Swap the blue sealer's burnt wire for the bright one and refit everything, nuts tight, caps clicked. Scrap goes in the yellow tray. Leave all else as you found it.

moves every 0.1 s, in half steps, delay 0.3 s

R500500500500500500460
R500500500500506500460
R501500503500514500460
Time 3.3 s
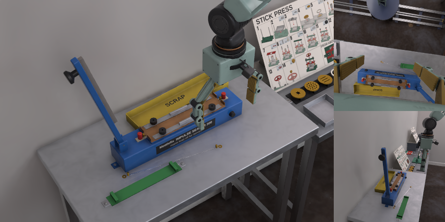C543 R538782545500600500417500445176e599609495

R501500507500532500460
R499500513500554500460
R496500523500570500460
R495500534500574500460
R493500546500574500460
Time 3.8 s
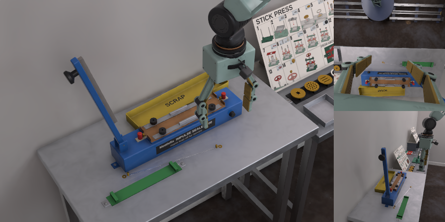C543 R538781546500600500406500466120e599610495

R492500555500574500460
R492500564502574501460
R493502567502572501470
R493500567502572501500
R492500569502574501500
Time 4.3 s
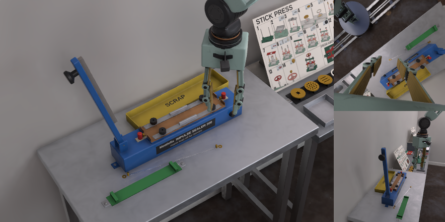C543 R536782559500600499406500534048e597614503

R492502569503574499500
R492500569503574499500
R492504569502574501500
R492508569502574501500
R494528565503574499500
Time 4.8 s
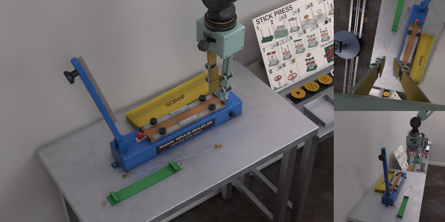C543 R534781575500600499442501582033e596619511

R491552557504574500500
R495578547504574500500
R496598537504574500500
R497602526504568502500
R498592512504558502500
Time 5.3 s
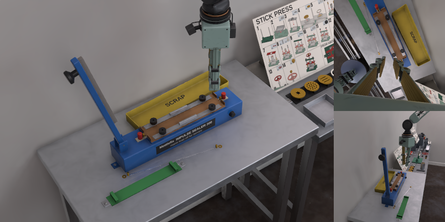C543 R532791593501600499515501599033e590631526

R500564504504540502500
R499538502504518502500
R500514500
R501504498502500501500
hold
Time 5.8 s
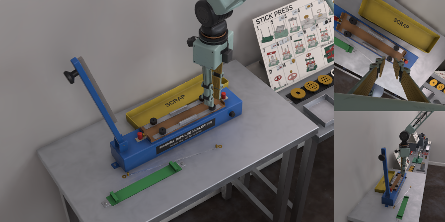C543 R531812597500600499556501583033e584643535

hold
R500502500
R500516500
R500532500
R500534500
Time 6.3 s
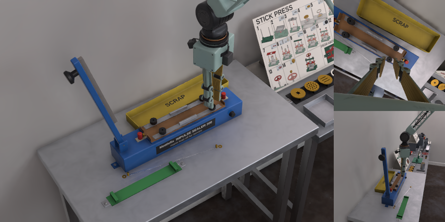C543 R531812597500600500556500583033e584643535

R500524500
R500510500
hold
hold
hold
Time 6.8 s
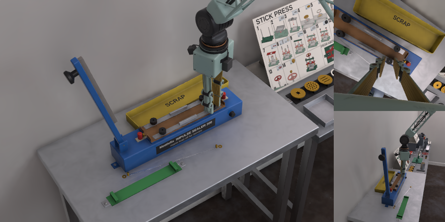C543 R531819597500600500556500583033e582646537

R500502500500500500467
hold
hold
hold
hold
hold
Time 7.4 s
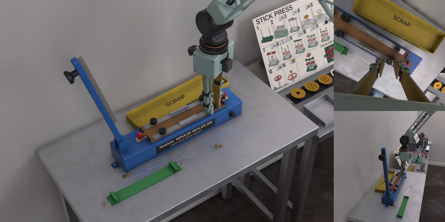C543 R531819597500600500556500583033e582646537

R500498500500482500500
R500498500500448500500
R500498500500424500500
R500498500500416500500
R500498500500416500500
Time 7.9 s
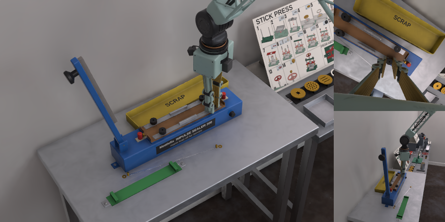C543 R531819597500600500552500585022e582646537

R500498500500416500500
R500498500500416500500
R500498500500416500500
R500498500500416500500
R500498500500418500500
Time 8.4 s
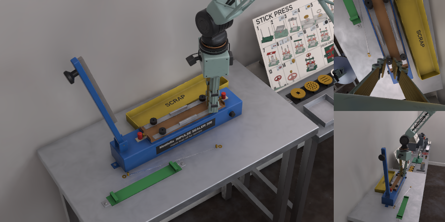C543 R531819597500600500473500596022e582647537

R500498500500418500500
R500498500500416500500
R500498500500416500500
R500498500500416500500
R500498500500416500500
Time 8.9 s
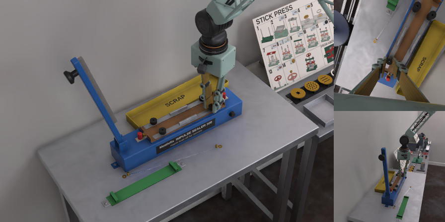C543 R531819597500600500414500550022e582647537

R501498498500416500500
R501498498500418500500
R501498498500418500500
R501498498500416500500
R501498498500416500500
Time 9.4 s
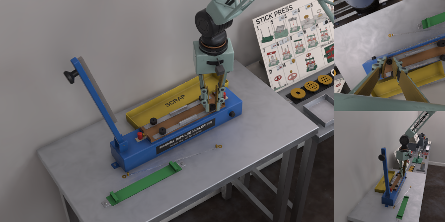C543 R531819597500600500403500475022e582647537

R501498498500416500500
R500498500500416500500
R500498500500416500500
R500498500500416500500
R500498500500418500500
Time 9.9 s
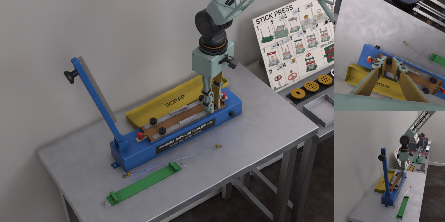C543 R531819597500600500448500414022e582646537

R500498500500418500500
R500498500500416500500
R500498500500416500500
R500498500500416500500
R500498500500416500500
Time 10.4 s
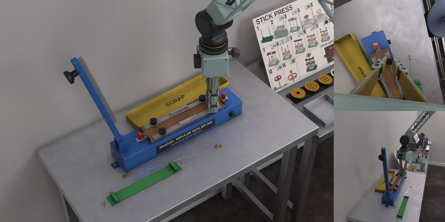C543 R531819597500600500523500403022e582646537

R500498500500416500500
R500498500500416500500
R500498500500416500500
R500498500500418500500
R500498500500418500500
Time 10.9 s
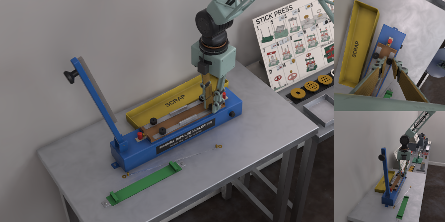C543 R531819597500600500585500447022e582646537

R500498500500416500500
R500498500500416500500
R500498500500422500510
R500498500500450500509
hold
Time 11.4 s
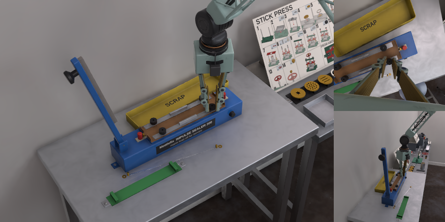C543 R531819597500600500599500513022e582646537

hold
R500502500500506500500
R500502500500534500500
R500500500500564500500
R500500500500580500500
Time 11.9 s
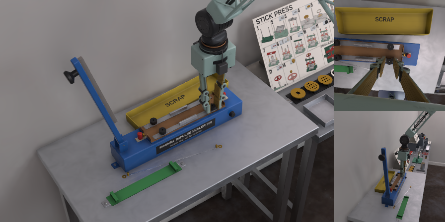C543 R531818597500600500587500549031e582646537

R500500500500582500500
R500500500500582500500
R500500500500582500500
R500500500500582500500
R500500500500582500500
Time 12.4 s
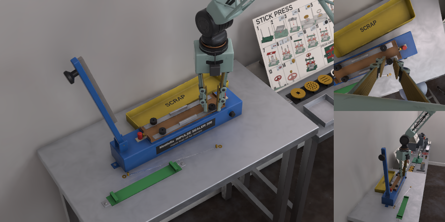C543 R531819597500600500599500490031e582646537

R500500500500580500500
R500500500500580500500
R500500500500582500500
R501500498500582500500
R500500500500580500500
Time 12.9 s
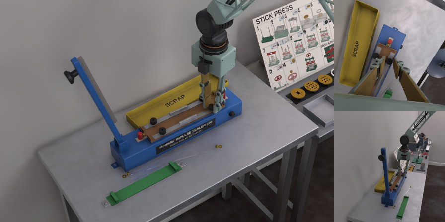C543 R531819597499600500565500424031e582646537

R500500500498580499500
R500500500498582499500
R500500500500582500500
R500500500500580500500
R500500500500580500500
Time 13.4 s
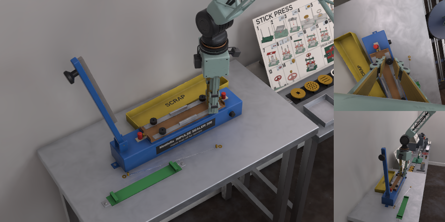C543 R531819597500600500495500400031e582646537

R500500500500582500500
R500500500500582500500
R500500500500580500500
R500502500500580500500
R500500500500580500500
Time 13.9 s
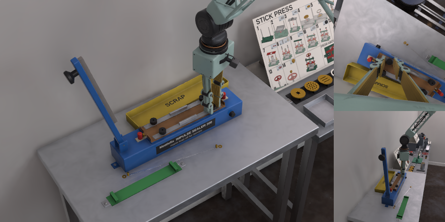C543 R531819597500600500428500431031e582646537

R500498500500582500500
R500500500500582500500
R500500500500576500500
R500500500500548500500
hold
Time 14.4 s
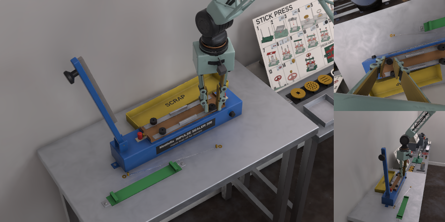C543 R531819597500600500400500499031e582646537

hold
R500500500500498500469
hold
R500500500500500500500
hold
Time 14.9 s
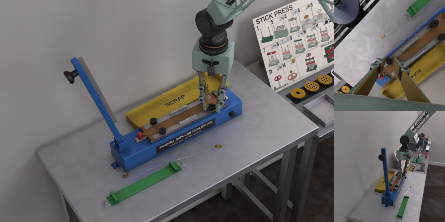C543 R531819597500600500404500527031e582646537

R500500500500494500500
R500500500500466500500
R500500500500436500500
R500500500500422500500
R500500500500420500500
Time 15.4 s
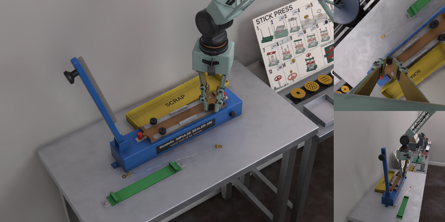C543 R531819597500600500403500523022e582646537

R500500500500418500500
R500500500500418500500
R500500500500420500500
R500500500500420500500
R500500500500418500500
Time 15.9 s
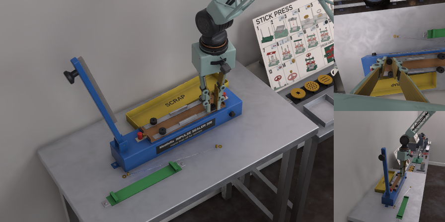C543 R531819597500600500412500452022e582646537

R500500500500418500500
R500500500500418500500
R500500500500418500500
R500500500500420500500
R500500500500420500500
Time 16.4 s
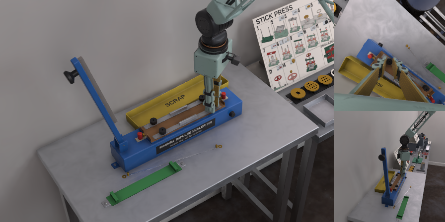C543 R531819597500600500469500405022e582646537

R500500500500418500500
R500500500500418500500
R500500500500420500500
R500500500500418500500
R500500500500418500500
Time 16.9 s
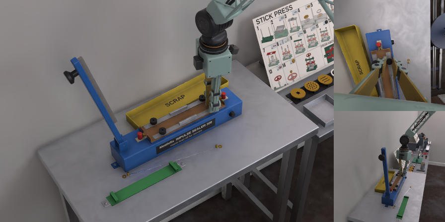C543 R531819597500600500542500409022e582646537

R500500500500420500500
R500500500500420500500
R500500500500418500500
R500500500500418500500
R500500500500418500500
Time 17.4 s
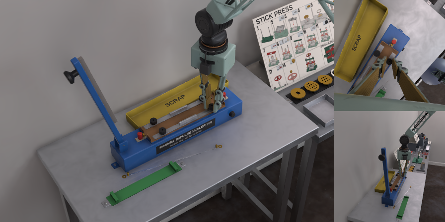C543 R531818597500600500590500456022e582646537

R500500500500418500500
R500500500500424500510
R500500500500454500509
R500500500500484500500
hold
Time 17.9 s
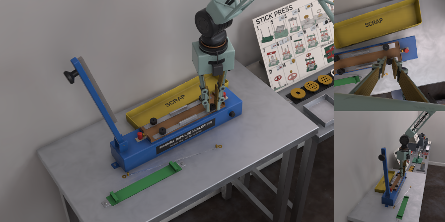C543 R531818597500600500593500536022e582646537

hold
hold
R500500500500534500500
R500500500500566500500
R500500500500580500500
R500500500500582500500
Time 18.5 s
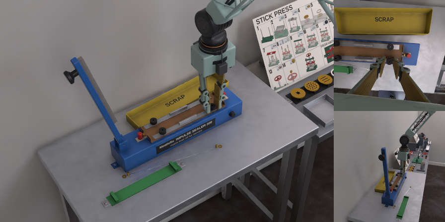C543 R531818597500600500588500547031e582646537

R500500500500582500500
R500500500500582500500
R500500500500582500500
R500500500500580500500
R500500500500580500500
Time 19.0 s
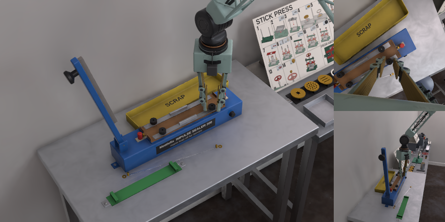C543 R531818597500600500597500475031e582646537

R500500500500580500500
R500500500500582500500
R500500500500582500500
R500500500500582500500
R500500500500580500500
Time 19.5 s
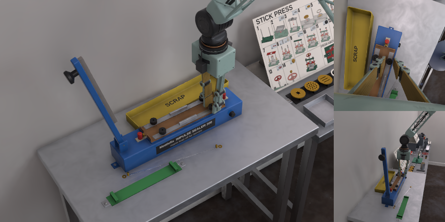C543 R531818597500600500553500415031e582646537

R500500500500580500500
R500500500500582500500
R500500500500582500500
R500500500500580500500
R500500500500580500500
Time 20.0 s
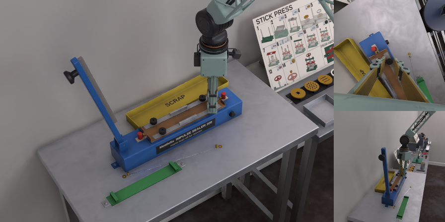C543 R531818597500600500480500402031e582646537

R500500500500582500500
R500500500500582500500
R500500500500580500500
R500500500500580500500
R500500500500582500500
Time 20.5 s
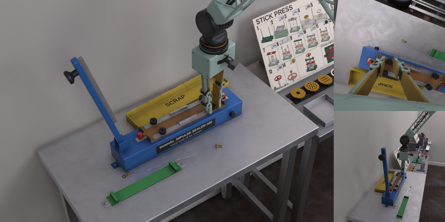C543 R531818597500600500418500442031e582646537

R500500500500582500500
R500500500500580500500
R500500500500580500500
R500500500499582502500
R500500500499582502500
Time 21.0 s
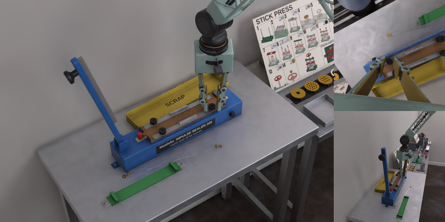C543 R531818597500600500401500514031e582646537

R500500500500582500500
R500500500500578500500
R500500500500554500500
R500500500
hold
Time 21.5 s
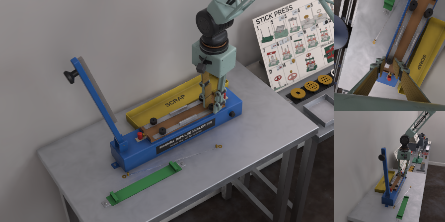C543 R531818597500600500437500578031e582646537

R500500500500500500469
hold
hold
hold
hold
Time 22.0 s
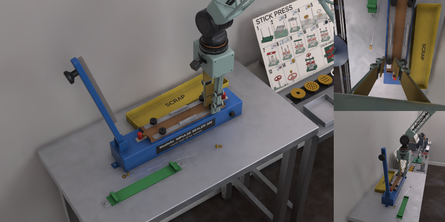C543 R531818597500600500452500587031e582646537

hold
R500500500500496500500
R500500500500472500500
R500500500500442500500
R500500500500422500500
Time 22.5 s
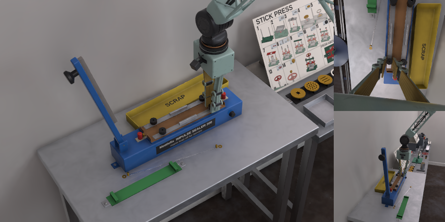C543 R531818597500600500451500587022e582646537

R500500500500418500500
R500500500500418500500
R500500500500420500500
R501500498500420500500
R501500498500418500500
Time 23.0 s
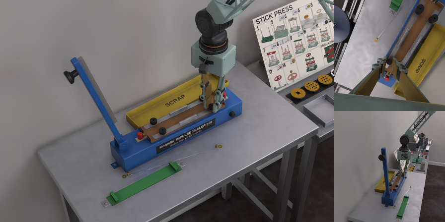C543 R531818597500600500411500545022e582646537

R501500498500418500500
R501500498500420500500
R501500498500420500500
R501500498500418500500
R501500498500418500500
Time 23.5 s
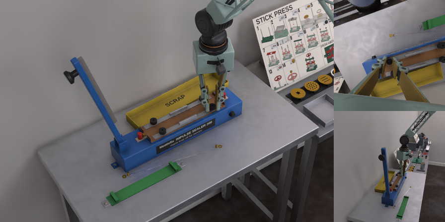C543 R531818597500600500404500472022e582646537

R501500498500420500500
R501500498500418500500
R501500498500418500500
R501500498500420500500
R501500498500420500500
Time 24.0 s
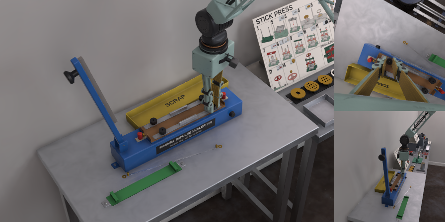C543 R531818597500600500449500414022e582646537

R500500500500418500500
R500500500500418500500
R500500500502418501500
R500500500502418501500
R500500500502420501500
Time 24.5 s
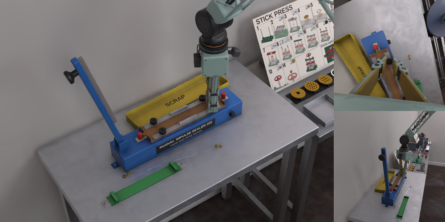C543 R531818597500600499522499403022e582646537

R500500500502420501500
R500500500500418500500
R500500500500418500500
R500500500502420501500
R500500500500420500500
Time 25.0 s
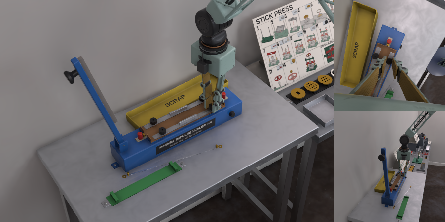C543 R531818597500600500583500444022e582646537

R500500500500418500500
R500500500500418500500
R500500500500420500510
R500500500500440500509
R500500500500472500500
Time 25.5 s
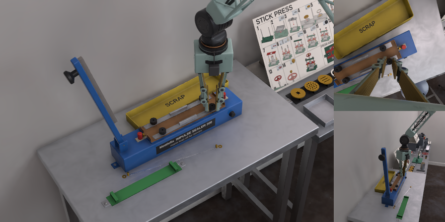C543 R531818597500600500600500509022e582646537

hold
hold
R500500500500522500500
R500500500500554500500
R500500500500576500500
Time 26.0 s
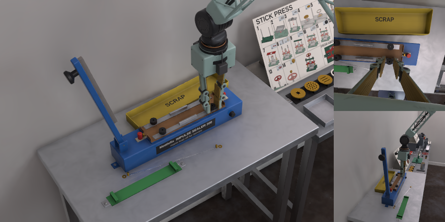C543 R531818597500600500587500549032e582646537

R500500500500582500500
R500500500500582500500
R500500500500580500500
R500500500500580500500
R500500500500582500500
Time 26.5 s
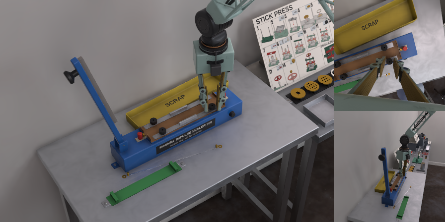C543 R531818597500600500600500503031e582646537

R500500500500582500500
R500500500500580500500
R500500500500580500500
R500500500500582500500
R500500500500582500500
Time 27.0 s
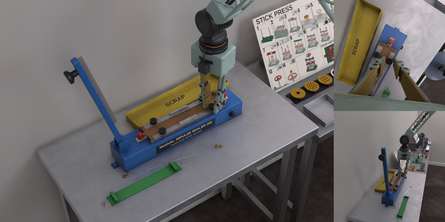C543 R531818597500600500570500428031e582646537

R500500500500582500500
R500500500500580500500
R500500500500580500500
R500500500500580500500
R500500500500582500500
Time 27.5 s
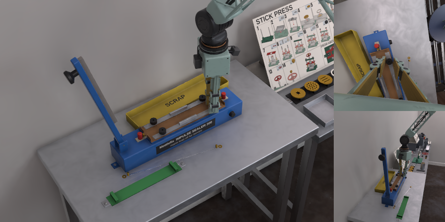C543 R531818597500600500501500400031e582646537

R500500500500582500500
R500500500500580500500
R500500500500580500500
R500500500500582500500
R500500500500582500500
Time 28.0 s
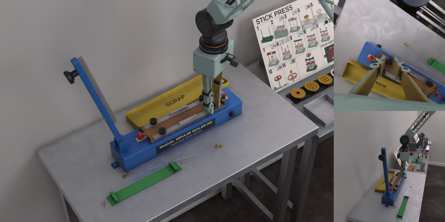C543 R531818597500600500433500426031e582646537

R500500500500580500500
R500500500500580500500
R500500500500582500500
R500500500500582500500
R500500500500582500500
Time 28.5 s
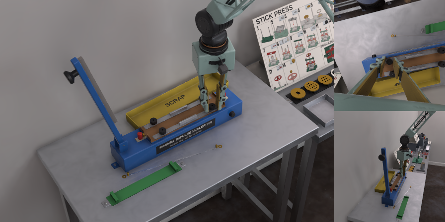C543 R531818597500600500400500492031e582646537

R500500500500580500500
R500500500500580500500
R500500500500582500500
R500500500500566500500
R500500500500534500500
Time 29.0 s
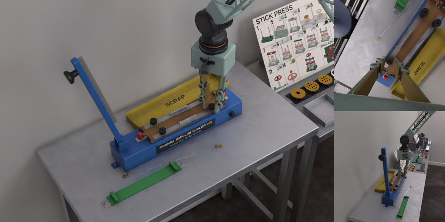C543 R531818597500600500422500563031e582646537

hold
hold
R500500500500500500469
hold
hold
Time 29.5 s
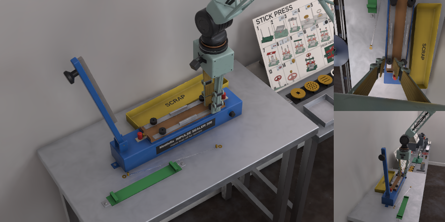C543 R531818597500600500451500587032e582646537

hold
hold
hold
hold
hold
R500500500500466500500
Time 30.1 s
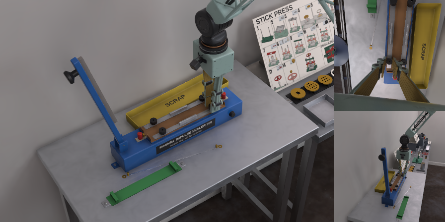C543 R531818597500600500451500587023e582646537

R500500500500432500500
R500500500500418500500
R500500500500418500500
R500500500500418500500
R500500500500420500500
R500500500500420500500
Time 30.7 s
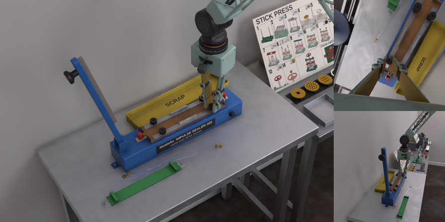C543 R531818597500600500413500549023e582646537

R500500500500418500500
R500500500500418500500
R500500500500418500500
R500500500500418500500
R500500500500420500500
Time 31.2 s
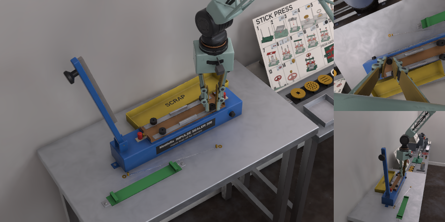C543 R531818597500600500403500476023e582646537

R500500500500420500500
R500500500500418500500
R500500500500418500500
R500500500500420500500
R500500500500420500500
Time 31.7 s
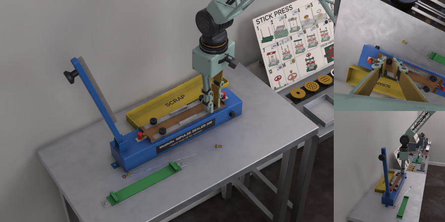C543 R531818597500600500446500416022e583646537

R500500500500418500500
R500500500500418500500
R500500500500418500500
R500500500500418500500
R500500500500420500500
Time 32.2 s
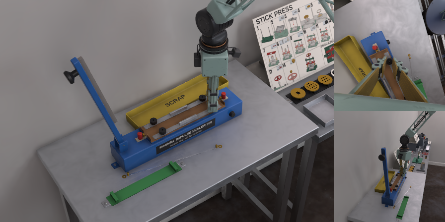C543 R531818597500600500518500402022e583646537

R500500500500420500500
R500500500500418500500
R500500500500418500500
R500500500500420500500
R500500500500420500500
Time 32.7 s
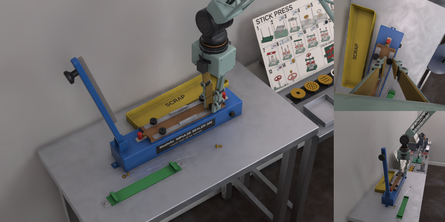C543 R531818597500600500580500441022e583646537

R500500500502418501500
R500500500502418501500
R500500500500420500500
R500500500500422500500
R500496500500446500500
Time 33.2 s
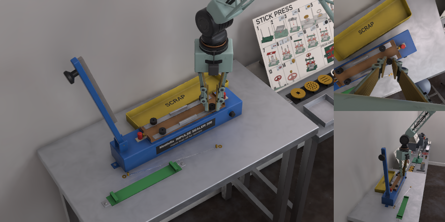C543 R531818597500600500599500512022e583646537

R500490500500478500500
R500488500500496500500
R500486500
R500490500
hold
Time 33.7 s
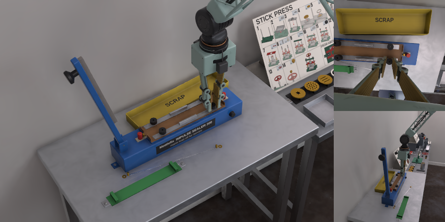C543 R531817597500600500587500549022e583645536

hold
R501490498500506500500
R504478497500516500500
R507478495500536500500
R511488492498556499500
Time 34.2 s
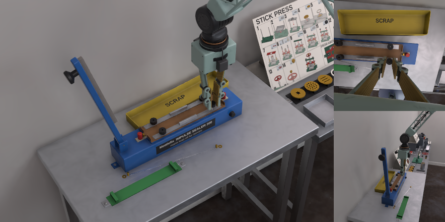C543 R531815597500600500587500549022e583644536

R519496486498568499500
R529496480498572499500
R538498473500572500500
R544500470500572500500
R552500464499572497500
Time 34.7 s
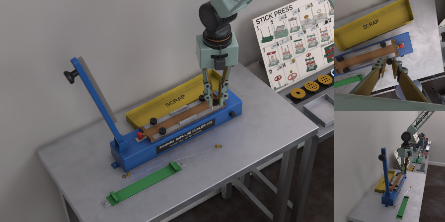C543 R535811594500600500600500499022e587640533

R555500462499574497500
R556500460498574499500
R554500459498572499500
R554498459496572498500
R553502461496572498500
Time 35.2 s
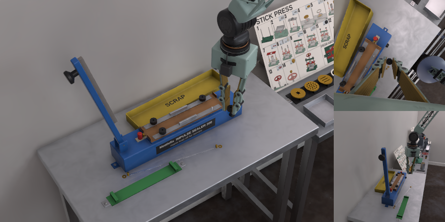C543 R549812585499600501577502436022e593632529

R552508463496572498500
R550518463496572498500
R541542470497574496500
R534566475499572497500
R523588483498570499500
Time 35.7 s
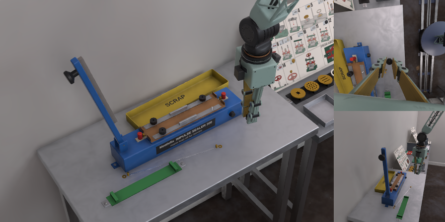C543 R563813574499600501521501402022e600627527

R516590488500564500500
R510574494500548500500
R505552496500528500500
R503528499
R500516500
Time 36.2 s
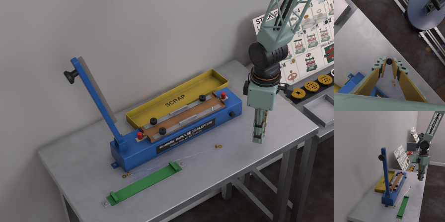C543 R569834570500600500462500407022e594639537

hold
R500502500
hold
hold
R500502500500500500510
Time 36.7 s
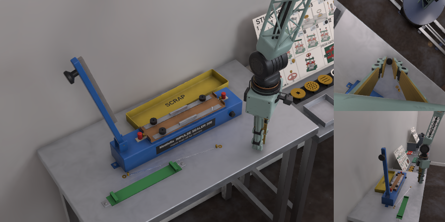C543 R569838570500600500458500409022e592641539

hold
hold
hold
hold
hold
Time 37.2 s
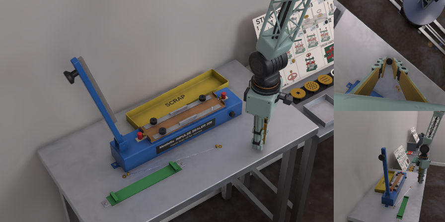C543 R569838570500600500458500409022e592642539

hold
hold
R500494500
R500484500
R496458500500510500500
R490424501500524500500
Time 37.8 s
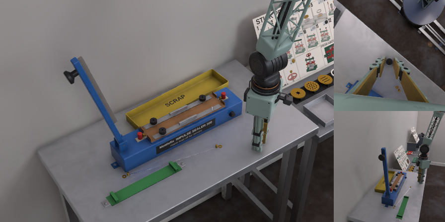C543 R569838570500600500458500409033e592641539

R475402500500542500500
R454400500500560500500
R434420500498570499500
R418450500498572499500
R409476500498572499500
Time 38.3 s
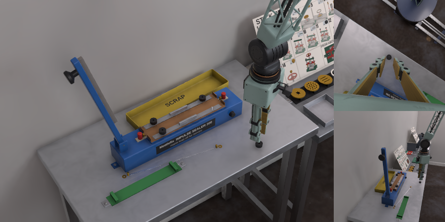C543 R566821570499600501439500421033e597628528

R404492500498572499500
R404498500499572502500
R404504500501570503500
R404502500501570503500
R402502499501570503500
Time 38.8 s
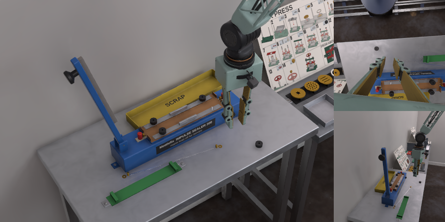C543 R544810570501600500403501476033e587630521

R403502502501572503500
R404500500501572503500
R402502499502572505500
R402502501502574505500
R404502500503574504500
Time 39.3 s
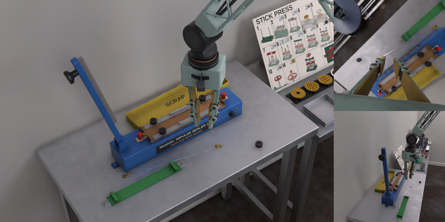C543 R518811570502600500409502541033e574638519

R415502501501574503500
R432506499501574503500
R454514500503564504500
R475532500502542505500
R491540500500522504500
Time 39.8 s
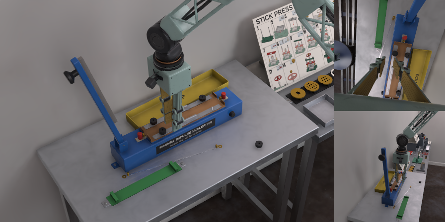C543 R494811570502600500455501589033e562648517

R499534502
R500518500
R500504500
R500502500502500501500
hold
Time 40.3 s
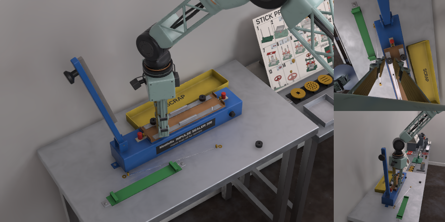C543 R489818570501600499482501598033e558653519

hold
R500500500500500500468
hold
hold
hold
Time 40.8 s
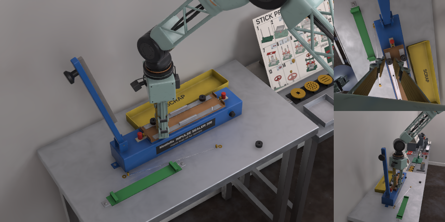C543 R489819569500600500482500598033e558653519

hold
hold
R500500500500484500500
R500500500500450500500
R500500500500424500500
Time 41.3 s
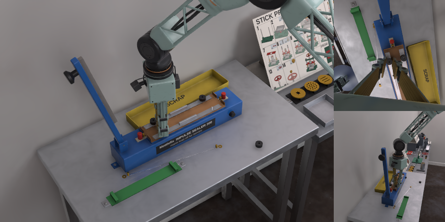C543 R489819569500600500482500598022e558653519

R500500500500416500500
R500500500500416500500
R500500500500416500500
R500500500500416500500
R500500500500416500500
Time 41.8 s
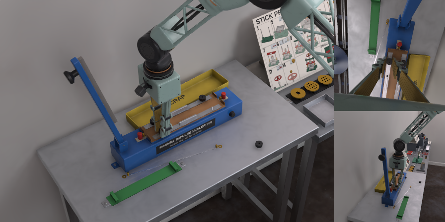C543 R489819569500600500433500574022e558653519

R500500500500416500500
R500500500500416500500
R500500500500414500500
R500500500500416500500
R500500500500416500500
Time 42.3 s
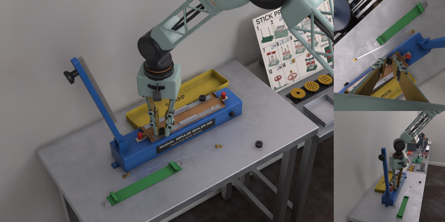C543 R489819569500600500400500506022e558653519

R500500500500416500500
R500500500500416500500
R500500500500416500500
R500500500500414500500
R500500500502416501500
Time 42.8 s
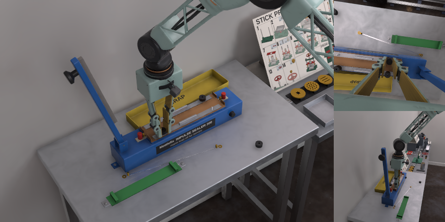C543 R489819569500600500420500439022e558653519

R500500500502416501500
R498500499500416500500
R498500499500416500500
R498500499500416500500
R500500500500414500500
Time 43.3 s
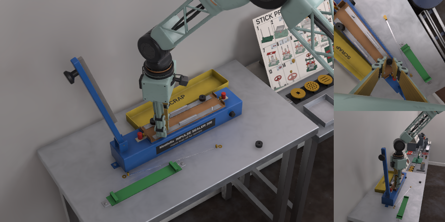C543 R489819569500600500494500400022e558653519

R500500500500414500500
R500500500500416500500
R498500499500416500500
R498500499500416500500
R498500499500416500500
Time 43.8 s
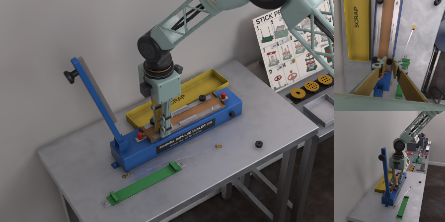C543 R489819570500600500567500425022e558653519

R500500500500416500500
R500500500500416500500
R500500500500416500500
R500500500500414500500
R500500500500414500500
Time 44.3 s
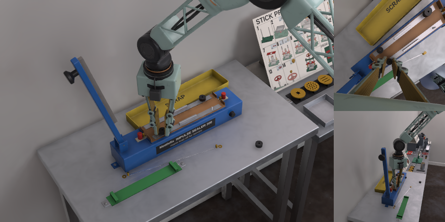C543 R489819570500600500599500486022e558653519

R500500500500418500510
R500500500500444500509
hold
hold
R500500500500500500500
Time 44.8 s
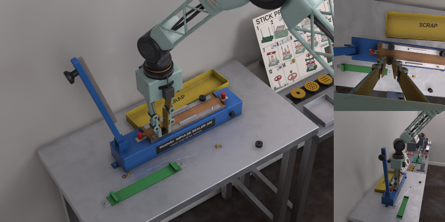C543 R489819570500600500577500564022e558653519

hold
hold
hold
R500500500500502500500
R500500500500528500500
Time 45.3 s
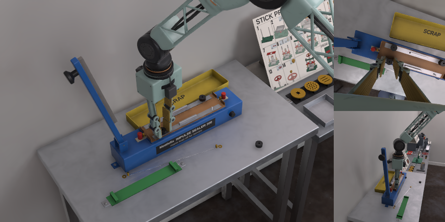C543 R489819570500600500574500568031e558653519

R500500500500560500500
R500500500500578500500
R500500500500582500500
R500500500500582500500
R500500500500582500500
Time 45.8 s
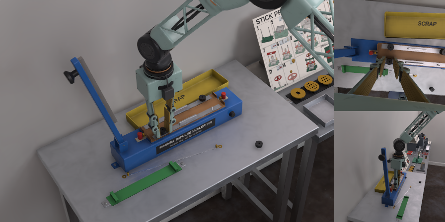C543 R489819570500600500593500537031e558653519

R500500500500580500500
R500500500500580500500
R500500500500580500500
R500500500500582500500
R501500498500582500500
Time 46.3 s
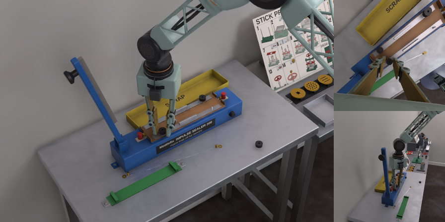C543 R489819570500600500596500471031e558653519

R501500498500580500500
R500500500500580500500
R499500502500580500500
R500500500500582500500
R500500500500582500500
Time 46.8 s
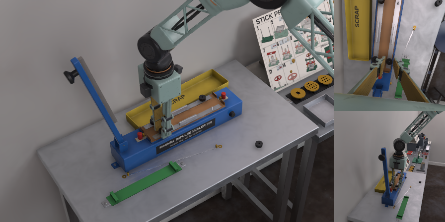C543 R489819569500600500543500410031e558653519

R500500500500580500500
R500500500500580500500
R500500500500582500500
R500500500500582500500
R500500500500580500500
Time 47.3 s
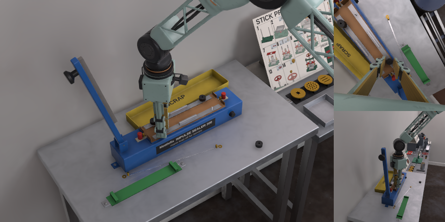C543 R489819570500600500469500405031e558653519

R500500500500580500500
R500500500500582500500
R500500500500582500500
R500500500500580500500
R500500500500580500500
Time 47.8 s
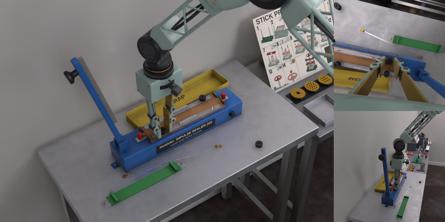C543 R489819570500600500412500452031e558653519

R500500500500582500500
R500500500500582500500
R500500500500580500500
R500500500500580500500
R500500500500580500500
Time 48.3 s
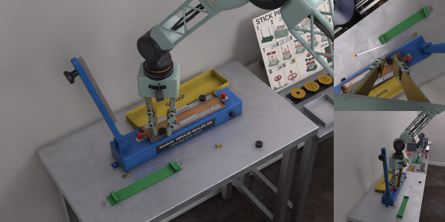C543 R489819570500600500403500525031e558653519

R500500500500560500500
R500500500500528500500
hold
R498500499500500500469
hold
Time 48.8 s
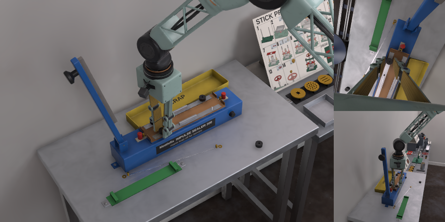C543 R489819570500600500432500573031e558653519

R500500500
hold
hold
hold
hold
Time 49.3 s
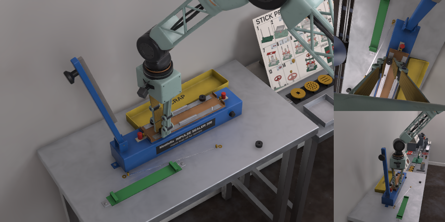C543 R489819569500600500433500574023e558653519

hold
R500500500500466500500
R500500500500432500500
R500500500500418500500
R500500500500420500500
R500500500500420500500
R500500500500418500500
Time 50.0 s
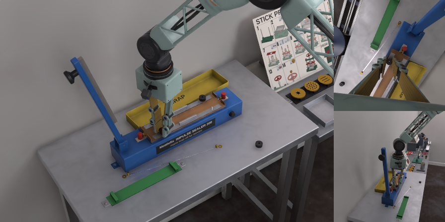C543 R489819569500600500413500549022e558653519

R500500500500418500500
R500500500500418500500
R500500500500420500500
R499500502500420500500
R499500502500418500500
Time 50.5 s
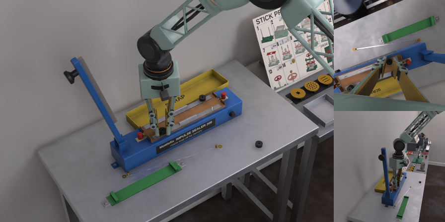C543 R489819569500600500403500476022e558653519

R500500500500418500500
R500500500500420500500
R500500500500420500500
R500500500500418500500
R500500500500418500500
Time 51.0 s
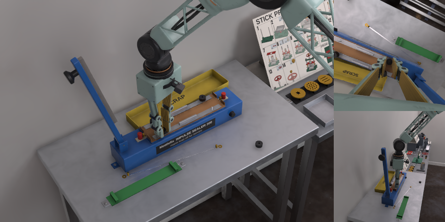C543 R489819569500600500440500420022e558653519

R500500500500418500500
R500498500500418500500
R498500499500418500500
R498500499500420500500
R500500500500420500500
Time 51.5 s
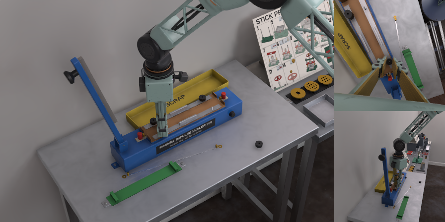C543 R489819570500600500518500402022e558653518

R500500500500418500500
R500500500500418500500
R498500499500420500500
R498500499500420500500
R500500500500418500500
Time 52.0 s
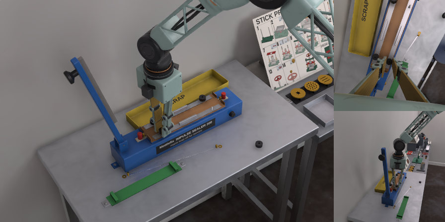C543 R489819570500600500576500435022e558653518

R500500500500418500500
R500500500500418500500
R500500500500420500500
R500500500500420500500
R500500500500420500510
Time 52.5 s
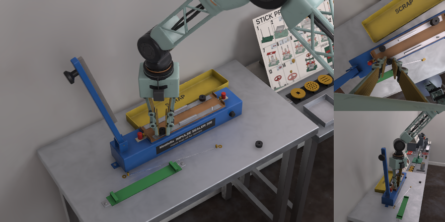C543 R489818570500600500599500512022e558653518

R500500500500446500509
R500500500500478500500
hold
R500500500500502500500
R500500500500528500500
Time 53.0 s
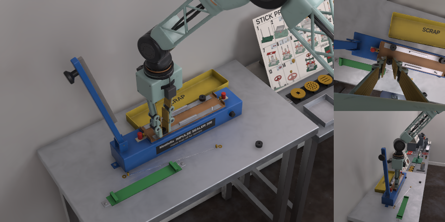C543 R489818570500600500574500567032e558653518

R500500500500560500500
R500500500500578500500
R500500500500582500500
R500500500500582500500
R500500500500582500500
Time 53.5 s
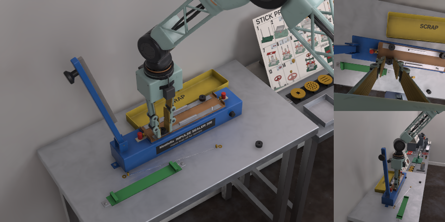C543 R489818570500600500586500551031e558653518

R500500500500580500500
R500500500500580500500
R500500500500582500500
R500500500500582500500
R500500500500582500500
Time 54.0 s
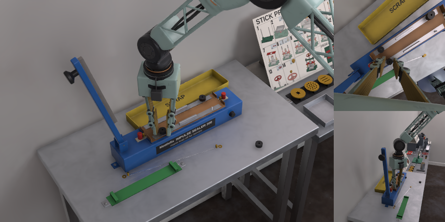C543 R489818570500600500598500478031e558653518

R500500500500580500500
R500500500500580500500
R500500500500580500500
R500500500500582500500
R500500500500582500500
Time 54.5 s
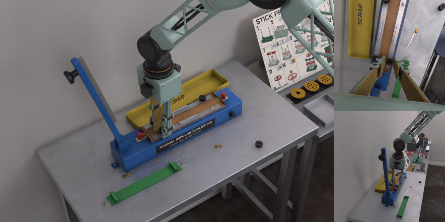C543 R489818570500600500549500413031e558653518

R500500500500580500500
R500500500500580500500
R500500500500582500500
R500500500500582500500
R500500500500580500500
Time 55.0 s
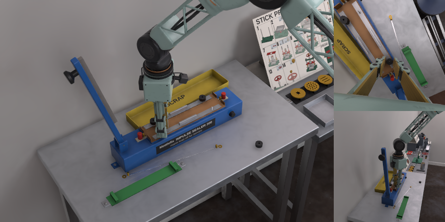C543 R489818570500600500477500403031e558653519

R500500500500580500500
R500500500500582500500
R500500500500582500500
R500500500500580500500
R500500500500580500500
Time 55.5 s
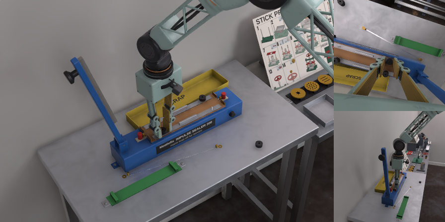C543 R489818570500600500416500445031e558653519

R498500499500582500500
R498500499500582500500
R500500500500580500500
R500500500502580501500
R500498500502580501500
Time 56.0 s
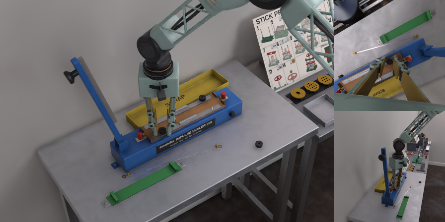C543 R489818570500600500402500518031e558653519

R501498498500560500500
R502500501500528500500
hold
R500500500500500500469
hold
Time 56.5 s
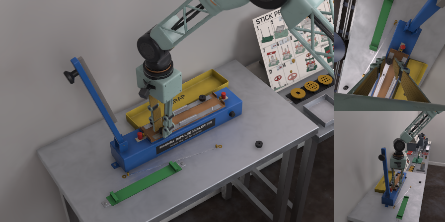C543 R489818569500600500432500573031e558653518

hold
hold
hold
hold
hold
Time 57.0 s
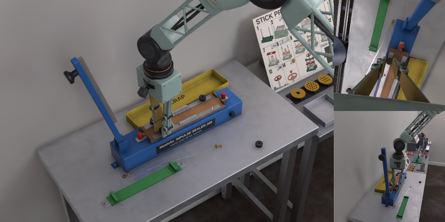C543 R489818570500600500433500574023e558653518

R500500500500478500500
R500500500500446500500
R500500500500424500500
R500500500500420500500
R500500500500420500500
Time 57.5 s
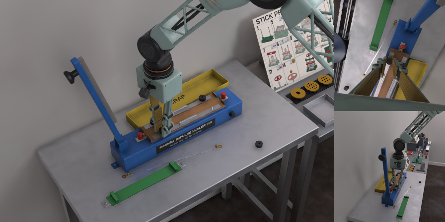C543 R489818570500600500420500560022e558653518

R500500500500418500500
R500500500500418500500
R500500500500418500500
R500500500500420500500
R500500500500420500500
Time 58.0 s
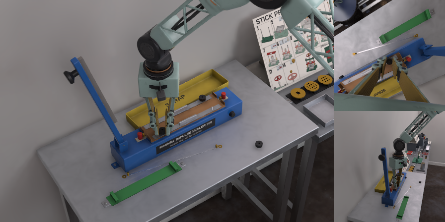C543 R489818570500600500401500489022e558653518

R500500500500418500500
R500500500500418500500
R500500500500418500500
R500500500500418500500
R500500500500420500500
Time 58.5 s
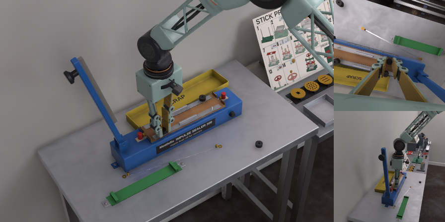C543 R489818570500600500435500424022e558653518

R500500500500420500500
R500500500500418500500
R500500500500418500500
R500500500500420500500
R500500500500420500500
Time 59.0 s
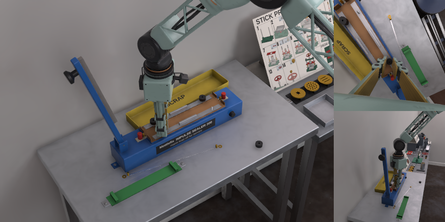C543 R489818569500600500505500400022e558653519

R500500500500418500500
R500500500500418500500
R500500500500418500500
R500500500500420500500
R500500500500420500500
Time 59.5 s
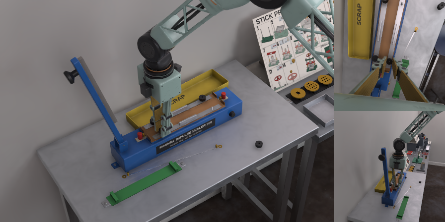C543 R489818569500600500572500430022e558653519

R500500500502418501500
R500500500502418501500
R500500500500420500500
R500500500500420500500
R500500500500418500500
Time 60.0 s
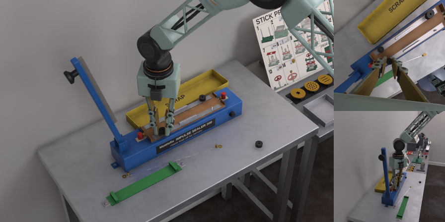C543 R489818569500600500600500491022e558653519

R500500500500418500500
R500500500500434500510
R500500500500466500509
hold
hold
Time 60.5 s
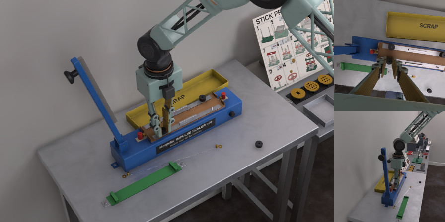C543 R489818569500600500576500565022e558653518

hold
hold
R500500500500534500500
R500500500500566500500
R500500500500582500500
R500500500500582500500
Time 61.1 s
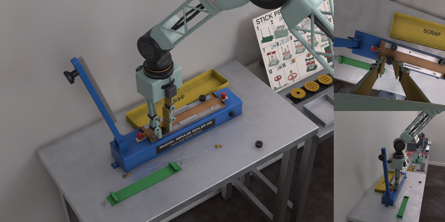C543 R489818569500600500579500561031e558653518

R500500500500582500500
R500500500500582500500
R500500500500580500500
R500500500500580500500
R500500500500582500500
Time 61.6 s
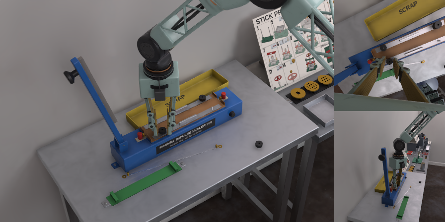C543 R489818569500600500600500497031e558653518

R500500500500582500500
R500500500500580500500
R500500500500580500500
R500500500500582500500
R500500500500582500500
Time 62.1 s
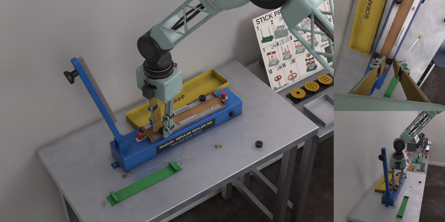C543 R489818569500600500566500424031e558653518

R500500500500582500500
R500500500500580500500
R500500500500580500500
R500500500500582500500
R500500500500582500500
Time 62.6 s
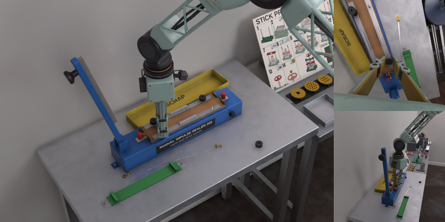C543 R489818569500600500496500400031e558653518

R500500500500580500500
R500500500500580500500
R500500500500582500500
R500500500500582500500
R500500500500580500500
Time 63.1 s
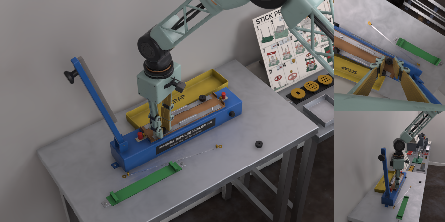C543 R489818570500600500428500430031e558653518

R500500500500580500500
R500500500500582500500
R500500500500582500500
R500500500500580500500
R500500500500580500500
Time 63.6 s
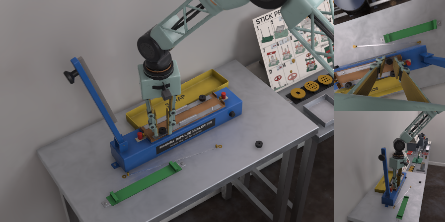C543 R489818570500600500400500498031e558653518

R500500500500580500500
R500500500500580500500
R500500500500554500500
R500500500500522500500
hold
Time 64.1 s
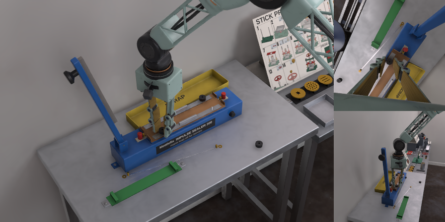C543 R489818569500600500426500567031e558653518

R500500500500500500469
hold
hold
hold
R500500500500496500500
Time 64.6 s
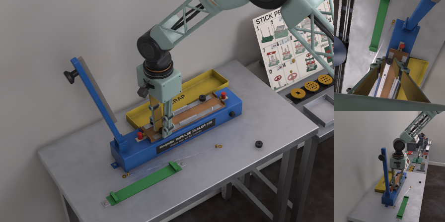C543 R489818569500600500433500574026e558653518

R500500500500472500500
R500500500500440500500
R500500500500420500500
R500500500500416500500
R500500500500416500500
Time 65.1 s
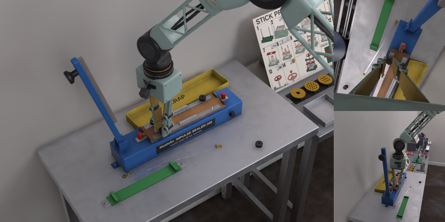C543 R489818570500600500418500558022e558653518

R500500500499416502500
R500500500499416502500
R500500500500416500500
R500500500500416500500
R500500500500418500500
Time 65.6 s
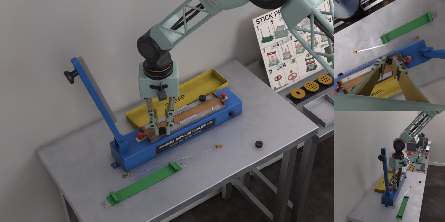C543 R489818570500600500401500484022e558653519

R500500500500418500500
R500500500500416500500
R500500500500416500500
R500500500500416500500
R500500500500416500500
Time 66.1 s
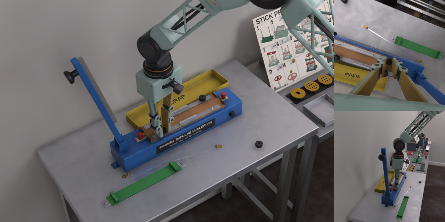C543 R489818570500600500441500419022e558653518

R500500500500416500500
R500500500500416500500
R500500500500416500500
R500500500500418500500
R500500500500418500500
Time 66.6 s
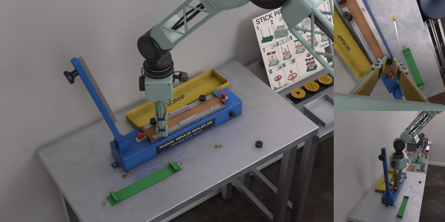C543 R489818569500600500515500401022e558653519

R500500500500416500500
R500500500500416500500
R500500500500416500500
R500500500502416501500
R500500500502416501500
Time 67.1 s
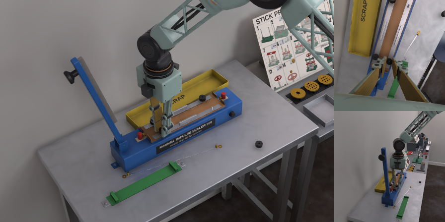C543 R489818569500600500580500440022e558653519

R500500500500416500500
R500500500500418500500
R500500500500418500500
R500500500500416500500
R500500500500418500500
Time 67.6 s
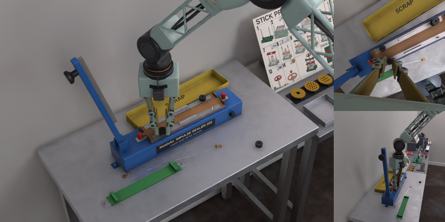C543 R489818569500600500599500513022e558653518

R500494500500444500500
R500490500500478500500
R500486500
R500488500
R500492500
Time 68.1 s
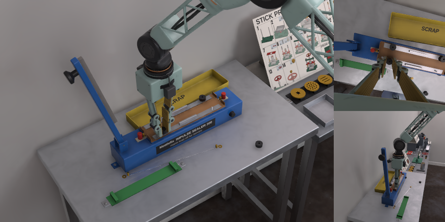C543 R489817569500600500577500564022e559652518

hold
hold
R500488500500506500500
R499476502500518500500
R495476504500540500500
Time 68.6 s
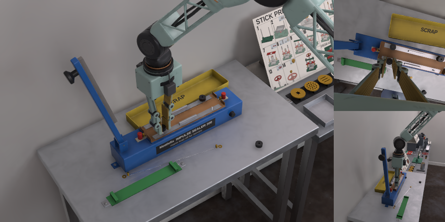C543 R489815569500600500577500563022e559651518

R489490508498560499500
R480498512498572499500
R472498519500576500500
R464500524502576501500
R457502529502576501500
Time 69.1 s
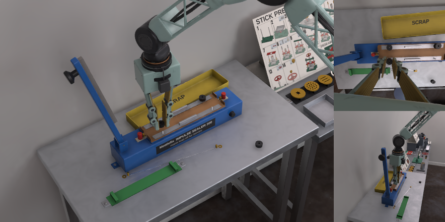C543 R487811571500600499596500527022e559651518

R451502530502576501500
R446502532502578501500
R444500531502576501500
R442500530503576504500
R442502527503576504500
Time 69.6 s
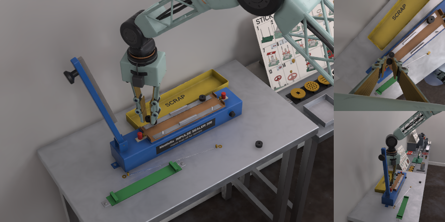C543 R475811578501600499590499457022e553661521

R441500525503576504500
R438502521502576501500
R437502515502576501500
R439506507504576502500
R443514500503576504500
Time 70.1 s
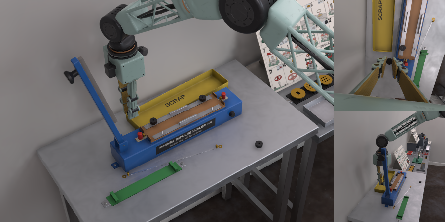C543 R460811585501600499541499409022e546676524

R451536494503576504500
R459564491501578503500
R472588489501576503500
R481596489501572503500
R490582492501556503500
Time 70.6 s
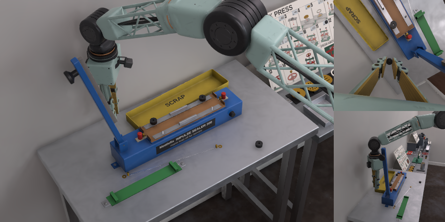C543 R447816585501600500478500402022e539688524

R496562495501536503500
R499534497501518503500
R500518500
R500506500
hold
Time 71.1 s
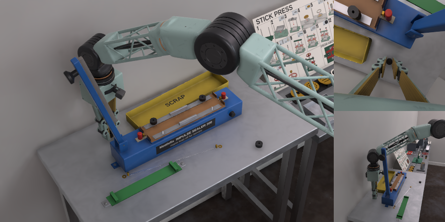C543 R443837583500600500433500426022e533703525

hold
R500500500500500500511
hold
hold
hold
hold
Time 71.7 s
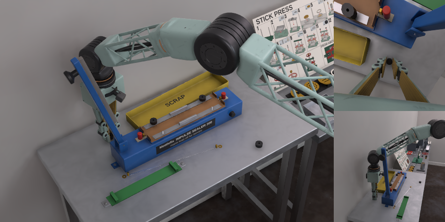C543 R443838583500600500432500426023e533704525

R500490500
R500476500500502500500
R504444500500514500500
R510416503501530498500
R526398507501550498500
R539402512498566499500
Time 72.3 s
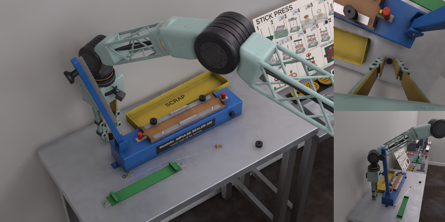C543 R443834583499600500431499427033e534700525

R558428518498574499500
R570458522498576499500
R581484524498576499500
R586494527496576498500
R588500528496576498500
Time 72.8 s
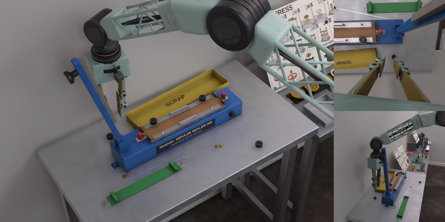C543 R453812586499600501404499473034e544679524

R588502528499574497500
R587500525499574497500
R586498527499576497500
R585500528499576497500
R586500527499576497500
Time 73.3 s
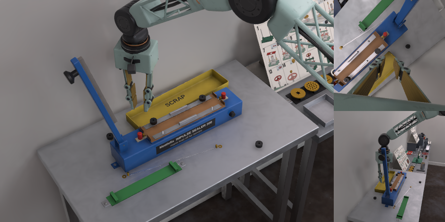C543 R475811593499600500409498541034e557665529

R587500525499574497500
R587498525499574497500
R586498527497576496500
R583500527499576497500
R581502524499574497500
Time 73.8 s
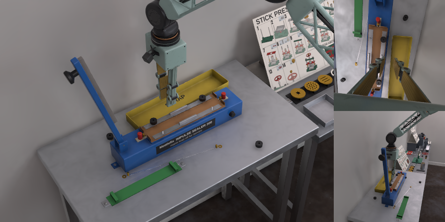C543 R498811601499600501457499591034e569656534

R573500522499574497500
R557500517499574497500
R542510511499570497500
R521526507499550497500
R510540503501530498500
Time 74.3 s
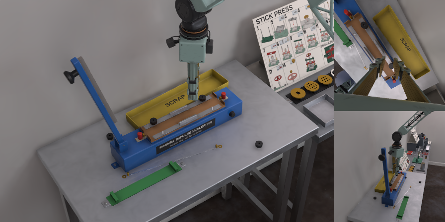C543 R519811607499600500526500597034e580651539

R504536502501514498500
R501522498
hold
R500504500
hold
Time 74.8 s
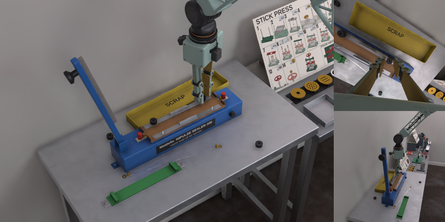C543 R523818609500600500557500582034e579654542

hold
R500500500500500500467
hold
hold
hold
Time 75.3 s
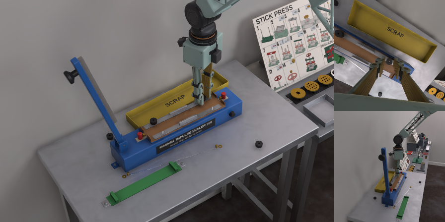C543 R523819609500600500557500582033e579654542

hold
hold
R500500500500494500500
R500500500500464500500
R500500500500434500500
R500500500500418500500
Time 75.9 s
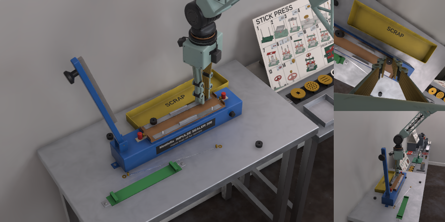C543 R523819609500600500555500583022e579654542

R500500500500416500500
R500500500500416500500
R500500500500416500500
R500500500500418500500
R500500500500418500500
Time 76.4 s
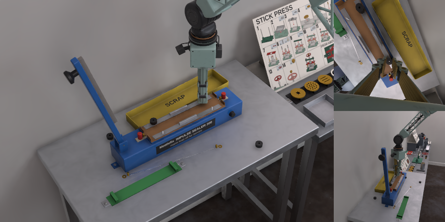C543 R523819609500600500488500599022e579654542

R500500500500416500500
R500500500500416500500
R500500500500416500500
R500500500500416500500
R500500500500416500500
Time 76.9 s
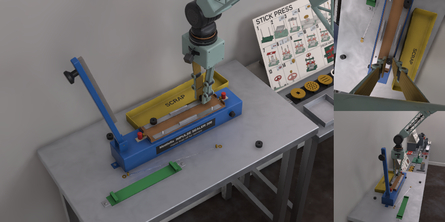C543 R523819609500600500422500563022e579654542

R500500500500418500500
R500500500500418500500
R500500500500416500500
R500500500500416500500
R500500500500416500500
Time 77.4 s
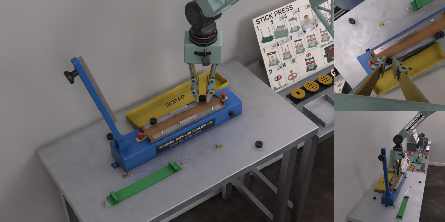C543 R523819609500600500400500499022e579654542

R500500500500418500500
R500500500500418500500
R500500500502416501500
R500500500502416501500
R500500500500416500500
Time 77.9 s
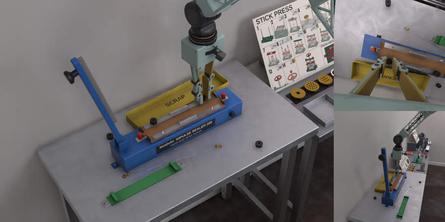C543 R523819609500600500435500424022e579655542

R500500500500416500500
R500500500500416500500
R500500500500418500500
R500500500500418500500
R500500500500416500500
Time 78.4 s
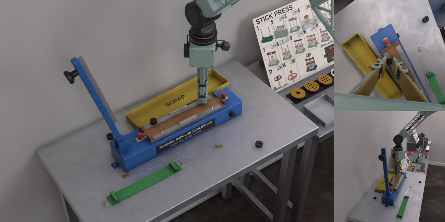C543 R523819609500600500508500400022e579654542

R500500500500416500500
R500500500500416500500
R500500500500416500500
R500500500500416500500
R500500500500418500500
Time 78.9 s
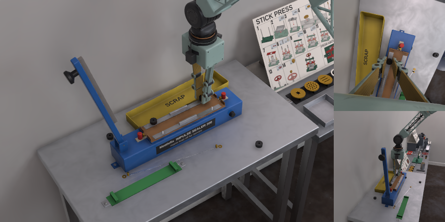C543 R523819609500600500575500434022e579654542

R500500500500418500500
R500500500500416500500
R500500500500416500500
R500500500500418500500
R500500500500436500510
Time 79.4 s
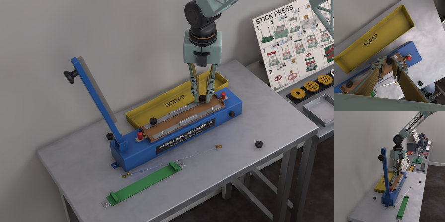C543 R523819609500600500600500505022e579654542

R500500500500468500509
hold
R500500500500500500500
R500500500500518500500
R500500500500550500500
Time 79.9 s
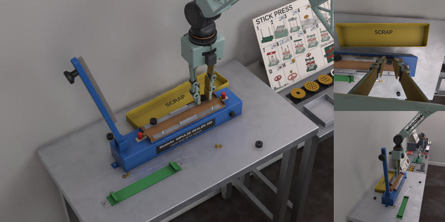C543 R523819609500600500588500548031e579654542

R500500500500574500500
R500500500500582500500
R500500500500582500500
R500500500500582500500
R500500500500582500500
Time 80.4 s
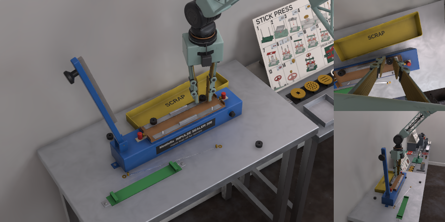C543 R523819609500600500599500512031e579654542

R500500500500580500500
R500500500500580500500
R500500500500582500500
R500500500500582500500
R500500500500580500500
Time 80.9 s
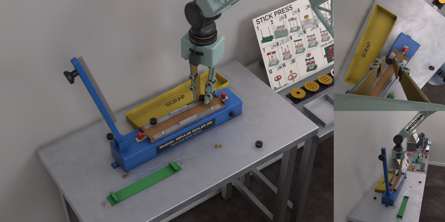C543 R523819609500600500575500434031e579654542

R500500500500580500500
R500500500500582500500
R500500500500582500500
R500500500500580500500
R500500500500580500500
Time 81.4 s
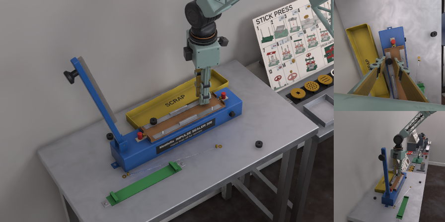C543 R523819609500600500510500400031e579654542

R500500500500582500500
R500500500500582500500
R500500500500580500500
R500500500500580500500
R500500500500582500500
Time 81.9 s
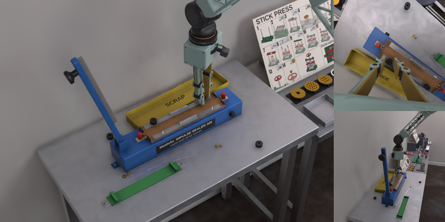C543 R523819609500600500439500421031e579654542

R500500500500582500500
R500500500500580500500
R500500500500580500500
R500500500500582500500
R500500500500564500500
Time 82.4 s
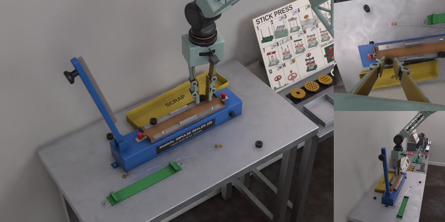C543 R523819609500600500403500477031e579654542

R500500500499530502500
hold
R500500500500500500500
R500500500500500500469
hold
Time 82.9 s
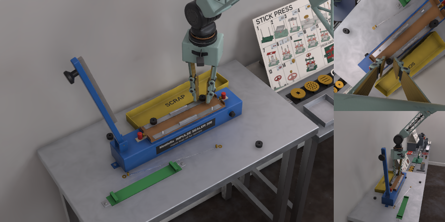C543 R523819609500600500404500528031e579654542

hold
hold
hold
hold
R500500500500482500500
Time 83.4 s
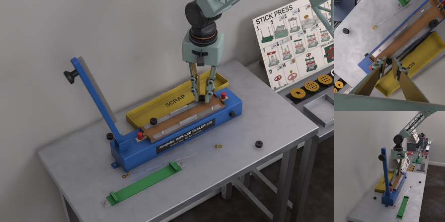C543 R523819609500600500404500528022e579654542

R500500500500450500500
R500500500500426500500
R500500500500418500500
R500500500500418500500
R500500500500420500500
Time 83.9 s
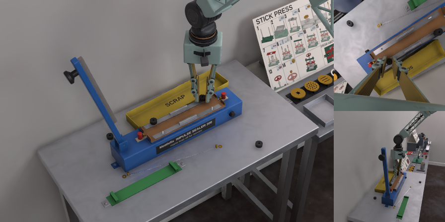C543 R523819609500600500400500504022e579654542

R500500500500420500500
R500500500500418500500
R500500500500418500500
R500500500500420500500
R500500500500420500500
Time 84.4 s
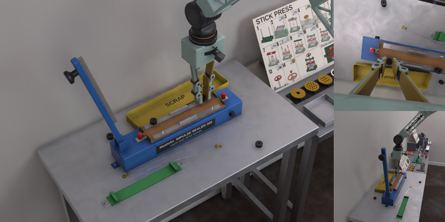C543 R523819609500600500430500429022e579654542

R500500500500418500500
R500500500500418500500
R500500500500418500500
R500500500500418500500
R500500500500420500500
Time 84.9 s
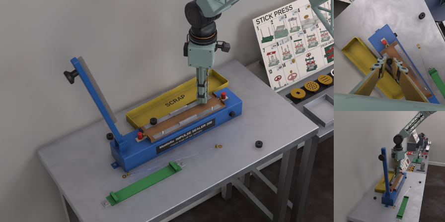C543 R523819609500600500497500400022e579654542

R500500500500420500500
R500500500500418500500
R500500500500418500500
R500500500502418501500
R500500500502420501500
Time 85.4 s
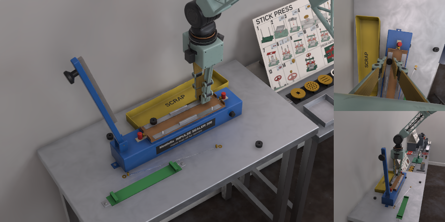C543 R523819609500600500561500420022e579654542

R500500500500420500500
R500500500500418500500
R500500500500418500500
R500500500500418500500
R500500500500420500500
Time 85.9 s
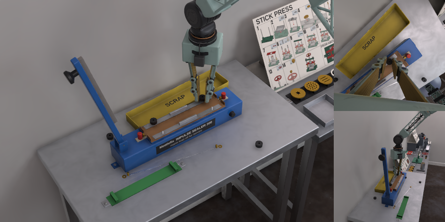C543 R523819609500600500600500491022e579654542

R500500500500438500510
R500500500500468500509
hold
hold
hold
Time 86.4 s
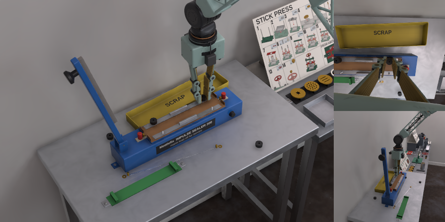C543 R523819609500600500587500549029e579654542

hold
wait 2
R500500500500534500500
R500500500500568500500
R500500500500582500500
R500500500500582500500
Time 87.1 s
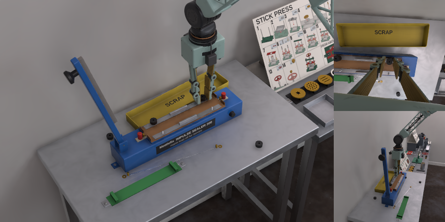C543 R523818609500600500589500547032e579654542

R500500500500582500500
R500500500500580500500
R500500500500580500500
R500500500500582500500
R500500500500582500500
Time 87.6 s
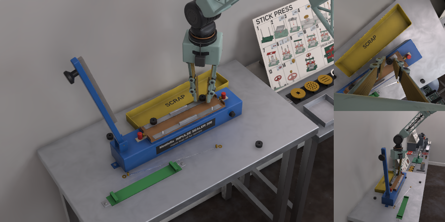C543 R523818609500600500594500467031e579654542

R500500500500580500500
R500500500500580500500
R500500500500582500500
R500500500500582500500
R500500500500580500500
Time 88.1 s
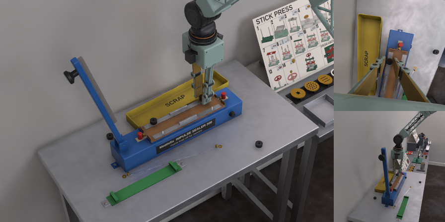C543 R523818609500600500546500411031e579654542

R500500500500580500500
R500500500500580500500
R500500500500582500500
R500500500500582500500
R500500500500582500500
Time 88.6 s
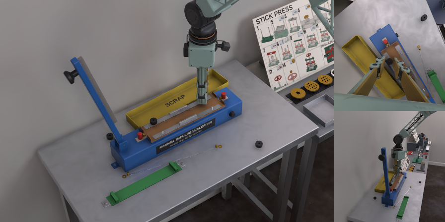C543 R523818609500600500473500404031e579654542

R500500500500580500500
R500500500500580500500
R500500500500580500500
R500500500500582500500
R500500500500582500500
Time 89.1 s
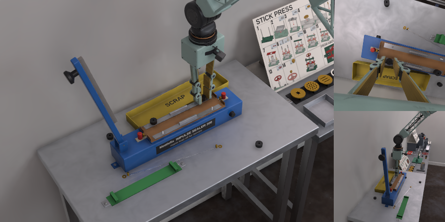C543 R523818609500600500414500449031e579654542

R500500500500582500500
R500500500500580500500
R500500500500580500500
R500500500500580500500
R500500500500582500500
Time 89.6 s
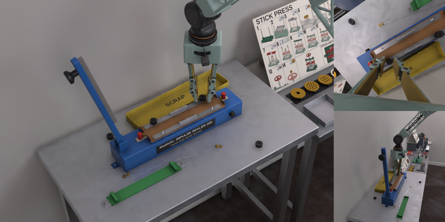C543 R523818609500600500402500522031e579654542

R500500500500582500500
R500500500500580500500
R500500500500554500500
hold
hold
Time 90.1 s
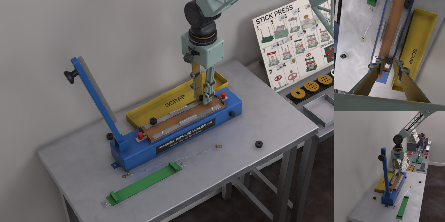C543 R523818609500600500444500583031e579654542

R500500500500498500469
hold
R500500500500500500500
hold
R500500500500498500500
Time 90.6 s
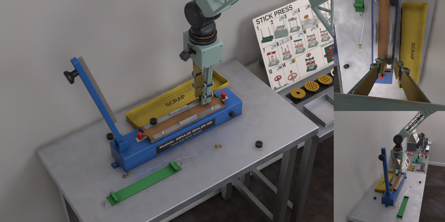C543 R523818609500600500452500587028e579654542

R500500500500472500500
R500500500500440500500
R500500500500424500500
R500500500500420500500
R500500500500418500500
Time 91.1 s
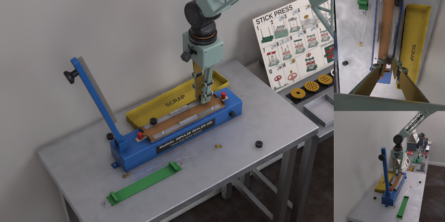C543 R523818609500600500434500575022e579654542

R500500500500418500500
R500500500499418502500
R500500500499420502500
R500500500500420500500
R500500500502418501500
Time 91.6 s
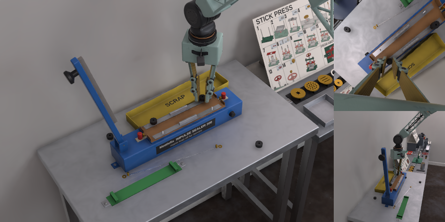C543 R523818609500600500400500510022e579654542

R500500500500418500500
R500500500500418500500
R500500500500420500500
R500500500500420500500
R500500500500418500500
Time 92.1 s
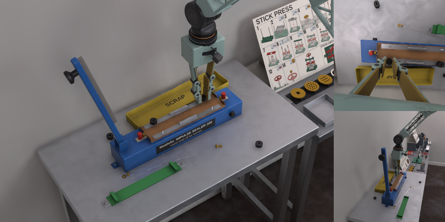C543 R523818609500600500421500439022e579654542

R500500500500418500500
R500500500500418500500
R500500500500420500500
R500500500500420500500
R500500500500418500500
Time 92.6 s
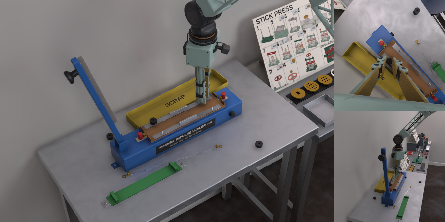C543 R523818609500600500484500401022e579654542

R500500500500418500500
R500500500500418500500
R500500500500420500500
R500500500500420500500
R500500500502418501500
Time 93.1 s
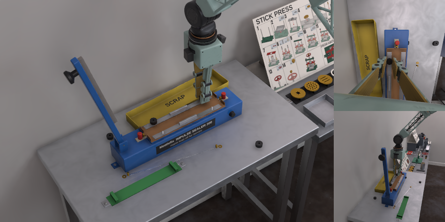C543 R523818609500600500556500417022e579654542

R500500500502418501500
R500500500500420500500
R500500500500420500500
R500500500500418500500
R500500500500418500500
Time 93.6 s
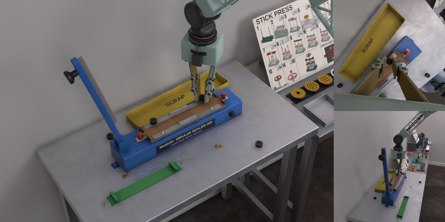C543 R523818609500600500597500478022e579654542

R500500500500420500510
R500500500500440500509
R500500500500472500500
hold
hold
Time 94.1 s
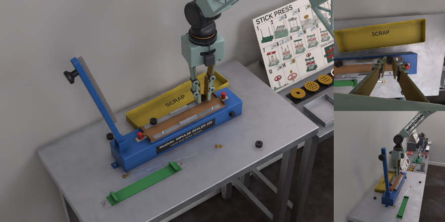C543 R523818609500600500589500546028e579654542

R500500500500522500500
R500500500500554500500
R500500500500576500500
R500500500500582500500
R500500500500582500500
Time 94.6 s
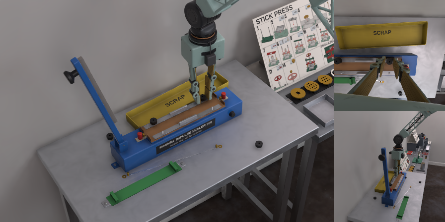C543 R523818609500600500595500532031e579654542

R500500500500580500500
R500500500500580500500
R500500500500582500500
R500500500500582500500
R500500500500580500500
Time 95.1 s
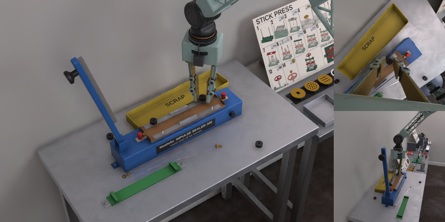C543 R523818609500600500591500459031e579654542

R500500500500580500500
R500500500500582500500
R500500500500582500500
R500500500500582500500
R500500500500580500500
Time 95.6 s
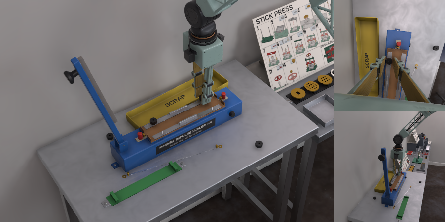C543 R523818609500600500538500407031e579654542

R500500500500580500500
R500500500500582500500
R500500500500582500500
R500500500500580500500
R500500500500580500500
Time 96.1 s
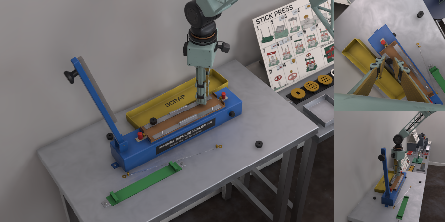C543 R523818609500600500464500407031e579654542

R500500500500580500500
R500500500500582500500
R500500500500582500500
R500500500500582500500
R500500500500580500500
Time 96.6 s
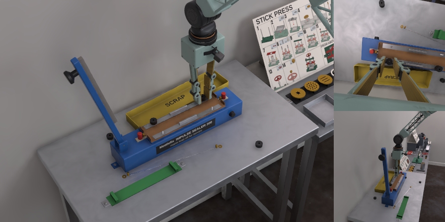C543 R523818609500600500413500450031e579654542

R500500500500580500500
R500500500500580500500
R500500500500582500500
R500500500500582500500
R500500500500580500500
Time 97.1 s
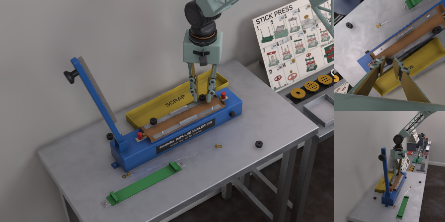C543 R523818609500600500405500530031e579654542

R500500500500580500500
R500500500500566500500
R500500500500536500500
hold
hold
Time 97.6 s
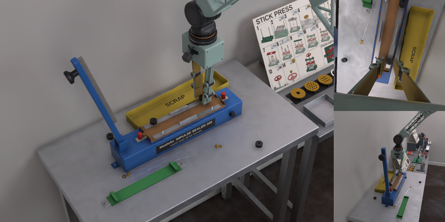C543 R523818609500600500448500585031e579654542

R500500500500498500469
hold
hold
hold
hold
hold
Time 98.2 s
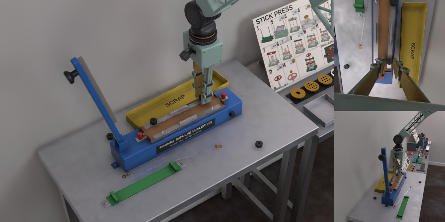C543 R523818609500600500452500588023e579654542

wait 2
R500500500500466500500
R500500500500432500500
R500500500500420500500
R500500500500420500500
R500500500500418500500
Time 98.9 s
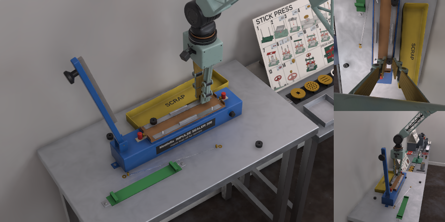C543 R523818609500600500438500578023e579654542

R500500500500418500500
R500500500500420500500
R500500500499420502500
R500500500499418502500
R500500500500418500500
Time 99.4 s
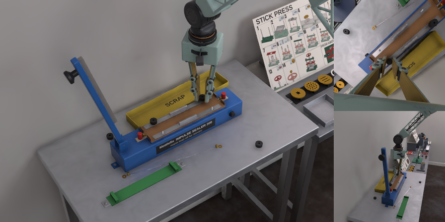C543 R523818609500600500401500515023e579654542

R500500500501418498500
R500500500500420500500
R500500500500420500500
R500500500500418500500
R500500500500418500500
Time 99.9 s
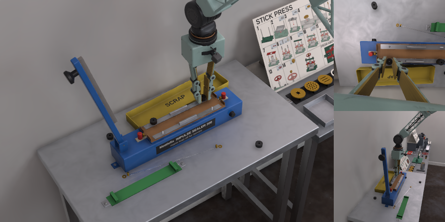C543 R523818609500600500418500443022e579654542

R500500500500418500500
R500500500500418500500
R500500500500420500500
R500500500500420500500
R500500500500418500500
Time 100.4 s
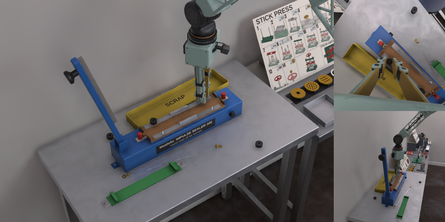C543 R523818609500600500480500402022e579654542

R500500500500418500500
R500500500500420500500
R500500500500420500500
R500500500500418500500
R500500500500418500500
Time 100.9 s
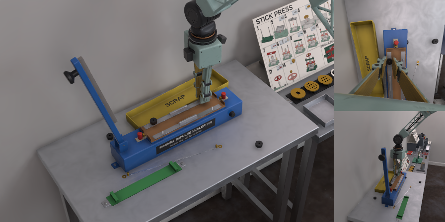C543 R523818609500600500552500415022e579654542

R500500500500420500500
R500500500499418502500
R500500500499418502500
R500500500500418500500
R500500500502420501500
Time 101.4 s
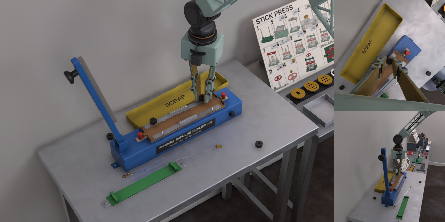C543 R523818609500600500596500473022e579654542

R500500500499422502500
R500496500500446500500
R500490500500478500500
R500486500500496500500
R500486500
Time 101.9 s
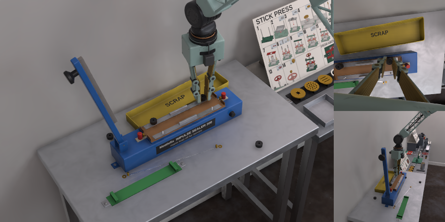C543 R523818609500600500590500544022e579654542

R500492500
hold
hold
R502488501500506500500
R504478500500516500500
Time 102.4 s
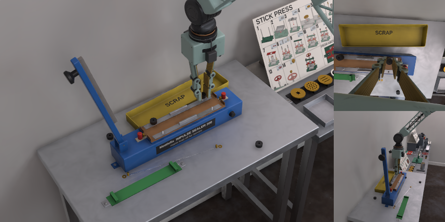C543 R523815609500600500588500548022e580652541

R516478500500538500500
R529488502500556500500
R548494504500568500500
R564496503498570499500
R576500503498572499500
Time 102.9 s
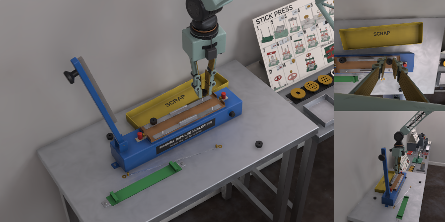C543 R526812609500600500595500530022e583649540

R584502505498572499500
R588500505499572497500
R588498505499572497500
R588500505499572497500
R588500505499572497500
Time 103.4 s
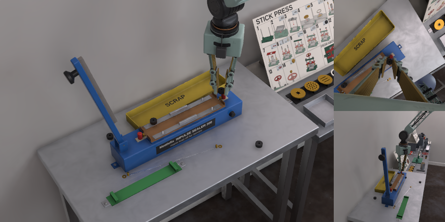C543 R544812610499600500594501465022e594642542

R588498505499572497500
R587500504499572497500
R587508504499572497500
R586518506499572497500
R581544506499572497500
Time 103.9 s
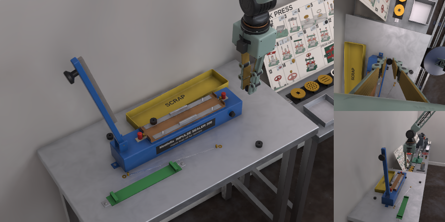C543 R568811612499600500551501414022e608637545

R572568506499572497500
R555588503499570497500
R538588501499566497500
R522574501501548498500
R510552499503526499500
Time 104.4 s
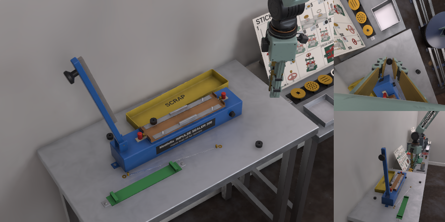C543 R589822613499600499487499401022e616642554

R503528499503510499500
R500516500
hold
hold
R500502500500500500510
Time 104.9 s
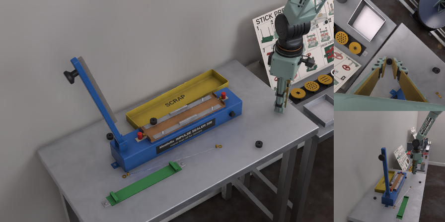C543 R593837613500600500457500410022e615650560

hold
hold
hold
R500498500
R500488500
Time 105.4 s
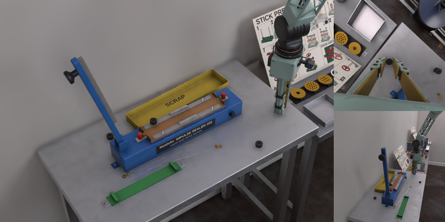C543 R593838613500600500457500410033e615650560

R498474499500502500500
R488442498500512500500
R473412494500526500500
R445398484500546500500
R421406477498560499500
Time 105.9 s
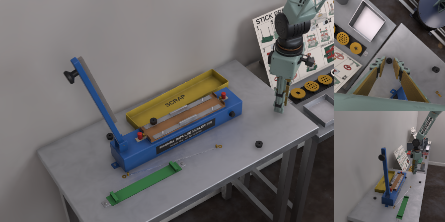C543 R593834613500600500456500410033e616648559

R401434473498566499500
R393462471498566499500
R387486470497566501500
R387498470497566501500
R388502468499566502500
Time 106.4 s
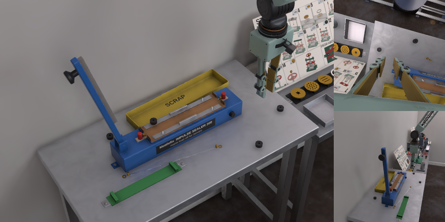C543 R572811607500600501416501446033e607635542

R388502468501564503500
R388500468500564504500
R385500469500566504500
R383504468498568504500
R383502468501568503500
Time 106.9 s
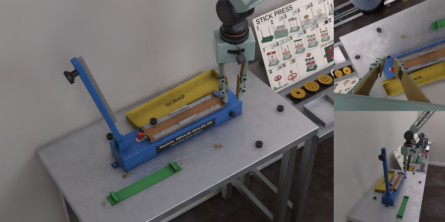C543 R542810599501600501400501503033e590639535

R383500468501568503500
R383502468500568504500
R383502468500568504500
R386502467501568503500
R387500470501568503500
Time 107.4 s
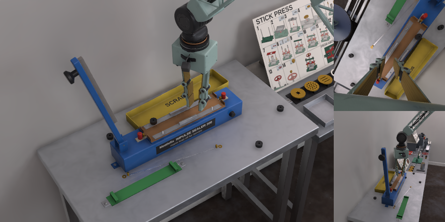C543 R511811590501600500421501562033e573647529

R403504474500566504500
R422508480502560505500
R454524488502542505500
R478538495500522504500
R496538500500508504500
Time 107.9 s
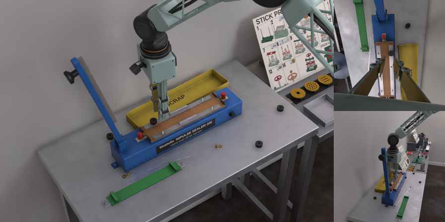C543 R486811582502600500466501594033e560656524

R500526500501502503500
R500510500
hold
hold
hold
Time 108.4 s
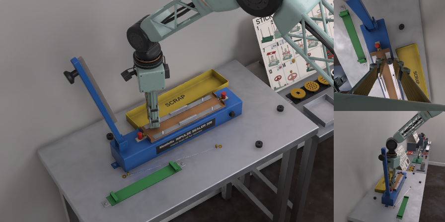C543 R482818581500600500481500598033e555662524

R502500501500500500468
hold
R500500500
hold
hold
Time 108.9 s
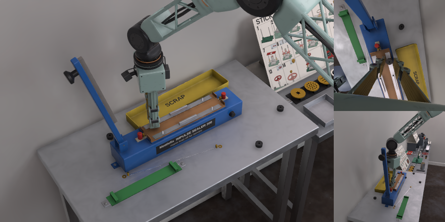C543 R482819581500600500481500598032e555662524

hold
R500502500500496500500
R500500500500470500500
R500500500500436500500
R500500500500418500500
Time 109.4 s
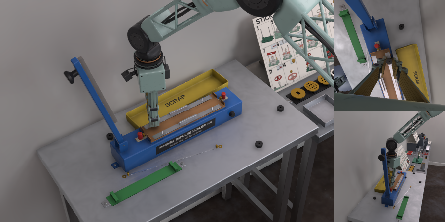C543 R482819581500600500480500598022e555662524

R500500500500416500500
R500500500500416500500
R500500500500416500500
R500500500500416500500
R500500500500418500500
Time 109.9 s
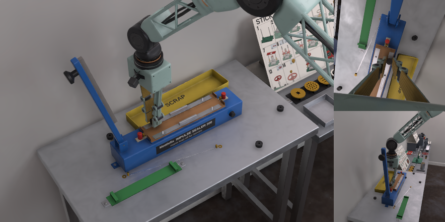C543 R482819581500600500423500563022e555662524

R500500500500418500500
R500500500500416500500
R500500500500416500500
R500500500500416500500
R500500500500416500500
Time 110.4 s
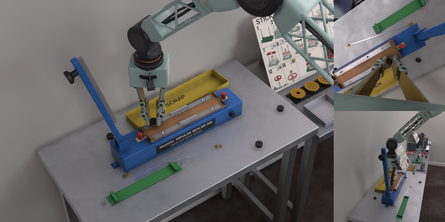C543 R482819581500600500400500491022e555662524

R500500500500416500500
R500500500500418500500
R500500500500418500500
R500500500500416500500
R500500500500416500500
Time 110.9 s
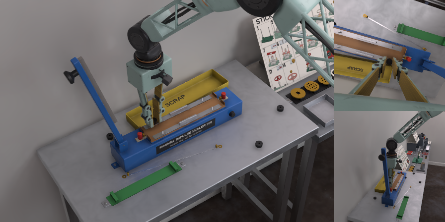C543 R482818581500600500430500429022e555662524

R500500500500416500500
R500500500500416500500
R500500500500418500500
R500500500500418500500
R500500500500416500500
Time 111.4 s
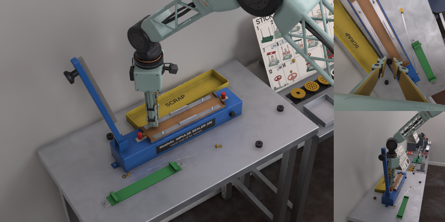C543 R482818581500600500508500400022e555662524

R500500500500416500500
R500500500500416500500
R500500500500416500500
R500500500500416500500
R500500500500418500500
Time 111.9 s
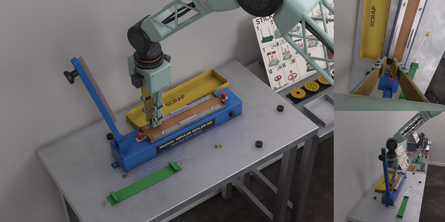C543 R482818581500600500575500434022e555662524

R500500500500418500500
R500500500500416500500
R500500500500416500500
R500500500500416500500
R500500500500416500500
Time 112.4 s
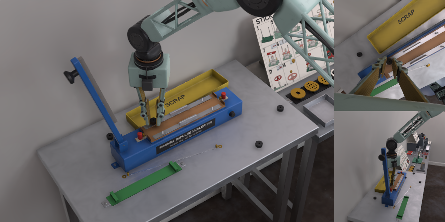C543 R482818581500600500600500505022e555662524

R500500500500424500510
R500500500500454500509
hold
hold
R500500500500508500500
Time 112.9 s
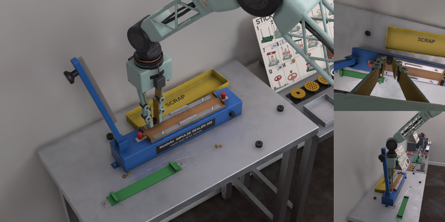C543 R482818581500600500575500566024e555662524

R500500500500538500500
R500500500500568500500
R500500500500580500500
R500500500500582500500
R500500500500582500500
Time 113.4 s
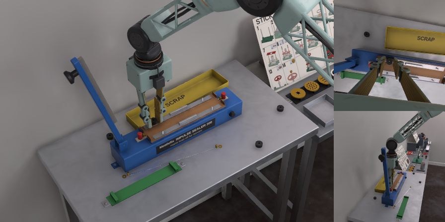C543 R482818581500600500586500552031e555662524

R500500500500580500500
R500500500500580500500
R500500500500582500500
R500500500500582500500
R500500500500580500500
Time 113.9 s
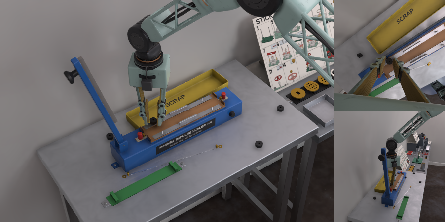C543 R482818581500600500596500472031e555662524

R500500500500580500500
R500500500500582500500
R500500500500582500500
R500500500500580500500
R500500500500580500500
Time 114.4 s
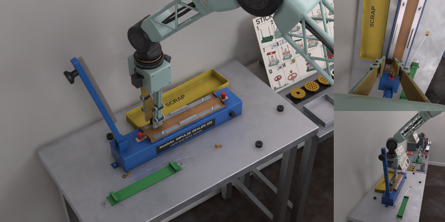C543 R482818581500600500550500413031e556662524

R500500500500582500500
R500500500500582500500
R500500500500582500500
R500500500500580500500
R500500500500580500500
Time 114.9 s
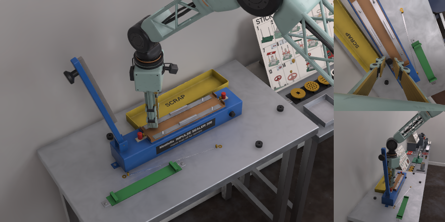C543 R482818581500600500477500403031e555661524

R500500500500580500500
R500500500500582500500
R500500500500582500500
R500500500500582500500
R500500500499580502500
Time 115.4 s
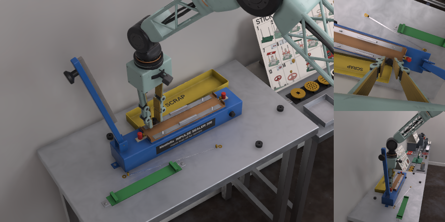C543 R482818581500600500417500445031e555661524

R500500500499580502500
R500500500500582500500
R500500500500582500500
R500500500500580500500
R500500500500580500500
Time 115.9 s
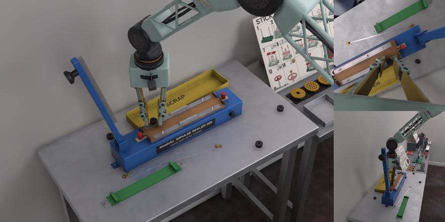C543 R482818581500600500401500517031e556661524

R500500500500578500500
R500500500500552500500
R500500500
hold
R500500500500498500469
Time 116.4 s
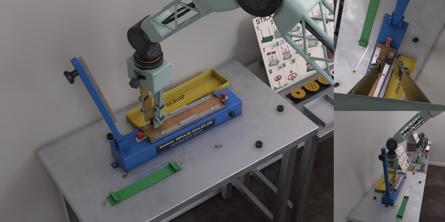C543 R482818581500600500433500575031e555662524

hold
R500500500
hold
hold
hold
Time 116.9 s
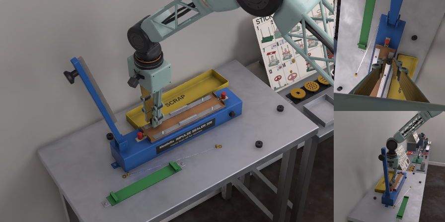C543 R482818581500600500434500575022e555661524

R500500500500466500500
R500500500500434500500
R500500500500420500500
R500500500500418500500
R500500500500418500500
R500500500500420500500
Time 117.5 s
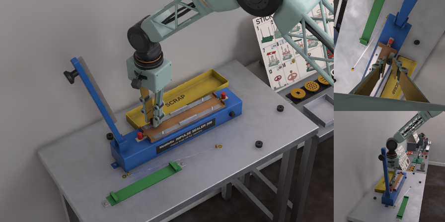C543 R482818581500600500414500551022e555661524

R500500500500420500500
R500500500500418500500
R500500500500418500500
R500500500500420500500
R500500500500420500500
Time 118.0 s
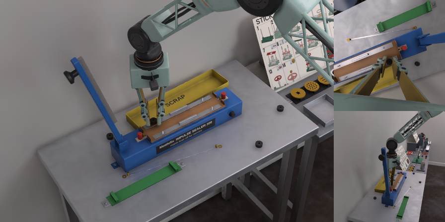C543 R482818581500600500401500486022e556661524

R500500500500418500500
R500500500500418500500
R500500500500418500500
R500500500500420500500
R500500500500420500500
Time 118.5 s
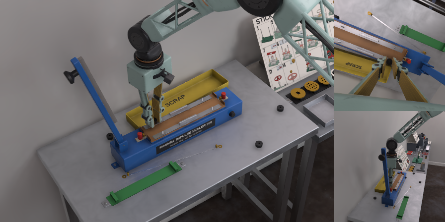C543 R482818581500600500444500417022e556661524

R500500500500418500500
R500500500500418500500
R500500500500418500500
R500500500500418500500
R500500500500420500500
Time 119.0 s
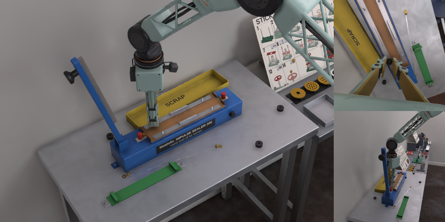C543 R482818581500600500516500401022e556662524

R500500500500420500500
R500500500500420500500
R500500500500418500500
R500500500500418500500
R500500500500418500500
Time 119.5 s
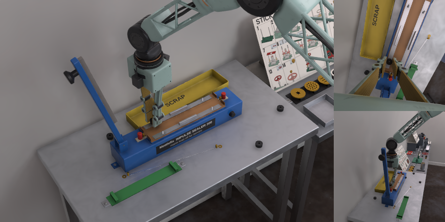C543 R482818581500600500579500439022e556662524

R500500500500420500500
R500500500500420500500
R500500500500418500500
R500500500500418500500
R500500500500422500510
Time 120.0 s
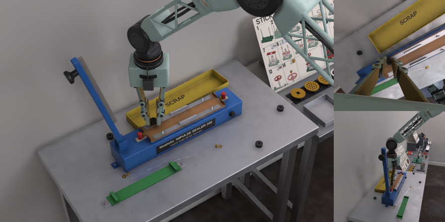C543 R482818581500600500600500510022e555662524

R500500500500446500509
hold
R500500500500496500500
R500500500500502500500
R500500500500528500500
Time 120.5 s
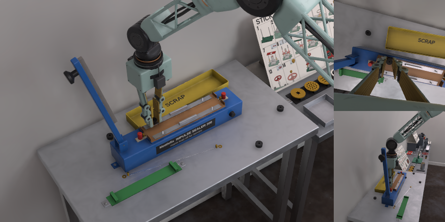C543 R482818581500600500575500566032e555662524

R500500500500560500500
R500500500500578500500
R500500500500582500500
R500500500500582500500
R500500500500582500500
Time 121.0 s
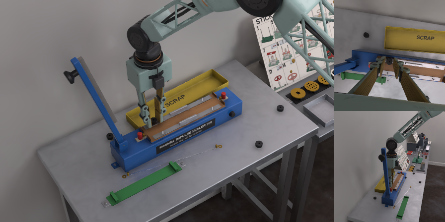C543 R482818581500600500591500543031e555662524

R500500500500582500500
R500500500500580500500
R500500500500580500500
R500500500500582500500
R500500500500582500500
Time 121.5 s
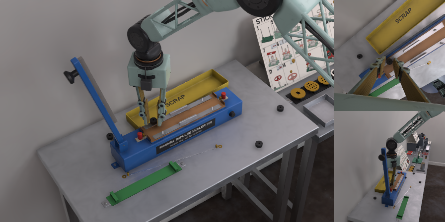C543 R482818581500600500595500468031e555662524

R500500500500580500500
R500500500500580500500
R500500500500582500500
R500500500500582500500
R500500500500580500500
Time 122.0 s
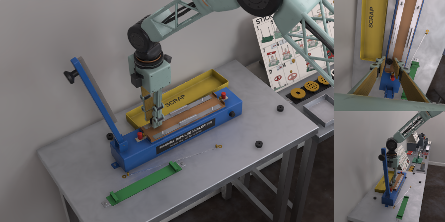C543 R482818581500600500548500412031e556662524

R500500500500580500500
R500500500500582500500
R500500500500582500500
R501500498500580500500
R501500498500580500500
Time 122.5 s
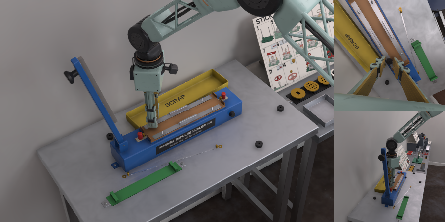C543 R482818581500600500474500403031e556661524

R500500500500582500500
R499500502500582500500
R500500500498580499500
R500500500500580500500
R500500500500582500500
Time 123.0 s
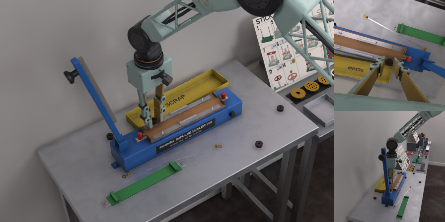C543 R482818581500600500415500447031e555661524

R500500500500582500500
R500500500500580500500
R500500500500580500500
R500500500500582500500
R500500500500582500500
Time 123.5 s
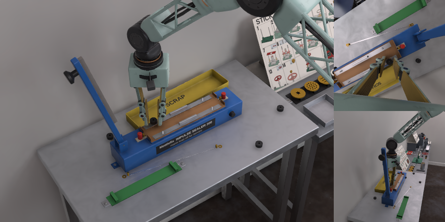C543 R482818581500600500402500520031e555662524

R500500500500560500500
R500500500500528500500
hold
R500500500500498500469
hold
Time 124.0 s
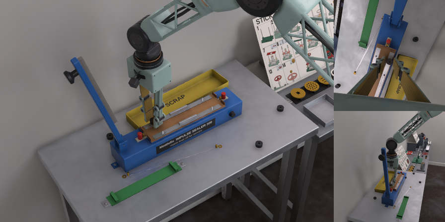C543 R482818581500600500434500575031e555662524

hold
hold
hold
R500500500500480500500
R500500500500446500500
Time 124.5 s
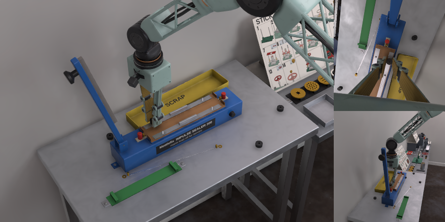C543 R482818581500600500434500575023e555662524

R500500500500424500500
R500500500500420500500
R500500500500420500500
R500500500499418502500
R500500500499418502500
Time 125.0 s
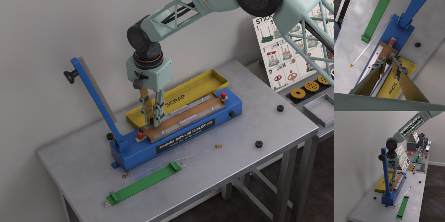C543 R482818581500600500410500543022e555662524

R500500500499420502500
R500500500500420500500
R500500500500418500500
R500500500500418500500
R500500500500418500500
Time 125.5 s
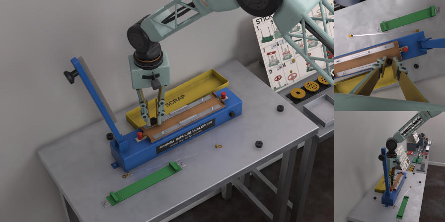C543 R482818581500600500405500470022e555662524

R500500500500420500500
R500500500500420500500
R500500500500418500500
R500500500500418500500
R500500500500418500500
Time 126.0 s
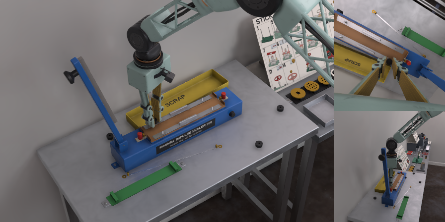C543 R482818581500600500451500413022e555662524

R500500500500418500500
R500500500500420500500
R500500500500420500500
R500500500500418500500
R500500500500418500500
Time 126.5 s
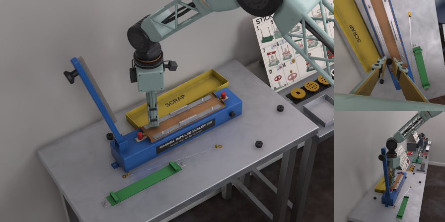C543 R482818581500600500525500403022e555662524

R500500500500420500500
R500500500500420500500
R500500500500418500500
R500500500500418500500
R500500500500420500500
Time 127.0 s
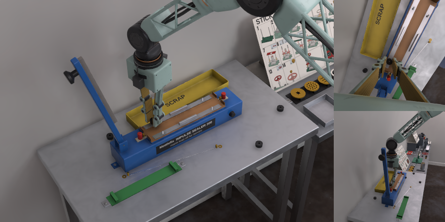C543 R482818581500600500584500446022e555662524

R500500500500420500500
R500500500499418502500
R500500500499418502500
R500500500500418500500
R500500500500434500510
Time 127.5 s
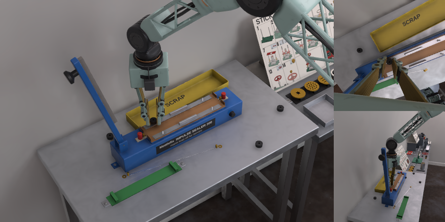C543 R482818581500600500598500519022e555662524

R500500500500466500509
hold
hold
hold
hold
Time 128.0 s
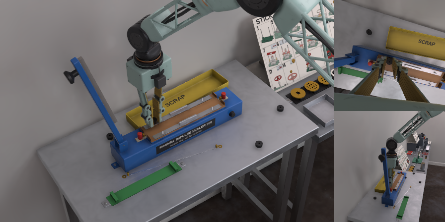C543 R482818581500600500575500566030e555662524

hold
hold
R500500500500534500500
R500500500500566500500
R500500500500580500500
R500500500500582500500
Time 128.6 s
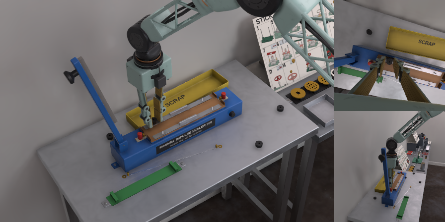C543 R482818581500600500577500564032e555662524

R500500500500582500500
R500500500500582500500
R500500500500582500500
R500500500500582500500
R500500500500580500500
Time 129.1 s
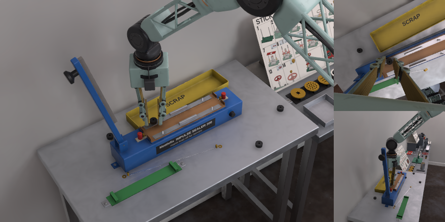C543 R482818581500600500599500488032e555662524

R500500500500580500500
R500500500500582500500
R500500500500582500500
R500500500500580500500
R500500500500580500500
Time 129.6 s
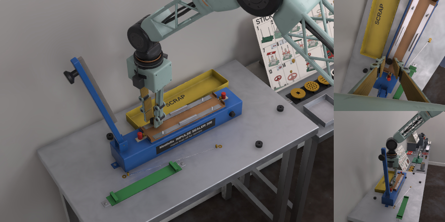C543 R482818581500600500564500423032e556662524

R500500500500582500500
R500500500500582500500
R500500500500580500500
R500500500500580500500
R500500500500582500500
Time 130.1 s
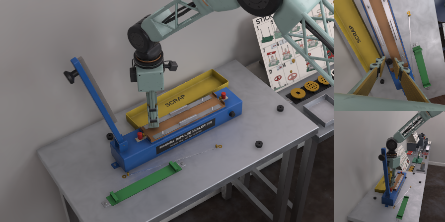C543 R482818581500600500493500400032e556661524

R500500500500582500500
R500500500500580500500
R500500500500580500500
R500500500500582500500
R500500500500582500500
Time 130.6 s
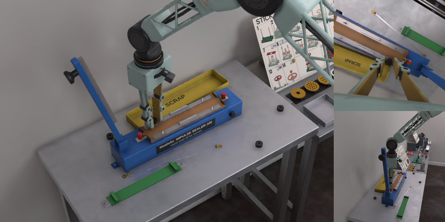C543 R482818581500600500427500432032e556661524

R500500500500580500500
R500500500500580500500
R500500500500582500500
R500500500500582500500
R500500500500580500500
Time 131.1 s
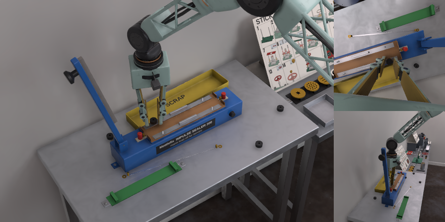C543 R482818581500600500400500500032e555661524

R500500500499580502500
R500500500499578502500
R500500500500554500500
R500500500500522500500
R500500500500504500500
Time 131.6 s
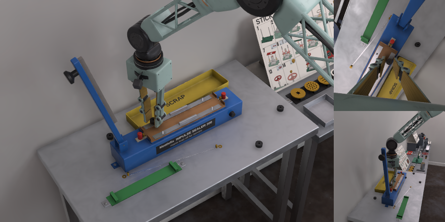C543 R482818581500600500422500563032e555661524

R500500500500500500469
hold
hold
hold
R500500500500496500500
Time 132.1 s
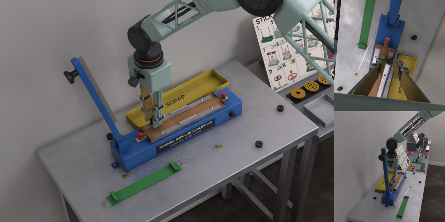C543 R482818581500600500434500575023e556661524

R500500500500472500500
R500500500500440500500
R500498500500420500500
R500500500500416500500
R500500500500416500500
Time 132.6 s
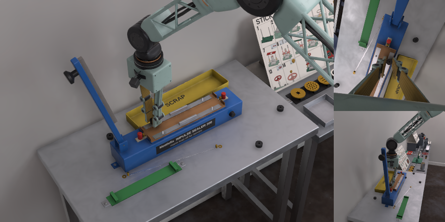C543 R482818581500600500420500559022e555661524

R500500500500416500500
R500500500500416500500
R500500500500416500500
R500500500500416500500
R500500500500416500500
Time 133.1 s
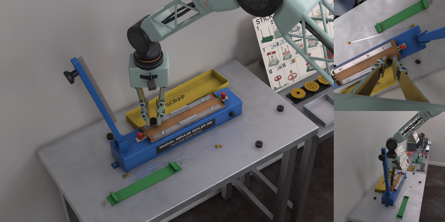C543 R482818581500600500401500485022e555662524

R500500500500416500500
R500500500500416500500
R500500500500416500500
R500500500500416500500
R500500500500416500500
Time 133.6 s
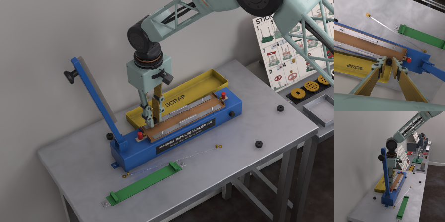C543 R482818581500600500440500420022e555661524

R500500500500416500500
R500500500500416500500
R500500500500416500500
R500500500500416500500
R498500499500416500500
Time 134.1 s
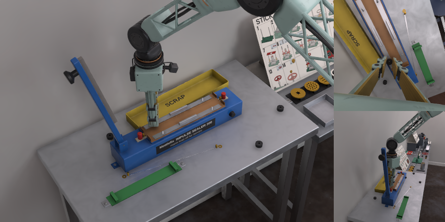C543 R482818581500600500514500401022e556661524

R498500499500416500500
R500500500500416500500
R500500500500416500500
R500500500500416500500
R498500499500416500500
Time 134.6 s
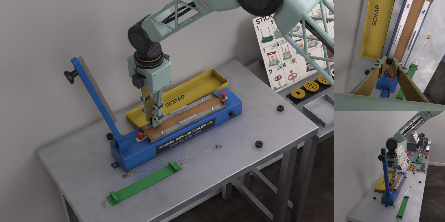C543 R482818581500600500579500439022e556661524

R498500499500416500500
R500500500500416500500
R500500500500416500500
R500500500500416500500
R500498500500418500500
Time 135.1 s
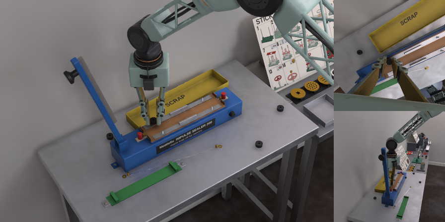C543 R482818581500600500599500513022e556662524

R500494500500446500500
R500490500500478500500
R500488500
R500486500
R500490500
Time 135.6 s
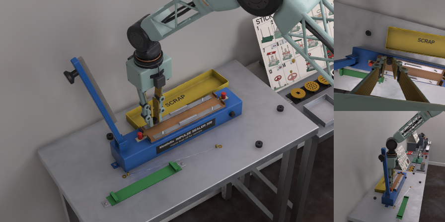C543 R482817581500600500577500563022e556661524

hold
hold
hold
R503488499
R509478500500502500500
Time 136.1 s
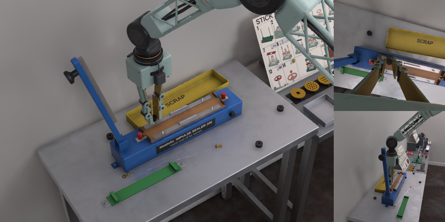C543 R482815581500600500577500563022e556660524

R531476501500508500500
R556488501500514500500
R586494502499524502500
R606496502498530499500
R619498504498536499500
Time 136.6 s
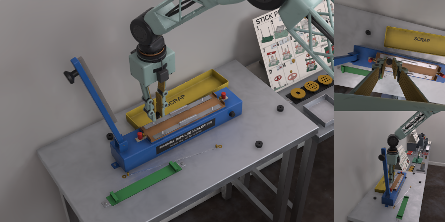C543 R488812581500600501581500559022e561654523

R621500505497538496500
R621500505497538496500
R621500505498538495500
R622506503498538495500
R622516503498538495500
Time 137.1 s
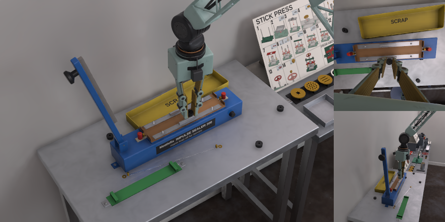C543 R518811583498600500595502530022e577641526

R619540504497538496500
R614564504497536496500
R601588503500528496500
R581592501500520496500
R549578502502512496500
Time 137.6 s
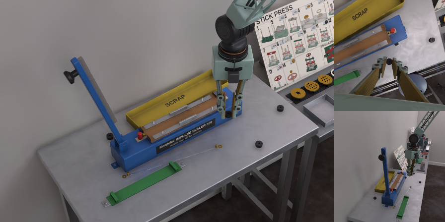C543 R550819584498600500600502496022e591636533

R524556502502506496500
R507532499501502498500
R500516500
R498506499
hold
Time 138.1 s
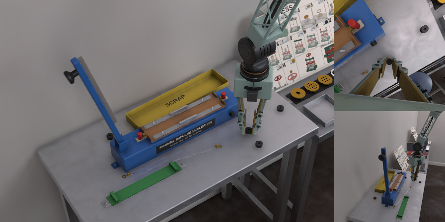C543 R562837584500600500599500485022e592646543

hold
hold
R500500500500500500511
hold
hold
hold
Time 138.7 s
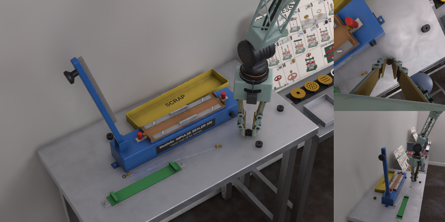C543 R562838584500600500599500485022e591646544

R500494500
R500484500
R494458499500504500487
R481424501500510500500
R456400501500522500500
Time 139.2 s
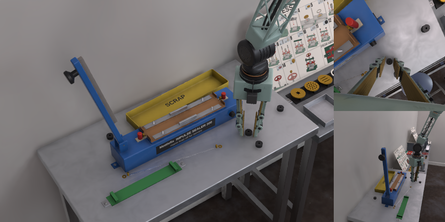C543 R562836584500600500599500485034e592645543

R425396500498536499500
R395420499498548499500
R377452499498554499500
R371482498498556499500
R370496499500556500500
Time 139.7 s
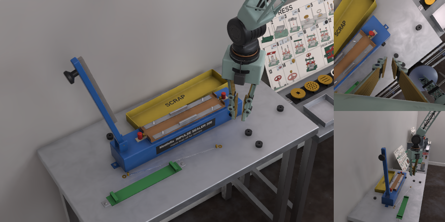C543 R550815584499600500594501465021e593635533

R380502498501552503500
R396508498501548503500
R425520500501536503500
R456540501502520505500
R484544500502510505500
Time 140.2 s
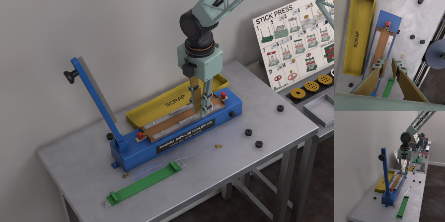C543 R516811583502600500563499422021e575643526

R498534499
R498518499501500503480
hold
R499502502
hold
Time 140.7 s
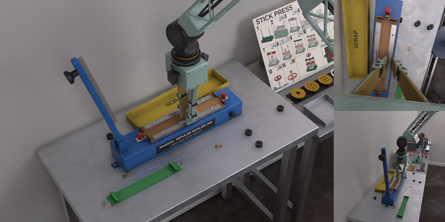C543 R510819583501600500555500416021e570649528

hold
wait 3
R500494500
R500490500
R500486500
R500486500
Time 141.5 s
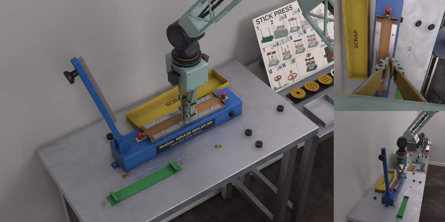C543 R510819583500600500555500416005e570649528

hold
R500496500
hold
hold
R500494500
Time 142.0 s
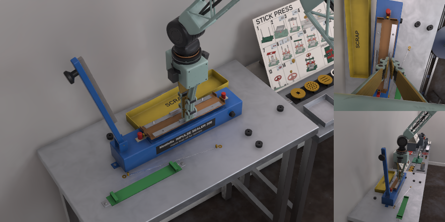C543 R510816583500600500555500416005e571647527

R501490498
R502492496
R503498495
hold
hold
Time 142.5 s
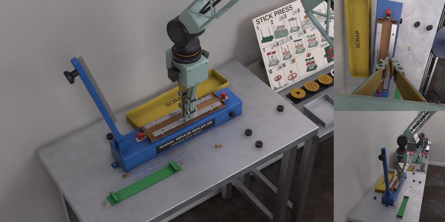C543 R510815583500600500555500416005e571646527

hold
hold
R502488496
R505476491
R517474473
R529486452
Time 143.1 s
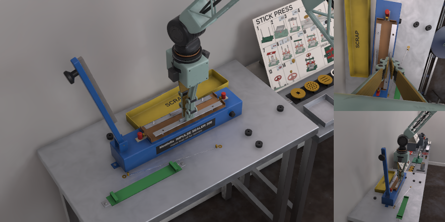C543 R511815583500600500555500416005e572646526

R543500426
R554514406
R561544397
R559570400
R546590420
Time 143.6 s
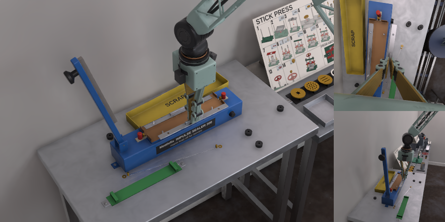C543 R518812570499600501555502416005e576636518

R534592443
R518576471
R508550490
R502526496
R500516500
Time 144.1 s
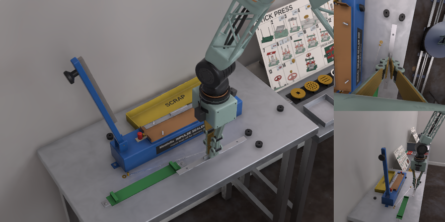C543 R530832550500600501555501416005e569642518

R500506500
hold
hold
R500502500500500500514
hold
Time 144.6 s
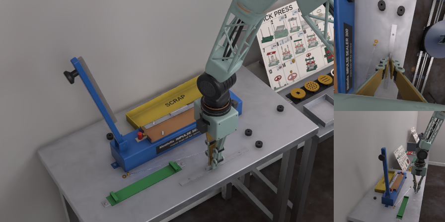C543 R531837549500600500555500416005e567645519

hold
hold
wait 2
R500494500
R500486500
R498464504
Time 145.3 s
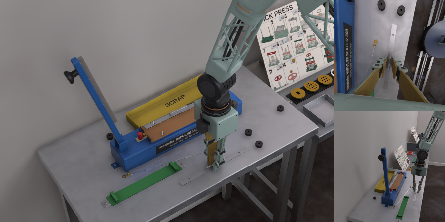C543 R531838549500600500555500416020e567645519

R494438511
R484414525
R470404550
R456414572
R446440589
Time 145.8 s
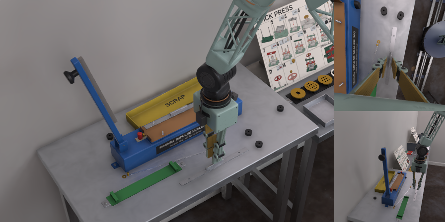C543 R530828550500600501555501416020e571640517

R439468599
R439490603
R440500601
R442504598
R446508586
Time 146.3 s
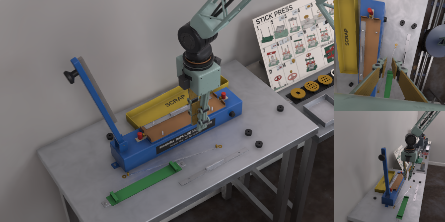C543 R517811571501600499555499416020e575637518

R457512570
R471524548
R486538526
R494542511
R497532501
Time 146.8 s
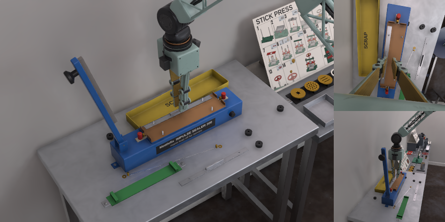C543 R503813594502600498555498416020e568654532

R498514499503500504480
R500504500
hold
R500500500500500500500
hold
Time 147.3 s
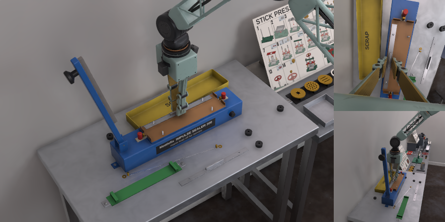C543 R503819595500600500555500416016e567657533

hold
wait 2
R500494500
R500490500
R500486500
R499486502
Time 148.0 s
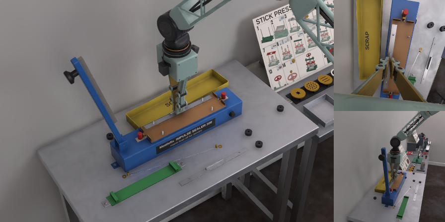C543 R503819595500600500555500416005e567657533

hold
R500496500
hold
hold
hold
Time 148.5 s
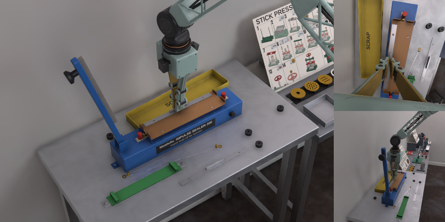C543 R503816595500600500555500416005e568656533

hold
hold
hold
hold
hold
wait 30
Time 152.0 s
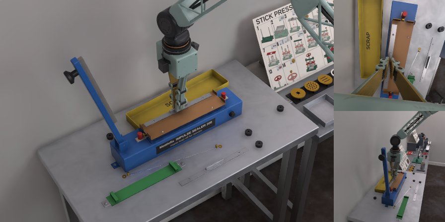C543 R503816595500600500555500416005e568656533

hold
hold
R498486499
R498474495
R501470478
R500478454
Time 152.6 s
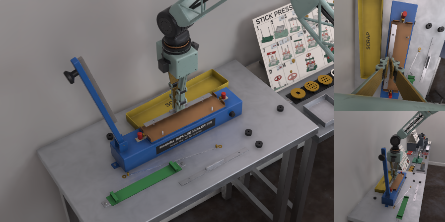C543 R502816595500600500555500416005e568655532

R493488421
R484494396
R474500381
R469498378
R462500379
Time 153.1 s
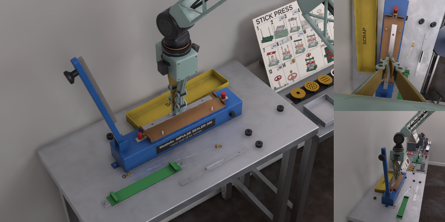C543 R501811580499600501555501416005e568646522

R456500380
R451500382
R446500383
R443504384
R442516386
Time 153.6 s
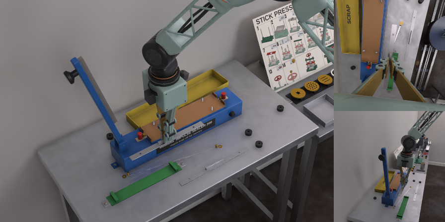C543 R491811547500600501555501416005e560641504

R440542389
R441570397
R451592418
R464596441
R479578468
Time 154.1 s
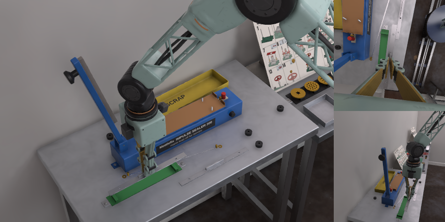C543 R476819518501600501555500416005e547646488

R491554488
R500530500
R501518503
hold
hold
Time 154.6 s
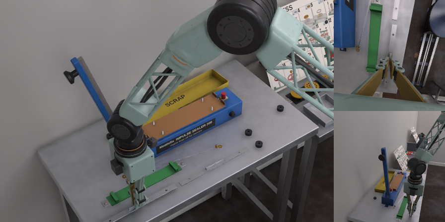C543 R471837509500600500555500416005e537657485

R499500502500500500514
hold
hold
hold
hold
hold
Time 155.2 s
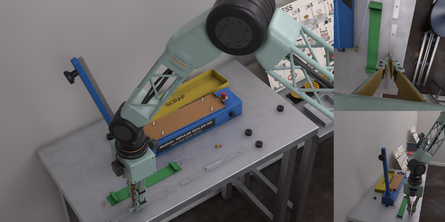C543 R471837509500600500555500416010e537658486

hold
R500492500
R502476501500500500497
R505444507500504500500
R512418520500508500500
R527402542499518497500
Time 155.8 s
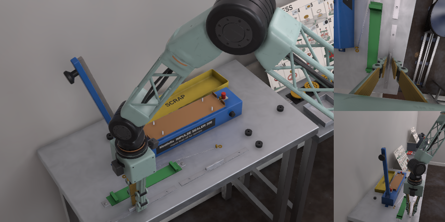C543 R471835509500600500555500416020e538656486

R541406566499528497500
R554430589498538499500
R561460600498542499500
R563486605499544497500
R563496605500544496500
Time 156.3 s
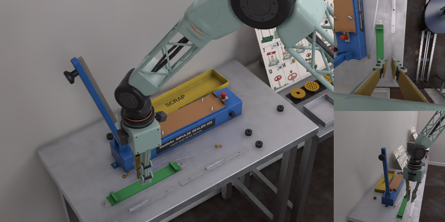C543 R479813523499600500537501407017e553641490

R563502605501546498500
R563504605501546498500
R565500606501544498500
R563500605502544496500
R564502604504544497500
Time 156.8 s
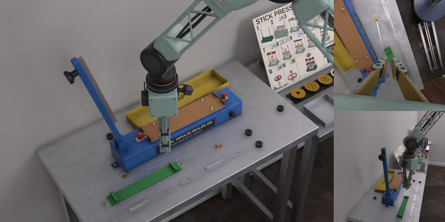C543 R494811548499600499501499400017e561640504

R562502603504544497500
R561500604503544499500
R562502607503544499500
R564502604503544499500
R561502604504544497500
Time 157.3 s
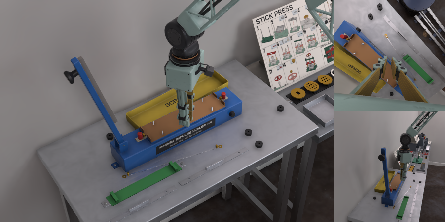C543 R512811578499600499457499410017e573642524

R562500603504544497500
R560500599503542499500
R551508585503536499500
R540516565503528499500
R523532538504516497500
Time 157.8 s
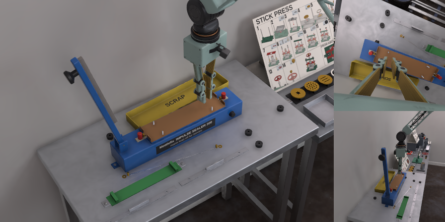C543 R528811606499600499425499434017e584647539

R509542516504506497500
R500540504
R500522500503500499483
R499506497
R498504499
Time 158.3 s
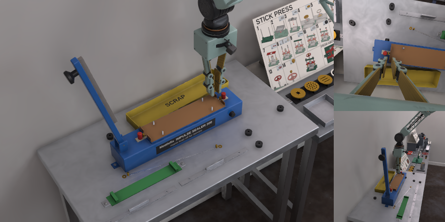C543 R533819616500600499416500445017e585654547

hold
hold
hold
hold
hold
R500494500
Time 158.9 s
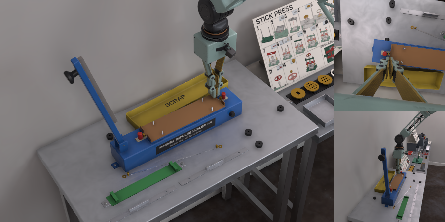C543 R534820616500600500416500445001e585655547

R500486500
R500476500
R500472500
R500474500
R500480500
hold
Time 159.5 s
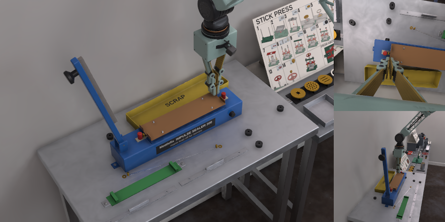C543 R534816616500600500416500445001e586652545

R500498500
hold
hold
R500488500500496500500
R501478503500490500500
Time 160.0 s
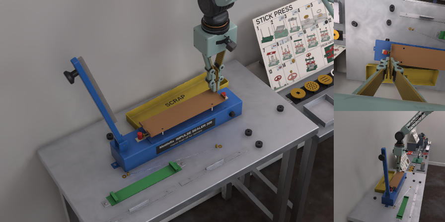C543 R534813616500600500416500445001e587651545

R508478511500474500500
R515490522499456502500
R527498538499444502500
R539500553499442502500
R547500569500442500500
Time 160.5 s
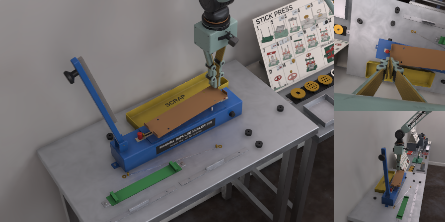C543 R535810618500600500428500430001e588649545

R552502576500442500500
R555500578502440501500
R554502576504440502500
R547510567504442500500
R537522557503442499500
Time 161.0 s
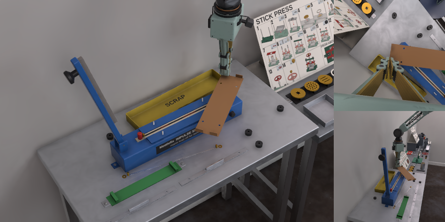C543 R547810636500600498476498403001e596655555

R524550539503446499500
R515578522503452499500
R507596508504470500500
R502596501
R501578498
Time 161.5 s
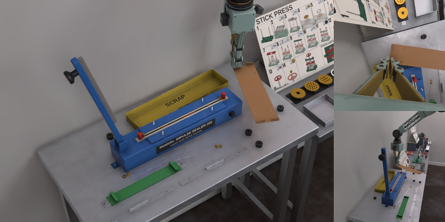C543 R556819649500600498526498404001e600666565

R498552499
R498526499
R498516499
hold
hold
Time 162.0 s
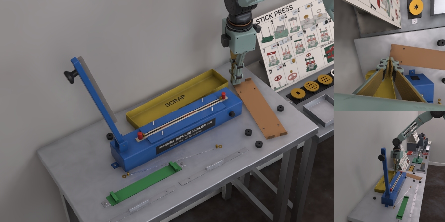C543 R556836649499600500531500405001e598675569

R500500500500498500500
hold
hold
R500500500500500500511
hold
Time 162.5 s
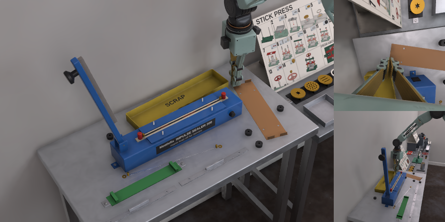C543 R556838649500600500532500405001e597676570

hold
hold
hold
R500492500
R501480498500500500511
R498450492
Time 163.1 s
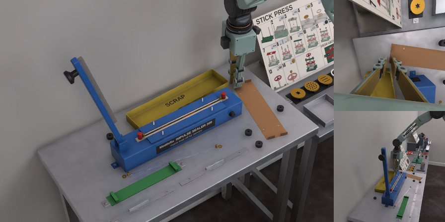C543 R556838649500600500532500405017e597676570

R494424483500498500500
R483404461500492500500
R475406438498486499500
R465424414498482499500
R459446400496480498500
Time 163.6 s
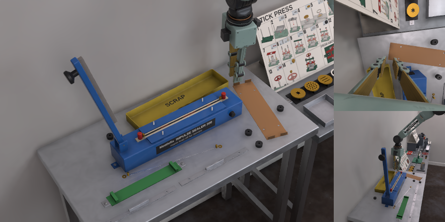C543 R555823645499600501534501406028e599665563

R458474394496478498500
R460492403496478498500
R470506422496484498500
R478512445496490498500
R489526471496494500500
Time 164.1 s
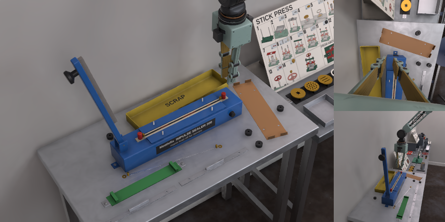C543 R546811622499600502549502413028e595649549

R495538488
R499536497
R500522500497500501472
hold
R500502500
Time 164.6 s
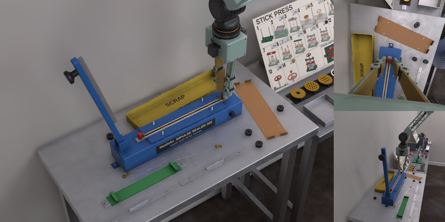C543 R542818612500600500555500416028e590649545

hold
hold
hold
hold
hold
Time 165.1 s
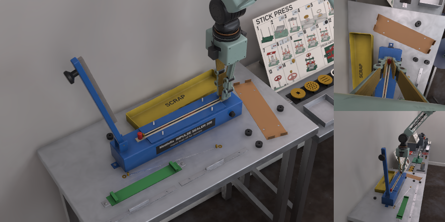C543 R542819612500600500555500416015e590649546

R498492499
R498484499
R500474500
R500464500
R500474500
R500486500
R500490500
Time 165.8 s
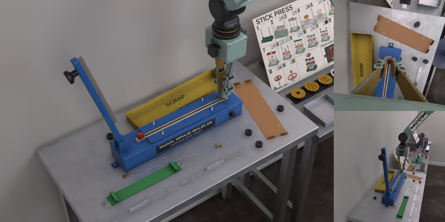C543 R542814612500600500555500416015e591647544

hold
hold
hold
R500494496
R502488488
R506488464
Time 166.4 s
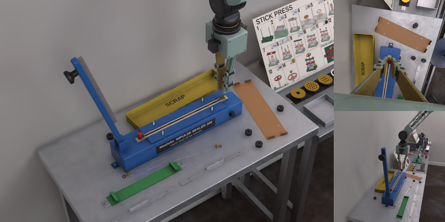C543 R542812612500600500555500416014e591646543

R509496441
R514506416
R518518400
R518542400498500499500
R514568412
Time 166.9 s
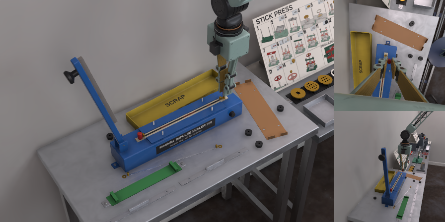C543 R543811603499600500555501416014e592639537

R509586441
R505590466
R502574488
R501552498
R502528501
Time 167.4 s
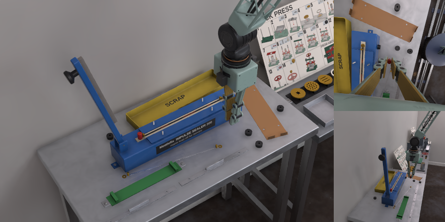C543 R547823583500600501555501416014e587639533

R500516500
R501506498
R500502500
hold
hold
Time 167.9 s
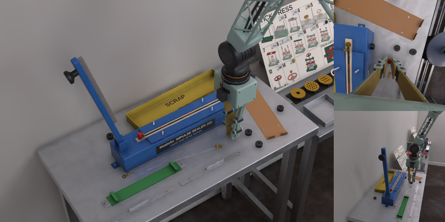C543 R548836581500600500555500416014e583648539

R500502500500500500513
hold
hold
hold
hold
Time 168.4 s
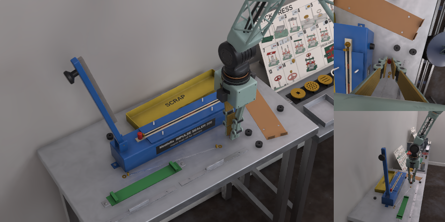C543 R548836581500600500555500416014e583648539

hold
R500494500
R500486500
R496464500
R489436499
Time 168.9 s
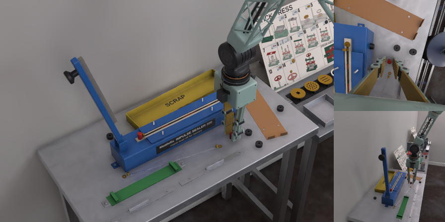C543 R548837581500600500555500416028e583648539

R469412494
R442402489
R415418485
R397446480
R386474479
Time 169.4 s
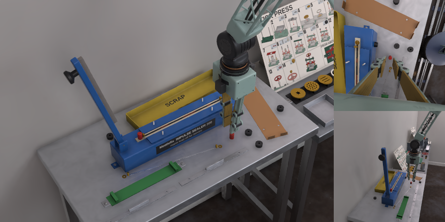C543 R543821580499600500555501416028e586637529

R383492477
R382500478
R382504478
R382504478
R383502477
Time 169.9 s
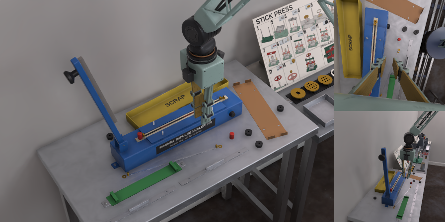C543 R516810575501600500555499416028e573641521

R383502477
R387504477
R403504481
R425508486
R452518492
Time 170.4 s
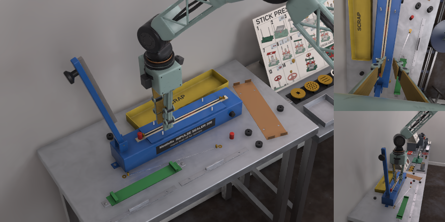C543 R488811569502600499555499416028e560650517

R475536495
R492538498
R498530499
R500514500501500503472
hold
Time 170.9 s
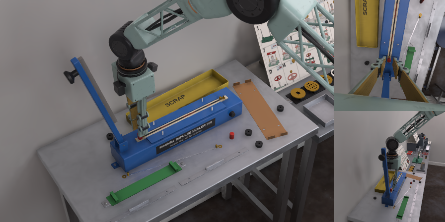C543 R471815566501600500555499416028e549661515

hold
hold
hold
hold
hold
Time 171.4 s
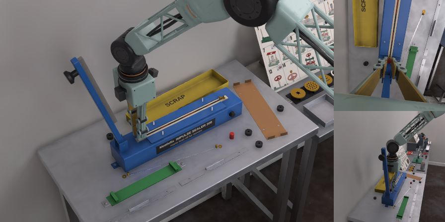C543 R471818566500600500555500416015e549661515

hold
R500494500
R500486500
R500474500
R500464500
R500474500
R500488500
R500492500
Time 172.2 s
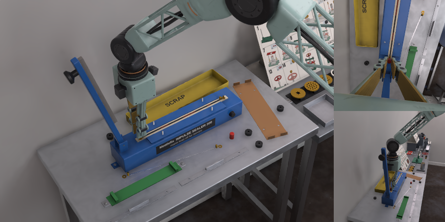C543 R471814566499600500555500416014e550659514

hold
hold
hold
R501492503
R500486509
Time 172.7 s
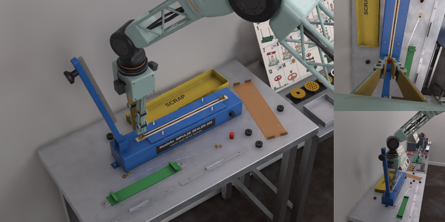C543 R471812566500600500555500416014e551658514

R495486529
R487496552
R477510579
R467522594
R449544588
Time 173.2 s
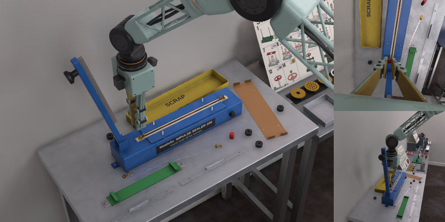C543 R470809571500600500555500417014e551660517

R436566567
R436586538
R446594507
R464580494
R484560496
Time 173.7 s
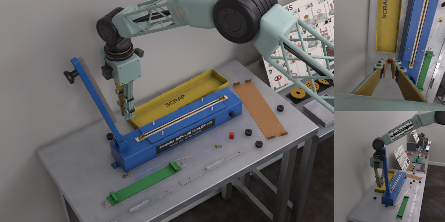C543 R458819589502600498555497416014e545682528

R496534498
R499520497
R499508497
R500504500
hold
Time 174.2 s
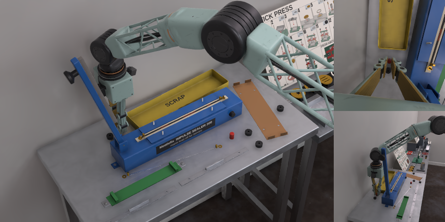C543 R452836589500600500555500416014e538698529

hold
R500500500500500500513
hold
hold
hold
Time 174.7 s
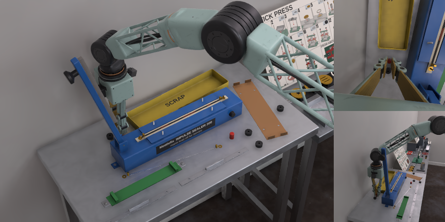C543 R452836589500600500555500416016e538698529

hold
R500494500
R500484500
R501458498
R501432498500500500492
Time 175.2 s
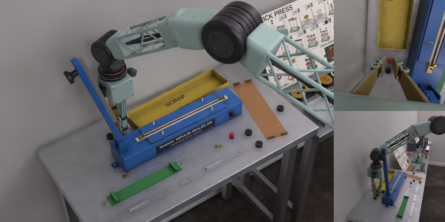C543 R452836589500600500555500416028e538698529

R508412490
R517406482
R536422463
R554446448
R566474434
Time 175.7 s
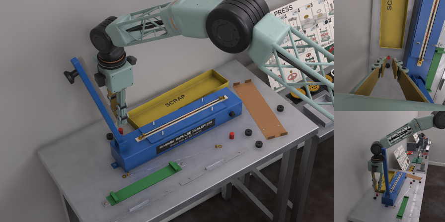C543 R454818587499600500555501416020e542684526

R571490429
R563508439
R547520455
R528534474
R514544487
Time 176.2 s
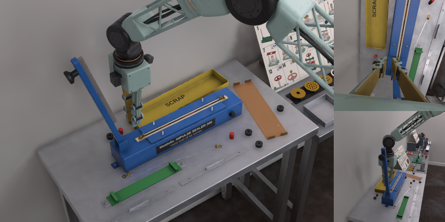C543 R470811571498600501555502417020e551659516

R504538497
R500524500
R500510500
hold
R500500500500500500480
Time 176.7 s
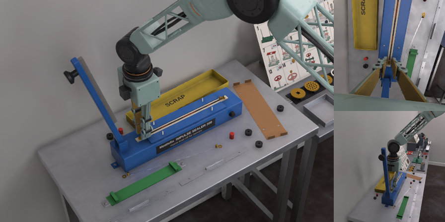C543 R474820568500600500555500416020e551660516

hold
hold
hold
hold
hold
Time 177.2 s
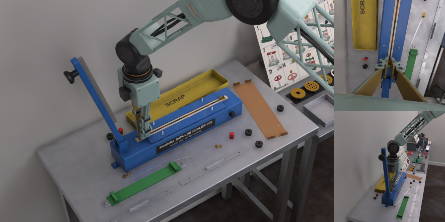C543 R474820567500600500555500416007e550661517

R500494500
R500486500
R500474500
R500466500
R500470500
R500480500
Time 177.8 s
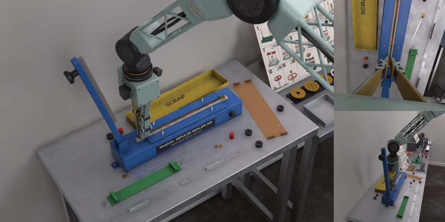C543 R474817568500600500555500416007e551660516

hold
hold
hold
R500494504
R499486513
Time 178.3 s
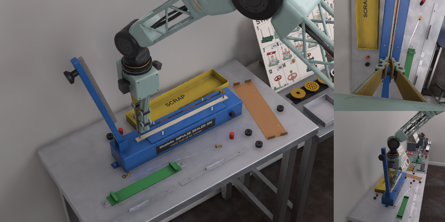C543 R474813568500600500555500416007e552657515

R498488533500498500500
R497498555500496500500
R494506581500494500500
R494510595500494500500
R493526599502494501500
R496546591504494502500
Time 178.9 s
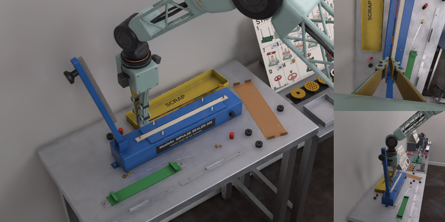C543 R473811576500600500557500418007e553662521

R495562571504496502500
R496562545
R497546521505498503500
R501524507
R502508501
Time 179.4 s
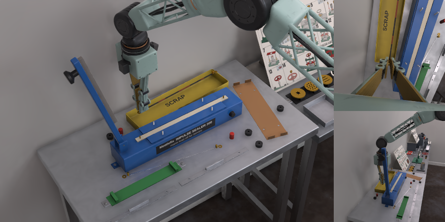C543 R471821598501600498560498420007e550682535

hold
hold
hold
R500520500
R500538500
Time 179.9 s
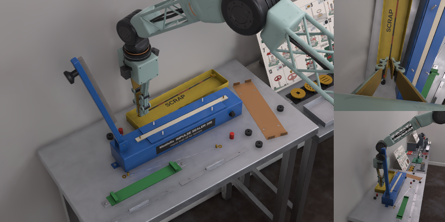C543 R471826600500600500561500421007e550682535

R498546499
R500536500
R500528500
R500524500
R500512500
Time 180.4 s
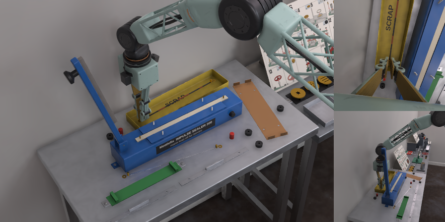C543 R471833600500600500561500421007e548687536

hold
hold
R500500500500500500510
R500500500500500500508
hold
hold
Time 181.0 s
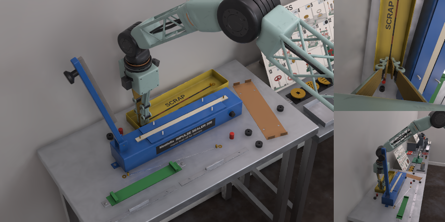C543 R471837600500600500561500421007e548689537

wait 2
R500496500
R500486500
R501460498500500500505
R503428499
R516406493498502499500
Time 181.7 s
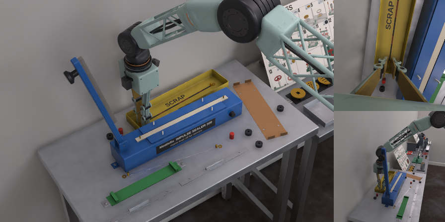C543 R471836600500600500561500421015e548688536

R534400484
R559418471498506499500
R585448458498510499500
R601478448499512497500
R609494443497514496500
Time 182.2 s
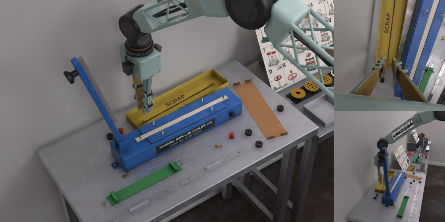C543 R475818599499600500560501420020e553674533

R611498443497518496500
R612500445497520496500
R612502445496518495500
R611510444496516495500
R604528448496514495500
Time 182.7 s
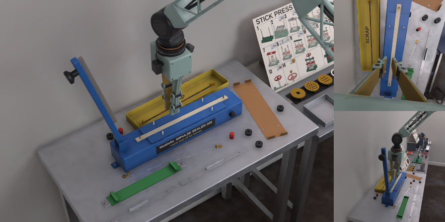C543 R503811585498600502549502413020e571645525

R592552453496510495500
R568574464496506495500
R541584479497504496500
R518568492
R506544497
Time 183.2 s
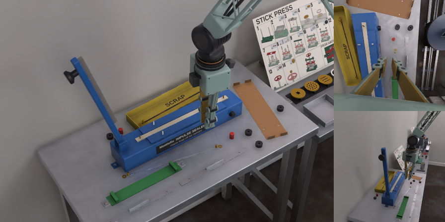C543 R530819572498600501538502407020e579638524

R501518498
R500506500
hold
hold
R500510500
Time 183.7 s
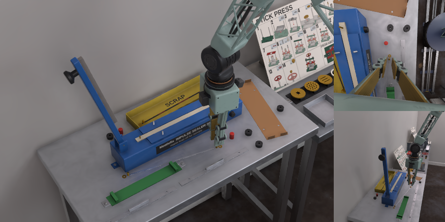C543 R534831569499600500536500407020e576644528

R500522500
R500526500
R500522500
R500518500
R500514500
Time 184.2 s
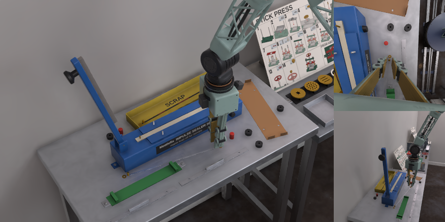C543 R534835570500600500537500407020e574647530

R500506500
hold
hold
R500500500500502500480
hold
hold
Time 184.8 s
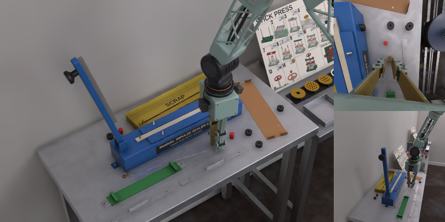C543 R534838570500600500537500407020e573649531

hold
hold
hold
hold
hold
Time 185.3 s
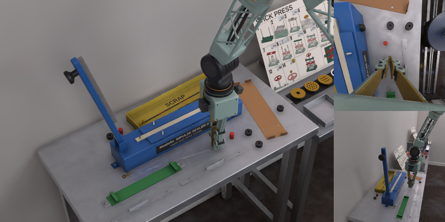C543 R534838570500600500536500407007e573649531

R500492500
R500480500
R500464500
R500456500
R500462500
R500474500
R500490500
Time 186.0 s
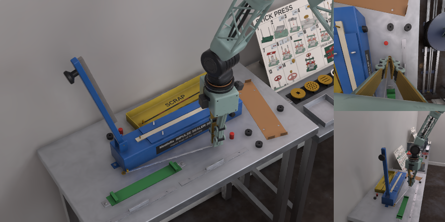C543 R534831570499600500536501407007e576644528

hold
R500500500
hold
R500498500
R500488500
R504472502
R514442508500498500500
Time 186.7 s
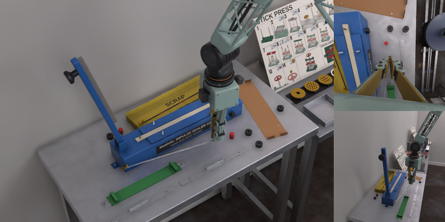C543 R534828570500600500536500407007e577642527

R526420519499494497500
R537424548499490497500
R540448581499488497500
R526476610499484497500
R508494623501482498500
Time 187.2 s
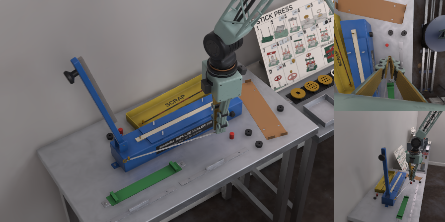C543 R538814572500600501538501408007e586632524

R492504623504484497500
R488506610504486497500
R486508579505490498500
R491516550506494501500
R494522524
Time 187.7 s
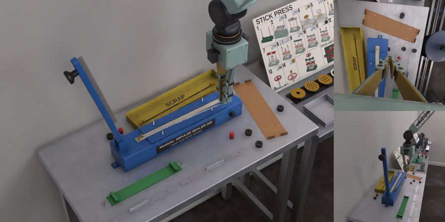C543 R541809601502600499551498414007e590642538

R498524508
R498518499
hold
R500500500
hold
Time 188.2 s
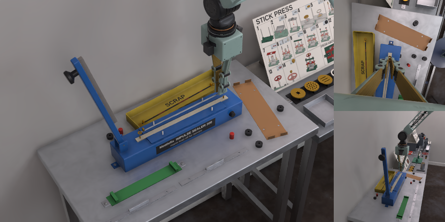C543 R539814611502600501554500416007e588647542

hold
R500502500
R499504502
R499508502
R500512500
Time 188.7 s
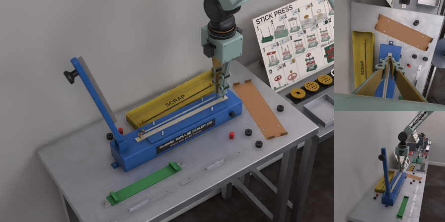C543 R539814611502600501555500416007e588647542

R500512500
R498508499
R498504499
R501502498
R503506499
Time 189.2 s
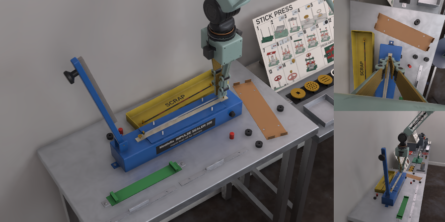C543 R539816611502600501554500416007e588648543

R501508498
R500510500
R500510500
R499510502499498502500
R500510500498500504500
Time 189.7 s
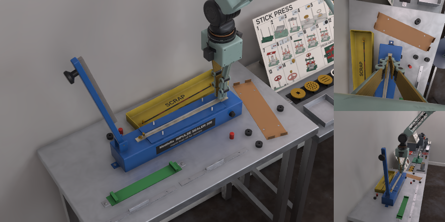C543 R539818610502600501554500416007e587649544

R502508501
hold
R500502500
R500502500
hold
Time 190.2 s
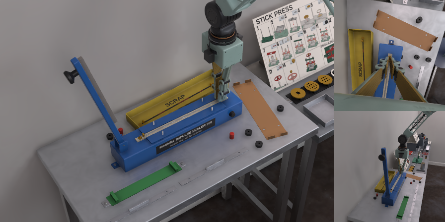C543 R539820611500600500555500416007e587650545

hold
R500502500500500500513
hold
hold
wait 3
R500494500
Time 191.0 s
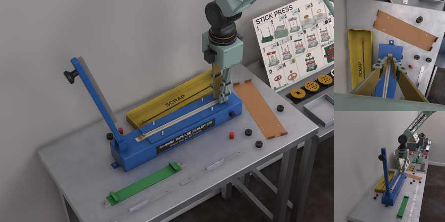C543 R539821611500600500555500416020e587651545

R500482500
R494466499500500500508
R483452498
R462456490
R434476482
R409496479
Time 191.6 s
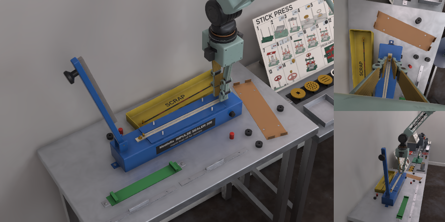C543 R538816610500600500554500416020e588647542

R393502475
R385500473
R383500472
R383502472
R385502473
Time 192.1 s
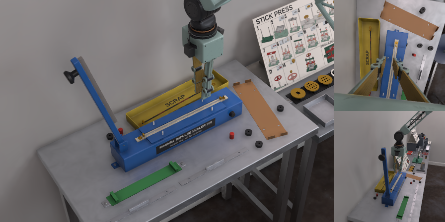C543 R517811605501600500554500416028e576652537

R383502472
R383502472
R383504472
R385508473
R388526475
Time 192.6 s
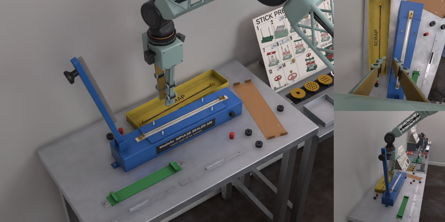C543 R486811597502600500554499416028e558665531

R396548477
R417570481
R443578487
R469566494
R488542500
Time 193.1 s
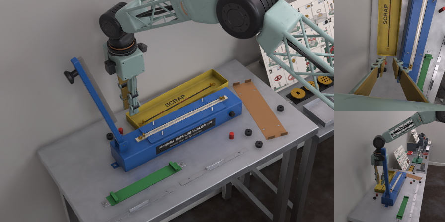C543 R458817590502600500554499416028e542687527

R497518501
hold
hold
R502500501
hold
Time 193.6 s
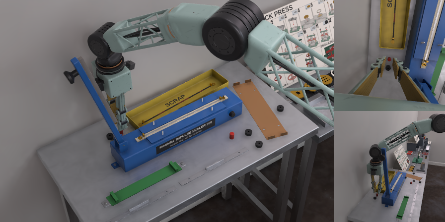C543 R452829589501600500555500416028e539694528

hold
R500518500
R500532500
R500538500
R500526500
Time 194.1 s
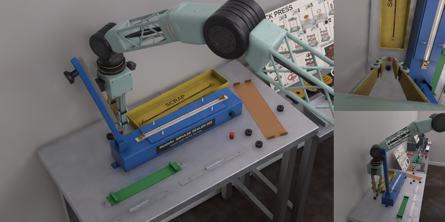C543 R452829589500600500555500416028e539694528

R500514500
hold
R500498500
R500498500500500500472
R500500500
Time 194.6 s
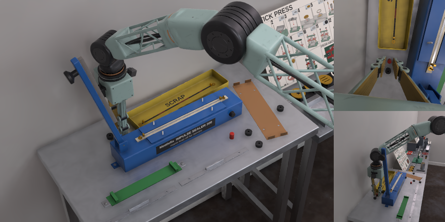C543 R452837589500600500555500416028e538698529

hold
hold
hold
hold
hold
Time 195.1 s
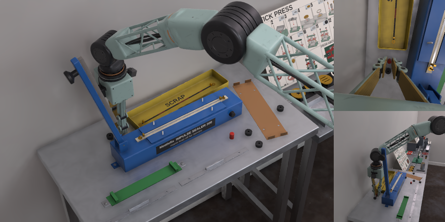C543 R452836589500600500555500416015e538698529

hold
R500492500
R502480501
R511450504
R524426506
R546406496
R563408480
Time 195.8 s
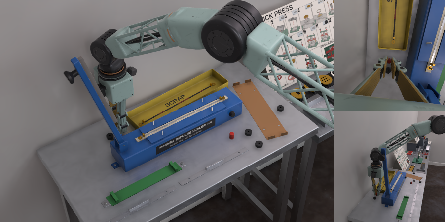C543 R452833589500600500555500416014e539694528

R566424447
R555448416
R539476405
R525492413
R513506439
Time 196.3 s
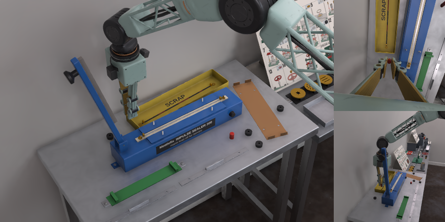C543 R466812583498600501554502416014e551665521

R508512465
R501516485
R500520496
R500514500
R500506500
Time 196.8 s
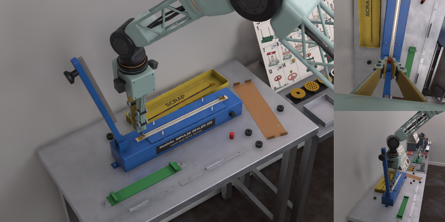C543 R471811566500600501555501416014e551658514

hold
hold
R500512500
R500522500
R500524500
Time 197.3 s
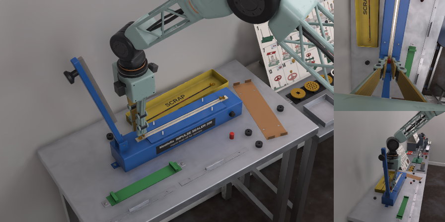C543 R471813566500600500555500416014e550659514

R500516500
hold
hold
hold
R500500500
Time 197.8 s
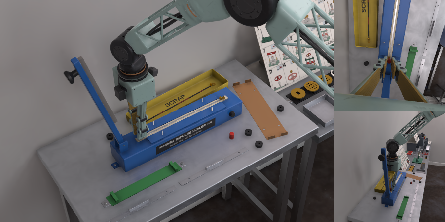C543 R471818566500600500555500416014e549661515

hold
R500504500
R500510500
R500516500
R500522500
R500524500
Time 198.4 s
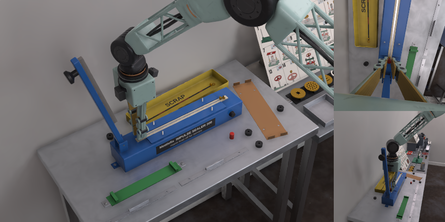C543 R471818566500600500555500416014e549662515

hold
hold
R500516500
R500510500
R500504500
R500498500
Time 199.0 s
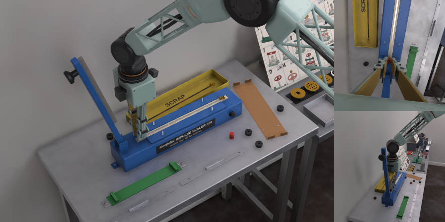C543 R471818566500600500555500416014e549662515

R500496500
hold
hold
R500500500
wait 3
R500500500500500500513
hold
hold
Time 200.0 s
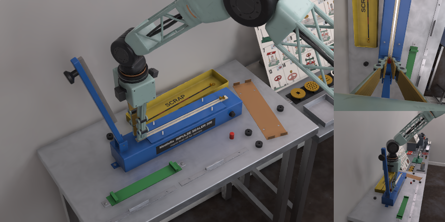C543 R471818566500600500554500416014e549662515

hold
R500496500
R500482500
R504470500
R514464503
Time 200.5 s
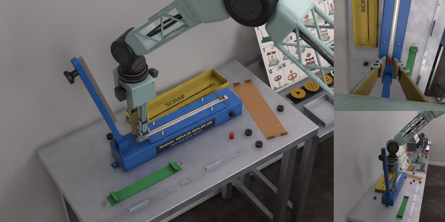C543 R471818566500600500554500416028e549661515

R533470507
R562484511
R587494516
R608500520
R615498522
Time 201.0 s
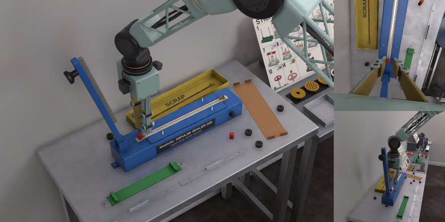C543 R478811567500600501555501416028e555654514

R618498522
R618500522
R618500522
R620502523
R619504524
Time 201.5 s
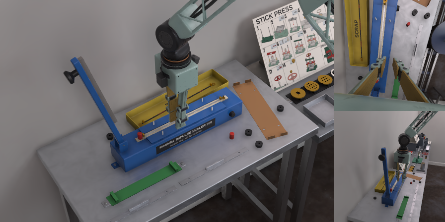C543 R505811572498600501555501416028e568643519

R615518522
R608540520
R590564515
R562576511
R537570507
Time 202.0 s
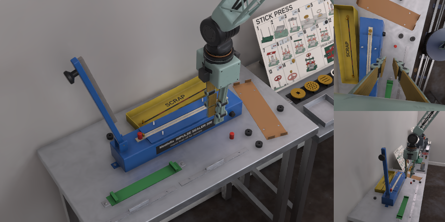C543 R538815579498600500554501416028e586635527

R514548503
R504524502
R500506500
hold
R500500500500500500500
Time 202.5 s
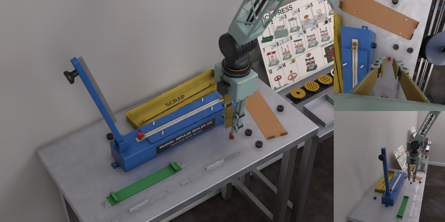C543 R547829581500600500555500416028e585643536

hold
hold
R500518500
R500532500
R500536500
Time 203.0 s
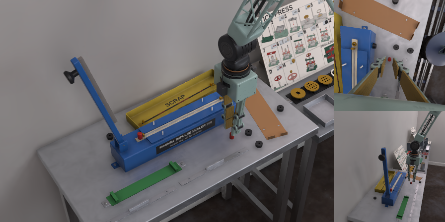C543 R547829581500600500555500416028e585643536

R500524500
R500514500
R500506500
hold
R500498500500500500472
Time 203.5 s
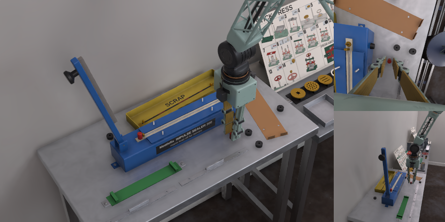C543 R547837581500600500555500416028e583648539

hold
hold
hold
hold
hold
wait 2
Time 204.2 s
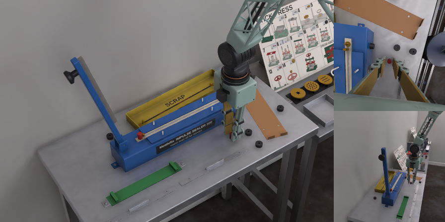C543 R547836581500600500555500416028e583648539

hold
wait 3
R500492500
R500480500
R500450504
R499426515
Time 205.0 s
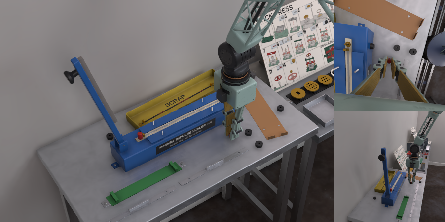C543 R547836581500600500555500416015e583647538

R494406536
R490408560
R487428586
R483454602
R483480602
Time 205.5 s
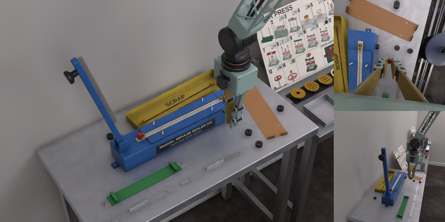C543 R546819586500600500555501416015e590637533

R484496587
R490506560
R495514534
R499518515
R499520506
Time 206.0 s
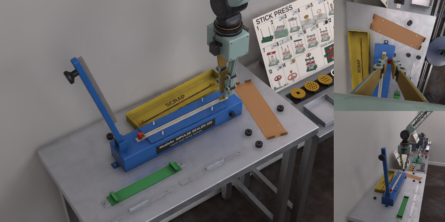C543 R543810608501600498555498416015e592643541

R500514500
hold
hold
hold
R498506499
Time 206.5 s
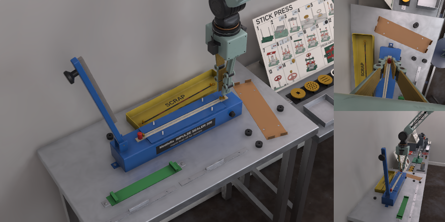C543 R542814612500600500555500416015e591647544

R498510499
R498514499
R500516500
R500516500
R500514500
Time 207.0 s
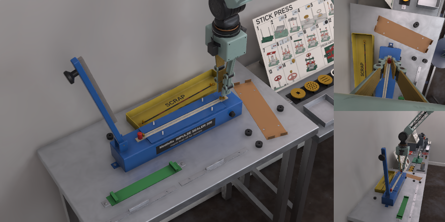C543 R542815612500600500555500416015e590648544

hold
hold
hold
R498506499
R498512499
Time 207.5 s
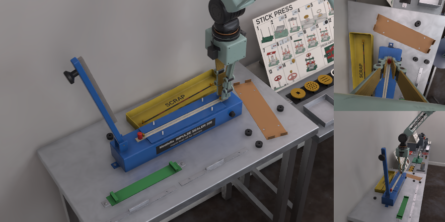C543 R542818612500600500555500416015e590649545

R500520500
R500524500
R500526500
R498524499
hold
hold
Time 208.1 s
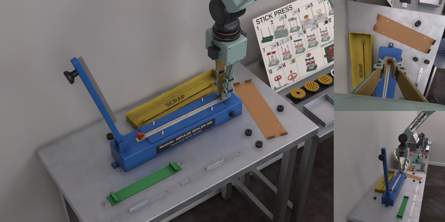C543 R542819612500600500555500416015e590650546

R498518499
R498510499
R498504499
R498498499
hold
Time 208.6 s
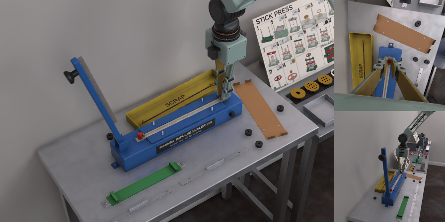C543 R542819612500600500555500416015e589650546

hold
R500500500
hold
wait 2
R500500500500500500513
hold
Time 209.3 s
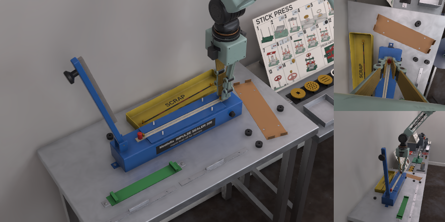C543 R542819612500600500555500416015e590649546

hold
hold
hold
hold
R498494499
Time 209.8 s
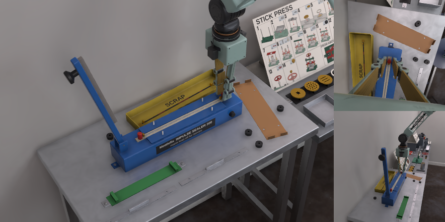C543 R542818612500600500555500416028e590649546

R498482499
R499470502500500500489
R504464509
R512470527500504500500
R522484555500512500500
R533500582500516500500
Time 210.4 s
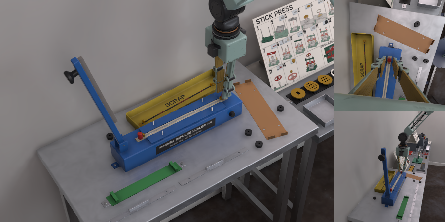C543 R542814613500600500555500416026e591646544

R541514600500520500500
R542526606500522500500
R542552603500522500500
R536574588502518501500
R525584562504512500500
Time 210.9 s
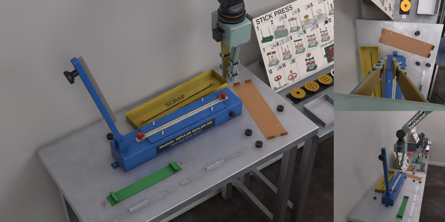C543 R548812629500600500545500411017e596652552

R516574536506508501500
R505550516
R502524505
hold
hold
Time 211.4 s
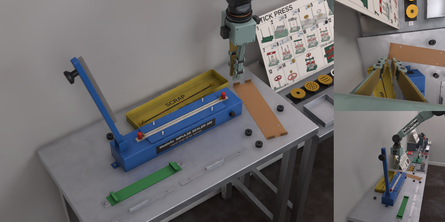C543 R556830649500600498532498405017e599673568

hold
hold
R500516500
R500530500
R500534500
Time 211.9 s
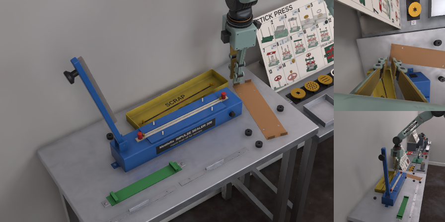C543 R556832649499600500532500405017e598672568

R500522500
hold
R500504500
hold
R500500500500500500483
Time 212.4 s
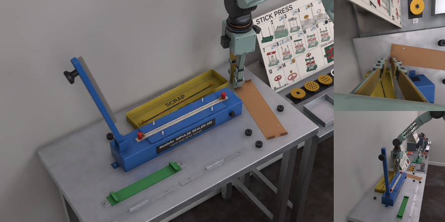C543 R556838649500600500532500405017e598676570

hold
hold
hold
hold
hold
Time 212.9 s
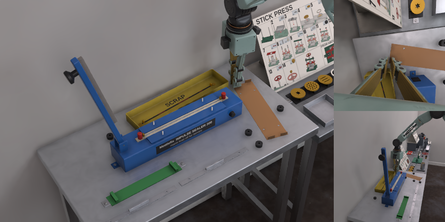C543 R556838649500600500532500405001e598676570

R500492500
R500476500
R500444500
R500416500498502499500
R497398496498512499500
R493402492498526499500
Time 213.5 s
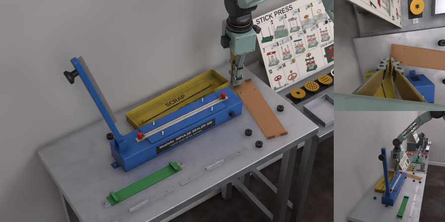C543 R556835649499600500532501405001e598672568

R487426479496542498500
R475456466496552498500
R463484450498556499500
R456496435498558499500
R451500427497556501500
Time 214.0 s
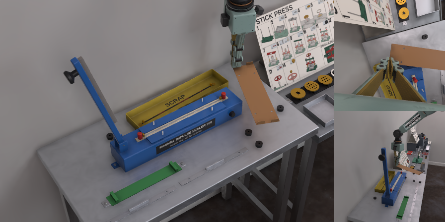C543 R554812646499600500509501400001e600659560

R448500424497556501500
R450500425497556501500
R452500430497556501500
R461498442495556502500
R469500458495556502500
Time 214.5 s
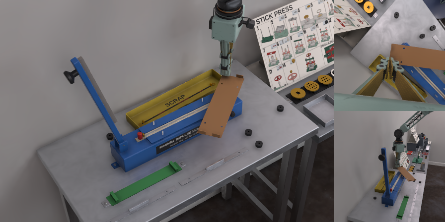C543 R542811628499600501457501410001e592652549

R480504473495548502500
R490508485497536501500
R498514495499520502500
R500520500
hold
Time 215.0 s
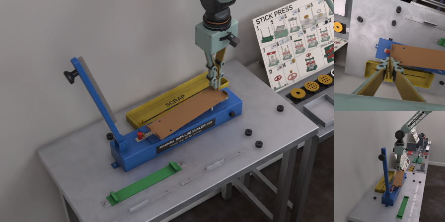C543 R534811616499600500420499440001e587650544

R500506500
hold
R500500500
hold
R499502502
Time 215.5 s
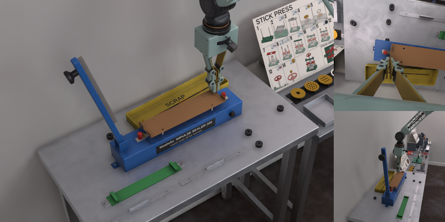C543 R534814615498600500417499445001e587651545

R499506502
R499514502
R500518500
R500520500
R500518500
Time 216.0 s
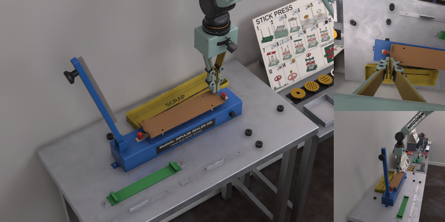C543 R533815616499600499417499445001e587652546

R500514500
R500512500
hold
hold
hold
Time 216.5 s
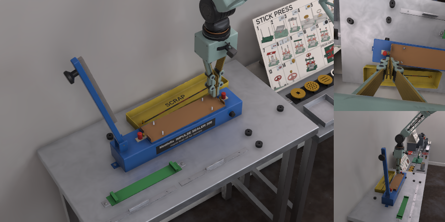C543 R533820616498600500417499445001e586654547

R500502500500502500511
hold
hold
hold
R500492500
R500480500
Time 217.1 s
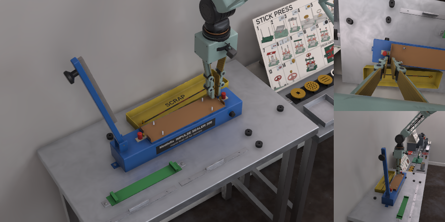C543 R533820616498600500416499445017e586654547

R497466494500496500503
R489456483500492500500
R477460460500484500500
R460478432501472498500
R446496411501462498500
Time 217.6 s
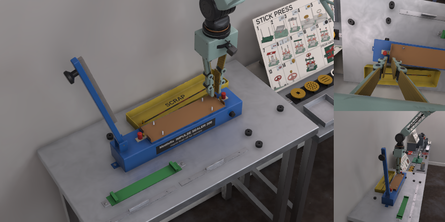C543 R533815615498600500417498444020e587650544

R439500400499458497500
R437500395498456499500
R434500393498454499500
R436500392497454501500
R436500392497454501500
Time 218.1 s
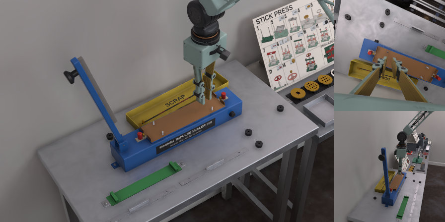C543 R521811594499600501438500422020e578644530

R436500392497454501500
R434498393497456501500
R435500394497456501500
R438500393497454501500
R436500392497454501500
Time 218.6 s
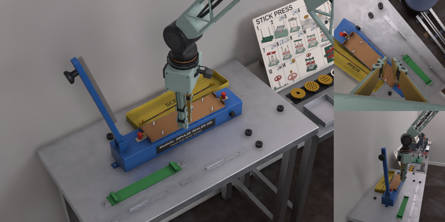C543 R504811565500600501476501403020e567640513

R435500394497454501500
R435502394497454501500
R435508394497454501500
R436524396497456501500
R439552403497460501500
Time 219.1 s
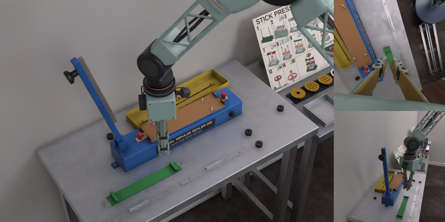C543 R487811537500600501518501402020e556640496

R451574418497466501500
R467584443496476503500
R482570470498488504500
R492544489498496504500
R498520499
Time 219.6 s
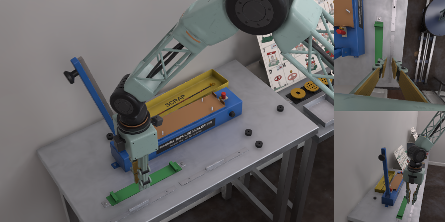C543 R473823512501600501552500415020e542650484

R501506503
hold
hold
R499510502
R499520502
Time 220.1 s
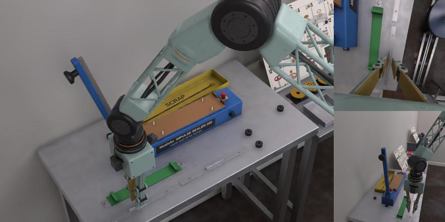C543 R471831509500600500555500417020e539654485

R499524502
R500520500
R500516500
R500514500
hold
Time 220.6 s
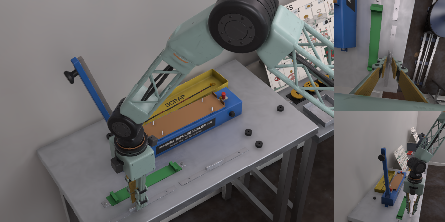C543 R471835509500600500555500416020e538656485

hold
R500500500500500500480
hold
hold
hold
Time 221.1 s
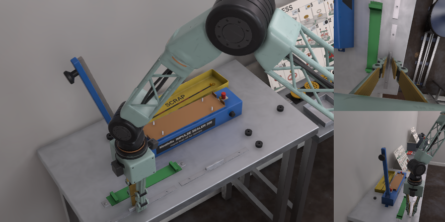C543 R471837509500600500555500416020e537658486

hold
hold
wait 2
R500490500
R501476503
R506444510
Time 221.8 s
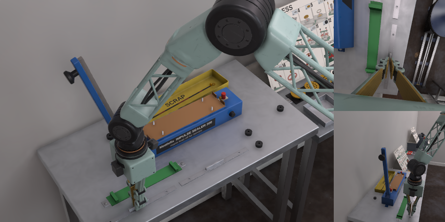C543 R471837509500600500555500416005e537658486

R514416524
R530400549
R543404572
R553430591
R558458603
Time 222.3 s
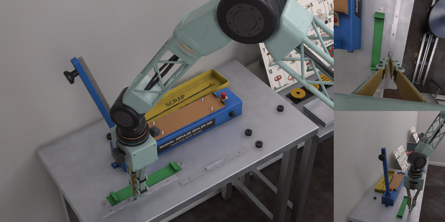C543 R474821515499600501555501416005e546647486

R557486609
R556496611
R553500611
R550502612
R545500614
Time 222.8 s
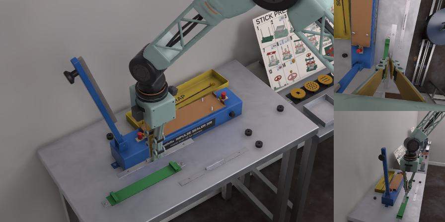C543 R487811538499600499555499416005e557640498

R540502613
R535502615
R529502617
R521500612
R515502602
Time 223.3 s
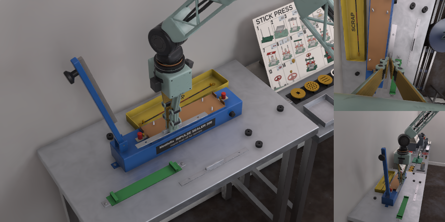C543 R499811571500600498555499416005e566645519

R507506575
R502510547
R500516521
R499518506
R499514497
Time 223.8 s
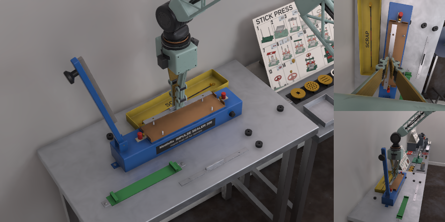C543 R503812594500600498555499416005e569654532

hold
hold
hold
R500510500
R500518500
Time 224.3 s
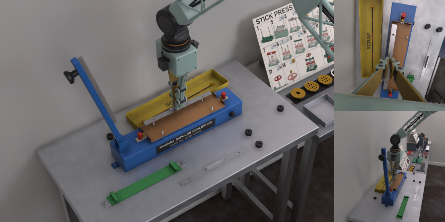C543 R502814595500600500555500416005e568654532

R499522502
R500518500
R500512500
R500510500
hold
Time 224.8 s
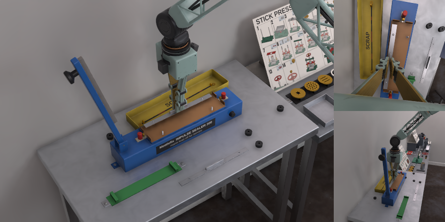C543 R502818595500600500555500416005e567657533

hold
hold
R500502500500500500514
hold
hold
hold
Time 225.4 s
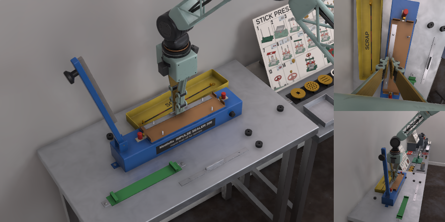C543 R503819595500600500555500416006e567658533

R500492500
R500480500
R503468495
R509458484
R522464464
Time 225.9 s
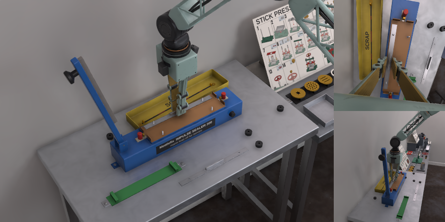C543 R503818595500600500555500416020e567657533

R536480438
R550496418
R557500404
R563502398
R563508393
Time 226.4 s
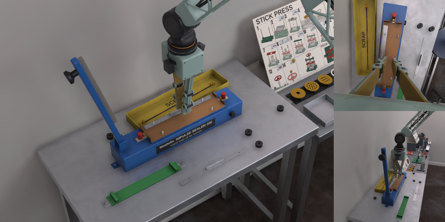C543 R510811583499600501555501416020e572644525

R560528399
R558552407
R547574423
R532580447
R518568471
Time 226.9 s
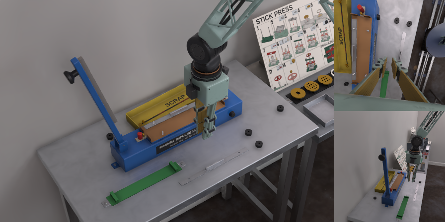C543 R526817557499600502555502416020e576633514

R509544489
R502518496
hold
hold
hold
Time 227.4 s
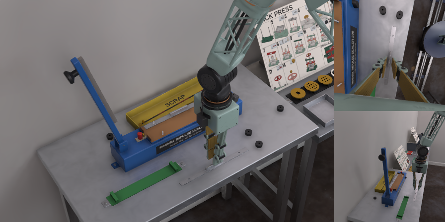C543 R531831549500600500555500416020e570640517

hold
R502510501
R502520501
R502524501
R500520500
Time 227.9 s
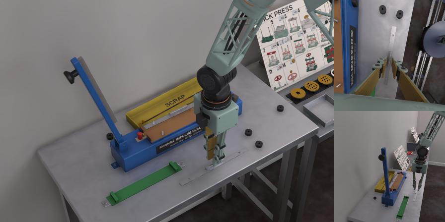C543 R531832549500600500555500416020e570640517

R500516500
R500514500
hold
R500502500
hold
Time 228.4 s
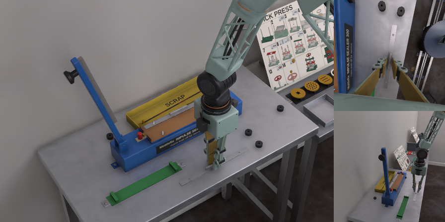C543 R531837549500600500555500416020e567645520

R500500500500500500480
hold
hold
hold
hold
hold
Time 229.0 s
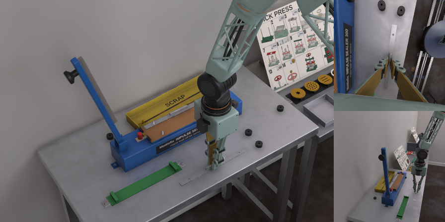C543 R531837549500600500555500416006e567645520

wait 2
R500490500
R499476502
R495444509
R488418521
R474400543
R458404568
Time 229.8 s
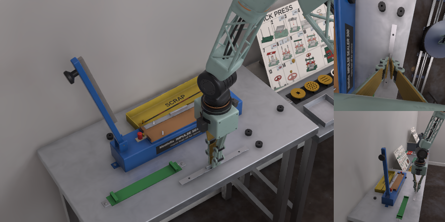C543 R531834549500600500555500416005e570641518

R446430589
R441460600
R440486601
R444500593
R458506568
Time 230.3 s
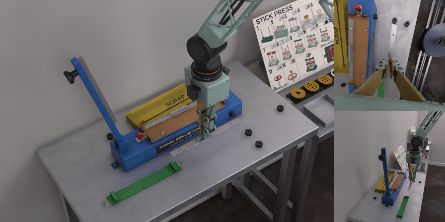C543 R521812565501600499555499416005e576636519

R474512543
R489516519
R495520509
R499516502
hold
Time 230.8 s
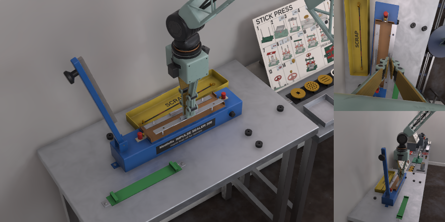C543 R510812583501600499555499416005e572646526

hold
hold
R500510500
R500518500
R500522500
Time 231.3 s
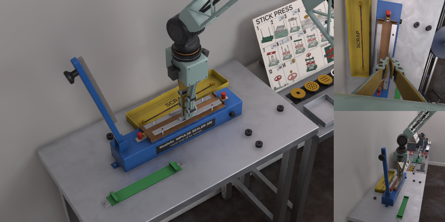C543 R510814583500600500555500416005e571646527

R500516500
R500512500
R500510500
hold
hold
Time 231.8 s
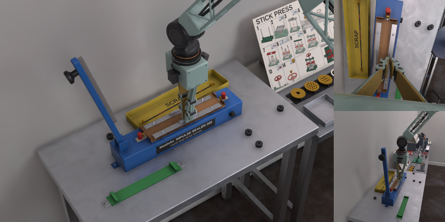C543 R510818583500600500555500416005e570649528

R500502500500500500514
hold
hold
hold
hold
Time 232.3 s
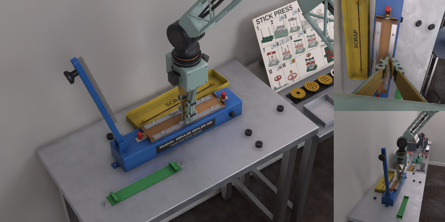C543 R510819583500600500555500416005e570649528

hold
R500498500
R500488500
R500476500500500500513
R508462498500498500500
R522456494500496500500
R548470488500490500500
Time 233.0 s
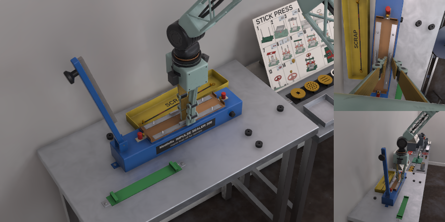C543 R510819583500600500555500416020e570649528

R573488483500482500500
R593500480500476500500
R605498475498472499500
R610498474498468499500
R613502473497466496500
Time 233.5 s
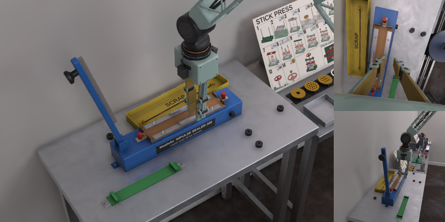C543 R522811581499600501563501422033e580637525

R613508473497466496500
R610522474497468496500
R602544476499472497500
R589568480500478496500
R562578486498486495500
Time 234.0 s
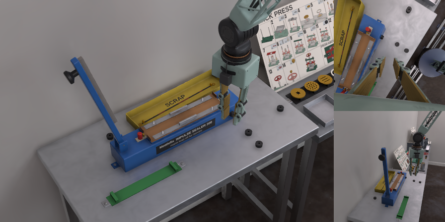C543 R551812574498600501583502444033e595628525

R537572491497492496500
R516548495499496497500
R505526498
R501508498
hold
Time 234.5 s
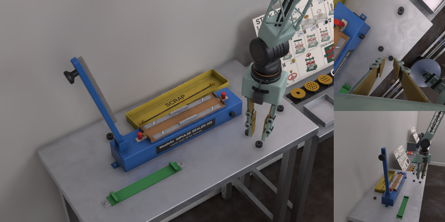C543 R569829570499600500591501458033e596636535

hold
hold
R501512503
R501522503
R501526503
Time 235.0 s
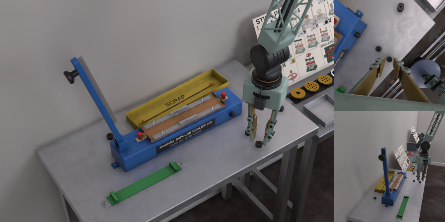C543 R569831570500600500591500458033e595636536

R500522500
R500518500
R500516500
hold
hold
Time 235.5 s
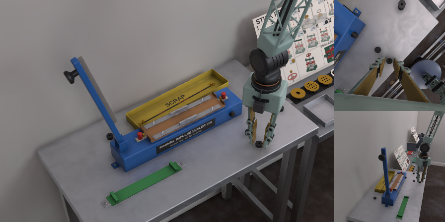C543 R569836570500600500591500458033e592641539

hold
R500500500500500500467
hold
hold
hold
hold
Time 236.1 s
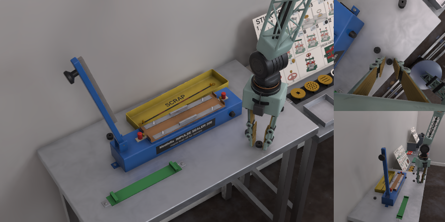C543 R569838570500600500591500458033e592641540

hold
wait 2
R499490502
R494474503500496500500
R479440513500486500500
R461414529498472499500
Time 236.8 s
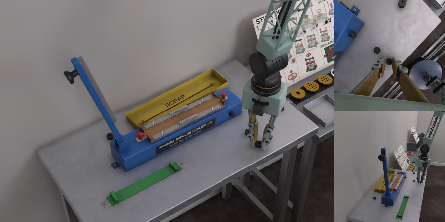C543 R569837571500600500591500458022e592641539

R436398547498460499500
R413404562498450499500
R400430570500446500500
R398462574502444501500
R402490570501446503500
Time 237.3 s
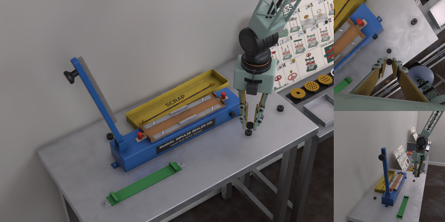C543 R556816580500600499599500485022e595632530

R412498561503450504500
R434506546504460505500
R460508526503474504500
R482516513504486505500
R494522503
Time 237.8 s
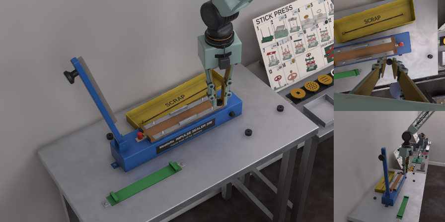C543 R533811596502600498595499530022e585642534

R498516499
hold
R500500500
hold
hold
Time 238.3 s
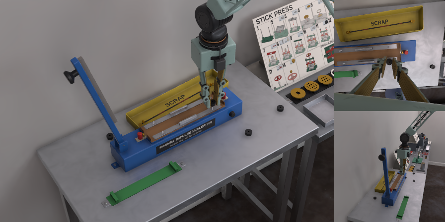C543 R531814597500600501593500536022e584644535

hold
R501504498
R501508498
R501514498
R500518500
R500518500
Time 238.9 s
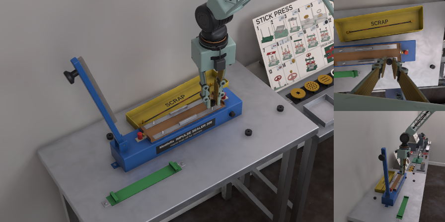C543 R531814597500600500593500536022e583644535

R500514500
hold
hold
R501502498500534500500
R501502498498568499500
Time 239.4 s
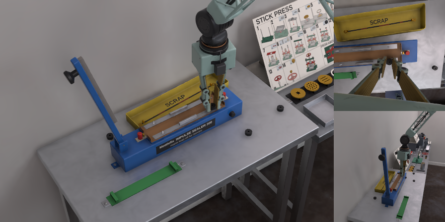C543 R531818597500600501593500536022e582646537

R501502498498584499500
R501502498500584500500
R501502498500584500500
R501502498500584500500
R501502498499584502500
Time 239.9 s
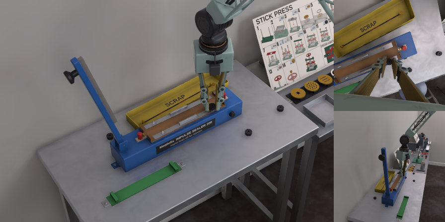C543 R531818597500600500600500497022e582646537

R498502499499584502500
R498502499499584502500
R498502499500584500500
R500502500500582500500
R498502499499582502500
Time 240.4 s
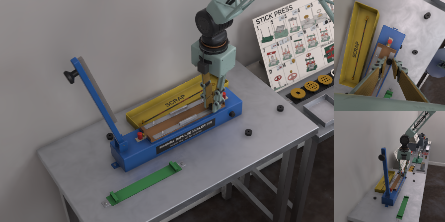C543 R531818597500600500564500423022e582646537

R498502499499584502500
R498502499500584500500
R498502499500582500500
R500502500499582502500
R499502502499582502500
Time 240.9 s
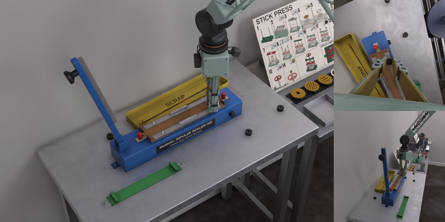C543 R531818597500600500493500400022e582646537

R499502502500584500500
R497502501500584500500
R499502502500582500500
R499502502500582500500
R499502502500582500500
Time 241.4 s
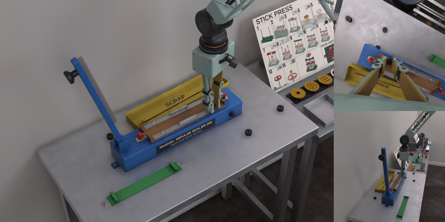C543 R531818597500600500425500433022e582646537

R499502502500582500500
R499502502500584500500
R499502502500582500500
R499502502502582501500
R502502501502582501500
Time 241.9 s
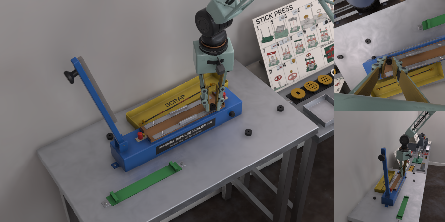C543 R531818597500600500400500503022e582646537

R502502501500582500500
R502502501500582500500
R502502501500584500500
R502502501500584500500
R502502501500582500500
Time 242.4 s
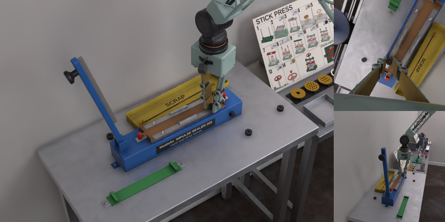C543 R531818597500600500430500572022e582646537

R502502501500582500500
R502502501500582500500
R502502501500582500500
R503502499500582500500
R503502499500584500500
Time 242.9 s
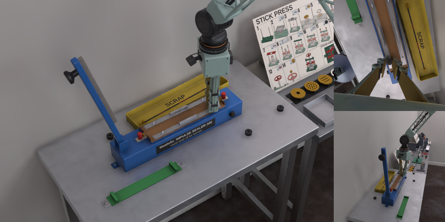C543 R531818597500600500492500600022e582646537

R503502499500566500510
R503502499500532500509
hold
hold
hold
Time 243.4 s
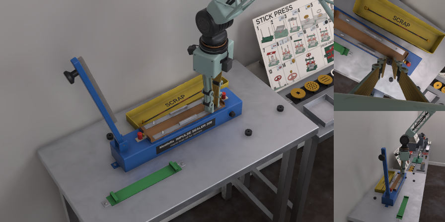C543 R531818597499600500562500578023e583646537

hold
R498500499500482500500
R498500499500450500500
R500500500500426500500
R502500501500418500500
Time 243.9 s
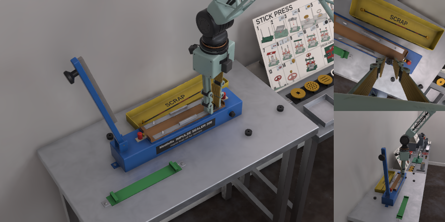C543 R531819597499600500562500579031e583646537

R500500500500418500500
R500500500500418500500
R500500500500418500500
R500500500500420500500
R500500500500420500500
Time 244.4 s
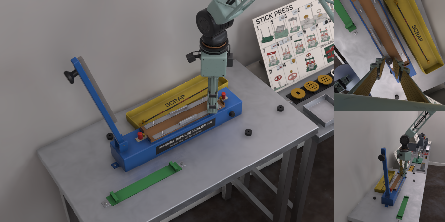C543 R531819597500600500491500600031e583646537

R500500500500418500500
R500500500500418500500
R500500500500418500500
R500500500500420500500
R500500500500420500500
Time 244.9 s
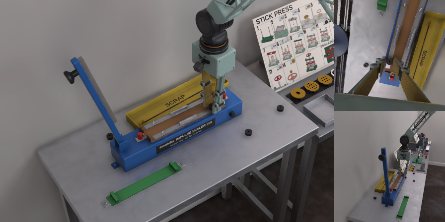C543 R531819597500600500425500566031e582646537

R500500500500418500500
R500500500500418500500
R500500500502420501500
R500500500502420501500
R500500500500418500500
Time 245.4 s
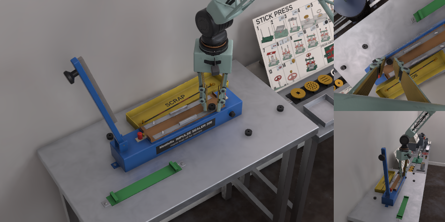C543 R531818597500600500400500496031e582646537

R499500502500418500500
R500500500500420500500
R500500500500420500500
R500500500500420500500
R500500500500418500500
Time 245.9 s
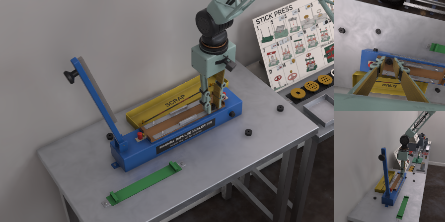C543 R531819597500600500430500429031e583646537

R500500500500418500500
R500500500500418500500
R500502500500420500500
R500500500500420500500
R500500500500418500500
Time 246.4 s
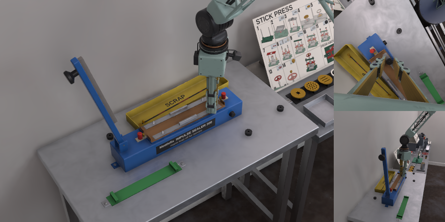C543 R531819597500600500498500400031e582646537

R500500500500418500500
R500500500502420501500
R500500500502432501500
R500500500500462500500
R500500500
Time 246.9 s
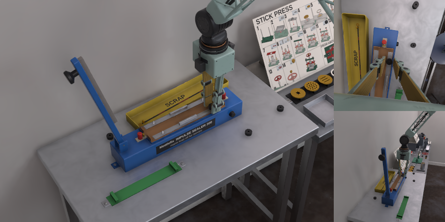C543 R531819597500600500567500425031e582646537

hold
R500500500500502500469
R500500500
hold
hold
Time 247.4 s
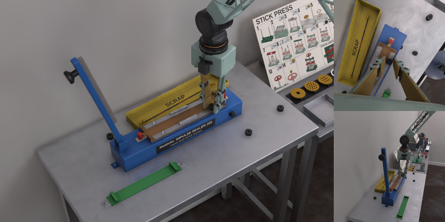C543 R531819597500600500578500438031e582646537

hold
hold
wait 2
R500500500500534500500
R500500500500566500500
R500500500500580500500
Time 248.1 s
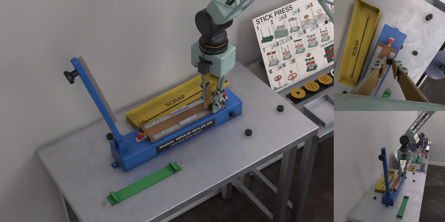C543 R531819597500600500578500437022e582646537

R500500500500582500500
R500500500500582500500
R500500500500580500500
R500500500500580500500
R500500500500582500500
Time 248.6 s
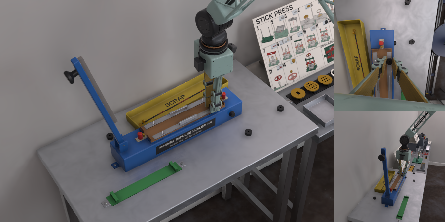C543 R531819597500600500527500404022e582646537

R500500500500582500500
R500500500500582500500
R500500500500582500500
R500500500500580500500
R500500500500580500500
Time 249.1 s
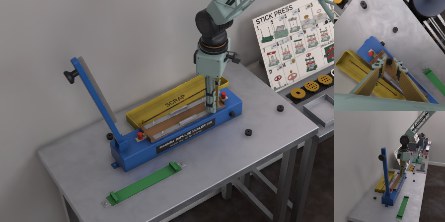C543 R531819597500600500454500411022e582646537

R500500500500582500500
R500500500500582500500
R500500500500580500500
R500500500500580500500
R500500500500582500500
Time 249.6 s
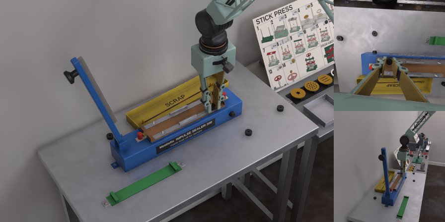C543 R531819597500600500408500460022e582646537

R500500500500582500500
R500500500500582500500
R500500500500580500500
R500500500500580500500
R500500500500582500500
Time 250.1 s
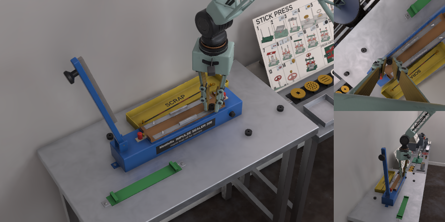C543 R531819597500600500409500541022e582646537

R500500500500582500500
R500500500500580500500
R500500500500580500500
R500500500500582500500
R500500500499582502500
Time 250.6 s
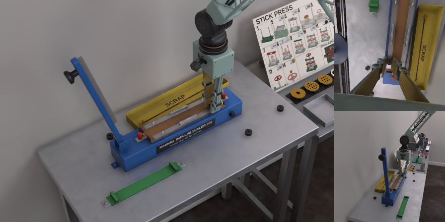C543 R531819597500600500461500592022e582647537

R500500500500582500500
R500500500500582500500
R500500500500578500510
R500500500500554500509
hold
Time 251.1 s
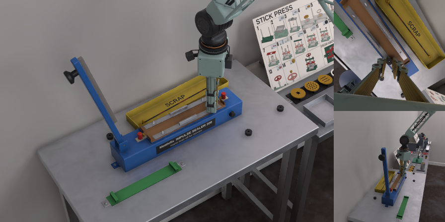C543 R531819597500600500535500594022e582647537

hold
hold
R500500500500472500500
R500500500500440500500
R500500500500422500500
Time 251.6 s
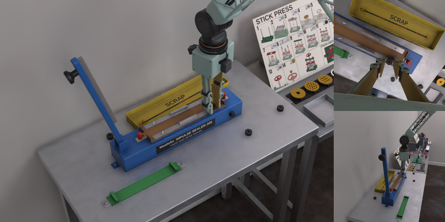C543 R531819597500600500562500578031e582647537

R500500500500418500500
R500500500500418500500
R500500500500420500500
R500500500500420500500
R500500500500418500500
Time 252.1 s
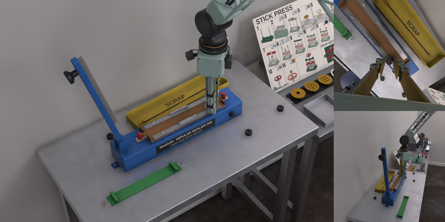C543 R531819597500600500509500600031e582647537

R500500500500418500500
R500500500500420500500
R500500500500420500500
R500500500500418500500
R500500500500418500500
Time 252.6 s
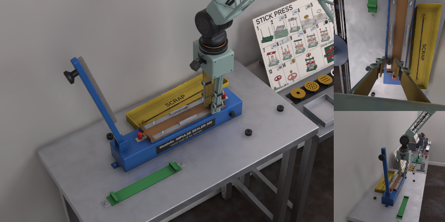C543 R531819597500600500438500579031e582646537

R500500500500418500500
R500500500500420500500
R500500500500420500500
R500500500500420500500
R500500500500418500500
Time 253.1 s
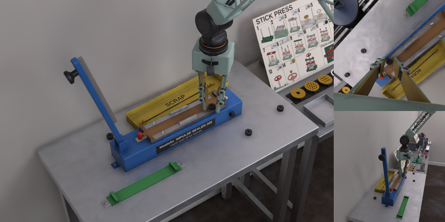C543 R531819597500600500401500514031e582646537

R500500500500418500500
R500500500500418500500
R500500500500420500500
R500500500500420500500
R500500500500420500500
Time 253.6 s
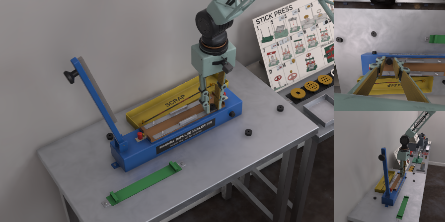C543 R531819597500600500418500443031e582646537

R500500500500418500500
R500500500500418500500
R500500500500418500500
R500500500500420500500
R500500500500420500500
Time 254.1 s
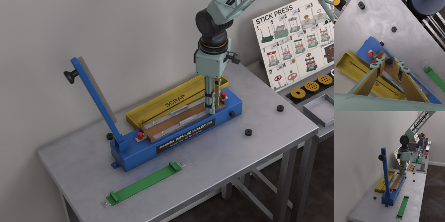C543 R531819597500600500479500402031e582646537

R500500500500418500500
R500500500502418501500
R500500500502420501500
R500500500500440500500
R500500500
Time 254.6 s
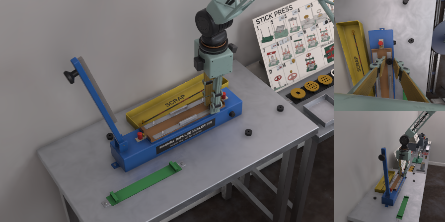C543 R531819597500600500552500415031e582646537

R500500500500494500500
R500500500500500500469
R500500500
hold
hold
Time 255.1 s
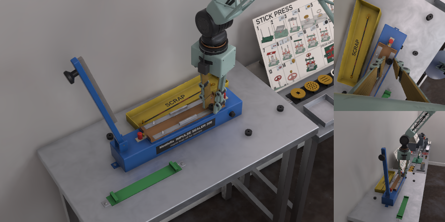C543 R531819597500600500578500438031e582646537

hold
hold
hold
R500500500500522500500
R500500500500554500500
R500500500500576500500
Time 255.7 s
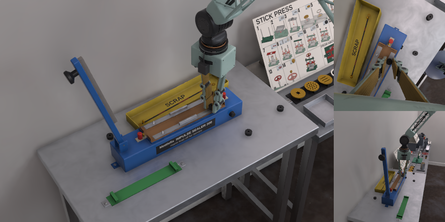C543 R531819597500600500578500438022e582647537

R500500500500580500500
R500500500500580500500
R500500500500582500500
R500500500500582500500
R500500500500582500500
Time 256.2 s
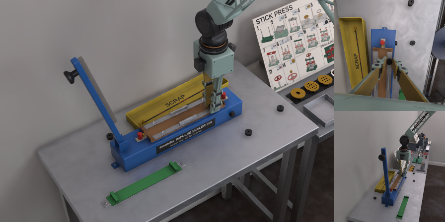C543 R531819597500600500533500406022e582647537

R500500500500580500500
R500500500500580500500
R500500500500580500500
R500500500500582500500
R500500500500582500500
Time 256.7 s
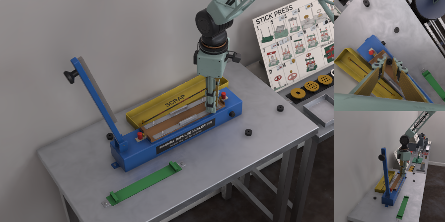C543 R531819597500600500460500409022e582646537

R500500500500582500500
R500500500500580500500
R500500500500580500500
R500500500500582500500
R500500500500582500500
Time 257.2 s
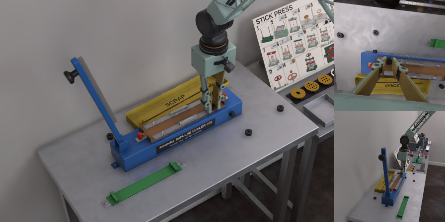C543 R531819597500600500408500461022e582646537

R500500500498582499500
R500500500498580499500
R500500500500580500500
R500500500500582500500
R500500500500582500500
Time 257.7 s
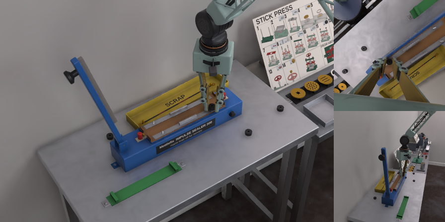C543 R531819597500600500406500535022e582646537

R500500500500582500500
R500500500500580500500
R500500500500580500500
R500500500500582500500
R500500500500582500500
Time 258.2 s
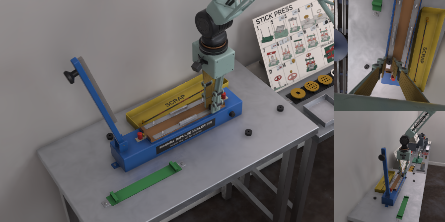C543 R531819597500600500456500590022e582647537

R500500500500580500500
R500500500500580500500
R500500500500582500500
R500500500500566500510
R500500500500534500500
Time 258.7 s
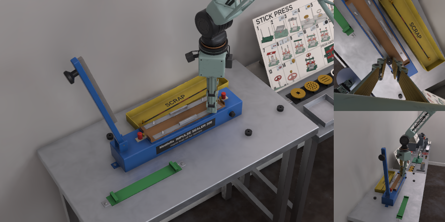C543 R531819597500600500529500596022e582647537

R500500500500510500500
R500498500
hold
hold
hold
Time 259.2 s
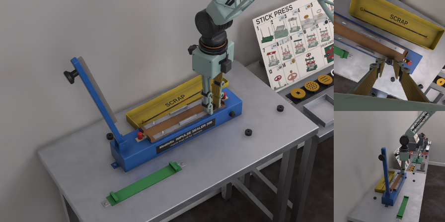C543 R531819597500600500563500578032e582647537

R500500500500466500500
R500500500500432500500
R500500500500418500500
R500500500500418500500
R500500500500420500500
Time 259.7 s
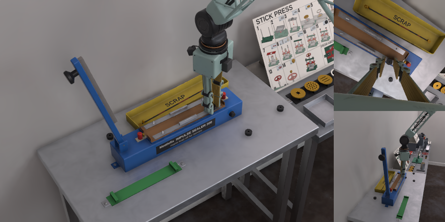C543 R531819597500600500542500591032e582647537

R500500500500420500500
R500500500500418500500
R500500500500418500500
R500500500500418500500
R500500500500420500500
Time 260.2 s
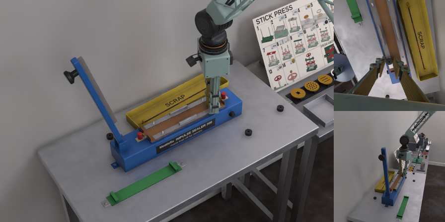C543 R531819597500600500469500595032e582647537

R500500500500420500500
R500500500500420500500
R500500500500418500500
R500500500500418500500
R500500500500418500500
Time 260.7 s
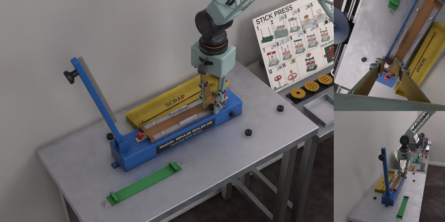C543 R531819597500600500412500548032e582646537

R500500500500420500500
R500500500500420500500
R500500500500420500500
R500500500500418500500
R500500500500418500500
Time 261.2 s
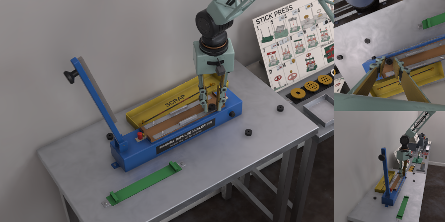C543 R531819597500600500403500474032e582646537

R500500500500418500500
R500500500500420500500
R500500500500420500500
R500500500500420500500
R500500500501418498500
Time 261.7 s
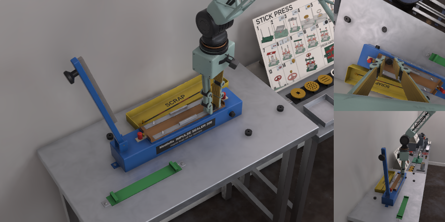C543 R531819597499600500447500415032e582646537

R500500500501418498500
R500500500500418500500
R500500500500418500500
R500500500500420500500
R500500500500420500500
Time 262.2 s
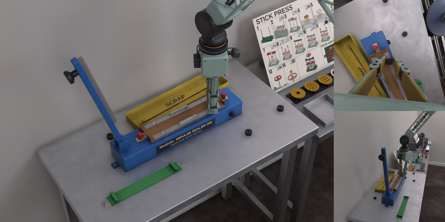C543 R531819597500600500520500402032e582647537

R500500500500422500500
R500500500500446500500
R500500500500478500500
hold
R500500500500500500468
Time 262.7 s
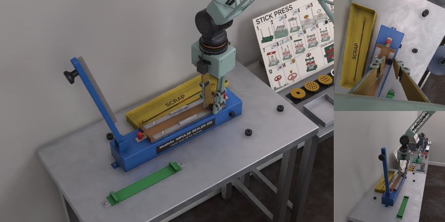C543 R531819597500600500577500436032e582646537

hold
hold
hold
hold
hold
R500500500500504500500
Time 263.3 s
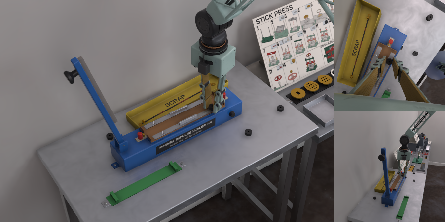C543 R531819597500600500578500438023e582646537

R500500500500528500500
R500500500500558500500
R500500500500578500500
R500500500500582500500
R500500500500582500500
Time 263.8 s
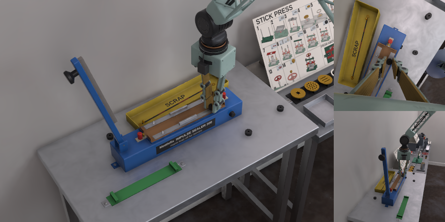C543 R531819597500600500569500427022e582646537

R500500500500580500500
R500500500500580500500
R500500500500580500500
R500500500500582500500
R500500500500582500500
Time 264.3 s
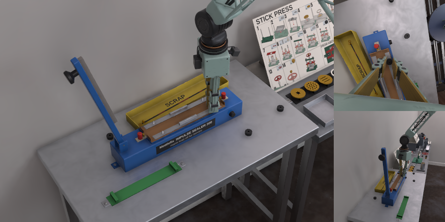C543 R531819597500600500501500400022e582647537

R500500500500582500500
R500500500500580500500
R500500500500580500500
R500500500500582500500
R500500500500582500500
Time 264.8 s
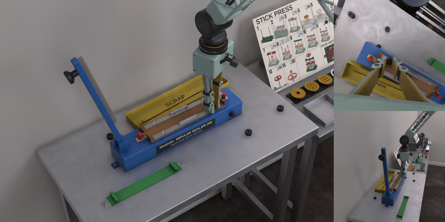C543 R531819597500600500432500427022e582647537

R500500500500582500500
R500500500500582500500
R500500500500580500500
R500500500500580500500
R500500500500582500500
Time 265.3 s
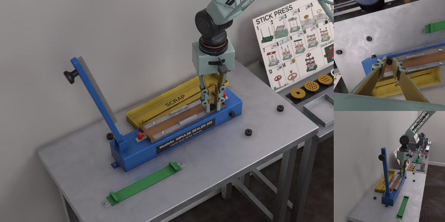C543 R531819597500600500400500494022e582647537

R500500500500582500500
R500500500500582500500
R500500500500580500500
R500500500500580500500
R500500500500582500500
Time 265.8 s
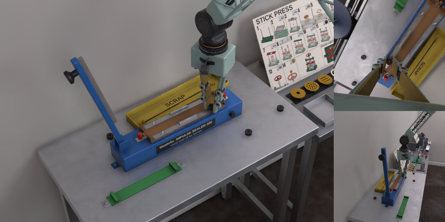C543 R531819597500600500423500564022e582647537

R500500500500582500500
R500500500500582500500
R500500500500582500500
R500500500500582500500
R500500500500584500500
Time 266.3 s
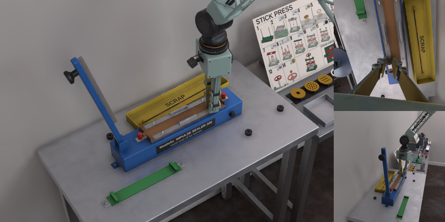C543 R531819597500600500487500599022e582647537

R500500500500584500500
R500500500500564500500
R500500500500532500500
hold
R500500500500504500500
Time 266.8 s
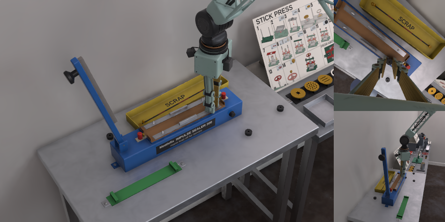C543 R531819597500600500556500583023e582647537

hold
R500500500500504500510
R500500500500502500508
hold
hold
R500500500500502500500
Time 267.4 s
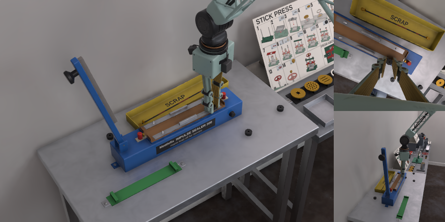C543 R531819597500600500562500579023e582646537

R500494500
R500482500
R498468499500490500500
R492458498500476500503
R479466497500456500500
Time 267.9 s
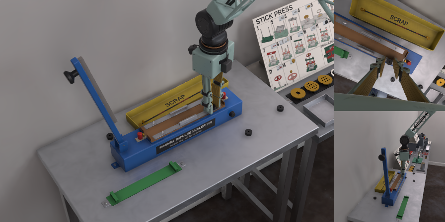C543 R531818597500600500562500578031e583646536

R464484494498438499500
R445500492499428497500
R430502491500426500500
R420500488502426501500
R415500488500428500500
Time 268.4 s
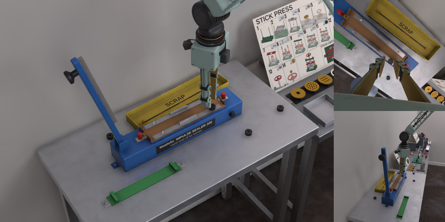C543 R526811596500600500530500595034e580644533

R412500486499428502500
R411500488501426503500
R412500486501426503500
R411502488501428503500
R411502488501426503500
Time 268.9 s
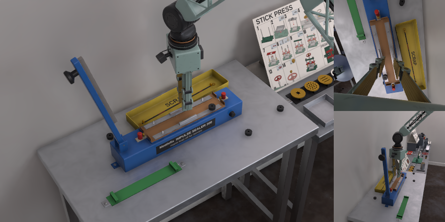C543 R504811593501600499463501593034e568653530

R413500489501426503500
R411500488501426503500
R411502488501428503500
R411502488500428504500
R411502488500426504500
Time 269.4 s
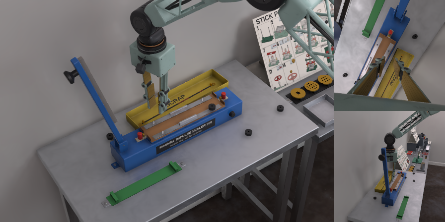C543 R480811589501600500412501548034e555664526

R413506489501426503500
R414512487501426503500
R422532489501426503500
R434558491500428504500
R453578495500434504500
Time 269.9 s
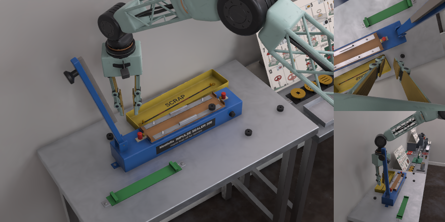C543 R459811586501600500401501489034e545676524

R470582497501442503500
R483564498503460504500
R493540501503482504500
R501516503
R502506501501500503500
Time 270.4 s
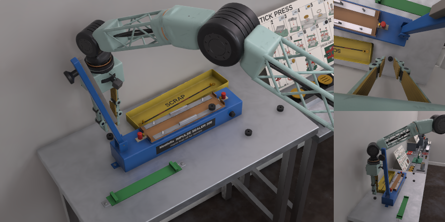C543 R443827583502600499430501429034e534700524

R500502500499500502500
R500500500
hold
R500510500
R500524500
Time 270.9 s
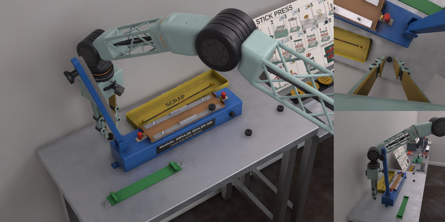C543 R443831583500600500433500426034e534700524

R500534500
R500532500
R500518500
hold
hold
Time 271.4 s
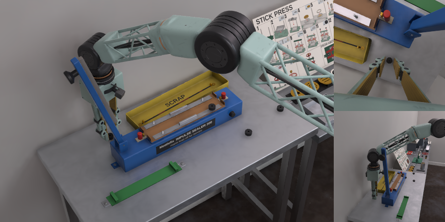C543 R443835583500600500433500426034e533703525

R500498500500500500466
hold
hold
hold
hold
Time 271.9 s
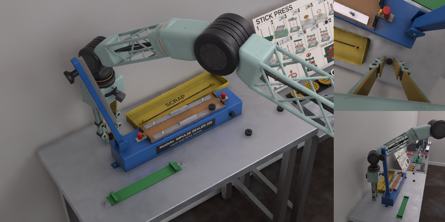C543 R443837583500600500433500426034e533704525

hold
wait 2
R500492500500496500500
R500478500500488500500
R503446504500468500500
R508420507500446500500
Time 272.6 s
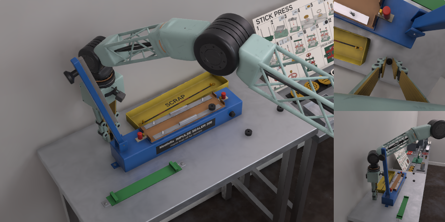C543 R443837583500600500433500426022e533704525

R518402508500434500500
R526404510498430499500
R538422510499428497500
R546452507499428497500
R554478502499428497500
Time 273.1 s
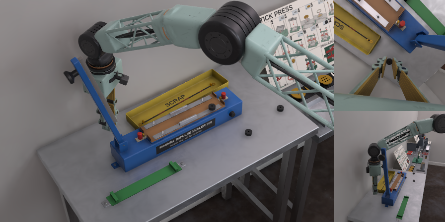C543 R446820585499600501469500405022e539688524

R559492496499428497500
R562500486499426497500
R561500481499426497500
R558498477499428497500
R557498475499428497500
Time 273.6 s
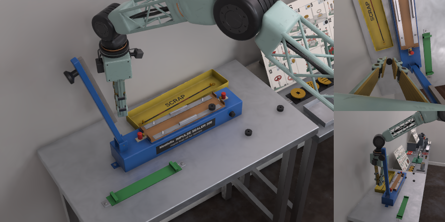C543 R459810585499600500535501406022e547672524

R558498470499428497500
R556498469499428497500
R553500470499428497500
R550500471497428496500
R545498472497428496500
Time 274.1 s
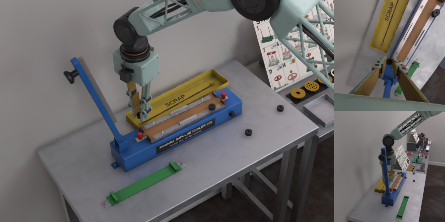C543 R474810578499600501586502449022e555658520

R539500476499426497500
R529500480499426497500
R522500485499430497500
R512504491499438497500
R507506495498450499500
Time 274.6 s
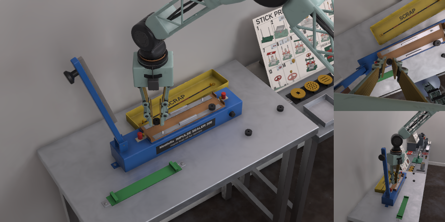C543 R487810571499600501599501515022e560650517

R504514497498470499500
R503518499500488500500
R500514500
hold
hold
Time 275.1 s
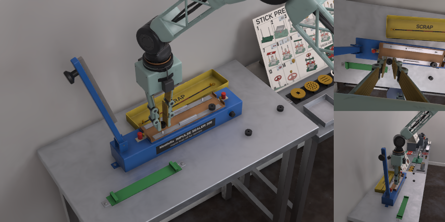C543 R489812570500600500583500556022e560650517

R500510500
R500522500
R498526499
R500518500
R500506500
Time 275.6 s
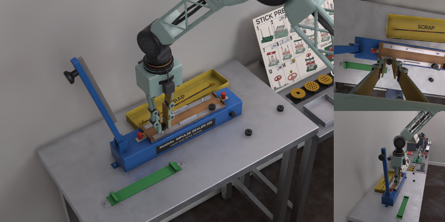C543 R489815570500600500583500556022e559651518

R500502500
hold
hold
R500500500500534500500
R500500500500568500500
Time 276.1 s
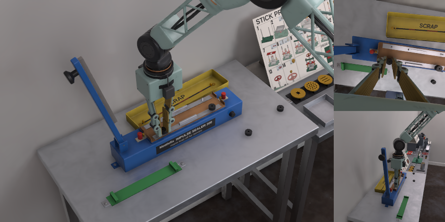C543 R489818570500600500583500556022e558653518

R500500500500582500500
R500500500500582500500
R500500500500582500500
R500500500500582500500
R500500500500582500500
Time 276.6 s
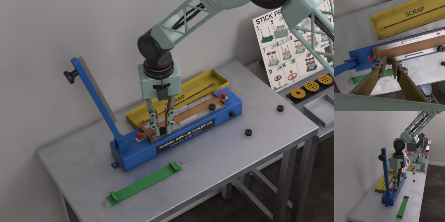C543 R489818570500600500600500504022e559653519

R500500500500582500500
R500500500500582500500
R500500500500582500500
R500500500498582499500
R500500500498582499500
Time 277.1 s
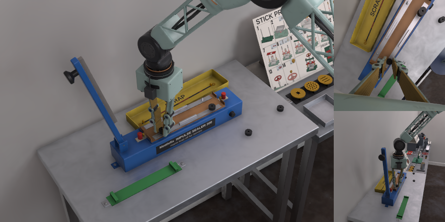C543 R489818570500600500575500434022e559652518

R500500500500582500500
R500500500500582500500
R500500500500582500500
R500500500500582500500
R500500500500584500500
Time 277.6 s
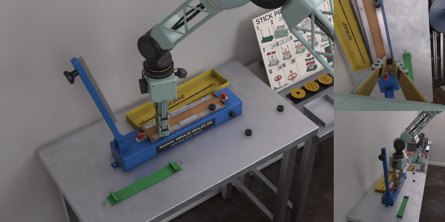C543 R489818569500600500516500401022e559653518

R500500500500582500500
R500500500500582500500
R500500500500582500500
R500500500500582500500
R500500500500582500500
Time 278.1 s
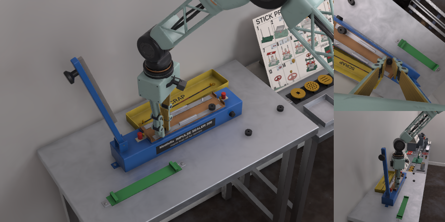C543 R489818569500600500437500422022e558653518

R500500500500584500500
R500500500500584500500
R500500500500582500500
R500500500500582500500
R500500500500582500500
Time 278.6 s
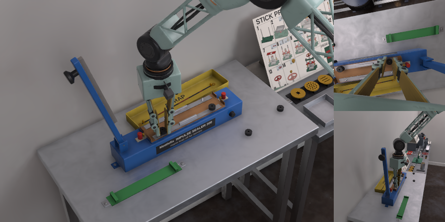C543 R489818569500600500401500488022e558653518

R500500500500582500500
R500500500500582500500
R500500500500582500500
R500500500500584500500
R500500500500584500500
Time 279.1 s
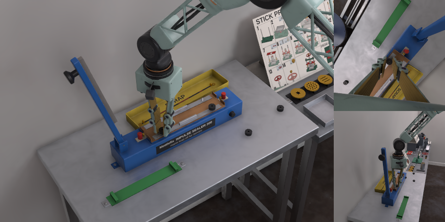C543 R489818569500600500420500560022e558653518

R500500500500582500500
R500500500500582500500
R500500500500582500500
R500500500500582500500
R500500500500582500500
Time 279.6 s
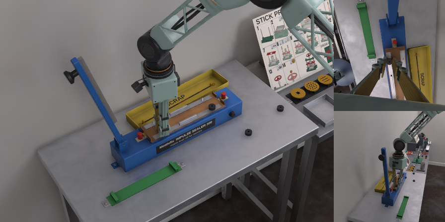C543 R489818569500600500484500599022e558653518

R500500500500566500510
R500500500500534500509
hold
hold
R500500500500480500500
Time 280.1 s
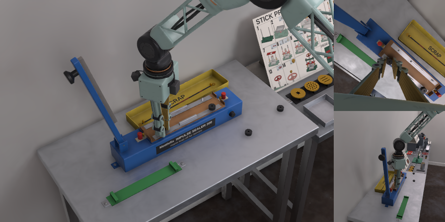C543 R489818570500600500544500590030e558653518

R500500500500448500500
R500500500500426500500
R500500500500420500500
R500500500500418500500
R500500500500418500500
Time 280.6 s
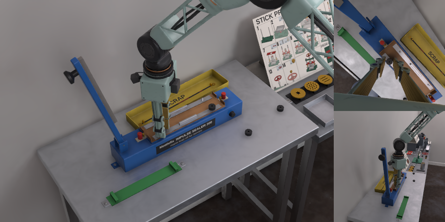C543 R489818570500600500513500599031e558653518

R500500500500418500500
R500500500500420500500
R500500500500420500500
R500500500500418500500
R500500500500418500500
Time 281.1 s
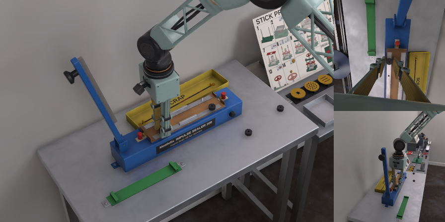C543 R489818570500600500442500581031e558653518

R500500500500420500500
R500500500500420500500
R500500500500418500500
R500500500500418500500
R500500500500420500500
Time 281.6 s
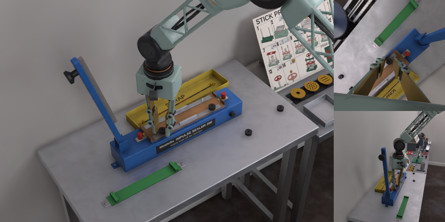C543 R489818570500600500402500519031e558653518

R500500500500420500500
R500500500500418500500
R500500500500418500500
R500500500500418500500
R500500500500420500500
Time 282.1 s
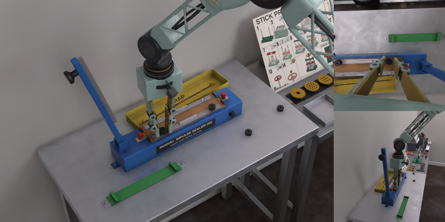C543 R489818570500600500416500446031e559653519

R500500500500420500500
R500500500500420500500
R500500500500418500500
R500500500500418500500
R500500500502420501500
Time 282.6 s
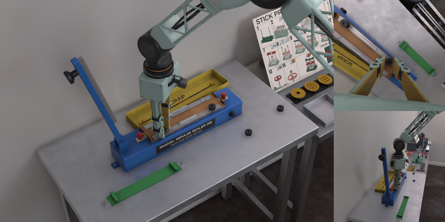C543 R489818570500600500468499405031e559653519

R500500500502420501500
R500500500500418500500
R500500500500418500500
R500500500500420500500
R500500500500420500500
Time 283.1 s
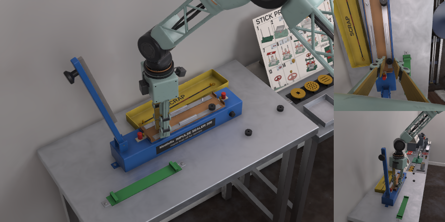C543 R489818569499600500541500409031e559653519

R500500500500430500500
R500500500500462500500
hold
hold
R500500500500500500469
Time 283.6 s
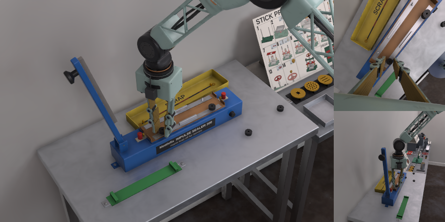C543 R489818569500600500590500457031e558653519

hold
hold
hold
R500500500
hold
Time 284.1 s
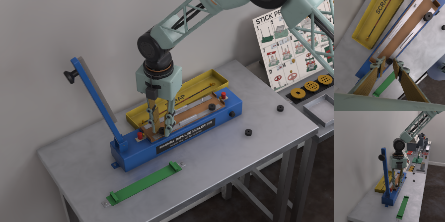C543 R489818569500600500590500457023e558653519

hold
hold
R500500500500534500500
R500500500500568500500
R500500500500582500500
R500500500500582500500
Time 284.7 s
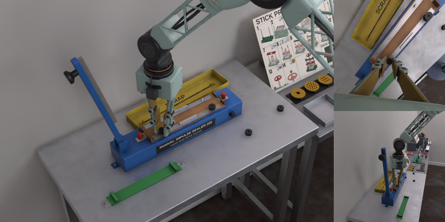C543 R489818569500600500586500449022e559653519

R500500500500582500500
R500500500500580500500
R500500500500580500500
R500500500500582500500
R500500500500582500500
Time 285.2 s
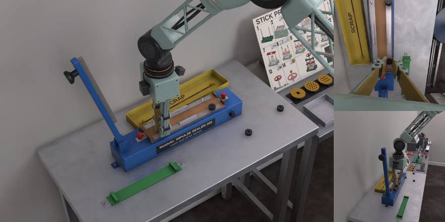C543 R489818569500600500535500406022e559653519

R500500500500580500500
R500500500500580500500
R500500500500582500500
R500500500500582500500
R500500500500580500500
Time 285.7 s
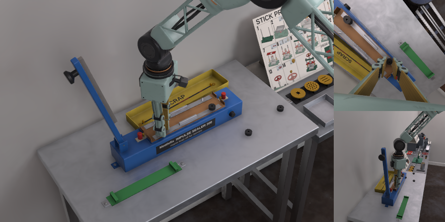C543 R489818569500600500455500411022e559653518

R500500500500580500500
R500500500500582500500
R500500500500582500500
R500500500500582500500
R500500500500582500500
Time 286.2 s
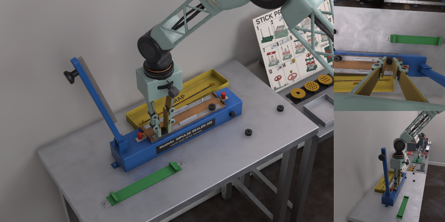C543 R489818569500600500406500467022e558653518

R500500500500580500500
R500500500500580500500
R500500500500582500500
R500500500499582502500
R500500500499582502500
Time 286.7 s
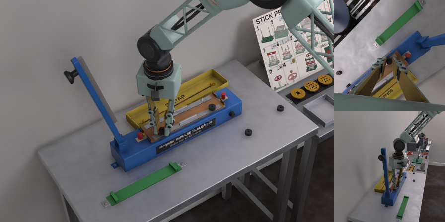C543 R489818569500600500406500533022e558653518

R500500500500580500500
R500500500500580500500
R500500500500582500500
R500500500500582500500
R500500500500582500500
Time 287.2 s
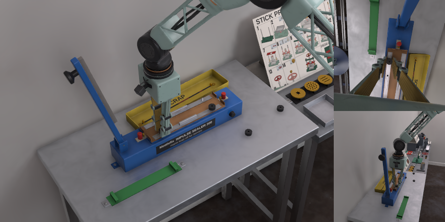C543 R489818569500600500461500592022e558653518

R500500500500582500500
R500500500500578500510
R500500500500554500509
hold
hold
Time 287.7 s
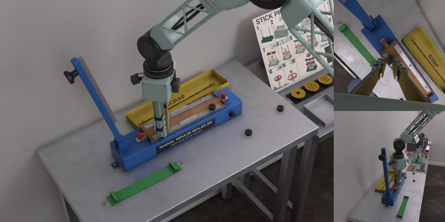C543 R489818569500600500534500594023e558653518

hold
R500500500500472500500
R500500500500440500500
R500500500500422500500
R500500500500418500500
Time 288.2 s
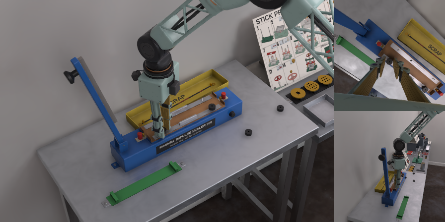C543 R489818570500600500541500591031e558653519

R500500500500418500500
R500500500500418500500
R500500500500418500500
R500500500500420500500
R500500500500420500500
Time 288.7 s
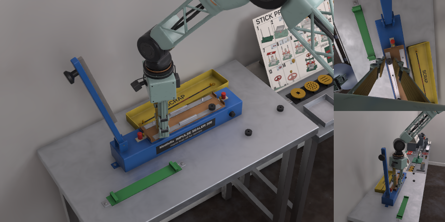C543 R489818570500600500464500593031e558653518

R500500500500418500500
R500500500500418500500
R500500500500420500500
R500500500500420500500
R500500500500420500500
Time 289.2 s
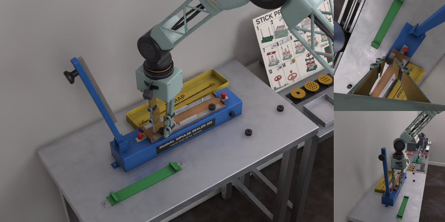C543 R489818570500600500410500543031e558653518

R500500500500418500500
R500500500500418500500
R500500500500420500500
R500500500500420500500
R500500500500418500500
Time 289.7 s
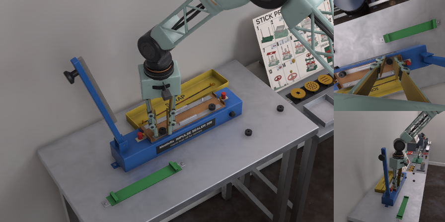C543 R489818570500600500405500469031e559653519

R500500500500418500500
R500500500500420500500
R500500500500420500500
R500500500500418500500
R500500500500418500500
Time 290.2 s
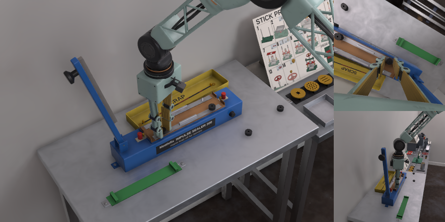C543 R489818570500600500451500413031e559653519

R500500500500418500500
R500500500500420500500
R500500500502420501500
R500500500502418501500
R500500500500418500500
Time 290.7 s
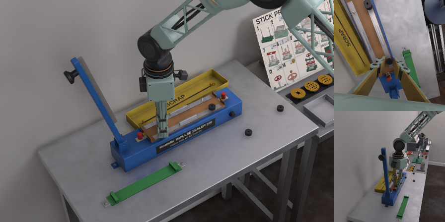C543 R489818570500600499524499403031e558653519

R500500500500420500500
R500500500500420500500
R500500500500440500500
R500500500500472500500
hold
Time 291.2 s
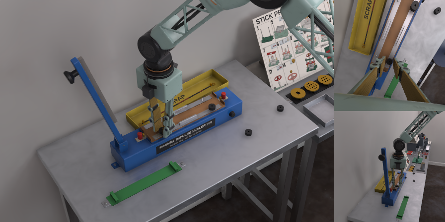C543 R489818569500600500584500446031e559653519

R500500500500500500469
hold
hold
hold
R500498500
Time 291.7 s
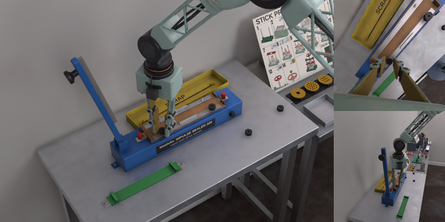C543 R489819570500600500591500458030e558653519

hold
R500498500500502500500
R500498500500522500500
R500498500500554500500
R500498500500574500500
R500498500500580500500
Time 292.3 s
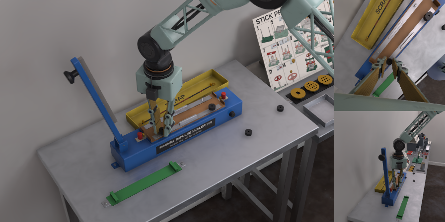C543 R489819570500600500590500455023e558653519

R500498500500582500500
R500498500500582500500
R500498500500582500500
R500498500500582500500
R500498500500582500500
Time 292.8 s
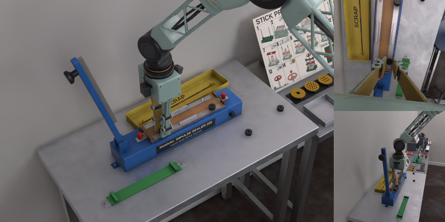C543 R489819570500600500540500408023e558653519

R500498500500580500500
R500498500500580500500
R500498500500582500500
R500498500500582500500
R500498500500580500500
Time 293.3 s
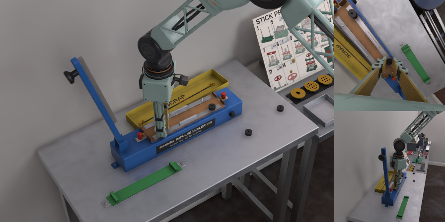C543 R489819569500600500467500406022e558653518

R500498500498580499500
R500498500500582500500
R500498500500582500500
R500498500500582500500
R500498500500580500500
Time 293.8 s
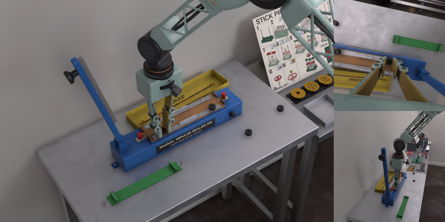C543 R489819570500600500411500454022e558653519

R500498500500580500500
R500498500500582500500
R500498500499582502500
R500498500499580502500
R500498500500580500500
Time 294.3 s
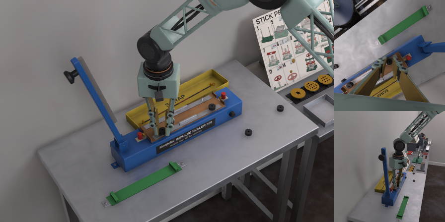C543 R489819570500600500404500527022e558653518

R500498500500582500500
R500498500500582500500
R500498500500582500500
R500498500500582500500
R500498500500580500500
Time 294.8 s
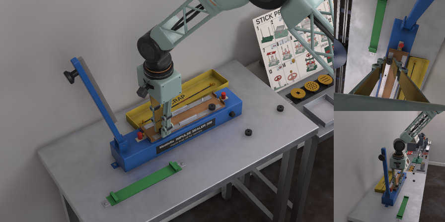C543 R489819570500600500449500586022e558653519

R500498500500580500500
R500498500500582500500
R500498500500566500510
R500498500500534500509
hold
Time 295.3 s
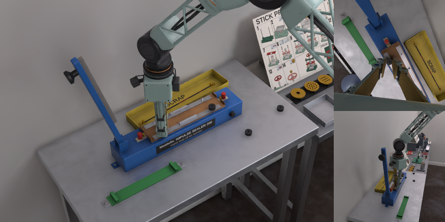C543 R489819569500600500514500599022e558653519

hold
hold
R500502500500500500500
hold
R500500500
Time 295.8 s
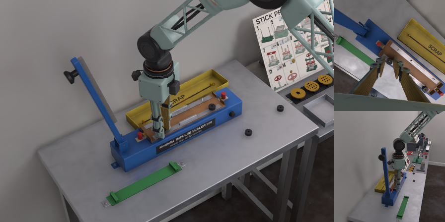C543 R489819570500600500543500590032e558653519

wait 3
R500500500500466500500
R500500500500432500500
R500500500500418500500
R500500500500418500500
R500500500500420500500
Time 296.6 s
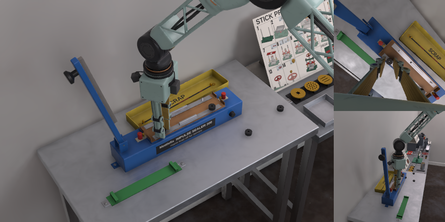C543 R489819570500600500520500598032e558653519

R500500500500420500500
R500500500500418500500
R500500500500418500500
R500500500500420500500
R500500500500420500500
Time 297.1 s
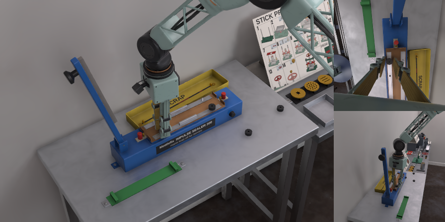C543 R489819570500600500448500585032e558653519

R500500500500418500500
R500500500500418500500
R500500500500420500500
R500500500500420500500
R500500500500418500500
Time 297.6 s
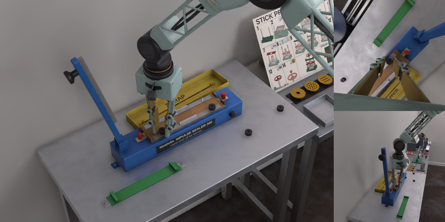C543 R489819570500600500403500526032e558653518

R500500500500418500500
R500500500500420500500
R500500500500420500500
R500500500500420500500
R500500500500418500500
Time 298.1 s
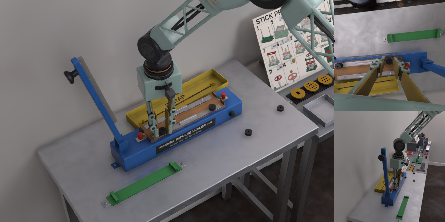C543 R489819570500600500409500460032e558653518

R500500500500418500500
R500500500500418500500
R500500500500420500500
R500500500500420500500
R500500500500418500500
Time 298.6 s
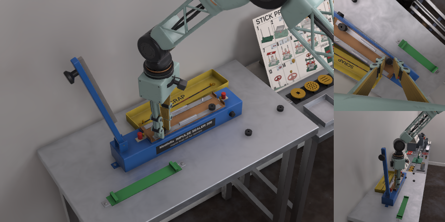C543 R489819570500600500461500408032e558653519

R500500500500418500500
R500500500500420500500
R500500500500420500500
R500500500500418500500
R500500500500418500500
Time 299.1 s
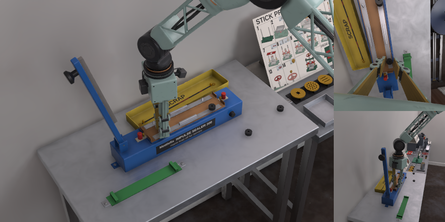C543 R489819570500600500541500409032e558653519

R500500500500422500500
R500500500500446500500
hold
hold
R500500500502500501469
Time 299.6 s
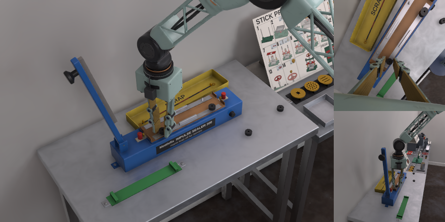C543 R489819570500600500590500456032e558653519

hold
hold
hold
R500500500500504500500
R500500500500528500500
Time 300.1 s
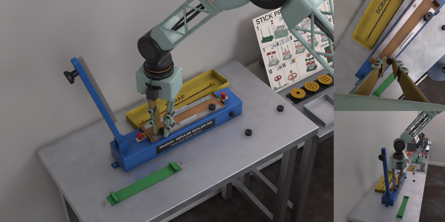C543 R489819569500600500590500457023e558653518

R500500500500558500500
R500500500500578500500
R500500500500582500500
R500500500500582500500
R500500500500580500500
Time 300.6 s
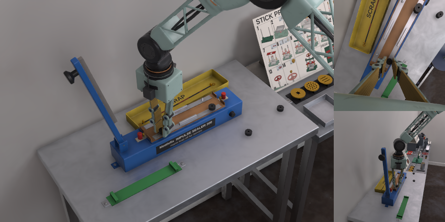C543 R489819569500600500569500428022e558653518

R500500500500580500500
R500500500500582500500
R500500500500582500500
R500500500500580500500
R500500500500580500500
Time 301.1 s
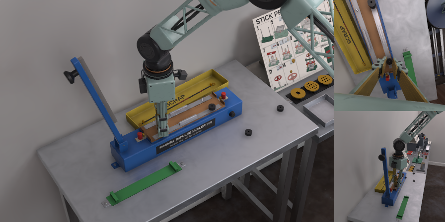C543 R489819569500600500501500400022e558653519

R500500500500582500500
R500500500500582500500
R500500500500582500500
R500500500500580500500
R500500500500580500500
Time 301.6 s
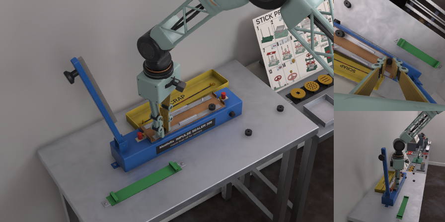C543 R489819570500600500432500427022e558653519

R500500500500582500500
R500500500500582500500
R500500500500582500500
R500500500500580500500
R500500500500580500500
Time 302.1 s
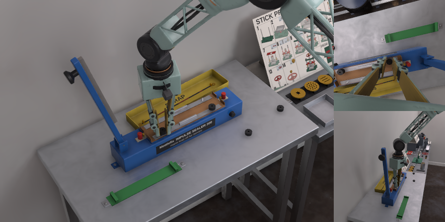C543 R489819570500600500400500493022e558653519

R500500500500582500500
R500500500502582501500
R500500500502582501500
R500500500500580500500
R500500500500580500500
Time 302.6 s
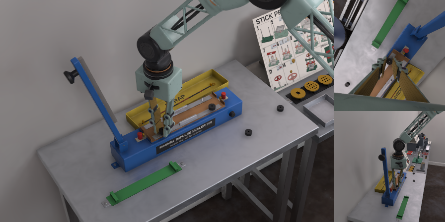C543 R489819570500600500423500564022e558653519

R500500500500582500500
R500500500500582500500
R500500500500582500500
R500500500500584500500
R500500500500584500500
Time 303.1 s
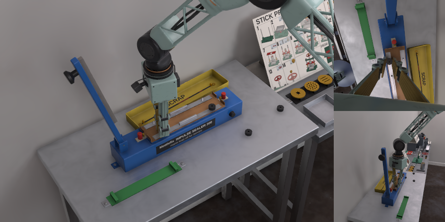C543 R489819570500600500486500599022e558653519

R500500500500564500500
R500500500500532500500
hold
hold
R500500500500502500510
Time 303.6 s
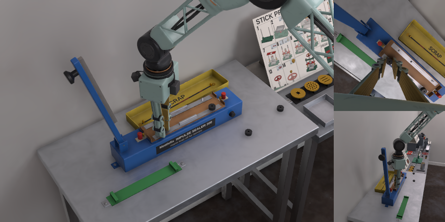C543 R489819570500600500542500591023e558653519

R500500500500502500509
hold
hold
R500498500
R500486500
R502472501500496500500
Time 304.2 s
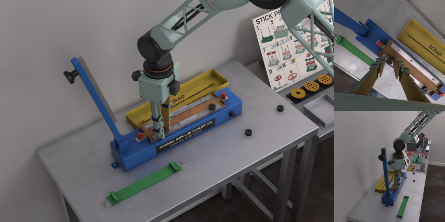C543 R489819570500600500543500590032e558653519

R510462503500482500500
R520464509500464500500
R543478517500444500500
R563492526500432500500
R579500534500426500500
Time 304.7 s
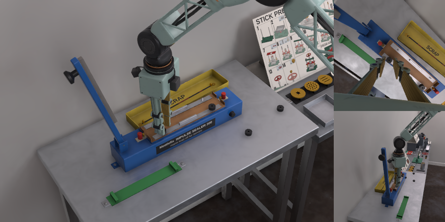C543 R491813570500600500534500594032e562649518

R589502538498426499500
R593500538499430497500
R592498537501432498500
R589500538501432498500
R591500538501430498500
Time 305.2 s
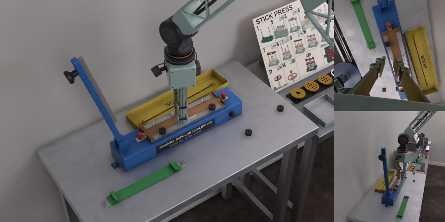C543 R509811578499600500472500596032e574642524

R591500538499430497500
R590500536500432496500
R590500536502432496500
R590500536501430498500
R591498538501430498500
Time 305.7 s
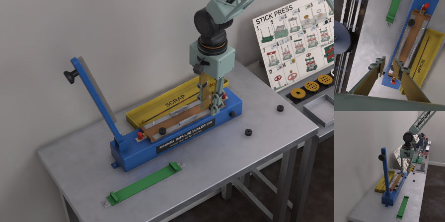C543 R533811588498600500420499560032e587637531

R592500537500432496500
R590502536502432496500
R590500536501432498500
R591500538501432498500
R589504538502432496500
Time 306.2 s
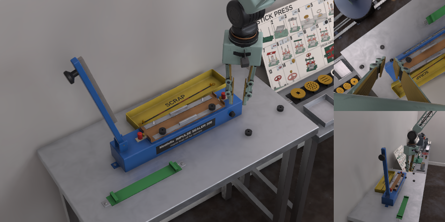C543 R557811598499600500400499501032e601634538

R590508536502430496500
R585526533502430496500
R578550532502430496500
R561574527502434496500
R540582518501442498500
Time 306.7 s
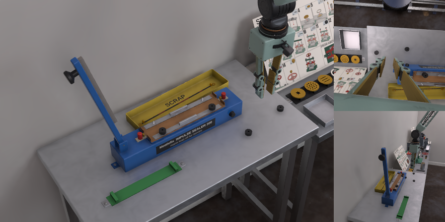C543 R581812608498600500419499441032e615634545

R520568509501460498500
R507544504502482496500
R501520498
R500506500503500499500
R500502500
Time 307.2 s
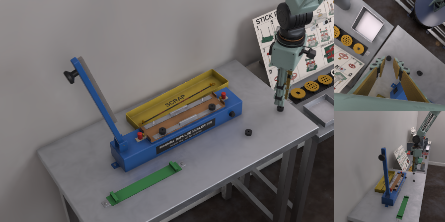C543 R593830613499600499457499410032e617645557

hold
hold
R500516500
R500530500
R500534500
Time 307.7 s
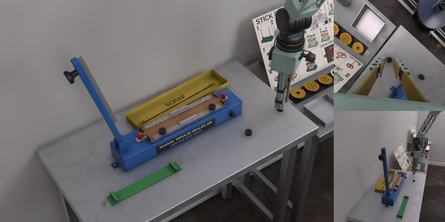C543 R593831613500600500457500409032e617645557

R500524500
R500512500
hold
hold
R500500500500500500468
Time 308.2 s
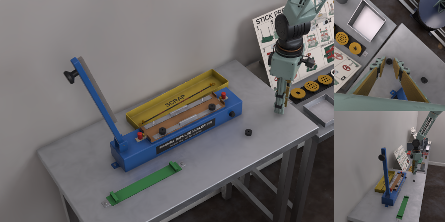C543 R593837613500600500457500410032e615650560

hold
hold
hold
hold
hold
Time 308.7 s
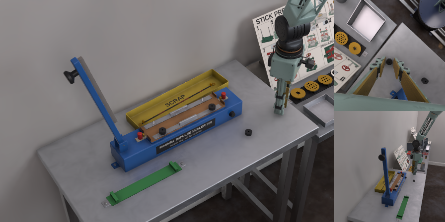C543 R593838613500600500457500410023e615650560

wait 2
R497490501500496500500
R496476500500490500500
R485446499500470500500
R473418499500450500500
R452400496498434499500
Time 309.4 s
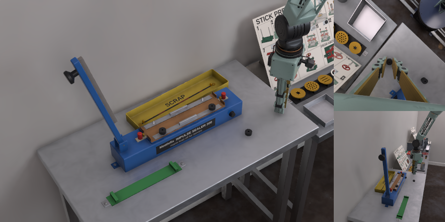C543 R593835613500600500461500408022e616648559

R433402497498428499500
R418428496498426499500
R409456496498426499500
R404484495499426502500
R403496494499426502500
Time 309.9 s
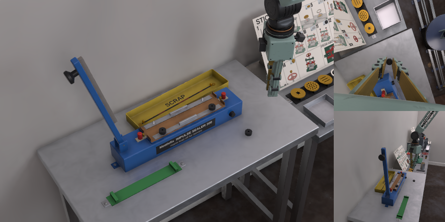C543 R579813612500600500518500402022e612636546

R404502495501426503500
R403502494501426503500
R404502495501426503500
R404502495501426503500
R407502495501426503500
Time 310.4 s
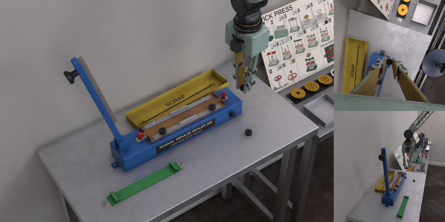C543 R554810611501600500576499435022e598641543

R410502494500426504500
R421500495500426504500
R436502497499428502500
R455504498501438503500
R475506500501452503500
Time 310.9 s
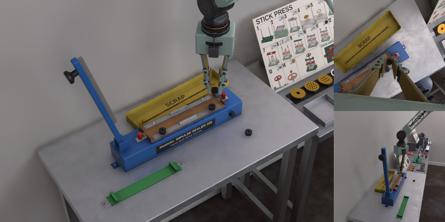C543 R530810609501600500600499499022e584648540

R491514500501472503500
R497520501
R500514500
hold
R501500498
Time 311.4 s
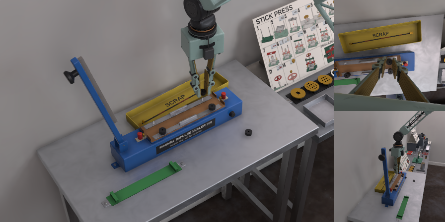C543 R523813609500600500594500535022e580651540

hold
hold
hold
R500510500
R500522500
R499524502
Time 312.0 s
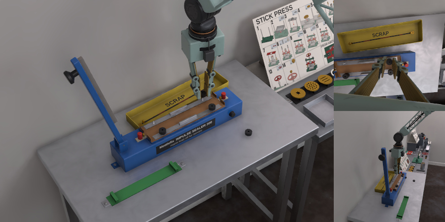C543 R523814609500600500594500535022e580652540

R500516500
R500508500
hold
hold
R500500500500534500500
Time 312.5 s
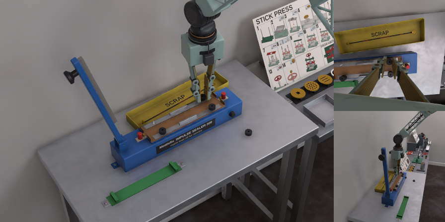C543 R523818609500600500594500535022e579654542

R500500500500568500500
R500500500500582500500
R500502500500582500500
R500502500500582500500
R498500499500582500500
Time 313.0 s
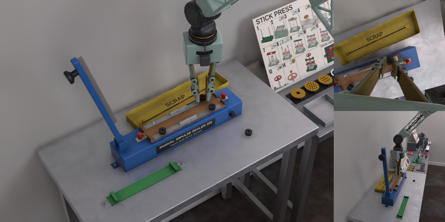C543 R523818609500600500600500496022e579654542

R498500499500582500500
R498500499500582500500
R498500499500582500500
R497502501500582500500
R497502501500584500500
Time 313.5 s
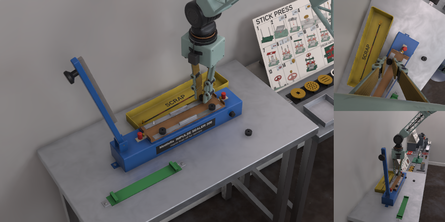C543 R524818609500600500569500428022e579654542

R497500501499584502500
R497500501499582502500
R497502501500582500500
R497502501500582500500
R497502501499582502500
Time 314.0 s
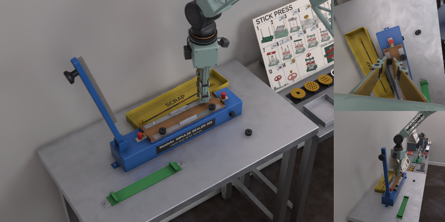C543 R524818609500600500499500400022e579654542

R497500501499582502500
R497500501499582502500
R499502502500582500500
R499502502500582500500
R499502502500582500500
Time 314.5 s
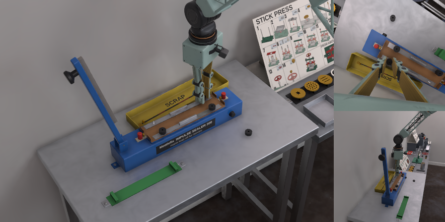C543 R524818608500600500430500428022e579654542

R499500502502584501500
R499500502502584501500
R499502502502582501500
R499502502499582502500
R499502502500582500500
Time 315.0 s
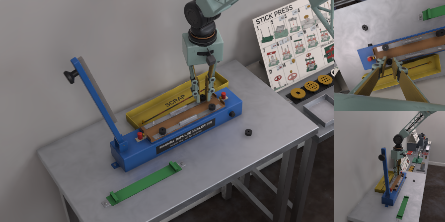C543 R523818608500600500401500489022e579654542

R499500502500582500500
R499500502502582501500
R501502503500582500500
R501502503500582500500
R501502503500584500500
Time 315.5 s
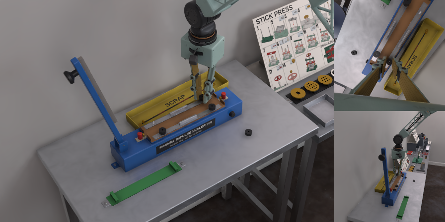C543 R523818608500600500426500567022e579654542

R499500502500584500500
R502500501500582500500
R502502501500582500500
R502502501500582500500
R500502500500582500500
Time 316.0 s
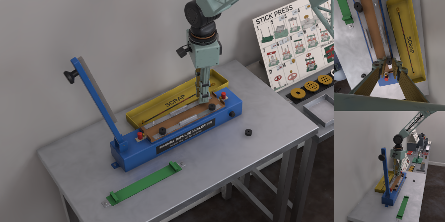C543 R523818609500600500493500600022e579654542

R500500500500582500500
R500500500500564500510
R500500500500532500509
hold
hold
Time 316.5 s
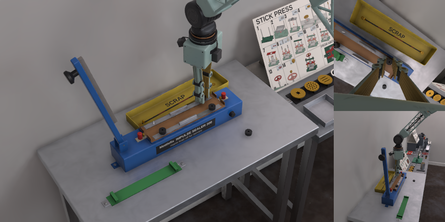C543 R523818609499600500557500582022e579654542

hold
hold
R500500500500482500500
R500500500500450500500
R500500500500426500500
R502500501500418500500
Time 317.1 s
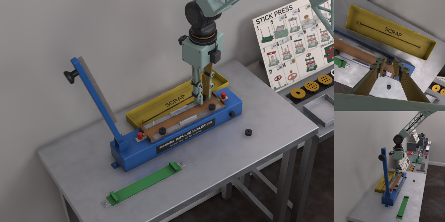C543 R523818609499600500562500578031e579654542

R502500501500418500500
R500502500500418500500
R500502500500420500500
R500500500500420500500
R500498500500418500500
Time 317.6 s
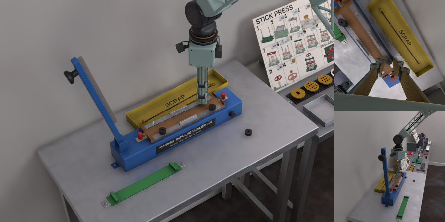C543 R523818609500600500499500600031e579654542

R500500500500418500500
R500502500500420500500
R500500500500420500500
R500500500500420500500
R500500500500418500500
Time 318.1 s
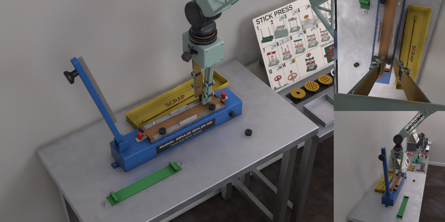C543 R523818609500600500431500572031e579654542

R500500500500418500500
R500500500500418500500
R500500500500420500500
R500500500500420500500
R500500500500420500500
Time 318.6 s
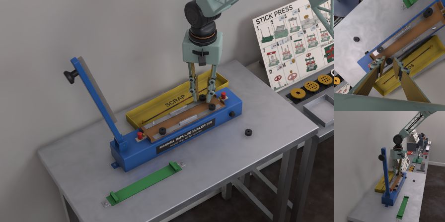C543 R523818609500600500400500505031e579654542

R500500500500418500500
R500500500500418500500
R500500500500418500500
R500500500500420500500
R500500500500420500500
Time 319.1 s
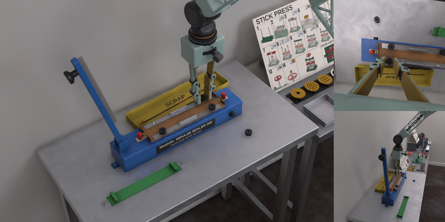C543 R523819609500600500424500435031e579655542

R500500500500420500500
R500500500500418500500
R500500500500418500500
R500500500500418500500
R500500500500420500500
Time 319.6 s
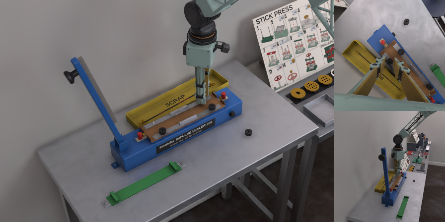C543 R523818609500600500489500401031e579655542

R500500500500420500500
R501500498500420500500
R500500500499432502500
R500500500499462502500
R500500500500488500500
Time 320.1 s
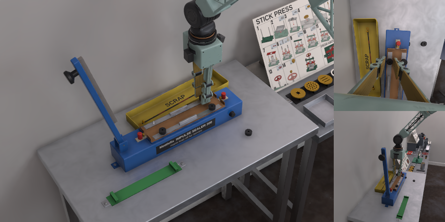C543 R523818609500600500560500420031e579654542

hold
R500500500500502500469
hold
hold
hold
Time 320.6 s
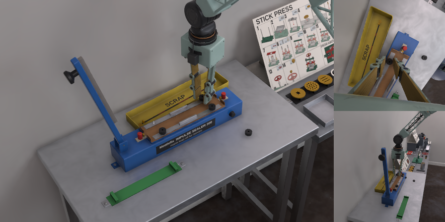C543 R523818609500600500578500437031e579654542

hold
hold
hold
hold
R499500502500532500500
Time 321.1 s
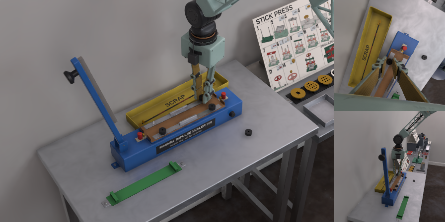C543 R523818609500600500577500437022e579654542

R499500502500566500500
R499500502500582500500
R499500502500582500500
R499500502500582500500
R499500502500582500500
R499500502500582500500
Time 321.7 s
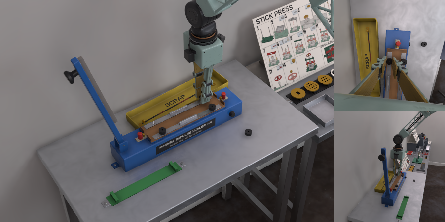C543 R523818609500600500534500406022e579654542

R499500502500582500500
R499500502500582500500
R499500502500582500500
R499500502500582500500
R499500502500582500500
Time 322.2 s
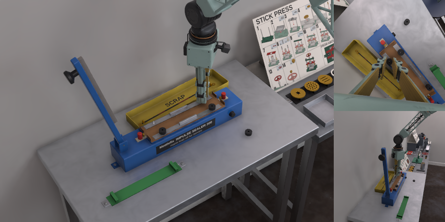C543 R523818609500600500461500408022e579654542

R499500502500584500500
R499500502500584500500
R499500502500582500500
R499500502500582500500
R499500502500582500500
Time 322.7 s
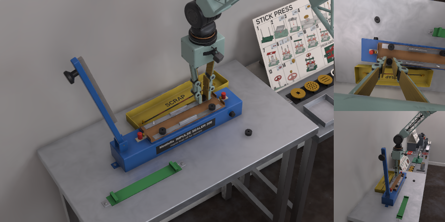C543 R523818609500600500408500461022e579654542

R499500502500582500500
R499500502500582500500
R499500502500582500500
R499500502500582500500
R499500502500582500500
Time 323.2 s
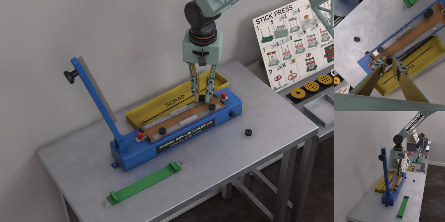C543 R523818609500600500406500534022e579654542

R499500502500582500500
R499500502500582500500
R499500502500582500500
R499500502500582500500
R499500502500582500500
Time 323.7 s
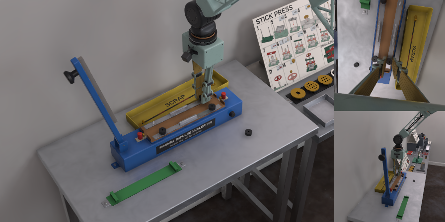C543 R523819609500600500455500589022e579654542

R499500502500582500500
R499500502500582500500
R499500502500582500500
R499500502500580500510
R499500502500556500509
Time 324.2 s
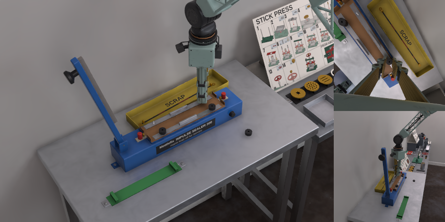C543 R523819609500600500528500596022e579654542

R499500502500524500500
hold
R501500498500498500500
R501500498500472500500
R500500500500440500500
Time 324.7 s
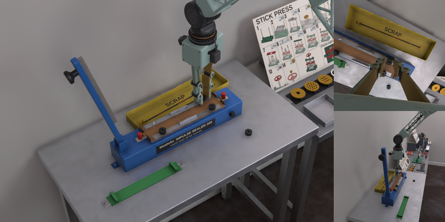C543 R523819609500600500563500577031e579654542

R500500500500422500500
R500500500500418500500
R500500500500418500500
R500500500500418500500
R500500500500420500500
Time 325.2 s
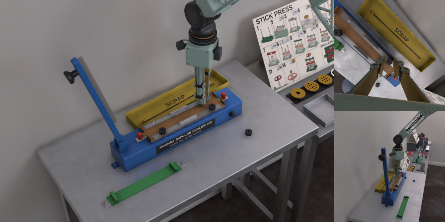C543 R523819609500600500517500599031e579654542

R500500500500420500500
R500500500500420500500
R500500500500418500500
R500500500500418500500
R500500500500420500500
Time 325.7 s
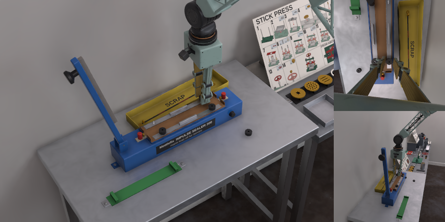C543 R523819609500600500445500584031e579654542

R500500500500420500500
R500500500500418500500
R500500500500418500500
R500500500500420500500
R500500500500420500500
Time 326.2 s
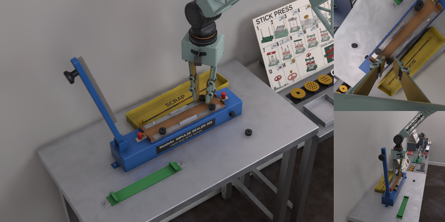C543 R523819609500600500403500523031e579654542

R500500500500418500500
R500500500500418500500
R500500500500420500500
R500500500500420500500
R500500500500418500500
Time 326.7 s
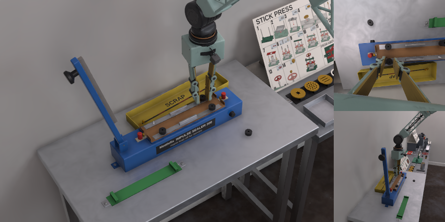C543 R523819609500600500414500450031e579654542

R500500500500418500500
R500502500500420500500
R500502500500420500500
R500500500500418500500
R500500500500418500500
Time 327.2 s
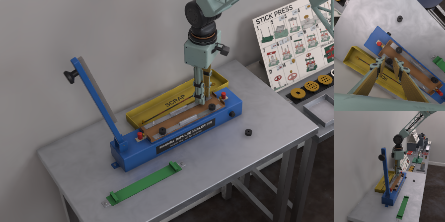C543 R523819609500600500471500404031e579654542

R500500500502420501500
R500500500502420501500
R500498500500418500500
R500500500500418500500
R500500500500440500500
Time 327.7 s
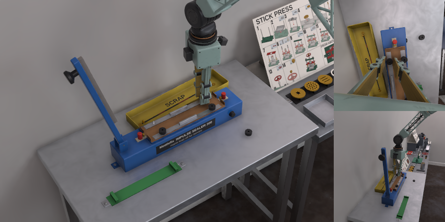C543 R523819609500600500544500410031e579654542

R500500500500472500500
hold
R500500500500502500469
hold
R500500500
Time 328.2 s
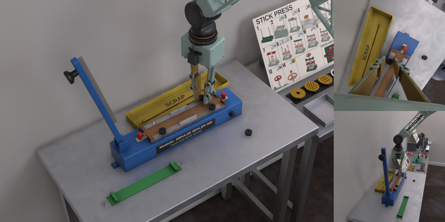C543 R523819609500600500578500437031e579654542

hold
hold
R499500502500520500500
R499500502500552500500
R499500502500576500500
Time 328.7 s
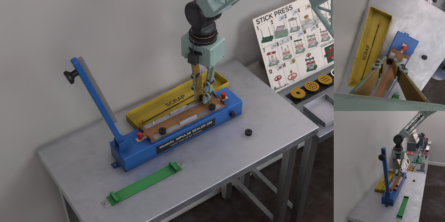C543 R523819609500600500577500437022e579654542

R499500502500582500500
R499500502500582500500
R499500502500582500500
R499500502500582500500
R499500502500584500500
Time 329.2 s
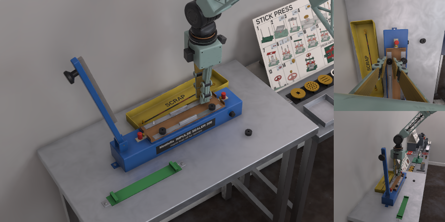C543 R523819609500600500526500403022e579654542

R499500502500582500500
R500500500500582500500
R500500500500582500500
R500500500501582498500
R500500500501582498500
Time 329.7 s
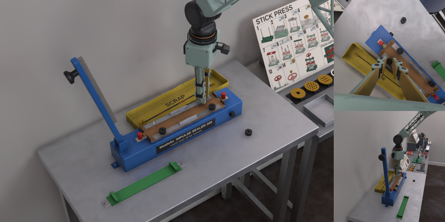C543 R523819609500600499452499412022e579654542

R500500500500582500500
R500500500500580500500
R500500500500580500500
R500500500500582500500
R499500502500582500500
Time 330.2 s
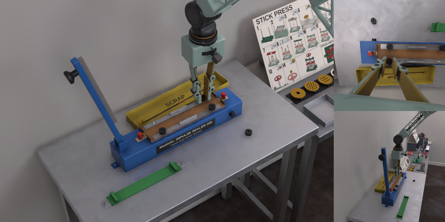C543 R523819609500600500405500469022e579654542

R499500502500582500500
R499500502500582500500
R499500502500580500500
R499500502500580500500
R499500502500582500500
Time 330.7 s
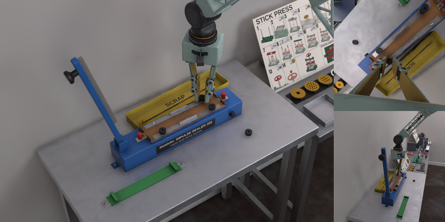C543 R523819609500600500410500543022e579654542

R499500502500582500500
R499500502500582500500
R499500502500582500500
R499500502500580500500
R499500502500580500500
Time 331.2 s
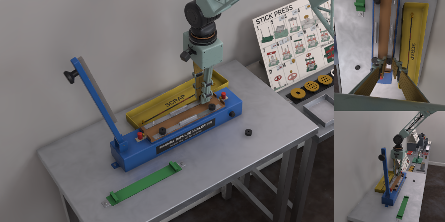C543 R523819609500600500456500590022e579654542

R499500502502582501500
R499500502502582501500
R499500502502582501500
R499500502500566500510
R499500502500534500509
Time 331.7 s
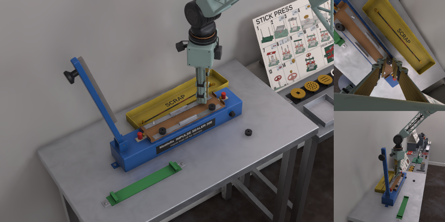C543 R523819609500600500537500593022e579654542

hold
hold
hold
hold
R500500500500466500500
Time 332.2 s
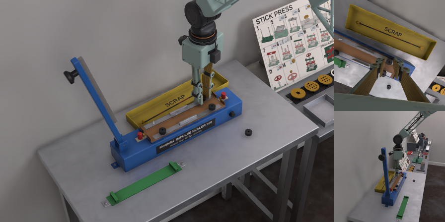C543 R523819609500600500563500578032e579655542

R500500500500434500500
R500500500500420500500
R500500500500418500500
R500500500500418500500
R500502500500418500500
R500500500500418500500
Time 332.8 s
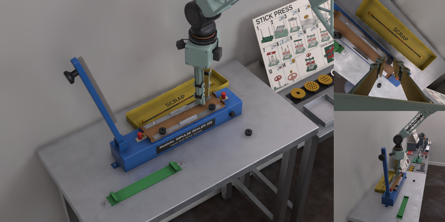C543 R523819609500600500522500598031e579655542

R500500500500418500500
R500500500500420500500
R500500500500420500500
R500500500500420500500
R500500500500418500500
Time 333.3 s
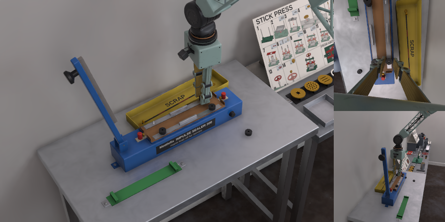C543 R523819609500600500455500589031e579655542

R500500500500418500500
R500500500500420500500
R500500500500420500500
R500500500500418500500
R500500500500418500500
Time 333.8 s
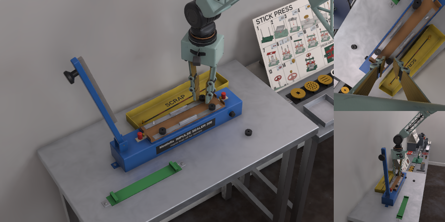C543 R523819609500600500404500527031e579654542

R500500500500420500500
R500500500500420500500
R500500500500420500500
R500500500500418500500
R500500500500418500500
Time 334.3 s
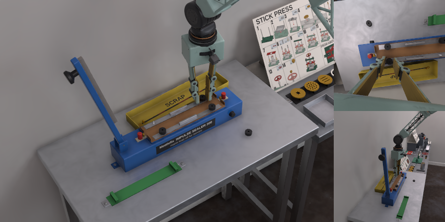C543 R523819609500600500411500454031e579654542

R500500500500420500500
R500500500500420500500
R500500500500418500500
R500500500500418500500
R500500500500418500500
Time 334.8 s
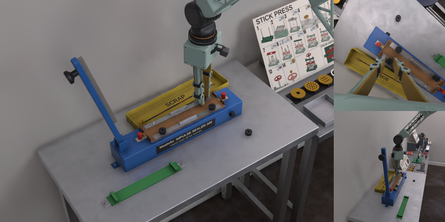C543 R523819609500600500467500406031e579654542

R500500500500420500500
R500500500500420500500
R500500500500420500500
R500502500500420500500
R500500500500446500500
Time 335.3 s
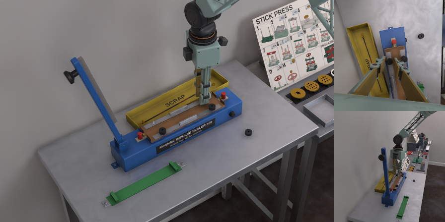C543 R523819609500600500540500409031e579654542

R500500500500478500500
R500500500
R500500500500500500469
hold
hold
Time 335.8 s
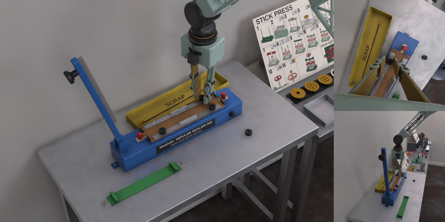C543 R523819609500600500578500437032e579655542

hold
hold
hold
R499500502500504500500
R499500502500528500500
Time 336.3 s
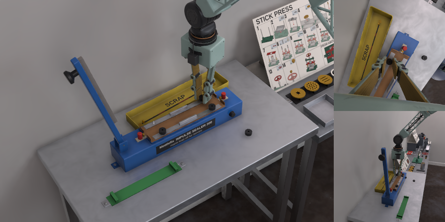C543 R523819609500600500578500437023e579655542

R499500502500560500500
R499500502500578500500
R499500502500582500500
R499500502500582500500
R499500502502582501500
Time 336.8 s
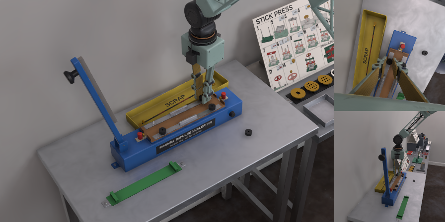C543 R523819609500600500563500422022e579655542

R499500502502584501500
R499500502500584500500
R499500502500582500500
R499500502500582500500
R499500502500582500500
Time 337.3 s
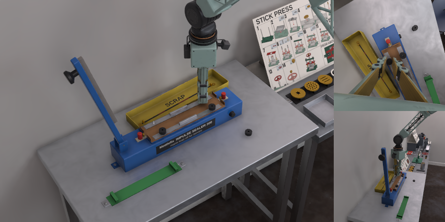C543 R523819609500600500485500401022e579655542

R499500502500582500500
R499500502500582500500
R499500502501582498500
R499500502501582498500
R499500502500582500500
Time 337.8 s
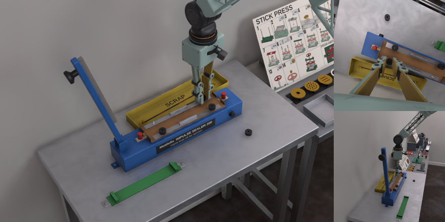C543 R523819609500600500421499438022e579654542

R499500502500582500500
R499500502500582500500
R499500502500582500500
R499500502500582500500
R499500502500582500500
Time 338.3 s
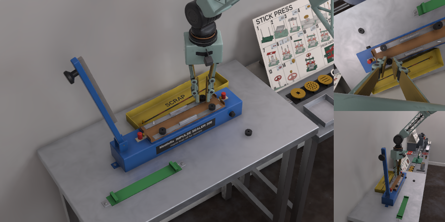C543 R523819609500600500400500509022e579654542

R499500502500582500500
R499500502500582500500
R499500502500580500500
R499500502500582500500
R499500502500582500500
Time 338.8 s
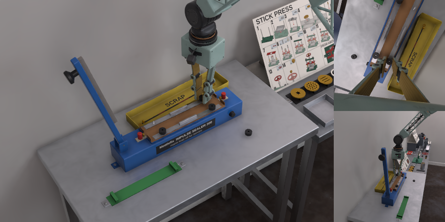C543 R523819609500600500434500575022e579654542

R499500502500582500500
R499500502500582500500
R499500502500584500500
R499500502500584500500
R499500502500584500500
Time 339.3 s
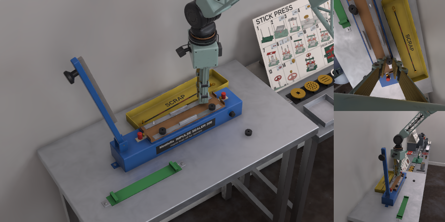C543 R523819609500600500502500600022e579655542

R499500502500566500500
R499500502502534501500
hold
hold
R500500500498502499510
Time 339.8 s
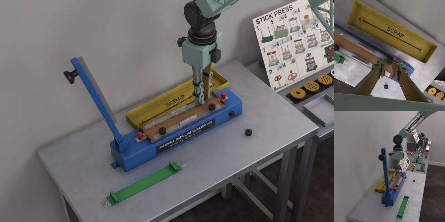C543 R523819609500600500561500579023e579655542

R500500500498502499508
hold
hold
R500498500
R500488500
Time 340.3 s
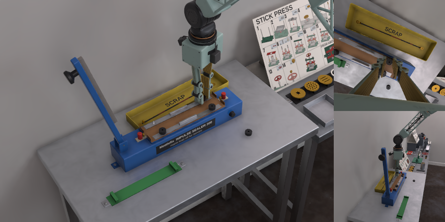C543 R523819609500600500563500578034e579655542

R501474498500494500500
R504462497500478500500
R506460497500460500500
R510474494500442500500
R515492490500430500500
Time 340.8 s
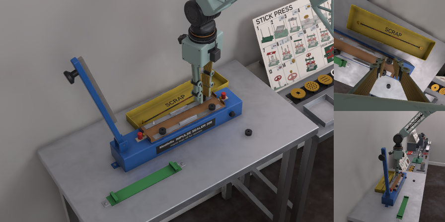C543 R523815609500600500560500580031e580652541

R522502485500426500500
R531500481500426500500
R539498476500426500500
R546500470498424499500
R550500468498424499500
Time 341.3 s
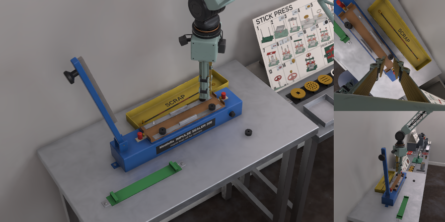C543 R528811606500600500506500600031e584646538

R551500466499426497500
R551500466499426497500
R551498466499426497500
R552500467498424499500
R551500466498424499500
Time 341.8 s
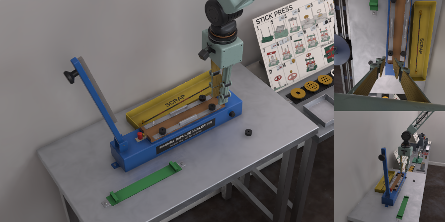C543 R540811598499600501441499581031e590638535

R550500468499426497500
R547502469497426496500
R542504473497426496500
R536516476499426497500
R526542482499424497500
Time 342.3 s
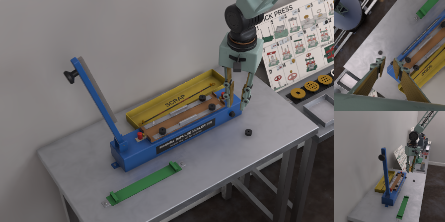C543 R553811589499600501403499524031e597632532

R520566488499426497500
R513580493498436499500
R507574495500448500500
R502552496500470500500
R500528500
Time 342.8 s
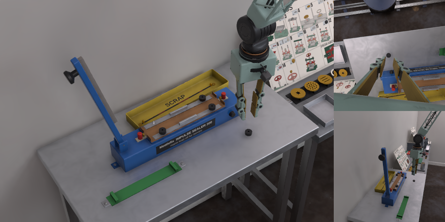C543 R561821585500600500410500457031e596637537

R500508500500498500500
hold
hold
hold
R499516502
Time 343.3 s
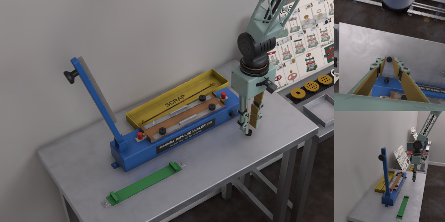C543 R562831584500600499420500441031e593642541

R500530500
R500534500
R501524498
R500512500
hold
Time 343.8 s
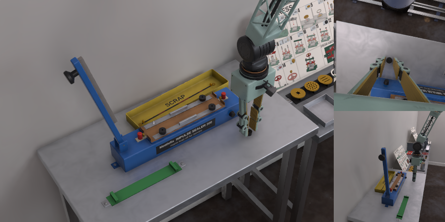C543 R562836584500600499420500441031e592645543

R500500500
R500500500502500501469
hold
hold
hold
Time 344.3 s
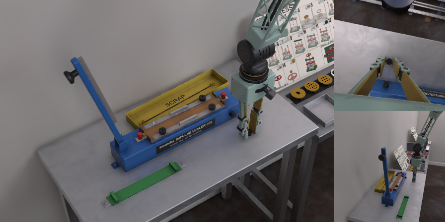C543 R562838584500600500420500441031e591646544

hold
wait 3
R499490502500496500500
R497474501500490500500
R489442499500468500500
R478412499498446499500
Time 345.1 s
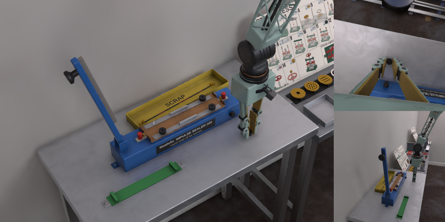C543 R562837584499600500420500440022e591646543

R462396499499430497500
R445402500499424497500
R430430498498424499500
R419462499500424500500
R411488499499422502500
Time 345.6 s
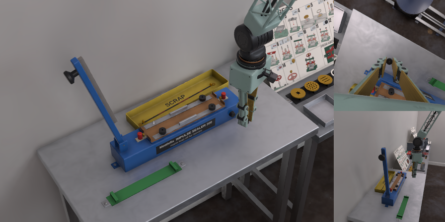C543 R557821584499600501446500416022e594635534

R411498496499422502500
R412500497501422503500
R412502497501422503500
R412500497501424503500
R411502499501424503500
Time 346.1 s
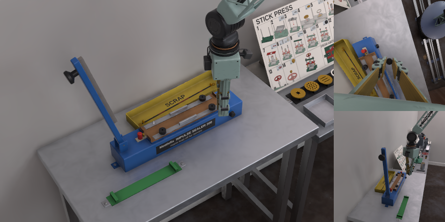C543 R534810583501600500521499402022e584637527

R414502498500424504500
R412500497500424504500
R414500498500424504500
R412502497501422503500
R417502498501422503500
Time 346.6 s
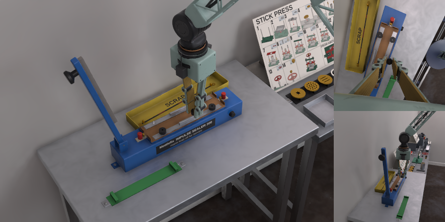C543 R511810582501600500580499440022e571645525

R420502497501424503500
R430500498500424504500
R443502500500426504500
R462502499500432504500
R476506498501442503500
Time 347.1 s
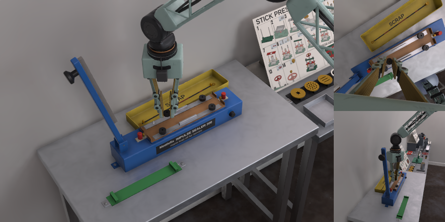C543 R489810581502600500600498508022e560655523

R491514500501466503500
R497518501501486503500
R500514500
R500504500
hold
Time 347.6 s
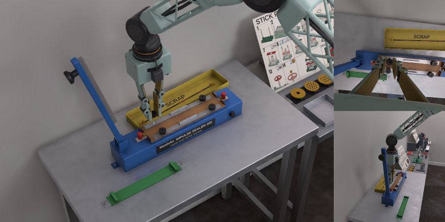C543 R482812581500600500585500553022e557659523

hold
R500506500
R500510500
R499516502
R500518500
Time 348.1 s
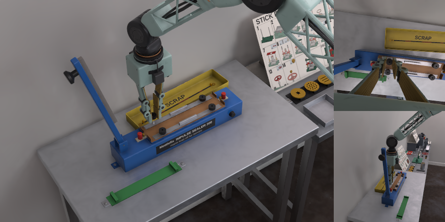C543 R481814581500600500584500554022e557659523

R500518500
R500512500
hold
R499502502
hold
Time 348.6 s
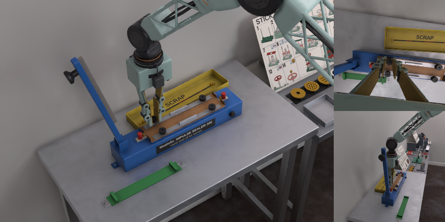C543 R482818581500600500584500554022e556661524

hold
R500500500502534501500
R499500502500568500500
R499500502500582500500
R499500502500582500500
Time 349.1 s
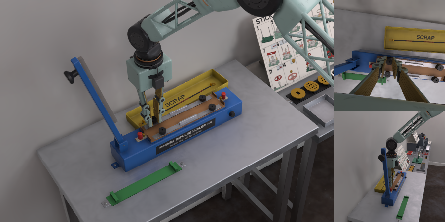C543 R482818581500600500589500546022e556661524

R500500500502584501500
R500498500500584500500
R499498502498582499500
R499500502498582499500
R500500500500582500500
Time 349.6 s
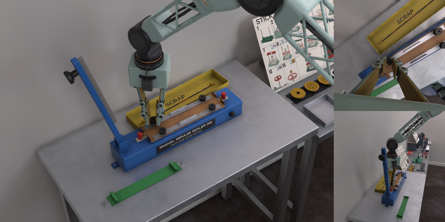C543 R482818581499600501598501479022e556661524

R500500500502582501500
R500500500500582500500
R500500500498582499500
R500500500498582499500
R500500500500582500500
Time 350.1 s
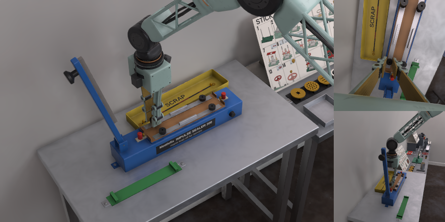C543 R481818581499600500550501413022e556661524

R500500500500582500500
R500500500500582500500
R500500500500582500500
R500500500500582500500
R500500500500582500500
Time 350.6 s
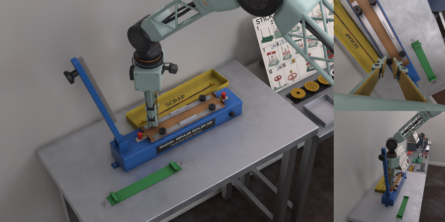C543 R481818581500600500476500403022e556662524

R500500500500582500500
R500500500500582500500
R500500500500582500500
R500500500500582500500
R500500500500582500500
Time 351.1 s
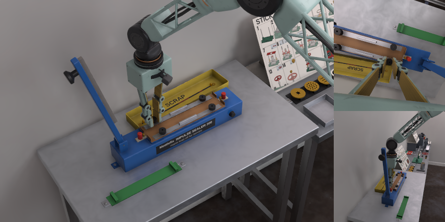C543 R481818581500600500415500447022e556662524

R500500500500582500500
R500500500500582500500
R500500500500582500500
R500500500500582500500
R500500500500582500500
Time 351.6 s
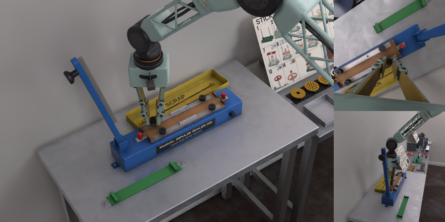C543 R481818581500600500402500520022e555662524

R500500500499582502500
R500500500499582502500
R500500500500584500500
R500500500500584500500
R500502500500582500500
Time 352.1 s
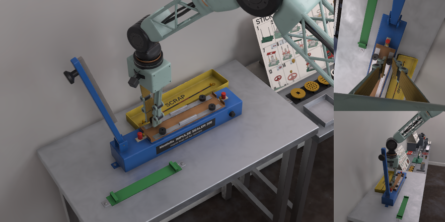C543 R482818581500600500437500578022e555662524

R500500500500582500500
R498500499500582500500
R498500499500582500500
R500500500500566500510
R499500502500532500500
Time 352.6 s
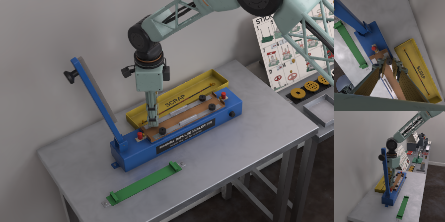C543 R482818581500600500517500599022e556662524

R500500500500508500500
R500500500
R500500500500480500500
R500500500500448500500
R500500500500426500500
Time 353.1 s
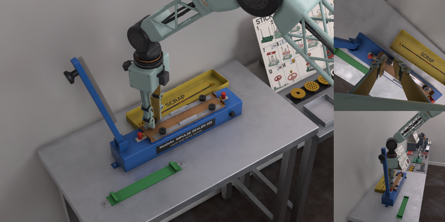C543 R481818581500600500545500589032e555662524

R500500500500420500500
R500500500500418500500
R500500500500418500500
R500500500500418500500
R500500500500420500500
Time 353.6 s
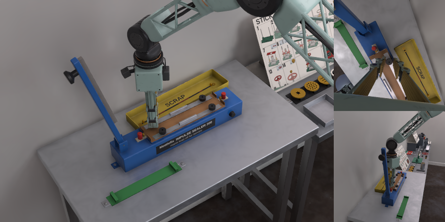C543 R481818581500600500485500599032e555662524

R500500500500420500500
R500500500500418500500
R500500500500418500500
R500500500500420500500
R500500500500420500500
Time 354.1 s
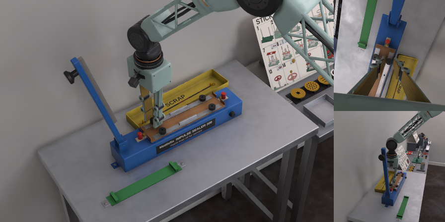C543 R481818581500600500421500561032e555662524

R500500500500420500500
R500500500500418500500
R500500500500418500500
R500500500500420500500
R500500500500420500500
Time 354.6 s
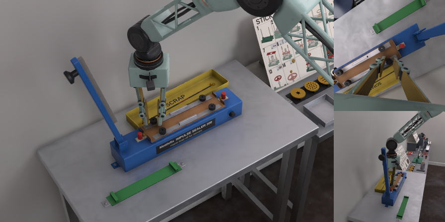C543 R481818581500600500400500491032e555662524

R500500500500418500500
R500500500500418500500
R500500500500420500500
R500500500500420500500
R500500500500418500500
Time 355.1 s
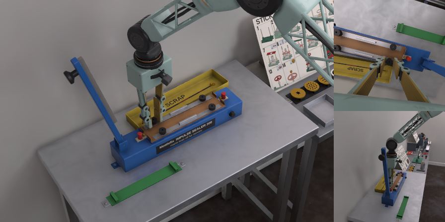C543 R481818581500600500434500425032e555662524

R500500500500418500500
R500500500500420500500
R500500500500420500500
R500500500502418501500
R500500500502418501500
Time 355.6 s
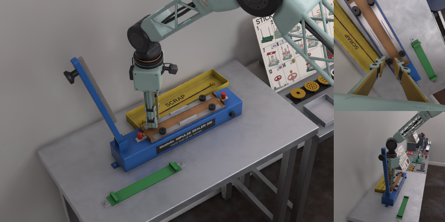C543 R481818581500600500503500400032e555662524

R500500500500420500500
R500500500500420500500
R500500500500418500500
R500498500500430500500
R500500500500462500500
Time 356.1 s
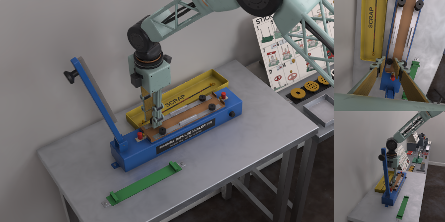C543 R481819581500600500571500429032e555662524

hold
hold
R500500500500502500468
hold
hold
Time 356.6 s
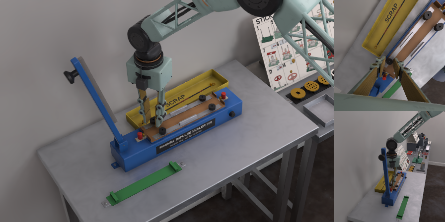C543 R481818581500600500589500455032e556661524

hold
R499500502
hold
hold
hold
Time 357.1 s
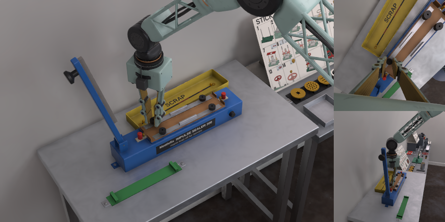C543 R482818581500600500589500455022e556662524

R499500502500532500500
R499500502500566500500
R499500502500582500500
R499500502500584500500
R499500502500582500500
R499500502500582500500
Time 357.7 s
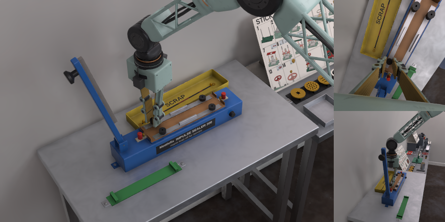C543 R482818581500600500572500430022e556662524

R499500502500582500500
R499500502500582500500
R499500502500582500500
R499500502500584500500
R499500502500584500500
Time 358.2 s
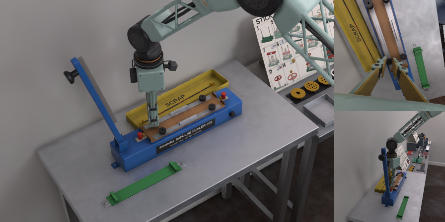C543 R482818581500600500497500400022e555662524

R500500500500582500500
R500500500500582500500
R500500500500582500500
R500500500500582500500
R500500500500580500500
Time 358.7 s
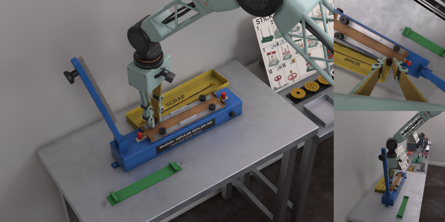C543 R482818581500600500429500430022e555662524

R500500500500582500500
R500500500500582500500
R500500500500582500500
R500500500500580500500
R500500500500580500500
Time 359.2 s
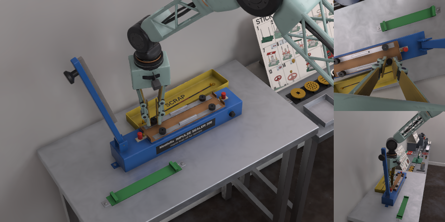C543 R482818581500600500400500498022e555662524

R499500502500582500500
R499500502500582500500
R499500502500582500500
R497500501500580500500
R497500501500580500500
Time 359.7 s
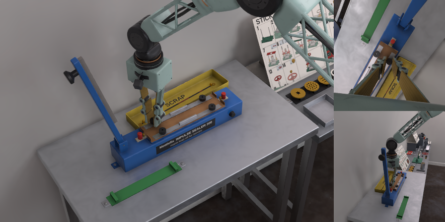C543 R482818581500600500426500567022e555662524

R497500501500582500500
R499500502500582500500
R499500502500580500500
R499500502500580500500
R497500501500580500510
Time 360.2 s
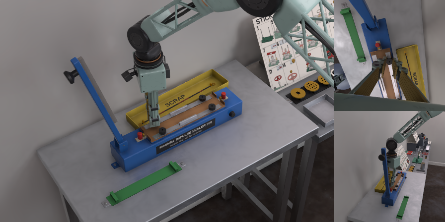C543 R482818581500600500492500600022e555662524

R497500501500554500509
R499500502500522500500
hold
R500500500500498500500
R500500500500472500500
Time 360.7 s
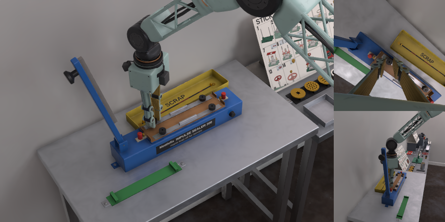C543 R481819581500600500545500589031e555662524

R500500500500440500500
R500500500500422500500
R500500500500418500500
R500500500500418500500
R500500500500418500500
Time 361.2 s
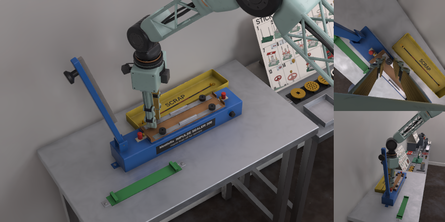C543 R482819581500600500511500599031e555662524

R500500500500420500500
R500500500500420500500
R500500500500418500500
R500500500500418500500
R500500500500418500500
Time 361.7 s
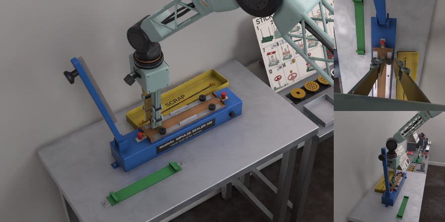C543 R481819581500600500440500580031e555662524

R500500500500420500500
R500500500500420500500
R500500500500420500500
R500500500500418500500
R500500500500418500500
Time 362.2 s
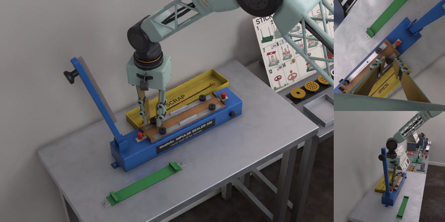C543 R481819581500600500401500517031e555662524

R500500500500420500500
R500500500500420500500
R500500500500418500500
R500500500500418500500
R500500500500418500500
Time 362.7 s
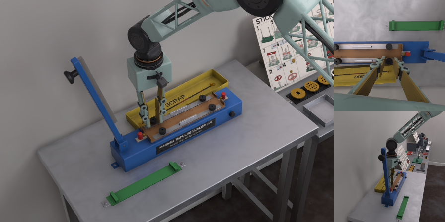C543 R481819581499600500417500445031e556662524

R500500500500420500500
R500500500501420498500
R500500500501420498500
R500500500500418500500
R500500500500418500500
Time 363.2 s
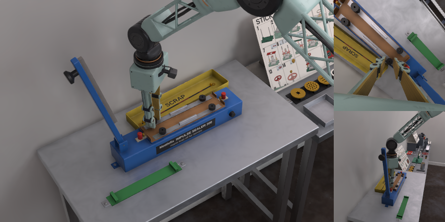C543 R481819581500600500477500403031e555662524

R500500500500420500500
R500500500500420500500
R500500500500418500500
R500500500500418500500
R500500500500420500500
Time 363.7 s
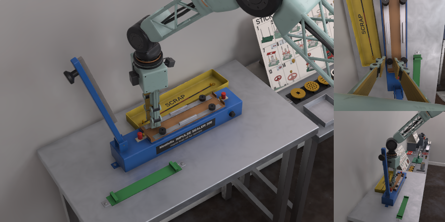C543 R481819581500600500550500414031e555662524

R500500500500440500500
R500500500500472500500
hold
R500500500500502500469
hold
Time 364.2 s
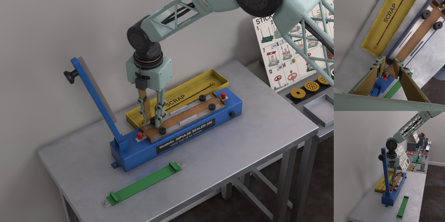C543 R481819581500600500590500456031e555662524

hold
hold
hold
R499500502500520500500
R499500502500554500500
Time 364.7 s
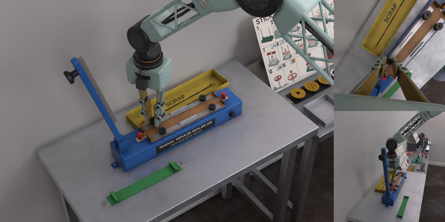C543 R482819581500600500589500455022e555662524

R499500502500576500500
R499500502500582500500
R499500502500582500500
R499500502502582501500
R499500502502582501500
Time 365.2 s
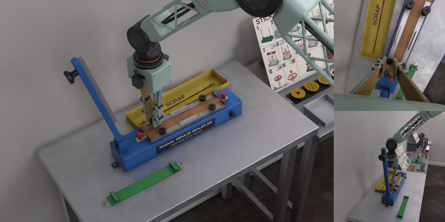C543 R482819581500600500559500419022e555662524

R499500502500582500500
R499500502500582500500
R499500502502582501500
R499500502500582500500
R499500502500582500500
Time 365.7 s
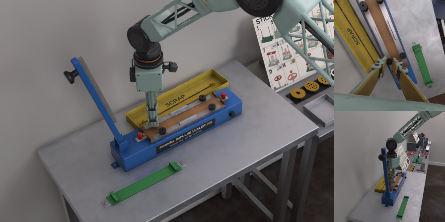C543 R482819581500600500487500401022e555662525

R499500502500582500500
R499500502502582501500
R499500502502582501500
R499500502500582500500
R499500502500582500500
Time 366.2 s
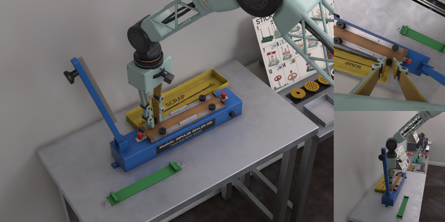C543 R482819581500600500423500437022e555662525

R499500502500582500500
R499500502500582500500
R499500502500582500500
R499500502500582500500
R499500502500582500500
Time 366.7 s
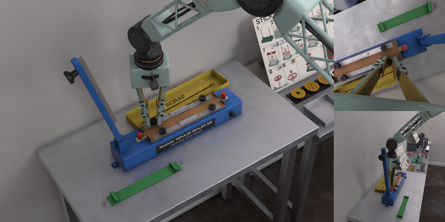C543 R482819581500600500400500507022e556662525

R499500502500582500500
R499500502500582500500
R499500502500582500500
R499500502500580500500
R499500502500580500500
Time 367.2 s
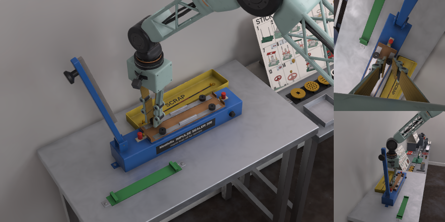C543 R482819581500600500432500574022e555662524

R499500502500582500500
R499500502500582500500
R499500502500582500500
R499500502500582500500
R499500502500566500510
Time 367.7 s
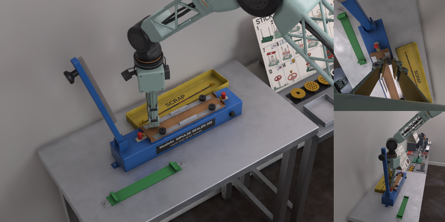C543 R482819581500600500501500600022e555662524

R499500502500534500509
R499500502500510500500
hold
hold
hold
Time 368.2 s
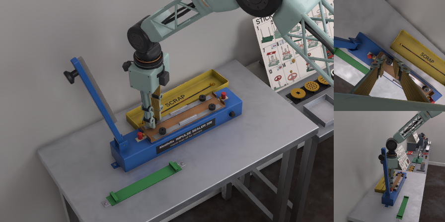C543 R481819582500600500545500589031e555662525

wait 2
R500500500500466500500
R500500500500434500500
R500500500500418500500
R500500500500418500500
R500500500500418500500
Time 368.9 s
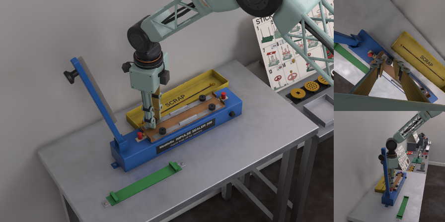C543 R481819581500600500523500597031e555662525

R500500500500418500500
R500500500500420500500
R500500500500420500500
R500500500500418500500
R500500500500418500500
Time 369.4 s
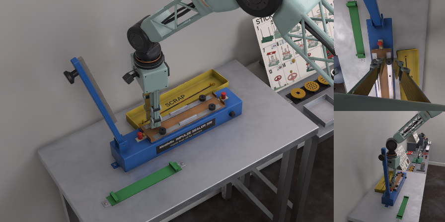C543 R481819581500600500450500586031e555662524

R500500500500420500500
R500500500500420500500
R501500498500420500500
R501500498500418500500
R500500500500418500500
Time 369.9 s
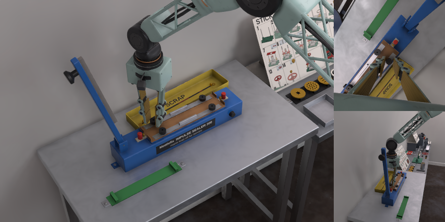C543 R481819581500600500404500528031e555662524

R500500500500420500500
R500500500500420500500
R500500500500418500500
R500500500500418500500
R500500500500420500500
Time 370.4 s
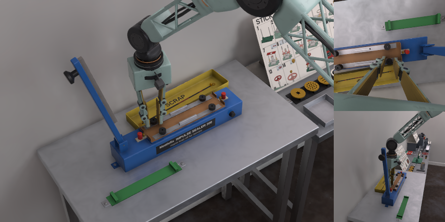C543 R481819581500600500411500455031e555662524

R500498500500420500500
R500500500500418500500
R500500500500418500500
R500500500500420500500
R500500500500420500500
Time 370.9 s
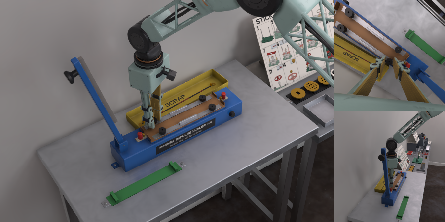C543 R481819581500600500466500406031e555662524

R500500500500418500500
R500500500500418500500
R500500500500420500500
R500500500502420501500
R499500502502420501500
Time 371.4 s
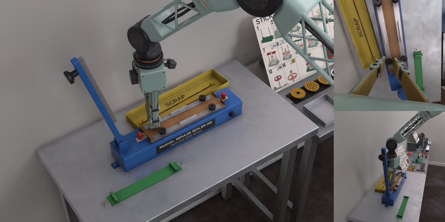C543 R481819581500600500540500408031e555662525

R500500500500420500500
R500500500500446500500
R500500500500478500500
hold
R500502500500500500469
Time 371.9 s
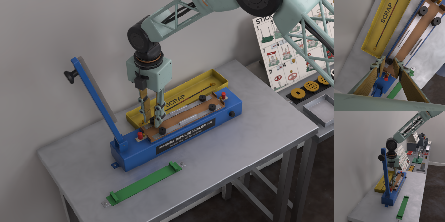C543 R481819581500600500589500454031e555662524

hold
hold
hold
R499498502500502500500
hold
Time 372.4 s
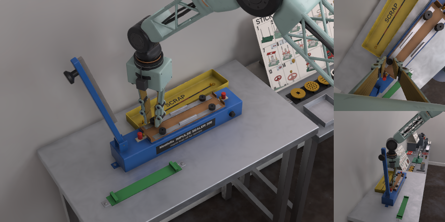C543 R482819581500600500590500456023e555662524

R499498502500502500500
R499498502500526500500
R499498502500560500500
R499498502500578500500
R499498502500582500500
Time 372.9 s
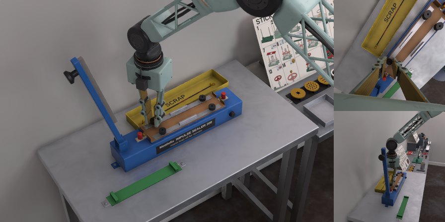C543 R482819581500600500586500449022e555662524

R499498502500582500500
R499498502500582500500
R499498502500582500500
R499498502500582500500
R499498502500582500500
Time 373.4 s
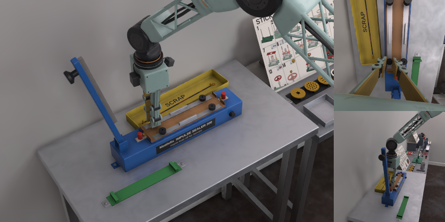C543 R482819581500600500529500404022e555662524

R499498502500582500500
R499498502500582500500
R499498502500582500500
R499498502500582500500
R499498502500582500500
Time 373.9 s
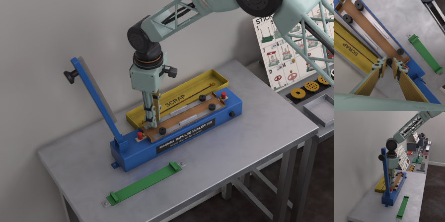C543 R482819581500600500456500410022e555662525

R499498502500582500500
R499498502500582500500
R499498502501584498500
R499498502501584498500
R499498502500582500500
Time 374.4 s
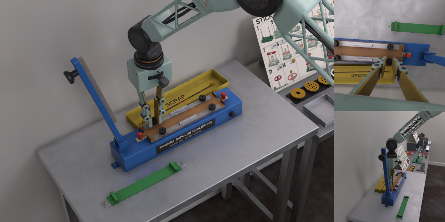C543 R482819581500600500406499465022e556662525

R499498502500582500500
R499498502500582500500
R499498502500582500500
R499498502500582500500
R499498502500582500500
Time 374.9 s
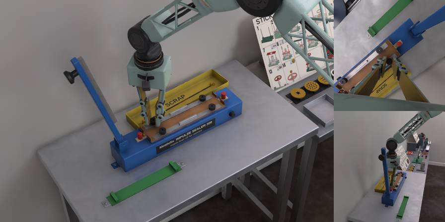C543 R482819581500600500405500532022e555662524

R499498502500582500500
R499498502500582500500
R499498502500582500500
R499498502500582500500
R499498502500582500500
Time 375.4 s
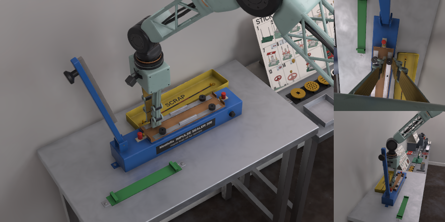C543 R482819581500600500460500592022e555662524

R499498502500582500500
R499498502500582500500
R499498502500560500500
R499498502500528500500
hold
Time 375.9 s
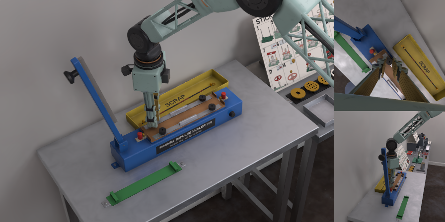C543 R482819581500600500534500594022e555662524

hold
R499498502500500500510
hold
hold
hold
hold
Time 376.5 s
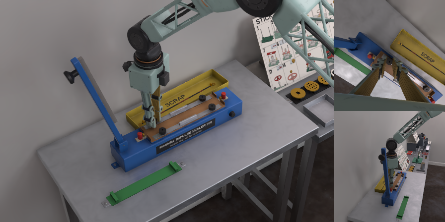C543 R482819581500600500545500589022e555662525

hold
R500502500500492500500
R500500500500464500500
R500500500500434500500
R500500500500420500500
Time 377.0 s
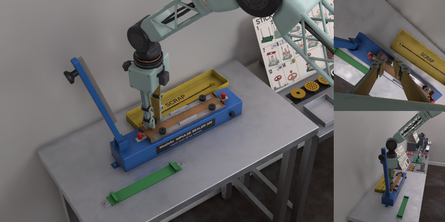C543 R482819581500600500543500590032e555662525

R500500500500418500500
R500500500500418500500
R500500500500418500500
R500500500500418500500
R500500500500420500500
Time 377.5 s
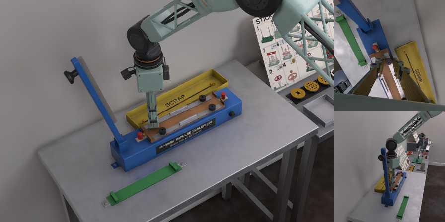C543 R482819581500600500476500597032e555662524

R500500500500420500500
R500500500500420500500
R500500500500418500500
R500500500500418500500
R500500500500418500500
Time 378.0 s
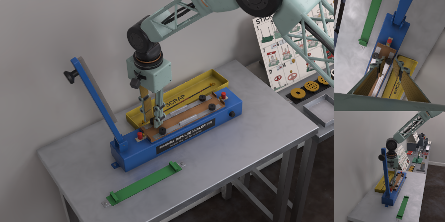C543 R481819581500600500416500554032e555662524

R501500498500420500500
R501500498500420500500
R500500500500438500500
R500500500500468500500
R500500500
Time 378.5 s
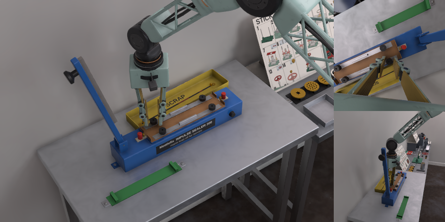C543 R482819581500600500402500482032e555662524

hold
R500500500500502500468
R500500500
hold
hold
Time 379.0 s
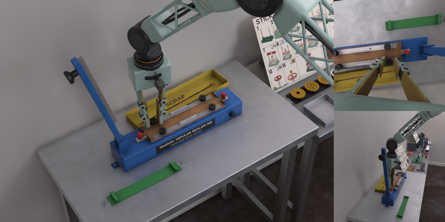C543 R481819581500600500405500468032e555662524

hold
hold
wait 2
R500500500500534500500
R500500500500568500500
R500500500500582500500
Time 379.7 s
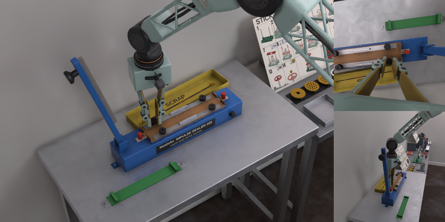C543 R482819581500600500405500469022e555662524

R500500500500582500500
R500500500500584500500
R498500499499582502500
R498500499499582502500
R499500502499582502500
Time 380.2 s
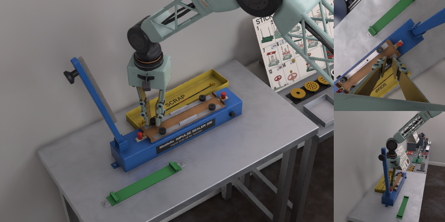C543 R482819581500600500407500538022e555662524

R499500502500582500500
R497500501500584500500
R497500501499584502500
R497500501499582502500
R497500501500582500500
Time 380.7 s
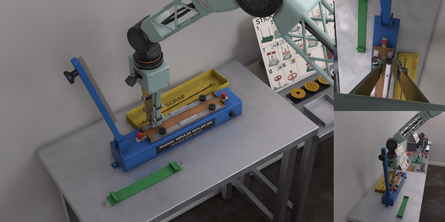C543 R482819581500600500459500591022e555662524

R497500501500582500500
R497500501499576502500
R499500502501548503500
R499500502502518501500
hold
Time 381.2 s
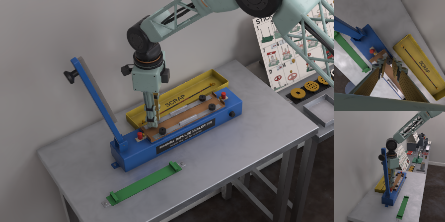C543 R482819581500600500532500595022e555662524

hold
R500500500500500500500
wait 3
R500500500500500500510
R500500500500500500509
hold
hold
R500500500500498500500
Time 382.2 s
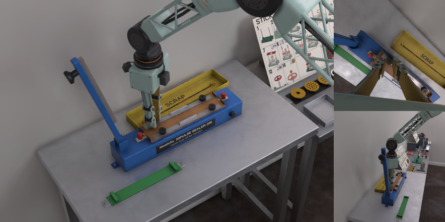C543 R482819581500600500541500591022e555662524

R500500500500474500500
R499500502500444500500
R499500502500426500500
R499500502500422500500
R500500500500420500500
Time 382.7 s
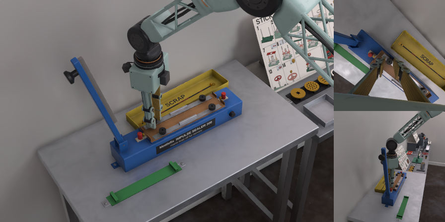C543 R482819581500600500528500596031e555662524

R500500500500420500500
R500500500500418500500
R500500500500418500500
R500500500500420500500
R500500500500420500500
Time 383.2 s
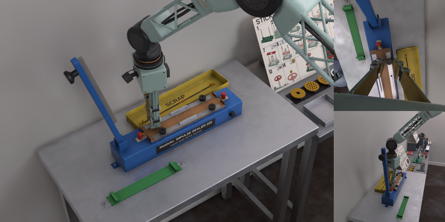C543 R482819581500600500457500590031e555662524

R500500500500418500500
R500500500500418500500
R500500500500418500500
R500500500500420500500
R500500500500420500500
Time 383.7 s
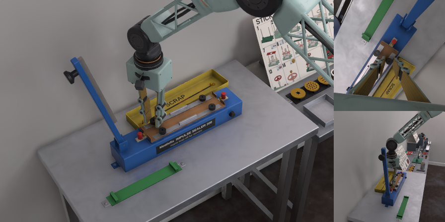C543 R481819581500600500407500536031e555662524

R500500500500424500500
R500500500500452500500
hold
hold
R500500500500500500469
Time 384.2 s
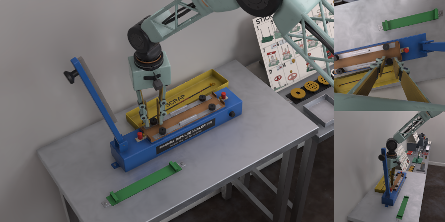C543 R481819581500600500406500466031e555662524

hold
hold
hold
hold
hold
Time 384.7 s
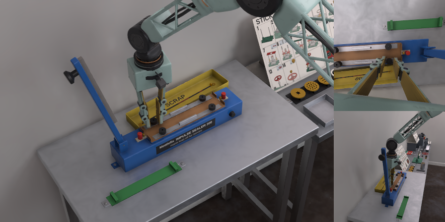C543 R481819581500600500407500463027e555662524

hold
hold
R500500500500534500500
R500500500500568500500
R500500500500584500500
R500500500500584500500
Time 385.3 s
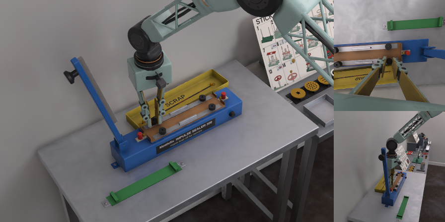C543 R482819581500600500404500472022e555662524

R500500500500578500500
R498500499500560500500
R498500499500540500500
R498500499499528502500
R500500500499526502500
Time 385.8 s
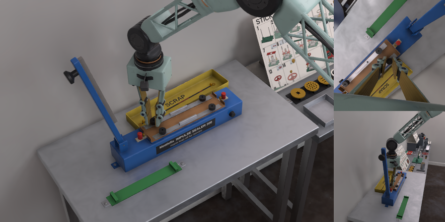C543 R482819581500600501409500541022e555662524

R500500500499526502500
R498500499500526500500
R498500499500528500500
R498500499499540502500
R497500501499560502500
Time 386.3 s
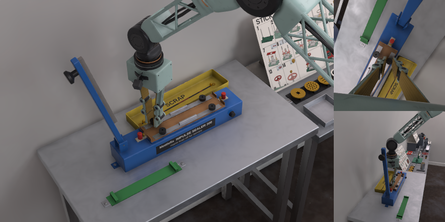C543 R482819581500600500422500563022e555662524

R497500501499572502500
R497500501499560502500
R497500501500540500500
R497500501500530500500
R497500501499528502500
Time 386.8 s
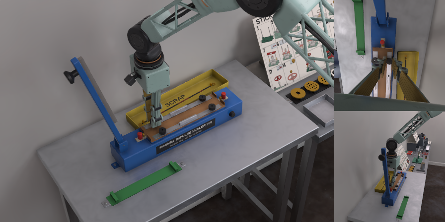C543 R482819581500600500462500592022e555662524

R497500501499526502500
R497500501499526502500
R497500501500528500500
R497500501500540500500
R497500501499560502500
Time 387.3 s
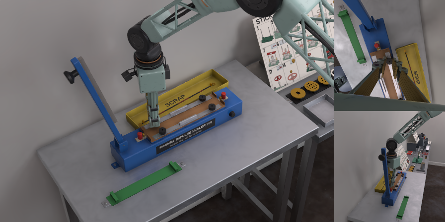C543 R482819581500600500487500599022e555662524

R497500501499570502500
R497500501500548500500
hold
hold
R496500503502500501500
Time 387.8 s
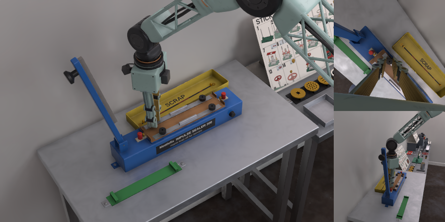C543 R482819581500600500533500594022e555662524

hold
hold
R500500500500500500500
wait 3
R500500500500500500510
R500500500500500500509
hold
hold
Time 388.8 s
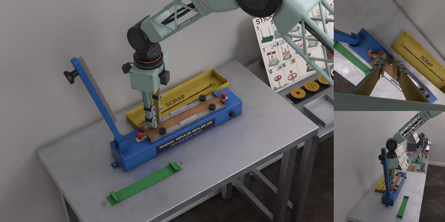C543 R482819581501600500535500594022e555662524

R500500500500498500500
R499500502499474502500
R497500501499442502500
R499500502500424500500
R500500500502420501500
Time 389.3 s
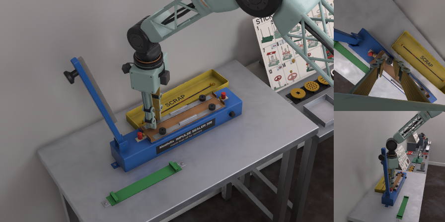C543 R482819581500600500528500596031e555662525

R500500500500420500500
R500500500500418500500
R500500500500418500500
R500500500500420500500
R500500500500420500500
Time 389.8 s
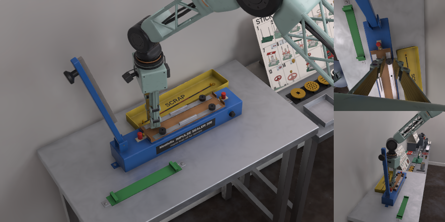C543 R482819581500600500464500593031e555662524

R500502500500418500500
R500498500500418500500
R500498500500420500500
R500500500500420500500
R500500500500420500500
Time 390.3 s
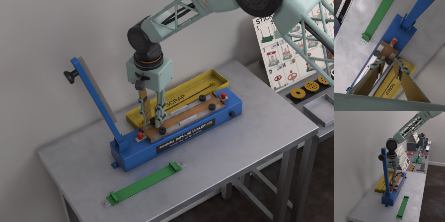C543 R481819581500600500407500536031e555662524

R500500500500418500500
R500500500500426500500
R500500500500456500500
hold
hold
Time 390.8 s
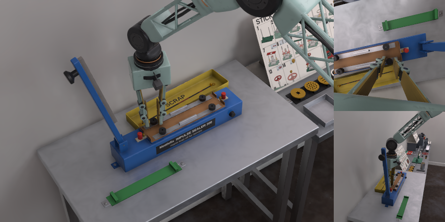C543 R481819581500600500407500464031e555662524

R500500500500500500469
hold
hold
hold
hold
hold
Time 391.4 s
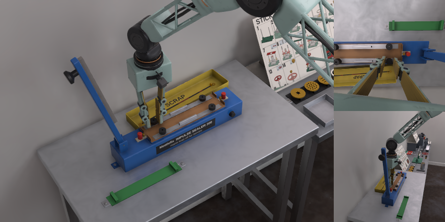C543 R481819581500600500409500458025e555662525

hold
hold
R500500500500534500500
R500500500500568500500
R500500500500584500500
R500500500500584500500
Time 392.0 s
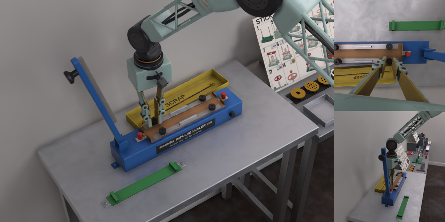C543 R482819581500600500408500460022e555662525

R500500500500580500500
R498500499500562500500
R500500500500472500500
hold
hold
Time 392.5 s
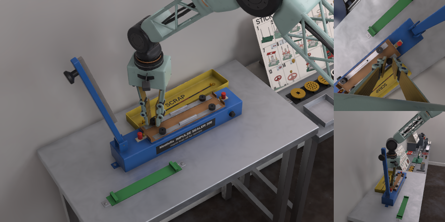C543 R482819581500600500406500534022e555662524

hold
hold
R500500500500498500510
R500500500500498500509
hold
hold
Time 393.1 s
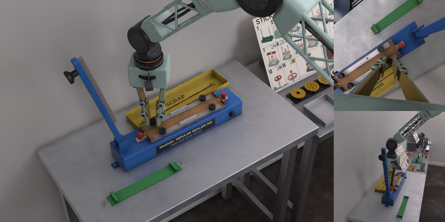C543 R482819581500600500401500513022e555662524

R500500500500500500509
hold
hold
hold
hold
hold
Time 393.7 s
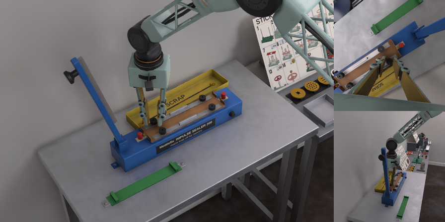C543 R482819581500600500401500513034e555662524

R500498500500500500540
R500492500
R500476500
R500452500
R500428500
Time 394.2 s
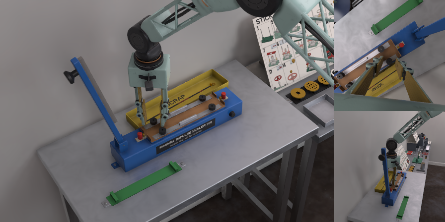C543 R482818581500600500401500513063e556662524

R500410500
R500402500
R500398500
R499406502
R500420500
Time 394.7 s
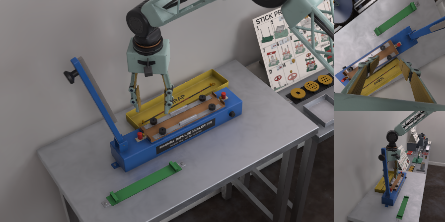C543 R482799581499600501401499513080e561651520

R500444500
R500468500
R499488502
hold
hold
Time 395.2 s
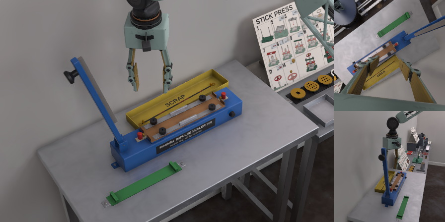C543 R482780581500600500401499513080e566644516

hold
hold
R500506500500500500460
R500516500500500500460
R500540500500500500460
R500566500500500500461
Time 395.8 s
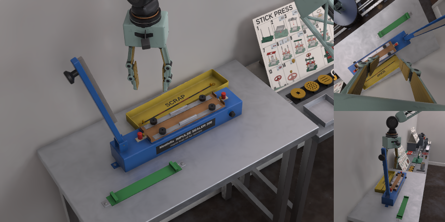C543 R482780582500600500401500513080e565644517

R500590500
R500604500
R500604500
R501598498
R501578498
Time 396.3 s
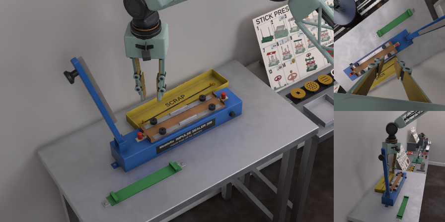C543 R482796581501600500401501513034e560652521

R500556500
R500532500
R500518500
hold
hold
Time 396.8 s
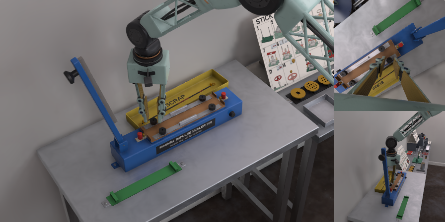C543 R482816581501600500401501513033e556661524

hold
R500500500500500500468
hold
hold
hold
hold
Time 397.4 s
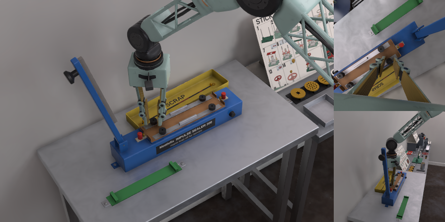C543 R482819581500600500401500513033e555662524

hold
R500500500500502500500
R500500500500516500500
R500500500500532500500
R500500500500542500500
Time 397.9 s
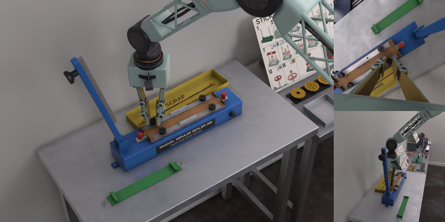C543 R482819581500600500401500513022e555662524

R500500500500542500500
R500500500500528500500
hold
hold
R500500500500504500510
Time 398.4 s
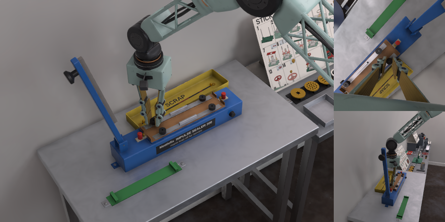C543 R482819581500600500408500539022e555662524

R500500500500502500509
hold
hold
R500500500500502500509
hold
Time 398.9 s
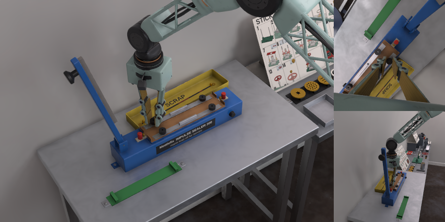C543 R482819581500600500409500540032e555662524

hold
hold
R500498500500500500540
R500494500
R500486500
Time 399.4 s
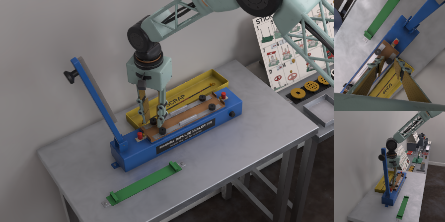C543 R482819581500600500409500541040e555662524

R500466500
R500442500
R500418500
R500406500
R500398500
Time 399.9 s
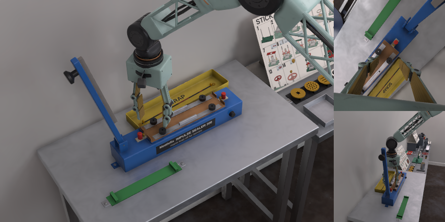C543 R482814581500600500409500541081e557658523

R500400500
R500416500
R500432500
R500458500
R500478500
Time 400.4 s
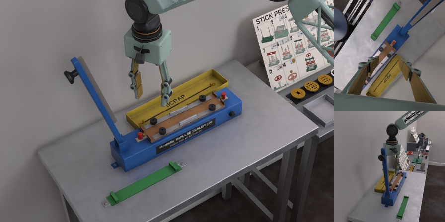C543 R482788581499600500409499541081e564646518

hold
R499500502
hold
hold
hold
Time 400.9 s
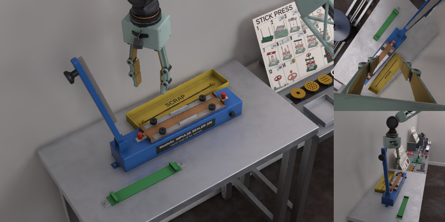C543 R482780581500600500409500541081e566644517

hold
hold
hold
hold
hold
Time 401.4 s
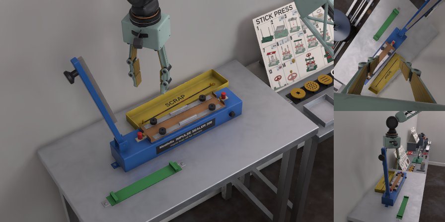C543 R482780582500600500409500541081e565644517

hold
hold
hold
hold
hold
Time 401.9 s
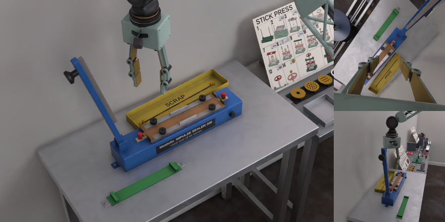C543 R482780581500600500409500541081e565644517

done
